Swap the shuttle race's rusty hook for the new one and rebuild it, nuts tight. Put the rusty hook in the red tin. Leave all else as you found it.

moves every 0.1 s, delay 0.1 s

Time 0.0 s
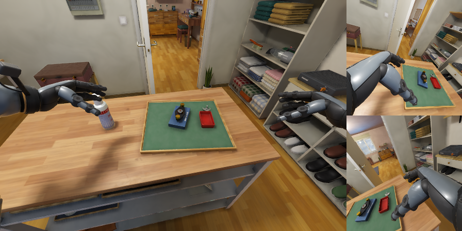C542 R585570337431557544552497585096t517487622i529606624m506607625r482607621e607603229 L443562336581556518525496403096t517513622i529394624m506393625r482393621e396605250

hold
Lm500502500
Lm500519499r501511502
Lm500544486r504542495
Li500501500m500556464r505563468
Lm500543457r504553450
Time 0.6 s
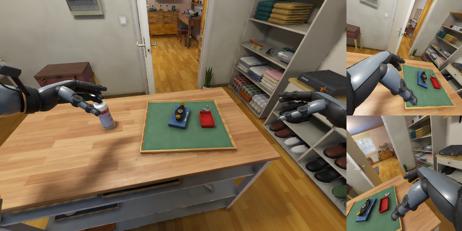C542 R585570337431557544552497585096t517487622i529606624m506607625r482607621e607603229 L443562336581556518525496403087t517513622i529394624m506425618r484421621e396605250

Lm500520468r501526455
hold
Lm500502493
Lm500500495r500499495
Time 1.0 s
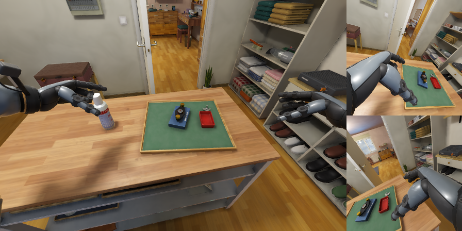C542 R585570337431557544552497585096t517487622i529606624m506607625r482607621e607603229 L443562336581556518525496403071t517513622i529395624m506456579r487461571e396605250

Rm500498500
Rm500481499r501490501
Rm500456486r504458495
Ri500499500m500444464r505437468
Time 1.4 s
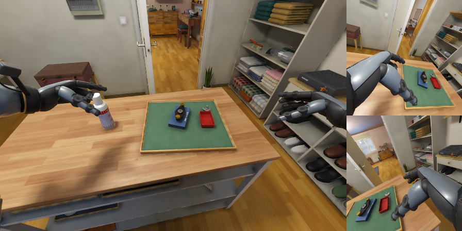C542 R585570337431557544552497585096t517487622i529606624m506596624r483601622e607603229 L443562336581556518525496403071t517513622i529395624m506456575r487460567e396605250

Rm500457457r504447448
Rm500480468r501475453
hold
Rm500498493r500500492
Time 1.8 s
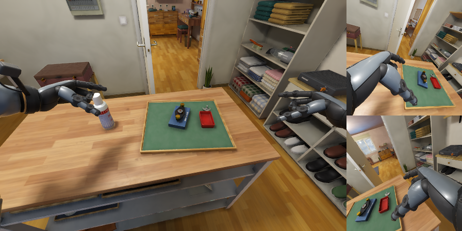C542 R585570337431557544552497585071t517487622i529605624m506544581r487540571e607603229 L443562336581556518525496403071t517513622i529395624m506456575r487460567e396605250

Rm500500495r500500497
hold
R497498501500500502500
R494496503501499505500
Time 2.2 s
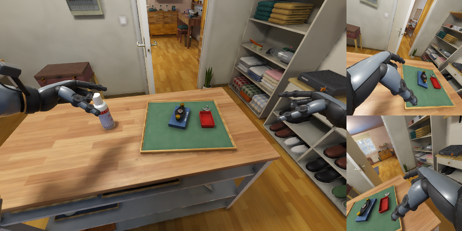C542 R585570337431557544552497585071t517487622i529605624m506544575r487540567e607603229 L443562336581556518525496403071t517513622i529395624m506456575r487460567e396605250

R490493504502499509500e500501503
R487490505502499513500e500500502
R483487506502498516500e500501505
R480484508502497520500e499502507
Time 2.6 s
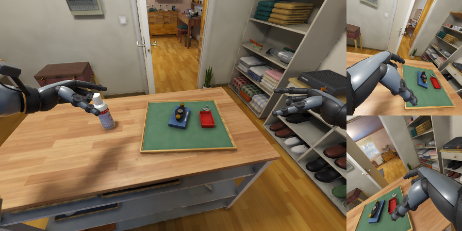C542 R580566339423545544551503586071t517487622i529605624m506544575r487540567e607604230 L443562336581556518525496403071t517513622i529395624m506456575r487460567e396605250

R478480508502497525500e498503508
R478477508501497528500e498503509
R477475508500496532500e498504510
R478472508498495536500e498503512
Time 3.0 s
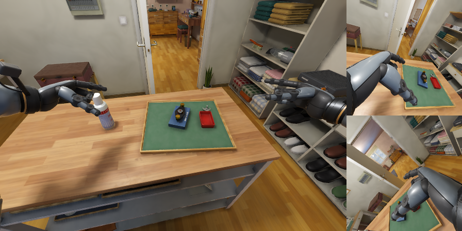C542 R570556343410512541543520588071t517487622i529605624m506544575r487540567e607605234 L443562336581556518525496403071t517513622i529395624m506456575r487460567e396605250

R480470509496494539500e497503512
R483470510494492543500e496503514
R488471511491491546500e496504514
R492473513487490548500e496504515
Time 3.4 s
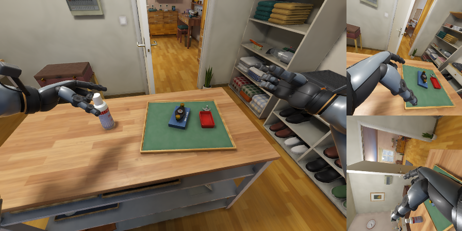C542 R562541346415460533513545588071t517487622i529605624m506544575r487540567e606606239 L443562336581556518525496403071t517513622i529395624m506456575r487460567e396605250

R495477516484488551500e496503516
R499484521481487553500e495503516
R501492527477486555500e495502517
R499500532474485556500e495501519
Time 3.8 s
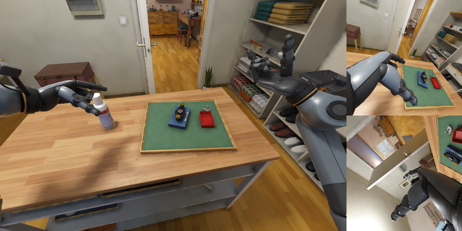C542 R562531353451421537465557575071t517487622i529605624m506544575r487540567e604607246 L443562336581556518525496403071t517513622i529395624m506456575r487460567e396605250

R490510537472485554500e496499523
R476518539473487548500e499495527
R460521535477492536500e502489531
R451520526482498522500e504483532
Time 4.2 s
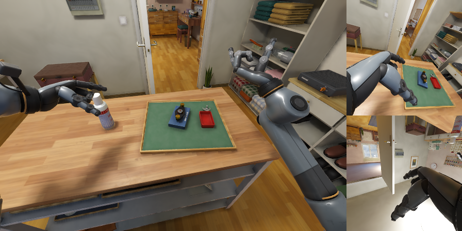C542 R559535369505424565415531542071t517487622i529605624m506544575r487540567e602606256 L443562336581556518525496403071t517513622i529395624m506456575r487460567e396605250

R450518516487502514500e506478532
R454519508490504511500e508475531
R462521503493505510500e508473529
R471522499494507510500e507472527
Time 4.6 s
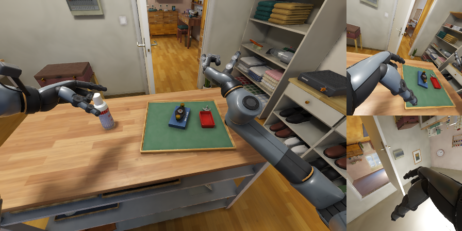C542 R539544378524444579409516539071t517487622i529605624m506544575r487540567e603599270 L443562336581556518525496403071t517513622i529395624m506456575r487460567e396605250

R480523495494507513500e504472525
R490523496489506525500e500477523
R497522502480501539500e494489518
R496521506473497545500e490501512
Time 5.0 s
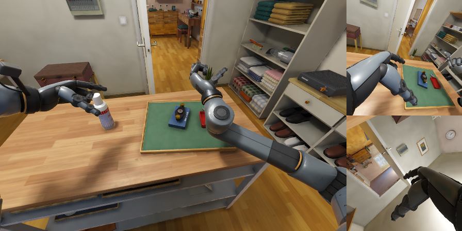C542 R531556377546467582412494547071t517487622i529605624m506544575r487540567e604588281 L443562336581556518525496403071t517513622i529395624m506456575r487460567e396605250

R489521504471494544500e488508508
R482521498471492541500e487510505
R477521493472492539500e488510504
R472520487471492537500e488509504
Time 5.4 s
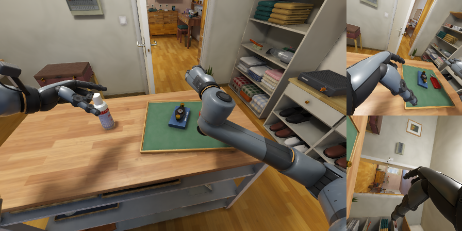C542 R525568378538534586423460550071t517487622i529605624m506544575r487540567e600590285 L443562336581556518525496403071t517513622i529395624m506456575r487460567e396605250

R468519483470493535500e487508505
R466519480469495533500e487504508
R466521479467500530500e488498512
R473523483466507524500e490490517
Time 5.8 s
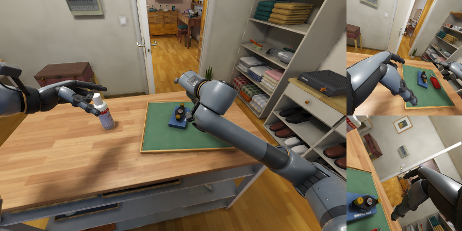C542 R510578369503580561442452566071t517487622i529605624m506544575r487540567e594593287 L443562336581556518525496403071t517513622i529395624m506456575r487460567e396605250

R483523490469514516500e492483520
R494522497474520510500e494479520
R502518502479523506500e495477519
R508514504483524503500e496476517
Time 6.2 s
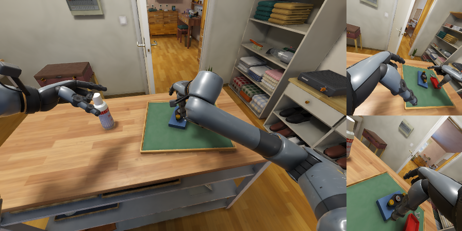C542 R504587364492596526466472590071t517487622i529605624m506544575r487540567e590587295 L443562336581556518525496403071t517513622i529395624m506456575r487460567e396605250

R511510504486524502500e495477515
R513507505489524501500e495479513
R514505505492523500500e496480511
R514503504494522499500e496482510
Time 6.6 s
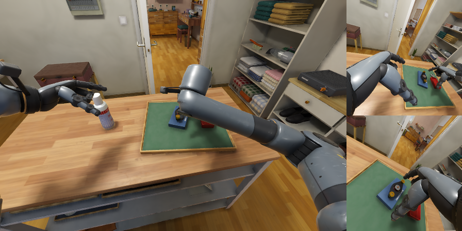C542 R509593366496600506506494600071t517487622i529605624m506544575r487540567e589578301 L443562336581556518525496403071t517513622i529395624m506456575r487460567e396605250

R513501504496520499500e495483509
R512499503497518499500e497485507
R512498503498516499500e498487505
R511498502499513498500e498489504
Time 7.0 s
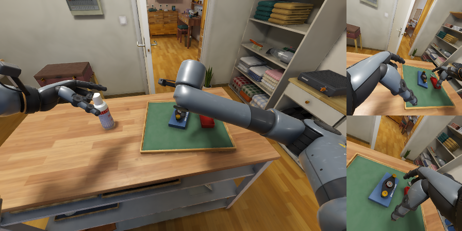C542 R515593367498600502535499594071t517487622i529605624m506544575r487540567e587571305 L443562336581556518525496403071t517513622i529395624m506456575r487460567e396605250

R509498502500510498500e499491503
R507498501500508499500e498493503
R504499501500506500500e499495502
R502499500500503500500e499498501
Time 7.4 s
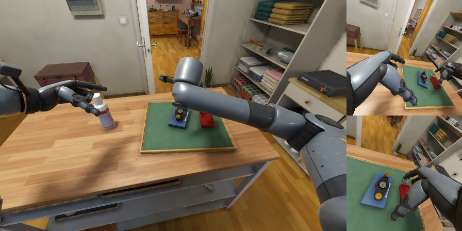C542 R518592368500600501548499588071t517487622i529605624m506544575r487540567e587567306 L443562336581556518525496403071t517513622i529395624m506456575r487460567e396605250

R501500500
hold
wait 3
L503499499499500498500
L506497499498501496500
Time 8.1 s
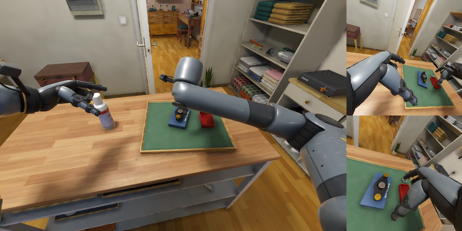C542 R519592368500600502550499587071t517487622i529605624m506544575r487540567e587566307 L443562336581556518525496403071t517513622i529395624m506456575r487460567e396605250

L510496498497502495500e497497502
L513495497495502493500e495495502
L516493496493502490500e496494503
L519492495491503487500e496494504
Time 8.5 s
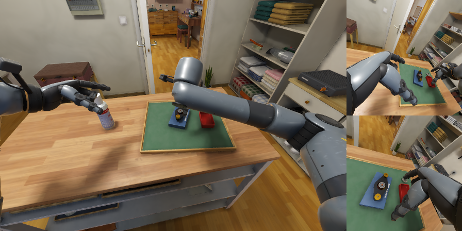C542 R519592368500600502550499587071t517487622i529605624m506544575r487540567e587566307 L447560335585551514522489403071t517513622i529395624m506456575r487460567e395604251

L521491494489504486500e496494505
L523490493486504485500e495492506
L523490492483504484500e494491506
L524489490480503482500e494491506
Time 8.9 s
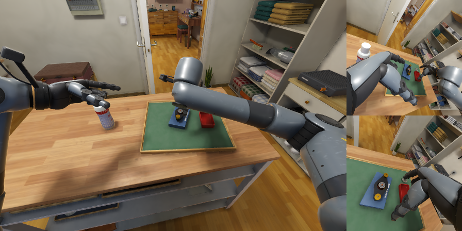C542 R519592368500600502550499587071t517487622i529605624m506544575r487540567e587566307 L456556332594534502513470406071t517513622i529395624m506456575r487460567e393601253

L524488490477503481500e494490506
L524488490473504481500e494488507
L522488491470504481500e494488507
L520488491466503481500e493487506
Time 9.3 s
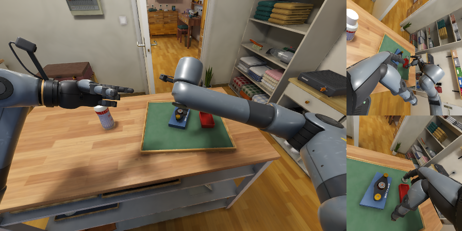C542 R519592368500600502550499587071t517487622i529605624m506544575r487540567e587566307 L467550327599506490496438421071t517513622i529395624m506456575r487460567e390597256

L518487492462502481500e493487506
L516487494459502482500e493486506
L513486496456501482500e493486505
L510484498452501482500e493487503
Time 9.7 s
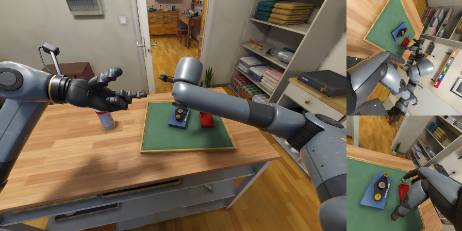C542 R519592368500600502550499587071t517487622i529605624m506544575r487540567e587566307 L475544324596473493472410466071t517513622i529395624m506456575r487460567e387591259

L507482500449501481500e493487502
L504481503446501480500e494488500
L501480505443502480500e494490499
L497479508441503479500e494491497
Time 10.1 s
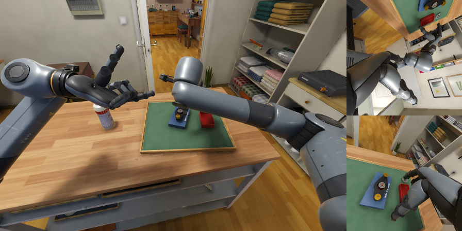C542 R519592368500600502550499587071t517487622i529605624m506544575r487540567e587566307 L478535325585452522448422533071t517513622i529395624m506456575r487460567e384585259

L494478511438505477500e494492496
L491478515435506475500e495493495
L489481519435507474500e496495495
L487484522436507473500e496496494
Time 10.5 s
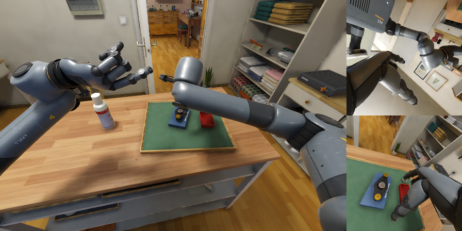C542 R519592368500600502550499587071t517487622i529605624m506544575r487540567e587566307 L476526331574465558438498578071t517513622i529395624m506456575r487460567e382581258

L487489526437507473500e496497494
L487494530439506474500e497497496
L488501534442503475500e499497499
L491509537447499479500e500497502
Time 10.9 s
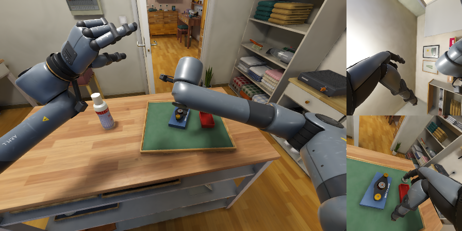C542 R519592368500600502550499587071t517487622i529605624m506544575r487540567e587566307 L470522342574500567462582543071t517513622i529395624m506456575r487460567e380578256

L494517537453496486500e501498505
L497524535459493493500e503498509
L498529532465492499500e504498511
L500533526469493505500e505497514
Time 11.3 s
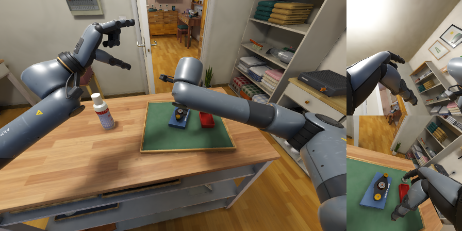C542 R519592368500600502550499587071t517487622i529605624m506544575r487540567e587566307 L467529358575529560483595475071t517513622i529395624m506456575r487460567e380576258

L500535521473493509500e506497515
L501535516476495512500e506495516
L501535510478498514500e506493516
L501532504479500515500e506492516
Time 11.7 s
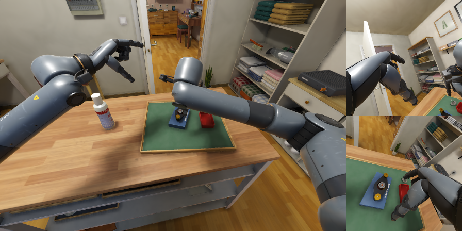C542 R519592368500600502550499587071t517487622i529605624m506544575r487540567e587566307 L468546368565560547477574437071t517513622i529395624m506456575r487460567e382574265

L501530498481502516500e506492515
L501527494482503515500e506492514
L501523491484505514500e506492513
L500520488485506514500e506491513
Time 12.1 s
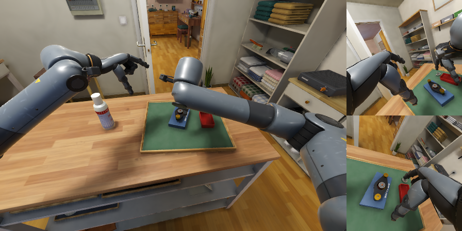C542 R519592368500600502550499587071t517487622i529605624m506544575r487540567e587566307 L468560367550583525463546420071t517513622i529395624m506456575r487460567e384570271

L500517486486506513500e505491511
L499513486488506511500e505492510
L499510486490506510500
L498508487491506509500
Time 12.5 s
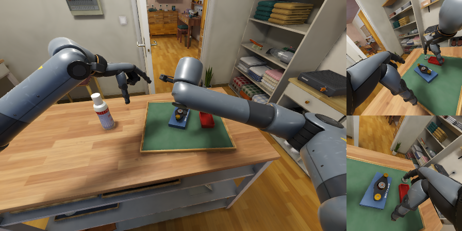C542 R519593368500600502550499587071t517487622i529605624m506544575r487540567e586566307 L467568361534594503449521416071t517513622i529395624m506456575r487460567e386567276

L498506489492506507500
L498504490493505506500
L499503492495504505500
L499501494496503503500
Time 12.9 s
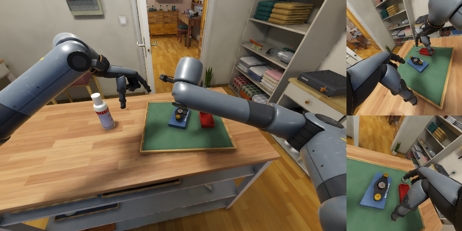C542 R519593368500600502550499587071t517487622i529605624m506544575r487540567e587567307 L466572356523597489441505419071t517513622i529395624m506456575r487460567e388564278

hold
L500500499
hold
hold
hold
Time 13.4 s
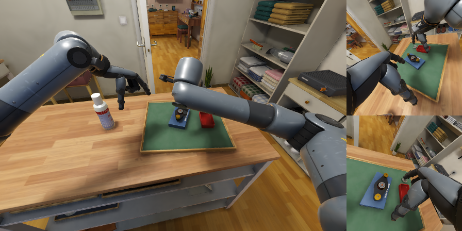C542 R519592368500600502550499587071t517487622i529605624m506544575r487540567e587567307 L465572354520597485439500421071t517513622i529395624m506456575r487460567e388563279

R498503508t500505501i499490501 L505507502
R496508518t500510502i499485502 L512516504500500501500
R493513529t500510501i499485501 L519527506
R491517536t500512500i499487500 L524532508
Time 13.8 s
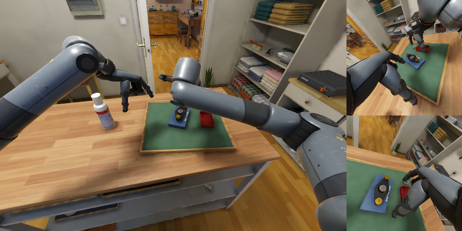C542 R518595373500600501550499587059t517494623i528593625m506544575r487540567e585567308 L469576356519597485439500421071t517513622i529395624m506456575r487460567e389565280

R490517539t500512500i499489500 L527536509
R491517537t500513500i500495500 L527536509
R492513529t500507500i500495500 L526536508
R495509519t500505500i500496500e486498505 L524533507
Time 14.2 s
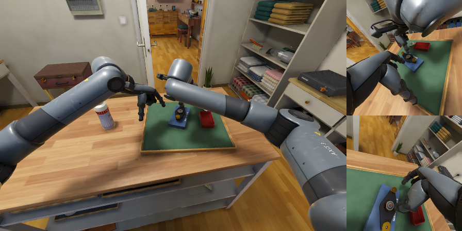C542 R514602389501600501550499587039t517508624i527582625m506544575r487540567e575567311 L480592359519597485438500421071t517513622i529395624m506456575r487460567e395571284

R497503510501500500500t500504500e493496503 L519525505
L513517503
L507508502
Rt500502500i500495499
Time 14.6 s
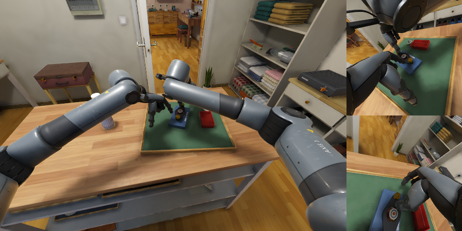C542 R512604393501600501550498587032t517513623i526578625m506544575r487540567e571566313 L487602361519597485439500421071t517513622i529395624m506456575r487460567e401576287

Rt501514498i499484497m500500498r500500498
Rt500501500i500498500m500499500r500501500
Ri500506501m500500501r500500501
Rt499494501m500500501r500500501
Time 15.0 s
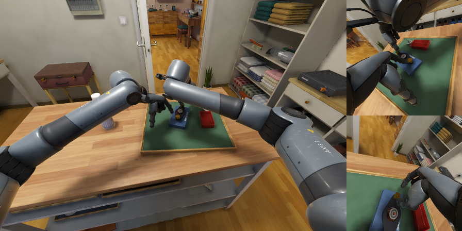C542 R512604393501600502550498587022t518519623i526570624m506543574r487541566e571566313 L488602362519597485439500421071t517513622i529395624m506456575r487460567e401577287

hold
hold
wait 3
R499506498t500507500i500495500 L498507498
R499512497 L497515497
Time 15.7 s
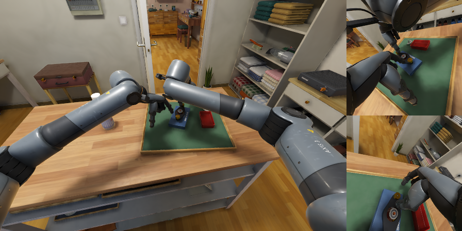C542 R512604393501600502550498587031t517514624i526578625m506544575r487540567e571566313 L488601362519597485439500421071t517513622i529395624m506456575r487460567e401577287

R499514498i500495500 L496520496500500501500
R500512499t500504500i500495500 L497521497
R500508499t501514497i499486497m500500499r500500499 L499519498
Rt500501500i500498500m500501500r500499500 L500516499
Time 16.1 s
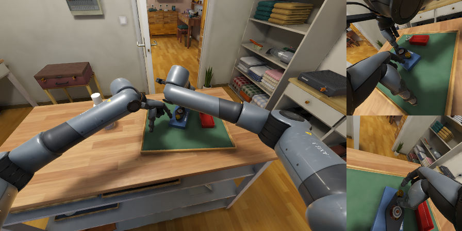C542 R512609392501600502550498587021t517521624i526572625m506544575r487540567e571569312 L486609361518597485439500421071t517513622i529395624m506456575r487460567e400580285

Rt501513497i499487496m500500499r500500499 L500513499
Rt499495501i500505501m500500501r500500501 L500510500
L499508499
Rt500493501i501508502
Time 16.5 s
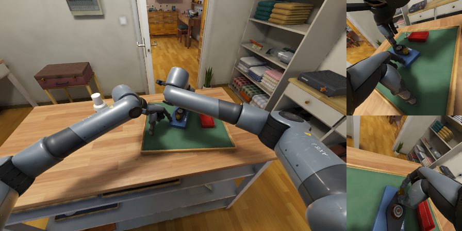C542 R512609392501600502550498587008t517529623i525563623m506544574r487540566e571569312 L486614361519597486439501421071t517513622i529395623m506456575r487460567e400582284

Rt500497501i500503501
Rt500499500
hold
Li500502501
R500501502
R501501502 Li500503500
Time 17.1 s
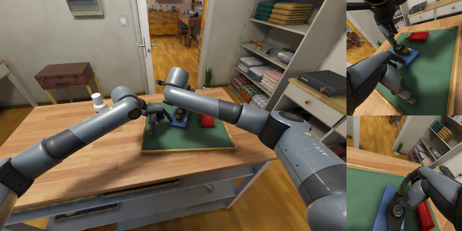C542 R512609392501600502550498587018t517523624i526570625m506544575r487540567e571569312 L486614361520597487439502421072t517513622i529394623m506456575r487460567e400582283

Li500504501
hold
L500506500i499506502
Li499508502
Li499509503
Rt500504500i499495500 Li499510503
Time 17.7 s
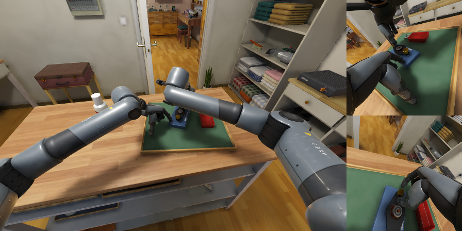C542 R512609392501600502550498587018t517523624i526570625m506544575r487540567e571569312 L486614361520597487439502421071t517513622i529394623m506456575r487460567e400582283

Rt500505500i499494500 Li499512503
Rt500505500i499494500 Li499512503
Rt500504500i499494500 Li499513503
Rt500504500i499494500 Li499513503
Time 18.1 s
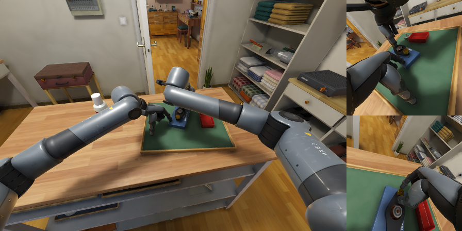C542 R512609392501600502550498587011t517527624i525564625m506544575r487540567e571569312 L486614361520597487439503421070t517513622i529396624m506456575r487460567e400582283

Rt500499500i499494500 Li499514503
Rt500501500i500497499
Rt501508498i499492497m500500498r500500498
R499501501t502516496i499486494m500500497r500500497
Rt502519494i498483493
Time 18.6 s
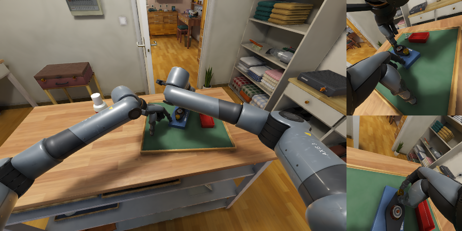C542 R512609392501600502550498587007t516528624i525559625m506544574r487540566e571569312 L486614361520597488439503421070t517513622i529397624m506456575r487460567e400582283

R499500501500497500500i499483493m500500497r500500497
R499500501500487500500t504518495i499482493m500500497r500500497
R499499501500475500500t505518495m500500497r500500497
R500499502500465500500i499481492m500500497r500500497e529495491
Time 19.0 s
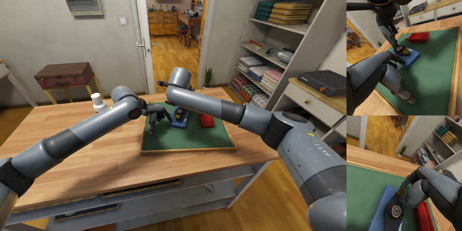C542 R512610392501600502538498593004t514531623i525559625m506544570r487540562e573569311 L486614361520597488439503421070t517513622i529398624m506456575r487460567e400582283

R500499502501460500500m500500497r500500497
R499499502501458500500t506518494i498480491m500500497
R499499501500460500500m500500497r500501497
R499498501500465500500m500500497
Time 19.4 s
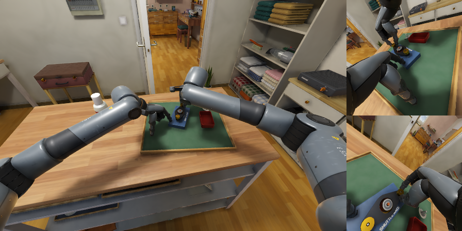C542 R512610393500600502480498598003t514532623i525559625m506544567r487540559e584567308 L486614361521597488439503421070t517513622i529398624m506456575r487460567e400582283

R499498500501473501500e508492498
R499498500500486501500i498479490m500501498r500501499
hold
R499499499500499500500
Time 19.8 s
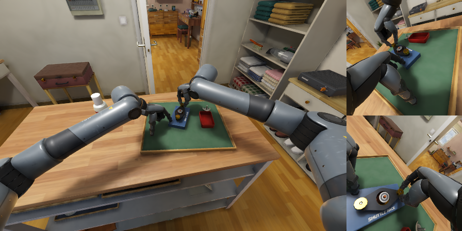C542 R512610393499600502450498587003t515533623i525559625m506545564r487542557e588565306 L486614361521597488439503421070t517513622i529398625m506456575r487460567e400582283

R499499499500500500500
R500500500
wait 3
R500500500500500500500t507517494r500501500
hold
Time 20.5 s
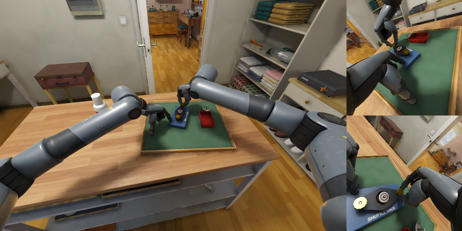C542 R512610394499600502450498586003t515533623i525558625m506545564r487542557e588565306 L486614361521597488439503421070t517513622i529398625m506456575r487460567e400582283

hold
hold
Rt505514496i499483493 L498511498
Rt502506499i499493498 L498514498
Rt500499500i500501500
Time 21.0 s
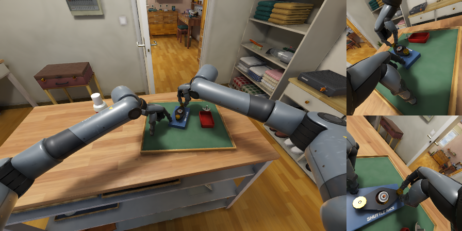C542 R512610394499600503449497586003t516533623i525558624m506545564r486543557e588565306 L487614361521597488439503421069t517513622i529398625m506456575r487460567e400583283

Rt500499500
Rt500498499i500501499
Rt501498500i500501500
R499500500t501496500i501504500m500500501
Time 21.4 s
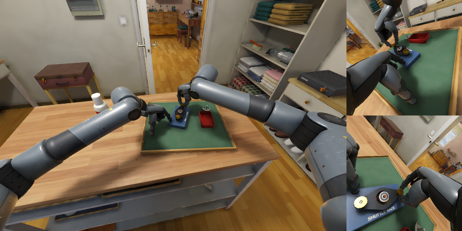C542 R512610394499600503449497586006t515531623i525561625m506545564r486543557e588565307 L487614361522597489439505421070t517513622i529398625m506456575r487460567e399583283

R499500500499501500500t502493501i501507500m500499505r500498504
Ri501507500m500498507r500497507
R500501501t500497501i500504500m500499508
Rm500500506r500499506
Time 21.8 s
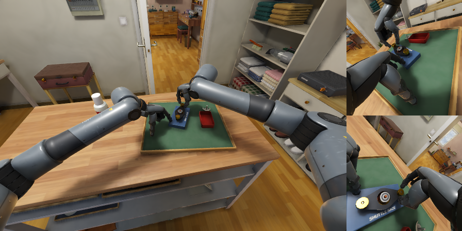C542 R512609393499600502450498587015t517525623i525568625m506544568r487541560e588565307 L487614362522597489439505421070t517513622i529398625m506456575r487460567e400583283

Rt500501500
Rm500500502
Rr500500501
R500502502m500500501
hold
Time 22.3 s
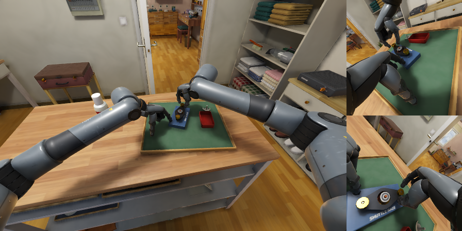C542 R512609393499600502450498587015t517525624i526569625m506544574r487540566e588565307 L487614361522597489439505421070t517513622i529398625m506456575r487460567e400583283

R499502502
hold
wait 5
R502503494
R503504487
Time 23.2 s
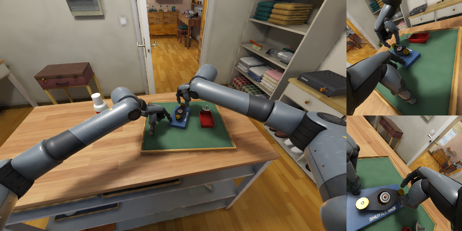C542 R512609393499600502450498587015t517525623i526569625m506544575r487540566e588565307 L487614361522597489439505421070t517513622i529398625m506456575r487460567e400583283

R504504483
R502503486i500497500
R492502505i499493499 L498513498
R485502526i499492499
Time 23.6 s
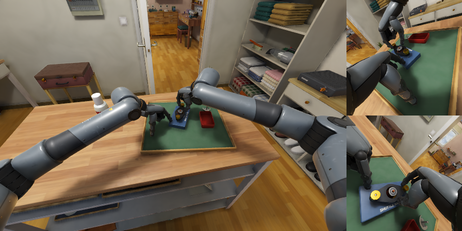C542 R512610387498600502450497587017t517525623i526573626m506544575r487540566e592566304 L487614361522597489439505421070t517513622i529398624m506456575r487460567e400583283

R491502529i500495499
R503502522i500499500
R507502521500500500500i500502500
R503502520
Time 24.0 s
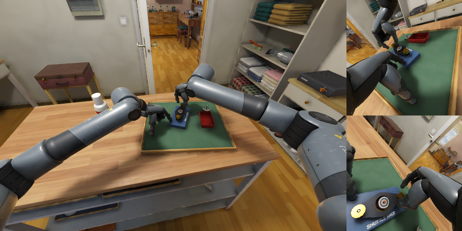C542 R511610397499600501450499587021t517517624i525566625m506544575r487540566e584566309 L486614362522597489439505421070t517513622i529397624m506456575r487460567e400583283

R506501498t500509499
R514500475t501508499e531499484
R510501471t502505499e527498486
R498502481t501501500
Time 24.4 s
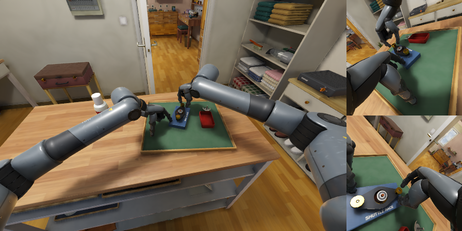C542 R515610393499600502450498587014t516526623i525569625m506544575r487540566e588565307 L487614361522597489439505421070t517513622i529398624m506456575r487460567e400583283

R494503485t501498501
R496503486t500497501i499493499
R492501505i499492499
R485502525t500499500i499492499
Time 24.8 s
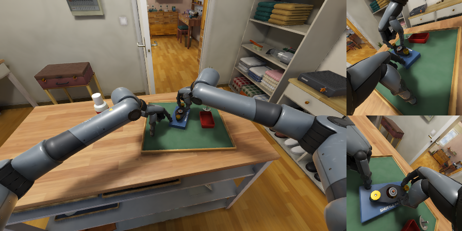C542 R512610387499600502450498587017t517525624i526572625m506544575r487540566e593566304 L487614361522597489439505421070t517513622i529397624m506456575r487460567e400583283

R491502530
R503502523i500500501
R507502521i500502500
R504502519t498508499
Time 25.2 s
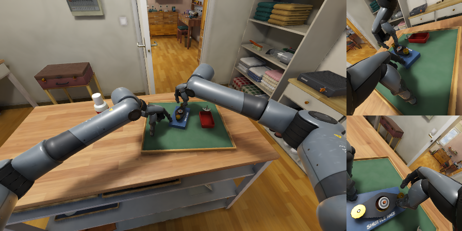C542 R511610397499600501450499587022t518517625i525566625m506544575r487540566e584566309 L487614362522597489439505421070t517513622i529397624m506456575r487460567e400583283

R507501498t500510499i500502500
R514501475t501509498
R509501472
R498501481t501500500
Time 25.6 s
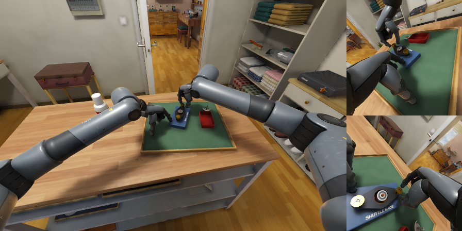C542 R514610394499600501450498587014t516526623i525569625m506544575r487540566e588566306 L487614361522597489439505421070t517513622i529398624m506456575r487460567e400583283

R494502485t501497501i500497499e508497496
R496503486i499493499
R492502505i499492498
R485502526i499492498
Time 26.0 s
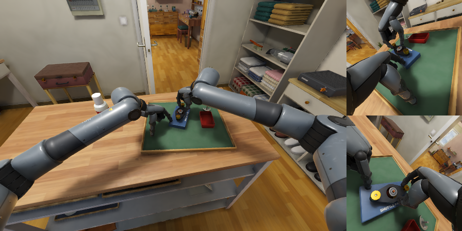C542 R512610387499600502450498587016t517525624i526571625m506544575r487540566e593565304 L487614361522597489439505421070t517513622i529397624m506456575r487460567e400583283

R491502530
R502502522i500500501
R507502520t499503499i500502501
R504502520t497508499i500503501
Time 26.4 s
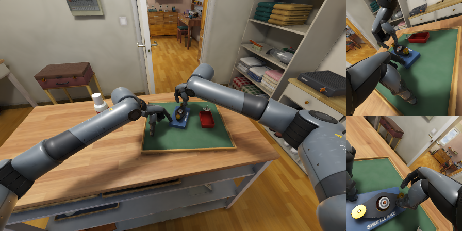C542 R510610396499600501450499587021t519517624i525566624m506544575r487540566e585565309 L487614361522597489439505421070t517513622i529397624m506456575r487460567e400583283

R507502499t499511499
R514501476t501509499
R510501472t502506499
R498501480t501500500
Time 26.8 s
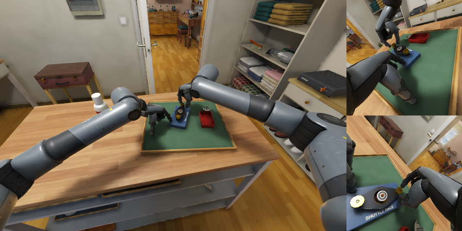C542 R514610393499600502450498587013t516527623i525569625m506544575r487540566e588565307 L487614361522597489439505421070t517513622i529398624m506456575r487460567e400583283

R494502484t501497500
R496502486i499493499
R492502505i499492499
R485502526i499492499e474497516
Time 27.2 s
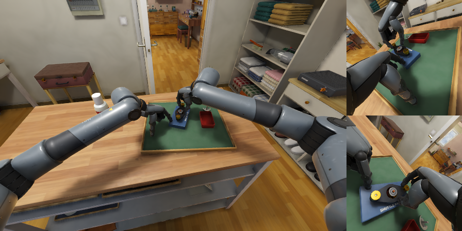C542 R512610387499600502450498587017t517525623i526572625m506544575r487540566e592566304 L487614361522597489439505421070t517513622i529397624m506456575r487460567e400583283

R491502530e477495514
R503501523i500500499
R506501520t499503500i500502500
R502502519t498508500
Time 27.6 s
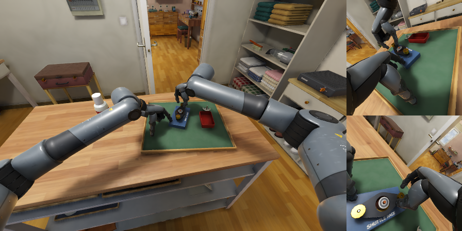C542 R511610397499600501450499587022t518517624i525566624m506544575r487540566e584565309 L487614362522597489439505421070t517513622i529397624m506456575r487460567e400583283

R499502500t500510500i500502501
R502502479t502509499
R503501479t503506499
R501501491t504504500
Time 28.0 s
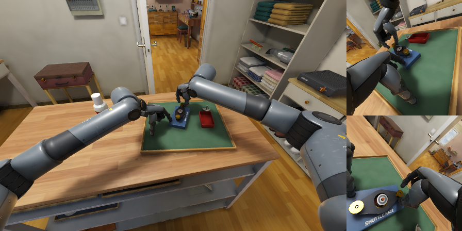C542 R511610394499600501450498587014t515526623i525569625m506544575r487540566e586565308 L486614361522597489439505421070t517513622i529398625m506456575r487460567e399583283

Rt501499500
Rt500497501
R500501501t500496500
hold
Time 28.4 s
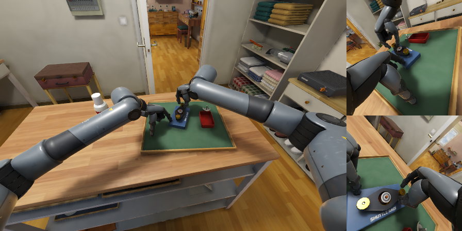C542 R512610393499600501450498587014t517526624i525569625m506544575r487540566e588566307 L487614361522597489439505421070t517513622i529398624m506456575r487460567e400583283

Rt500498500
hold
hold
R507502501
R513502499
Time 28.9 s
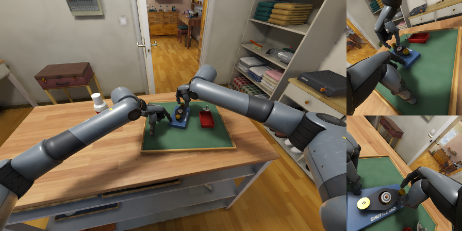C542 R512610393499600501450498587016t517524624i525569625m506544575r487540566e588566307 L487614361522597489439505421070t517513622i529398624m506456575r487460567e400583283

R506502495
R495502490
R494502485
R497502486i499494499
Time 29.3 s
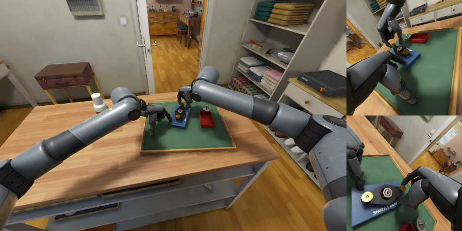C542 R513610390499600502450498587019t517524624i526574626m506544575r487540566e591566305 L487614361522597489439505421070t517513622i529398624m506456575r487460567e400583283

R491502505i499492498
R484502525i499491498
R491502529e477495514
R503502522i500501500
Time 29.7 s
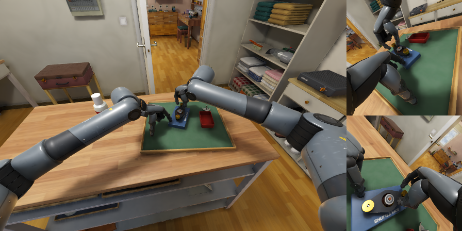C542 R508610393499600501450498587016t517523624i525566624m506544575r487540566e587566307 L487614361522597489439505421070t517513622i529398624m506456575r487460567e399583283

R507502521t499504500
R503502519t498509499i500503501
R507502498t500511499
R515502475t502509499
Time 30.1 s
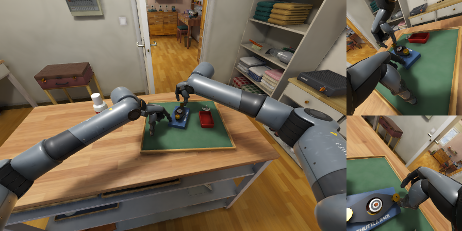C542 R511610400499600501450499587018t515521624i525568625m506544575r487540566e582565310 L486614361522597489439505421069t517513622i529398625m506456575r487460567e399583283

R510501472t502505499
R498501481t501500500
R493502485t501497500
R495502486i499493499
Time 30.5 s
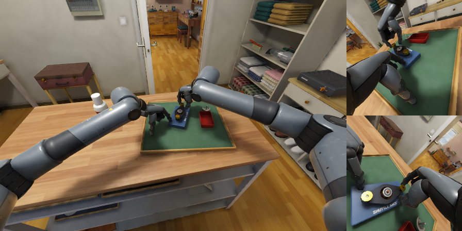C542 R513610390499600502450498587015t517527623i526574626m506544575r487540566e591566305 L487614361522597489439505421070t517513622i529398625m506456575r487460567e399583283

R492502505t500497500
R485502525i499493498
R491502529i500496499
R503502522i500500499
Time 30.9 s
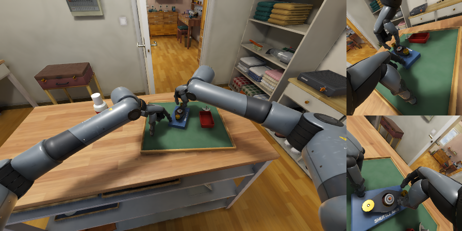C542 R509610392499600501450498587015t517524623i525567625m506544575r487540566e586566307 L486614362521597489439505421070t517513622i529398624m506456575r487460567e399583283

R507502521t499504500i500502501
R504502520t498508500
R507502499t500511499e510496496 L499513499
R514501476t501509499
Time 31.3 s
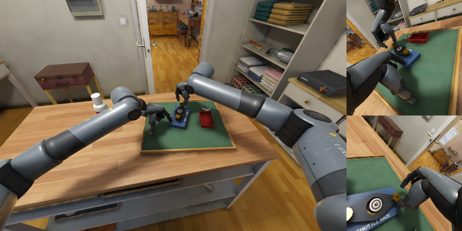C542 R510610400499600501450499587020t515519624i525568625m506544575r487540566e581565310 L486614362521597489439505421070t517513622i529398625m506456575r487460567e399583283

R509501472t502506499
R498501480t501501500
R494502484t501497500
R498502486
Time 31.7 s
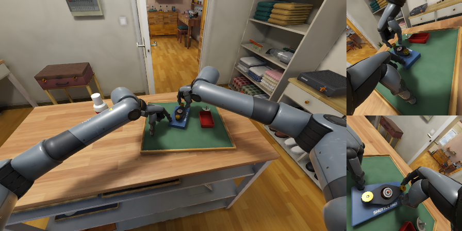C542 R513610390499600502450498587015t517528623i526574626m506544575r487540566e591565305 L487614361522597489439505421069t517513622i529398625m506456575r487460567e399583283

R499501505i499493498
R497502524499502500500
R497502523499509500500i500495499
R499502510500516500500i500498500
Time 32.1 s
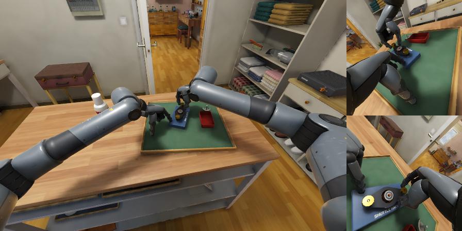C542 R512610392499600501452499588015t517525623i525567624m506544575r487540566e589566306 L487614361522597489439505421070t517513622i529398624m506456575r487460567e400583283

R501502502500524500500i500501501
R500502500500528500500i500502501
R499502501500525500500
R500502501499521500500i500501500e490500505
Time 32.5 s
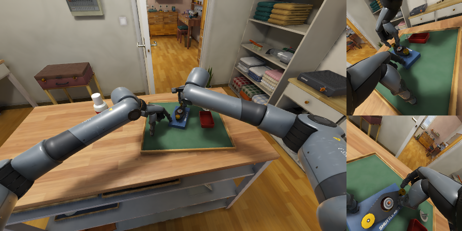C542 R511610393499600502485498599015t517524623i525568625m506544575r487540566e585568308 L487614361522597489439505421070t517513622i529398625m506456575r487460567e399583283

R501502501499512500500
hold
hold
R499502502
Rt499499501
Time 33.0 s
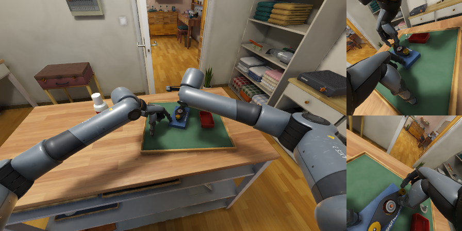C542 R512610393499600502500498600015t517525623i525568625m506544575r487540566e583568309 L487614361522597489439505421070t517513622i529398624m506456575r487460567e400583283

hold
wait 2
R501502501t500503500i500497500
R501501501t500506500i499495500
R501501502i499495500
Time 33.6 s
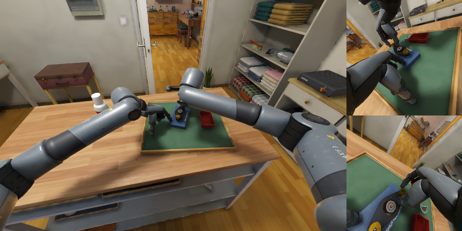C542 R512610393499600502500498600013t517526624i525567625m506544575r487540566e582568309 L487614361522597489439505421070t517513622i529398624m506456575r487460567e400583283

Rt500506500i499494500
Rt500501500i499494500
Ri499494500
Rt501504499i500497499
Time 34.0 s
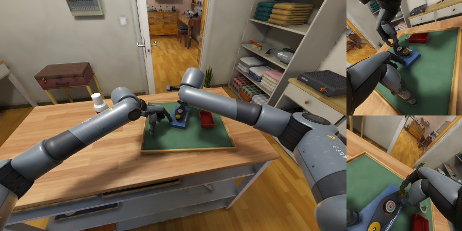C542 R512610393499600502500498600007t517529624i525561626m506544575r487540566e583568309 L487614361522597489439505421070t517513622i529398624m506456575r487460567e400583283

Rt501509498i500494498m500500499r500500499
R500501501500495500500t501513496i499491496m500500497r500500497
R500501502500489500500t501514496i499490496
R500500502500483500500i499489496m500500497r500500497
R500499503500480500500m500500497r500500497
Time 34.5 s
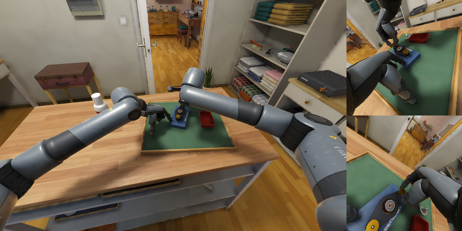C542 R512610393499600502492498600005t517531624i525561625m506544572r487540564e584567308 L487614361522597489439505421070t517513622i529398624m506456575r487460567e400583283

R499499503500479500500m500500497
R499499502501479500500m500500497r500500497
R501499503501481500500
R501498503500485500500m500500497r500501497
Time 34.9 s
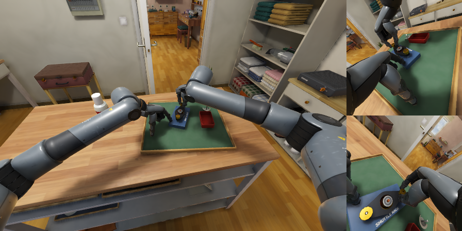C542 R511610393499600501463498593006t518530624i525560625m506544569r487540561e587566307 L487614361522597489439505421070t517513622i529398624m506456575r487460567e400583283

R501497503500492500500
R502496503
Rt499513497m500500497r500501499
hold
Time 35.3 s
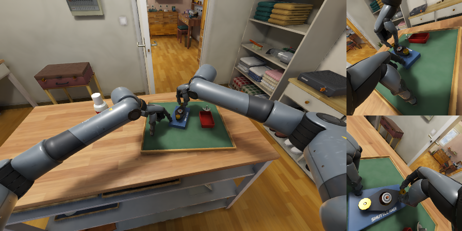C542 R511609393499600502450498586005t517530624i525560625m506544566r487541558e588565307 L487614361522597489439505421070t517513622i529398624m506456575r487460567e400583283

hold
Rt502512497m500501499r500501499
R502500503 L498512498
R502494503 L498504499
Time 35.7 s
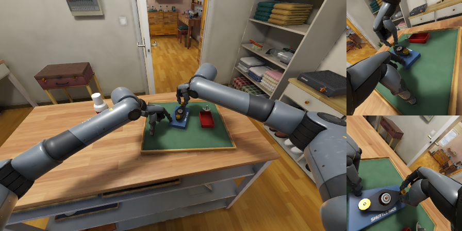C542 R511608393499600502450498586005t515531624i525560625m506544563r487542557e588565307 L487614362522597489439505421070t517513622i529398624m506456575r487460567e400583283

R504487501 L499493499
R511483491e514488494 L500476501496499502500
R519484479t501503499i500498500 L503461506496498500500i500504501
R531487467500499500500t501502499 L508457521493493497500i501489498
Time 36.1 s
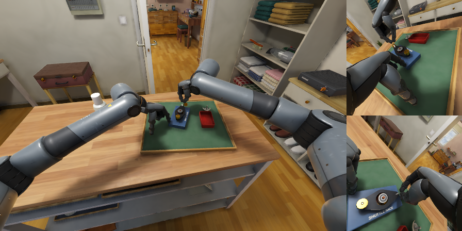C542 R513604391499600501450498587000t516540622i524552622m506545563r486543557e591562305 L486610360520597486439501421064t517513622i528409627m506456575r487460567e400581283

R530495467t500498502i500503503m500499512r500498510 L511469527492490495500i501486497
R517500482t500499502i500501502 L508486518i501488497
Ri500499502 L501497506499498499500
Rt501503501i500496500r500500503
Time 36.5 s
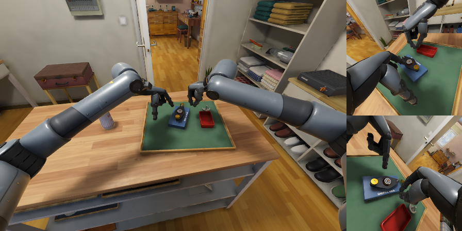C542 R523600380498600502449497586000t516539623i524554625m506543572r487540564e602560296 L489597369526594480447497415070t517513622i529397624m506456575r487460567e405575292

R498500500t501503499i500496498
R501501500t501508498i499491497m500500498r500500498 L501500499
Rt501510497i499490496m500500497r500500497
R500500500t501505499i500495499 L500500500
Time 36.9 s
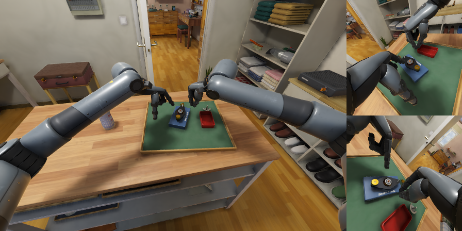C542 R523600380499600501449498586000t517540623i524551625m506544575r487540566e603560297 L490597369527594480447497415071t517513622i529395624m506456575r487460567e406575292

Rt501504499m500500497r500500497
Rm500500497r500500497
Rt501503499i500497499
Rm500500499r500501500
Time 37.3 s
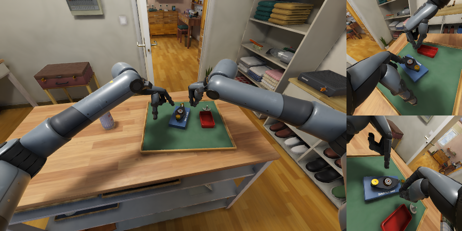C542 R523600380499600501449498586000t516541624i524551625m506544571r487541562e603560297 L490597369527594480447497415071t517513622i529395624m506456575r487460567e406575292

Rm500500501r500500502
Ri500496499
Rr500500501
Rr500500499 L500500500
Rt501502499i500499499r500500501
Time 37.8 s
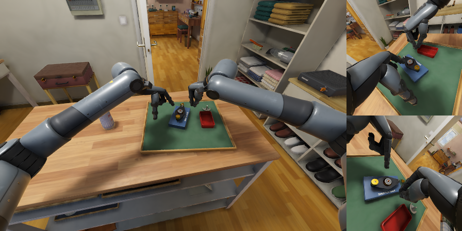C542 R523600380499600501449498586000t516540624i524550625m506544571r487541563e603560297 L489597369527594480447497415071t517513622i529395624m506456575r487460567e406575292

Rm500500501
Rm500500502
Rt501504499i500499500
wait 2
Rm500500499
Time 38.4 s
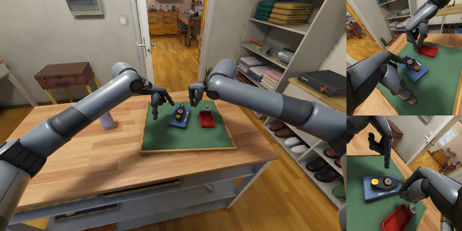C542 R523600380499600501449498586000t516539624i524550625m506544572r487541564e603560297 L489597369527594480447497415071t517513622i529395624m506456575r487460567e406575292

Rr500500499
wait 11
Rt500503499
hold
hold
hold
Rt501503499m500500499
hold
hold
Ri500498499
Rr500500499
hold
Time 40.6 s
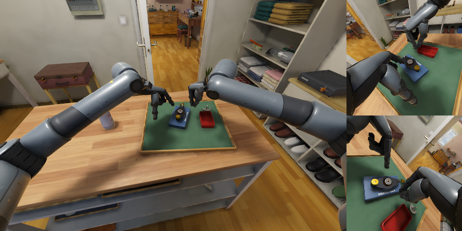C542 R523600380499600501449498586000t515540623i524550625m506544571r487541563e603560297 L489597369527594480447497415071t517513622i529395624m506456575r487460567e406575292

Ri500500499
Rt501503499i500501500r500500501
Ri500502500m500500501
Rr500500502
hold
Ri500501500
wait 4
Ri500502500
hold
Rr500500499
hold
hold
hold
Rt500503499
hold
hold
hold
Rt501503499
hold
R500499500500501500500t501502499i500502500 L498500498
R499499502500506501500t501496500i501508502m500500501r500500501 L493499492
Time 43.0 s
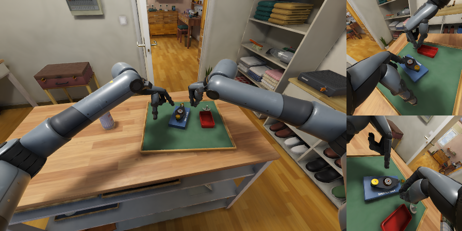C542 R523600380499600501449498586000t515539623i524549624m506544572r487541564e603560297 L490597369527594480447497415071t517513622i529395624m506456575r487460567e406575292

R497500505500511501500t501488500i502517502m500500502r500500502 L486499484
R495501508500518501500t501484500i502521501m500500503r500500503 L477498475
R494500511500524501500t500487500 L471498468
R494499513500528502500t500494500 L469497467
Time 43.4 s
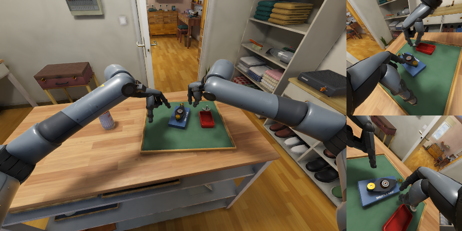C542 R522601382498600501464498593007t516529623i525561626m506544573r487541565e600561298 L484596362527594480447497415071t517513622i529395624m506456575r487460567e399576286

R494499515500530502500i500502500 L473498470
R494501515500532502500t501500500 L480498478
R494501515500533502500t501501500 L487499486
R494501515500533503500e468501517
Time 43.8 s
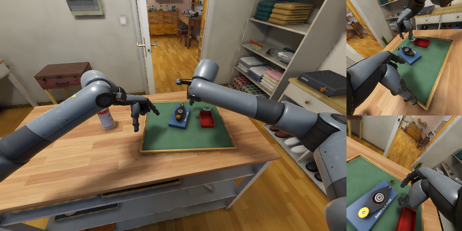C542 R520600389496600503507497600017t516523623i526569626m506544575r487541566e591564305 L473595350527594481448498415071t517513622i529395624m506456575r487460567e388576274

R493501515500532502500i500499499
R493501515500532502500 L500500500
R493501515500532502500t501501500
R493501515500532502500
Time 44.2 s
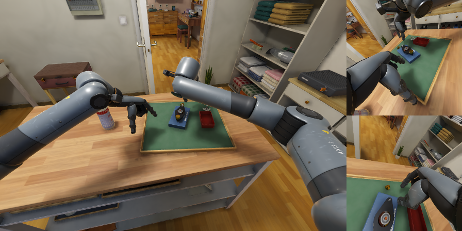C542 R517600395495600506553498585016t516524623i525568625m506544575r487541566e576565312 L471595349527594480447497415071t517513622i529395624m506456575r487460567e387576272

R493502515500532502500
R493506515499531502500
R493512513499529502500
R495523510500522501500
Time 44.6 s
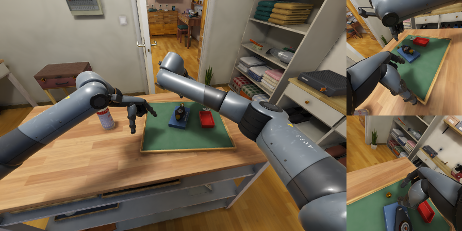C542 R514601402495600508586500551015t517525623i525568625m506544575r487541566e554563315 L471595349527594480447497415071t517513622i529395624m506456575r487460567e387576272

R497529506501514500500
R500525503501507500500
R501517501
R501508501
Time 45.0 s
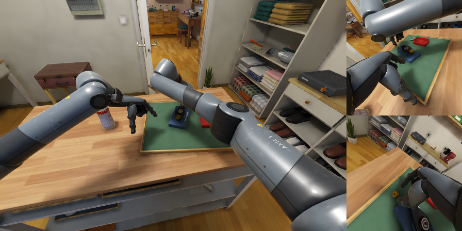C542 R513611405496599510596501529015t517525623i525568625m506544575r487541567e536563313 L471596349527594480447497415071t517513622i529395624m506456575r487460567e387576272

R500503500
R500500500
hold
hold
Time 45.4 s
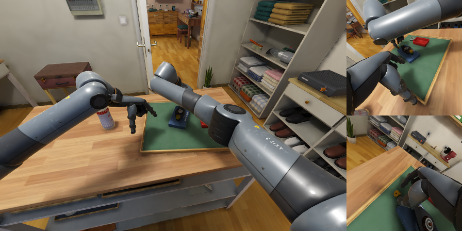C542 R512613405496599510596501529015t517525623i525568625m506544575r487541567e535564313 L471595349527594480447497415071t517513622i529395624m506456575r487460567e387576272

hold
R500499499
R500498498
hold
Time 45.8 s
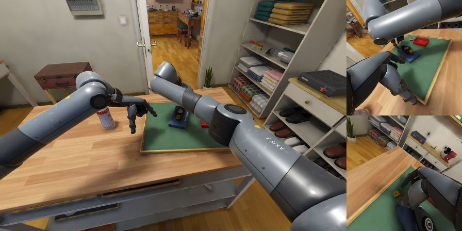C542 R513613405496599510596501529015t517525623i525568625m506544575r487541566e536564313 L471596349527594480447497415071t517513622i529395624m506456575r487460567e387576272

hold
hold
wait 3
R501504503500497500500
R501509506500494500500
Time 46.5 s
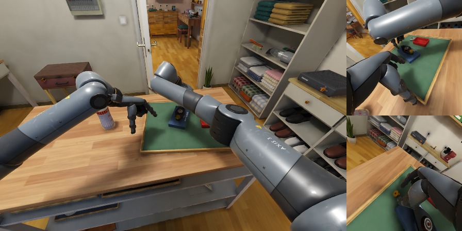C542 R513613404496599510596501529015t517525623i525568625m506544575r487541567e536564313 L471595349527594480447497415071t517513622i529395624m506456575r487460567e387576272

R502512505500495500500
R501513503500497500500
R501513501
R500511500
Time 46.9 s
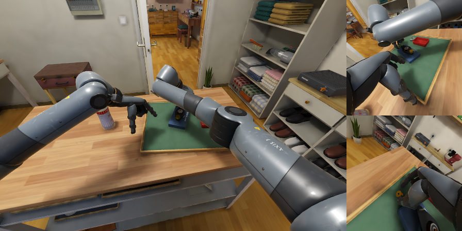C542 R513618406495599509594501535015t517525623i525568625m506544575r487541567e536566313 L471595349527594480447497415071t517513622i529395624m506456575r487460567e387576272

R500506500
hold
hold
hold
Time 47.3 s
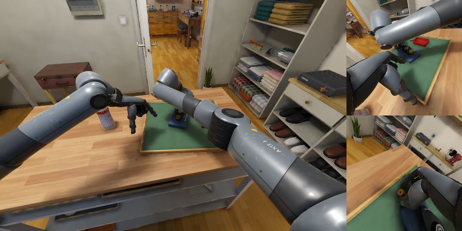C542 R513620407495599510594501535015t517525623i525568625m506544575r487541567e535567312 L471595349527594480447497415071t517513622i529395624m506456575r487460567e387576272

Rt500501500i500498500
Rt500503500i500496500
hold
Rt500503500i500495500
Rt500503500i500495500
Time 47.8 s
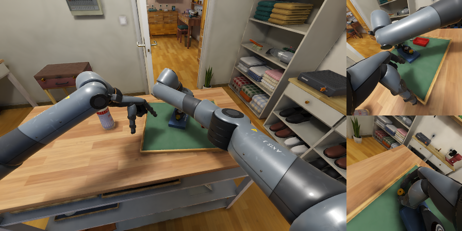C542 R513620407496599510594501535012t517527623i525566625m506544575r487541567e535567312 L471595349527594480447497415071t517513622i529395624m506456575r487460567e387576272

Ri500495500
Rt499503501i499494500
Ri499493499
Rt500504500i499492499
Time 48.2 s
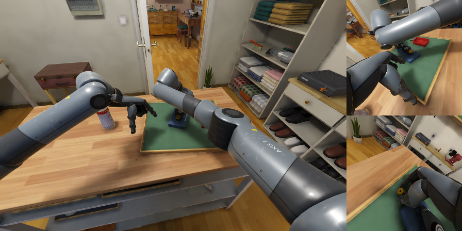C542 R513620407496599510594501535008t517530624i525564626m506544575r487541567e535567312 L471595349527594480447497415071t517513622i529395624m506456575r487460567e387576273

Rt501503499i500495499
Rt501508497i499492497m500500499r500500499
Rt502512496i499488495m500500497r500500497
R499501500t502512496i499486495
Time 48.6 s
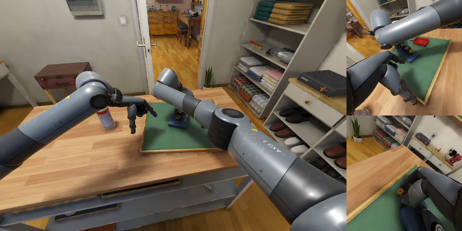C542 R513620407496599510594501535006t516531623i525561625m506544574r487541566e535567312 L471595349527594480447497415071t517513622i529395624m506456575r487460567e387576273

R499496500t502511497m500500497r500500497
R498490501m500500497r500500497
R500486502i499488496m500500497e503491502
R500487501m500500497r500500497
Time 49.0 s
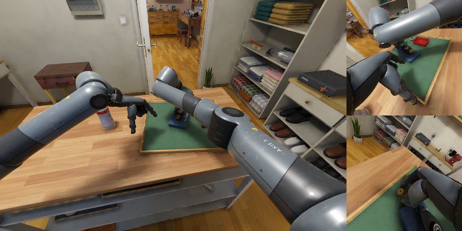C542 R513618407495599509594501535005t516531623i525560625m506544570r487541562e535566312 L471596349527594480447497415071t517513622i529395624m506456575r487460567e387576272

R500492500
R500497500t503512497m500500497r500500497
hold
hold
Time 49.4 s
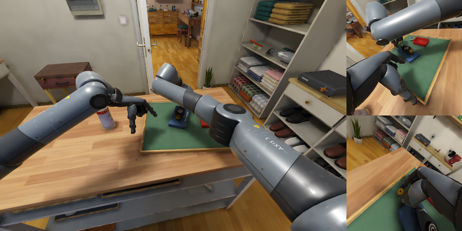C542 R513615407495599509594501535005t516531623i525561625m506544568r487541559e535564313 L471595349527594480447497415071t517513622i529395624m506456575r487460567e387576272

Rm500500497r500501498
hold
hold
R500492500
R500483500
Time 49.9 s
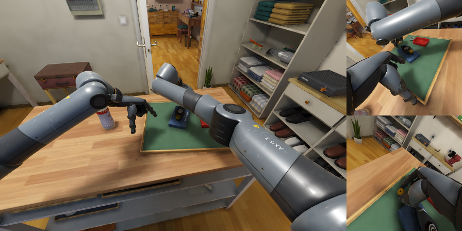C542 R513615407495599509594501535005t516531623i525561625m506544564r487542557e535564313 L471595349527594480447497415071t517513622i529395624m506456575r487460567e387575272

R501475498500499501500
R502473495501497502500
R505478488501495504500
R508486481502492506500e551520499
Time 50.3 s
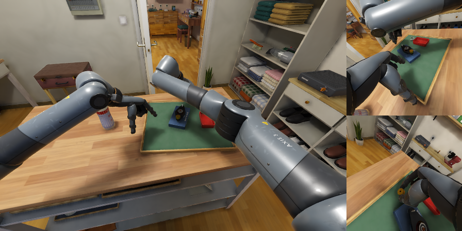C542 R513606406494599510593502537005t516531623i525561625m506544564r487542557e542562315 L471595349527594480447497415071t517513622i529395624m506456575r487460567e387576272

R510489478503490507500e549528494
R512491474503488509500e547534487
R515494465504485512500e555537478
R519497457505482514500
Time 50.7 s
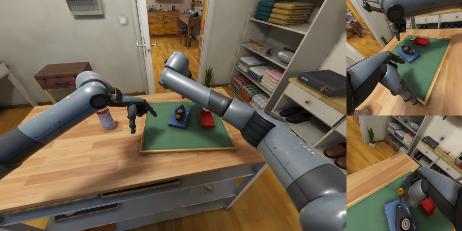C542 R516601397482598512586510550005t516531623i525561625m506544564r487542557e563572312 L471595349527594480447497415071t517513622i529395624m506456575r487460567e387575272

R520499453506480514500
R518501453505479515500
R517502454505479515500
R516502455505479515500e543524445
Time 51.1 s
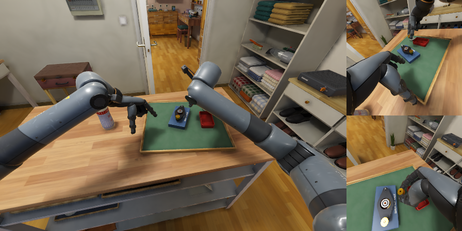C542 R523600378458590511565521573005t516531623i525561625m506544564r487542557e589587297 L471596349527594480447497415071t517513622i529395624m506456575r487460567e387576272

R517503454505479515500e537522440
R517508455505479514500
R515517459505480513500
R513527466504484511500
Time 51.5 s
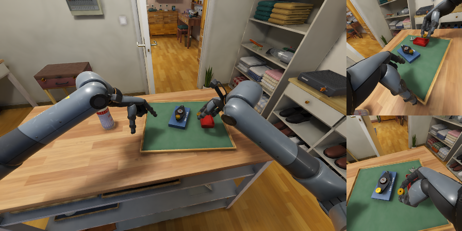C542 R529601358438578501534526590005t516531623i525561625m506544564r487542557e605595272 L471595349527594480447497415071t517513622i529395624m506456575r487460567e387576272

R509536477502489508500
R505539487501494505500
R502532496
R501523499
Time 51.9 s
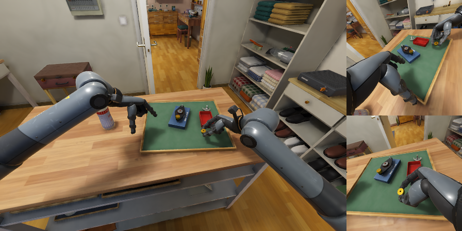C542 R533615347429570493515525596005t516531623i525561625m506544564r487542557e609601251 L471595349527594480447497415071t517513622i529395624m506456575r487460567e387576272

R500514500499500500500
R500509500t504512497m500501500r500501500
R500504500500500500500
hold
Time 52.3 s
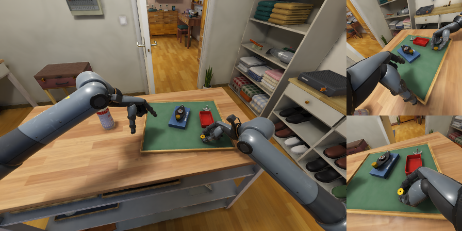C542 R533622347429570492514525596005t516531623i525561625m506544563r487542557e608602249 L471596349527594480447497415071t517513622i529395624m506456575r487460567e387576272

hold
Rt502507498i499493497
Rt500501500i500499500
Rt500499500i500501500
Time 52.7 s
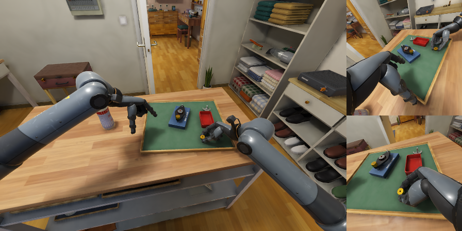C542 R533622347429570492514525596006t517531623i525561625m506545563r486543557e608602249 L471596349527594480447497415071t517513622i529395624m506456575r487460567e387576272

Rt500499500i500502500
Rt500498500i500502500
Rt500498500i500503500
Rt501493500i501509500m500499503r500499503
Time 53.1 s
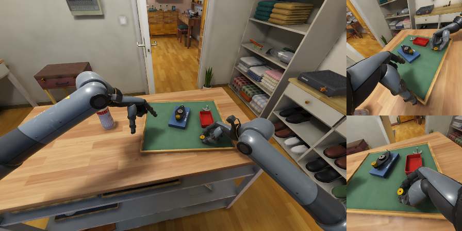C542 R533622347429570492514525596009t516529624i525562625m506545563r486543557e608602249 L471596349527594480447497415071t517513622i529395624m506456575r487460567e387576272

Ri501510500m500500506r500498506
Rt500497500i501509500m500500506r500498507
Ri501507500m500500506r500498504
Rm500500505r500499504
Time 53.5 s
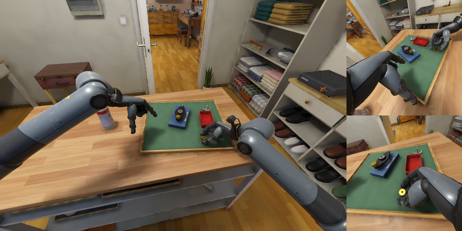C542 R533622347429570492514525596018t517523624i526569625m506545569r487541562e608602249 L471595349527594480447497415071t517513622i529395624m506456575r487460567e387576273

Ri500503500m500499505r500500504
Ri500502501r500500504
Ri500501501r500501504
Ri500500501
R500499501t500503500i500499500r500501501 L502500503
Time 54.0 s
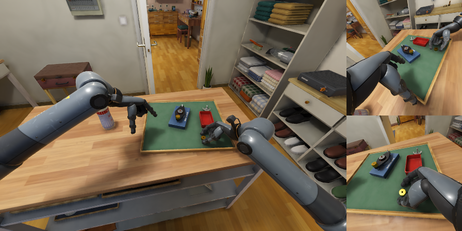C542 R533622347429570492514525596018t517523624i526572625m506544575r487539567e608602249 L471595349527594480447497415071t517513622i529395624m506456575r487460567e387576273

R500492501t500499500i500498500r500501500 L506500508499499499500
R499482501t500499500r500501499 L511500516498498499500
R498472501500500499500i500498500r500500499 L516500524497496498500
R493465504500500495500 L522500531497495497500
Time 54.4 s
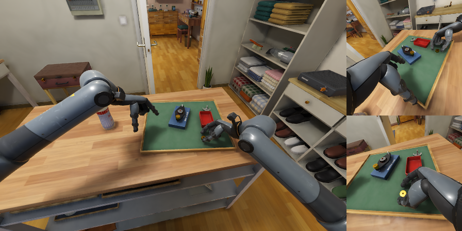C542 R533618347429570492514525596017t517524624i526570625m506543575r487540568e609601250 L474595352528594479448496414071t517513622i529395624m506456575r487460567e390576276

R484460511500501489500 L527501537497494497500
R475463518501502482500 L529502541496494497500
R467476525502504475500 L529504542496494496500
R463488529502505471500 L527507539497494496500
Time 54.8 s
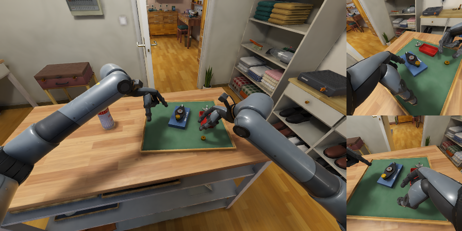C542 R527603351441580494519522596017t516523624i526569625m506543575r487540567e608595268 L484596367534591476455493411071t517513622i529395624m506456575r487460567e402576289

R461494529502505471500 L522513532498495497500
R462497526502504473500 L515516522499496498500
R466501523502503476500 L508516511
R473505518502502481500 L503512504
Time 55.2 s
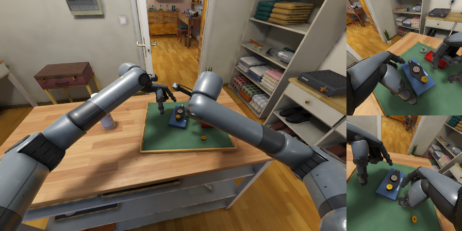C542 R513601363479598499532508594017t517523624i526569625m506543575r487540567e590584297 L494600381539588473460490409071t517513622i529395624m506456575r487460567e416575297

R483507511501502488500 L501506501500499500500
R492507505501501493500
R498504502
hold
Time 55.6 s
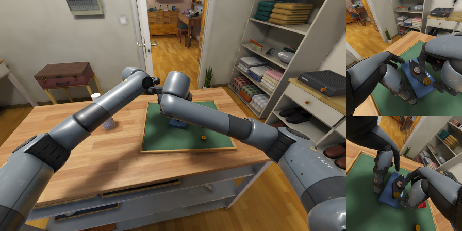C542 R506603369500600501536499593017t517523624i526569625m506543575r487540567e577579306 L495603382540588474462490408071t517513622i529395624m506456575r487460567e418576297

R499500500
hold
hold
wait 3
R500507499 L500507500
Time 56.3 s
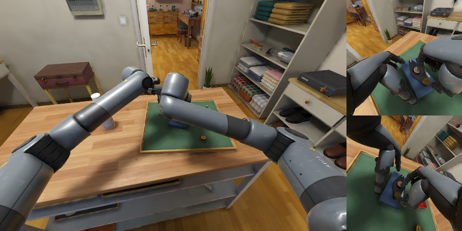C542 R506603369500600502535498593017t517523624i526569625m506543575r487540567e576579307 L495603382540588474462490408071t517513622i529395624m506456575r487460567e418576297

R501514499 L500513499
R501516499 L500517499
R500513500 L500517500
R499507500 L500516500
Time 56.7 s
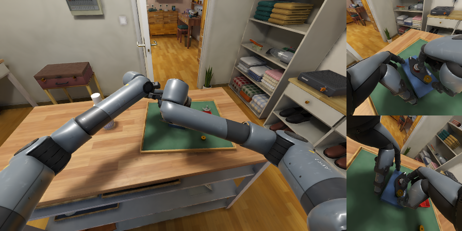C542 R506609369500600502535498593017t517523624i526569625m506543575r487540567e577581305 L495609382540588474462490408071t517513622i529395624m506456575r487460567e418578296

L500512499
R500500499 L500510499
L500509499
L500509499
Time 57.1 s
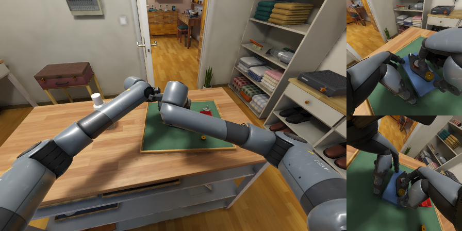C542 R506610369500600502535498594017t517523624i526569625m506543575r487540567e577582305 L495613382540588475462491408071t517513622i529394624m506456575r487460567e418581296

L500508500
hold
hold
hold
hold
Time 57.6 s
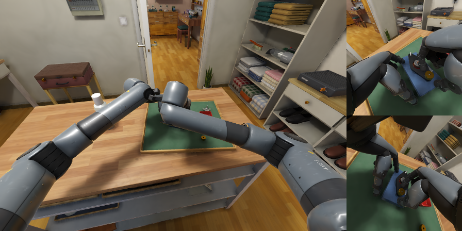C542 R506610369500600502535498593017t517523624i526569625m506543575r487540567e577582306 L495613382541588476462493408071t517513622i529394624m506456575r487460567e418582295

R500502502 Li500501500
R500502503
hold
Li500502501
hold
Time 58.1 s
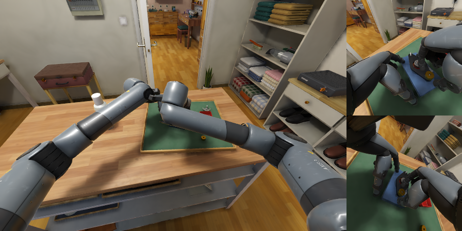C542 R506610370500600502535498593017t517523624i526569625m506543575r487540567e577582306 L495613383541588477462494408072t517513622i529394623m506456575r487460567e418582295

hold
Rt500505500i499495500
hold
Rt500505500i499494500
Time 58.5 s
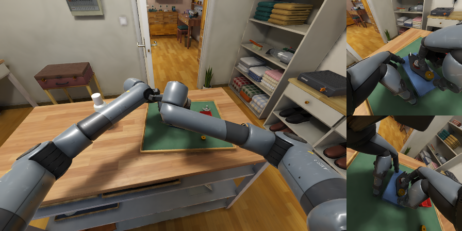C542 R506610370500600502535498593014t517525624i525567625m506543575r487540567e577582306 L495613382541588477462493408071t517513622i529394624m506456575r487460567e418582295

Rt500505500i499494500 Li500502501
Rt500505500i499494500
Rt500499500i499494500
Rt501504499i500495499
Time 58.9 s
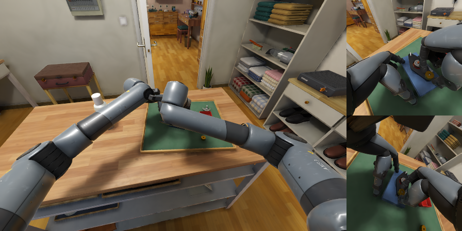C542 R506610370500600502535498594008t516529624i525562626m506543575r487540567e577582306 L495613383541588477462493408072t517513622i529394624m506456575r487460567e418582295

Rt502513496i499488495m500500498r500500498
Rt502520494i498483492m500500497r500500497
Rt502514496i499488495
R501501501499494500500t502509498i499492497m500500497r500500497
R501500502500483500500m500500497r500500497
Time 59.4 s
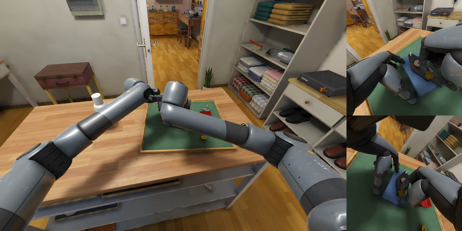C542 R506610370500600502535498594005t515530623i525560625m506544572r487540564e577582306 L495613382541588477462493408071t517513622i529394624m506456575r487460567e418582295

R501500502500472500500i499491497m500500497r500500497e525493492
R501500503500463500500t502511497m500500497r500500497 Li500503501
R500500503500459500500t502513497i499488496m500500497r500500497
R500500502501457500500t502515496i499486495m500500497
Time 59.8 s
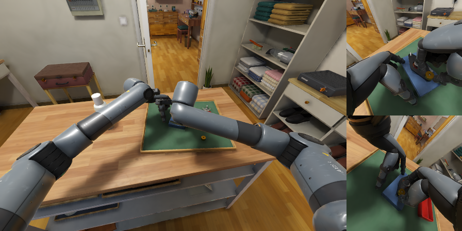C542 R506610370500600501499499600006t517530623i525560625m506544569r487540561e586580303 L495613382541588477462493408071t517513622i529394624m506456575r487460567e418582295

R500499502501460501500t502516495i499484494m500500497r500501498
R500499503500466501500t502517494i498481492m500500497r500501498e514487496
R500499503500477501500t502519494i498479491m500501498
R500499502t503519494r500501499
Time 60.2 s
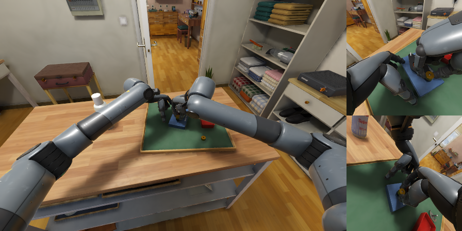C542 R505610370499600501444499583004t516531623i525561625m506544565r487541558e594576299 L495613383541588477462494408071t517513622i529395624m506456575r487460567e418582295

R500499502500497500500m500501499
Rr500501499
hold
hold
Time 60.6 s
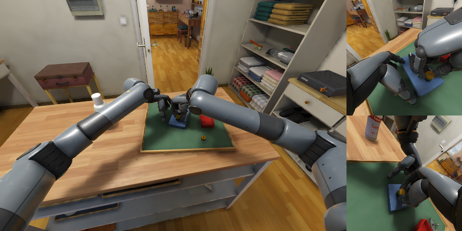C542 R505610370499600501436499577005t515531623i525560625m506545563r486542557e595575299 L495613383541588477462494408071t517513622i529394624m506456575r487460567e418582295

Rt502510497i499490496 L500511500
Rt500501500i500500501 L500514499e502499502
Rt500499500i500501500 L500515499
Rt500498500i500501500r500500501
Rt500498500i500501499
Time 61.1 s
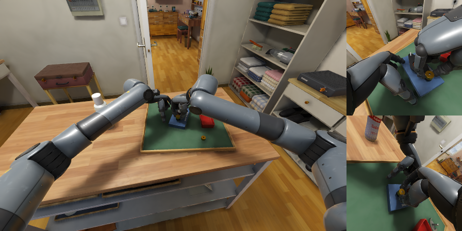C542 R505610371499600501437498577007t515530623i525562626m506545563r486542556e595575300 L495614383542588478462495408071t517513622i529394624m506456575r487460567e417582296

Rt500497500i500502500
R501502502t501494500i501507500m500499504r500499503
R501501502t502496500i501506500m500500506r500499505
Rm500500506r500499505
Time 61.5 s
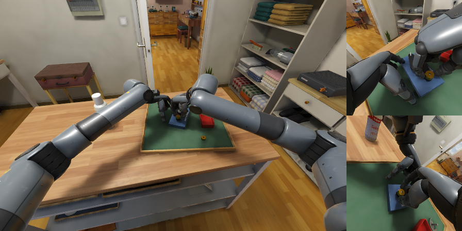C542 R506609371499600501437498577014t515525623i525566625m506544565r487542559e595574300 L496614383542588478462496408071t517513622i529395624m506456575r487460567e417582296

Ri500501500m500500506r500499505
R500502502m500500505r500499505
Rm500499504
Rm500500503
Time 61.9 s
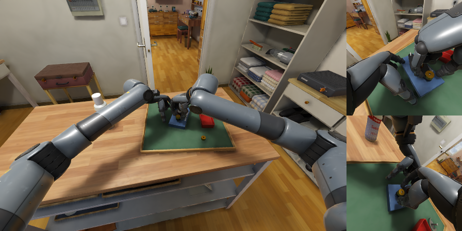C542 R505609371499600501437498577016t516524623i525569625m506544573r487540565e595574300 L496614383542588478462496408071t517513622i529395624m506456575r487460567e417582296

Li500503501
hold
R500503503
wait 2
Li500504500
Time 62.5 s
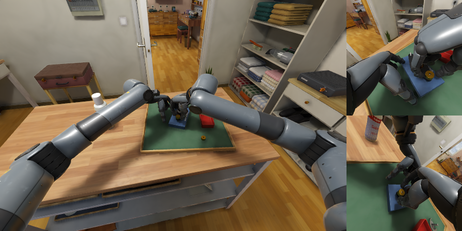C542 R505610371499600501437498577016t516524623i525569625m506544575r487540566e595574300 L495614383542588478462496408071t517513622i529395624m506456575r487460567e417582296

hold
hold
Li499506502
Li499510504
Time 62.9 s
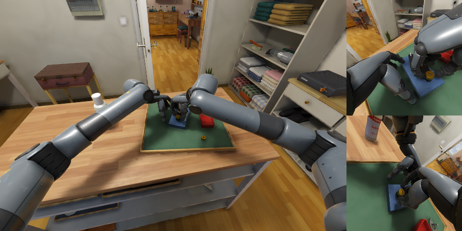C542 R505610371499600501437498577016t516524623i525569625m506544575r487540566e595574300 L495614383542588478462496408072t517513622i529394622m506456575r487460567e417582295

Li499512504
Li499512503
Li499512503
Li499512503
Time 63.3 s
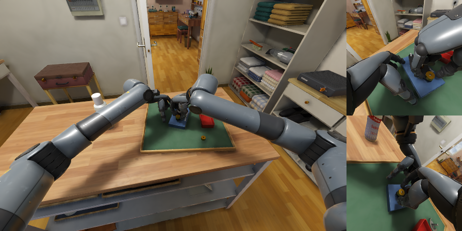C542 R505610371499600501437498577016t516524623i525569625m506544575r487540566e595574300 L495613383543588479462496408071t517513622i529396624m506456575r487460567e417582295

R502502498 Li499513503
R505503492
R507503487 Li499514503
R508502485
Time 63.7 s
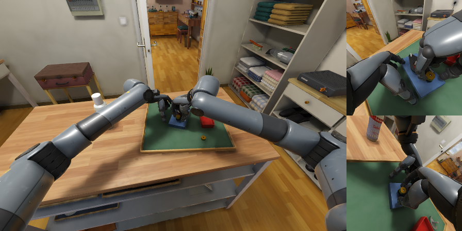C542 R507610368499600501437498577017t516524623i526571626m506544575r487540566e596575299 L496613383543588479462496408070t517513622i529397624m506456575r487460567e417582295

R499503494
R485503515i499492498
R483502528i499492498
R494501526i500497499
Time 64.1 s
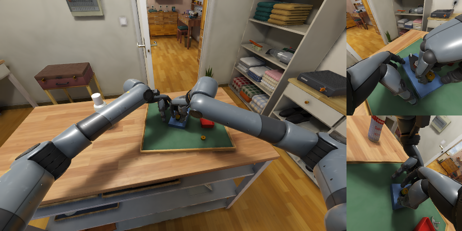C542 R503610369499600501436498577016t516524623i525568625m506544575r487540566e595575299 L495613384542588479462496408070t517513622i529397624m506456575r487460567e417582296

R503501521i500501500
R501501522i500502501
R502501511t500508499
R515502487t502508499e519497488
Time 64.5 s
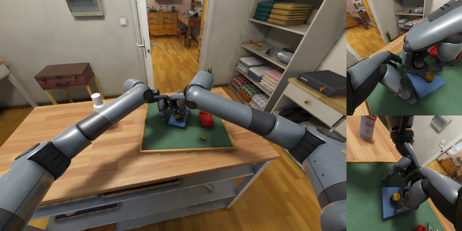C542 R503610377499600501437499577020t515520624i525568625m506544575r487540566e590575303 L495613383542588479462496408070t517513622i529397624m506456575r487460567e417582295

R519501474t502507499e527497482
R507501477t501503500
R497502484t500499501
R498503483t500497501
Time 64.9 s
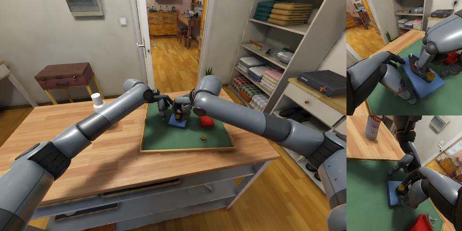C542 R507610368498600502437498577016t517527623i526574626m506544575r487540566e597574298 L495613383543588479462496408070t517513622i529397624m506456575r487460567e417582295

R497502494i499493498
R486502515i499491498
R483502528
R493502526
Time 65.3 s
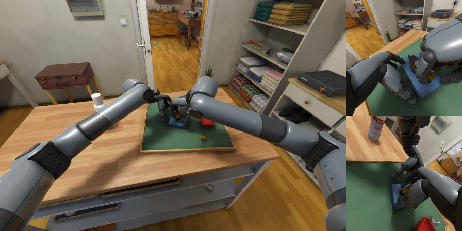C542 R503610369499600501437498577015t517524624i525567624m506544575r487540566e595575299 L495613384542588479462496408070t517513622i529397624m506456575r487460567e417582296

R502501521i500501501
R501501522t499506499i500502501
R503502511t500509499i500502501
R515502487t501509498i500501500
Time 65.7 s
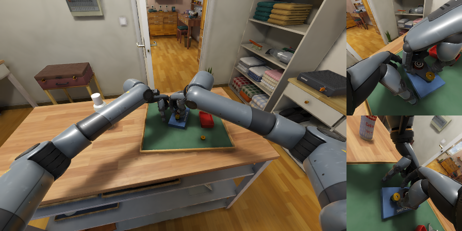C542 R503610377499600501437499577020t515520624i525567625m506544575r487540566e590574303 L495613383542588479462496408070t517513622i529397624m506456575r487460567e417582295

R518501474t501507499i500501500
R507501478t501503499
R498502484t500499500
R498503483t500497500
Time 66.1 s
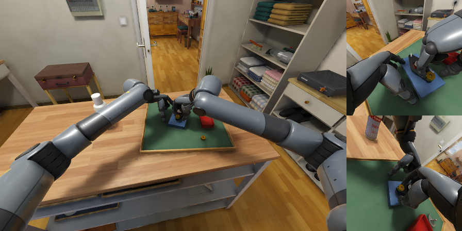C542 R508610368498600502437498577015t517527623i526574626m506544575r487540566e597575298 L495613383543588479462496408070t517513622i529397624m506456575r487460567e417582295

R496502493t500497501i499492499
R485502515i499491499
R483502528i499492499
R494502526i500498499
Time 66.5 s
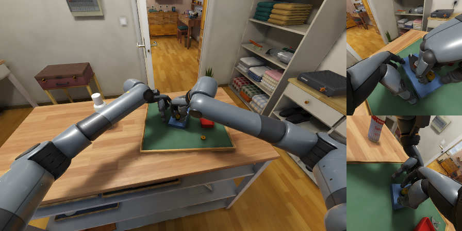C542 R503610369499600501436498577015t517524624i525567625m506544575r487540566e595576299 L495613384542588479462496408070t517513622i529397624m506456575r487460567e417582296

R503501521i500501500e494494506
R501501522t499506499i500503500
R502501511t500509499
R515502487t501509499
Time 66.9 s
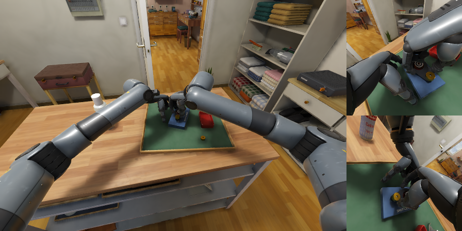C542 R503611377499600501437499577020t515520624i525567625m506544575r487540566e590574303 L495614384542588479462496408070t517513622i529397624m506456575r487460567e417582295

R519501474t502507499
R507501477
R497502484t501498500
R498503484
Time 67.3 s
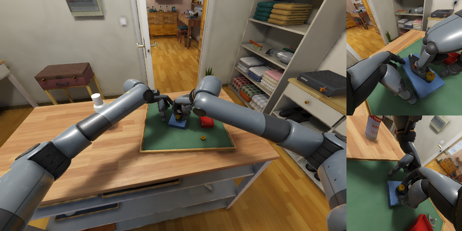C542 R507610368498600502437498577015t517527623i526574625m506544575r487540566e597574298 L495614383542588479462496408070t517513622i529397624m506456575r487460567e417582295

R497502494i499493499
R486502515i499491499
R483502527i499492499
R493502526i500497500
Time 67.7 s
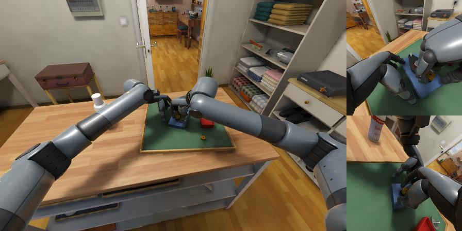C542 R503610369499600501436498577015t517525623i525567625m506544575r487540566e595575299 L495614384542588479462496408070t517513622i529397624m506456575r487460567e417582296

R502501522i500501500
R501501523t498506499i500503500
R499501511t499509499
R503502487t501509499
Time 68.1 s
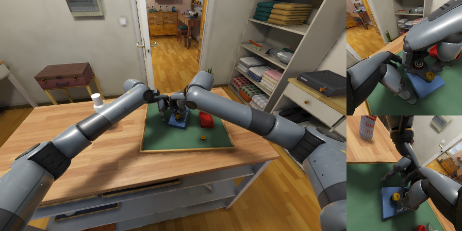C542 R503610377499600501437499577021t516518624i525567625m506544575r487540566e590575303 L495614384542588479462496408070t517513622i529397624m506456575r487460567e417582296

R507502478
R505501486t504504500
R501501497
Rt501499500
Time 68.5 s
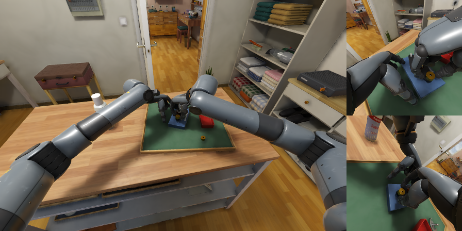C542 R505610371499600501437498577013t517527623i525568625m506544575r487540566e594575300 L495614384543588479462496408070t517513622i529397624m506456575r487460567e417582296

Rt500497500
hold
hold
hold
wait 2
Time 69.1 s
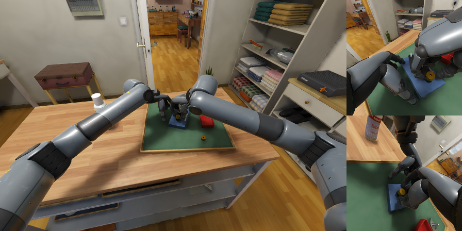C542 R505610371499600501437498577015t517525623i525568625m506544575r487540566e594575300 L496614383543588479462496408070t517513622i529397624m506456575r487460567e417582295

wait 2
R508501501
R513501500
R506502495e509496495
R498502489i500499500
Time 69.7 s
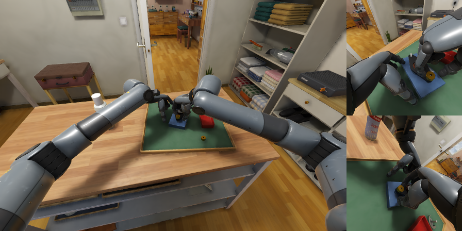C542 R508610370499600501437498577016t517525623i526570625m506544575r487540566e596575298 L496614383543588479462496408070t517513622i529397624m506456575r487460567e417582295

R497502484
R500502486i500494500
R492502504i499492499
R481502523i499492499
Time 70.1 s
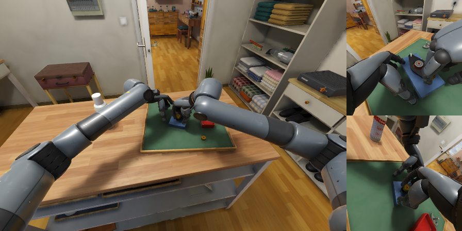C542 R507610365499600501436498577017t517524623i526572626m506544575r487540566e599574297 L496613383543588479462496408070t517513622i529397624m506456575r487460567e417582296

R487502528i500495499
R500502523i500501500
R503501521t499503500
R500501519t498508500
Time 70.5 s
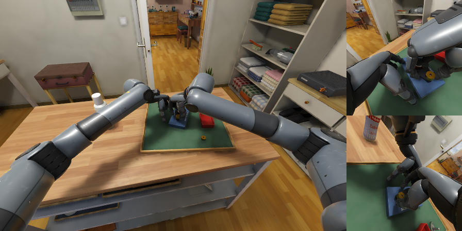C542 R504610374499600501437499577022t518517624i525566625m506544575r487540566e592574302 L495613384542588479462496408070t517513622i529396624m506456575r487460567e417582296

R508502500t500510499
R519501479t502508499i500501500
R514501474t502505499
R501501481t501500500
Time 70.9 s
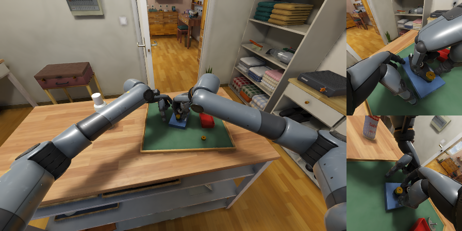C542 R507610372499600501436499577014t516526623i525568625m506544575r487540566e596574299 L496613383543588479462496408070t517513622i529397624m506456575r487460567e418582295

R496503484t500498501
R499503486i499493499
R492502504t500498500i499492499
R482502523i499492499
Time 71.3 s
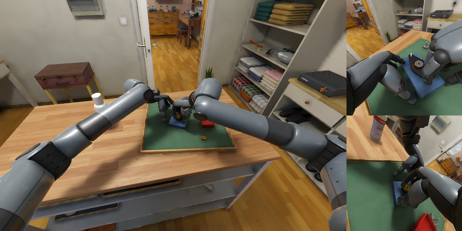C542 R507610365499600501436498577017t517525624i526572625m506544575r487540566e599575296 L496613383543588479462496408070t517513622i529397624m506456575r487460567e417582296

R487501528
R499501523i500501500
R503501521
R499501520t499508499
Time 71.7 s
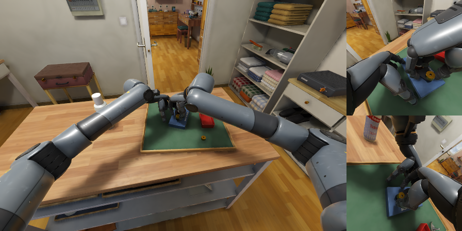C542 R503610374499600501437499577022t517517624i525566625m506544575r487540566e592575302 L495613384542588479462496408070t517513622i529396624m506456575r487460567e417582296

R500502500t500510499i500501500
R506501479500502500500t502509499i500501500e517499489
R507501479500509501500
R503501491500516501500t505504500
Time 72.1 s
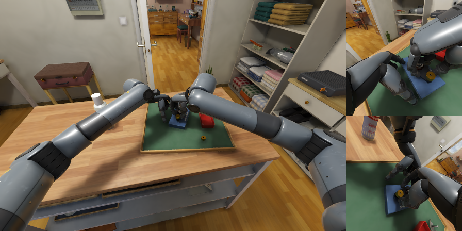C542 R505610373499600501437499578015t513525623i525568625m506544575r487540566e593574301 L496613383543588479462496408070t517513622i529398625m506456575r487460567e417582295

R500503500499523500500t502499500
R500503501499528500500t500497500
R501502500499526500500
R501501501500521500500
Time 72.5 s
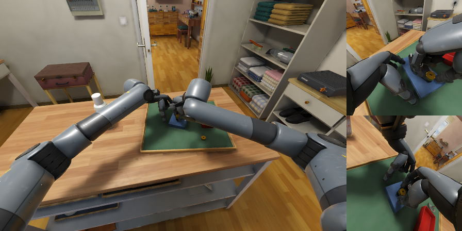C542 R506610370499600501470498595014t517526623i525569625m506544575r487540566e592577300 L496613383543588479462496408070t517513622i529397624m506456575r487460567e417582295

R500501502500512500500
hold
hold
hold
hold
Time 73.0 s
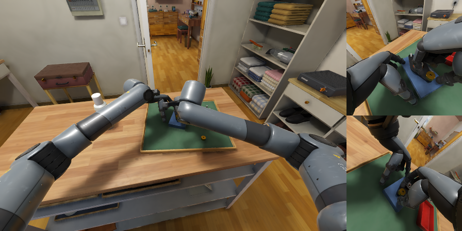C542 R506610370499600502484498599015t517525623i525569625m506544575r487540566e589579302 L496613383543588479462496408070t517513622i529397624m506456575r487460567e417582295

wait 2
Rt500503500i500496500
hold
R500501501i500496500
Rt500503500i500496500
Ri500496500
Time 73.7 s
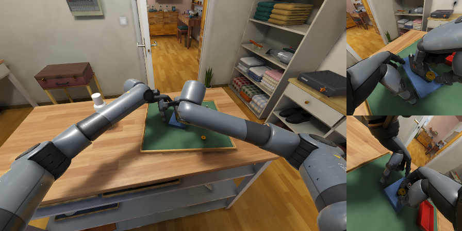C542 R506610370499600502484498599011t517527623i525565625m506544575r487540566e589579301 L496613383543588479462496408070t517513622i529397624m506456575r487460567e417582295

Ri500496500
Rt500499500i500499499
Rt500503499i500496498m500500499r500500499
Rt500508498i499492497m500500497r500500497
Ri499491497
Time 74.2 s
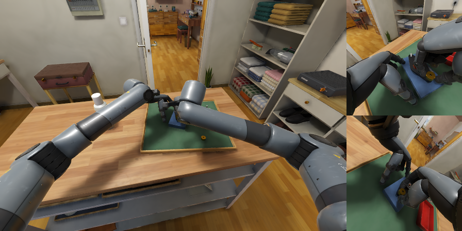C542 R506610370499600502484498599009t517528623i525563624m506544575r487540566e589579301 L496613383543588479462496408070t517513622i529397624m506456575r487460567e417582295

Rt501508498m500500497r500500497
R500501502m500500497r500500497
Rm500500497
Rm500500497r500500497
Rt501506499i499493498m500500497r500500497
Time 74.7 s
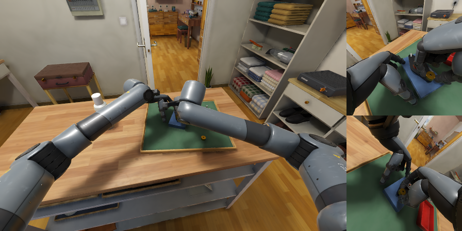C542 R505610370499600502484498599007t516530623i525561624m506544570r487540562e589579302 L496613383543588479462496408070t517513622i529397624m506456575r487460567e417582295

Rt502502500i500496499m500500497
R500501502500497500500i500497500m500500497r500501499
R500501502500492500500t501502500m500500499
R500501502500486500500r500501501
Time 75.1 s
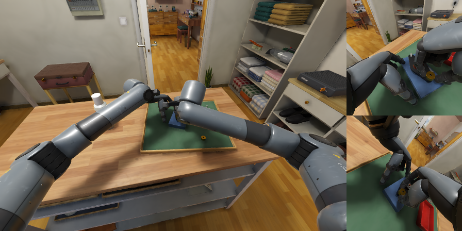C542 R505610370499600502482498598008t517529623i525562624m506544566r487541559e589579301 L496613383543588479462496408070t517513622i529397624m506456575r487460567e417582295

R500500502500482500500t500504499i500496499m500500501
R500500502500479500500
R499500502500478500500t500505499i499495498
R500500502500481500500t500505499i499494498e507490499
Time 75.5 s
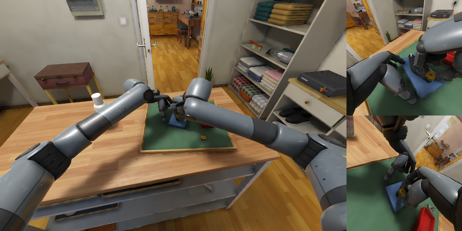C542 R505610370499600502458498591007t517529623i525561625m506544567r487542560e593577300 L496613383543588479462496408070t517513622i529397624m506456575r487460567e417582295

R500500502500484500500t501506499m500500499r500500499
R500499502500489500500t501507499i499493498m500500498r500501498
R500498502499495500500t501508498i499492497
R500497502t501508498i499490497m500501498r500501498
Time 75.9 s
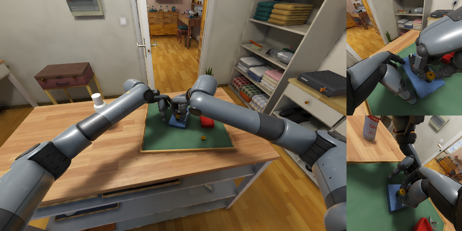C542 R505610370499600502438498578006t517530623i525561625m506544566r487542559e595574300 L496614383543588479462496408070t517513622i529397624m506456575r487460567e417582295

Rt501509498
Ri499490497
Rm500500499
hold
R500501501t501505499i500495499
R500504501t500500499i500501500m500500501
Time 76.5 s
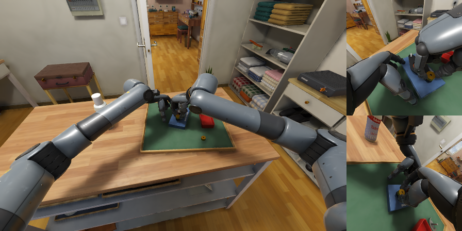C542 R505609370499600501437499578006t516530623i525560625m506545563r486543557e595574300 L496614383543588479462496408070t517513622i529397624m506456575r487460567e417582295

R500505502t500499500
Rt500498500i500502500
Rt500498500i500502500
R500503501t500497500i500503500
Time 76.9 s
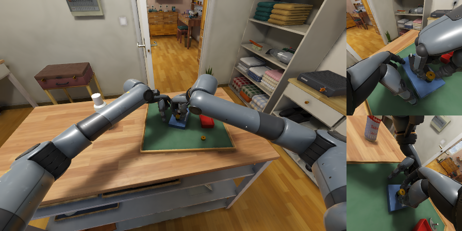C542 R505610371499600501437498578009t516528623i525562625m506545564r486543557e595574300 L496614383543588479462496408070t517513622i529397624m506456575r487460567e417582295

Rt501496500i501505500m500499504r500499504
Rm500499507r500499505
Ri500504500m500499507r500499505
Rm500500506r500499505
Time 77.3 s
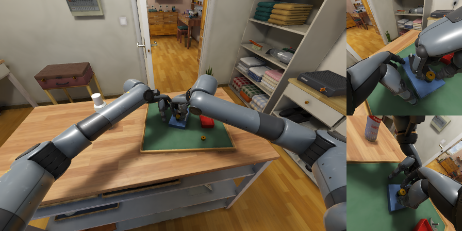C542 R505610370499600501437499578014t517525623i525567625m506544568r487542560e595574300 L496614383543588479462496408070t517513622i529397624m506456575r487460567e417582295

Ri500501500m500500504r500499505
Rr500499504
hold
Rm500500501
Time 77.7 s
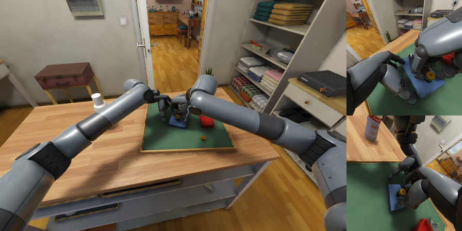C542 R505610370499600501437499578016t517524623i525569625m506544574r487541565e595574300 L496614383543588479462496408070t517513622i529397624m506456575r487460567e417582295

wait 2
R508501502
R514501501
R507502496
R498502489
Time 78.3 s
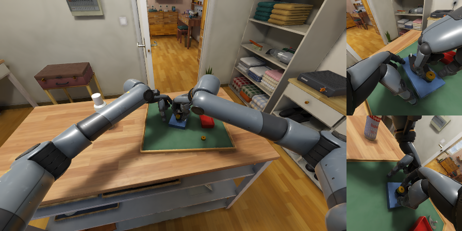C542 R508610370499600501437498578016t517524623i526570625m506544575r487540566e597574298 L496614383543588479462496408070t517513622i529397624m506456575r487460567e417582295

R497502484
R500503486i500494499
R492503504i499492499
R481502523i499492499
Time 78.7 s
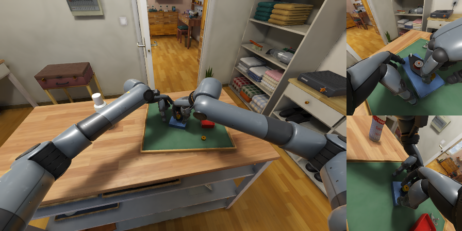C542 R507610365498600501437498578019t517524623i526574626m506544575r487540566e599575296 L496614383543588479462496408070t517513622i529397624m506456575r487460567e418582295

R487501528
R499501523i500501500
R503501521
R502502521t496508499
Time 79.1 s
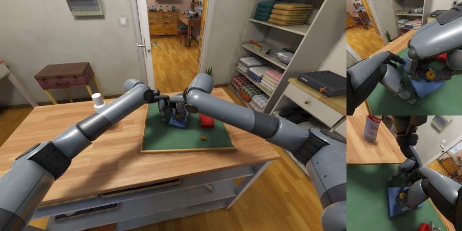C542 R503610373499600500437499578021t520517624i525566625m506544575r487540566e592575302 L496614383543588479462496408070t517513622i529396624m506456575r487460567e418582296

R509502501t498512499i500501500
R518501479t500511499i500501500
R514501474t501507499
R502501481t501500500e511499492
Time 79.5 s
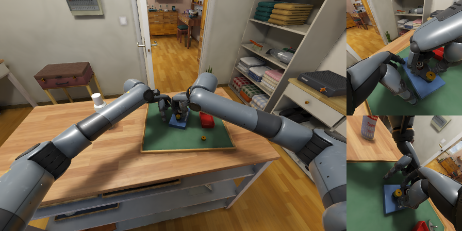C542 R507610372499600501437499578014t516525623i525568625m506544575r487540567e595574299 L496614383543588479462496408070t517513622i529397624m506456575r487460567e418582295

R497503484t501497501e508497495
R499503485t501496501i500492499e507498495
R498502503i499491499
R494501522500501500500i499490499
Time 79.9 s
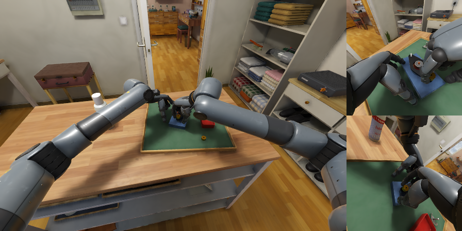C542 R508610365499600501437498578018t517525624i526575626m506544575r487540567e600574296 L496613383543588479461496408070t517513622i529397624m506456575r487460567e418582295

R494502522500508500500i499492499
R498502511499517500500
R501502502499524500500i500501500
R501502500500527500500i500504500
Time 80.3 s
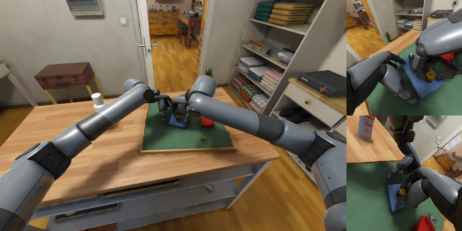C542 R505610370499600501447499585014t517524624i525565625m506544575r487540567e594575300 L496613383543588479462496408070t517513622i529397624m506456575r487460567e417582295

R500502501500526500500
R499501502500521500500
R500501502500512500500
hold
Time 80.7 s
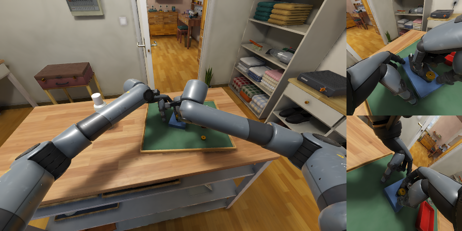C542 R506610370499600502477498597016t517524624i525568625m506544575r487540567e590578301 L496613383543588479462496408070t517513622i529397624m506456575r487460567e417582295

R500502501
hold
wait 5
Rt500507499i500496500
hold
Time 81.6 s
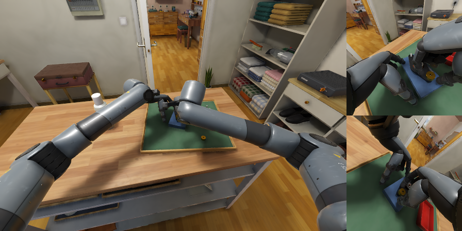C542 R505610370499600502484498599016t517524624i525568625m506544575r487540567e589579302 L496613383543588479462496408070t517513622i529397624m506456575r487460567e417582295

R500501502t500506500
Rt500499500i500496500
Ri500496500
Ri500496500
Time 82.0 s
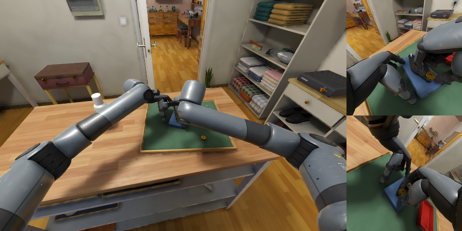C542 R505610370499600502484498599009t517528624i525564625m506544575r487540567e589579302 L496613383543588479462496408070t517513622i529397624m506456575r487460567e417582295

Ri500496500
Rt500504499i500498499
Rt501507499i500496498m500500497r500500497
Rt501505499
Rt501505499i500496499m500500497r500500497
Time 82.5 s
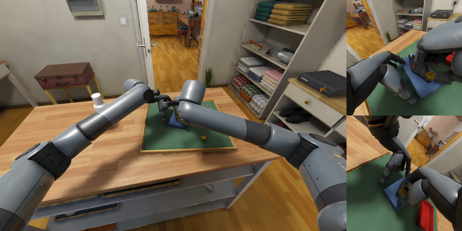C542 R505610370499600502484498599008t517529623i525561624m506544574r487540565e589579302 L496613383543588479462496408070t517513622i529397624m506456575r487460567e417582295

Rm500500497r500500497
Rm500500497
Rm500500497r500501498
hold
hold
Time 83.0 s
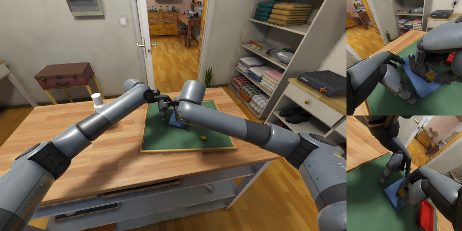C542 R505610370499600502484498599007t517529623i525561625m506544569r487541561e589579302 L496613383543588479462496408070t517513622i529397624m506456575r487460567e417582295

R500501502499497500500
R500501502500492500500
R500501502500486500500
R500500502500481500500
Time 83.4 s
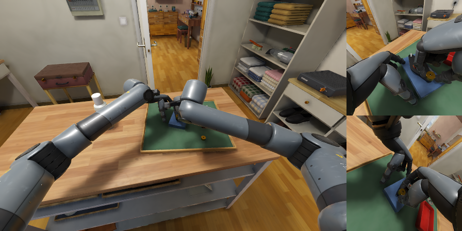C542 R505610370499600502476498597007t517529623i525561625m506544569r487541561e590578301 L496613383543588479462496408070t517513622i529397624m506456575r487460567e417582295

R500500503500479500500
R499500503500479500500
R499499502500481500500
R500499502500484500500e505491500
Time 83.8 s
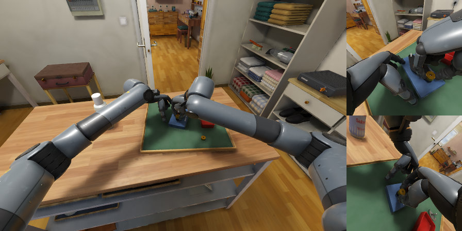C542 R505610370499600501448499585007t517529623i525561624m506544568r487541561e593576300 L496613383543588479462496408070t517513622i529397624m506456575r487460567e417582295

R500499502500489500500
R500498502t500504499i500496499m500500499r500500499
R500498502
Rt500505499
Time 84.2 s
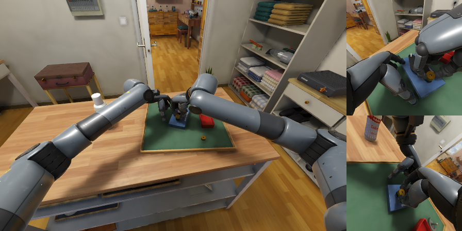C542 R505609370499600501437498578007t517529623i525561625m506544568r487541561e595574300 L496613383543588479462496408070t517513622i529397624m506456575r487460567e417582295

Rt500506499i499494498m500500498r500500499
R500500502500499500500t500507499i499493498r500501498
Rt501508498m500500497
Rt501509498i499492497m500501498r500501498
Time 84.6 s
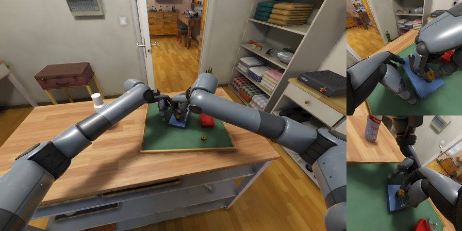C542 R505609371499600501437498577006t516530623i525560625m506544566r487542559e595574300 L496613383543588479462496408070t517513622i529397624m506456575r487460567e417582295

R500502502t501504499i500496499m500500499r500500499
R500505502t500499500i500501500m500500502r500499501
R500506502
Rt500498500i500502500m500500501
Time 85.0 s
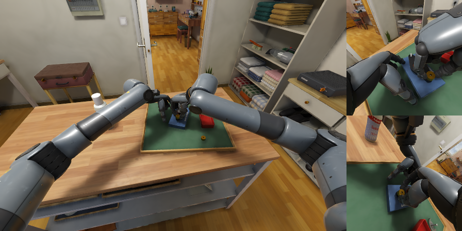C542 R505609371499600502437498577008t516529623i525561625m506544566r487542558e595574300 L496613383543588479462496408070t517513622i529397624m506456575r487460567e417582296

Rt500498500i500502500
Rt500497500i500503500
R500502501t500496500i500504500
Rt500498500i500505500m500499504r500499504
Rt501499500m500500506r500499505
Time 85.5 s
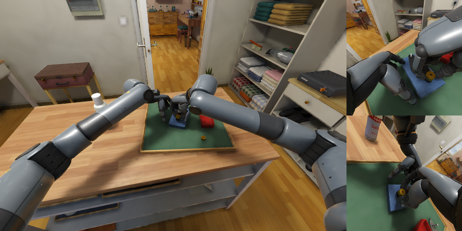C542 R505610371499600501437498577012t516526623i525564625m506544566r487541559e595574300 L496613383543588479462496408070t517513622i529397624m506456575r487460567e417582295

Rm500500506r500499506
Rm500500505r500500504
Rm500500503
Rm500500502
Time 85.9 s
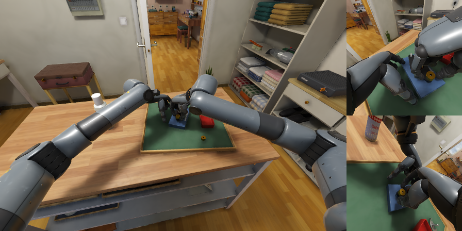C542 R505610371499600501437498577015t517525623i525568625m506544573r487540565e595574300 L496613383543588479462496408070t517513622i529397624m506456575r487460567e417582295

Rr500500501
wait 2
R508502501
R514502500
R508502495
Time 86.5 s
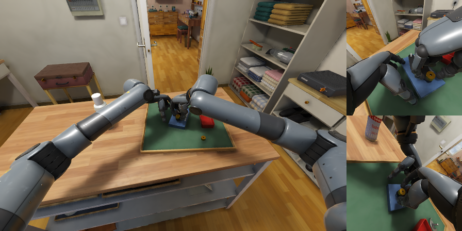C542 R505610370499600501437498577015t517524623i525568625m506544575r487540567e596574299 L496613383543588479462496408070t517513622i529397624m506456575r487460567e417582295

R498502489
R497502484499500500500
R500502486i499493499
R492502505i499492499
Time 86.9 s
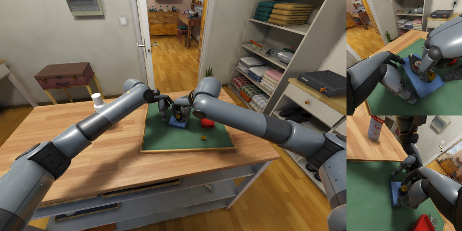C542 R507610366499600501437498577018t517524623i526574626m506544575r487540567e599574297 L496613383543588479462496408070t517513622i529397624m506456575r487460567e417582295

R481502524i499492499
R487502528
R499501523i500501500
R503500521
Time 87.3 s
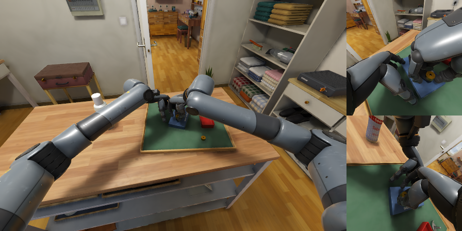C542 R503610371499600501437499577017t517521624i525565624m506544575r487540567e593575301 L496613383543588479462496408070t517513622i529397624m506456575r487460567e417582295

R501501521t497508499i500503500
R508502501t499511499
R519502478t501510499e527497482
R514501473
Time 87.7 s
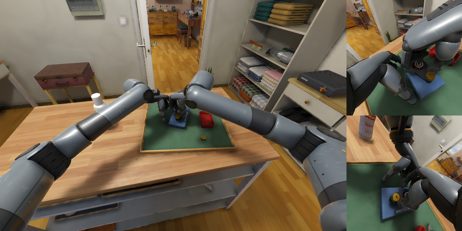C542 R505610376499600501437499577017t515523624i525568624m506544575r487540567e592574302 L496613383543588479462496408070t517513622i529398625m506456575r487460567e417582295

R501501481t501500500
R496503484t501497500i500497500
R499503485i499492499
R499501503i499491499
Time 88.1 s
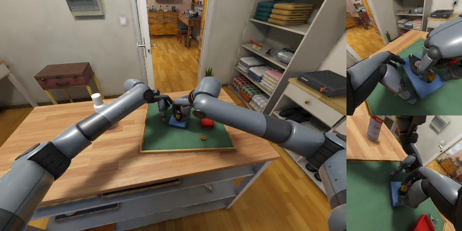C542 R507610366499600501437498577017t517526623i526575626m506544575r487540567e599574297 L496613383543588479462496408070t517513622i529398625m506456575r487460567e417582295

R494501522499502500500i499491499
R494502522499509500500i499492499
R498502511500516500500
R501501503500523500500i500501500
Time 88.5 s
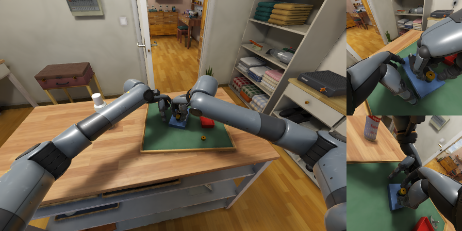C542 R505610370499600500441499581014t517525623i525566625m506544575r487540567e595575299 L496614383543588479462496408070t517513622i529397624m506456575r487460567e417582295

R501502500500528500500i501504500
R500502501500526500500
R499501501500521500500
R500501501499512500500
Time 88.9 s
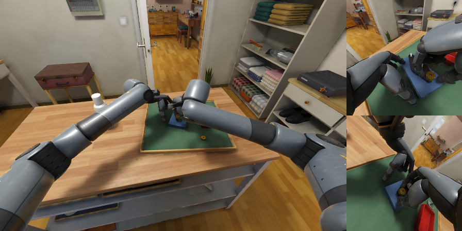C542 R506610370499600502470498595015t517524623i525567625m506544575r487540567e591578301 L496614383543588479462496408070t517513622i529397624m506456575r487460567e417582295

hold
R500502502
hold
R500502502500500500500
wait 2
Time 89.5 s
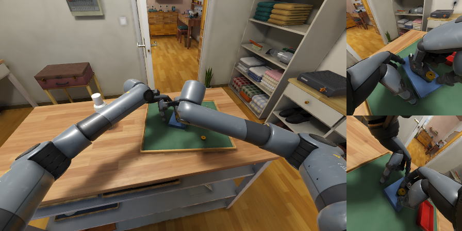C542 R506610370499600502484498599015t517524623i525569625m506544575r487540567e589579302 L496614383543588479462496408070t517513622i529397624m506456575r487460567e417582295

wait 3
R500501502t500504500i500497500
hold
R499501502t500504500i500497500
Rt500503500i500497500
Rt500500501i500497500
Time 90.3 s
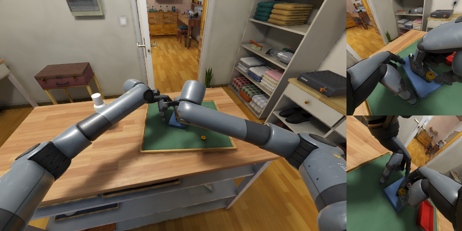C542 R505610370499600502484498599011t517528623i525566625m506544575r487540567e589579302 L496614383543588479462496408070t517513622i529397624m506456575r487460567e417582295

Rt500498500i500496500
Ri500496500
hold
Rt500501500i500501500
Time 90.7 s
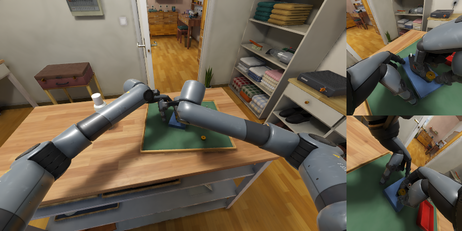C542 R505610370499600502484498599010t517527624i525562625m506544575r487540567e589579302 L496614383543588479462496408070t517513622i529397624m506456575r487460567e417582295

Rt501506499i500497499m500500499r500500499
Rt501509498i500493497m500500497r500500497
Rt500509498
Ri499493498m500500497r500500497
Rt501508498m500500497r500500497
Rm500500497r500500497
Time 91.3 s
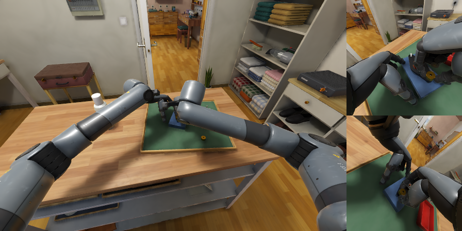C542 R505610370499600502484498599007t516529623i525561624m506544571r487540563e589579302 L496614383543588479462496408070t517513622i529397624m506456575r487460567e417582295

Ri500492497m500500497r500500497
Rt502508498m500500497r500500497
Rm500500497
R501501502500497500500t502509498m500500497r500501497
R500500502500491500500i499492498m500500497
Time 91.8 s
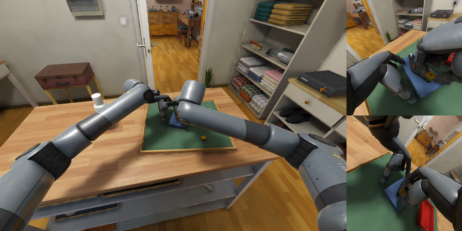C542 R505610370499600502484498599006t516530623i525560624m506544567r487540559e589579302 L496614383543588479462496408070t517513622i529397624m506456575r487460567e417582295

R500500502500486500500e509493498
R500500502500482500500m500501498r500501499
R500500503500479500500
R500499503500479500500t501509498i499490497r500501499
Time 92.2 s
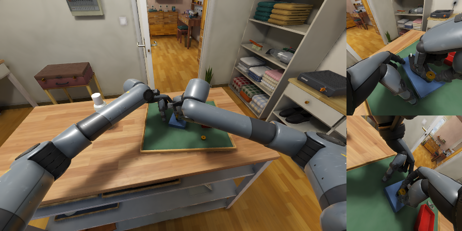C542 R505610370499600502469498595006t517530623i525561625m506544564r487541557e592577301 L496613383543588479462496408070t517513622i529397624m506456575r487460567e417582295

R499499502500481500500
R499499502500484500500
R500499502500489500500
R501499502
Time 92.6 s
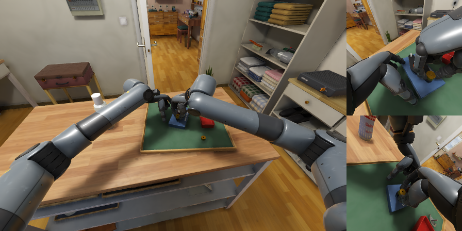C542 R505609370499600501441498580006t516530623i525560625m506545563r486543556e594574300 L496613383543588479462496408070t517513622i529397624m506456575r487460567e417582295

R500499502499498500500
hold
hold
R500501501
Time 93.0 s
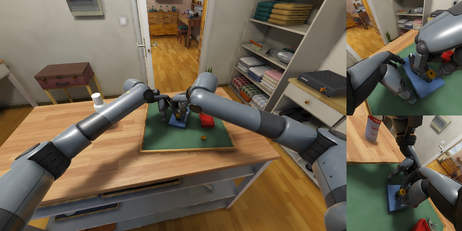C542 R505608371499600501436499577006t516530623i525560625m506545563r486543556e595573300 L496613383543588479462496408070t517513622i529397624m506456575r487460567e417582295

hold
R500498502t502511497i499490496 L499510497
R500494502i499489496 L499502497
R502489501 L499489498
R504485499 L499473498
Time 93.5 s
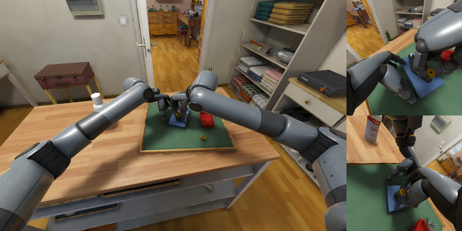C542 R505606370499600501437499577006t516530623i525560624m506545563r486543556e595573300 L495612382541588477462493408068t517513622i528402626m506456575r487460567e417581295

R512484494500501500500 L495457498501500504500i500497500
R524485489500502500500 L488448497506500507500i501488497
R537489484500502500500e531487476 L478455494512499512500i501487497
R547494481500503500500 L467470491518498518500i501492497
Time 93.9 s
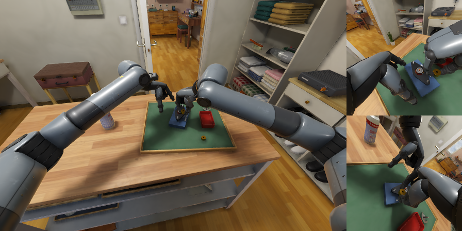C542 R512600367499600501438499578006t516530623i525560624m506545563r486543556e599570297 L491595381535592481463495407068t517513622i528402626m506456575r487460567e414574297

R552498479500503500500 L462487489519498521500
R552501479500503500500 L465499490518499519500
R551507480500503500500 L474507493514499514500
R548517481499503499500 L485512496508499508500
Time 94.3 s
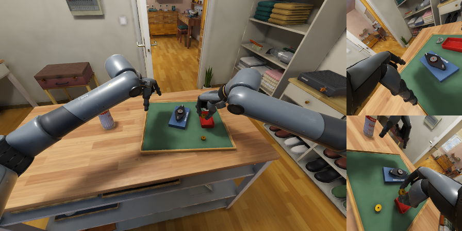C542 R535600359498600502442498581006t516530623i525560624m506545563r486543556e615563281 L476591378508599509465511407069t517513622i529399625m506456575r487460567e402571290

R539528485499502499500 L493510498503500504500
R526538491e509493477 L497506500
R514538496500501500500e503502491 L500502500
R506532498e501510497 Le499497501
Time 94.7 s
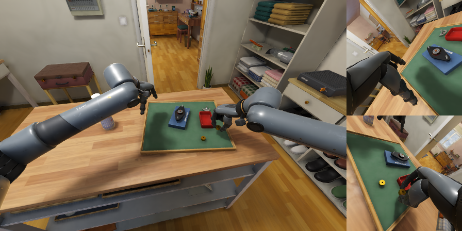C542 R549613353499600501444499583006t516530623i525560624m506545563r486543556e623556266 L473594377503599514465514407069t517513622i529399625m506456575r487460567e398572287

R501523499
R500513500t503511497
R500507500
R500503500
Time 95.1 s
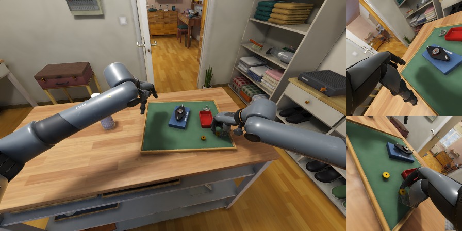C542 R550621353499600501444498583006t516530623i525560624m506545563r486543556e623559265 L473594377503599513464513407069t517513622i529399625m506456575r487460567e398571287

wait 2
Rt502506499i500495498
Rt500499500i500499500
Ri500501500
Rt500498500i500501500
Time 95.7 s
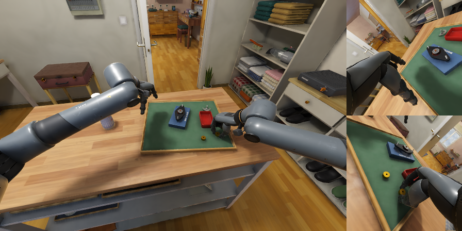C542 R550621353499600501444498583008t516529623i525561625m506545563r486543556e623560265 L473594377503599513465513407069t517513622i529399625m506456575r487460567e398571287

Rt500497500i500502500
Rt500496500i500502500
Rt500490500i501509500m500499504r500499504
Rt500482500i501515500m500498507r500499505
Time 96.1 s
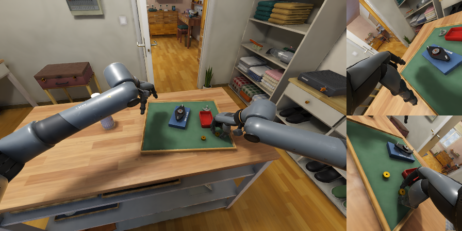C542 R550621353499600501444498583011t516527623i525564625m506545563r486543556e623560265 L473594377503599513465513407069t517513622i529399625m506456575r487460567e398571287

Rt501475500i502518500m500498508r500499505
Rt501471498i502519500m500500506r500499506
Rt502469496i502518500m500501505r500499505
Rt501476496i501514500r500499504
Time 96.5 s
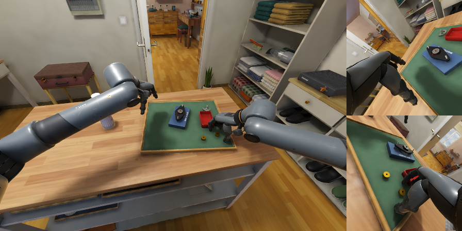C542 R550621353499600501444499583049t517499623i527585625m506543572r487541563e623560265 L473594377503599513465513407069t517513622i529399625m506456575r487460567e398571287

Rt500498501r500500502
Rt499509503m500500501
Rt499512503r500500501
hold
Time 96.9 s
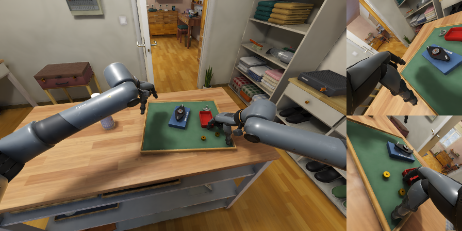C542 R550621353499600501444498583062t517491623i528596625m506544574r487540566e623560265 L473594377503599513465513407069t517513622i529399625m506456575r487460567e398571287

hold
Rt500501500
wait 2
R500495500
R500486500
R498475501500499500500
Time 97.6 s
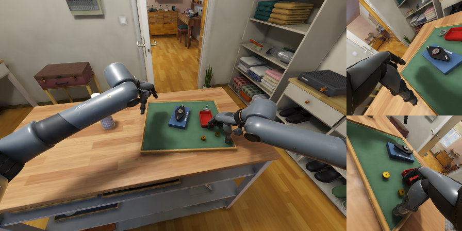C542 R550620353499600501444498583058t517496623i528596625m506544575r487540567e623560265 L473594377503599513465513407069t517513622i529399625m506456575r487460567e398571287

R496465502500498500500
R486460509500493500500
R472463518500487500500
R461473527500481500500
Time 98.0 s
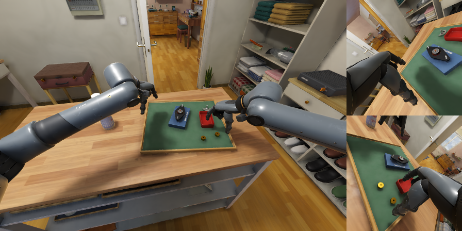C542 R546605356499600501438498579058t517496623i528596625m506544575r487540567e622555268 L473593377503599513465514407069t517513622i529399625m506456575r487460567e398571287

R453487532500477500500
R449495534500475500500
R448499533500475500500
R452501531501477500500
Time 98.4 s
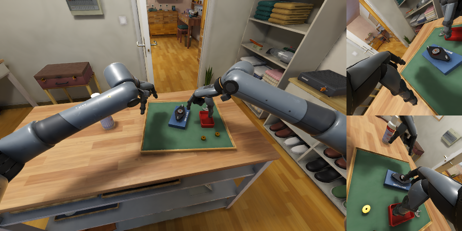C542 R525600369499600500415499553058t517496623i528596625m506544575r487540567e609564289 L473594377503599513465513407069t517513622i529399625m506456575r487460567e398571287

R458504528501480500500
R468506521501485500500
R480509513501490500500
R491508507501495500500
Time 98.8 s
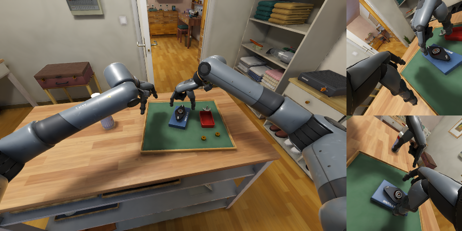C542 R509602379499600499404499528058t517496623i528596625m506544575r487540567e589567305 L473594377503599513465513407069t517513622i529399625m506456575r487460567e398571287

hold
hold
R501500500
hold
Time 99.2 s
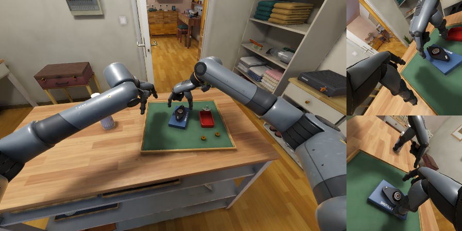C542 R507603381499600500403499525058t517496623i528596625m506544575r487540567e585568307 L473594377503599513465513407069t517513622i529399625m506456575r487460567e398571287

hold
hold
R500499499
R500498498
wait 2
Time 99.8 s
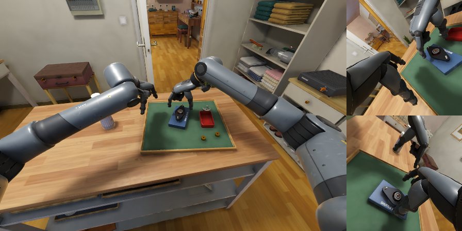C542 R507603380499600500403499526058t517496623i528596625m506544575r487540567e585568307 L473594377503599513465513407069t517513622i529399625m506456575r487460567e398571287

hold
Ri500501500m500500501
Rt500498500i500503500m500501510
R500500500t500495500i501506500m500509530
Rt500493499i501508499m500535546
Rt500493498i501507498m500555538
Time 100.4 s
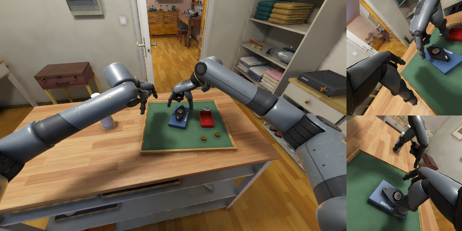C542 R507603380499600500403499526065t517492623i529601625m506546595r487540567e585568307 L473594377503599513465513407069t517513622i529399625m506456575r487460567e398571287

Rt500496499m500553520
Rm500534503
hold
hold
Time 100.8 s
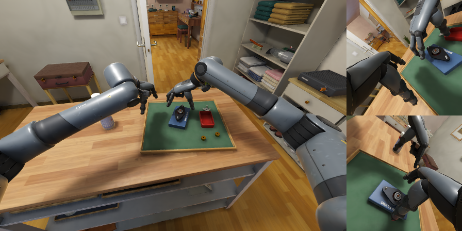C542 R507603380499600500403499526096t517487622i529603624m506604625r487540567e585568307 L473594377503599513465513407069t517513622i529399625m506456575r487460567e398571287

R500507500t500505501i500496500m500494500
R499514500t500510501i499491500m500487500
R499519500t500512501i499490500m500487500
R500519501t500513501i499492499m500488500
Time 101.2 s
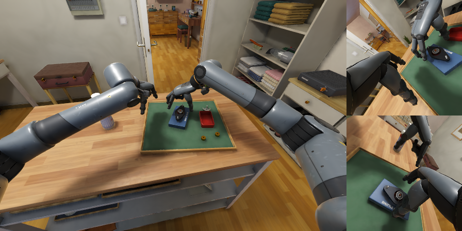C542 R507607380499600500403499526086t517494623i528596626m506597624r487540567e585569307 L473594377503599513465513407069t517513622i529399625m506456575r487460567e398571287

R500518501i499492499m500495500
R500515500t500506500i500496499m500495500
R500509499500499500500t500504500i500496500m500495500
Rt500504500i500498500
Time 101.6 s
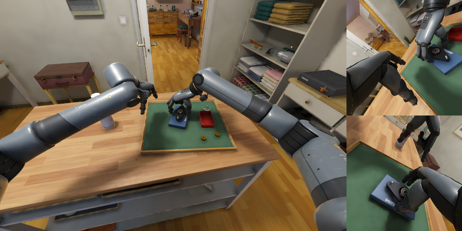C542 R507614380499600500403499526068t517504624i527587625m506590624r487540567e585572306 L473594377503599513465513407069t517513622i529399625m506456575r487460567e398571287

Rt500504500i500496500m500498500
Rt500501500i500499500m500499500
Rt500503500i500498500m500498500
Rt500502500i500497500
Rt500505500i499495500m500495500
Ri499495500m500495500
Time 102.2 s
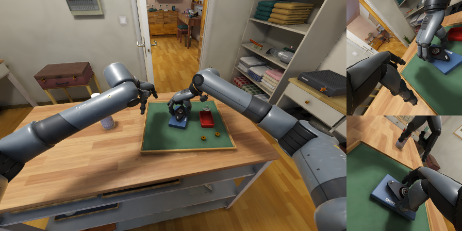C542 R507614380499600500403499525057t517510624i527583624m506584624r487540567e585573306 L473594377503599513465513407069t517513622i529399625m506456575r487460567e398571287

Rt500504500i500495500m500495500
Rt500499500i500495500m500495500
Ri500495500m500495500
Ri500500501m500495500
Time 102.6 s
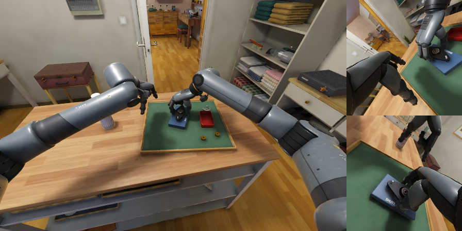C542 R507614380499600500403499525050t517511624i526577625m506578624r487540567e585573306 L473594377503599513465513407069t517513622i529399625m506456575r487460567e398571287

Ri500501500m500495500
Rt500504500i500499500m500499500
Rt500510499i500495499m500498499r500500498
Rt500515499i499493499m500496498r500500497
Rm500494498
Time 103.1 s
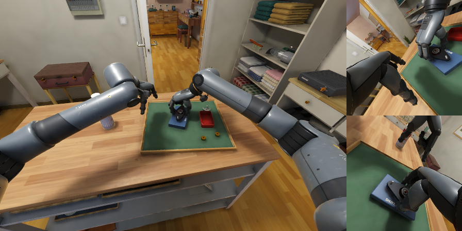C542 R507614380499600500403499525048t517511623i526576625m506576625r487540566e585573306 L473594377503599513465513407069t517513622i529399625m506456575r487460567e398571287

Rt501514499i499492499m500492498r500500497
Rr500500497
Rt501514499
Ri499493499m500493499r500500497
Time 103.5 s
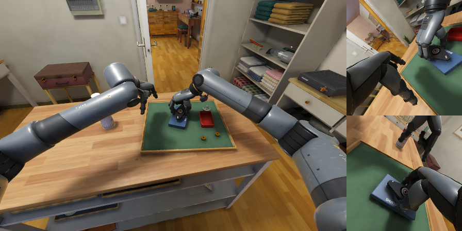C542 R507614380499600500403499525045t517513624i526574625m506574624r487540562e585573306 L473594377503599513465513407069t517513622i529399625m506456575r487460567e398571287

R500499500
R500494500r500500497
R500488500t501514498
R500484500e503490501
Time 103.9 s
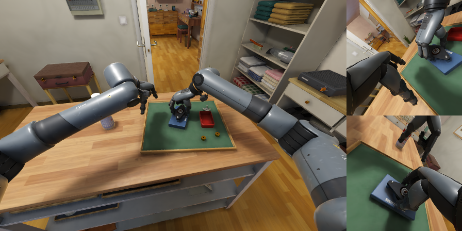C542 R507613380499600500403499525044t517514624i526574625m506574625r487540559e585572306 L473594377503599513465513407069t517513622i529399625m506456575r487460567e398571287

R502485499500501500500t500512499i499491499m500491498r500501499
R506483495500505500500t500504500m500496500 L500500500
R512481489500510500500t499499501i500498501
R522485480500519500500t499500500i500498500m500498500r500501500
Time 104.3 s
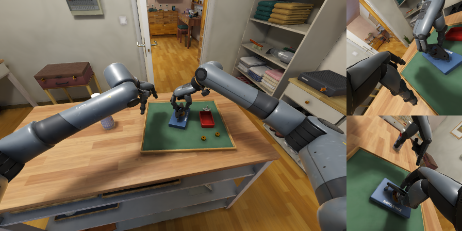C542 R509606379499600500405499530021t517528622i525564624m506565623r487541558e587569306 L473594377503599513465513407069t517513622i529399625m506456575r487460567e398571287

R531491471500527500500t499498501i500501501m500500501r500499509
R528496472500525500500t500503501i500496500m500497501
R514499485499513500500
Rt500505500i500495500m500496500
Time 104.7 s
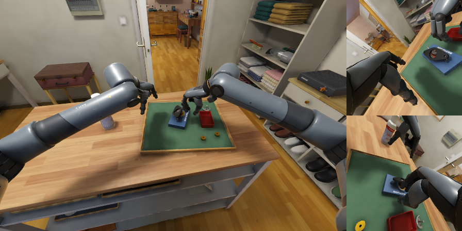C542 R519602369499600501419499559020t517527624i525563625m506564624r487540565e603567295 L473594377503599513464514408069t517513622i529399625m506456575r487460567e398571288

Rt500505500i500496500m500495500
R500500500500500500500t500505500i500496500
Rt500505500i500495500m500496500
Rt500505500i500495500m500495500
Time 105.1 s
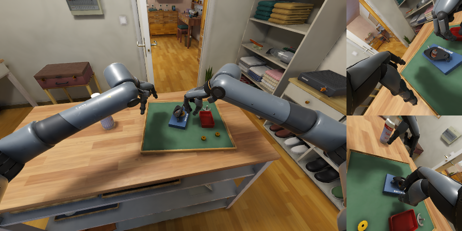C542 R520603369499600501420499560010t517532624i525559625m506559624r487540566e605567293 L473594377503599513465513407069t517513622i529399625m506456575r487460567e398571287

Rt500505500i500495500m500495500
R499500501t500499500i500501500m500503500
R495499504499496497500t500492500i501511500m500510500 L497500494
R489497507497490493500t500486500i502517500m500516500 L494499485
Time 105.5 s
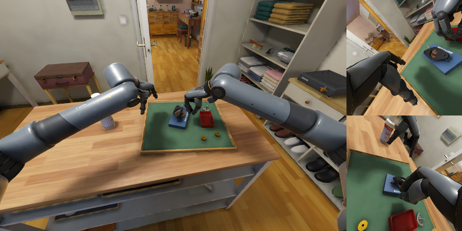C542 R520603369500600500420500560003t517536624i524555625m506556624r487540566e604567293 L473594377503599513464513407069t517513622i529399625m506456575r487460567e398571287

R480496512494483488500t500483500i502520500m500518500 L489500475
R473498516492477484500t500481500i502519500m500518500 L486501466
R469500518491474482500t500481500i502518500m500518500 L484500463
R469502517491473482500t500486500i501513500m500513500 L485500464
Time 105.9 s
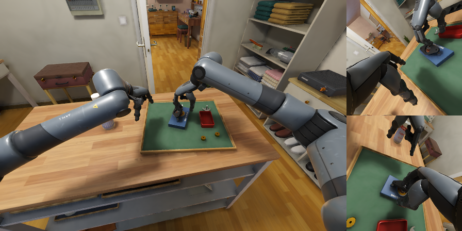C542 R512602375520598494408521534045t517517624i526578625m506578625r487540566e589563306 L468594365503599514465514408069t517513622i529399625m506456575r487460567e391571280

R472504516492475483500 L489499471
R476508514493478485500 L493499480
R485512510495485489500 L497500490
R494515505498492494500
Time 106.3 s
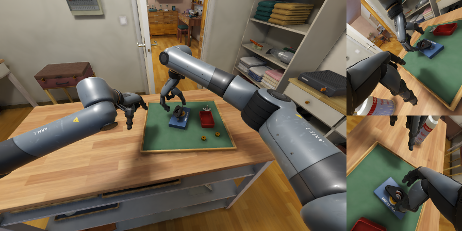C542 R501603381545589493411545497066t517506624i527588625m506588624r487540566e557555316 L464594354503599514465514408069t517513622i529399625m506456575r487460567e384570270

R500511503
hold
R500501500
L499500499
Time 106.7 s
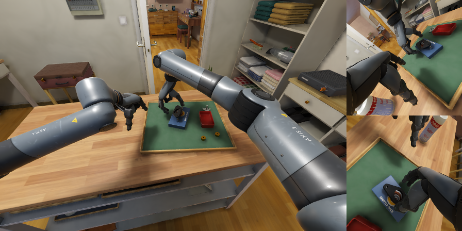C542 R500607382548588494412547493066t517505624i527588625m506588624r487540566e548555316 L464594354503599513464513407069t517513622i529399625m506456575r487460567e383570270

R499500500
hold
R500500500
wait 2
R503505499496500498500t500503500i500497500m500497500
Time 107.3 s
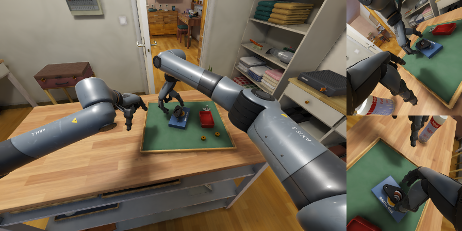C542 R500607382548588494412547494066t517505624i527588625m506588624r487540566e548555316 L464594354503599513464513407069t517513622i529399625m506456575r487460567e383570270

R507510499493501497500i500498500m500498500
R508512499495501497500t500501500m500498500 L499500500
R507510499t500502500i500499500m500499500
R504506499t500507500i500496500m500496500r500500498
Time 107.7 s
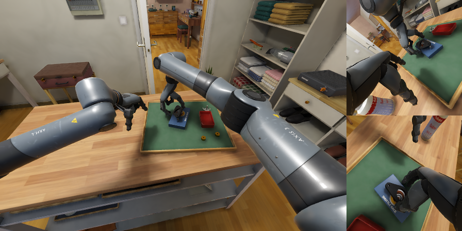C542 R503610381550586488414550491062t517508624i527586625m506586624r487540566e543556316 L464594354503599513465513407069t517513622i529399625m506456575r487460567e384570270

R502502499500500500500t500501500i500499500m500499500r500500501
Rt500505500i500496500m500497500r500500499
R502501499t500498500i500499500m500501500r500500501 L501500500
Ri500499500
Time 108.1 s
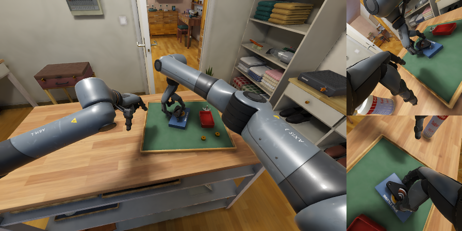C542 R504611381551585488414550491059t517510624i527586625m506584625r487540566e544556316 L463594354503599513464513407069t517513622i529399625m506456575r487460567e383570270

Ri500498500m500502500
hold
hold
Ri500497500
hold
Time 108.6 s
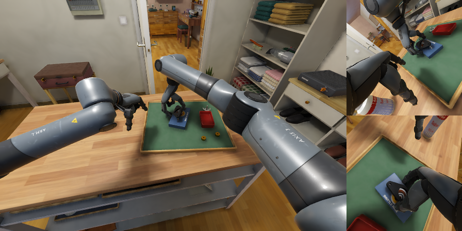C542 R504612381550586488414550491061t517508624i527586624m506585625r487540566e545557316 L464594354503599513464513407069t517513622i529399625m506456575r487460567e384570270

hold
Rt500504500i500499500m500495500
hold
Rm500495500
Rt500501500i500498501m500499500
Rt500505499i500496500m500497499r500500499
Rr500500497
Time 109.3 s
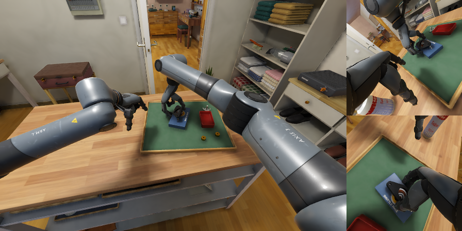C542 R504611381550586488414550491058t517510624i527586625m506583625r487540566e545557316 L464594354503599513464513407069t517513622i529399625m506456575r487460567e384570270

R501500500t500505500 L500500500
Rt500506500i500495500m500496500r500500497
Rt501507500r500500497
Rt501508499i500494500m500495499
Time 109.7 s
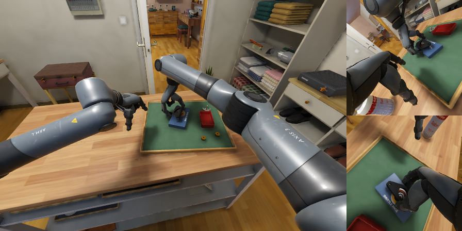C542 R504611381550586488414550491057t517511624i527586624m506583624r487540563e544556316 L464594354503599513464513407069t517513622i529399625m506456575r487460567e384570270

Rt501509499r500501498
Rt500510499i499493500m500494499r500501498
Rt501511499r500501498
Rt501512499i499492500m500493499r500501498
Rt501513499i499491500r500501498
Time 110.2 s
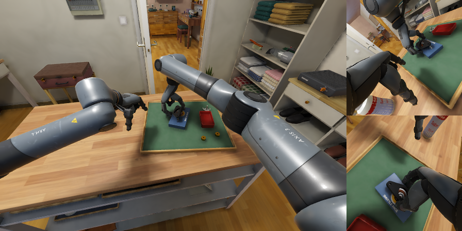C542 R504611381551585488414550491056t517512623i527586625m506583624r487541560e544556316 L464594354503599513464513407069t517513622i529399625m506456575r487460567e384570270

Rt501515499i499489500m500490499r500501498
Rr500501498
hold
Rt501508499
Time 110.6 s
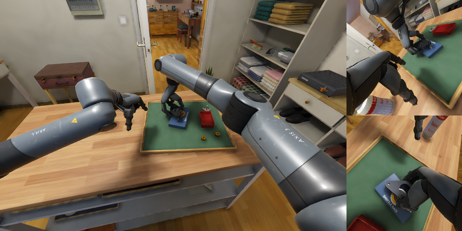C542 R503611381550586488414550491048t517518623i527584625m506581625r486543557e544556316 L464594354503599513464513407069t517513622i529399625m506456575r487460567e384570270

R503501499t500509499i499490499m500493499
Rt501511498i499492499m500494499
Rt501513498m500494499 L499500500
R498500500t501514497i500494499m500494499
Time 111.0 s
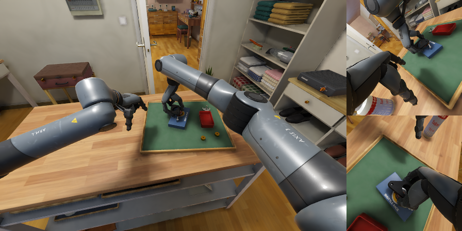C542 R504611381551585488414550491034t517522623i526574624m506571623r486543557e544557316 L464594354503599513464513407069t517513622i529399625m506456575r487460567e383570270

Rt501514497i500496500m500495499
Rt501514497m500494499
hold
hold
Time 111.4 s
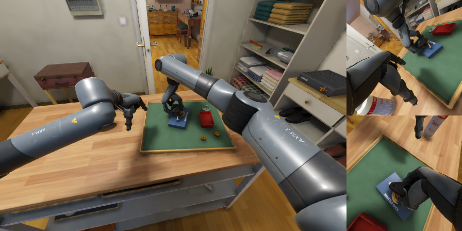C542 R504611381551585488414550491030t517524623i526571624m506569623r486543557e544556316 L464594354503599513464513408069t517513622i529399625m506456575r487460567e383570270

R499498500t501511498m500495499
R500494500t501510498i500498500m500496499
R500491500
R502490500m500497499
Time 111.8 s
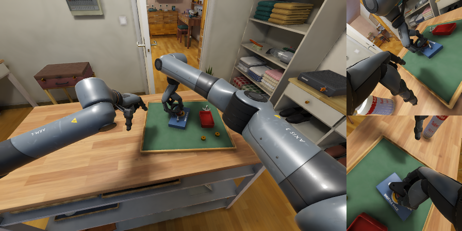C542 R504610381551585488414550491028t517525623i526572624m506568624r486543557e544556316 L464594354503599513464513407069t517513622i529399625m506456575r487460567e383570270

R503490500t501507499
R504491500t501506499 L501500500
R503491500
R503492500t500502500i500498499m500498499
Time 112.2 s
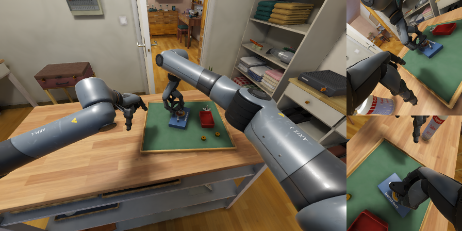C542 R505606381551585488414550491028t517526622i526573625m506569624r486543557e546555316 L464594354503599513464513407069t517513622i529399625m506456575r487460567e383570270

R502495500
Ri500498500m500498500
R500499500i500499500
hold
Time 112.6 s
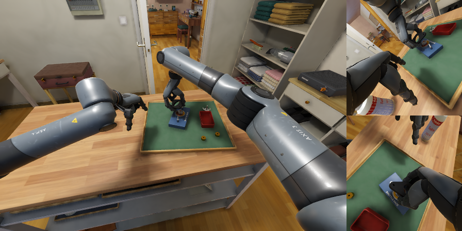C542 R506604381551585488414550491029t517525623i526572624m506569623r486543557e547554316 L464594354503599513464513407069t517513622i529399625m506456575r487460567e384570270

Rt500505500i500497500m500496499
hold
R499500500 L499499499
hold
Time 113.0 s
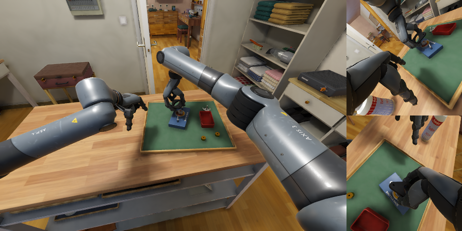C542 R506604381551585488414550491030t517525623i526573625m506569624r486543557e547554316 L464594354503599513464513407069t517513622i529399625m506456575r487460567e384570270

L500500500
hold
hold
hold
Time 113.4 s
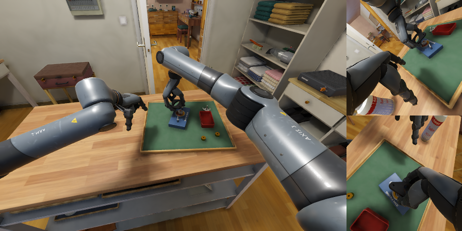C542 R506604381551585488414550491030t517525623i526573625m506569624r486543557e546554316 L464594354503599513464513407069t517513622i529399625m506456575r487460567e383570270

hold
R501493499500501500500
R502486498501503501500
R506484495502507502500
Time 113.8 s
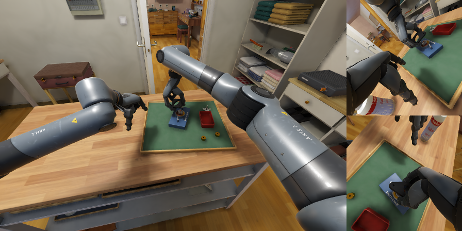C542 R506602381551585488414550492030t517525623i526573625m506569624r486543557e547553316 L464594354503599513464513407069t517513622i529399625m506456575r487460567e384570270

R510486492503512502500e537499500
R513490490503515502500e542499497
R514494488503517503500t500507499m500496499e543504494
R514497488504518503500t500508498i500496499
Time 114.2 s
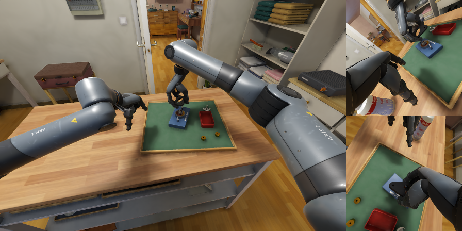C542 R509597378546587484413548507030t517525623i526573625m506569624r486543557e561552316 L464594354503599513464513408069t517513622i529399625m506456575r487460567e383570270

R513498488504518503500i500496499m500495498
R513499488504518503500i500496499
R513499488504517503500i500496500
R513499487504517503500i500497500
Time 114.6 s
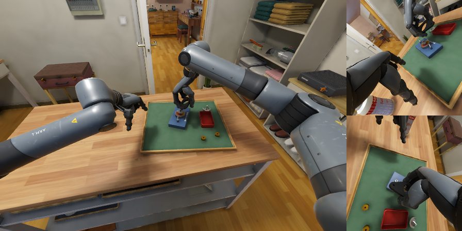C542 R515597373537590479416543534028t517526623i526572624m506568623r486543557e577556312 L464594354503599513464513408069t517513622i529399625m506456575r487460567e383570270

R513499487504518503500
R513499488504518503500
R513499488504517503500
R513500488504517503500
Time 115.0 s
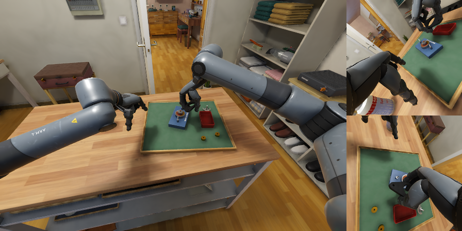C542 R520597367526594476428535560028t517526623i526572625m506568623r486543557e590557306 L464594354503599513464513407069t517513622i529399625m506456575r487460567e383570270

R514500487503517503500
R514499487504518503500e524495481
R513499488504517503500
R513500487504517503500
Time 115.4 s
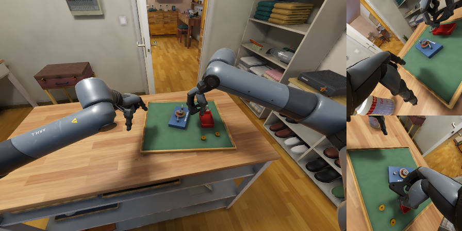C542 R526597361515596477445528579028t517526623i526572625m506568623r486543557e601557298 L464594354503599513464513407069t517513622i529399625m506456575r487460567e383570270

R513500487504518503500
R513500487504518503500
R514500488504517503500
R514500487504517503500
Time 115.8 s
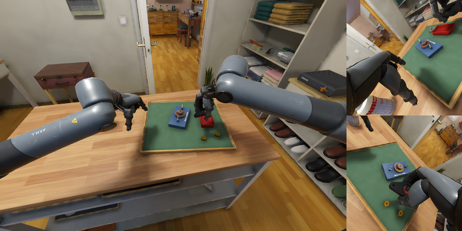C542 R531597356505598481466520592028t517526623i526572625m506568623r486543557e610556290 L464594354503599513464513407069t517513622i529399625m506456575r487460567e383570270

R513502487504517503500
R513506487504518503500
R513513488503517503500
R510522489503514502500
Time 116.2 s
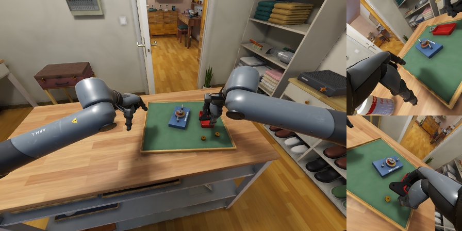C542 R537599351496599487490513599028t517526623i526572625m506568623r486543557e616554281 L464594354503599513464513407069t517513622i529399625m506456575r487460567e383570270

R508529492502511501500
R505529495501507501500
R503525498
R501519499501501500500
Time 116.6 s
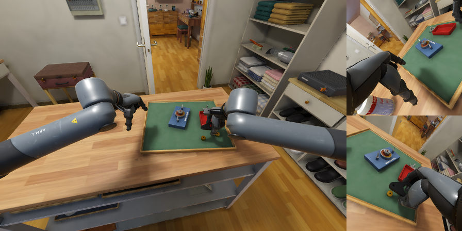C542 R540610348493599490504510599028t517526623i526572625m506568623r486543557e618557276 L464594354503599513464513407069t517513622i529399625m506456575r487460567e383570270

R500513500
R500507500
hold
hold
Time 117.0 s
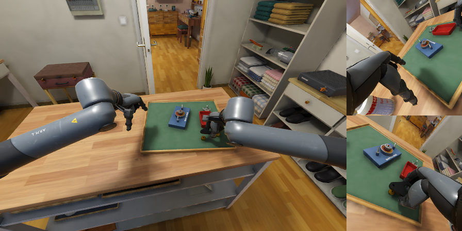C542 R540615348493599491505509599028t517526623i526572625m506568623r486543557e618560276 L464594354503599513464513407069t517513622i529399625m506456575r487460567e383570270

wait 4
R500505501503500497500
R500510503507500494500
R500513502506500495500
R499512501504500497500
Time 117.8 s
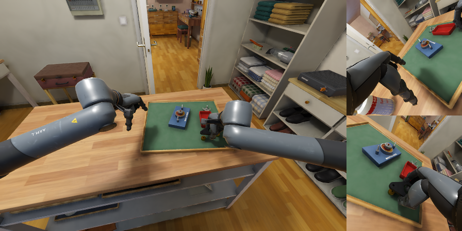C542 R540617349497600496505504600028t517526623i526572625m506568623r486543557e618562276 L464594354503599513464513407069t517513622i529399625m506456575r487460567e383570270

R500509501e498503502
R500507500
hold
hold
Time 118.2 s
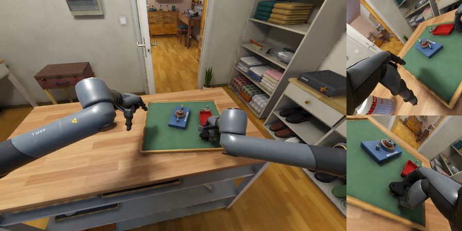C542 R540621349500600500505500600028t517526623i526572625m506568623r486543557e617564277 L464594354503599513464513407069t517513622i529399625m506456575r487460567e383570270

Rt501504500i500497500m500497500
R500501500t500501500i500499500m500499500
Rt500499500i500501500m500501500
Rt500499500
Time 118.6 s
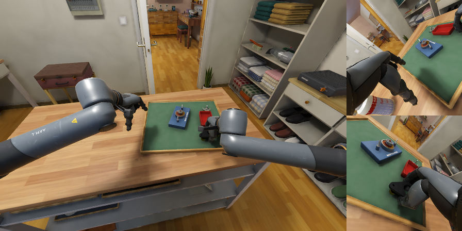C542 R540621349500600500505500600030t517525623i526573625m506569624r486543557e617564277 L464594354503599513464513407069t517513622i529399625m506456575r487460567e383570270

Rt500498500i500502500m500502500
Rt500497500i500503500m500502500
Rt500493500i501507500m500507500r500499501
Rt500485501i501514500m500513501r500499505
Rt500480501i502518500m500514501r500497507
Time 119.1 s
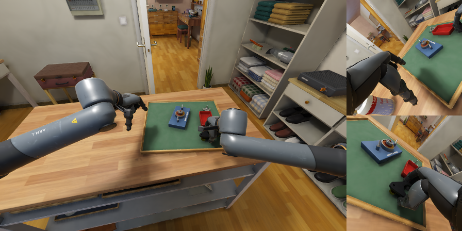C542 R540621349499600500505500600035t517522623i526575624m506572624r486543557e617564277 L464594354503599513464513407069t517513622i529399625m506456575r487460567e383570270

Rt500480500i501516499r500498507
Rt500484499i500503500m500506500r500499505
Rt500493499i500496500m500505500r500500503
Rt500504500m500506500
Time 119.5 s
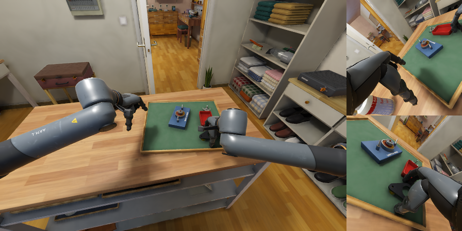C542 R540621349500600500505500600071t517501623i528593624m506584624r487540565e617564277 L464594354503599513464513407069t517513622i529399625m506456575r487460567e383570270

Rt500507501i500496500r500500501
Rt500507501
Rm500503501
Rt500504500i500498500m500499500
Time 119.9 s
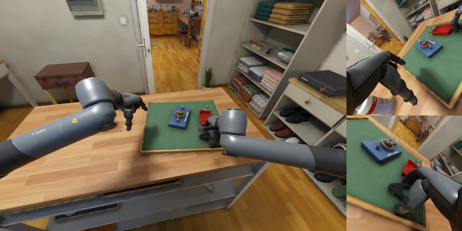C542 R540621349500600500505500600067t517504624i527586624m506588624r487540566e617564277 L464594354503599513464513407069t517513622i529399625m506456575r487460567e383570270

R500500501t500508500i500496500m500496500r500500498
R500494502t501511500i500495500m500493500r500500497
R500485502t501510500m500494500
R499474502t500496500i500503500m500502500r500500502
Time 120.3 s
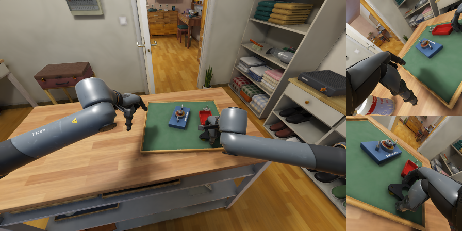C542 R540620349500600499505501600054t517513624i527582624m506583624r487540564e617564277 L464594354503599513464513407069t517513622i529399625m506456575r487460567e383570270

R495468503500499500500
R491472507500497500500
R493485506i500502500
hold
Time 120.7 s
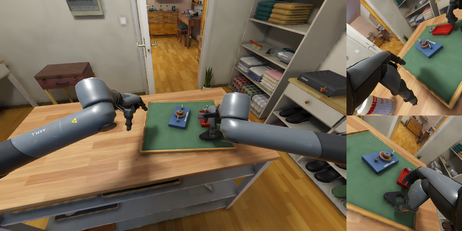C542 R538608352499600500502500600062t517507624i527586624m506586624r487540567e617560279 L464594354503599513464513407069t517513622i529399625m506456575r487460567e383570270

hold
R498493501500499500500t500501500i500498500m500499501
R494486505500498500500t500507500i499493500m500494501
R486485513500495500500t500512500i499488500m500488500
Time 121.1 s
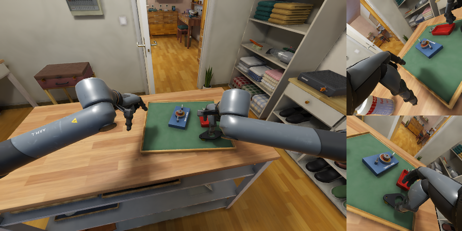C542 R537606352500600499501501600062t517507624i527585625m506586625r487540567e616560280 L464594354503599513464513407069t517513622i529399625m506456575r487460567e383570270

R477487522500492500500t500512500i499488500m500488500
R469491529501489500500t500510500i500495500m500495500
R464496534501487500500t500502500i500495500m500495500
R462499536501486500500t500502500
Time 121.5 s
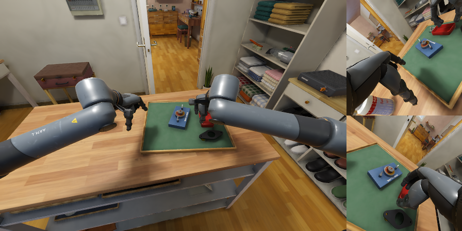C542 R526602362500600500488500599038t517520624i526574625m506575625r487540567e609562289 L464594354503599513465513407069t517513622i529399625m506456575r487460567e383570270

R462500535501487500500i500499500m500498500
R468503530501489500500t500506499i500497500m500497499r500500498
R474505524501491501500t500501500i500499500m500499500r500500499
R483508517501493501500t500504499i500497499m500497499
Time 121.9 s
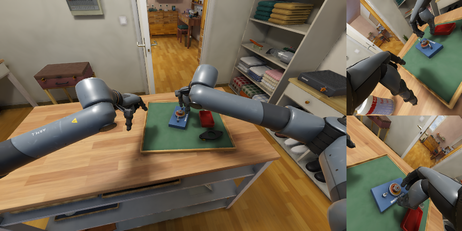C542 R511602376501600500470501595032t517523623i526571625m506571624r487540566e596565301 L464594354503599513465513407069t517513622i529399625m506456575r487460567e384570270

R491508510t500499500i500501500m500501500r500500501
R497506504501499500500m500501500
hold
hold
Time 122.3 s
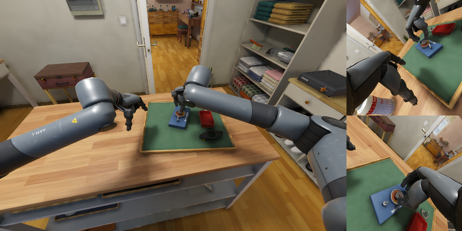C542 R507605380500600500466500594031t517523623i526571625m506571624r487540566e590567304 L464594354503599513464513407069t517513622i529399625m506456575r487460567e383570270

hold
hold
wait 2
R500505500t500502500i500499500
R501509501t501506499i500497499m500498499r500500499e501501499
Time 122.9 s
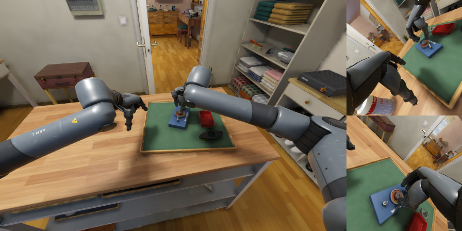C542 R507605380500600501466499594032t517523623i526571625m506571624r487540566e590567304 L464594354503599513464513407069t517513622i529399625m506456575r487460567e383570270

R501511501t500501500i500499500m500499500r500500501e501501499
R501510501t500504500i500498500m500498500r500500499
R500511500t500497501i500501501m500500501r500500501
R500510500
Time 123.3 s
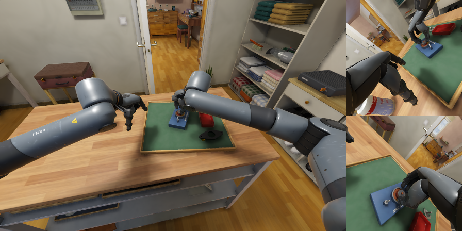C542 R508610380500600501466499594027t517526623i526569624m506570624r487540566e591568304 L464594354503599513464513407069t517513622i529399625m506456575r487460567e383570270

R500506500i500501500
hold
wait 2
Rt500506500i500495500m500495500
hold
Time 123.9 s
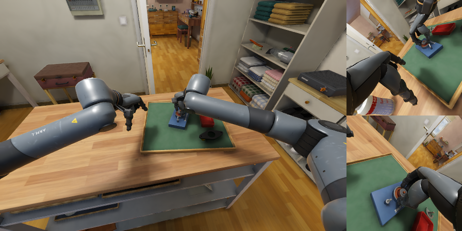C542 R508612380500600501466499594030t517524624i526570625m506570625r487540567e591569304 L464594354503599513464513407069t517513622i529399625m506456575r487460567e383570270

Rt500501500m500495500
Ri500495500m500495500
Ri500495500m500495500
Ri500495500m500495500
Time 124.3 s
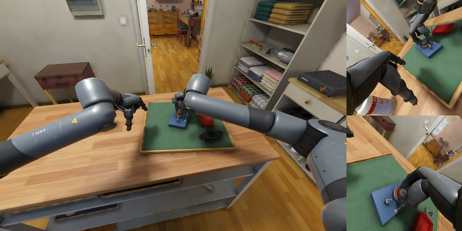C542 R508612380500600501466499594022t517526624i525564625m506563625r487540567e591569304 L464594354503599513464513407069t517513622i529399625m506456575r487460567e383570270

Rm500499500
Rt500506499i500498499m500498499r500500499
Rt500511497i500496498m500496497r500500497
Rt501515496i500494498m500494497
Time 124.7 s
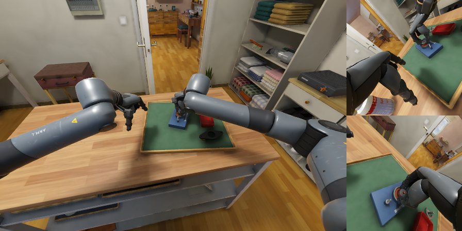C542 R508612380500600501466499594019t517526624i525561625m506562625r487540567e590569304 L464594354503599513464513407069t517513622i529399625m506456575r487460567e383570270

R500496500t501513497m500494497r500500497 L505500500
R500489500i499493498m500493497r500500497 L514500501499502500500
R503481500r500500497 L528500502498504501500
R508476499m500493498r500500497 L541500503497505501500
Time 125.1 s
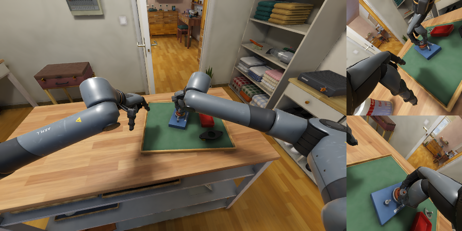C542 R508609380500600501466499594017t517528623i525561624m506561624r487540563e591568304 L468594354503599512463512408069t517513622i529399625m506456575r487460567e385571272

R520477497500498500500 L552499504496506501500
R537481495500496500500r500500497 L559499504496507501500
R552489494500495500500e537486473 L562500504496507501500
R558496493500494500500e538484468 L562501504496507502500
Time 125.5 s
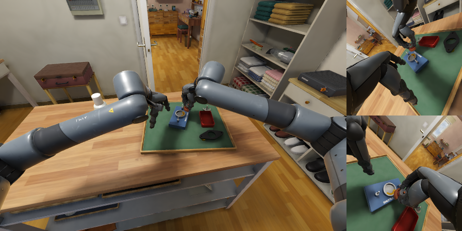C542 R519601379500600501462499593017t517528623i525561624m506561625r487540559e598564300 L490594356502600506454506411069t517513622i529399625m506456575r487460567e399573286

R553506493500494500500r500501498e533488467 L558503504497507501500
R544515494500495500500 L550508503497506501500
R530519496500497500500 L535513502498504500500
R515518499r500501499 L519515501499502500500
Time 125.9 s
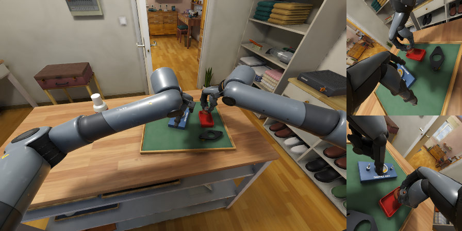C542 R540605376500600501455499589017t517528623i525561624m506561625r487541557e611559287 L513597357499600500446500416069t517513622i529399625m506456575r487460567e418572299

R505513500 L506512501
R500506500 L500506500
R500501499
L500500500
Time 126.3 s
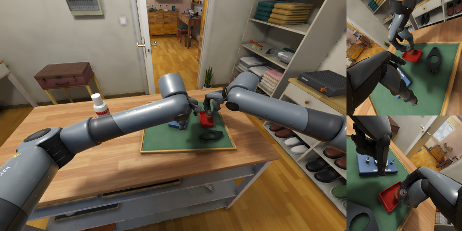C542 R543609376499600501455499589017t517528623i525561624m506561625r487542556e613560285 L517601357500600500445500416069t517513622i529399625m506456575r487460567e422574300

hold
hold
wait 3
R498508501t502510498i500496499m500495498r500501500
R496516501t502509498m500496498
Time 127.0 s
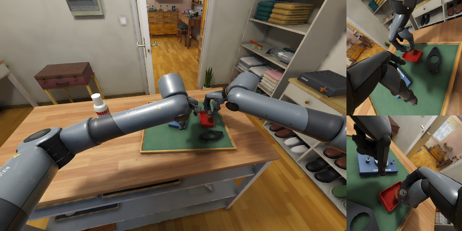C542 R543609376499600501455499589017t517528623i525561624m506561625r487542556e613560285 L517601358500600500445500416069t517513622i529399625m506456575r487460567e422574300

R496518501t501508498i500497499
R498515501t501507499m500497499
R500512500t500506499
R501509499r500499501
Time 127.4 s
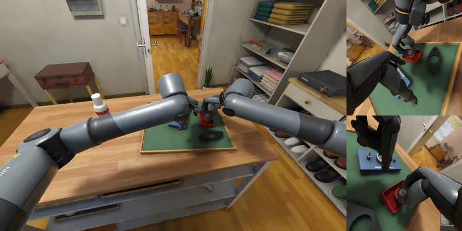C542 R542616376499600501455499589018t518528624i525561625m506561625r486543556e612564285 L517601358500600500445500416069t517513622i529399625m506456575r487460567e422574300

R500506499i500497499
R500505500r500499502
R500505500t501505499
Rm500498499 L500500500
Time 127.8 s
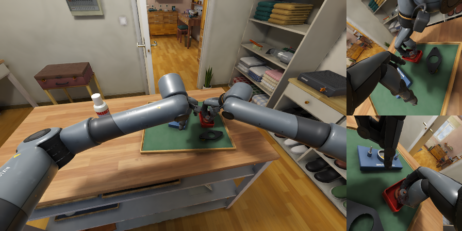C542 R542619377499600501455499589018t517527624i525561624m506561625r487542557e612565285 L517601358500600500445500416069t517513622i529399625m506456575r487460567e422574300

Ri500498500
hold
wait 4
Rt500511498i500497499m500496499r500500501 L507504503
Rt501517495i500494498m500493497 L514508507
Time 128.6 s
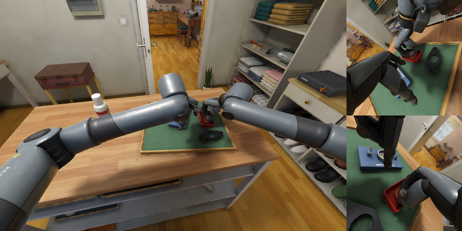C542 R542619377499600502455498589018t518527624i525560624m506561624r487542558e612565285 L517601358500600500445500416069t517513622i529399625m506456575r487460567e422574300

Rt501520494i499492497m500491497r500500499 L522512510
Rt501521493i499491497m500490496 L525515512
Rt501520494r500501498 L521518509
L513519506e510503501
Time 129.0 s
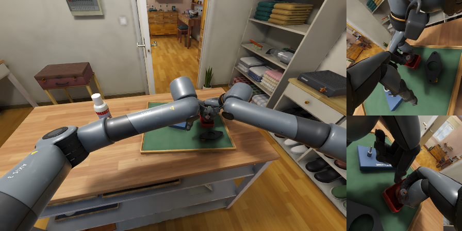C542 R542619377499600502455498589016t517528623i525560624m506561624r487542558e612565285 L526606362500600499445499416069t517513622i529399625m506456575r487460567e430574302

L506517502
L501513501
L500508500
hold
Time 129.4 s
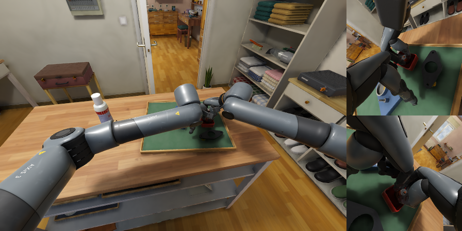C542 R542618377499600502455498589016t517528624i525560624m506561624r486543557e612565285 L528612363500600500445500416069t517513622i529399625m506456575r487460567e434576302

hold
hold
L500501502
L501502503
L502503504
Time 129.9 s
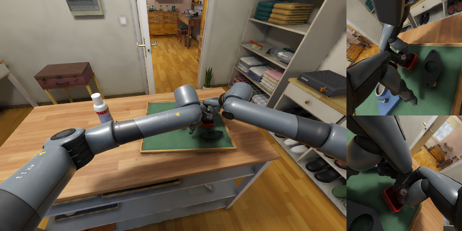C542 R542618377499600502455498589016t517528624i525560624m506561624r486543557e612565285 L529613363500600500445500416069t517513622i529399625m506456575r487460567e434576302

L502504504
L502505504
L502505504
L502504504
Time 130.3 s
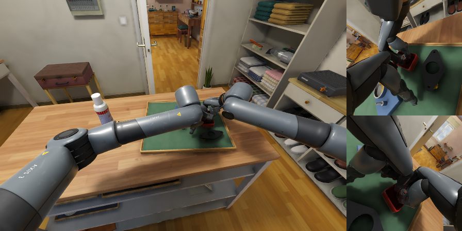C542 R542618377499600502455498589016t517528624i525560624m506561624r486543557e612565285 L529615365500600500445500416069t517513622i529399625m506456575r487460567e435576302

L502504504i500495498
R500500500500500500500 L500500500i501493498
Rt503520494r500500499 L499500499i501491497
Li501491497
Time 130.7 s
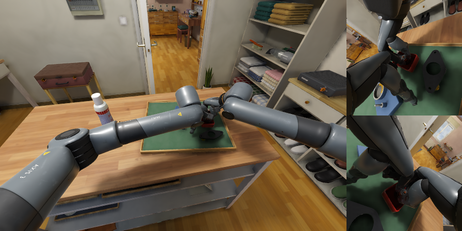C542 R542618377499600502455498589016t517528624i525560624m506561624r486543557e612565285 L530615365500600500445500416069t517513622i529399625m506456575r487460567e436576302

Li501492497
Li501492497
Li501492497
L500501500i501492497
L500503500i501492497
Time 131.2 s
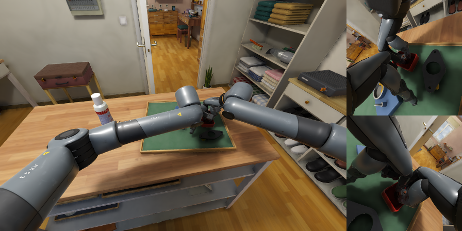C542 R542618377499600502455498589016t517528624i525560624m506561624r486543556e612565285 L530615365500600500445500416070t517513622i529396624m506456575r487460567e436577302

L500505500i501492497
L500507499
L500509499
hold
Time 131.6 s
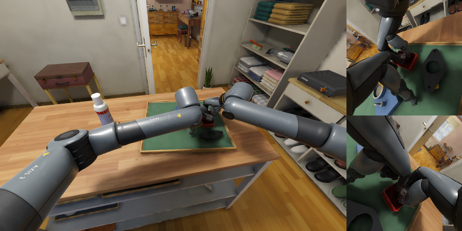C542 R542618377500600502455498589016t517529624i525560624m506561625r486543556e612565285 L529616365500600501445501416072t517513622i529394623m506456575r487460567e435577302

L500508500
R498497500
R498493500 Li500496498
R497490500
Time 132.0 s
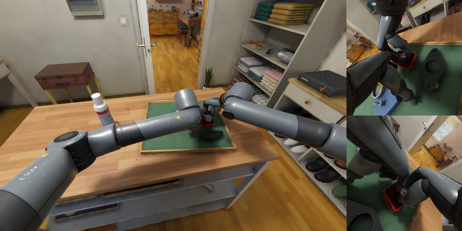C542 R543618377500600502455498589016t517529624i525560624m506561625r486543556e612565285 L529616365501600502445502416072t517513622i529393623m506456575r487460567e434578302

R497489500
R499488500 Li500498499
R500488500 Li500499500
R500487500i500496499m500485493 L499505500498500502500i500501501
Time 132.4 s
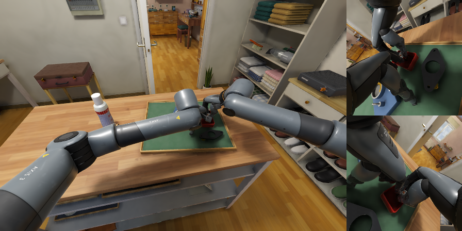C542 R542615377499600501455499589012t519531623i524556623m506563626r486543556e612563285 L530616365502600502445502417074t517513622i529390622m506456575r487460567e435578301

R500489500 Li500501501
R502489501 Li500503501
R505488502t499516495i500497499 Li500503501
R509490504 Li500502501
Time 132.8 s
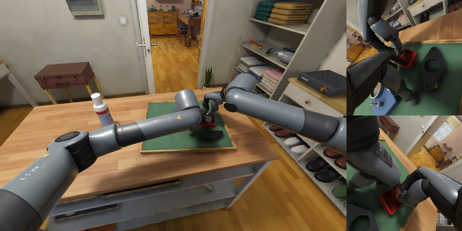C542 R542610377499600502455498589012t519532623i524556623m506563626r486543556e612561285 L529618365500600500445500416072t517513622i529393623m506456575r487460567e435578301

R511493505 Li500502501
R508496503
R503498501 Li500502501
R500499500
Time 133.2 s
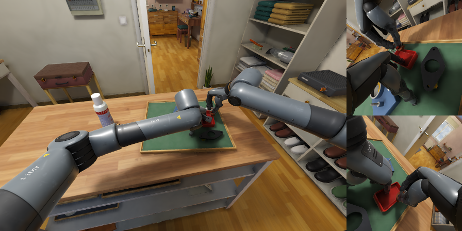C542 R546606379499600501455498589012t519531623i524556623m506563626r486543556e613560285 L529618365500600500445500416072t517513622i529394623m506456575r487460567e435578301

hold
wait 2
Rt498516494i500498499
hold
hold
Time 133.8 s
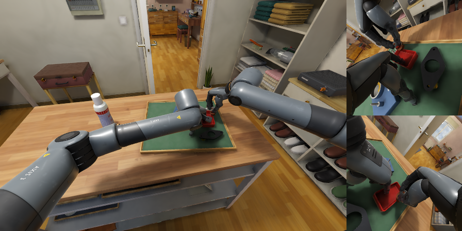C542 R546606379499600501455498589012t518531623i524556623m506563626r486543556e613560285 L529618365500600500445500416071t517513622i529395624m506456575r487460567e435578301

hold
hold
Rt499515495i500499500m500487494 L500493499
Rt498513496i500500501m500488494 L499485498
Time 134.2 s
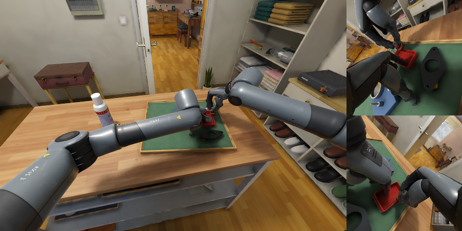C542 R546606379499600501455498589012t518531623i524556623m506563626r486543556e613560285 L529617365500600500445500416071t517513622i529395624m506456575r487460567e435578301

Rt498512497m500488495 L497476496
R499500499500500501500t498511497i500501500m500488495 L493473494i500499500
R498500498500500506500t499510497m500488495 L485476491
R497502497500500513500i500502500 L479483489
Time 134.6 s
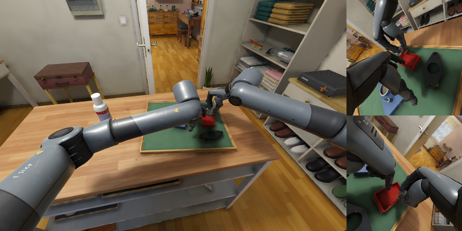C542 R545606378498600501455498589013t516531623i524556624m506564626r486543556e613560285 L527608363500600500445500416071t517513622i529395624m506456575r487460567e433575302

R496503496500500517500t499510497 L480489490
R496503496499500519500m500489495 L486493493
R495504495499500521500t499509497 L493496497
R496506496500500520500
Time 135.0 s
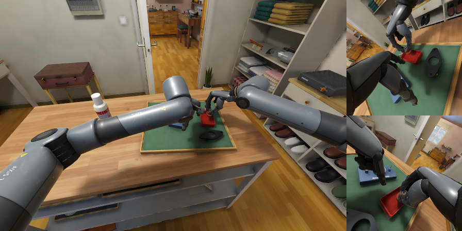C542 R543608377472596500457487589014t516531623i524557624m506564626r486543556e616561280 L519603359500600500445500416071t517513622i529396624m506456575r487460567e425575301

R497510497500500515500t500509497i500498499
R498514498500500509500e501506496
R499514499
R500512499500500501500
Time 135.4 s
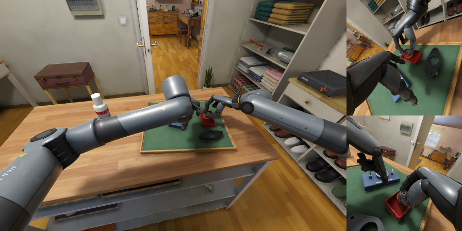C542 R541612375454589500460479589013t516530623i524556623m506563625r486543556e617565276 L519603359500600500445500416071t517513622i529396624m506456575r487460567e425575300

R499507500
hold
hold
hold
hold
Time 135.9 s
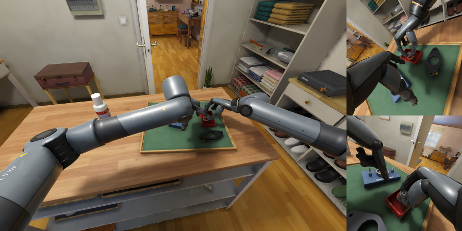C542 R541615375454589500460479589013t516530623i524555623m506563625r486543556e617566276 L519603359500600500445500416071t517513622i529396624m506456575r487460567e425575300

hold
R500502499
R500504500
R500506500
R500505500t501509498m500489495
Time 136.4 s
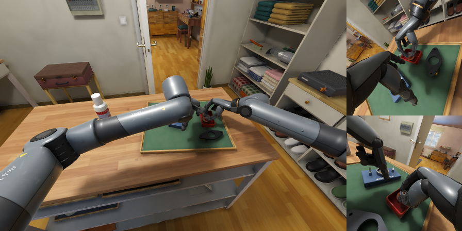C542 R541616376454589500460479589013t516530623i524555623m506563625r486543556e617567276 L519603359500600500445500416071t517513622i529396624m506456575r487460567e425575301

R500499500
hold
hold
hold
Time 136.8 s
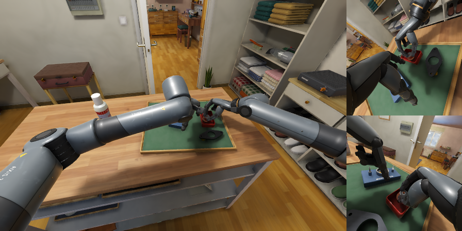C542 R541616376454589500460479589013t517530623i524555623m506563625r486543556e617567277 L519603359500600500445500416071t517513622i529396624m506456575r487460567e425575300

R500500499
hold
hold
Rt499509498m500490496
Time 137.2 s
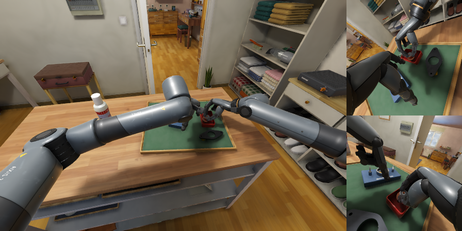C542 R541616375454589500460479589013t518530623i524555623m506563625r486543556e617567276 L519603359500600500445500416071t517513622i529396624m506456575r487460567e425575301

Rt500504499m500495498
Rt500499500m500501500
Rt500499500i500501500
Rt500498500i500502500m500502500
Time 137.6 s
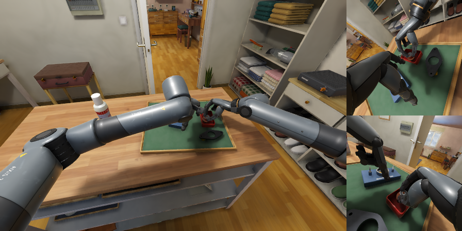C542 R541616375454589500460479589015t518528623i524555623m506564625r486543556e617567276 L519603359500600500445500416071t517513622i529396624m506456575r487460567e425575301

Rt500498500i500504500m500502500
Rt500496500i500505501m500504500
Rt500495500i501510501m500506499r500498504
Rt500497500i501510501r500499505
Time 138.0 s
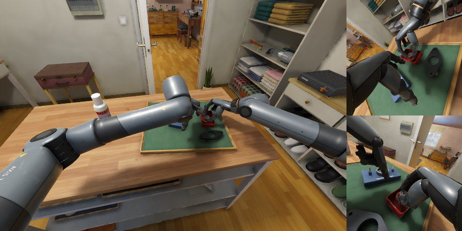C542 R541616375454589500460479589022t517525623i525560623m506567625r486543556e617567276 L519603359500600500445500416071t517513622i529396624m506456575r487460567e425575301

Ri501508501r500499505
Rt499500500i500505501m500501500r500499506
R500496500500499497500r500499505
R499491500500499494500r500499504
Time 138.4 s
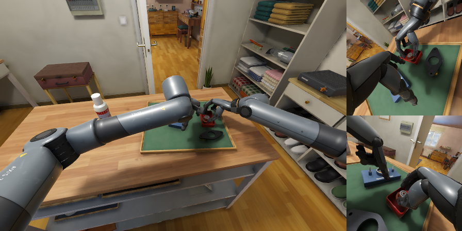C542 R541616375454589500460479589031t517523623i526569624m506571624r487541563e617567276 L519603359500600500445500416071t517513622i529396624m506456575r487460567e425575300

R498490499500500488500r500500502
R498494499500500483500
R498496500500500480500r500500501
R497498500500500479500
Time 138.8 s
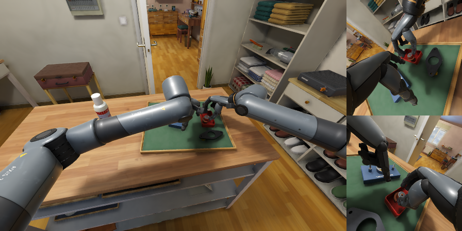C542 R541613375473596500456488589031t517523623i526570625m506571624r487540566e616564279 L519603359500600500445500416071t517513622i529396624m506456575r487460567e425575301

R498497500500500481500
R498497500501500485500
R499499500501500491500
R500500500500500496500
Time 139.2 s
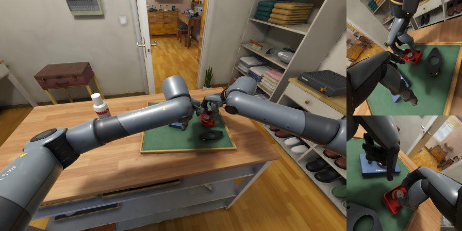C542 R541612376498600501454498589031t517523623i526570625m506571624r487540567e613563284 L519603359500600500445500416071t517513622i529396624m506456575r487460567e425574300

hold
hold
hold
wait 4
R498506501t500501500i500499500
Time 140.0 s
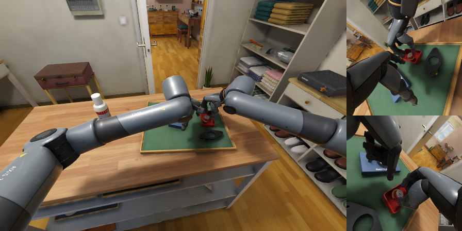C542 R541612376499600501454499589031t517523623i526570625m506571624r487540567e612563285 L519603359500600500445500416071t517513622i529396624m506456575r487460567e425575300

R498512501t501505500i500497500m500498500r500500499
R498515501t500501500i500499500m500500501r500500499
R500513501t500505499i500497499m500498499
R500508500t500498500i500501500m500499500r500500501
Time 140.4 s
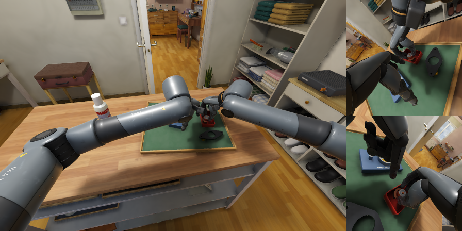C542 R540617376499600501454499589027t517526623i525568625m506570625r487540566e611565286 L519603359500600500445500416071t517513622i529396624m506456575r487460567e425575300

Rm500499500r500500501
Ri500503501
hold
hold
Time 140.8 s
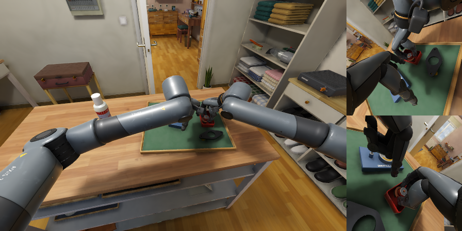C542 R541618376499600501454499589028t517524623i526569625m506569624r487540567e611566286 L519603359500600500445500416071t517513622i529396624m506456575r487460567e425575301

Ri500500501
Rt500504500i499495500m500495500
Ri499493499
Rt500504500i499492499m500495500
Rt500499500i500498499m500495500
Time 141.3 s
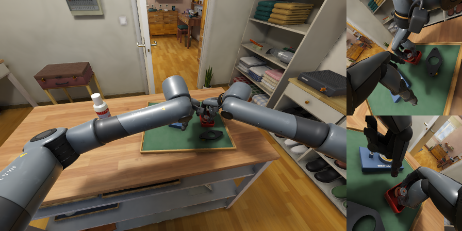C542 R541618376499600501454499589024t517526623i525566625m506566625r487540567e611566286 L519603359500600500445500416071t517513622i529396624m506456575r487460567e425575300

Ri500499500m500495500
Rm500495500
Rm500498500
Rt501510498i500496498m500497498r500500499
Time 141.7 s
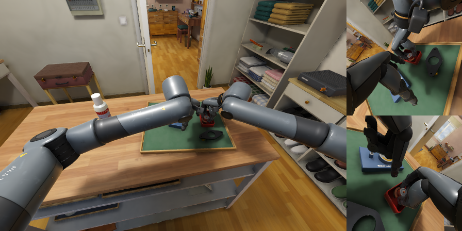C542 R541618376499600501454499589021t517525623i525564625m506561625r487540567e611566286 L519603359500600500445500416071t517513622i529396624m506456575r487460567e425575300

Rt501518496i499492498m500494497r500500497
Rt502523494i499490497m500491496
R500500500t501517495i499492498m500493497r500500497 L505503503500501500500
R501500500t502515496i499490497m500493497r500500497 L512507507500502500500
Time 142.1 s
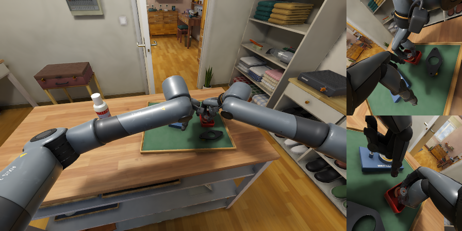C542 R541618376499600501454499589016t517529623i525563625m506559624r487540564e611566286 L519603359500600500445500416071t517513622i529396624m506456575r487460567e425575301

R503500500r500500497 L517513509500503500500
R503500500r500500497 L518518510500503500500
R502500500 L513519508500503500500
Rr500500497 L506517504
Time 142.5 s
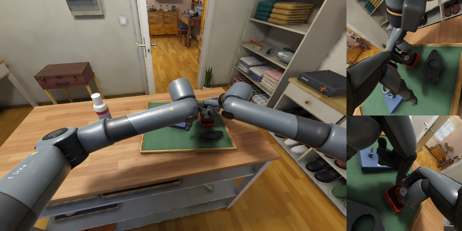C542 R541618376499600501454499589016t517529623i525563625m506559624r487540561e612565285 L526609363500600500442500419071t517513622i529396624m506456575r487460567e431575302

L501511500
L499505500
Rr500501498
hold
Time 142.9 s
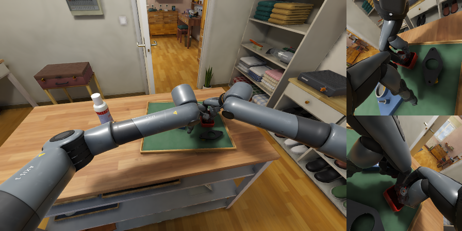C542 R542618376499600501454499589016t517529623i525563625m506559624r487540558e612565285 L527614364500600500441500420071t517513622i529396624m506456575r487460567e433577301

hold
Rr500502499 L500501500
L501503500
L502504500
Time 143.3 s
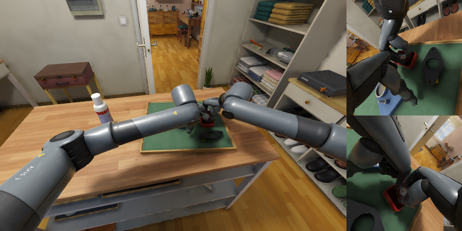C542 R542618376499600501454499589016t517529623i525563625m506559624r486542556e612565285 L527614364500600500441500419071t517513622i529396624m506456575r487460567e433577301

L503505501
L503505501
R500500500t501517495 L500500500i500496499
Rt502518495i499489497m500492497 L499499499i500495498
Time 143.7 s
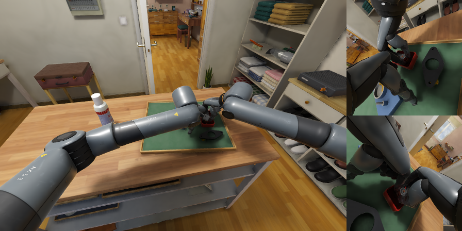C542 R542618376500600501454499589016t517529623i525563625m506559624r486543556e612565285 L528615364500600500441500419070t517513622i529398625m506456575r487460567e434578301

Li500495498
hold
Li500496499
hold
Rt503521493i499488496m500491496 Li500496499
Rt503526490i499485494m500489494 L501503500
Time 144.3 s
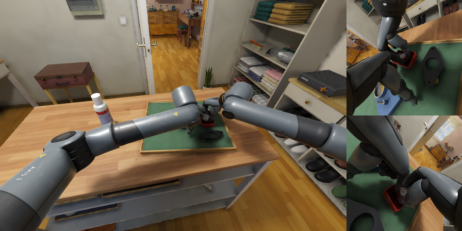C542 R542618376499600501454499589016t516529623i525563625m506559624r486543556e612565285 L528615364500600500441500419071t517513622i529395624m506456575r487460567e433578301

L500506500
Rt504526490 L500509499
Rm500488495 L500511499i500495498
L500513499
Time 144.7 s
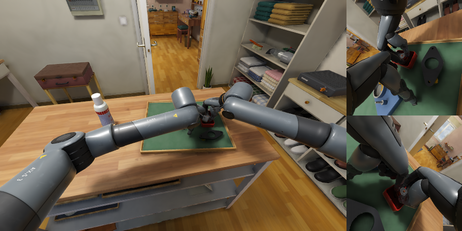C542 R542618376500600501454499589015t516530623i525563625m506560624r486543556e612565285 L528616364501600501441502419071t517513622i529395624m506456575r487460567e433579301

L500515500
L500515500
L500515500
R498498501
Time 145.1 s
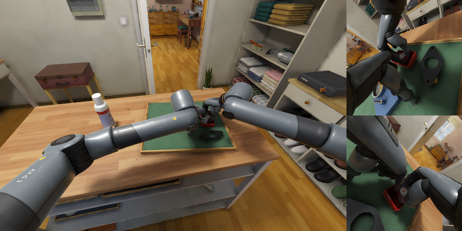C542 R543618377500600501455499589015t516530623i525563625m506560625r486543556e612565286 L528616365503600503441504420071t517513622i529395624m506456575r487460567e433580301

R498496500
R498494500
R498493501m500486493
R497492501 Li500497499
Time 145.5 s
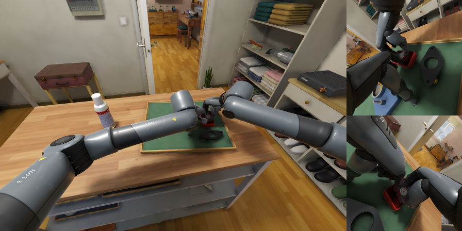C542 R543617376500600501455499589015t515530623i525563625m506560625r486543556e612565286 L528617365503600504441505420072t517513622i529393623m506456575r487460567e432580301

R497491501
L499513500i500499500
Rt506525491 Li500501500
Li500503501
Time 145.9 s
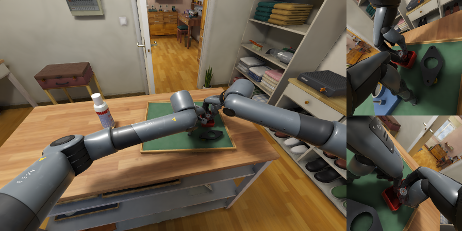C542 R543616376501600501455500589016t515530623i525563625m506560625r486543556e612564286 L528617364504600504441505420073t517513622i529390622m506456575r487460567e432580300

hold
Li499505502
R497497500 Li499506502
Li499507502
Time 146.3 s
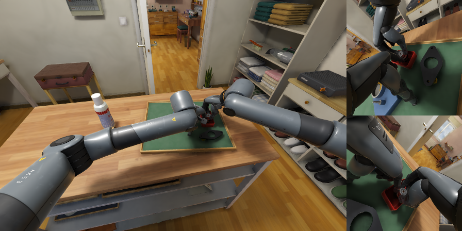C542 R543615377500600501455500589016t516530623i525563625m506560625r486543556e612564286 L528617364504600504441505420073t517513622i529390622m506456575r487460567e432581300

Li499507502
Li499508503
Li499509503
Rt507525491i499484494
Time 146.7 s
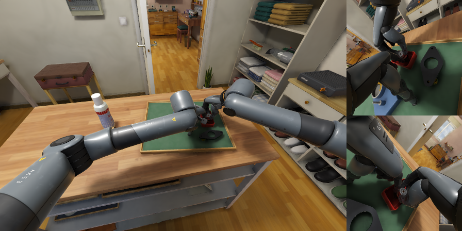C542 R543615376500600501455500589016t516530623i525563625m506560625r486543556e612564285 L528617365504600504441505420073t517513622i529391622m506456575r487460567e432581300

Li499510503
Li499511503
Li499512503
R497496501t505524492i499485495 L498513499i499513504
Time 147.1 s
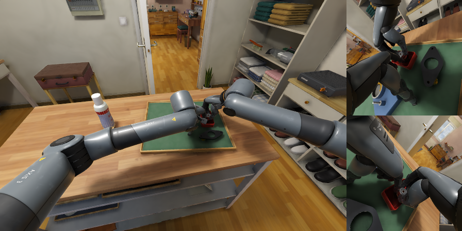C542 R543615376500600501455500589016t517530623i525563625m506560625r486543556e612564285 L528617365504600504441505420073t517513622i529392623m506456575r487460567e432580300

R496493501t504523492m500488494 L496514498i498514504
R497490501 L496514498i498515504
R498489501t503522492i499486495 Li498517504
R498488502t503521493
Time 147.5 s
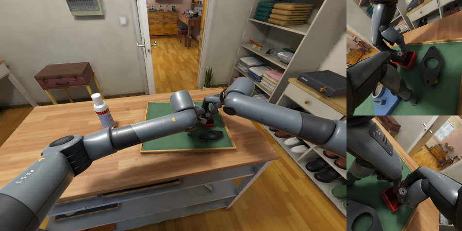C542 R542614376500600500454500589016t518530623i525563625m506559625r486543556e612563286 L528617364504600504441506420072t517513622i529393623m506456575r487460567e431581300

R499488502m500489495 L497514498
R501489502m500490495
R504490503
R507493504t501514496i499490497m500494497
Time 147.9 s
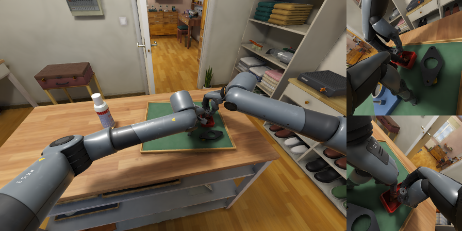C542 R542609377500600501454499589015t519529623i525563625m506558624r486543556e612562286 L528617364504600504441505420072t517513622i529394623m506456575r487460567e432581300

R509494506
R509496505
Rt500514496
hold
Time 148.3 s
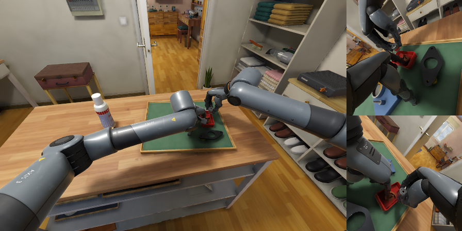C542 R545606378499600501454499589016t519529623i525563625m506558624r486543556e613560286 L528616364504600504440505420071t517513622i529395624m506456575r487460567e432581300

hold
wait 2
R500502502
R500503503
R501503503
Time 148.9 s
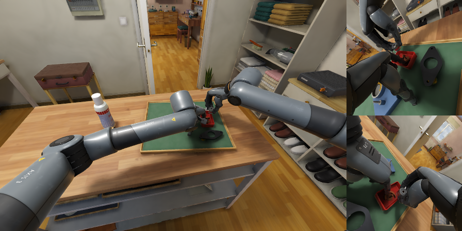C542 R545606378499600501454499589016t518529623i525563625m506559624r486543556e613560286 L528616364504600504440505420071t517513622i529395624m506456575r487460567e432581301

hold
R500502502
hold
hold
hold
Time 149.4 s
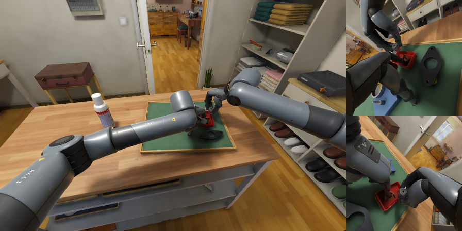C542 R545606378499600501454499589016t518529623i525563625m506559624r486543556e613560286 L528616364504600504440505420071t517513622i529395624m506456575r487460567e432581301

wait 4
Rt499514496m500495498
hold
hold
hold
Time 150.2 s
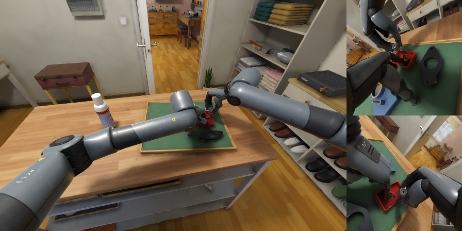C542 R545606378499600501454499589016t516529623i525563625m506559625r486543556e613560286 L528616364504600504440505420071t517513622i529395624m506456575r487460567e432581301

hold
hold
hold
Rt503514496m500493497
hold
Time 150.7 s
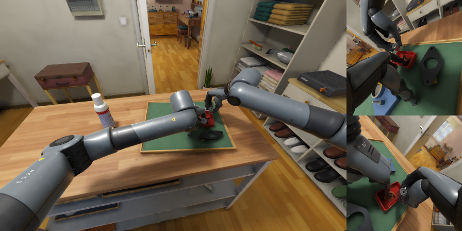C542 R545606378499600501454499589016t516529623i525563625m506559625r486543556e613560286 L528616364504600504440505420071t517513622i529396624m506456575r487460567e432581301

hold
hold
hold
hold
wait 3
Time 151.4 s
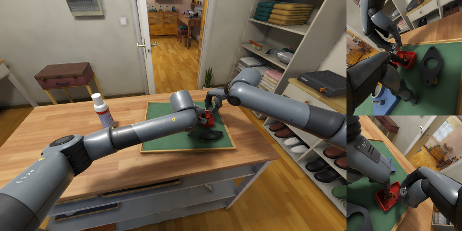C542 R545606378499600501454499589016t517529623i525563625m506559624r486543556e613560286 L528616364504600504440505420071t517513622i529396624m506456575r487460567e432581301

hold
hold
hold
hold
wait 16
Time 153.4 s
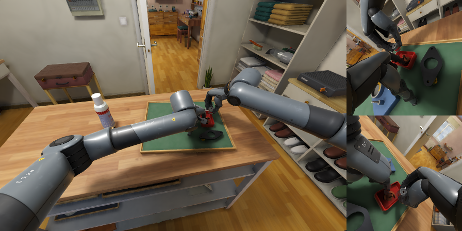C542 R545606378499600501454499589016t517529623i525563625m506559624r486543556e613560286 L528616364504600504440505420071t517513622i529396624m506456575r487460567e432581301

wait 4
R501495504500499500500 L497507500
R501489508500497500500 L497498501
R501487519500492500500 L498490501
R500489530500487500500 L499483501
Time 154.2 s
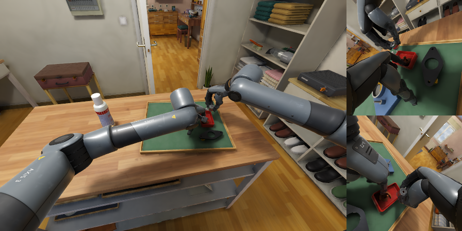C542 R545603380499600501451499587016t517529623i525563625m506559624r486543556e612559286 L527615364502600502441502420066t517513622i528405626m506456575r487460567e432579300

R500493540500482500500t501515496 L499476500i500498500
R500500544500480500500t501518495i499489496m500492496 L496474499i501488498
R499509539501482500500t502520494i499487496m500491496 L485471494i501487497
R500516529501487499500t502521493i499487495 L471470488500499500500i501490497e471490497
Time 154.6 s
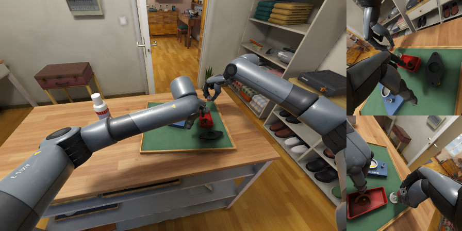C542 R545602397499600500430499571016t516529623i525562624m506559624r486543556e601561298 L526605363500600500441500419068t517513622i528402626m506456575r487460567e432575302

R501516516501493499500t503521493 L456475491501497500500
R500513506 L447482499502494499500
R501508501 L442490508502492499500
Rt502514496i499491497m500494497 L441496513503491500500
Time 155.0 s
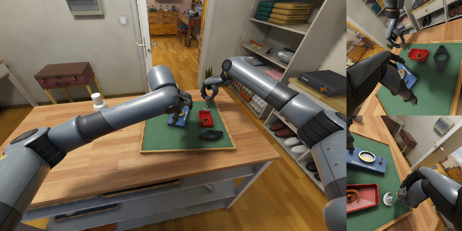C542 R545608403499600500424499564015t516529623i525562624m506559624r486543556e592563305 L507595361501600503446503416071t517513622i529395624m506456575r487460567e417572299

L441499516503490500500
L442499517504489499500
L442499517504490499500e470497478
R500500500 L443500517503490499500e473495479
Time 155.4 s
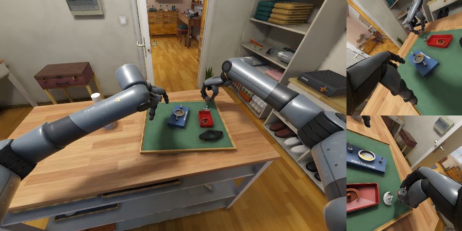C542 R545608403500600500424499565016t516529623i525562624m506559624r486543556e592563304 L482594368502600509459509409071t517513622i529395624m506456575r487460567e403573290

L449500515503491499500
R500500500500499500500 L457500512503492500500
L468499509502494500500
L480500506502496500500
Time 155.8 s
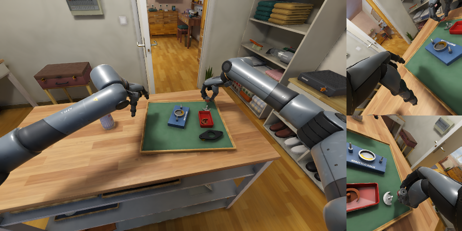C542 R545608403500600500423499564016t516529623i525562624m506559624r486543556e592563304 L461594375502599513471513405071t517513622i529395624m506456575r487460567e393572281

L490500503
hold
hold
hold
hold
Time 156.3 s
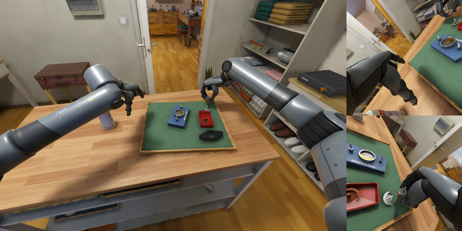C542 R545608403499600500423499564016t516529623i525562624m506559624r486543556e592563304 L457594376501599514473514405071t517513622i529395624m506456575r487460567e391572279

hold
R500499499
R500498498
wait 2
R500500499
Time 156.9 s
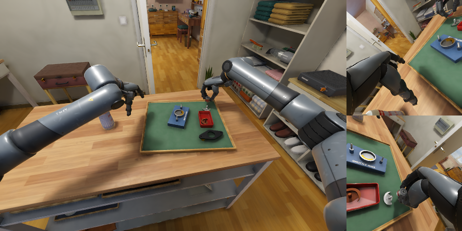C542 R545608403500600500423499564016t516529623i525562624m506559624r486543556e592563304 L457594376501599514473514405071t517513622i529395624m506456575r487460567e391572279

R500503494500500502500t503514496
R500506489500500504500
R501508488500500504500t503513497i499492498m500495498
R501508491500500503500t502512497
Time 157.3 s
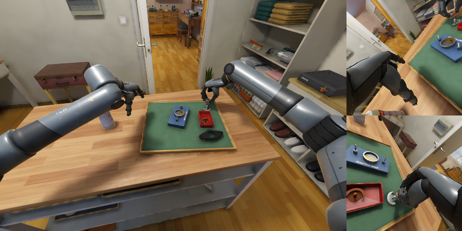C542 R545610400496600500423497564016t517529623i525562624m506559624r486543556e595565302 L457594376501599514473514405071t517513622i529395624m506456575r487460567e391572279

R501509495500500502500
R500509498i499491497
R500509500e501500498
R500510500
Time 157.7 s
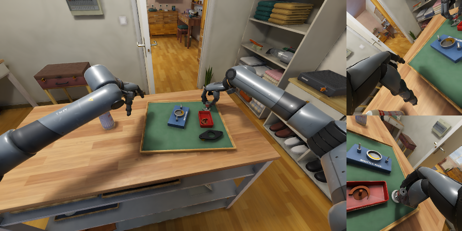C542 R545613398493600501423494564016t518528623i525562624m506559624r486543556e597567300 L457594376501599514473514405071t517513622i529395624m506456575r487460567e391572279

R500513500t501515496i499491497m500495498
R500517500t501517495i499490497m500494497
R500517500t501518495
R500515500
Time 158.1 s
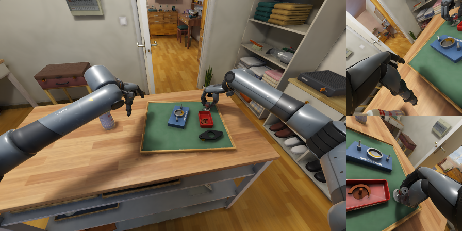C542 R545616398493600501423494564015t518528623i525562624m506558624r486543556e597567300 L457594376501599514473514405071t517513622i529395624m506456575r487460567e391572280

hold
R500502500t500506498m500496499
Rt499500500i500499500m500498500
Rm500498500
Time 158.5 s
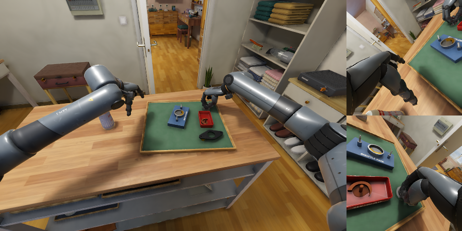C542 R545619398494600500423495564000t518543620i524554622m506553621r486543556e596569300 L457594376501599514473514405071t517513622i529395624m506456575r487460567e391572279

Rt500501500i500499500m500498500
Rt500502500i500498500
Rm500498500
Rt500503500i500498500m500498500
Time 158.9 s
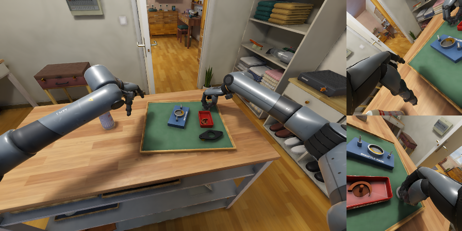C542 R545619398494600501423495564000t518542620i524554622m506552622r486543556e597569300 L457594376501599514473514405071t517513622i529395623m506456575r487460567e391572279

Rt500503499i500497499m500497499
Rt500504499m500497499
Rm500497499
hold
Ri500498500
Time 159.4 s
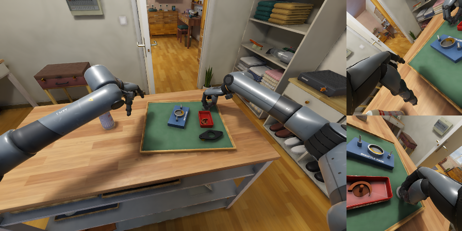C542 R545619398494600501423495564000t518544620i524552622m506550622r486543556e597568300 L457594376501599514473514405071t517513622i529395624m506456575r487460567e391572279

Rt500497501i500503501m500504501r500499503
Rt499486502i501512502m500514502r500497506
Rt499479503i502518502m500520502r500499507
Ri502517502m500519502r500499508
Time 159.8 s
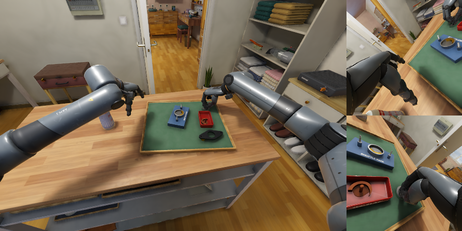C542 R545619398494600501423495564000t518541621i524555623m506553623r487542559e597569300 L457594376501599514473514405071t517513622i529395624m506456575r487460567e391572279

Ri501513500m500515501
Ri501508500m500509501
Rm500506500
R500498500m500502500
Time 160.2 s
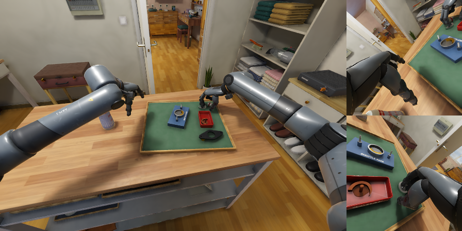C542 R545619398494600500423495564034t517523623i526574625m506574625r487541566e596569300 L457594376501599514473514405071t517513622i529395624m506456575r487460567e391572279

R500492500i500499500
R501484501500501500500i500496500m500497500
R503479504500504499500m500495500
R506479510500509499500i500497500
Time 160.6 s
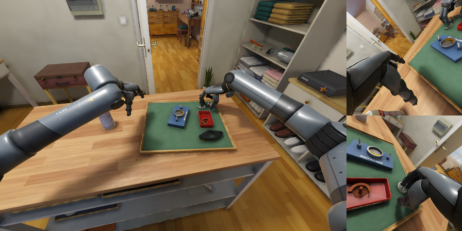C542 R545616398494600501424495565036t517523623i526575625m506576625r487541567e597567300 L457594376501599514473514405071t517513622i529395624m506456575r487460567e391572279

R511484520499517498500i500498500
R515492527498523496500
R513496525499521496500
R509498518500515498500 L500500500
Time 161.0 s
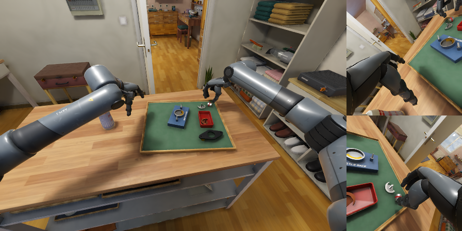C542 R550609406497600500440498580032t517523623i526571625m506572625r487541567e594564303 L457594376501599514473514405071t517513622i529395624m506456575r487460567e391572280

R505498509500507499500
hold
hold
hold
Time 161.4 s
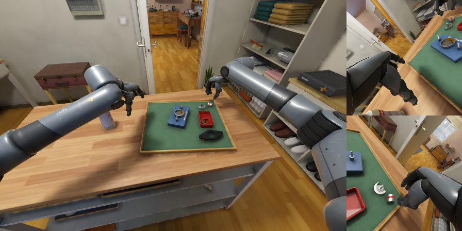C542 R552608411500600500451500587032t517523623i526571625m506572625r487541567e591563305 L457594376501599514473514405071t517513622i529395624m506456575r487460567e391572279

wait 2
R500500500500501500500
hold
R500500500500500500500
hold
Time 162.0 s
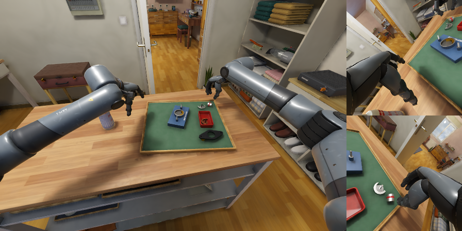C542 R552609411500600500452500588032t517523623i526571625m506572625r487541567e592563305 L457594376501599514473514405071t517513622i529395624m506456575r487460567e391572279

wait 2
Rt500496501i501505501m500496498
Rt500485502i502516502m500484487
Rt500473501i503527501m500474470
Rt500470498i503528498m500477461
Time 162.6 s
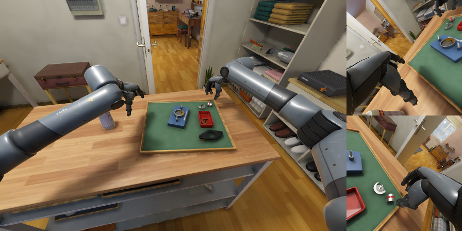C542 R552609411500600500452500588040t517514625i527581627m506561617r487541567e591563305 L457594376501599514473514405071t517513622i529395624m506456575r487460567e391572279

Rt500478496m500489469
Rm500498480
Ri500503499m500500491
Rm500500495
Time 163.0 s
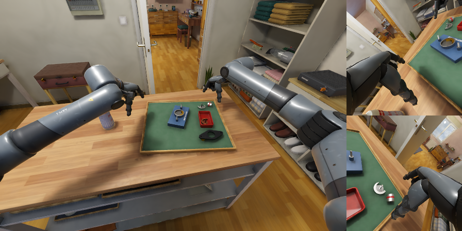C542 R552609411500600500452500588068t517489622i529603625m506544580r487541567e591563305 L457594376501599514473514405071t517513622i529395624m506456575r487460567e391572279

hold
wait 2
R496501497500498500500t500510502i500497501
R492502495500496500500t500516502i499491501
R490503494500495501500t500518502i499488501
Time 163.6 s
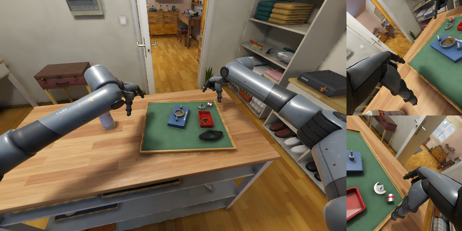C542 R552609410500600500451500587069t517489622i529604624m506544575r487541567e592563304 L457594376501599514473514405071t517513622i529395624m506456575r487460567e391572279

R490503495501495501500t500513500i499488500
R490503495501495501500t500512500i499490500
R490502495501495501500t500513500i499489500
R490502494500495501500t500516500i499489500
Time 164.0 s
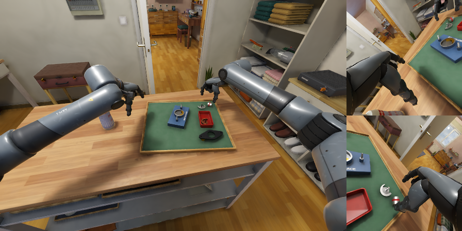C542 R547610408499600501445499583042t517508624i527589625m506544575r487541567e592564304 L457594376501599514473514405071t517513622i529395624m506456575r487460567e391572279

R490503494500495500500i499490500
R490503495500495500500t500508500i499489500e500498500
R490503495500495501500t500506500i499488500
R491502495501495501500t500499500i499493500
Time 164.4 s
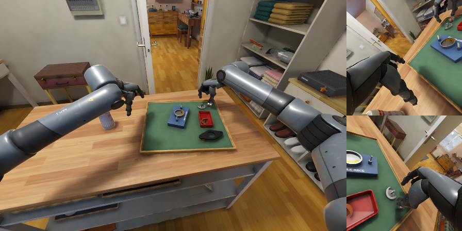C542 R543611406498600501439498579021t517523624i526576625m506544575r487541567e592565304 L457594376501599514473514405071t517513622i529395624m506456575r487460567e391572279

R492502495501496501500t500504499i499493499m500500499r500500499
R495501497t500501500r500499500
R498500499500499500500i499496499
Rt501508498i499490497m500500498r500500499
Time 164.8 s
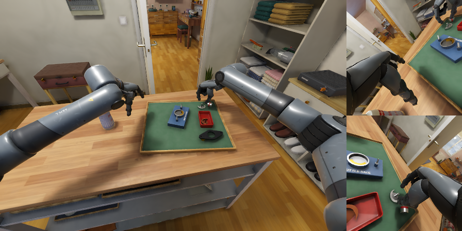C542 R540612404497600502434496575013t517526623i525566625m506544575r487541566e592565303 L457594376501599514473514405071t517513622i529395624m506456575r487460567e391572279

Rt500501500i500501500m500500501r500500501
Rt501507498i500495499m500500499r500500499
Rt499498500i500504501m500500501r500500501
Rt500506499i499494499m500500499r500500499
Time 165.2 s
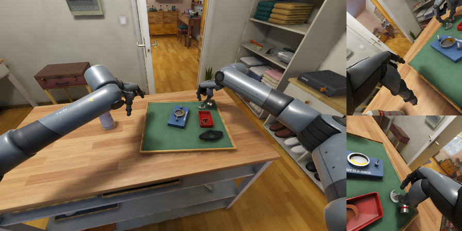C542 R540612404497600502434497575006t517531622i525561624m506544574r487540566e592565303 L457594376501599514473514405071t517513622i529395624m506456575r487460567e391572279

Rt499497501i500503501m500500501r500500501
Rt501503500i500497500m500499500r500500499
Rt500496501i501504501m500500501r500500501
Ri500503501
R500501500
R500507500
R499513499
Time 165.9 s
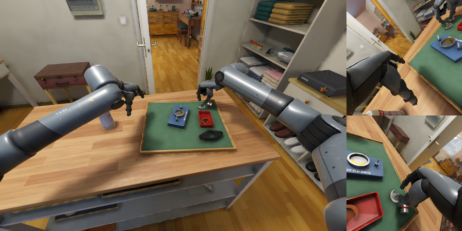C542 R540612404497600502434497575008t517529623i525564625m506544575r487540567e592565304 L457594376501599514473514405071t517513622i529395624m506456575r487460567e391572279

R499516499
R499514500
R500508500
R500503500
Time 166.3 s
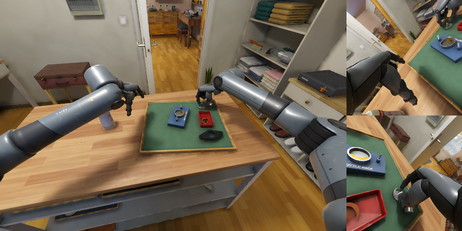C542 R539618404497600502434497575009t517529623i525564625m506544575r487540567e592568303 L457594376501599514473514405071t517513622i529395624m506456575r487460567e391572279

hold
hold
hold
Rt500504500i500495500
hold
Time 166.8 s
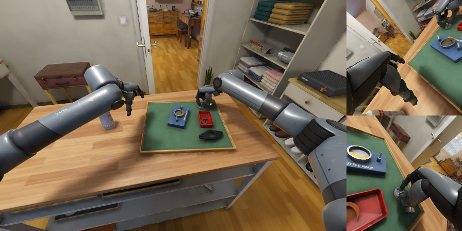C542 R539619404497600502434497575009t517529623i525564625m506544575r487540567e591568303 L457594376501599514473514405071t517513622i529395624m506456575r487460567e391572279

Rt500504500i500494500
Rt500504500i500494500
Ri500494500
Rt500503500i500494499
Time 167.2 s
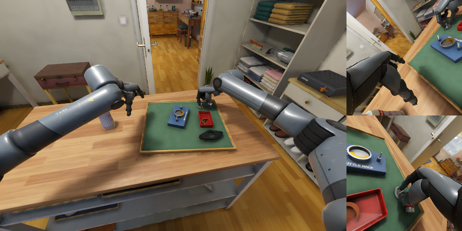C542 R539619404497600502434497575002t517533623i524558625m506544575r487540567e591568303 L457594376501599514473514405071t517513622i529395624m506456575r487460567e391572279

Rt500504500i500494499
Rt500504500
Rt500501499i500498499
Rt501504499i500495498m500500498r500500498
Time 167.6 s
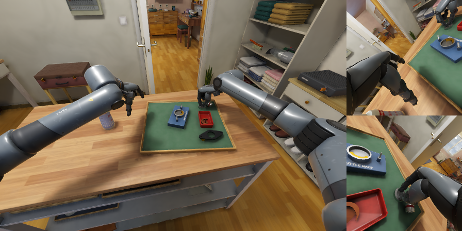C542 R539619404497600502434497575000t517536624i524553625m506544575r487540567e591568303 L457594376501599514473514405071t517513622i529395624m506456575r487460567e391572279

R500497500t501504498i500495498m500500497r500500497
R500492500t501506498i500494498r500500497
R500488500t500502499i500498499m500500497r500500497
R500488499t500503499i500497499m500500497r500500497
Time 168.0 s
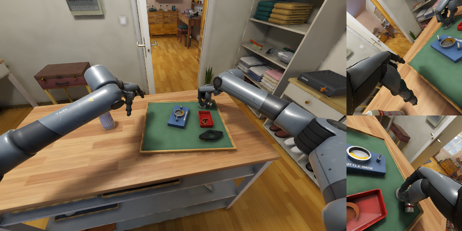C542 R539618404497600502434497575000t517539622i524549623m506544573r487540565e592568303 L457594376501599514473514405071t517513622i529395624m506456575r487460567e391572279

R500491499i500498499m500500497r500500497
R500495500t500501501i500501501m500500504r500500504
hold
Rt501502501
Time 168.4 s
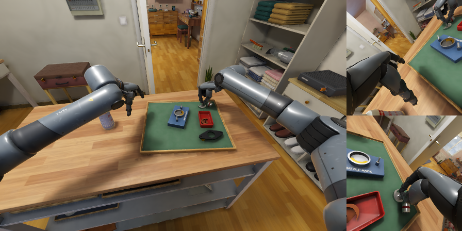C542 R540614404497600502434497575000t516538623i524550624m506544570r487540562e592566303 L457594376501599514473514405071t517513622i529395624m506456575r487460567e391572279

Rt501504500
Rt501504499i500496499
Rt501508497i499491497m500500498r500500498
Rt501503499i500495499m500500497r500500497
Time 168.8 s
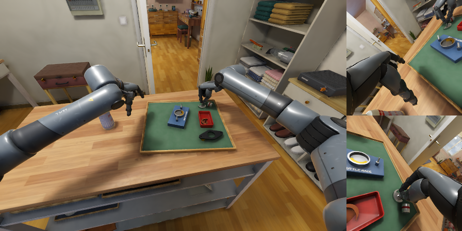C542 R540614404497600502434497575000t516540624i524551625m506544574r487540567e592566303 L457594376501599514473514405071t517513622i529395624m506456575r487460567e391572279

Rt501503499
Rt501504499m500500497r500500497
Rr500501498
hold
Rt501504499i500499499
Rm500500501r500500501
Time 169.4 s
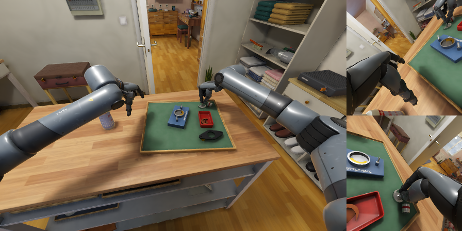C542 R540614404497600502434497575000t516539624i524549624m506544570r487541562e592566303 L457594376501599514473514405071t517513622i529395624m506456575r487460567e391572279

hold
Rt501503499i500501500m500500502r500499502
Ri500502500
Rm500500502r500500502
hold
Rr500500501
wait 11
Rt500503499
hold
hold
Rt501503499
hold
Rr500500499
Rt501504499m500500499
hold
hold
hold
hold
Rt501503499
hold
hold
hold
Rt501504499m500500499r500500499
hold
hold
hold
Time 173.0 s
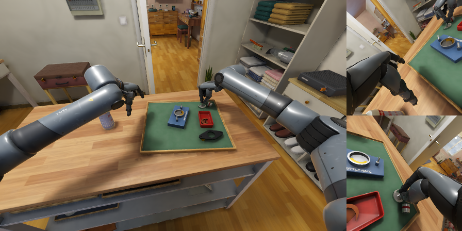C542 R540614404497600502434497575000t515538623i524548624m506544571r487541563e592566303 L457594376501599514473514405071t517513622i529395624m506456575r487460567e391572279

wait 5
Rt500503499
hold
hold
Rt501503499
hold
hold
hold
Rt501504499m500500499r500501499
hold
hold
hold
hold
Rt501503499
hold
hold
hold
Rt501504499i500501500
Rm500500499r500500499
hold
Rt501503499i500502500
hold
R500494500499502501500t501499499i501506501m500500501r500499501
R502488500499505503500t500491500i501516502m500500503r500499503
R505489500499513507500t500484500i502526503m500500505r500499505
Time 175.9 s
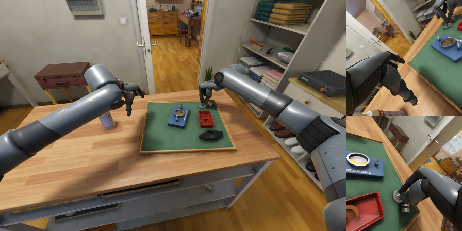C542 R540612404496600501436497576000t515537623i524549624m506544570r487541562e592566303 L457594376501599514473514405071t517513622i529395624m506456575r487460567e391572279

R509495500497522511500t500484501i502520500
R511499500496527514500t501490500i501511499
R512500501496530515500m500500501
R511501500496531515500t501500500i500500499e515504486
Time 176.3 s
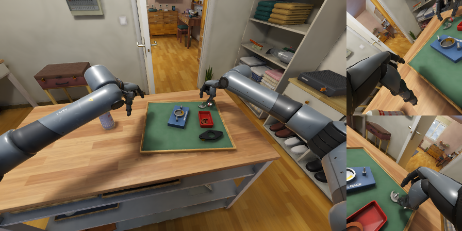C542 R543610404479598501465492593020t516522623i526571626m506544574r487540567e597567299 L457594376501599514473514405071t517513622i529395624m506456575r487460567e391572279

R511501500496531515500e512506487
R511502500496530516500i500499500
R511503499496531516500
R511503499496531515500
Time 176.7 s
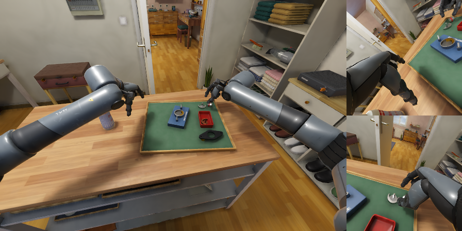C542 R547611404460591510512495599019t516522623i526571625m506544575r487540567e603570294 L457594376501599514473514405071t517513622i529395624m506456575r487460567e391572279

R510502499496530515500t501501501i500499500
R509502499496529515500t501501500
R509504499497527514500
R507507500498520510500
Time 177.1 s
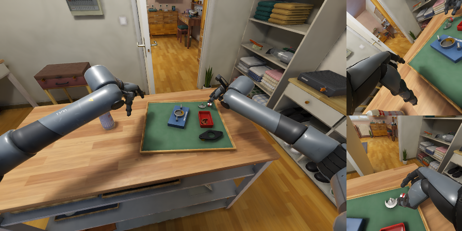C542 R551611405449582525554507584018t517523624i526570625m506544575r487540567e603577290 L457594376501599514473514405071t517513622i529395624m506456575r487460567e391572279

R503510500498512506500
R501508500499506503500
hold
hold
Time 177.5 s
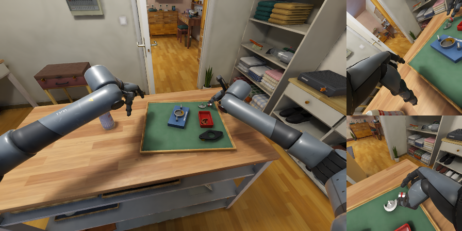C542 R552614405447579532566513574018t517523623i526570625m506544575r487540567e602581289 L457594376501599514473514405071t517513622i529395624m506456575r487460567e391572279

hold
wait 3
R501505500500501500500
R501510500e500501500
R500513500500501500500
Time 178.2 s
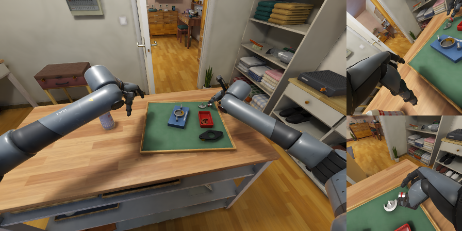C542 R552615405448579533566513574018t517523623i526570625m506544575r487540567e602582289 L457594376501599514473514405071t517513622i529395623m506456575r487460567e391572279

R501512501500501500500
R500512500
R500510500
R500506500
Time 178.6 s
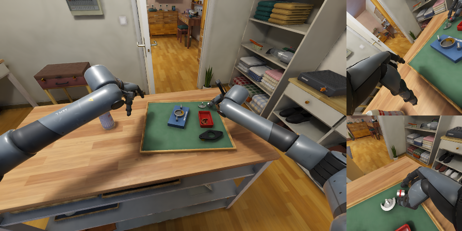C542 R552620405448579533567514573018t517523623i526570625m506544575r487540567e601583289 L457594376501599514473514405071t517513622i529395624m506456575r487460567e391572279

hold
hold
hold
Rt500504500i500494499
hold
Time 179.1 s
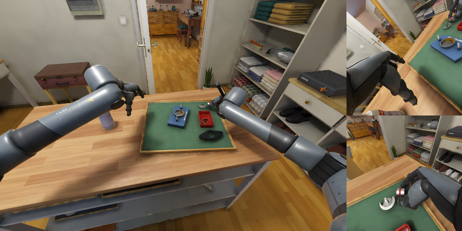C542 R552622405448579533567513573018t517523623i526570625m506544575r487540567e601584289 L457594376501599514473514405071t517513622i529395624m506456575r487460567e391572279

Ri500494500
Rt500503500i500496500
Rt500503500i500496500
Rt500501500i500498500
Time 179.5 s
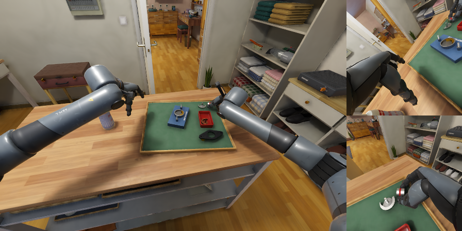C542 R552622405448579533567513573011t517527623i525564625m506544575r487540567e601584289 L457594376501599514473514405071t517513622i529395624m506456575r487460567e391572279

Rt501505499i500495498m500500499r500500499
Rt501509498i499490497m500500497r500500497
R500497500t501511497i499490496
R500492499t501512497i499489497m500500497r500500497
R499488499m500500497r500500497
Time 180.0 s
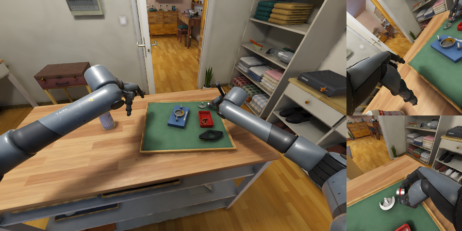C542 R552622405448579533567514573009t516528623i525562624m506544572r487540564e601584289 L457594376501599514473514405071t517513622i529395624m506456575r487460567e391572279

R499486499m500500497r500500497
R500487500m500500497r500500497
R500489500
R500492500t503511497i499489496m500500497r500501497
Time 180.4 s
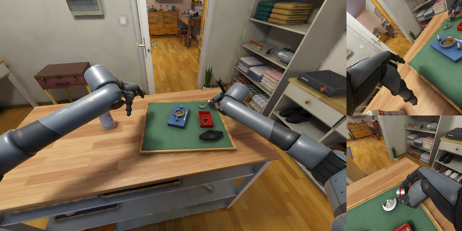C542 R552616405448579533567513573009t515528623i525562625m506544569r487540561e602582289 L457594376501599514473514405071t517513622i529395624m506456575r487460567e391572279

hold
hold
Rm500500497r500501498
hold
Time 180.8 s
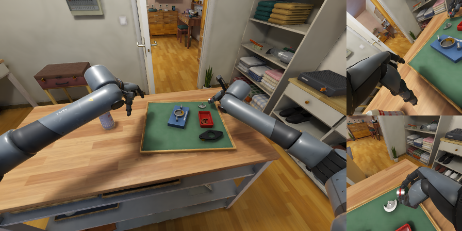C542 R552614405448579533567513573009t516528623i525562625m506544566r487541558e602581289 L457594376501599514473514405071t517513622i529395624m506456575r487460567e391572279

hold
hold
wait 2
R499499500500498495500
R499498501500494490500
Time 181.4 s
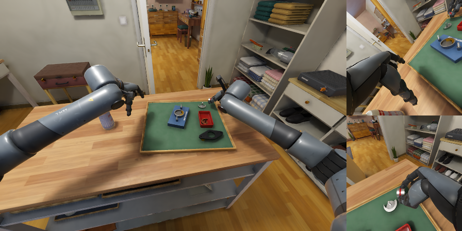C542 R552614405449579533567513573009t516528623i525562625m506544564r487542557e602581289 L457594376501599514473514405071t517513622i529395624m506456575r487460567e391572279

R498497502500491484500
R498497502500489480500
R497497502500487477500e497486510
R497497502500486476500t504511498m500501500r500501500
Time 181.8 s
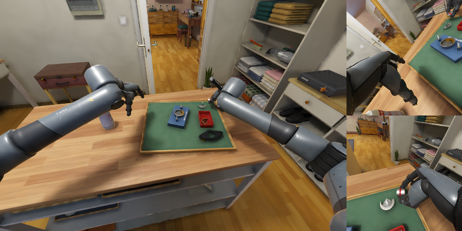C542 R552614405463589528559500581009t516528623i525562625m506544564r487542557e601578292 L457594376501599514473514405071t517513622i529395623m506456575r487460567e391572279

R496498502500486476500
R496498502501487476500
R496498501501487476500
R496499501500486476500
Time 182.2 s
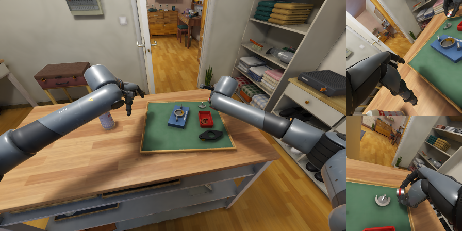C542 R552613406495597523534480592009t517528623i525562625m506545564r486543556e598573296 L457594376501599514473514405071t517513622i529395624m506456575r487460567e391572279

R496499501500486476500
R497499501500487476500e495490507
R497500501500487476500
R497499501501486476500
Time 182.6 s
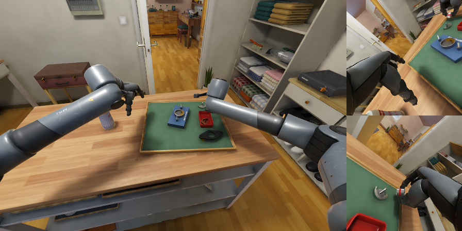C542 R551612407525593526506472596010t517528624i525562625m506545564r486543556e596570300 L457594376501599514473514405071t517513622i529395624m506456575r487460567e391572279

R497501500500486476500
R498503501500487477500
R498508501500489481500
R498514500500492487500
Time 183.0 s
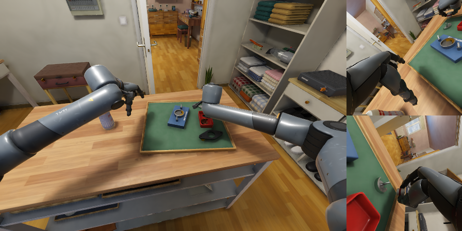C542 R551613408550580534477475594010t517528624i525562625m506545564r486543556e594568302 L457594376501599514473514405071t517513622i529395624m506456575r487460567e391572279

R499515500500496493500
R500513500
R500508499
hold
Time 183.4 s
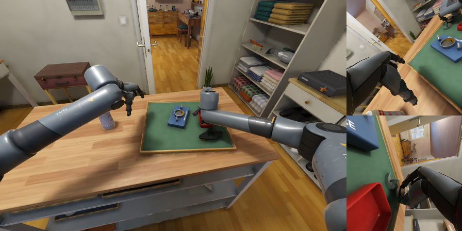C542 R551618408555575536470478593010t517528624i525562625m506545564r486543556e593570302 L457594376501599514473514405071t517513622i529395623m506456575r487460567e391572279

R500499500
hold
hold
hold
R500501500e500497501
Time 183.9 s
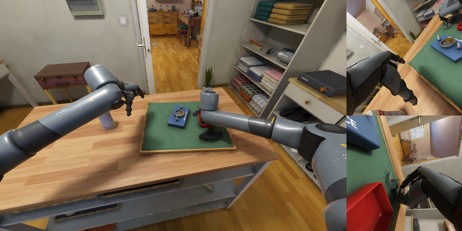C542 R551619408555575536470477593010t517528624i525562625m506545564r486543556e593570302 L457594376501599514473514405071t517513622i529395624m506456575r487460567e391572279

R500503500
R500505500
R500506499t501512497i499490497
R500505499
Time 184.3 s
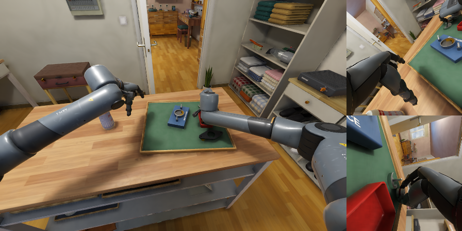C542 R551620408555575536470477593009t517528623i525562625m506545564r486543556e592570302 L457594376501599514473514405071t517513622i529395624m506456575r487460567e391572279

R500499500
hold
hold
R500500500
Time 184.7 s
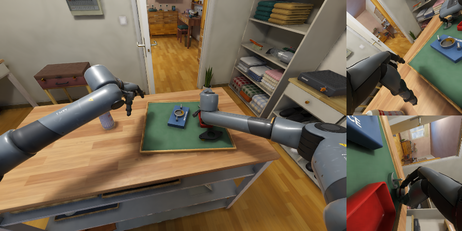C542 R551620408555575536470477593009t516528623i525562625m506545564r486543556e592570302 L457594376501599514473514405071t517513622i529395624m506456575r487460567e391572279

hold
hold
Rt503508498i499492497
Rt501503499i500497499
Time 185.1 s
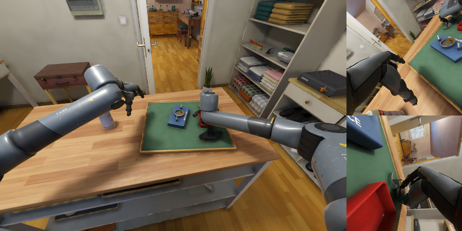C542 R551620408555575536470477593009t516528623i525562625m506545564r486543556e592570302 L457594376501599514473514405071t517513622i529395624m506456575r487460567e391572279

Rt500499500i500501500
Ri500501500
Rt500498500i500502500
Rt500498500i500502500
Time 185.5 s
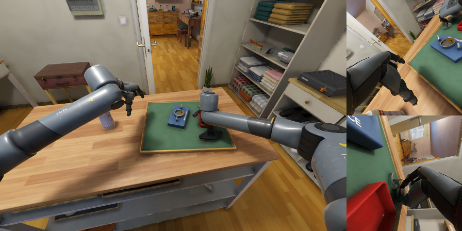C542 R551620408555575536470477593012t516527623i525564625m506545564r486543556e592570302 L457594376501599514473514405071t517513622i529395624m506456575r487460567e391572279

Rt500494500i501507500m500500502r500499502
Ri501507500m500499505r500499505
Rt501496500m500498507r500497507
Rm500499508r500498506
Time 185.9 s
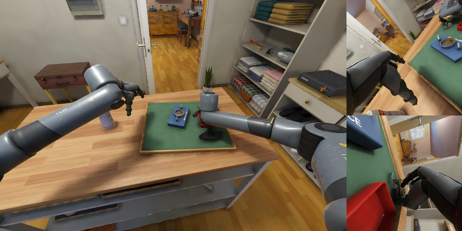C542 R551620408555575536470477593020t516522623i526570625m506544567r487542560e592570302 L457594376501599514473514405071t517513622i529395624m506456575r487460567e391572279

R500499499i500501500r500499505
R500492499m500501504
R501485500499499501500r500500502
R501483500495494505500
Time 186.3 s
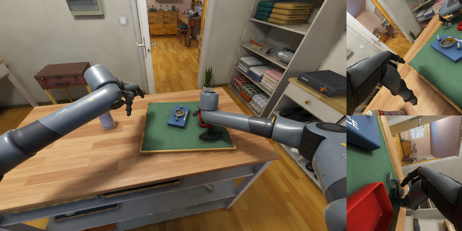C542 R551618407555575536470478593021t517521623i526572625m506544574r487540566e593570302 L457594376501599514473514405071t517513622i529395624m506456575r487460567e391572279

R502485500490489509500m500500501r500500501
R503490501485484512500
R503494501482481515500
R503496501481480516500
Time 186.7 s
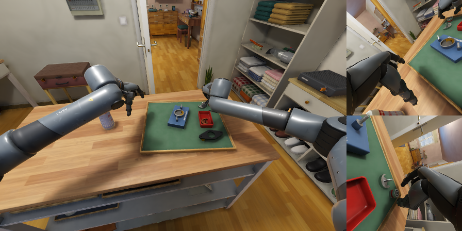C542 R552614408537588530455489589021t517521623i526572625m506544575r487540567e598563300 L457594376501599514473514405071t517513622i529395624m506456575r487460567e391572280

R503496502481480516500e497492503
R502497502482481516500e487506510
R501501501483482515500
R500501500488486511500
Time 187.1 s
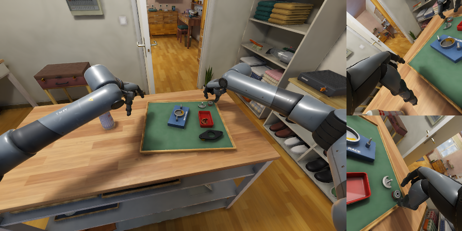C542 R552613408509599511434498575021t517521623i526572625m506544575r487540567e597559302 L457594376501599514473514405071t517513622i529395624m506456575r487460567e391572280

R499499500492490507500
R499499499496495504500
hold
hold
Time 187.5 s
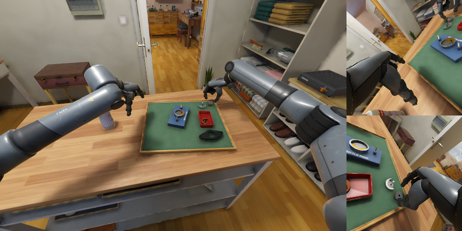C542 R551612408499600501425499567021t517521623i526572625m506544575r487540567e590560306 L457594376501599514473514405071t517513622i529395624m506456575r487460567e391572279

hold
hold
R500500500t500496501i500505501m500500504
Rt500486502i501516502m500505522
Rt500475501i502526501m500526542
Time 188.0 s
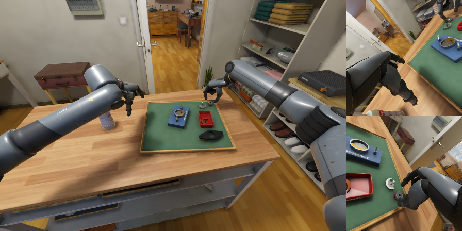C542 R552613408499600501425499567022t517520623i526573625m506544576r487540567e590560306 L457594376501599514473514405071t517513622i529395624m506456575r487460567e391572279

Rt500472498i502525498m500549543
Rt500479496i502519496m500551527
Ri501509497m500541508
hold
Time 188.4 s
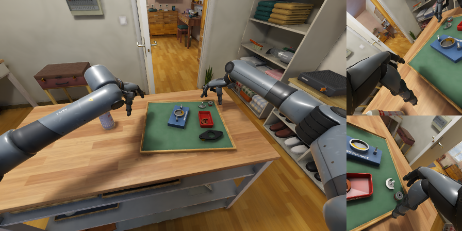C542 R551613408499600501425499567091t516490623i529602625m506592625r487540567e590560306 L457594376501599514473514405071t517513622i529395624m506456575r487460567e391572279

hold
Rm500503500
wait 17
Rt500511502i499492501m500497500
R500500500t500516502i499486501m500491500
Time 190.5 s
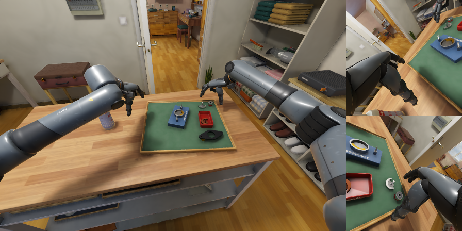C542 R551613408499600501425499567096t516487621i529606623m506607625r487540567e590560306 L457594376501599514473514405071t517513622i529395624m506456575r487460567e391572279

R500501500t500518502i499485501m500488500
Rt500514500i499487500m500488500
Rt500513500i499487500m500488500
Rt500514500i499487500m500488500
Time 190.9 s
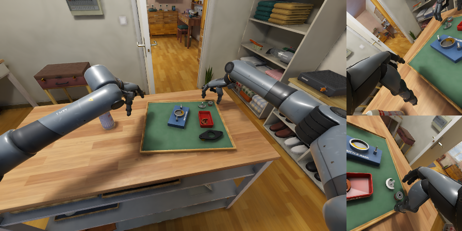C542 R551613408499600501425499567068t516507624i527588625m506594625r487540567e590560306 L457594376501599514473514405071t517513622i529395624m506456575r487460567e391572279

Rt500515500i499487500m500488500
Ri499489500m500488500
Rt500502500i500495500m500488500
Rt500501500i500496500m500489500
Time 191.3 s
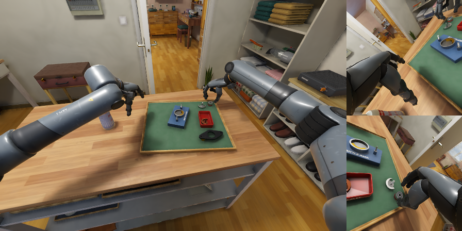C542 R551613408499600501425499567038t516522624i526573625m506579625r487540567e590560306 L457594376501599514473514405071t517513622i529395624m506456575r487460567e391572279

Rt500502500m500495500
Rt501500500i500499500m500500499
Rt501505499i500497499m500499499r500500499
Rt500501500i500499500m500498500r500501500
Rt500503499i500499500m500498500r500500499
Rt500507499i500497500m500497500r500500498
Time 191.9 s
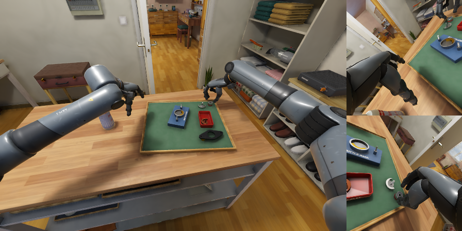C542 R551613408499600501425499567029t517524623i526569624m506571624r487541566e590560306 L457594376501599514473514405071t517513622i529395624m506456575r487460567e391572279

Rt500499500i500501500m500500501r500500501
Rr500500501
R500500500
R500501500
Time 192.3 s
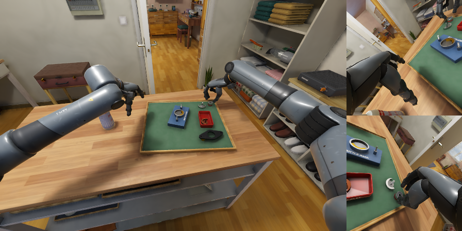C542 R551613408499600501425499567029t517525623i526570624m506570625r487540567e590560306 L457594376501599514473514405071t517513622i529395624m506456575r487460567e391572279

hold
R500501500
R500501500
R500501500
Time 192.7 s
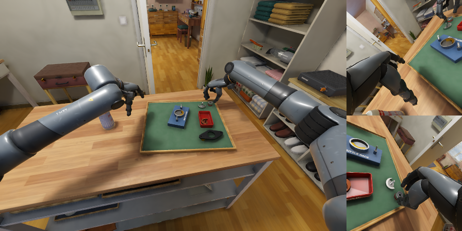C542 R551613408499600501425499567030t517524623i526570624m506570625r487540567e590561306 L457594376501599514473514405071t517513622i529395624m506456575r487460567e391572279

R501501500
hold
R500501500
hold
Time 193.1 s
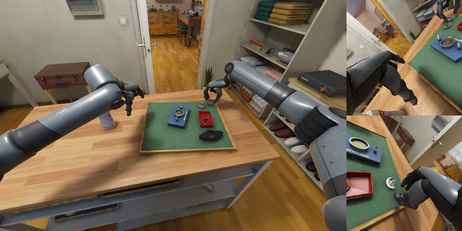C542 R552614408499600501425499567030t517524623i526570624m506570625r487540567e589561306 L457594376501599514473514405071t517513622i529395624m506456575r487460567e391572279

R500501500
hold
R500501500
R500501500
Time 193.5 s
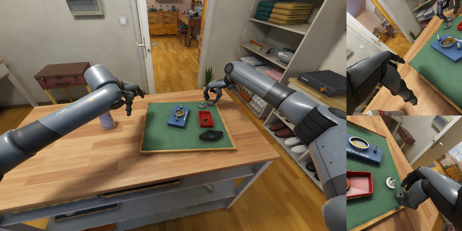C542 R552614408499600501425499567030t517524623i526570624m506570625r487540567e589561306 L457594376501599514473514405071t517513622i529395624m506456575r487460567e391572279

R500501500
hold
R500501500
hold
R500501500
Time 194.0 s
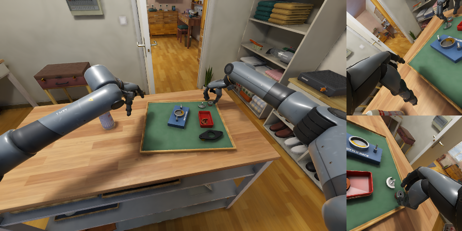C542 R552615408499600501425499567030t517524623i526570624m506570625r487540567e589561306 L457594376501599514473514405071t517513622i529395624m506456575r487460567e391572279

hold
R500502500
R500506500
R500511500
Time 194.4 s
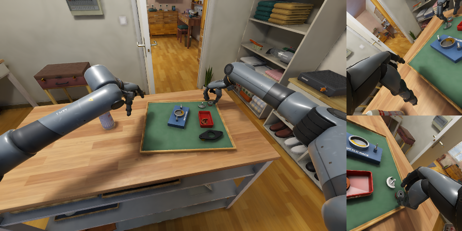C542 R552615408499600501425499567030t517524623i526570624m506570625r487540567e589562306 L457594376501599514473514405071t517513622i529395624m506456575r487460567e391572279

R501512500
R501510500
R500506500
hold
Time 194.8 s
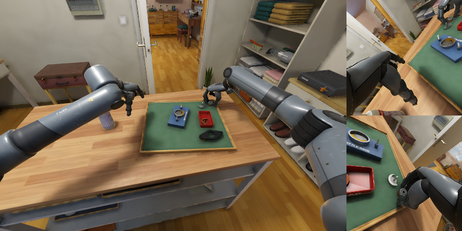C542 R552620408499600501425499567030t517524623i526570624m506570625r487540567e588564306 L457594376501599514473514405071t517513622i529395623m506456575r487460567e391572279

hold
Rm500498499
Rt500504500i500496500m500494499
hold
Ri500496500m500495500
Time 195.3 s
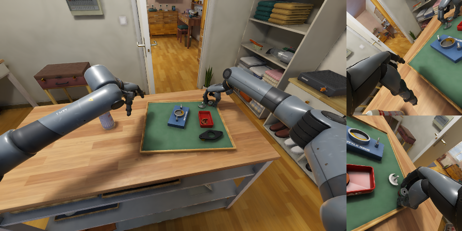C542 R552621408499600501425499567026t517525623i525568624m506567624r487540567e588564306 L457594376501599514473514405071t517513622i529395624m506456575r487460567e391572279

Rt500503500i500496500m500496500
Rt500503500i500496500m500496500
Rt500498500i500496500m500501500
Ri500498500m500501500
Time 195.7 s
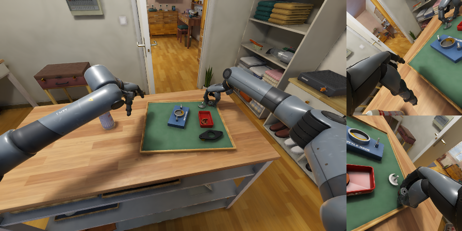C542 R552621408499600501425499567020t517527623i525564625m506563625r487540567e588564306 L457594376501599514473514405071t517513622i529395624m506456575r487460567e391572279

Rt500507498i500498499m500497498r500500499
Rt501515496i500495498m500492497r500500497
Rt501512498i500497499m500494498
R500494500t501511498i500496499m500494498r500500497
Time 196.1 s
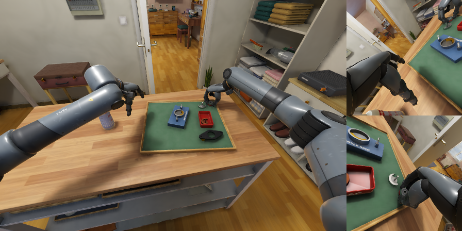C542 R552621408499600501425499567017t517529623i525562624m506563624r487540565e588564306 L457594376501599514473514405071t517513622i529395624m506456575r487460567e391572279

R500485499t501511498i500495499m500493498r500500497
R496477499500499500500t501512497i500494498
R491474499500497500500m500492497r500500497
R483479499500496500500r500500497
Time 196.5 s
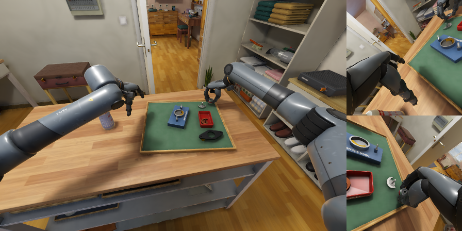C542 R551614408499600501425499566017t517529623i525562624m506563624r487540561e589562306 L457594376501599514473514405071t517513622i529395624m506456575r487460567e391572279

R476490499499494500500
R475498499499494499500r500501497e487496507
R480499500500495500500
R488500500
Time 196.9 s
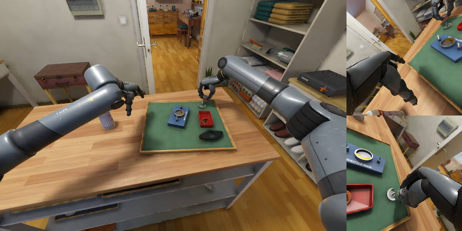C542 R542610407500600500420500560017t517529623i525562624m506562624r487541558e585559309 L457594376501599514473514405071t517513622i529395624m506456575r487460567e391572279

Ri500495499r500501499
hold
hold
hold
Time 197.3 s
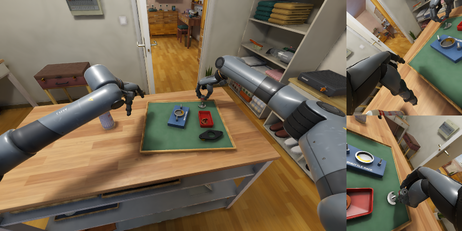C542 R539610408499600500419499559017t517529623i525562624m506562624r487542557e583559309 L457594376501599514473514405071t517513622i529395623m506456575r487460567e391572279

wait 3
R500500499
R500502497
R500503495501500500500
R500503495
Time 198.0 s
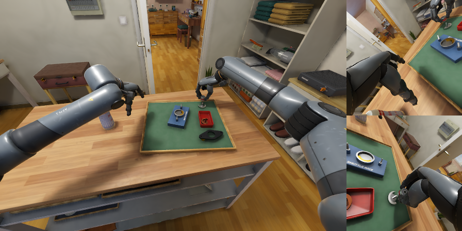C542 R540610407499600500419499559017t517529623i525562624m506562624r486542557e584559309 L457594376501599514473514405071t517513622i529395624m506456575r487460567e391572279

R500504495
R501504496
R500504497
R500504498501500500500
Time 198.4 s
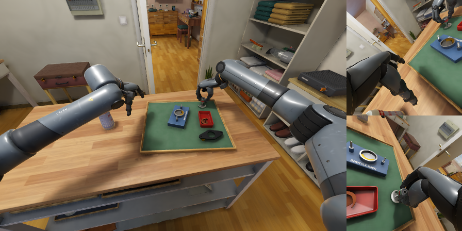C542 R540612405499600501419499559017t517529623i525562624m506562624r486542557e587561307 L457594376501599514473514405071t517513622i529395624m506456575r487460567e391572279

R500506499
R500506500
R500506500
R500500500t501514496i500494498m500491497r500501500
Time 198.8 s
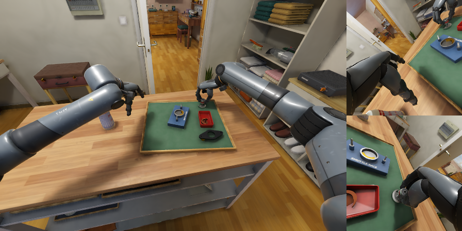C542 R540614405499600502419498559017t517529623i525562624m506562624r486542557e588562307 L457594376501599514473514405071t517513622i529395624m506456575r487460567e391572280

Rt501515496
hold
hold
hold
hold
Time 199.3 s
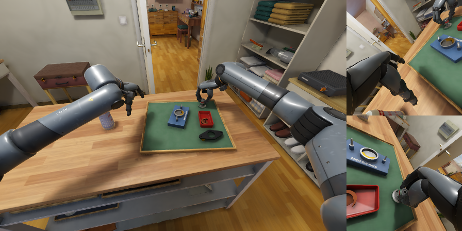C542 R540614405499600502419498559016t517529623i525562624m506562625r486543557e588562307 L457594376501599514473514405071t517513622i529395624m506456575r487460567e391572279

R500503500t501512497i500496499m500492497
R500506500t501516495i500494498m500490496
R500509499t501519494i499492498
R500511500t502522493i499491497m500488495
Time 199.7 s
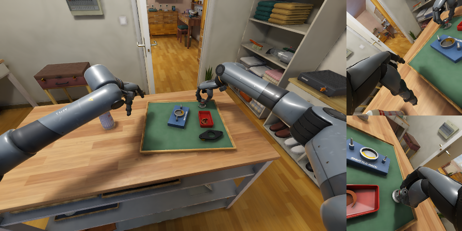C542 R540614405499600502419498559016t517529623i525562624m506562625r486543557e588562307 L457594376501599514473514405071t517513622i529395624m506456575r487460567e391572280

R500510500t502524492i499490497m500487494
Rt503525491m500486494
hold
hold
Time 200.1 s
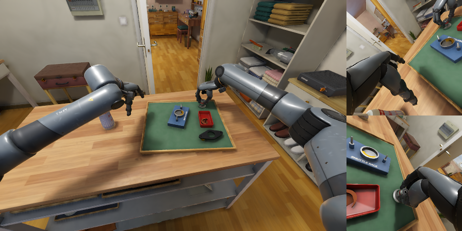C542 R539615405499600503419497559015t517530623i525561624m506562624r486543557e587563308 L457594376501599514473514405071t517513622i529395624m506456575r487460567e391572280

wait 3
R501508500
R501510500
R501513500
R501514500
R501515500
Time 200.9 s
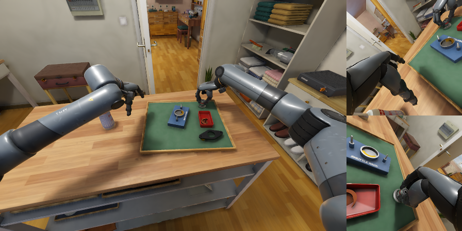C542 R540616405499600503419497558015t517530623i525561624m506562624r486543557e587563308 L457594376501599514473514405071t517513622i529395624m506456575r487460567e391572280

R501515500
R501516500
R502515501
R502513500
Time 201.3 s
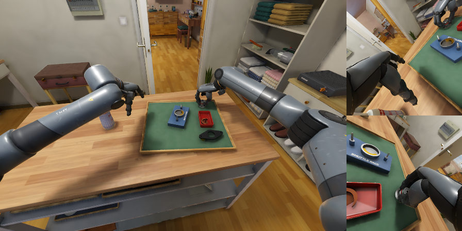C542 R539618405499600503419497558014t518530623i525560624m506562624r486543557e587564308 L457594376501599514473514405071t517513622i529395624m506456575r487460567e391572280

R502512500
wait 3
Rt500524491m500486494
hold
hold
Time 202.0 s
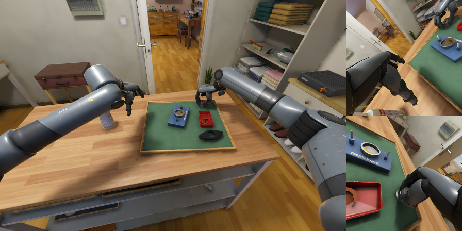C542 R539619405499600503419497559014t518531623i525560624m506562624r486543557e587564308 L457594376501599514473514405071t517513622i529395624m506456575r487460567e391572280

R501503500t500521493i500493498m500488495 L496498503
R501494500t499519494i500494498m500489495 L490495504
R501483500t499517494i500495498 L483496504
R499470499500501500500t500513496i500497499m500490496 L479499503
R495458495500508500500t500510497i500499499m500491496 L483502501
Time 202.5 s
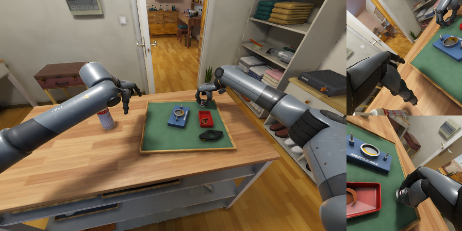C542 R539617404499600502419498558015t516530623i525560624m506563625r486543557e587563306 L454592376501599514473514405071t517513622i529395623m506456575r487460567e389571278

R489454491500516500500e518478492 L490506500
R484466487499526500500t500512497i500498499m500490496e520478489 L496505501
R479482484499533501500t501514496i500497499e515486491
R476494483499537501500m500489496e507496495
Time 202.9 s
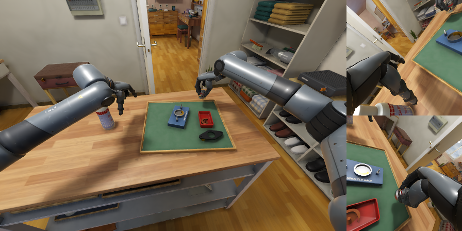C542 R536599402500600502434499576016t516530623i525561623m506563624r486543557e594555304 L448594378501599514473514405071t517513622i529395624m506456575r487460567e388571276

R475498483500538501500
R475501483500538501500
R476500483499538501500
R476501483499538501500
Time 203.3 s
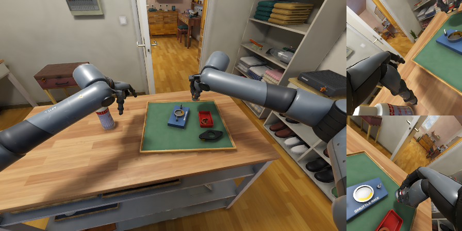C542 R525598394501600502484498599016t516530623i525560623m506563625r486543557e594554304 L448594378501599514473514405071t517513622i529395623m506456575r487460567e388571276

R476501483499538500500
R477501484499538500500
R478501484499537500500e460501516
R480503485499533500500
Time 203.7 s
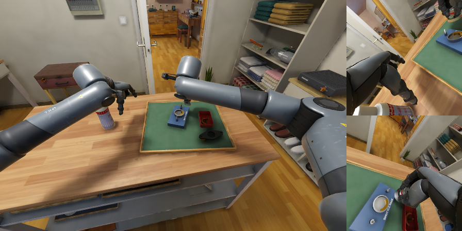C542 R515598387501600502539498592016t516530623i525560623m506563625r486543557e581557311 L448594378501599514473514405071t517513622i529395623m506456575r487460567e388571276

R484507487499527499500
R489511491499519500500
R493512495499511500500
R497508498499505500500
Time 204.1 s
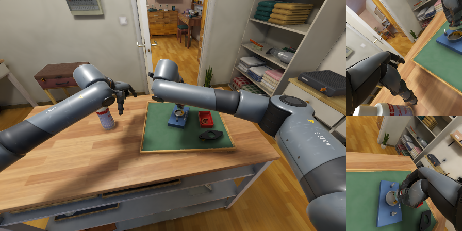C542 R509601381502600501572498570016t516530623i525560623m506563625r486543557e567559315 L448594378501599514473514405071t517513622i529395623m506456575r487460567e388571276

R500503499
L500500499
hold
hold
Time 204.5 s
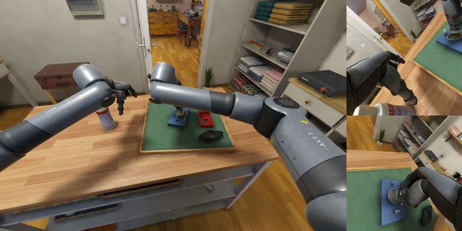C542 R508603381502600501575498566016t516530623i525560623m506563625r486543557e565560315 L448594377501599514473514405071t517513622i529395624m506456575r487460567e388571276

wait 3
R500501500
R499503501500500499500
R498504502t501514496i500498500m500489495
R498504502499500499500
R499505502499500499500
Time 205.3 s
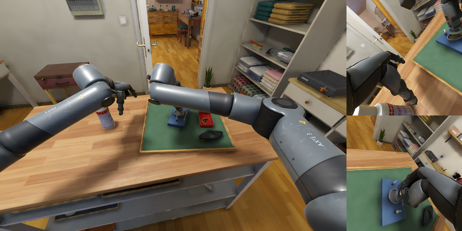C542 R507604381503600500575498566016t516530623i525561624m506563625r486543557e564561315 L448594377501599514473514405071t517513622i529395624m506456575r487460567e388571276

R499505502
R498505502500500499500
R498504501500500498500
R499504501
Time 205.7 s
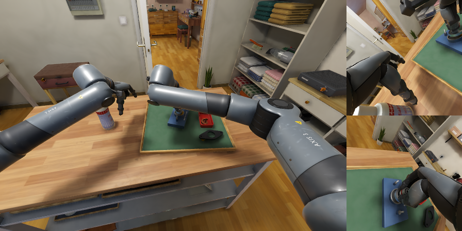C542 R507606382504600499575498566016t517530623i525561624m506563625r486543557e562561315 L448594377501599514473514405071t517513622i529395624m506456575r487460567e388571276

R499504502
R499505501499500500500
R500505500
R500506500
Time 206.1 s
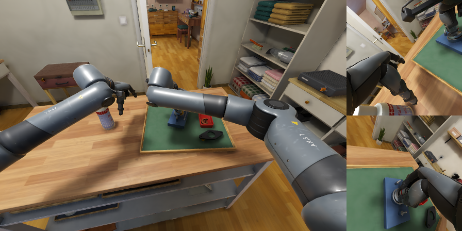C542 R506608383506600499575497566016t517530623i525561624m506563625r486543557e561562315 L448594377501599514473514405071t517513622i529395624m506456575r487460567e388571276

R500505500
R500505500
R501505500
R501505500
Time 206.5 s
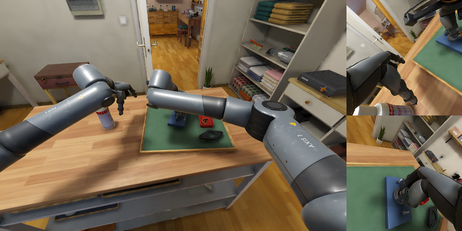C542 R506611383506600498575497566016t517530623i525561624m506563625r486543557e561563315 L448594377501599514473514405071t517513622i529395623m506456575r487460567e388571276

R500505500
R500500500
hold
hold
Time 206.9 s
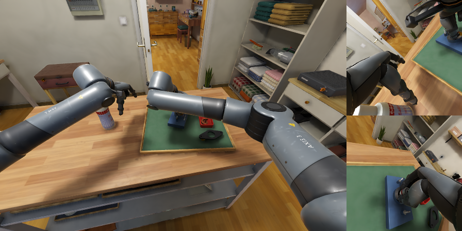C542 R506611383506600499575497566015t517530623i525560624m506563624r486543557e560564315 L448594378501599514473514405071t517513622i529395624m506456575r487460567e388571276

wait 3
R501500500t501509498i500499500m500493497
Rt500502500m500498500
Rt500499500i500501500m500501500
Rt500499500i500502500m500502500
Rt500499500i500503500m500502500
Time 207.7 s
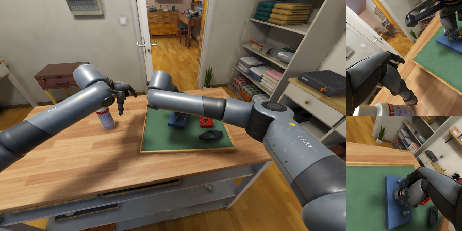C542 R506611383506600498575497566018t517528623i525561624m506564625r486543557e561563315 L448594378501599514473514405071t517513622i529395623m506456575r487460567e388571276

Rt500498500i500503500m500502500
Rt500497500i500503500m500502500
hold
Rt500497500
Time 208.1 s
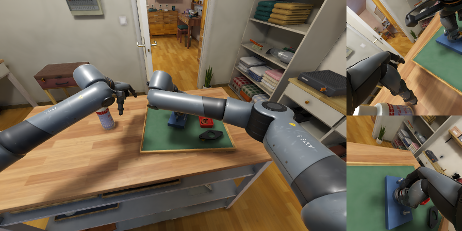C542 R507611383506600498575497566022t517527623i525565624m506566625r486543557e561563315 L448594377501599514473514405071t517513622i529395623m506456575r487460567e388571276

Rt500497500
R499497500t500496500
R499488499
R500481499500497500500t500499500i500501500m500501500r500499502
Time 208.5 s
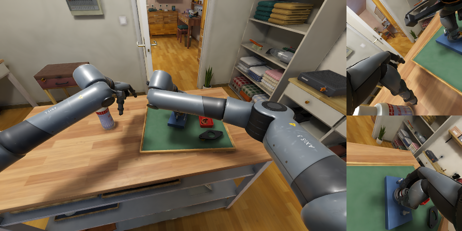C542 R506610383506600498575497566025t517524623i525565624m506567625r486543557e561563315 L448594377501599514473514405071t517513622i529395623m506456575r487460567e388571276

R501481499501489501500t500501500i500502500r500498506
R502485499501479502500i500503500m500501500r500497507
R503491498501471502500m500501500r500498506
R503495498500469503500r500499504e537494491
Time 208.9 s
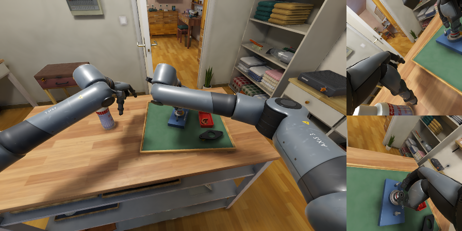C542 R507603383504600500559498581027t517524623i525567624m506568625r487541563e567561315 L448594378501599514473514405071t517513622i529395623m506456575r487460567e388571276

R502497498500473503500r500500503
R502498499500480502500
R501499500500490501500
R500500500
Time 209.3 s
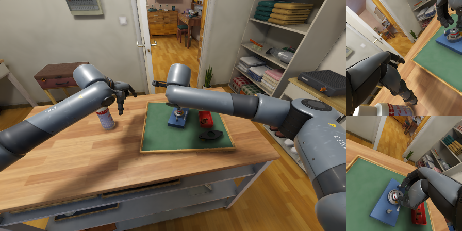C542 R508602382501600501527499596027t517525623i525568624m506568625r487540566e579559311 L448594378501599514473514405071t517513622i529395623m506456575r487460567e388571276

hold
R500500500
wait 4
Rt500503501i500498501m500496500
Rt500504501i500497501m500495500
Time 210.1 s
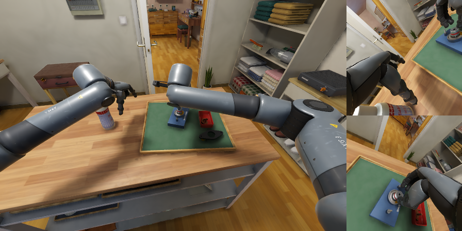C542 R507602382501600500526499596027t517525623i525568624m506568625r487540566e580559311 L448594377501599514473514405071t517513622i529395623m506456575r487460567e388571276

Ri500496500m500495500
Rt500505500i499493500m500495500
Rt500506500i499494500m500495500
Rt500506500i499494500m500495500
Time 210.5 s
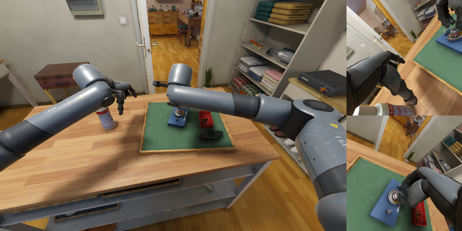C542 R507602382501600500526499596016t517530624i525563625m506562625r487540566e580559311 L448594377501599514473514405071t517513622i529395623m506456575r487460567e388571276

Rt500505500i500496500m500496500
Rt500503499i500497499m500498499
Rt500501500m500499500
Rt500501500i500499500
hold
R500502500
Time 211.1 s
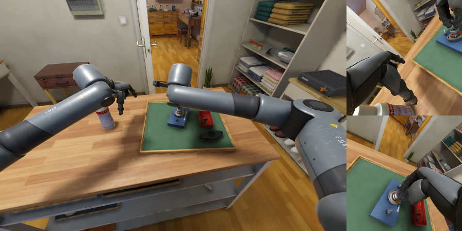C542 R507602382501600500526499596006t517535624i524557625m506557625r487540566e580559311 L448594377501599514473514405071t517513622i529395624m506456575r487460567e388571276

R500505500
R500506499
R500506499
R500505500
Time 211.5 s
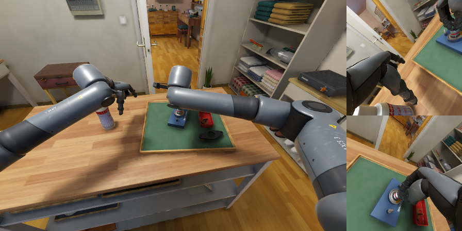C542 R507604382501600500526499596005t517536624i524557625m506557625r487540566e580560311 L448594377501599514473514405071t517513622i529395623m506456575r487460567e388571276

R500505500
R500507500
R500509499i500501500
R500511499
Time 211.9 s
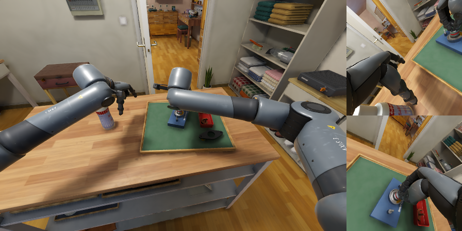C542 R507605382500600501527499596004t517536624i524556625m506557624r487540566e580560311 L448594378501599514473514405071t517513622i529395623m506456575r487460567e388571276

R500513499
R500515500t499500500i500501500
R500515500
R500515499
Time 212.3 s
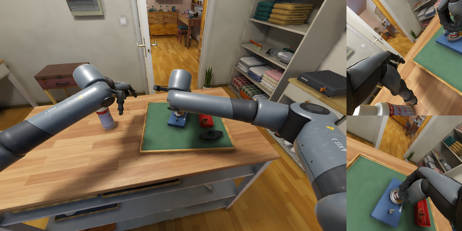C542 R507607383500600502526498596004t517536624i524557624m506557624r487540566e580561311 L448594378501599514473514405071t517513622i529395624m506456575r487460567e388571277

R500515499
R500515500
R501516500
R501516500t501500500i500502501m500502501
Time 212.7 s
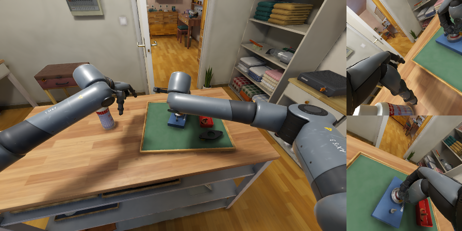C542 R507609383500600502526498596004t516536624i524556624m506556624r487540566e580562311 L448594378501599514473514405071t517513622i529395624m506456575r487460567e388571277

R501518499
R501520500m500503502
R501523500498500500500t501501500
R501525499i500503501
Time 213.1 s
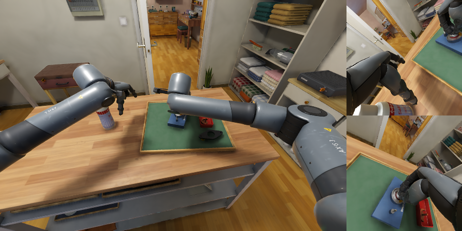C542 R507609383500600503526497596004t516536624i524556624m506555623r487540566e580563312 L448594378501599515473514405071t517513622i529395623m506456575r487460567e388571277

R501527499t502502500i500504502m500504503
R501529500m500505503
R500503504499500500500i500505502
hold
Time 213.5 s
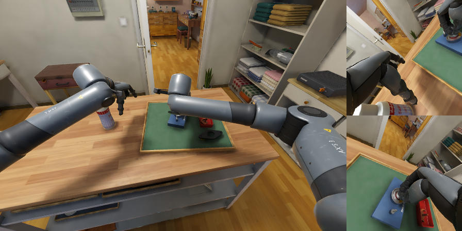C542 R507609384499600504526496596003t516536624i524555624m506555624r487540566e580564312 L448593378501599515473515405071t517513622i529395623m506456575r487460567e388571278

hold
Rt502505499i500498499m500500499
R501504500m500498499
Rt502505499m500497499
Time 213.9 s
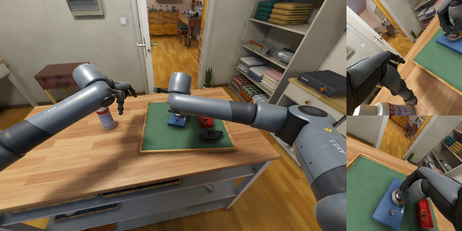C542 R507608383499600503526497596008t517535624i525559625m506559626r487540566e580563311 L448594378501599514473514405071t517513622i529395623m506456575r487460567e388571277

R501500501t502500498i500503499m500503499
R502491501t502494498i501509500m500509499
R505483501t501486498i501515500m500515499
R508481499t499480500i502518500m500517500
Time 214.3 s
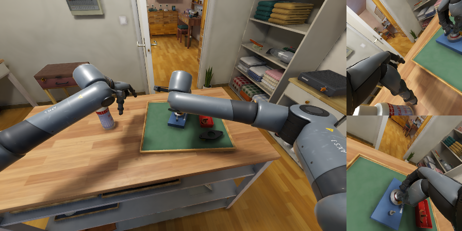C542 R508606383499600503526497596015t519532623i525563624m506564624r487540566e580562310 L448594377501599514473514405071t517513622i529395624m506456575r487460567e388571276

R508487497t498480501i502518500m500518500
R505494498t499485501i501514500m500514500
R501499500
Rt500496500
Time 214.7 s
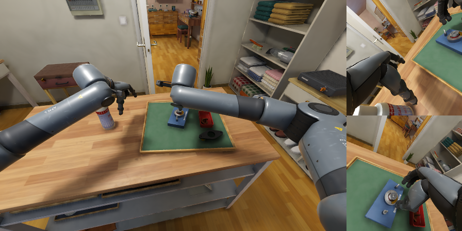C542 R510601382499600503526497596057t517510623i527584625m506584624r487540566e583560310 L448594378501599514473514405071t517513622i529395623m506456575r487460567e388571276

hold
hold
hold
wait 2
R506500493500497500500
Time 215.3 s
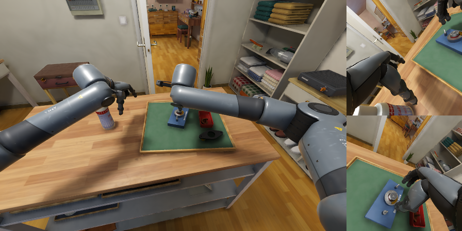C542 R510602382499600503526497596061t517508623i527585625m506586624r487540566e583560310 L448594377501599514473514405071t517513622i529395624m506456575r487460567e388571276

R513500486500493500500
R522499478500490499500e533495482
R529499471500486499500e543491473
R535500464500483499500e551488462
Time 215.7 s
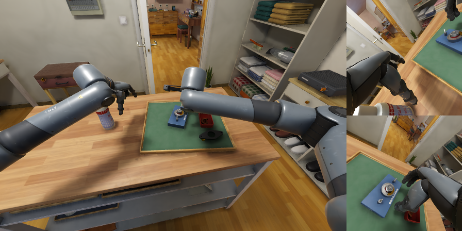C542 R517602375500600503515497599061t517508623i527585625m506586624r487540566e591560305 L448594377501599514473514405071t517513622i529395623m506456575r487460567e388571276

R538501460499481500500e551483454
R540503459499480499500
R538507460499481499500
R530516467499485499500
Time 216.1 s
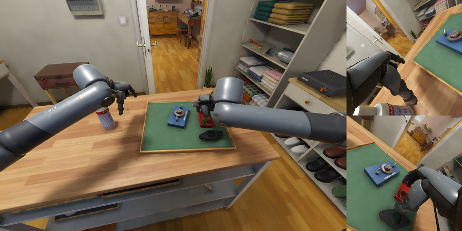C542 R533603359500600503487497599061t517508623i527585625m506586624r487540566e612553287 L448594378501599514473514405071t517513622i529395623m506456575r487460567e388571276

R522523477499489500500
R512523488499494500500
R505518496
R501510499500499500500
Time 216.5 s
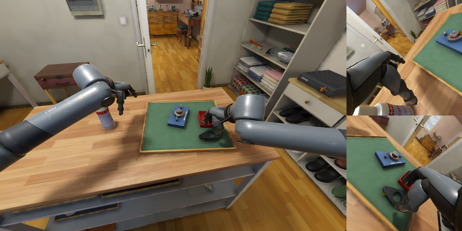C542 R541611350499600502474498596061t517508623i527585625m506586624r487540566e620548272 L448594378501599514473514405071t517513622i529395624m506456575r487460567e388571276

hold
hold
hold
hold
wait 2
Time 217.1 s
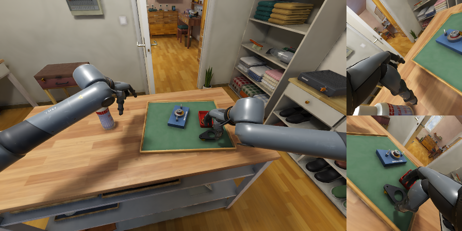C542 R541613350499600502473498596061t517508623i527585625m506586624r487540566e621549272 L448594377501599514473514405071t517513622i529395623m506456575r487460567e388571276

R500507500500502500500
R500513499500503500500
R500516499
R500514500500501500500
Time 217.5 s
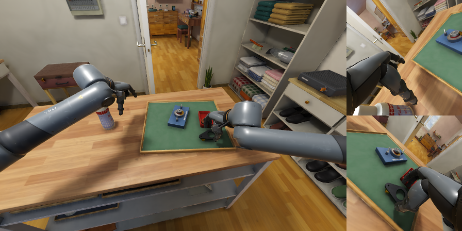C542 R541616350499600502476498597061t517508623i527585625m506586624r487540566e621550272 L448594377501599514473514405071t517513622i529395623m506456575r487460567e388571276

R500509500
hold
R500501499499500500500
R500501500
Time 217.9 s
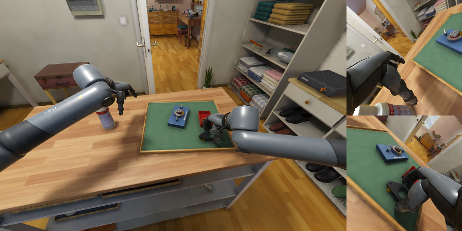C542 R541619350500600502476498597061t517508623i527585625m506585624r487540566e620553273 L448594378501599514473514405071t517513622i529395623m506456575r487460567e388571276

Rm500501501
hold
hold
Rt500506500i500495500m500495500
hold
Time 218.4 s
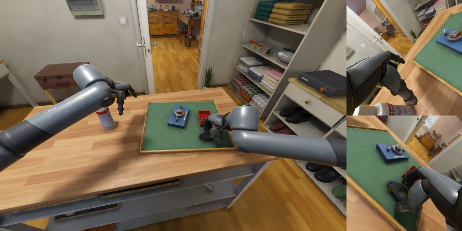C542 R541619350500600501476499597061t517508623i527585625m506586625r487540566e620553273 L448594378501599514473514405071t517513622i529395624m506456575r487460567e388571276

Ri500495500m500495499
Rt500504500i500495500m500495500
Rt500504500i500495500m500495500
Rt500499500i500499500m500495500
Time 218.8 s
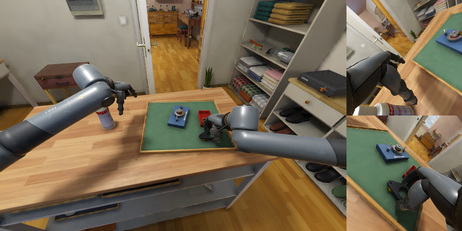C542 R541619350500600501476499597050t517513623i527579625m506580625r487540566e620553273 L448594377501599514473514405071t517513622i529395623m506456575r487460567e388571276

Rt500503500i500499500m500499500
Rt500510499i500497500m500498499r500500498
Rt501516498i500494499m500496498r500500497
Rt501515498i499493499m500494498
Rt501515498i499491499m500492498r500500497
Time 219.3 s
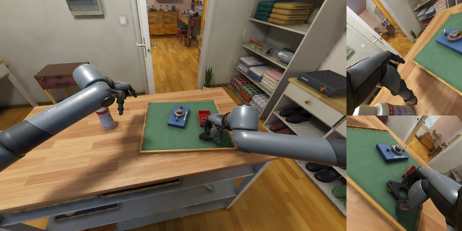C542 R541619350500600501476499597048t517515623i526579625m506579625r487540565e620553273 L448594377501599514473514405071t517513622i529395624m506456575r487460567e388571276

Rr500500497
hold
Rr500500497
hold
R500496500
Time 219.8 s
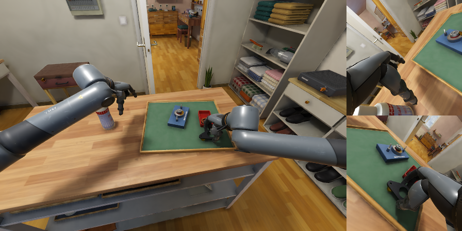C542 R541619350499600501476499597047t516515623i526578625m506578624r487540561e620553273 L448594377501599514473514405071t517513622i529395623m506456575r487460567e388571276

R500489500t502515498r500501498
R499479500
R498472501500498500500
R494467505500494500500r500501499
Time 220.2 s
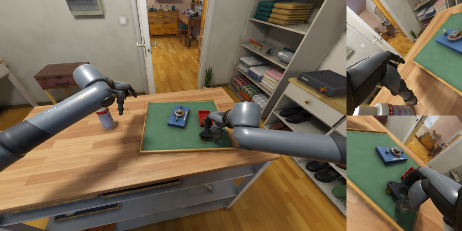C542 R541615350499600501476499597047t517515623i526578625m506578624r487541558e620551272 L448594377501599514473514405071t517513622i529395624m506456575r487460567e388571276

R488468511500489500500
R483475516500484500500
R480486518500482500500e492500518
R480494518501482500500
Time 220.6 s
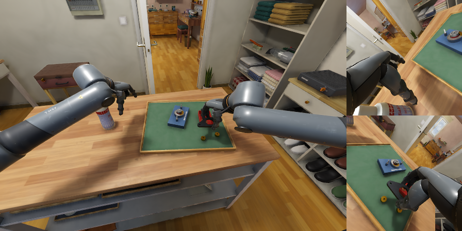C542 R537602354499600501462499592047t517515623i526578625m506578624r487542557e619547276 L448594378501599514473514405071t517513622i529395624m506456575r487460567e388571276

R480498518501482500500
R480499518500482500500
R480499518500482500500
R480499518500481500500
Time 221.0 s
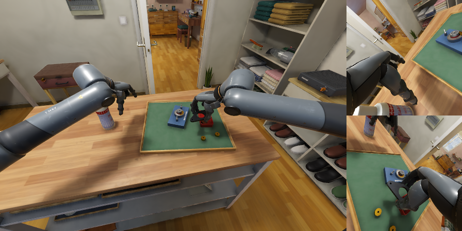C542 R528601362499600501438499579047t517515623i526578625m506578624r487542557e613549285 L448594377501599514473514405071t517513622i529395623m506456575r487460567e388571276

R480500518501481500500
R480499519501482500500
R480499518501482500500
R480500518501482500500
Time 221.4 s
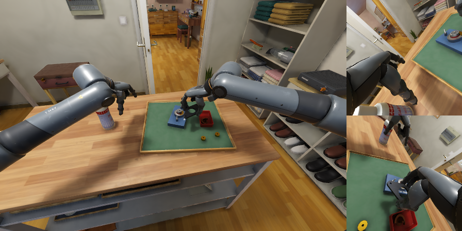C542 R519601370499600500419499558047t517515623i526578625m506578624r487542557e605552295 L448594377501599514473514405071t517513622i529395623m506456575r487460567e388571276

R481501517500483500500
R483503515500484500500
R486504512501487500500
R490507509501491500500
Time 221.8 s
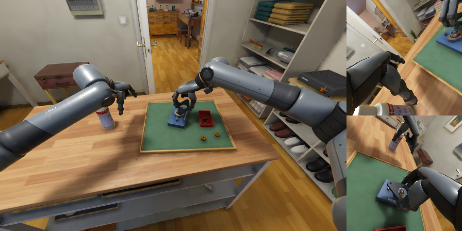C542 R512601376499600500408499538047t517515623i526578625m506578624r487542557e594556304 L448594377501599514473514405071t517513622i529395623m506456575r487460567e388571276

R494509506501495500500
R498508502e495500504
R500504500500499500500
hold
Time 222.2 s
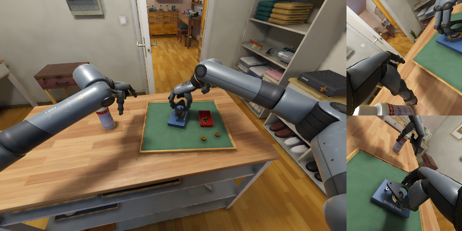C542 R508605380499600500404499527047t517515623i526578625m506578624r487542557e589557307 L448594377501599514473514405071t517513622i529395624m506456575r487460567e388571276

R500500500
hold
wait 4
R500501500
R500503501
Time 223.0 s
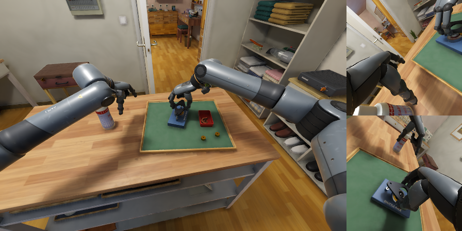C542 R508605380499600500404499526047t517515623i526578625m506578624r487542557e589557307 L448594377501599514473514405071t517513622i529395623m506456575r487460567e388571276

R499505502
R499505503499500500500
R499505502
R499504502
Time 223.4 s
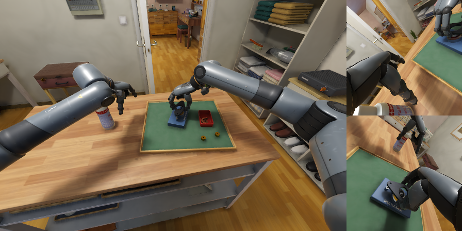C542 R507607381499600500404499526047t517515623i526578625m506578624r487542557e587558308 L448594377501599514473514405071t517513622i529395624m506456575r487460567e388571276

R499505502
R499505501
R500506500
R500505500
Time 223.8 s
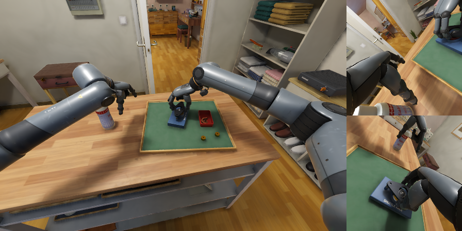C542 R507609382499600499404499526047t517515623i526578625m506578624r487542557e586559308 L448594377501599514473514405071t517513622i529395623m506456575r487460567e388571276

R500504500
hold
hold
hold
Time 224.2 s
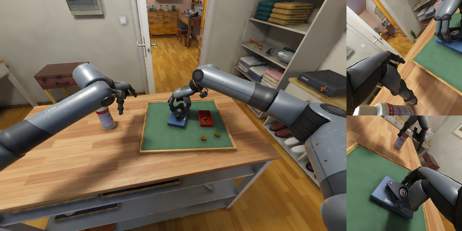C542 R507611381499600499404499526047t517515623i526578625m506578624r487542557e586560308 L448594377501599514473514405071t517513622i529395623m506456575r487460567e388571276

R500503500
R500507500
R500508500
R500506500
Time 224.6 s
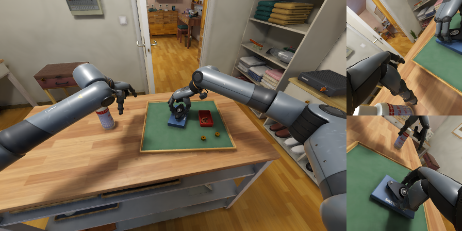C542 R507613382499600499403499526047t517515623i526578625m506578624r487542557e586560308 L448594377501599514473514405071t517513622i529395624m506456575r487460567e388571276

hold
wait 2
Rt502511499i499494500m500495500r500501499
Rt501504500i500498500m500498500r500501500 L500499500
Rt500499500i500501500m500501500r500499500
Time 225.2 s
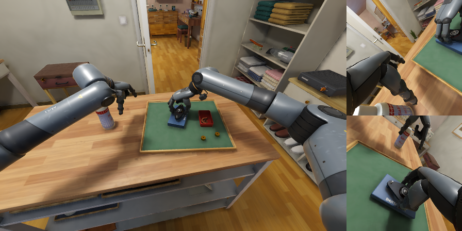C542 R507613382499600499403499526047t517515623i526578625m506578625r486543557e586561308 L448594378501599514473514405071t517513622i529395623m506456575r487460567e388571276

Rt500499500i500501500r500499501
Rt500498500i500502500m500502500
Rt500498500i500502500m500502500 L502500500
Rt500494500i501506500m500506500r500500501 L509500501498501498500
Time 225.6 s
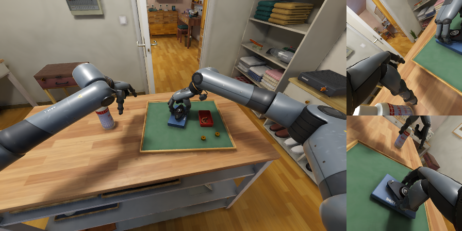C542 R507614382499600499404499526052t517512624i527580625m506580624r487542557e586561308 L448593377501599514473514405071t517513622i529395623m506456575r487460567e388571276

R500498500t500493500i501508500m500507500r500499505 L518501503496502495500
R501491500m500506500r500499505 L530501505493502492500
R502482499i500503500r500499506 L540501507490503490500
R508474494500503500500t500499500r500499505 L549500508488504487500
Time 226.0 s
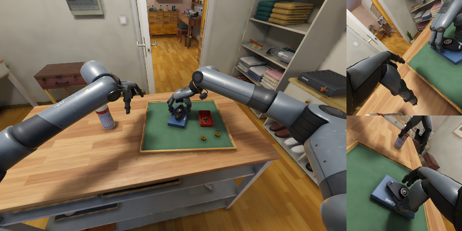C542 R507611381499600499404499526065t517506624i527588625m506587624r487541562e586561308 L458594379510599506471509405071t517513622i529395623m506456575r487460567e392572281

R517472488500508500500 L555500509487504485500
R532479479500515500500r500500502e541481474 L556501508486504485500
R544488470500521501500 L555504508487504486500e538499524
R550496465500523500500 L547512507489504488500
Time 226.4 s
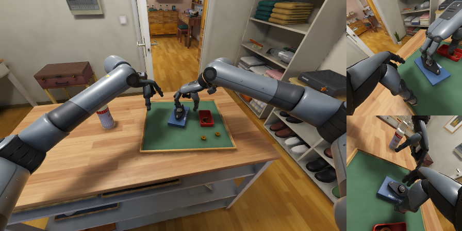C542 R517601375499600500409499542066t517505624i527588625m506588624r487540566e597554302 L482594382530594485466496406071t517513622i529395623m506456575r487460567e406572293

R550499464499523500500 L535518505493503491500
R548503465499524500500 L519521502496501494500
R546505467500523500500 L507517501
R539513472500519500500 L500509500
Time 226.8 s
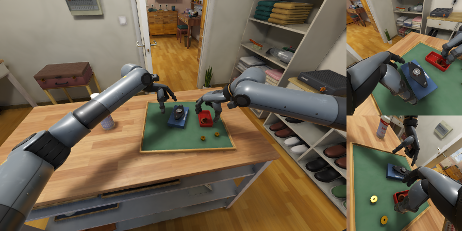C542 R538602360498600501430498571066t517505624i527588625m506588624r487540566e616546280 L495602383540588474461490408071t517513622i529395623m506456575r487460567e418575298

R530520479499515500500 L499503500500500500500
R518521488499509500500
R508518495
R502510499
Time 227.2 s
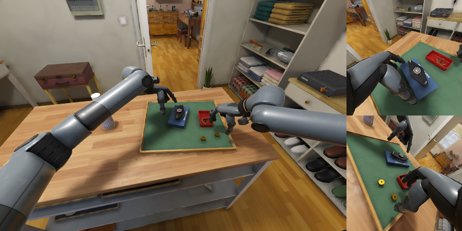C542 R550609353498600502444498583066t517505624i527588625m506588624r487540566e622540266 L495603384540588474461490408071t517513622i529395623m506456575r487460567e419576298

hold
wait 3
Rt500498500i500503500m500495499
Rt500493500i501508500m500479491
Rt500486500i501514500m500464473
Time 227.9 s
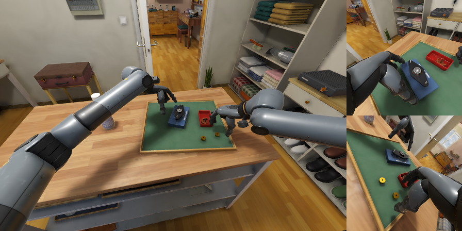C542 R550611352499600501444498583066t517505624i527588625m506587624r487540566e622541266 L495603384540588474461490408071t517513622i529395623m506456575r487460567e419576298

Rt500484499i501514499m500463461
Rm500477462
hold
Rm500499490
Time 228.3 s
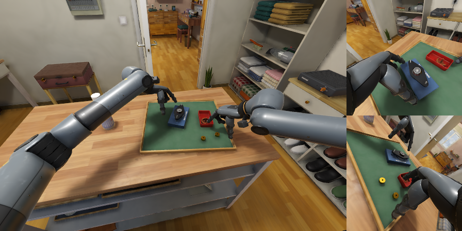C542 R550611352499600501444498583069t517489623i529604624m506545586r487540566e622541266 L495603384540588474461490408071t517513622i529395623m506456575r487460567e419576298

Rm500500496
hold
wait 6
R500501500t500510502i499492501
Rt500516502i499487501
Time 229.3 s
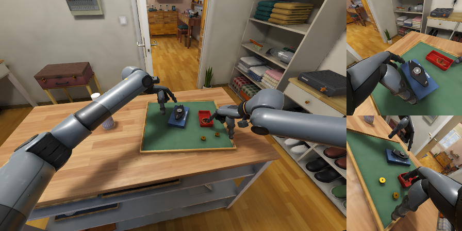C542 R550611352499600501444498583071t517488622i529605624m506544575r487540566e622541266 L495603384540588474461490408071t517513622i529395623m506456575r487460567e419576298

R500502500t500516501i499486500
Rt500511500i499489500
R500501500t500510500i499488500
R500501500t500512500i499487500
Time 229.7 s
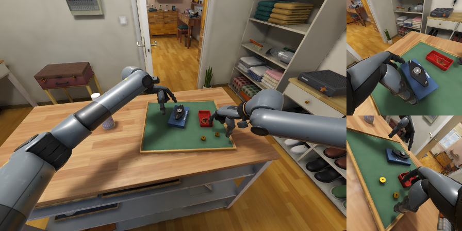C542 R550612352499600501444498583046t517505624i527589625m506544575r487540566e622541266 L495603384540588474461490408071t517513622i529395623m506456575r487460567e419576298

Rt500513500i499488500
R500501500t500510500i499488500
R500501500t500507500i500495500
R500502499t500505500i500495500
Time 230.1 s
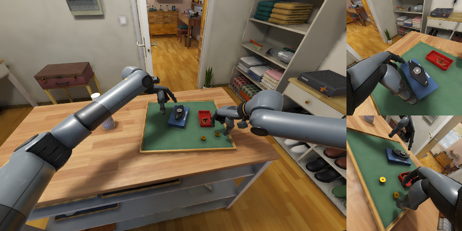C542 R550612352499600501444498583025t517518624i526574625m506544575r487540566e622541266 L495603384540588474461490408071t517513622i529395623m506456575r487460567e419576298

Rt500500499i500496499
R500501500t500500499i500498500
R500501500t500502500i500498500
R500502500t500508499i499495499m500500498r500500499
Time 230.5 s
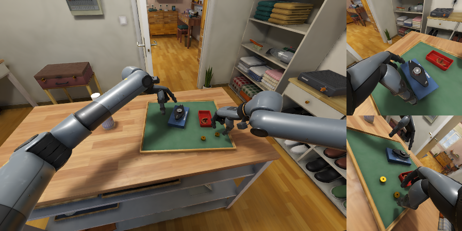C542 R550613352499600501444498583019t517521623i526569624m506544575r487540566e622542266 L495603384540588474461490408071t517513622i529395623m506456575r487460567e419576298

Rt500500501i500499500m500500499r500500501
R500501500t500499500i500502500m500500501
R500501500500501500500t500498501m500500501r500500501
R500501500
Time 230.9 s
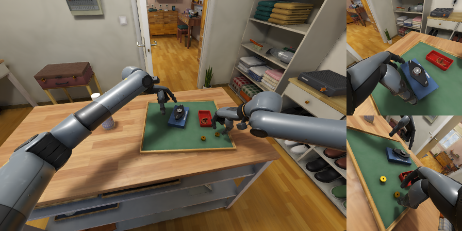C542 R550613352499600501444498583014t517524623i525566624m506544574r487540566e622542266 L495603384540588474461490408071t517513622i529395623m506456575r487460567e419576298

R500501500
R500502500
hold
R500503499
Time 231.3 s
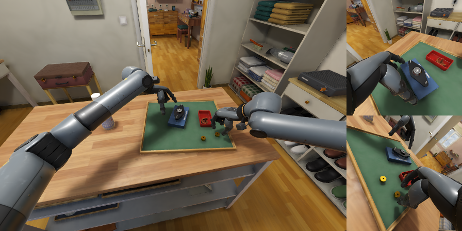C542 R550614352499600501444498583017t517523624i526570625m506544575r487540567e622542266 L495603384540588474461490408071t517513622i529395623m506456575r487460567e419576298

R499509500
R499516500
R500516501
R500513500
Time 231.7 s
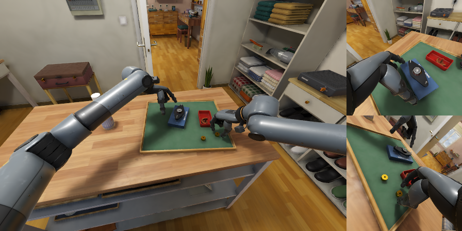C542 R550618352499600501445498583017t517523624i526570625m506544575r487540567e622545267 L495603384540588474461490408071t517513622i529395623m506456575r487460567e419576298

hold
R500502499
hold
Rt501499499
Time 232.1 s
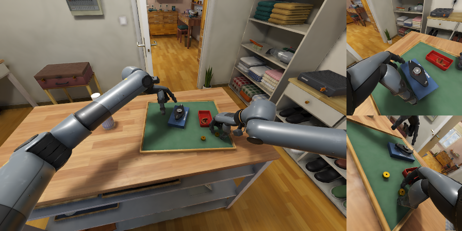C542 R550621353499600501444498583017t516524624i526570625m506544575r487540567e622546268 L495603384540588474461490408071t517513622i529395623m506456575r487460567e419576298

Rt501505499i500498500
Rt501506500i500496501
R500502500t500504500
Rt500505500i499495500
Rt500506500i499493500
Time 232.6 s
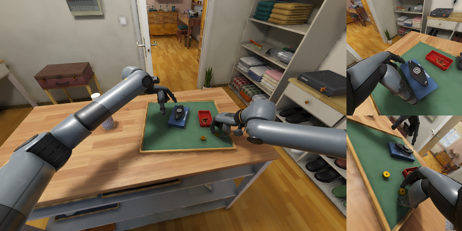C542 R550621353499600501444498583014t516525624i525566626m506544575r487540567e622546268 L495603384540588474461491408071t517513622i529395623m506456575r487460567e419576298

Ri499493500
Rt500507500i499494500
Rt500509499i499493499
Rt500510499i499493499
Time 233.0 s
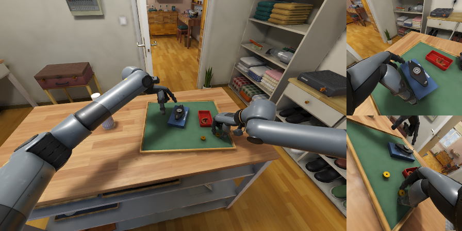C542 R550621353499600501444498583010t516526625i525559626m506544575r487540567e622546268 L495603384540588474461491408071t517513622i529395623m506456575r487460567e419576298

Rt501509498i500495498
Rt502514497i500492497m500500498r500500498
Rt502519495i499488495m500500497r500500497
Ri499487495
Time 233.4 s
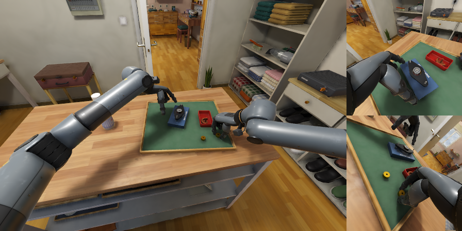C542 R550621352499600501444499583008t516526625i524557625m506544574r487540566e622546268 L495603384540588474461491408071t517513622i529395623m506456575r487460567e419576298

Rt502520495i499486495m500500497r500500497
Rt503519495m500500497r500500497
Rm500500497r500500497
Rm500500497r500500497
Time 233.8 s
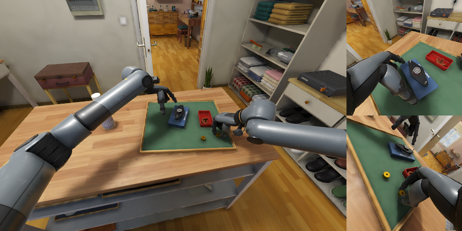C542 R550621352499600501445499583007t515527625i524556625m506544570r487540562e622546268 L495603384540588474461491408071t517513622i529395623m506456575r487460567e419576298

hold
R500501501m500500497r500500497
R500499501
R500497501i499486494m500500497r500501498
R500495500
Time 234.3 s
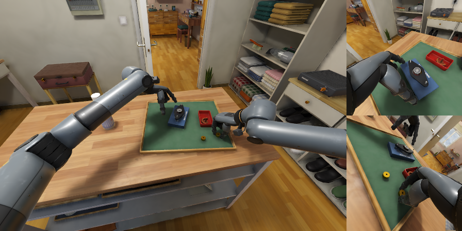C542 R550621352499600501445499583006t514528624i524557626m506544566r487540558e622546268 L495603384540588474461490408071t517513622i529395623m506456575r487460567e419576298

R500493500
R500493500t505517495m500501498r500501499
R500495500
hold
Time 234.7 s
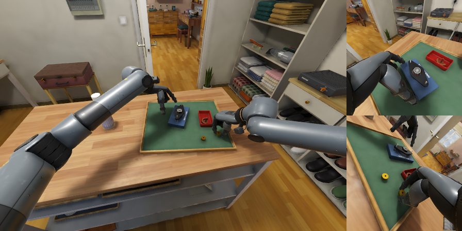C542 R550618352499600501444498583006t515529624i524558625m506545564r487542557e622545267 L495603384540588474461490408071t517513622i529395623m506456575r487460567e419576298

hold
hold
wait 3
R499491500
R498482500
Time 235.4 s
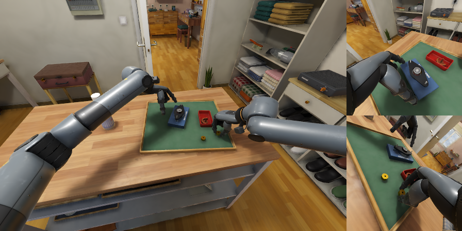C542 R550618352499600501445498583006t515529624i524558625m506545563r487542557e622545267 L495603384540588474461490408071t517513622i529395623m506456575r487460567e419576298

R495472501500499500500
R490465503
R481465508500499500500
R471471511500498500500
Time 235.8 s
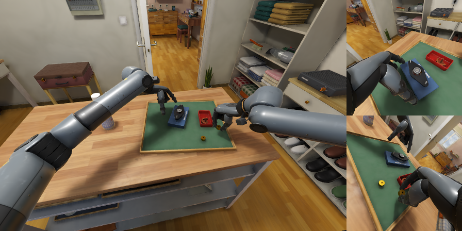C542 R548607353498600502444498583006t515529624i524558625m506545563r487542557e622541267 L495603384540588474461490408071t517513622i529395623m506456575r487460567e419576298

R463482515499498500500
R460490517500498500500
R458496517500497500500e478516539
R458499517500497500500e477515537
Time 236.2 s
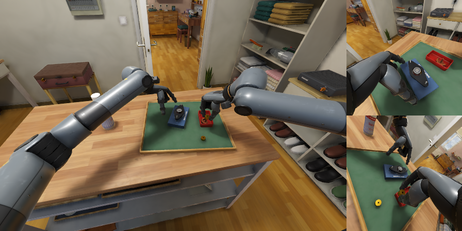C542 R533598359499600501442498581006t515529624i524558625m506545563r487542557e617546279 L495603384540588474461490408071t517513622i529395623m506456575r487460567e419576298

R457500517e473515536
R458501517501498501500e473512531
R462503515
R468504513500498500500t505516496i498484494r500501499
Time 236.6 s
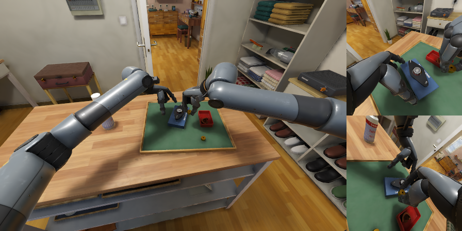C542 R515599367499600501439499579006t515529624i524558625m506545563r487542557e605552295 L495603384540588474461490408071t517513622i529395623m506456575r487460567e419576298

R478508509500498500500
R487508505
R495506502
hold
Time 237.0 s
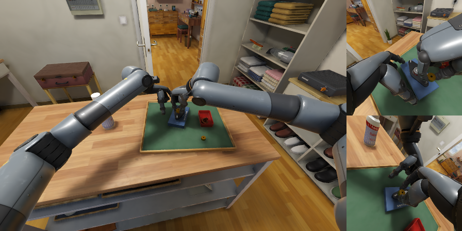C542 R505601371499600501437499577006t516529624i524558626m506545563r486543556e597555302 L495603384540588474461490408071t517513622i529395623m506456575r487460567e419576298

hold
hold
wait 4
R500501500
R500503500
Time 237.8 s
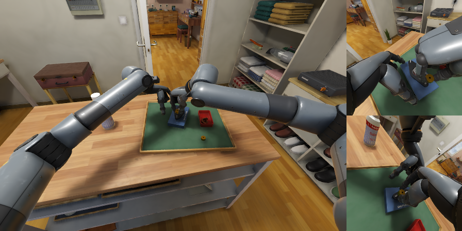C542 R504602371498600501437498577006t516529624i524558626m506545563r486543556e597556302 L495603384540588474461490408071t517513622i529395623m506456575r487460567e419576298

R500504500501500501500
R500504501
R500505501
R500505500
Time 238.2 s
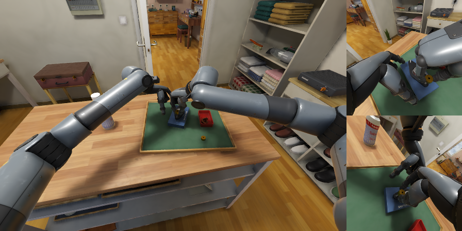C542 R504603371498600502437497577006t516529624i524558626m506545563r486543556e597557302 L495603384540588474461490408071t517513622i529395623m506456575r487460567e419576298

R500505500501500501500
R500505500
R500505500
R500505500
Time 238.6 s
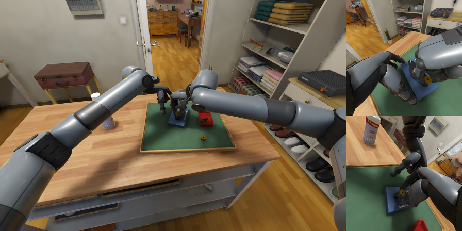C542 R504606371497600503437496577006t516529624i524558626m506545563r486543556e597558301 L495603384540588474461490408071t517513622i529395623m506456575r487460567e419576298

R500505500
R500505500
R500505500
R500505500
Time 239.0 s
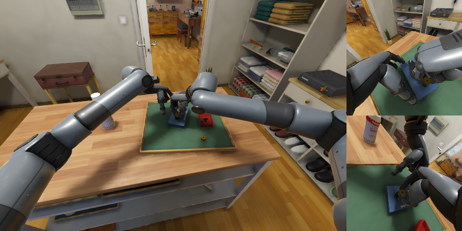C542 R504608371497600503437496577006t516529624i524558626m506545563r486543556e597559301 L495603384540588474461490408071t517513622i529395623m506456575r487460567e419576298

R500504500
hold
R500500500
hold
hold
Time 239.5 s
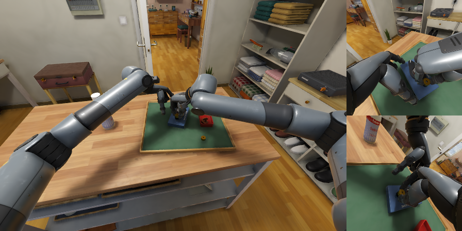C542 R504609372497600503437496577007t517529624i524558626m506545563r486543556e597560301 L495603384540588474461490408071t517513622i529395623m506456575r487460567e419576298

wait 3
R501500500t501508498i499491497 L500507499
Rt500501500i500499500 L501515498
Rt500499500i500501500 L501520498
Rt500498500i500501500 L501519499
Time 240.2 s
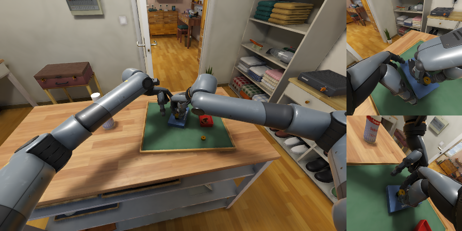C542 R504609371497600503437496577007t516528624i524559626m506545563r486543556e597560301 L495606383540588474461490408071t517513622i529395623m506456575r487460567e419577297

Rt500498500i500502500 L500518499
Rt500497500i500502500 L500515499
Rt500494500i501510499m500499504r500499504 L499512500
Rt500496499m500498507r500497506 L499515499
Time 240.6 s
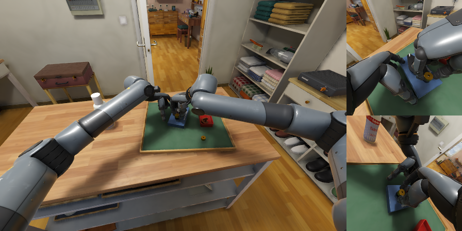C542 R504609372497600503437496577011t516526624i525561626m506545563r486543556e597560301 L495613383541588475461492408071t517513622i529395623m506456575r487460567e419580296

Rt501499499i501506499m500499508r500498507 L500515500
Rt500502499m500500507r500499506
R500502503i500499500m500501505r500500505
Rt500501500
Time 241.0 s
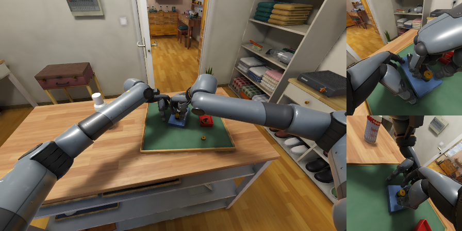C542 R504609372497600503437496577017t517523624i526569625m506543571r487540563e597560302 L496613384542588477461495408072t517513622i529394623m506456575r487460567e419582296

Rm500500502 Li500501500
Li500502500
R500502503
R501503505 Li500503501
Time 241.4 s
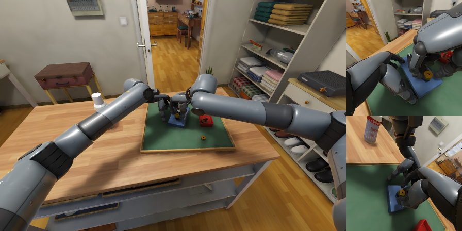C542 R504609372497600503437496577016t517524623i525568625m506544575r487540566e597560302 L496613384543588478461496408072t517513622i529394623m506456575r487460567e418582296

Li499506502
Li499508503
Li499509503
Li499510503
R501502502 Li499511503
R506503499499500499500 Li499511503
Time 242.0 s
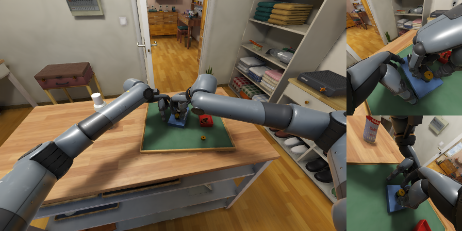C542 R504609372497600503437496577016t517524623i525568625m506544575r487540566e597560302 L495613384543588478461496408071t517513622i529396624m506456575r487460567e418582296

R513504496498500498500 Li499512503
R517503497
R517502502 Li499512502
R499502511i499494499
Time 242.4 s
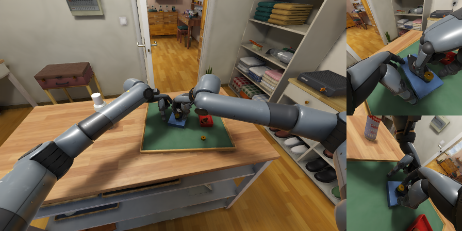C542 R509610371498600502437498577018t517524623i526573626m506544575r487540566e600559300 L496613384543588478461496408070t517513622i529397624m506456575r487460567e418582296

R479502519i499493499 Li499512502
R473501511i500498499 Li499513503
R480501497
R483501492i500501500
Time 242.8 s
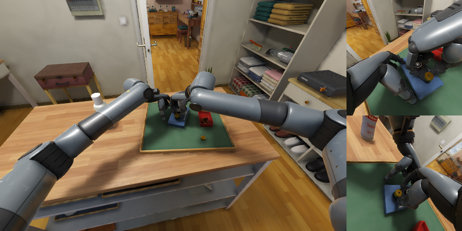C542 R504610375499600501437498577017t515522624i525567625m506544575r487540566e594560304 L496613384543588478461496408070t517513622i529397624m506456575r487460567e419582296

R481502495t504506500
R499501492t504508499
R523501486t502509499 L498514498
R529501493i500501500e523493484 L499513498
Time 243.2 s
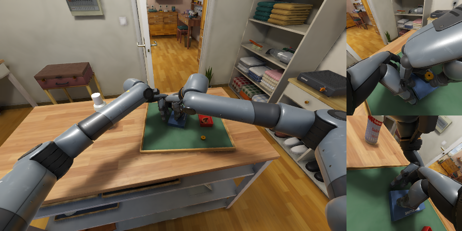C542 R500610371499600501436498577017t517522624i525568625m506544575r487540566e594561304 L496613384543588478461496408070t517513622i529397624m506456575r487460567e419582296

R521501506t499500500e510494493
R516502510e507494495
R516502507t499498500i499494499
R500502512i500493499
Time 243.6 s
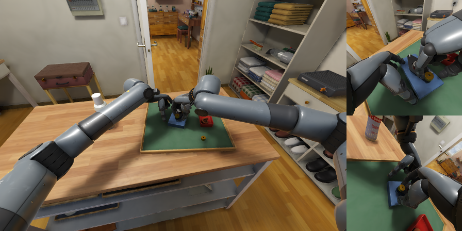C542 R509610370498600502436498577017t517526623i526574626m506544575r487540566e600559300 L496613384543588478461496408070t517513622i529397624m506456575r487460567e419582296

R479502519i499492499
R473501511i500497500
R480501497i500501500
R483501493 L499514497
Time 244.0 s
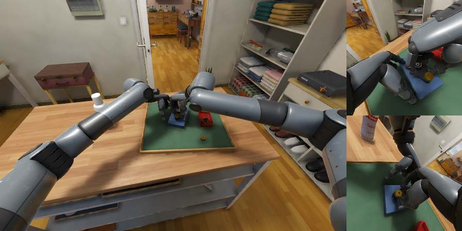C542 R504610375499600501437498577016t515523623i525567625m506544575r487540566e595560304 L496613384543588478461496408070t517513622i529398625m506456575r487460567e419582296

R481502495t504505500
R498501492t505508500
R522501486t503510499 L498514498
R529501492 L499514498
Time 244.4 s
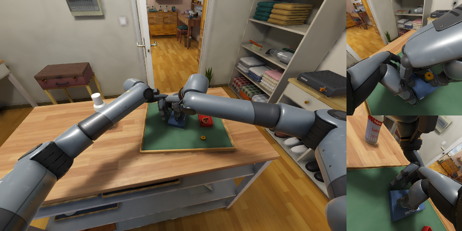C542 R500610371499600501436498577018t517522624i525568625m506544575r487540566e594561304 L496613384543588478461496408070t517513622i529397624m506456575r487460567e419582296

R521502505t499500500
R516502511
R516502508i500494499 L498514498
R500502512i499493499e495496505
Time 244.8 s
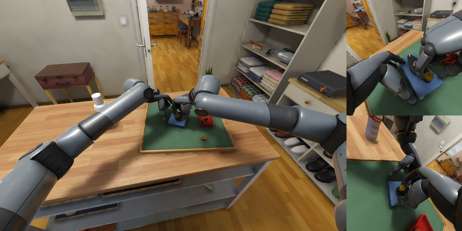C542 R508610370498600502436497577016t518526623i526574625m506544575r487540566e600560300 L496613384543588478461496408070t517513622i529397624m506456575r487460567e419582296

R479502519i499492499e477501518
R473501512i500497500
R480502497i500501500
R482501492
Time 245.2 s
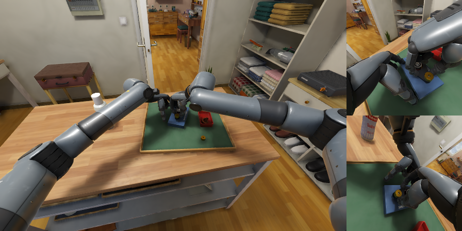C542 R505610375498600501436498577014t517524624i525567624m506544575r487540566e594560304 L495613384543588478461496408070t517513622i529397624m506456575r487460567e418582296

R481501495
R498501492t505508499
R522501486t503510499
R529501492
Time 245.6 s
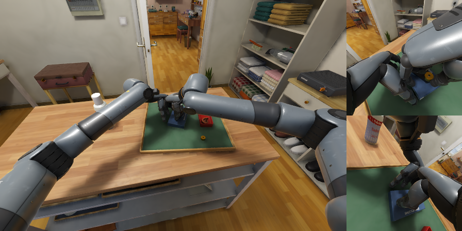C542 R499610371499600501436498577018t517521624i525568625m506544575r487540566e593561305 L496613384543588478461496408070t517513622i529397624m506456575r487460567e419582296

R522502505t499501500
R516502510t499498500
R516502508
R500502512i499493499
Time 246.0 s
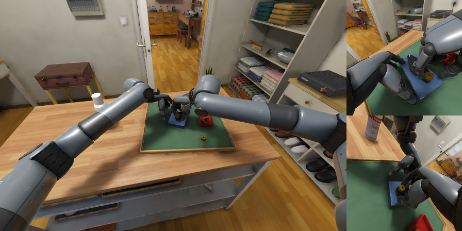C542 R509610371498600502436498577017t517526623i526574625m506544575r487540566e600560300 L496613384543588478461496408070t517513622i529397624m506456575r487460567e419582296

R480502519i499492499
R473502511i500497500e479501516
R479502497i500501500
R482501493t501502500
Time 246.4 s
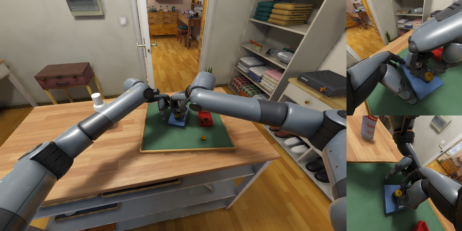C542 R504610375499600501437498577016t516522624i525566624m506544575r487540566e594560304 L496613384543588478461496408070t517513622i529398625m506456575r487460567e419582296

R481501496t504505500
R497501500t504509499
R519501500t502511499
R522501499t500509499
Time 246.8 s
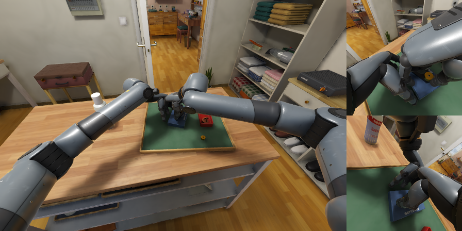C542 R499610372499600501436498577020t518520624i525568624m506544575r487540566e593560305 L496613384543588478461496408070t517513622i529397624m506456575r487460567e419582296

R512501501t498507499
Rt499503500
Rt499498500
Rt499497500
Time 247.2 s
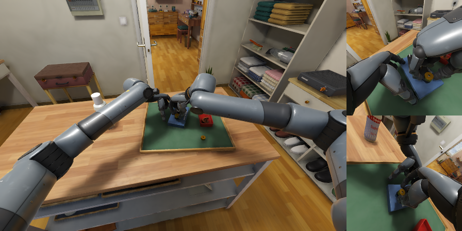C542 R504609372498600502436498577012t518528623i525568625m506544575r487540566e596560303 L496613384543588478461496408070t517513622i529397624m506456575r487460567e418582296

Rt499497500
hold
Rt500499500
hold
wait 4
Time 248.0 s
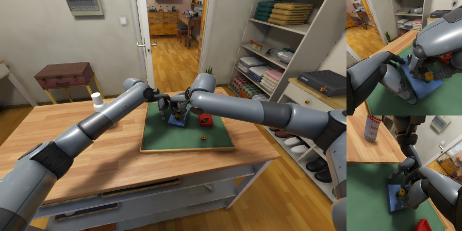C542 R504609372498600502437498577015t517524623i525568625m506544575r487540566e596560303 L496613384543588478461496408070t517513622i529397624m506456575r487460567e418582296

hold
R507501498
R514501496
R518501497
R516502502i500497500
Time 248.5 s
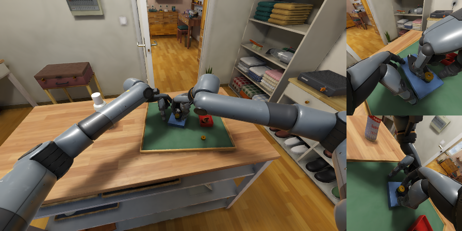C542 R508609371498600502437498577018t517524623i526573625m506544575r487540566e599559301 L496613384543588478461496408070t517513622i529397624m506456575r487460567e418582296

R497502511i499492499
R477502518i499491499
R473501510
R480501497i500501500
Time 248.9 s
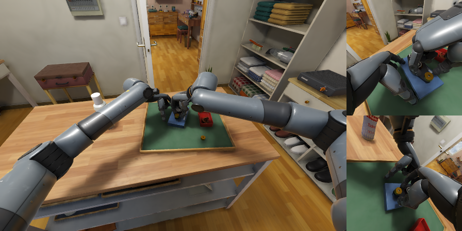C542 R504609375498600501436498577015t517524623i525567625m506544575r487540566e596560303 L495613384543588478461496408070t517513622i529397624m506456575r487460567e418582296

R482501493
R483501496t503505500
R502501492t503508499e508496495
R525502486e524492484
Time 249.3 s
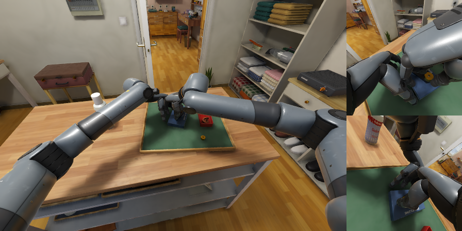C542 R498609372499600501437498577019t517521624i525568625m506544575r487540566e592561305 L496613384543588478461496408070t517513622i529397624m506456575r487460567e418582296

R528502493t501503500
R519502506t500499500
R516502510
R516502508t499499500i499493499
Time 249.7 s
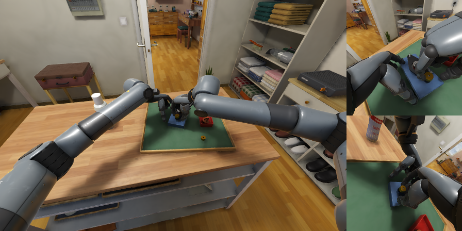C542 R507610369498600502436497577017t518526623i526574625m506544575r487540566e599559301 L495613384543588478461496408070t517513622i529397624m506456575r487460567e418582296

R499502513i499491499
R478502518i499490499
R473501510i500496499
R480501496i500501500
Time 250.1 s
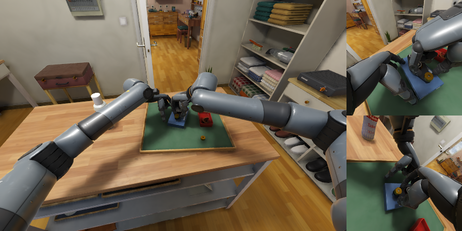C542 R504610375498600501436498577014t517524623i525566625m506544575r487540566e596560303 L495613384543588478461496408070t517513622i529397624m506456575r487460567e418582296

R482501493
R482502496t504505500i500503501
R501502492t503507500
R525502486t502507499
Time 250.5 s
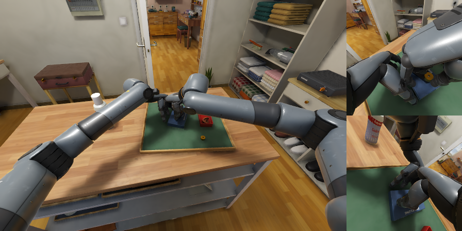C542 R498610372499600501436498577018t517521624i525568625m506544575r487540566e592561305 L495613384543588478461496408070t517513622i529397624m506456575r487460567e418582296

R529501493t500503500e522492485
R520501506t499500500
R516502511i500497499
R515502508i499493499
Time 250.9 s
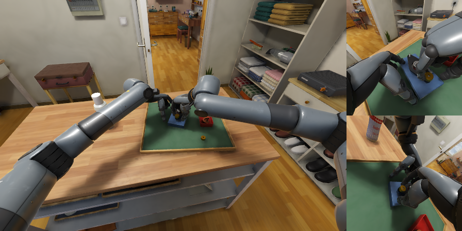C542 R508609370498600502436497577017t517525624i526575626m506544575r487540566e600559300 L496613384543588478461496408070t517513622i529397624m506456575r487460567e419582296

R499502513t500499500i499491498
R478502518i499490498
R473501510
R480501496i500501500
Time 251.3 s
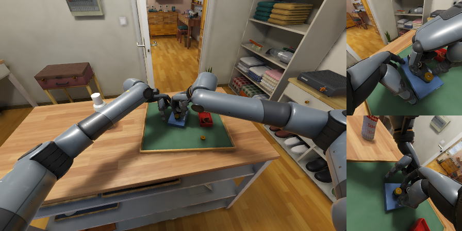C542 R506610374498600501437498577014t517525624i525567624m506544575r487540566e596560303 L495613384543588478461496408070t517513622i529397624m506456575r487460567e418582296

R482501493
R483502496i500503501
R501502492t504508499
R523502486t502509499
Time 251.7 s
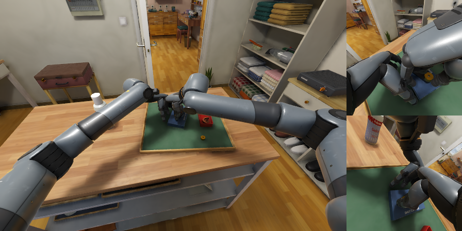C542 R498610372499600501436498577021t516519624i525568624m506544575r487540566e592561305 L495613384543588478462496408070t517513622i529397624m506456575r487460567e418582296

R528501493t501503499e522491485
R520501506t499500500e510493493
R517501511t499498500
R517502510i499494499
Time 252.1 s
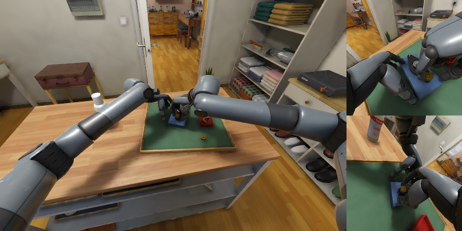C542 R508610370498600502436497577017t517526623i526574626m506544575r487540566e600559300 L496613384543588478461496408070t517513622i529397624m506456575r487460567e419582296

R499502513i499492498
R478502518i499490498
R473502510i500496499
R479502497i500501500
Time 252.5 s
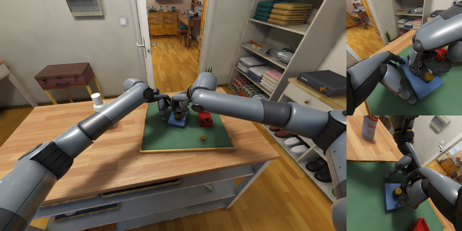C542 R504610375498600501436498577015t517524623i525566624m506544575r487540566e596560303 L495613384543588478461496408070t517513622i529397624m506456575r487460567e418582296

R482501493i500502501
R481502496t505505500i500502501
R498501499t505508500
R519501500t503509499 L498514498
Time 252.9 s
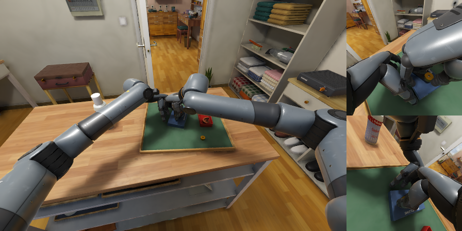C542 R498610372499600501436498577020t516520624i525568625m506544575r487540566e592561305 L495613384543588478462496408070t517513622i529397624m506456575r487460567e418582296

R521501500t501507499i500501500
R511502501t499505499 L499513498
Rt499500500 L499514498
Rt498498500
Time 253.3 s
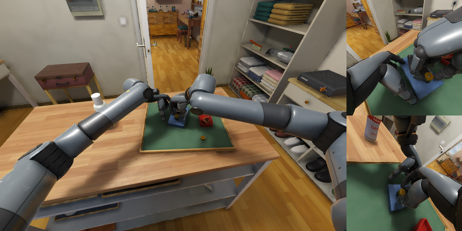C542 R504610372498600502437498577012t518528623i525568625m506544575r487540566e596561302 L495613384543588478461496408070t517513622i529397624m506456575r487460567e418582296

Rt499497501
hold
hold
hold
R501502502t500504500i500497500
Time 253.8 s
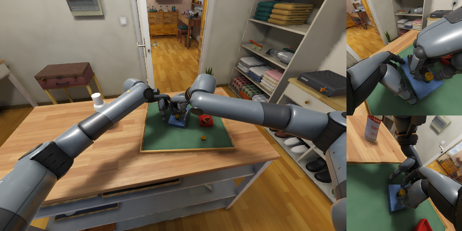C542 R504610371498600502437498577015t517524624i525569625m506544575r487540566e596561302 L496613384543588478461496408070t517513622i529397624m506456575r487460567e418582296

R502504502t500507500i500495500
hold
Rt500506500i500495500
Rt500501500i500495500
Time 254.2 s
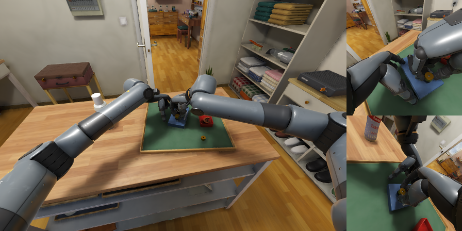C542 R505610372499600501437498577008t517530624i525565625m506544575r487540566e597561302 L496613384543588478461496408070t517513622i529397624m506456575r487460567e418582296

Ri500494500
Rt500507498i499495498
Rt501516495i499488495m500500497r500500498
R501502502t501516495i499487495r500500497
Rt501512497i499490497m500500497
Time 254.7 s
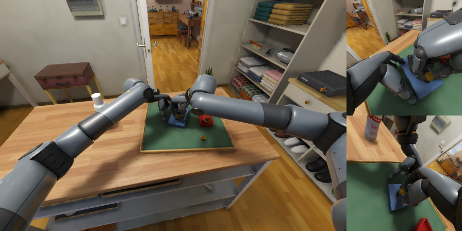C542 R505610372498600502437498577006t517531624i525562625m506544575r487540566e597561302 L496613384543588478461496408070t517513622i529397624m506456575r487460567e418582296

Rt502514496i499488496m500500497r500500497
Rt502516495i499485495m500500497r500500497
Rt502519494i498483493m500500497
R500501502499501500500t502521493i498481492m500500497r500500497
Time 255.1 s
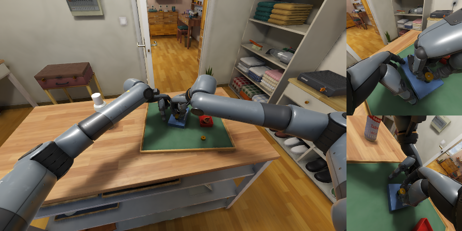C542 R505610372498600501437498577005t517532624i525562625m506544570r487541562e597561302 L496613384543588478461496408070t517513622i529397624m506456575r487460567e418582296

R500501502499505500500t503523492i498479491m500500497e499499501
R500501502500510500500t503524491i498478490m500500497r500501497
R500501502500514500500t504524491i498478491m500500497
R500501502500517500500r500501498
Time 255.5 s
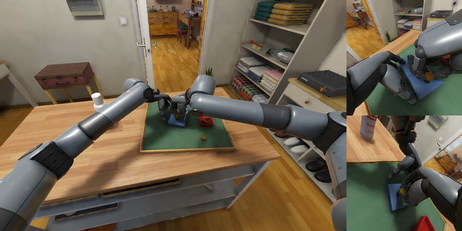C542 R505610371499600501443498582004t515533624i525561625m506544566r487541559e596561302 L496613384543588478461496408070t517513622i529397624m506456575r487460567e418582296

R500501502500518500500
R500501501500518500500t507523491m500501499r500501499
R500501502499519500500e492502505
R500502502499519500500t509520493i499482492m500501499r500501499
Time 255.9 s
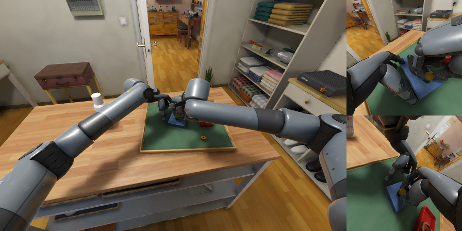C542 R505610371499600502466498594003t513533623i525560624m506544564r487542557e594564303 L496613384543588478461496408070t517513622i529397624m506456575r487460567e418582296

R500502502500518500500t510517495i499485494
R500502501500517500500t510520494i498483493
R500502501499513500500t511522492i499481492
R500502502500493500500t511523492 L500502502500500500500
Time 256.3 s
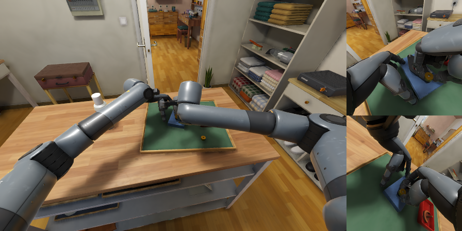C542 R505610371499600503492497600003t512533623i525560624m506545563r486543556e590565306 L496613384543588478461496408070t517513622i529397624m506456575r487460567e418582296

R500502502500489500500t512522492
hold
hold
Li500503500
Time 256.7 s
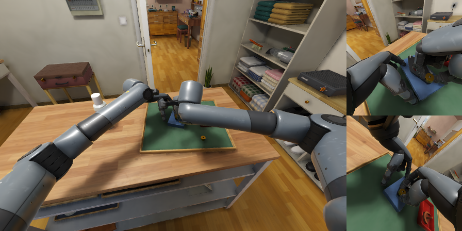C542 R504610371499600502486497599004t513532623i525560624m506545563r486543556e591565305 L495613385544588480461498408066t517513622i528406626m506456575r487460567e418582295

Rt506512497i499490497 L500503499
Rt500501500i500499500 Li500502500
Rt500499500i500501500 L500502499
Rt500499500i500502500 Li500503501
Rt501499500i500503500
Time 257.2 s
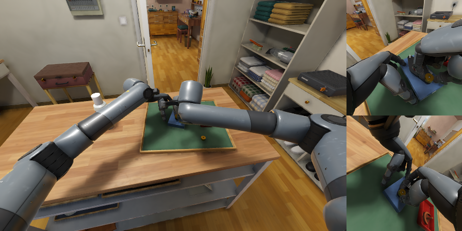C542 R505610371499600502487497599006t512530624i525560624m506545563r486543556e591565305 L496613384543588479461497408066t517513622i528405626m506456575r487460567e418582295

Rt501498500i500504500 Li500502500
Rt503492499i501510500m500499504r500499504 Li500501500
Rt504492500i501512501m500500506r500497506
R500496500t504495500i501512501m500500506r500498507 L499498500
R500487500t502499500i501509501m500500506r500499506 L499491500i500501500
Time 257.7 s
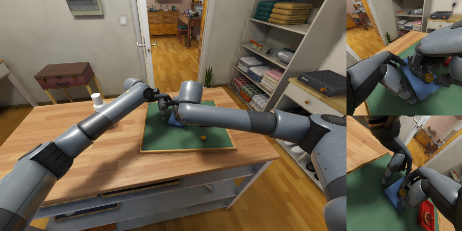C542 R504610371499600502487498599016t514524623i525567624m506544567r487541559e591565305 L496613384543588479461497408066t517513622i528405626m506456575r487460567e418582295

R505477497500498500500t501501500i500501500m500500505r500500504 L498482497500501501500i500496499
R513471489500496500500i499496500m500499504r500500503 L496473490501504503500i501491498
R526474478500492499500e530480481 L492474477504508506500i501490498
R539485468500488499500m500500502e543479466 L487483462507512510500
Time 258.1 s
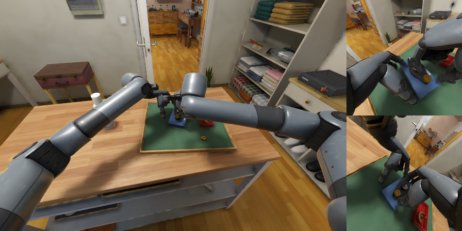C542 R506604370499600502485498599020t517523623i526574625m506544573r487540565e594561303 L495608383542588478460496408067t517513622i528404626m506456575r487460567e416580295

R546498462500485499500i500498500m500500501e549480453 L484495455507514512500i500497499
R547509460500485499500e546479444 L485502458507514511500
R540522467499487499500 L489508469505511508500
R527533478499491500500 L493511482502506505500
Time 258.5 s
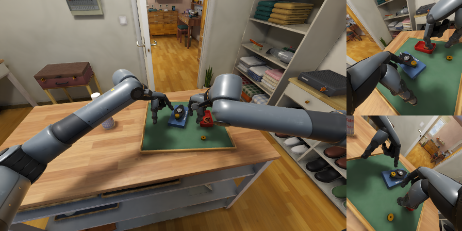C542 R525600354499600502465498594017t517523623i526570625m506544575r487540566e614552285 L488602366523596483444498417070t517513622i529397624m506456575r487460567e404579289

R516536488499495500500 L496511493500503502500
R507529495499498500500 L499506499
R502518498 L500502500
R500507499
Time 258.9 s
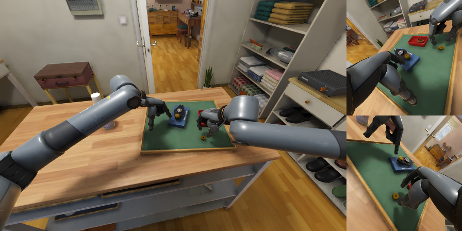C542 R533613348499600501457498590017t517523623i526569625m506544575r487540566e619552274 L486606361518597484439498421070t517513622i529398625m506456575r487460567e401580286

R500501500
hold
hold
hold
hold
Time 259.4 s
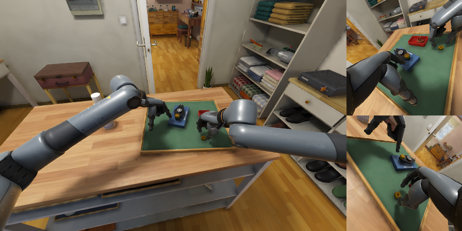C542 R533615347499600501457499590017t517523623i526569625m506544575r487540566e619553275 L486606361518597483439497421070t517513622i529398625m506456575r487460567e401580286

R500499499
R500498499
hold
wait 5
R500507499500496500500
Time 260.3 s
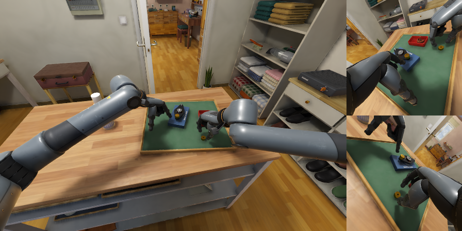C542 R533614347499600501457499590017t517523623i526569625m506544575r487540566e619553274 L486606361518597483439497421070t517513622i529398625m506456575r487460567e401580286

R500513499500493500500
R500515499500494500500
R500514499
R500508499
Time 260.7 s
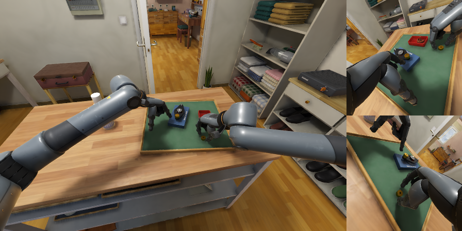C542 R533618347499600501451499587017t517523623i526569625m506544575r487540566e620554274 L486606361518597483439497421070t517513622i529398625m506456575r487460567e401580286

hold
R500500500
hold
Rt500502500i500498500
Rt500504500i499495500
Rt500504500
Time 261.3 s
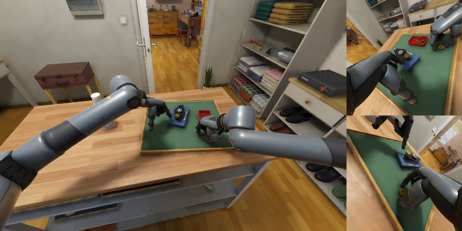C542 R533621347499600501450499587017t517523623i526569625m506544575r487540566e620555274 L486606361518597483439497421070t517513622i529398625m506456575r487460567e401580286

Rt500504500i499495500
Rt500504500i499495500
Rt500504500i499495500
Rt500504500i499495500
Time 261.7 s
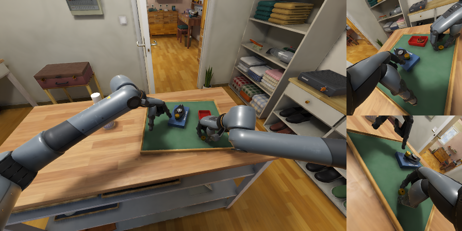C542 R533621347499600501450499587009t517528623i525563625m506544575r487540566e620555274 L486606361518597483439497421070t517513622i529398625m506456575r487460567e401580286

Rt501501499i500498499
Rt501506498i500494497m500500498r500500499
Rt501510497i499490496m500500497r500500497
Rt501512497i499489496
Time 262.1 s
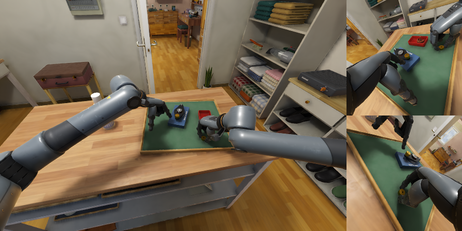C542 R533620347499600501450499587007t517529623i525561625m506544575r487540566e620555274 L486606361518597483439497421070t517513622i529398625m506456575r487460567e401580286

Ri499490497m500500497r500500497
Rm500500497r500500497
Rt503510498m500500497
Rm500500497r500500497
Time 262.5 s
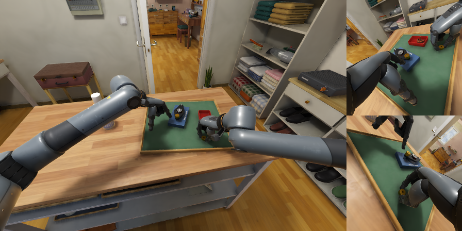C542 R533621347499600501450499587005t515531623i525560624m506544571r487540562e620555274 L486606361518597483439497421070t517513622i529398625m506456575r487460567e401580286

R500498500
R500491500m500500497r500501497
R499481501
R497469504t503510497m500500497r500501498
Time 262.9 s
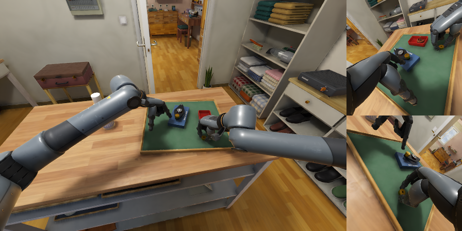C542 R533619347499600501450499587005t515531623i525560625m506544567r487541559e620554274 L486606361518597483439497421070t517513622i529398625m506456575r487460567e401580286

R496461508
R492460517
R487466527m500501498r500501499e488495523
R482477535
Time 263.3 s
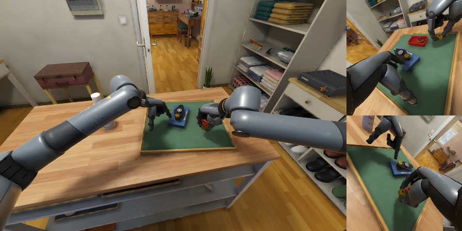C542 R532606350499600501450499587005t516531623i525560625m506544565r487542557e618549277 L486606361518597483439498421070t517513622i529398625m506456575r487460567e401580286

R480487541
R479495543
R480499543
R479500544
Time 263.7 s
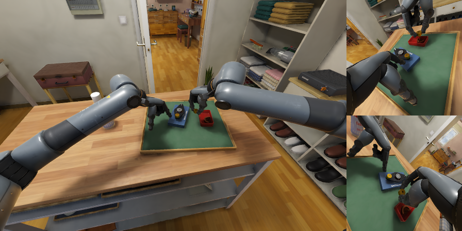C542 R523597368499600500450499587006t516531623i525560625m506545563r486543557e609552291 L486605361518597483439497421070t517513622i529398625m506456575r487460567e401579286

R479501544
R481503540
R484506535e471504519
R489508525501500501500e479502513
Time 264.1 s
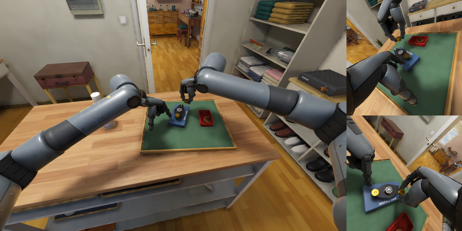C542 R514598386500600500450500587006t516531623i525560625m506545563r486543557e594556304 L486605361518597483439497421070t517513622i529398625m506456575r487460567e401579286

R494509515
R498508506
hold
Rt504510497i499489496
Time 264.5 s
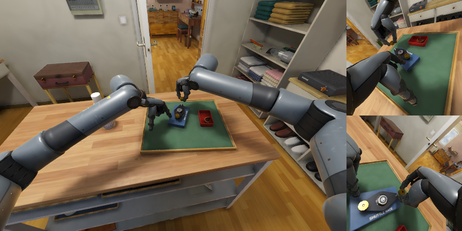C542 R511601393499600500450499586006t516531623i525560625m506545563r486543557e588557308 L486606361518597483439497421070t517513622i529398625m506456575r487460567e401580286

hold
hold
hold
hold
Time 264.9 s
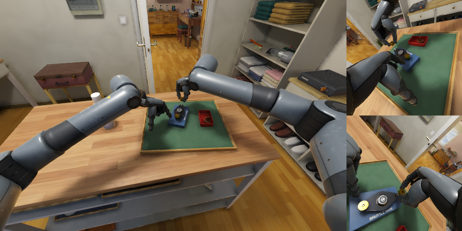C542 R511601393499600501450499586006t517530623i525560625m506545563r486543557e588557308 L486606361518597483439497421070t517513622i529398625m506456575r487460567e401580286

hold
R500501500
R500503501
R500505501501500500500
R500505501
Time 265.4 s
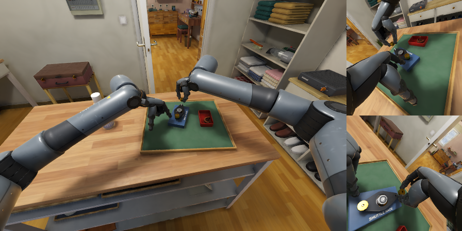C542 R511602394499600501450499587006t517530623i525560625m506545563r486543557e588558308 L486606361518597483439497421070t517513622i529398625m506456575r487460567e401580286

R500505500
R500505500
R500505500
R500505501
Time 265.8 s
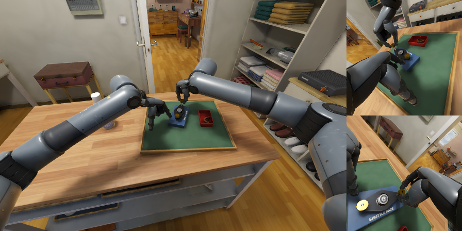C542 R511604394499600502450498586006t517530623i525560625m506545563r486543557e588559307 L486606361518597483439497421070t517513622i529398625m506456575r487460567e401580286

R500505501501500500500
R500505500
R500505499
R500500500
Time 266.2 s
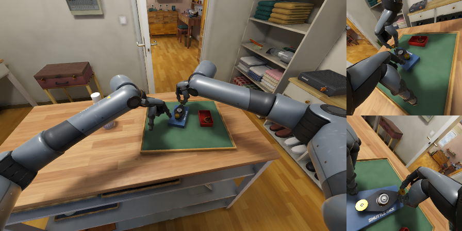C542 R511606394499600503450497586006t517530623i525560624m506545563r486543557e587560307 L486606361518597483439498421070t517513622i529398625m506456575r487460567e401580286

hold
R500497500
hold
hold
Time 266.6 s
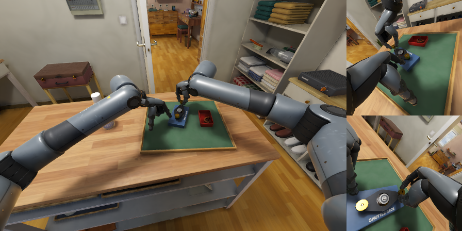C542 R511606394499600503450497586006t517530623i525560624m506545563r486543557e588560307 L486606361518597483439497421070t517513622i529398625m506456575r487460567e401580286

hold
hold
R500499499
hold
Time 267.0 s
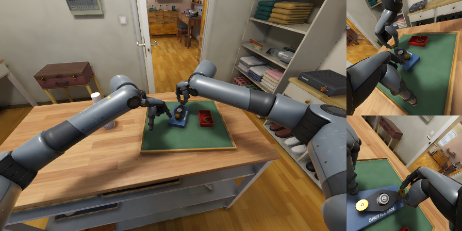C542 R511606394499600503450497586006t517530623i525560624m506545563r486543557e588560307 L486606361518597483439497421070t517513622i529398625m506456575r487460567e401580286

R500501499
R500503499
R500504500
R500505500
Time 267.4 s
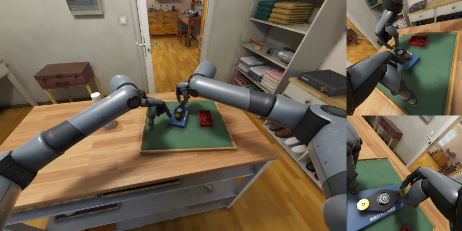C542 R511607394499600503450497586006t517530623i525560624m506545563r486543557e588560307 L486606361518597483439497421070t517513622i529398625m506456575r487460567e401580286

R500505500
R500504500
R500502500t501510498
R500501499
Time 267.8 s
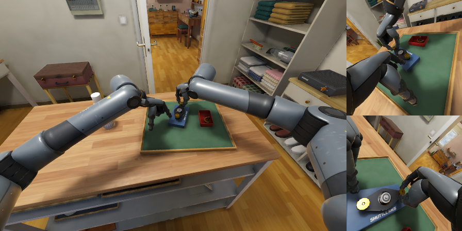C542 R511609394499600503450497586006t517530623i525560624m506545563r486543557e588561307 L486606361518597483439497421070t517513622i529398625m506456575r487460567e401580286

hold
hold
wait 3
Rt501505499i499495498 L500506501501500499500
Rt500499500i500499500 L500512501
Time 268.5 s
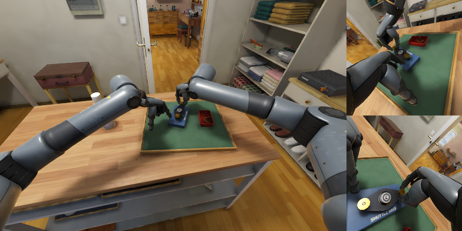C542 R511609394499600503450497586006t516531623i525560625m506545563r486543557e588561307 L486606361518597484439498421070t517513622i529398625m506456575r487460567e401580286

Ri500501500 L499516501501500499500
Rt500498500i500501500 L499517501
Rt500498500i500502500 L500515500
Rt500497500i500502500 L500511500
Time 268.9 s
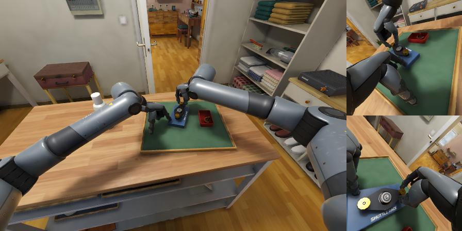C542 R511609394499600503450497586009t516529623i525562625m506545563r486543557e588561307 L486613361519597485439500421070t517513622i529398625m506456575r487460567e401583284

Rt500496500i500506500m500499504r500499504 L500511499i500496499
Rt501497500m500498507r500498506 L500514500i500496498
Rm500499508r500498507 L500514500i500496498
Ri500501500m500500507r500499505
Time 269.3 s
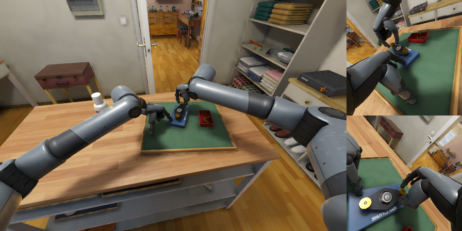C542 R511609394499600503450497586014t516525623i525568625m506543568r487541561e588561308 L486614362521597488439503421072t517513622i529393623m506456575r487460567e401584284

Rm500501505r500500504 L500511500497500503500i500501501
hold
Rm500500502r500500502 Li499504502
Li499505502
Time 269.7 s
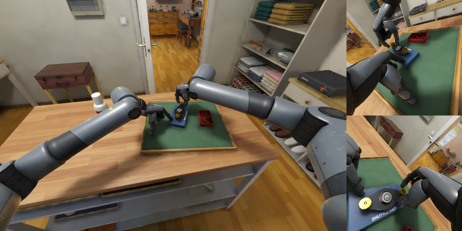C542 R511609394499600503450497586015t517525623i525568625m506544574r487541566e588561308 L486614362522597488439504421073t517513622i529390622m506456575r487460567e401585283

R501502503 Li499506502
Li499507502
hold
Li499508503
hold
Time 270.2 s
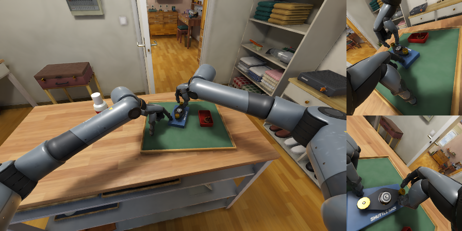C542 R511609394499600503450497586015t517525623i525568625m506544575r487540567e588561308 L486614362522597488439504421073t517513622i529391622m506456575r487460567e401585283

Li499509503
R503502500499500500500 Li499510503
R509502498
R514501497499500500500 Li499510503
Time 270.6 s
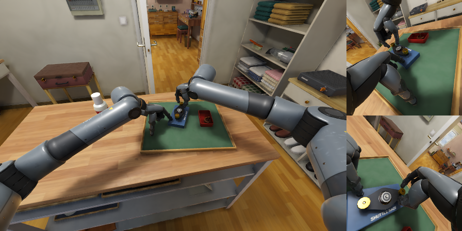C542 R511609394499600502450497586015t517525623i525568625m506544575r487540567e588561308 L486614362522597488439504421073t517513622i529392623m506456575r487460567e401585283

R518501497 Li499511503
R508502505
R489502518499500500500i499494499 Li499512503
R475501519i500496499 Li499513503
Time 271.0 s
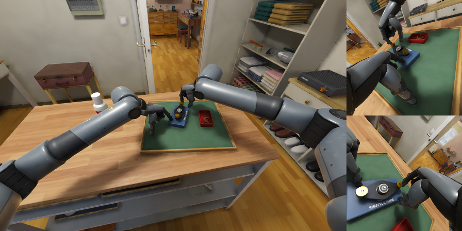C542 R516610394499600502450498587016t517525623i526571625m506544575r487540567e591561306 L486614362522597489439504421072t517513622i529393623m506456575r487460567e401585283

R477501505i500499500 Li498514504
R482501496 Li498516504
R479501497i500501500 Li498517504
R488501495t504507500
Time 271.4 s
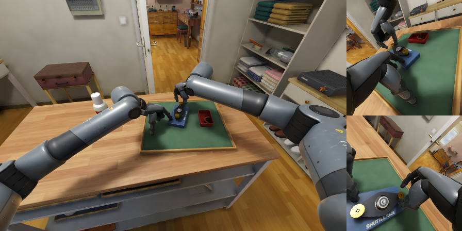C542 R508609397499600501450499586021t513519624i525568625m506544575r487540567e583562310 L486614363522597489439504421072t517513622i529394623m506456575r487460567e401585283

R510501485t504510499e521498490 L498512498
R526501484t502508499e530494486
R525501496t500502500e518496491 L499511498
R518501506t499499500
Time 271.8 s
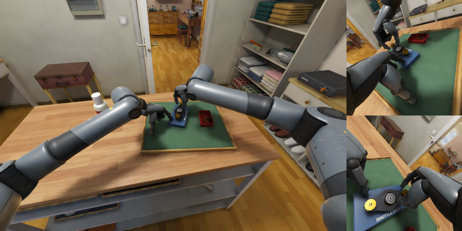C542 R510609391499600502450498587014t518526623i525568625m506544575r487540567e589561307 L486614362522597489439505421072t517513622i529394623m506456575r487460567e401585283

R518502505
R509502507t499498500i499494499
R490502518i499493499
R476501519i500494499
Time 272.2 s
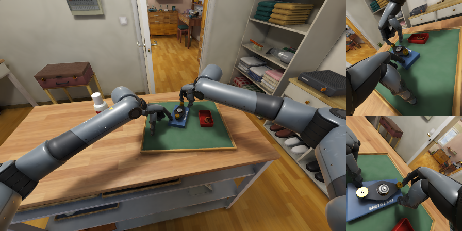C542 R516610393499600501450498587016t517525623i526571625m506544575r487540567e591561306 L486614362522597489439505421072t517513622i529394623m506456575r487460567e401585283

R476501505i500499500
R481501496i500501500
R479501498i500502501
R489501496t505507500
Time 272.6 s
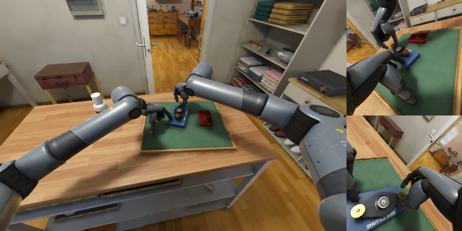C542 R508610397499600501450499586020t513519624i525567624m506544575r487540567e583562310 L486614363522597489439505421071t517513622i529394623m506456575r487460567e401585283

R510501485t504511499 L498512497
R525501484t503509499
R525501496t500502500
R518501505t499499501e509494496 L498511498
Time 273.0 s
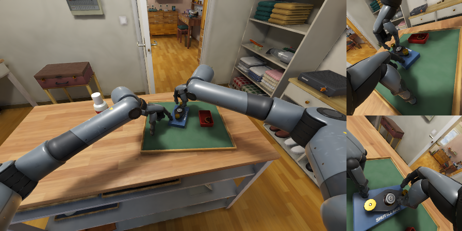C542 R510610391499600502450498587014t518526623i525568625m506544575r487540567e588562307 L486614362522597489439505421072t517513622i529394623m506456575r487460567e401585283

R518502504t499497500
R509501507t499498500i499494499
R489501519i499492498 L498511498
R475501519
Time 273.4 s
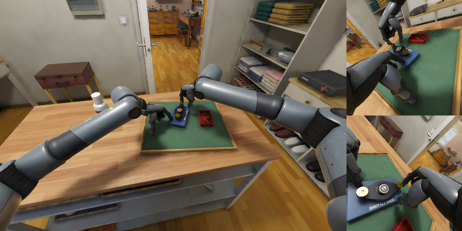C542 R517609393499600502450498587017t517525624i526573626m506544575r487540567e591560305 L487614362522597489439505421072t517513622i529394623m506456575r487460567e401585283

R476502505i500499500
R481501496i500502501
R479501498t503504500
R488501496t504507499
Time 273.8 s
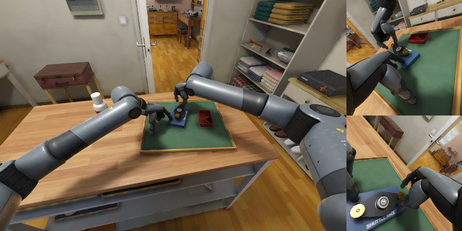C542 R508609397499600501450499586021t513518624i525567625m506544575r487540567e583561310 L486614363522597489439505421072t517513622i529394623m506456575r487460567e401585283

R509501484t504511499 L498512498
R526501484t502509499
R525500496t501503500
R518501506t499499500
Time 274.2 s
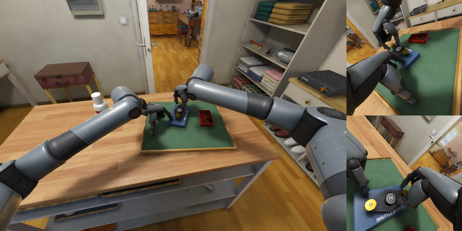C542 R510609391499600502450498587014t518526623i525568625m506544575r487540567e588562307 L486614362522597489439505421072t517513622i529394623m506456575r487460567e401585283

R518502505
R509502507t499498500i499494498e501496500
R489501518i499492498 L498511498
R475501519
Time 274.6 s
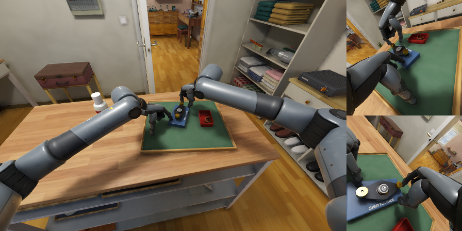C542 R516610393499600501450498587016t517525623i526571625m506544575r487540567e591561306 L486614362522597489439505421072t517513622i529394623m506456575r487460567e401585283

R476502505i500499500
R481501496i500502501
R479501498
R488501500t505507500
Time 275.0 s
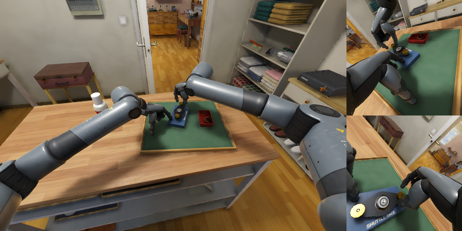C542 R508610397499600501450499586020t513519624i525567624m506544575r487540567e583561310 L486614363522597489439505421071t517513622i529394623m506456575r487460567e401585283

R509501497t504511499
R522501496t502510499
R517501498t500507499
Rt499505499
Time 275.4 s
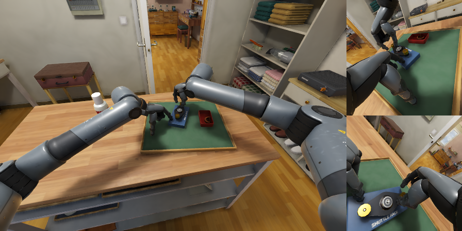C542 R508610395499600501450499586016t519523624i525568625m506544575r487540567e586562309 L487614362522597489439505421072t517513622i529394623m506456575r487460567e401585283

R499501501t498499500
Rt498497501
Rt499496501
hold
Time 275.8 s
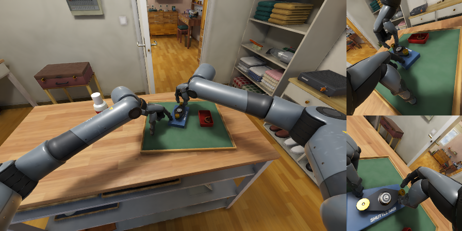C542 R510609394499600501450498586013t518527623i525568625m506544575r487540567e587562308 L487614362522597489439505421072t517513622i529394623m506456575r487460567e401585283

Rt500499500
hold
hold
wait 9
R500501493
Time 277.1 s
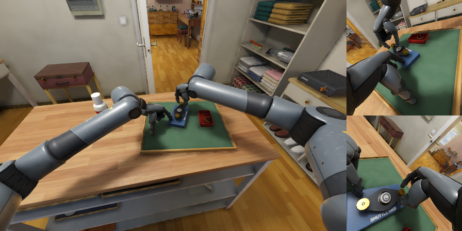C542 R510609394499600501450498586016t517524624i525568625m506544575r487540567e587562308 L486614362522597489439505421072t517513622i529394623m506456575r487460567e401585283

R502501486
R507501493
R512501505e505495498
R517502507i500496499
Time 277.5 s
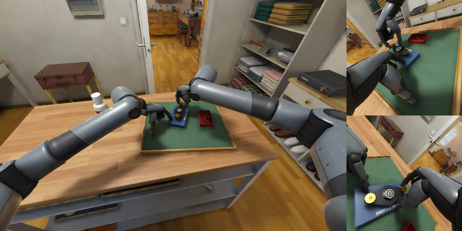C542 R512609391499600502450498586018t517524624i526573626m506544575r487540567e590562306 L487614362522597489439505421072t517513622i529394623m506456575r487460567e401585283

R517502505i500494499
R500502512i499492499
R480501521i499492499
R474501513i500497499
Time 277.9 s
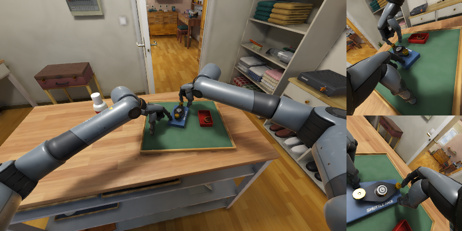C542 R514609396499600501450498586015t517524624i525568625m506544575r487540567e589561307 L486614363522597489439505421071t517513622i529394623m506456575r487460567e400585283

R479501499i500501500
R481501496
R481501498t504505499
R498501491t504509499i500501500 L498512498
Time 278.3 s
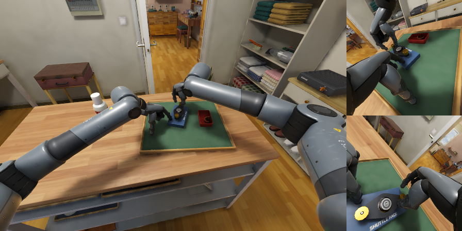C542 R505609396499600501450499586022t515517624i525567625m506544575r487540567e582562310 L486614363522597489439505421071t517513622i529394623m506456575r487460567e400585283

R520501482t502510499i500501500
R529501489t500503500
R522501502t499499500
R517502506e508494496
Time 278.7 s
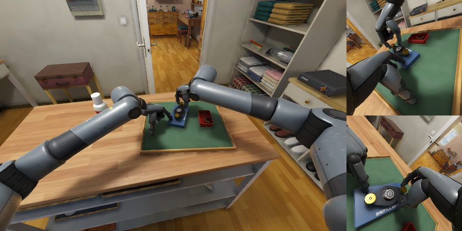C542 R512609391498600502450498586016t518526623i526573626m506544575r487540567e589562307 L486614363522597489439505421072t517513622i529394623m506456575r487460567e400585283

R516502504i499494499
R501501513i499492499
R481502522i499491499
R474501513i500497499 L498512498
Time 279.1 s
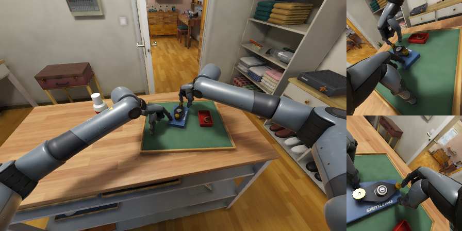C542 R514610396499600501450498586015t517524623i525568625m506544575r487540567e589561307 L486614363522597489439505421071t517513622i529394623m506456575r487460567e400585283

R478501499i500501500
R481500495
R481501498t504505500
R499501491t504508499i500501500
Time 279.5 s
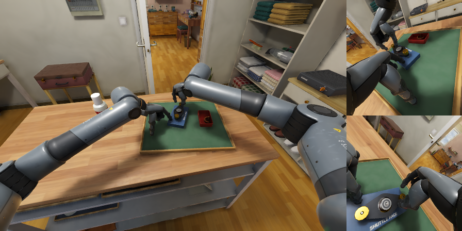C542 R505610396499600501450499586022t515517624i525568625m506544575r487540567e582562310 L486614363522597489439505421071t517513622i529394623m506456575r487460567e400585283

R520501482t503510499 L498512498
R528501489t501504499
R521501503t499500500
R517502507
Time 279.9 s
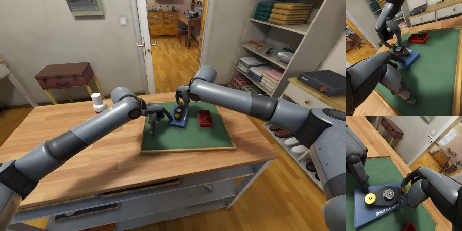C542 R511609391498600502450498586016t518526623i526573625m506544575r487540567e589562307 L486614363522597489439505421072t517513622i529394623m506456575r487460567e400585283

R516502504t499498501i499494500
R500501512i499493499 L498511498
R481501521t500499500i499492499e473498516
R474501513i500497500
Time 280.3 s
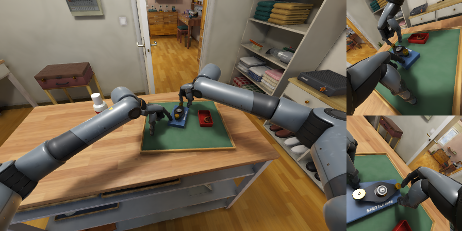C542 R514609396498600501450498586015t517524624i525568625m506544575r487540567e589562307 L486614363522597489439505421071t517513622i529394623m506456575r487460567e400585283

R479501499i500501500
R481501495
R481501498t504505500i500502500
R498501490t505508500
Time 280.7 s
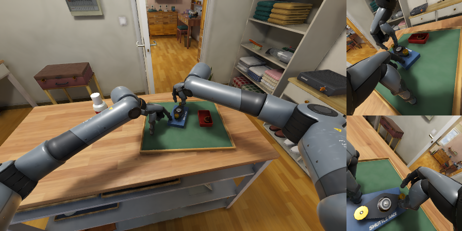C542 R506609396499600501450499586023t513516624i525568625m506544575r487540567e582561310 L486614363522597489439505421071t517513622i529395623m506456575r487460567e400585283

R518501482t505512499 L498512497
R527501489t501504500
R521500503t499500500 L499511498
R517502506
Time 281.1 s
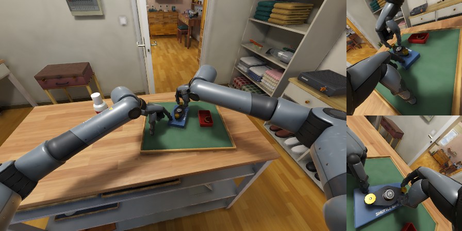C542 R511609391498600502449498586015t518526624i526572626m506544575r487540567e589561307 L486614362522597489439505421072t517513622i529394623m506456575r487460567e400585283

R518502504i499495499
R501502504t500499500i500493499
R482502507i499491499e484498510
R479501506i499493499
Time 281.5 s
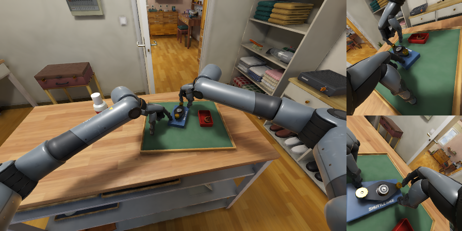C542 R514609394499600501450498587016t517525624i526570625m506544575r487540567e590561306 L486614363522597489439505421071t517513622i529395623m506456575r487460567e400585283

R489501502
Ri500501500
Ri500503500
hold
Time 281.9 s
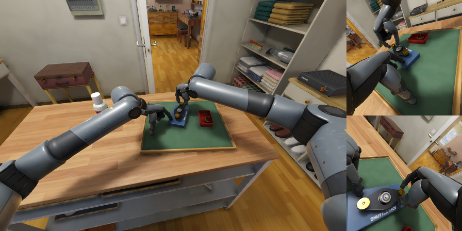C542 R511609394499600501450498586014t517524624i525566625m506544575r487540567e587560308 L486614362522597489439505421071t517513622i529394623m506456575r487460567e401585283

Ri500502500
R499501501
R498502501
hold
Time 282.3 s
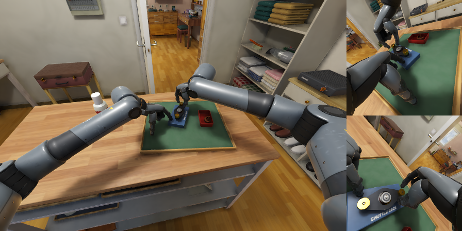C542 R510609394499600501450498586015t517524624i525568625m506544575r487540567e587560308 L486614362522597489439505421071t517513622i529394623m506456575r487460567e401585283

hold
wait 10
R501501502t500503500i500499500
Rt500506500i500496500
hold
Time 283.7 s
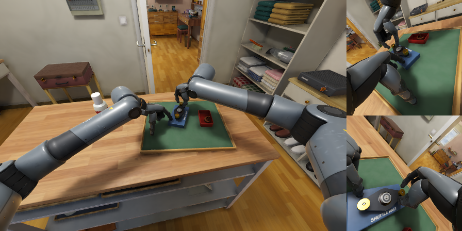C542 R510609394499600501450498586014t517526624i525568625m506544575r487540567e587561308 L486614362522597489439505421071t517513622i529394623m506456575r487460567e401585283

Rt500505500i500496500
R500501501t500499500i500496500
Ri500496500
Ri500496500
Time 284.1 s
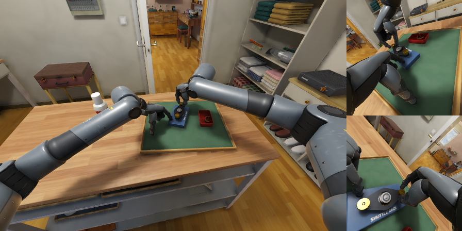C542 R510609394499600501450498586009t517529624i525563625m506544575r487540567e587561308 L486614362522597489439505421071t517513622i529394623m506456575r487460567e401585283

Rt500503500i500499500
Rt501512497i500492497m500500499r500500499
Rt502520494i499484493m500500497r500500497
Rt502524491i498479490
Rm500500497r500500497
Rm500500497r500500497
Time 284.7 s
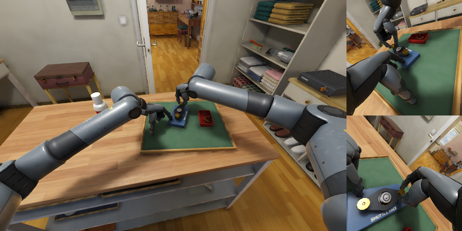C542 R510609394499600501450498587005t516531623i525560624m506544572r487540564e587561308 L486614362522597489439505421071t517513622i529394623m506456575r487460567e401585283

R501500502500501500500t505522493m500500497r500500497
R501500502500505500500t506521493m500500497r500500497
R500500501500510500500
R500501501500514500500t507522493m500500497r500501497
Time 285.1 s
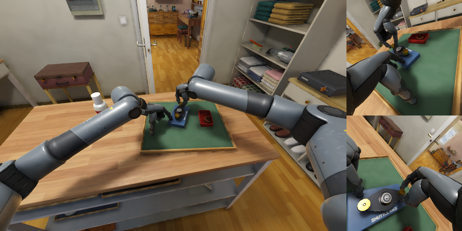C542 R510610394499600501453498588004t514532623i525559624m506544569r487540561e587561308 L487614362522597489439505421071t517513622i529394623m506456575r487460567e401585283

R500501501500517500500
R500500501499519500500
R499501501499519500500m500500497r500501498
R499501501500518500500
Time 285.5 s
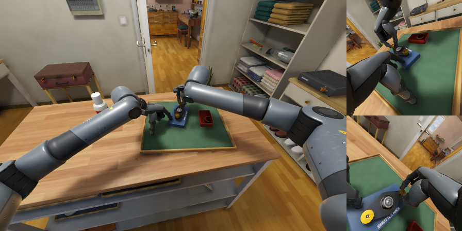C542 R510609394499600501475498597003t513532623i525559624m506544566r487541558e585562309 L486614362522597489439505421071t517513622i529394623m506456575r487460567e401585283

R500501501500518500500t509522492m500501498r500501499
R500501501500519500500
R500501501499518500500
R499501501499516500500
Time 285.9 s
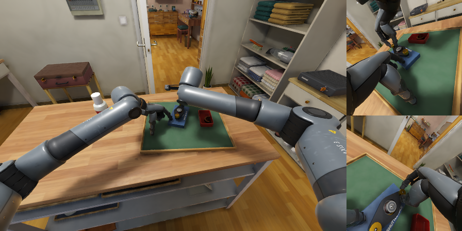C542 R510609394499600502502498600003t513532623i525559623m506545564r486542557e581564310 L486614362522597489439505421071t517513622i529394623m506456575r487460567e401585283

R499501501500513500500t510521492i498480492
R499501501500507500500e494497503
hold
Rt511522492
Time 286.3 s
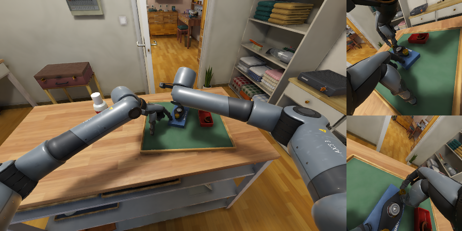C542 R510609394500600502520498598003t513532623i525559624m506545564r486543557e577564312 L486614362522597489439505421071t517513622i529394623m506456575r487460567e401585283

hold
hold
Rt511521493i498481492 L498512498
Rt505510498i499491497 L498514498
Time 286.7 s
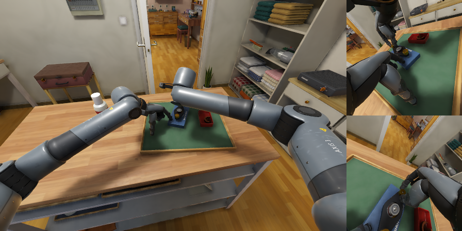C542 R510610394500600502520498598004t513532623i525559624m506545564r486543557e577564312 L486614362522597489439505421071t517513622i529394623m506456575r487460567e401585283

Rt499500500i500499500 L498515498
Rt499499500i500501500
Rt500499500i500501500 L498515498
Rt501498500i500502500
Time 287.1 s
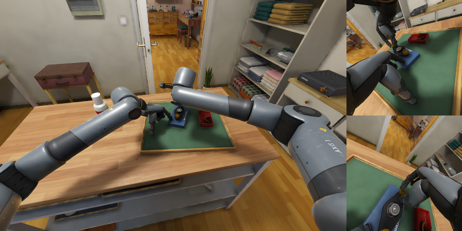C542 R510609394500600502520498598006t512530623i525561625m506545564r486543557e578564312 L487614363523597490439506421071t517513622i529394623m506456575r487460567e401585283

Rt501497500i500503500
Rt503492500i501508500m500499505r500499504
Rt503494500m500500506r500499505
Rm500500506r500499505
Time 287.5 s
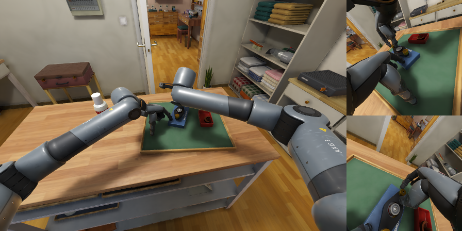C542 R510609394500600502520498598014t514525623i525566625m506544566r487542559e577564312 L487614363523597490439506421071t517513622i529394623m506456575r487460567e401585283

Rt502499500i500501500m500500506r500499505
Rm500500505r500499505
hold
R501502502m500500502
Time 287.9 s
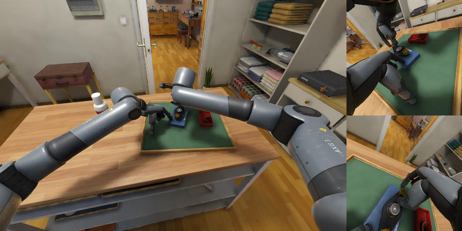C542 R510609394500600502520498598017t517523623i526569625m506544573r487540565e577564312 L487614363523597490439506421071t517513622i529394623m506456575r487460567e401585283

Rr500500501
R501502502
hold
hold
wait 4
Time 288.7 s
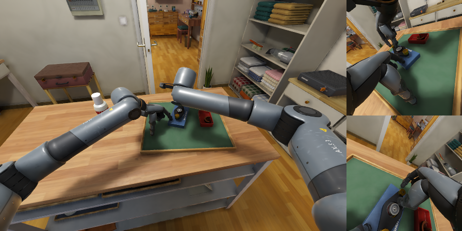C542 R510610394500600502520498598017t517523623i526569625m506544575r487540566e578564312 L486614363523597490439506421071t517513622i529394623m506456575r487460567e401585283

hold
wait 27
R501502502500497499500t500504500i500496500
R501501502500493499500
R501501502500491500500i500496500
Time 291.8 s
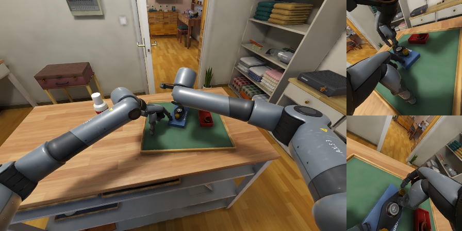C542 R511610394500600502517498599015t517524623i525567625m506544575r487540566e578564312 L487614363523597490439506421071t517513622i529394623m506456575r487460567e401585283

R500501502500491501500t500503500i500496500
Rt500503500i500496500
Ri500496500
R500502502t500503500i500496500
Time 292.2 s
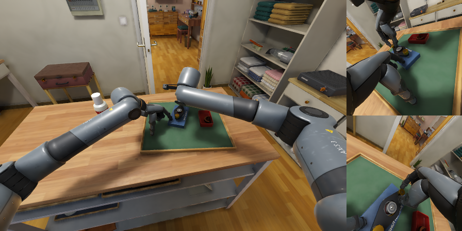C542 R511609394500600502508498600009t517528623i525562625m506544575r487540566e580564311 L486614363523597490439506421071t517513622i529394623m506456575r487460567e401585283

Rt500503500
Rt501504499i500495498
Rt502514496i499486494m500500498r500500498
Rt502523492i498477490m500500497r500500497
Rt503525491i498476489
Ri498476489m500500497r500500497
Rt505525491m500500497r500500497
R500502501499503500500m500500497
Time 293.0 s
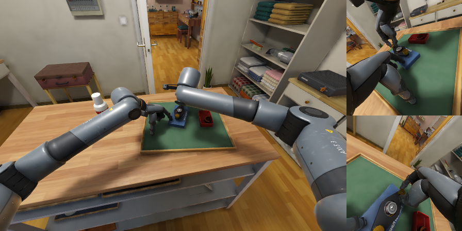C542 R511610394499600502508498600004t515531623i525559624m506544571r487540563e581564311 L487614363523597490439506421071t517513622i529394623m506456575r487460567e401585283

R500502501499507500500m500500497r500500497
R499502501499511500500
R499502502500513500500m500500497r500501497
R499502502500514499500
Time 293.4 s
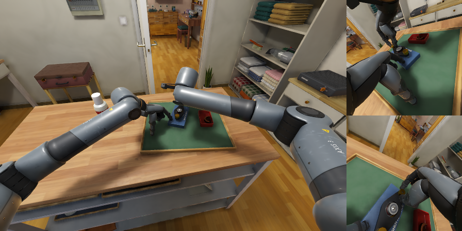C542 R511610394500600502517499598004t514532623i525559624m506544568r487540560e578564311 L487614363523597490439506421071t517513622i529394623m506456575r487460567e401585283

R499502502499514499500m500500497r500501498
R499502502499514500500
R499502501499514500500t510524491m500501498r500501499
R500502501499514500500
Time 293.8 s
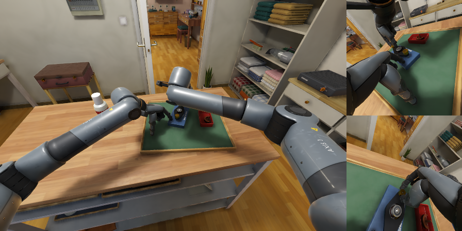C542 R510609394500600502537498593003t511532622i525558624m506544565r487542557e573565313 L487614363523597490439506421071t517513622i529394623m506456575r487460567e401585283

R499503502500514500500e486499504
R499503502500512500500
R500502501499510500500t512524491
R500502501499506500500
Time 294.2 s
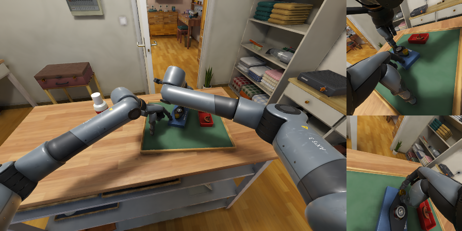C542 R510609394501600502555498584003t511532622i525558624m506545564r486542557e568565315 L486614363523597490439506421071t517513622i529394623m506456575r487460567e401585283

hold
Rt513524491i498476488
hold
hold
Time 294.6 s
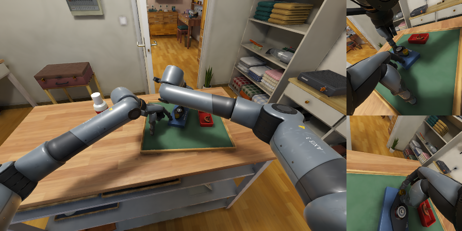C542 R510609394501600502559498581003t511532622i525559624m506545564r486542557e566565315 L486614363523597490439506421071t517513622i529394623m506456575r487460567e401585283

Rt514525490
hold
hold
R499503502
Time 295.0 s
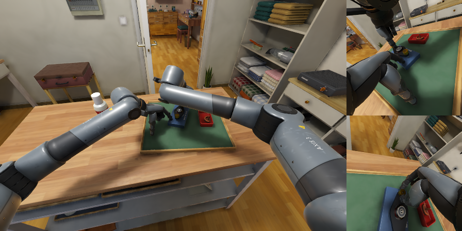C542 R510609394501600502559498581004t513532622i525559624m506545564r486542557e566565315 L486614363523597490439506421071t517513622i529394623m506456575r487460567e401585283

hold
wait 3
Rt514525490
hold
hold
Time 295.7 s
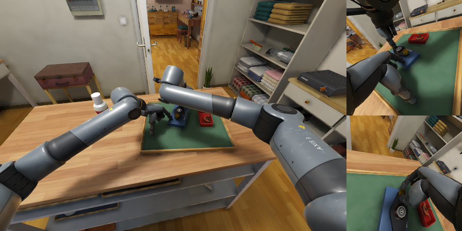C542 R510609394501600502559498581004t513532623i525559624m506545564r486542557e566565315 L486614363523597490439506421071t517513622i529394623m506456575r487460567e401585283

hold
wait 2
Rt514526490
hold
hold
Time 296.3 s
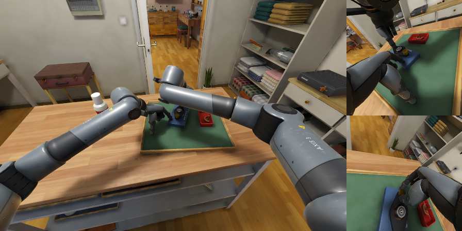C542 R510609394501600501559498581004t514531623i525559624m506545564r486542557e566565315 L486614363523597490439506421071t517513622i529394623m506456575r487460567e401585283

hold
hold
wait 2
Rt514526490
hold
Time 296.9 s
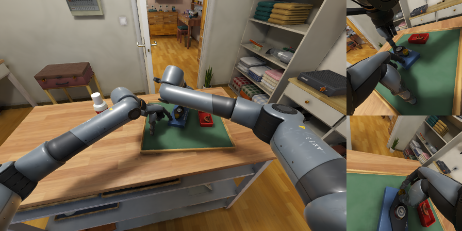C542 R510609394501600501559498581005t514531623i525559624m506545564r486542557e566565315 L486614363523597490439506421071t517513622i529394623m506456575r487460567e401585283

hold
hold
hold
hold
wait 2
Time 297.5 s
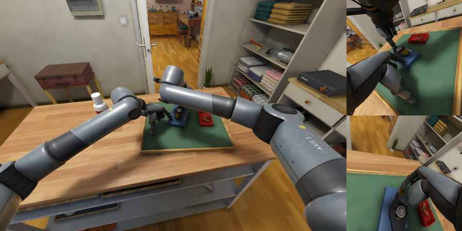C542 R510609394501600501559498581005t515531623i525559624m506545564r486542557e566565315 L486614363523597490439506421071t517513622i529394623m506456575r487460567e401585283

hold
Rt514527489i498475488
hold
hold
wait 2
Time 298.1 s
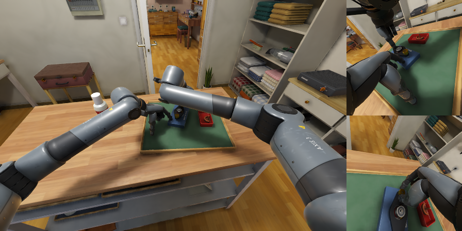C542 R510609394501600501558498581005t516531623i525559624m506545564r486542557e566565315 L486614363523597490439506421071t517513622i529394623m506456575r487460567e401585283

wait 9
R499502502500500500500
hold
hold
hold
Rt511523492i498478490
Rt505510498i499491497
Rt500499500i500501500
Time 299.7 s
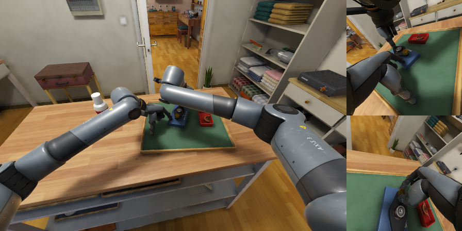C542 R511609394501600502558498581005t517531623i525559624m506545564r486542557e567565315 L486614363523597490439506421071t517513622i529394623m506456575r487460567e401585283

Rt500499500
Rt501499500i500502500
Rt501498500i500501500
Rt501496500i501504500m500500501
Rt500495500i500506500m500499505r500499505
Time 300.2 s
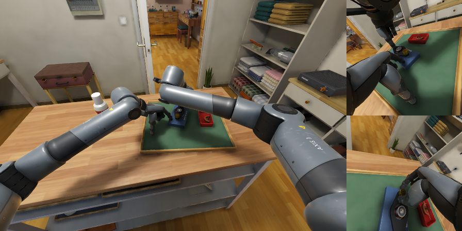C542 R510609394501600502558498581009t517528623i525562625m506545564r486542557e566565315 L487614363523597490439506421071t517513622i529394623m506456575r487460567e401585283

Rm500498507r500498506
Rt499499500m500499508r500498507
Rm500500506r500499505
Rt500501500m500501504r500500504
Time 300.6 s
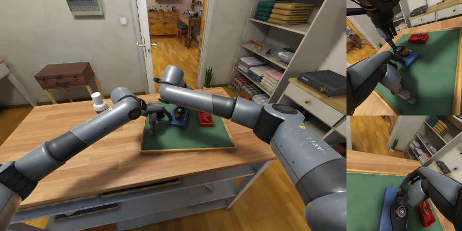C542 R510609394501600502558498581015t517524623i525568625m506543570r487540563e566565315 L487614363523597490439506421071t517513622i529394623m506456575r487460567e401585283

hold
hold
Rm500500501
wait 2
R500494502t500495500i500505500 Lt500496501
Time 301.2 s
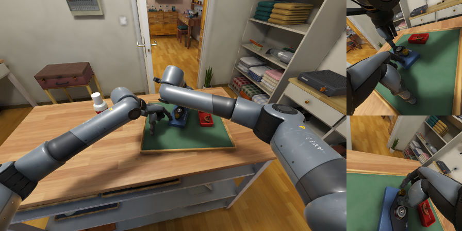C542 R510609394501600502558498581015t517525623i525568625m506544575r487540566e566565315 L486614363523597490439506421071t517513622i529394623m506456575r487460567e401585283

R499485502t500489500i501510500 L498513498t500490502i498517503
R499474502t500484500i501515500 L498507498t500489501i498517502
R501466500500499500500t500485500i501514500 L498498498
R505457495501495500500 L498484498t500495500i499512502
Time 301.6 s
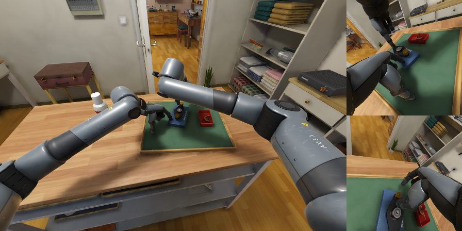C542 R510601394501600502558498581033t517513624i527580625m506544575r487540566e566562315 L486613362522597488439504421060t517503624i529397623m506456575r487460567e401585283

R508452487502489499500e525479496 L499470499t500495500i499509501
R516460478504481498500 L500454502500499502500t500495500i500503500
R522474470505474498500 L499447504501498502500t500490501i499508501m500500498r500500498
R525488466506470498500 L496445509503497502500t500497500i500502500m500501500r500500499
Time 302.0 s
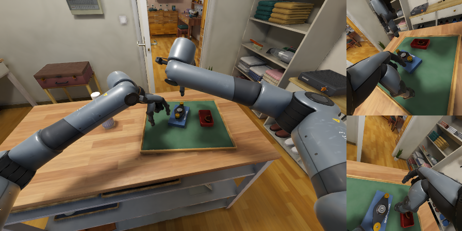C542 R515583387502600506540494591043t517506623i527586625m506544575r487540566e577555313 L486599362519597487440501420048t517497623i528410625m506456575r487460567e401579286

R525497466506469497500 L493449514506494503500t500501500m500500501r500500501
R525501465506469497500 L487460524511490505500m500500501r500500501
R524502466506470498500e552490452 L481474533514486507500
R521504470505474498500 L481491534515485507500
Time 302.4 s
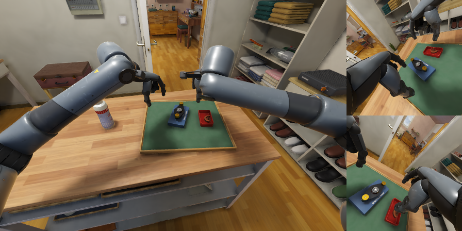C542 R524581374501599515501485599043t517505623i527586625m506544575r487540566e602555297 L482580368515599498447506415045t517496624i527412625m506456575r487460567e401570290

R517507476503478498500 L483503530514486507500
R511510484502484499500 L488510521510490505500
R506510491501491500500 L493511512506495503500
R503507496500496500500 L497508505
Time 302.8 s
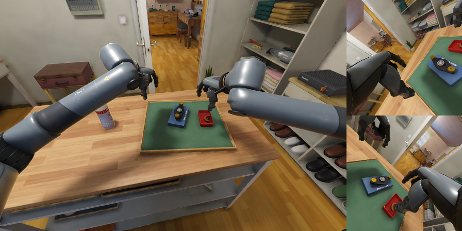C542 R532584364497598520469480593043t517505623i527586625m506544575r487540566e616550280 L475579382505598518463518409046t517496624i527411625m506456575r487460567e402569291

hold
R500500500500500500500
R500500500
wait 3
R500500499
R500499498
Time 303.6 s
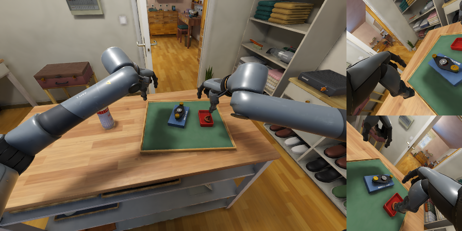C542 R533585363496598520466480592043t517505623i527586625m506544575r487540566e618549278 L474581383504598520464520409046t517496624i527411625m506456575r487460567e402570291

hold
hold
hold
hold
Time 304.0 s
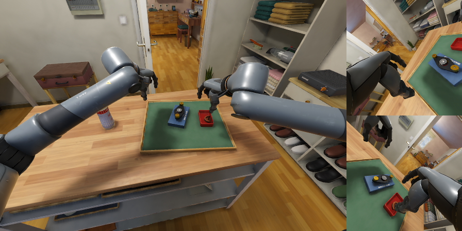C542 R533585363497598520466480592043t517505623i527586625m506544575r487540566e618549278 L474581383504598520464520409046t517496624i527411625m506456575r487460567e402570291

hold
hold
hold
hold
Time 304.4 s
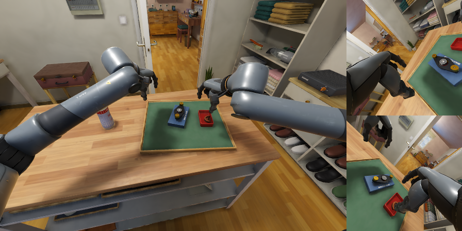C542 R533585363497598520466480592043t517505623i527586625m506544575r487540566e618549278 L474581383504598520464520409046t517496624i527411625m506456575r487460567e402570291

hold
hold
hold
hold
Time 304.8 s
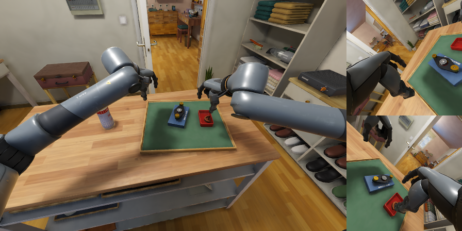C542 R533585363496598520466480592043t517505623i527586625m506544575r487540566e618549278 L474581383504598520464520409046t517496624i527411625m506456575r487460567e402570291

done
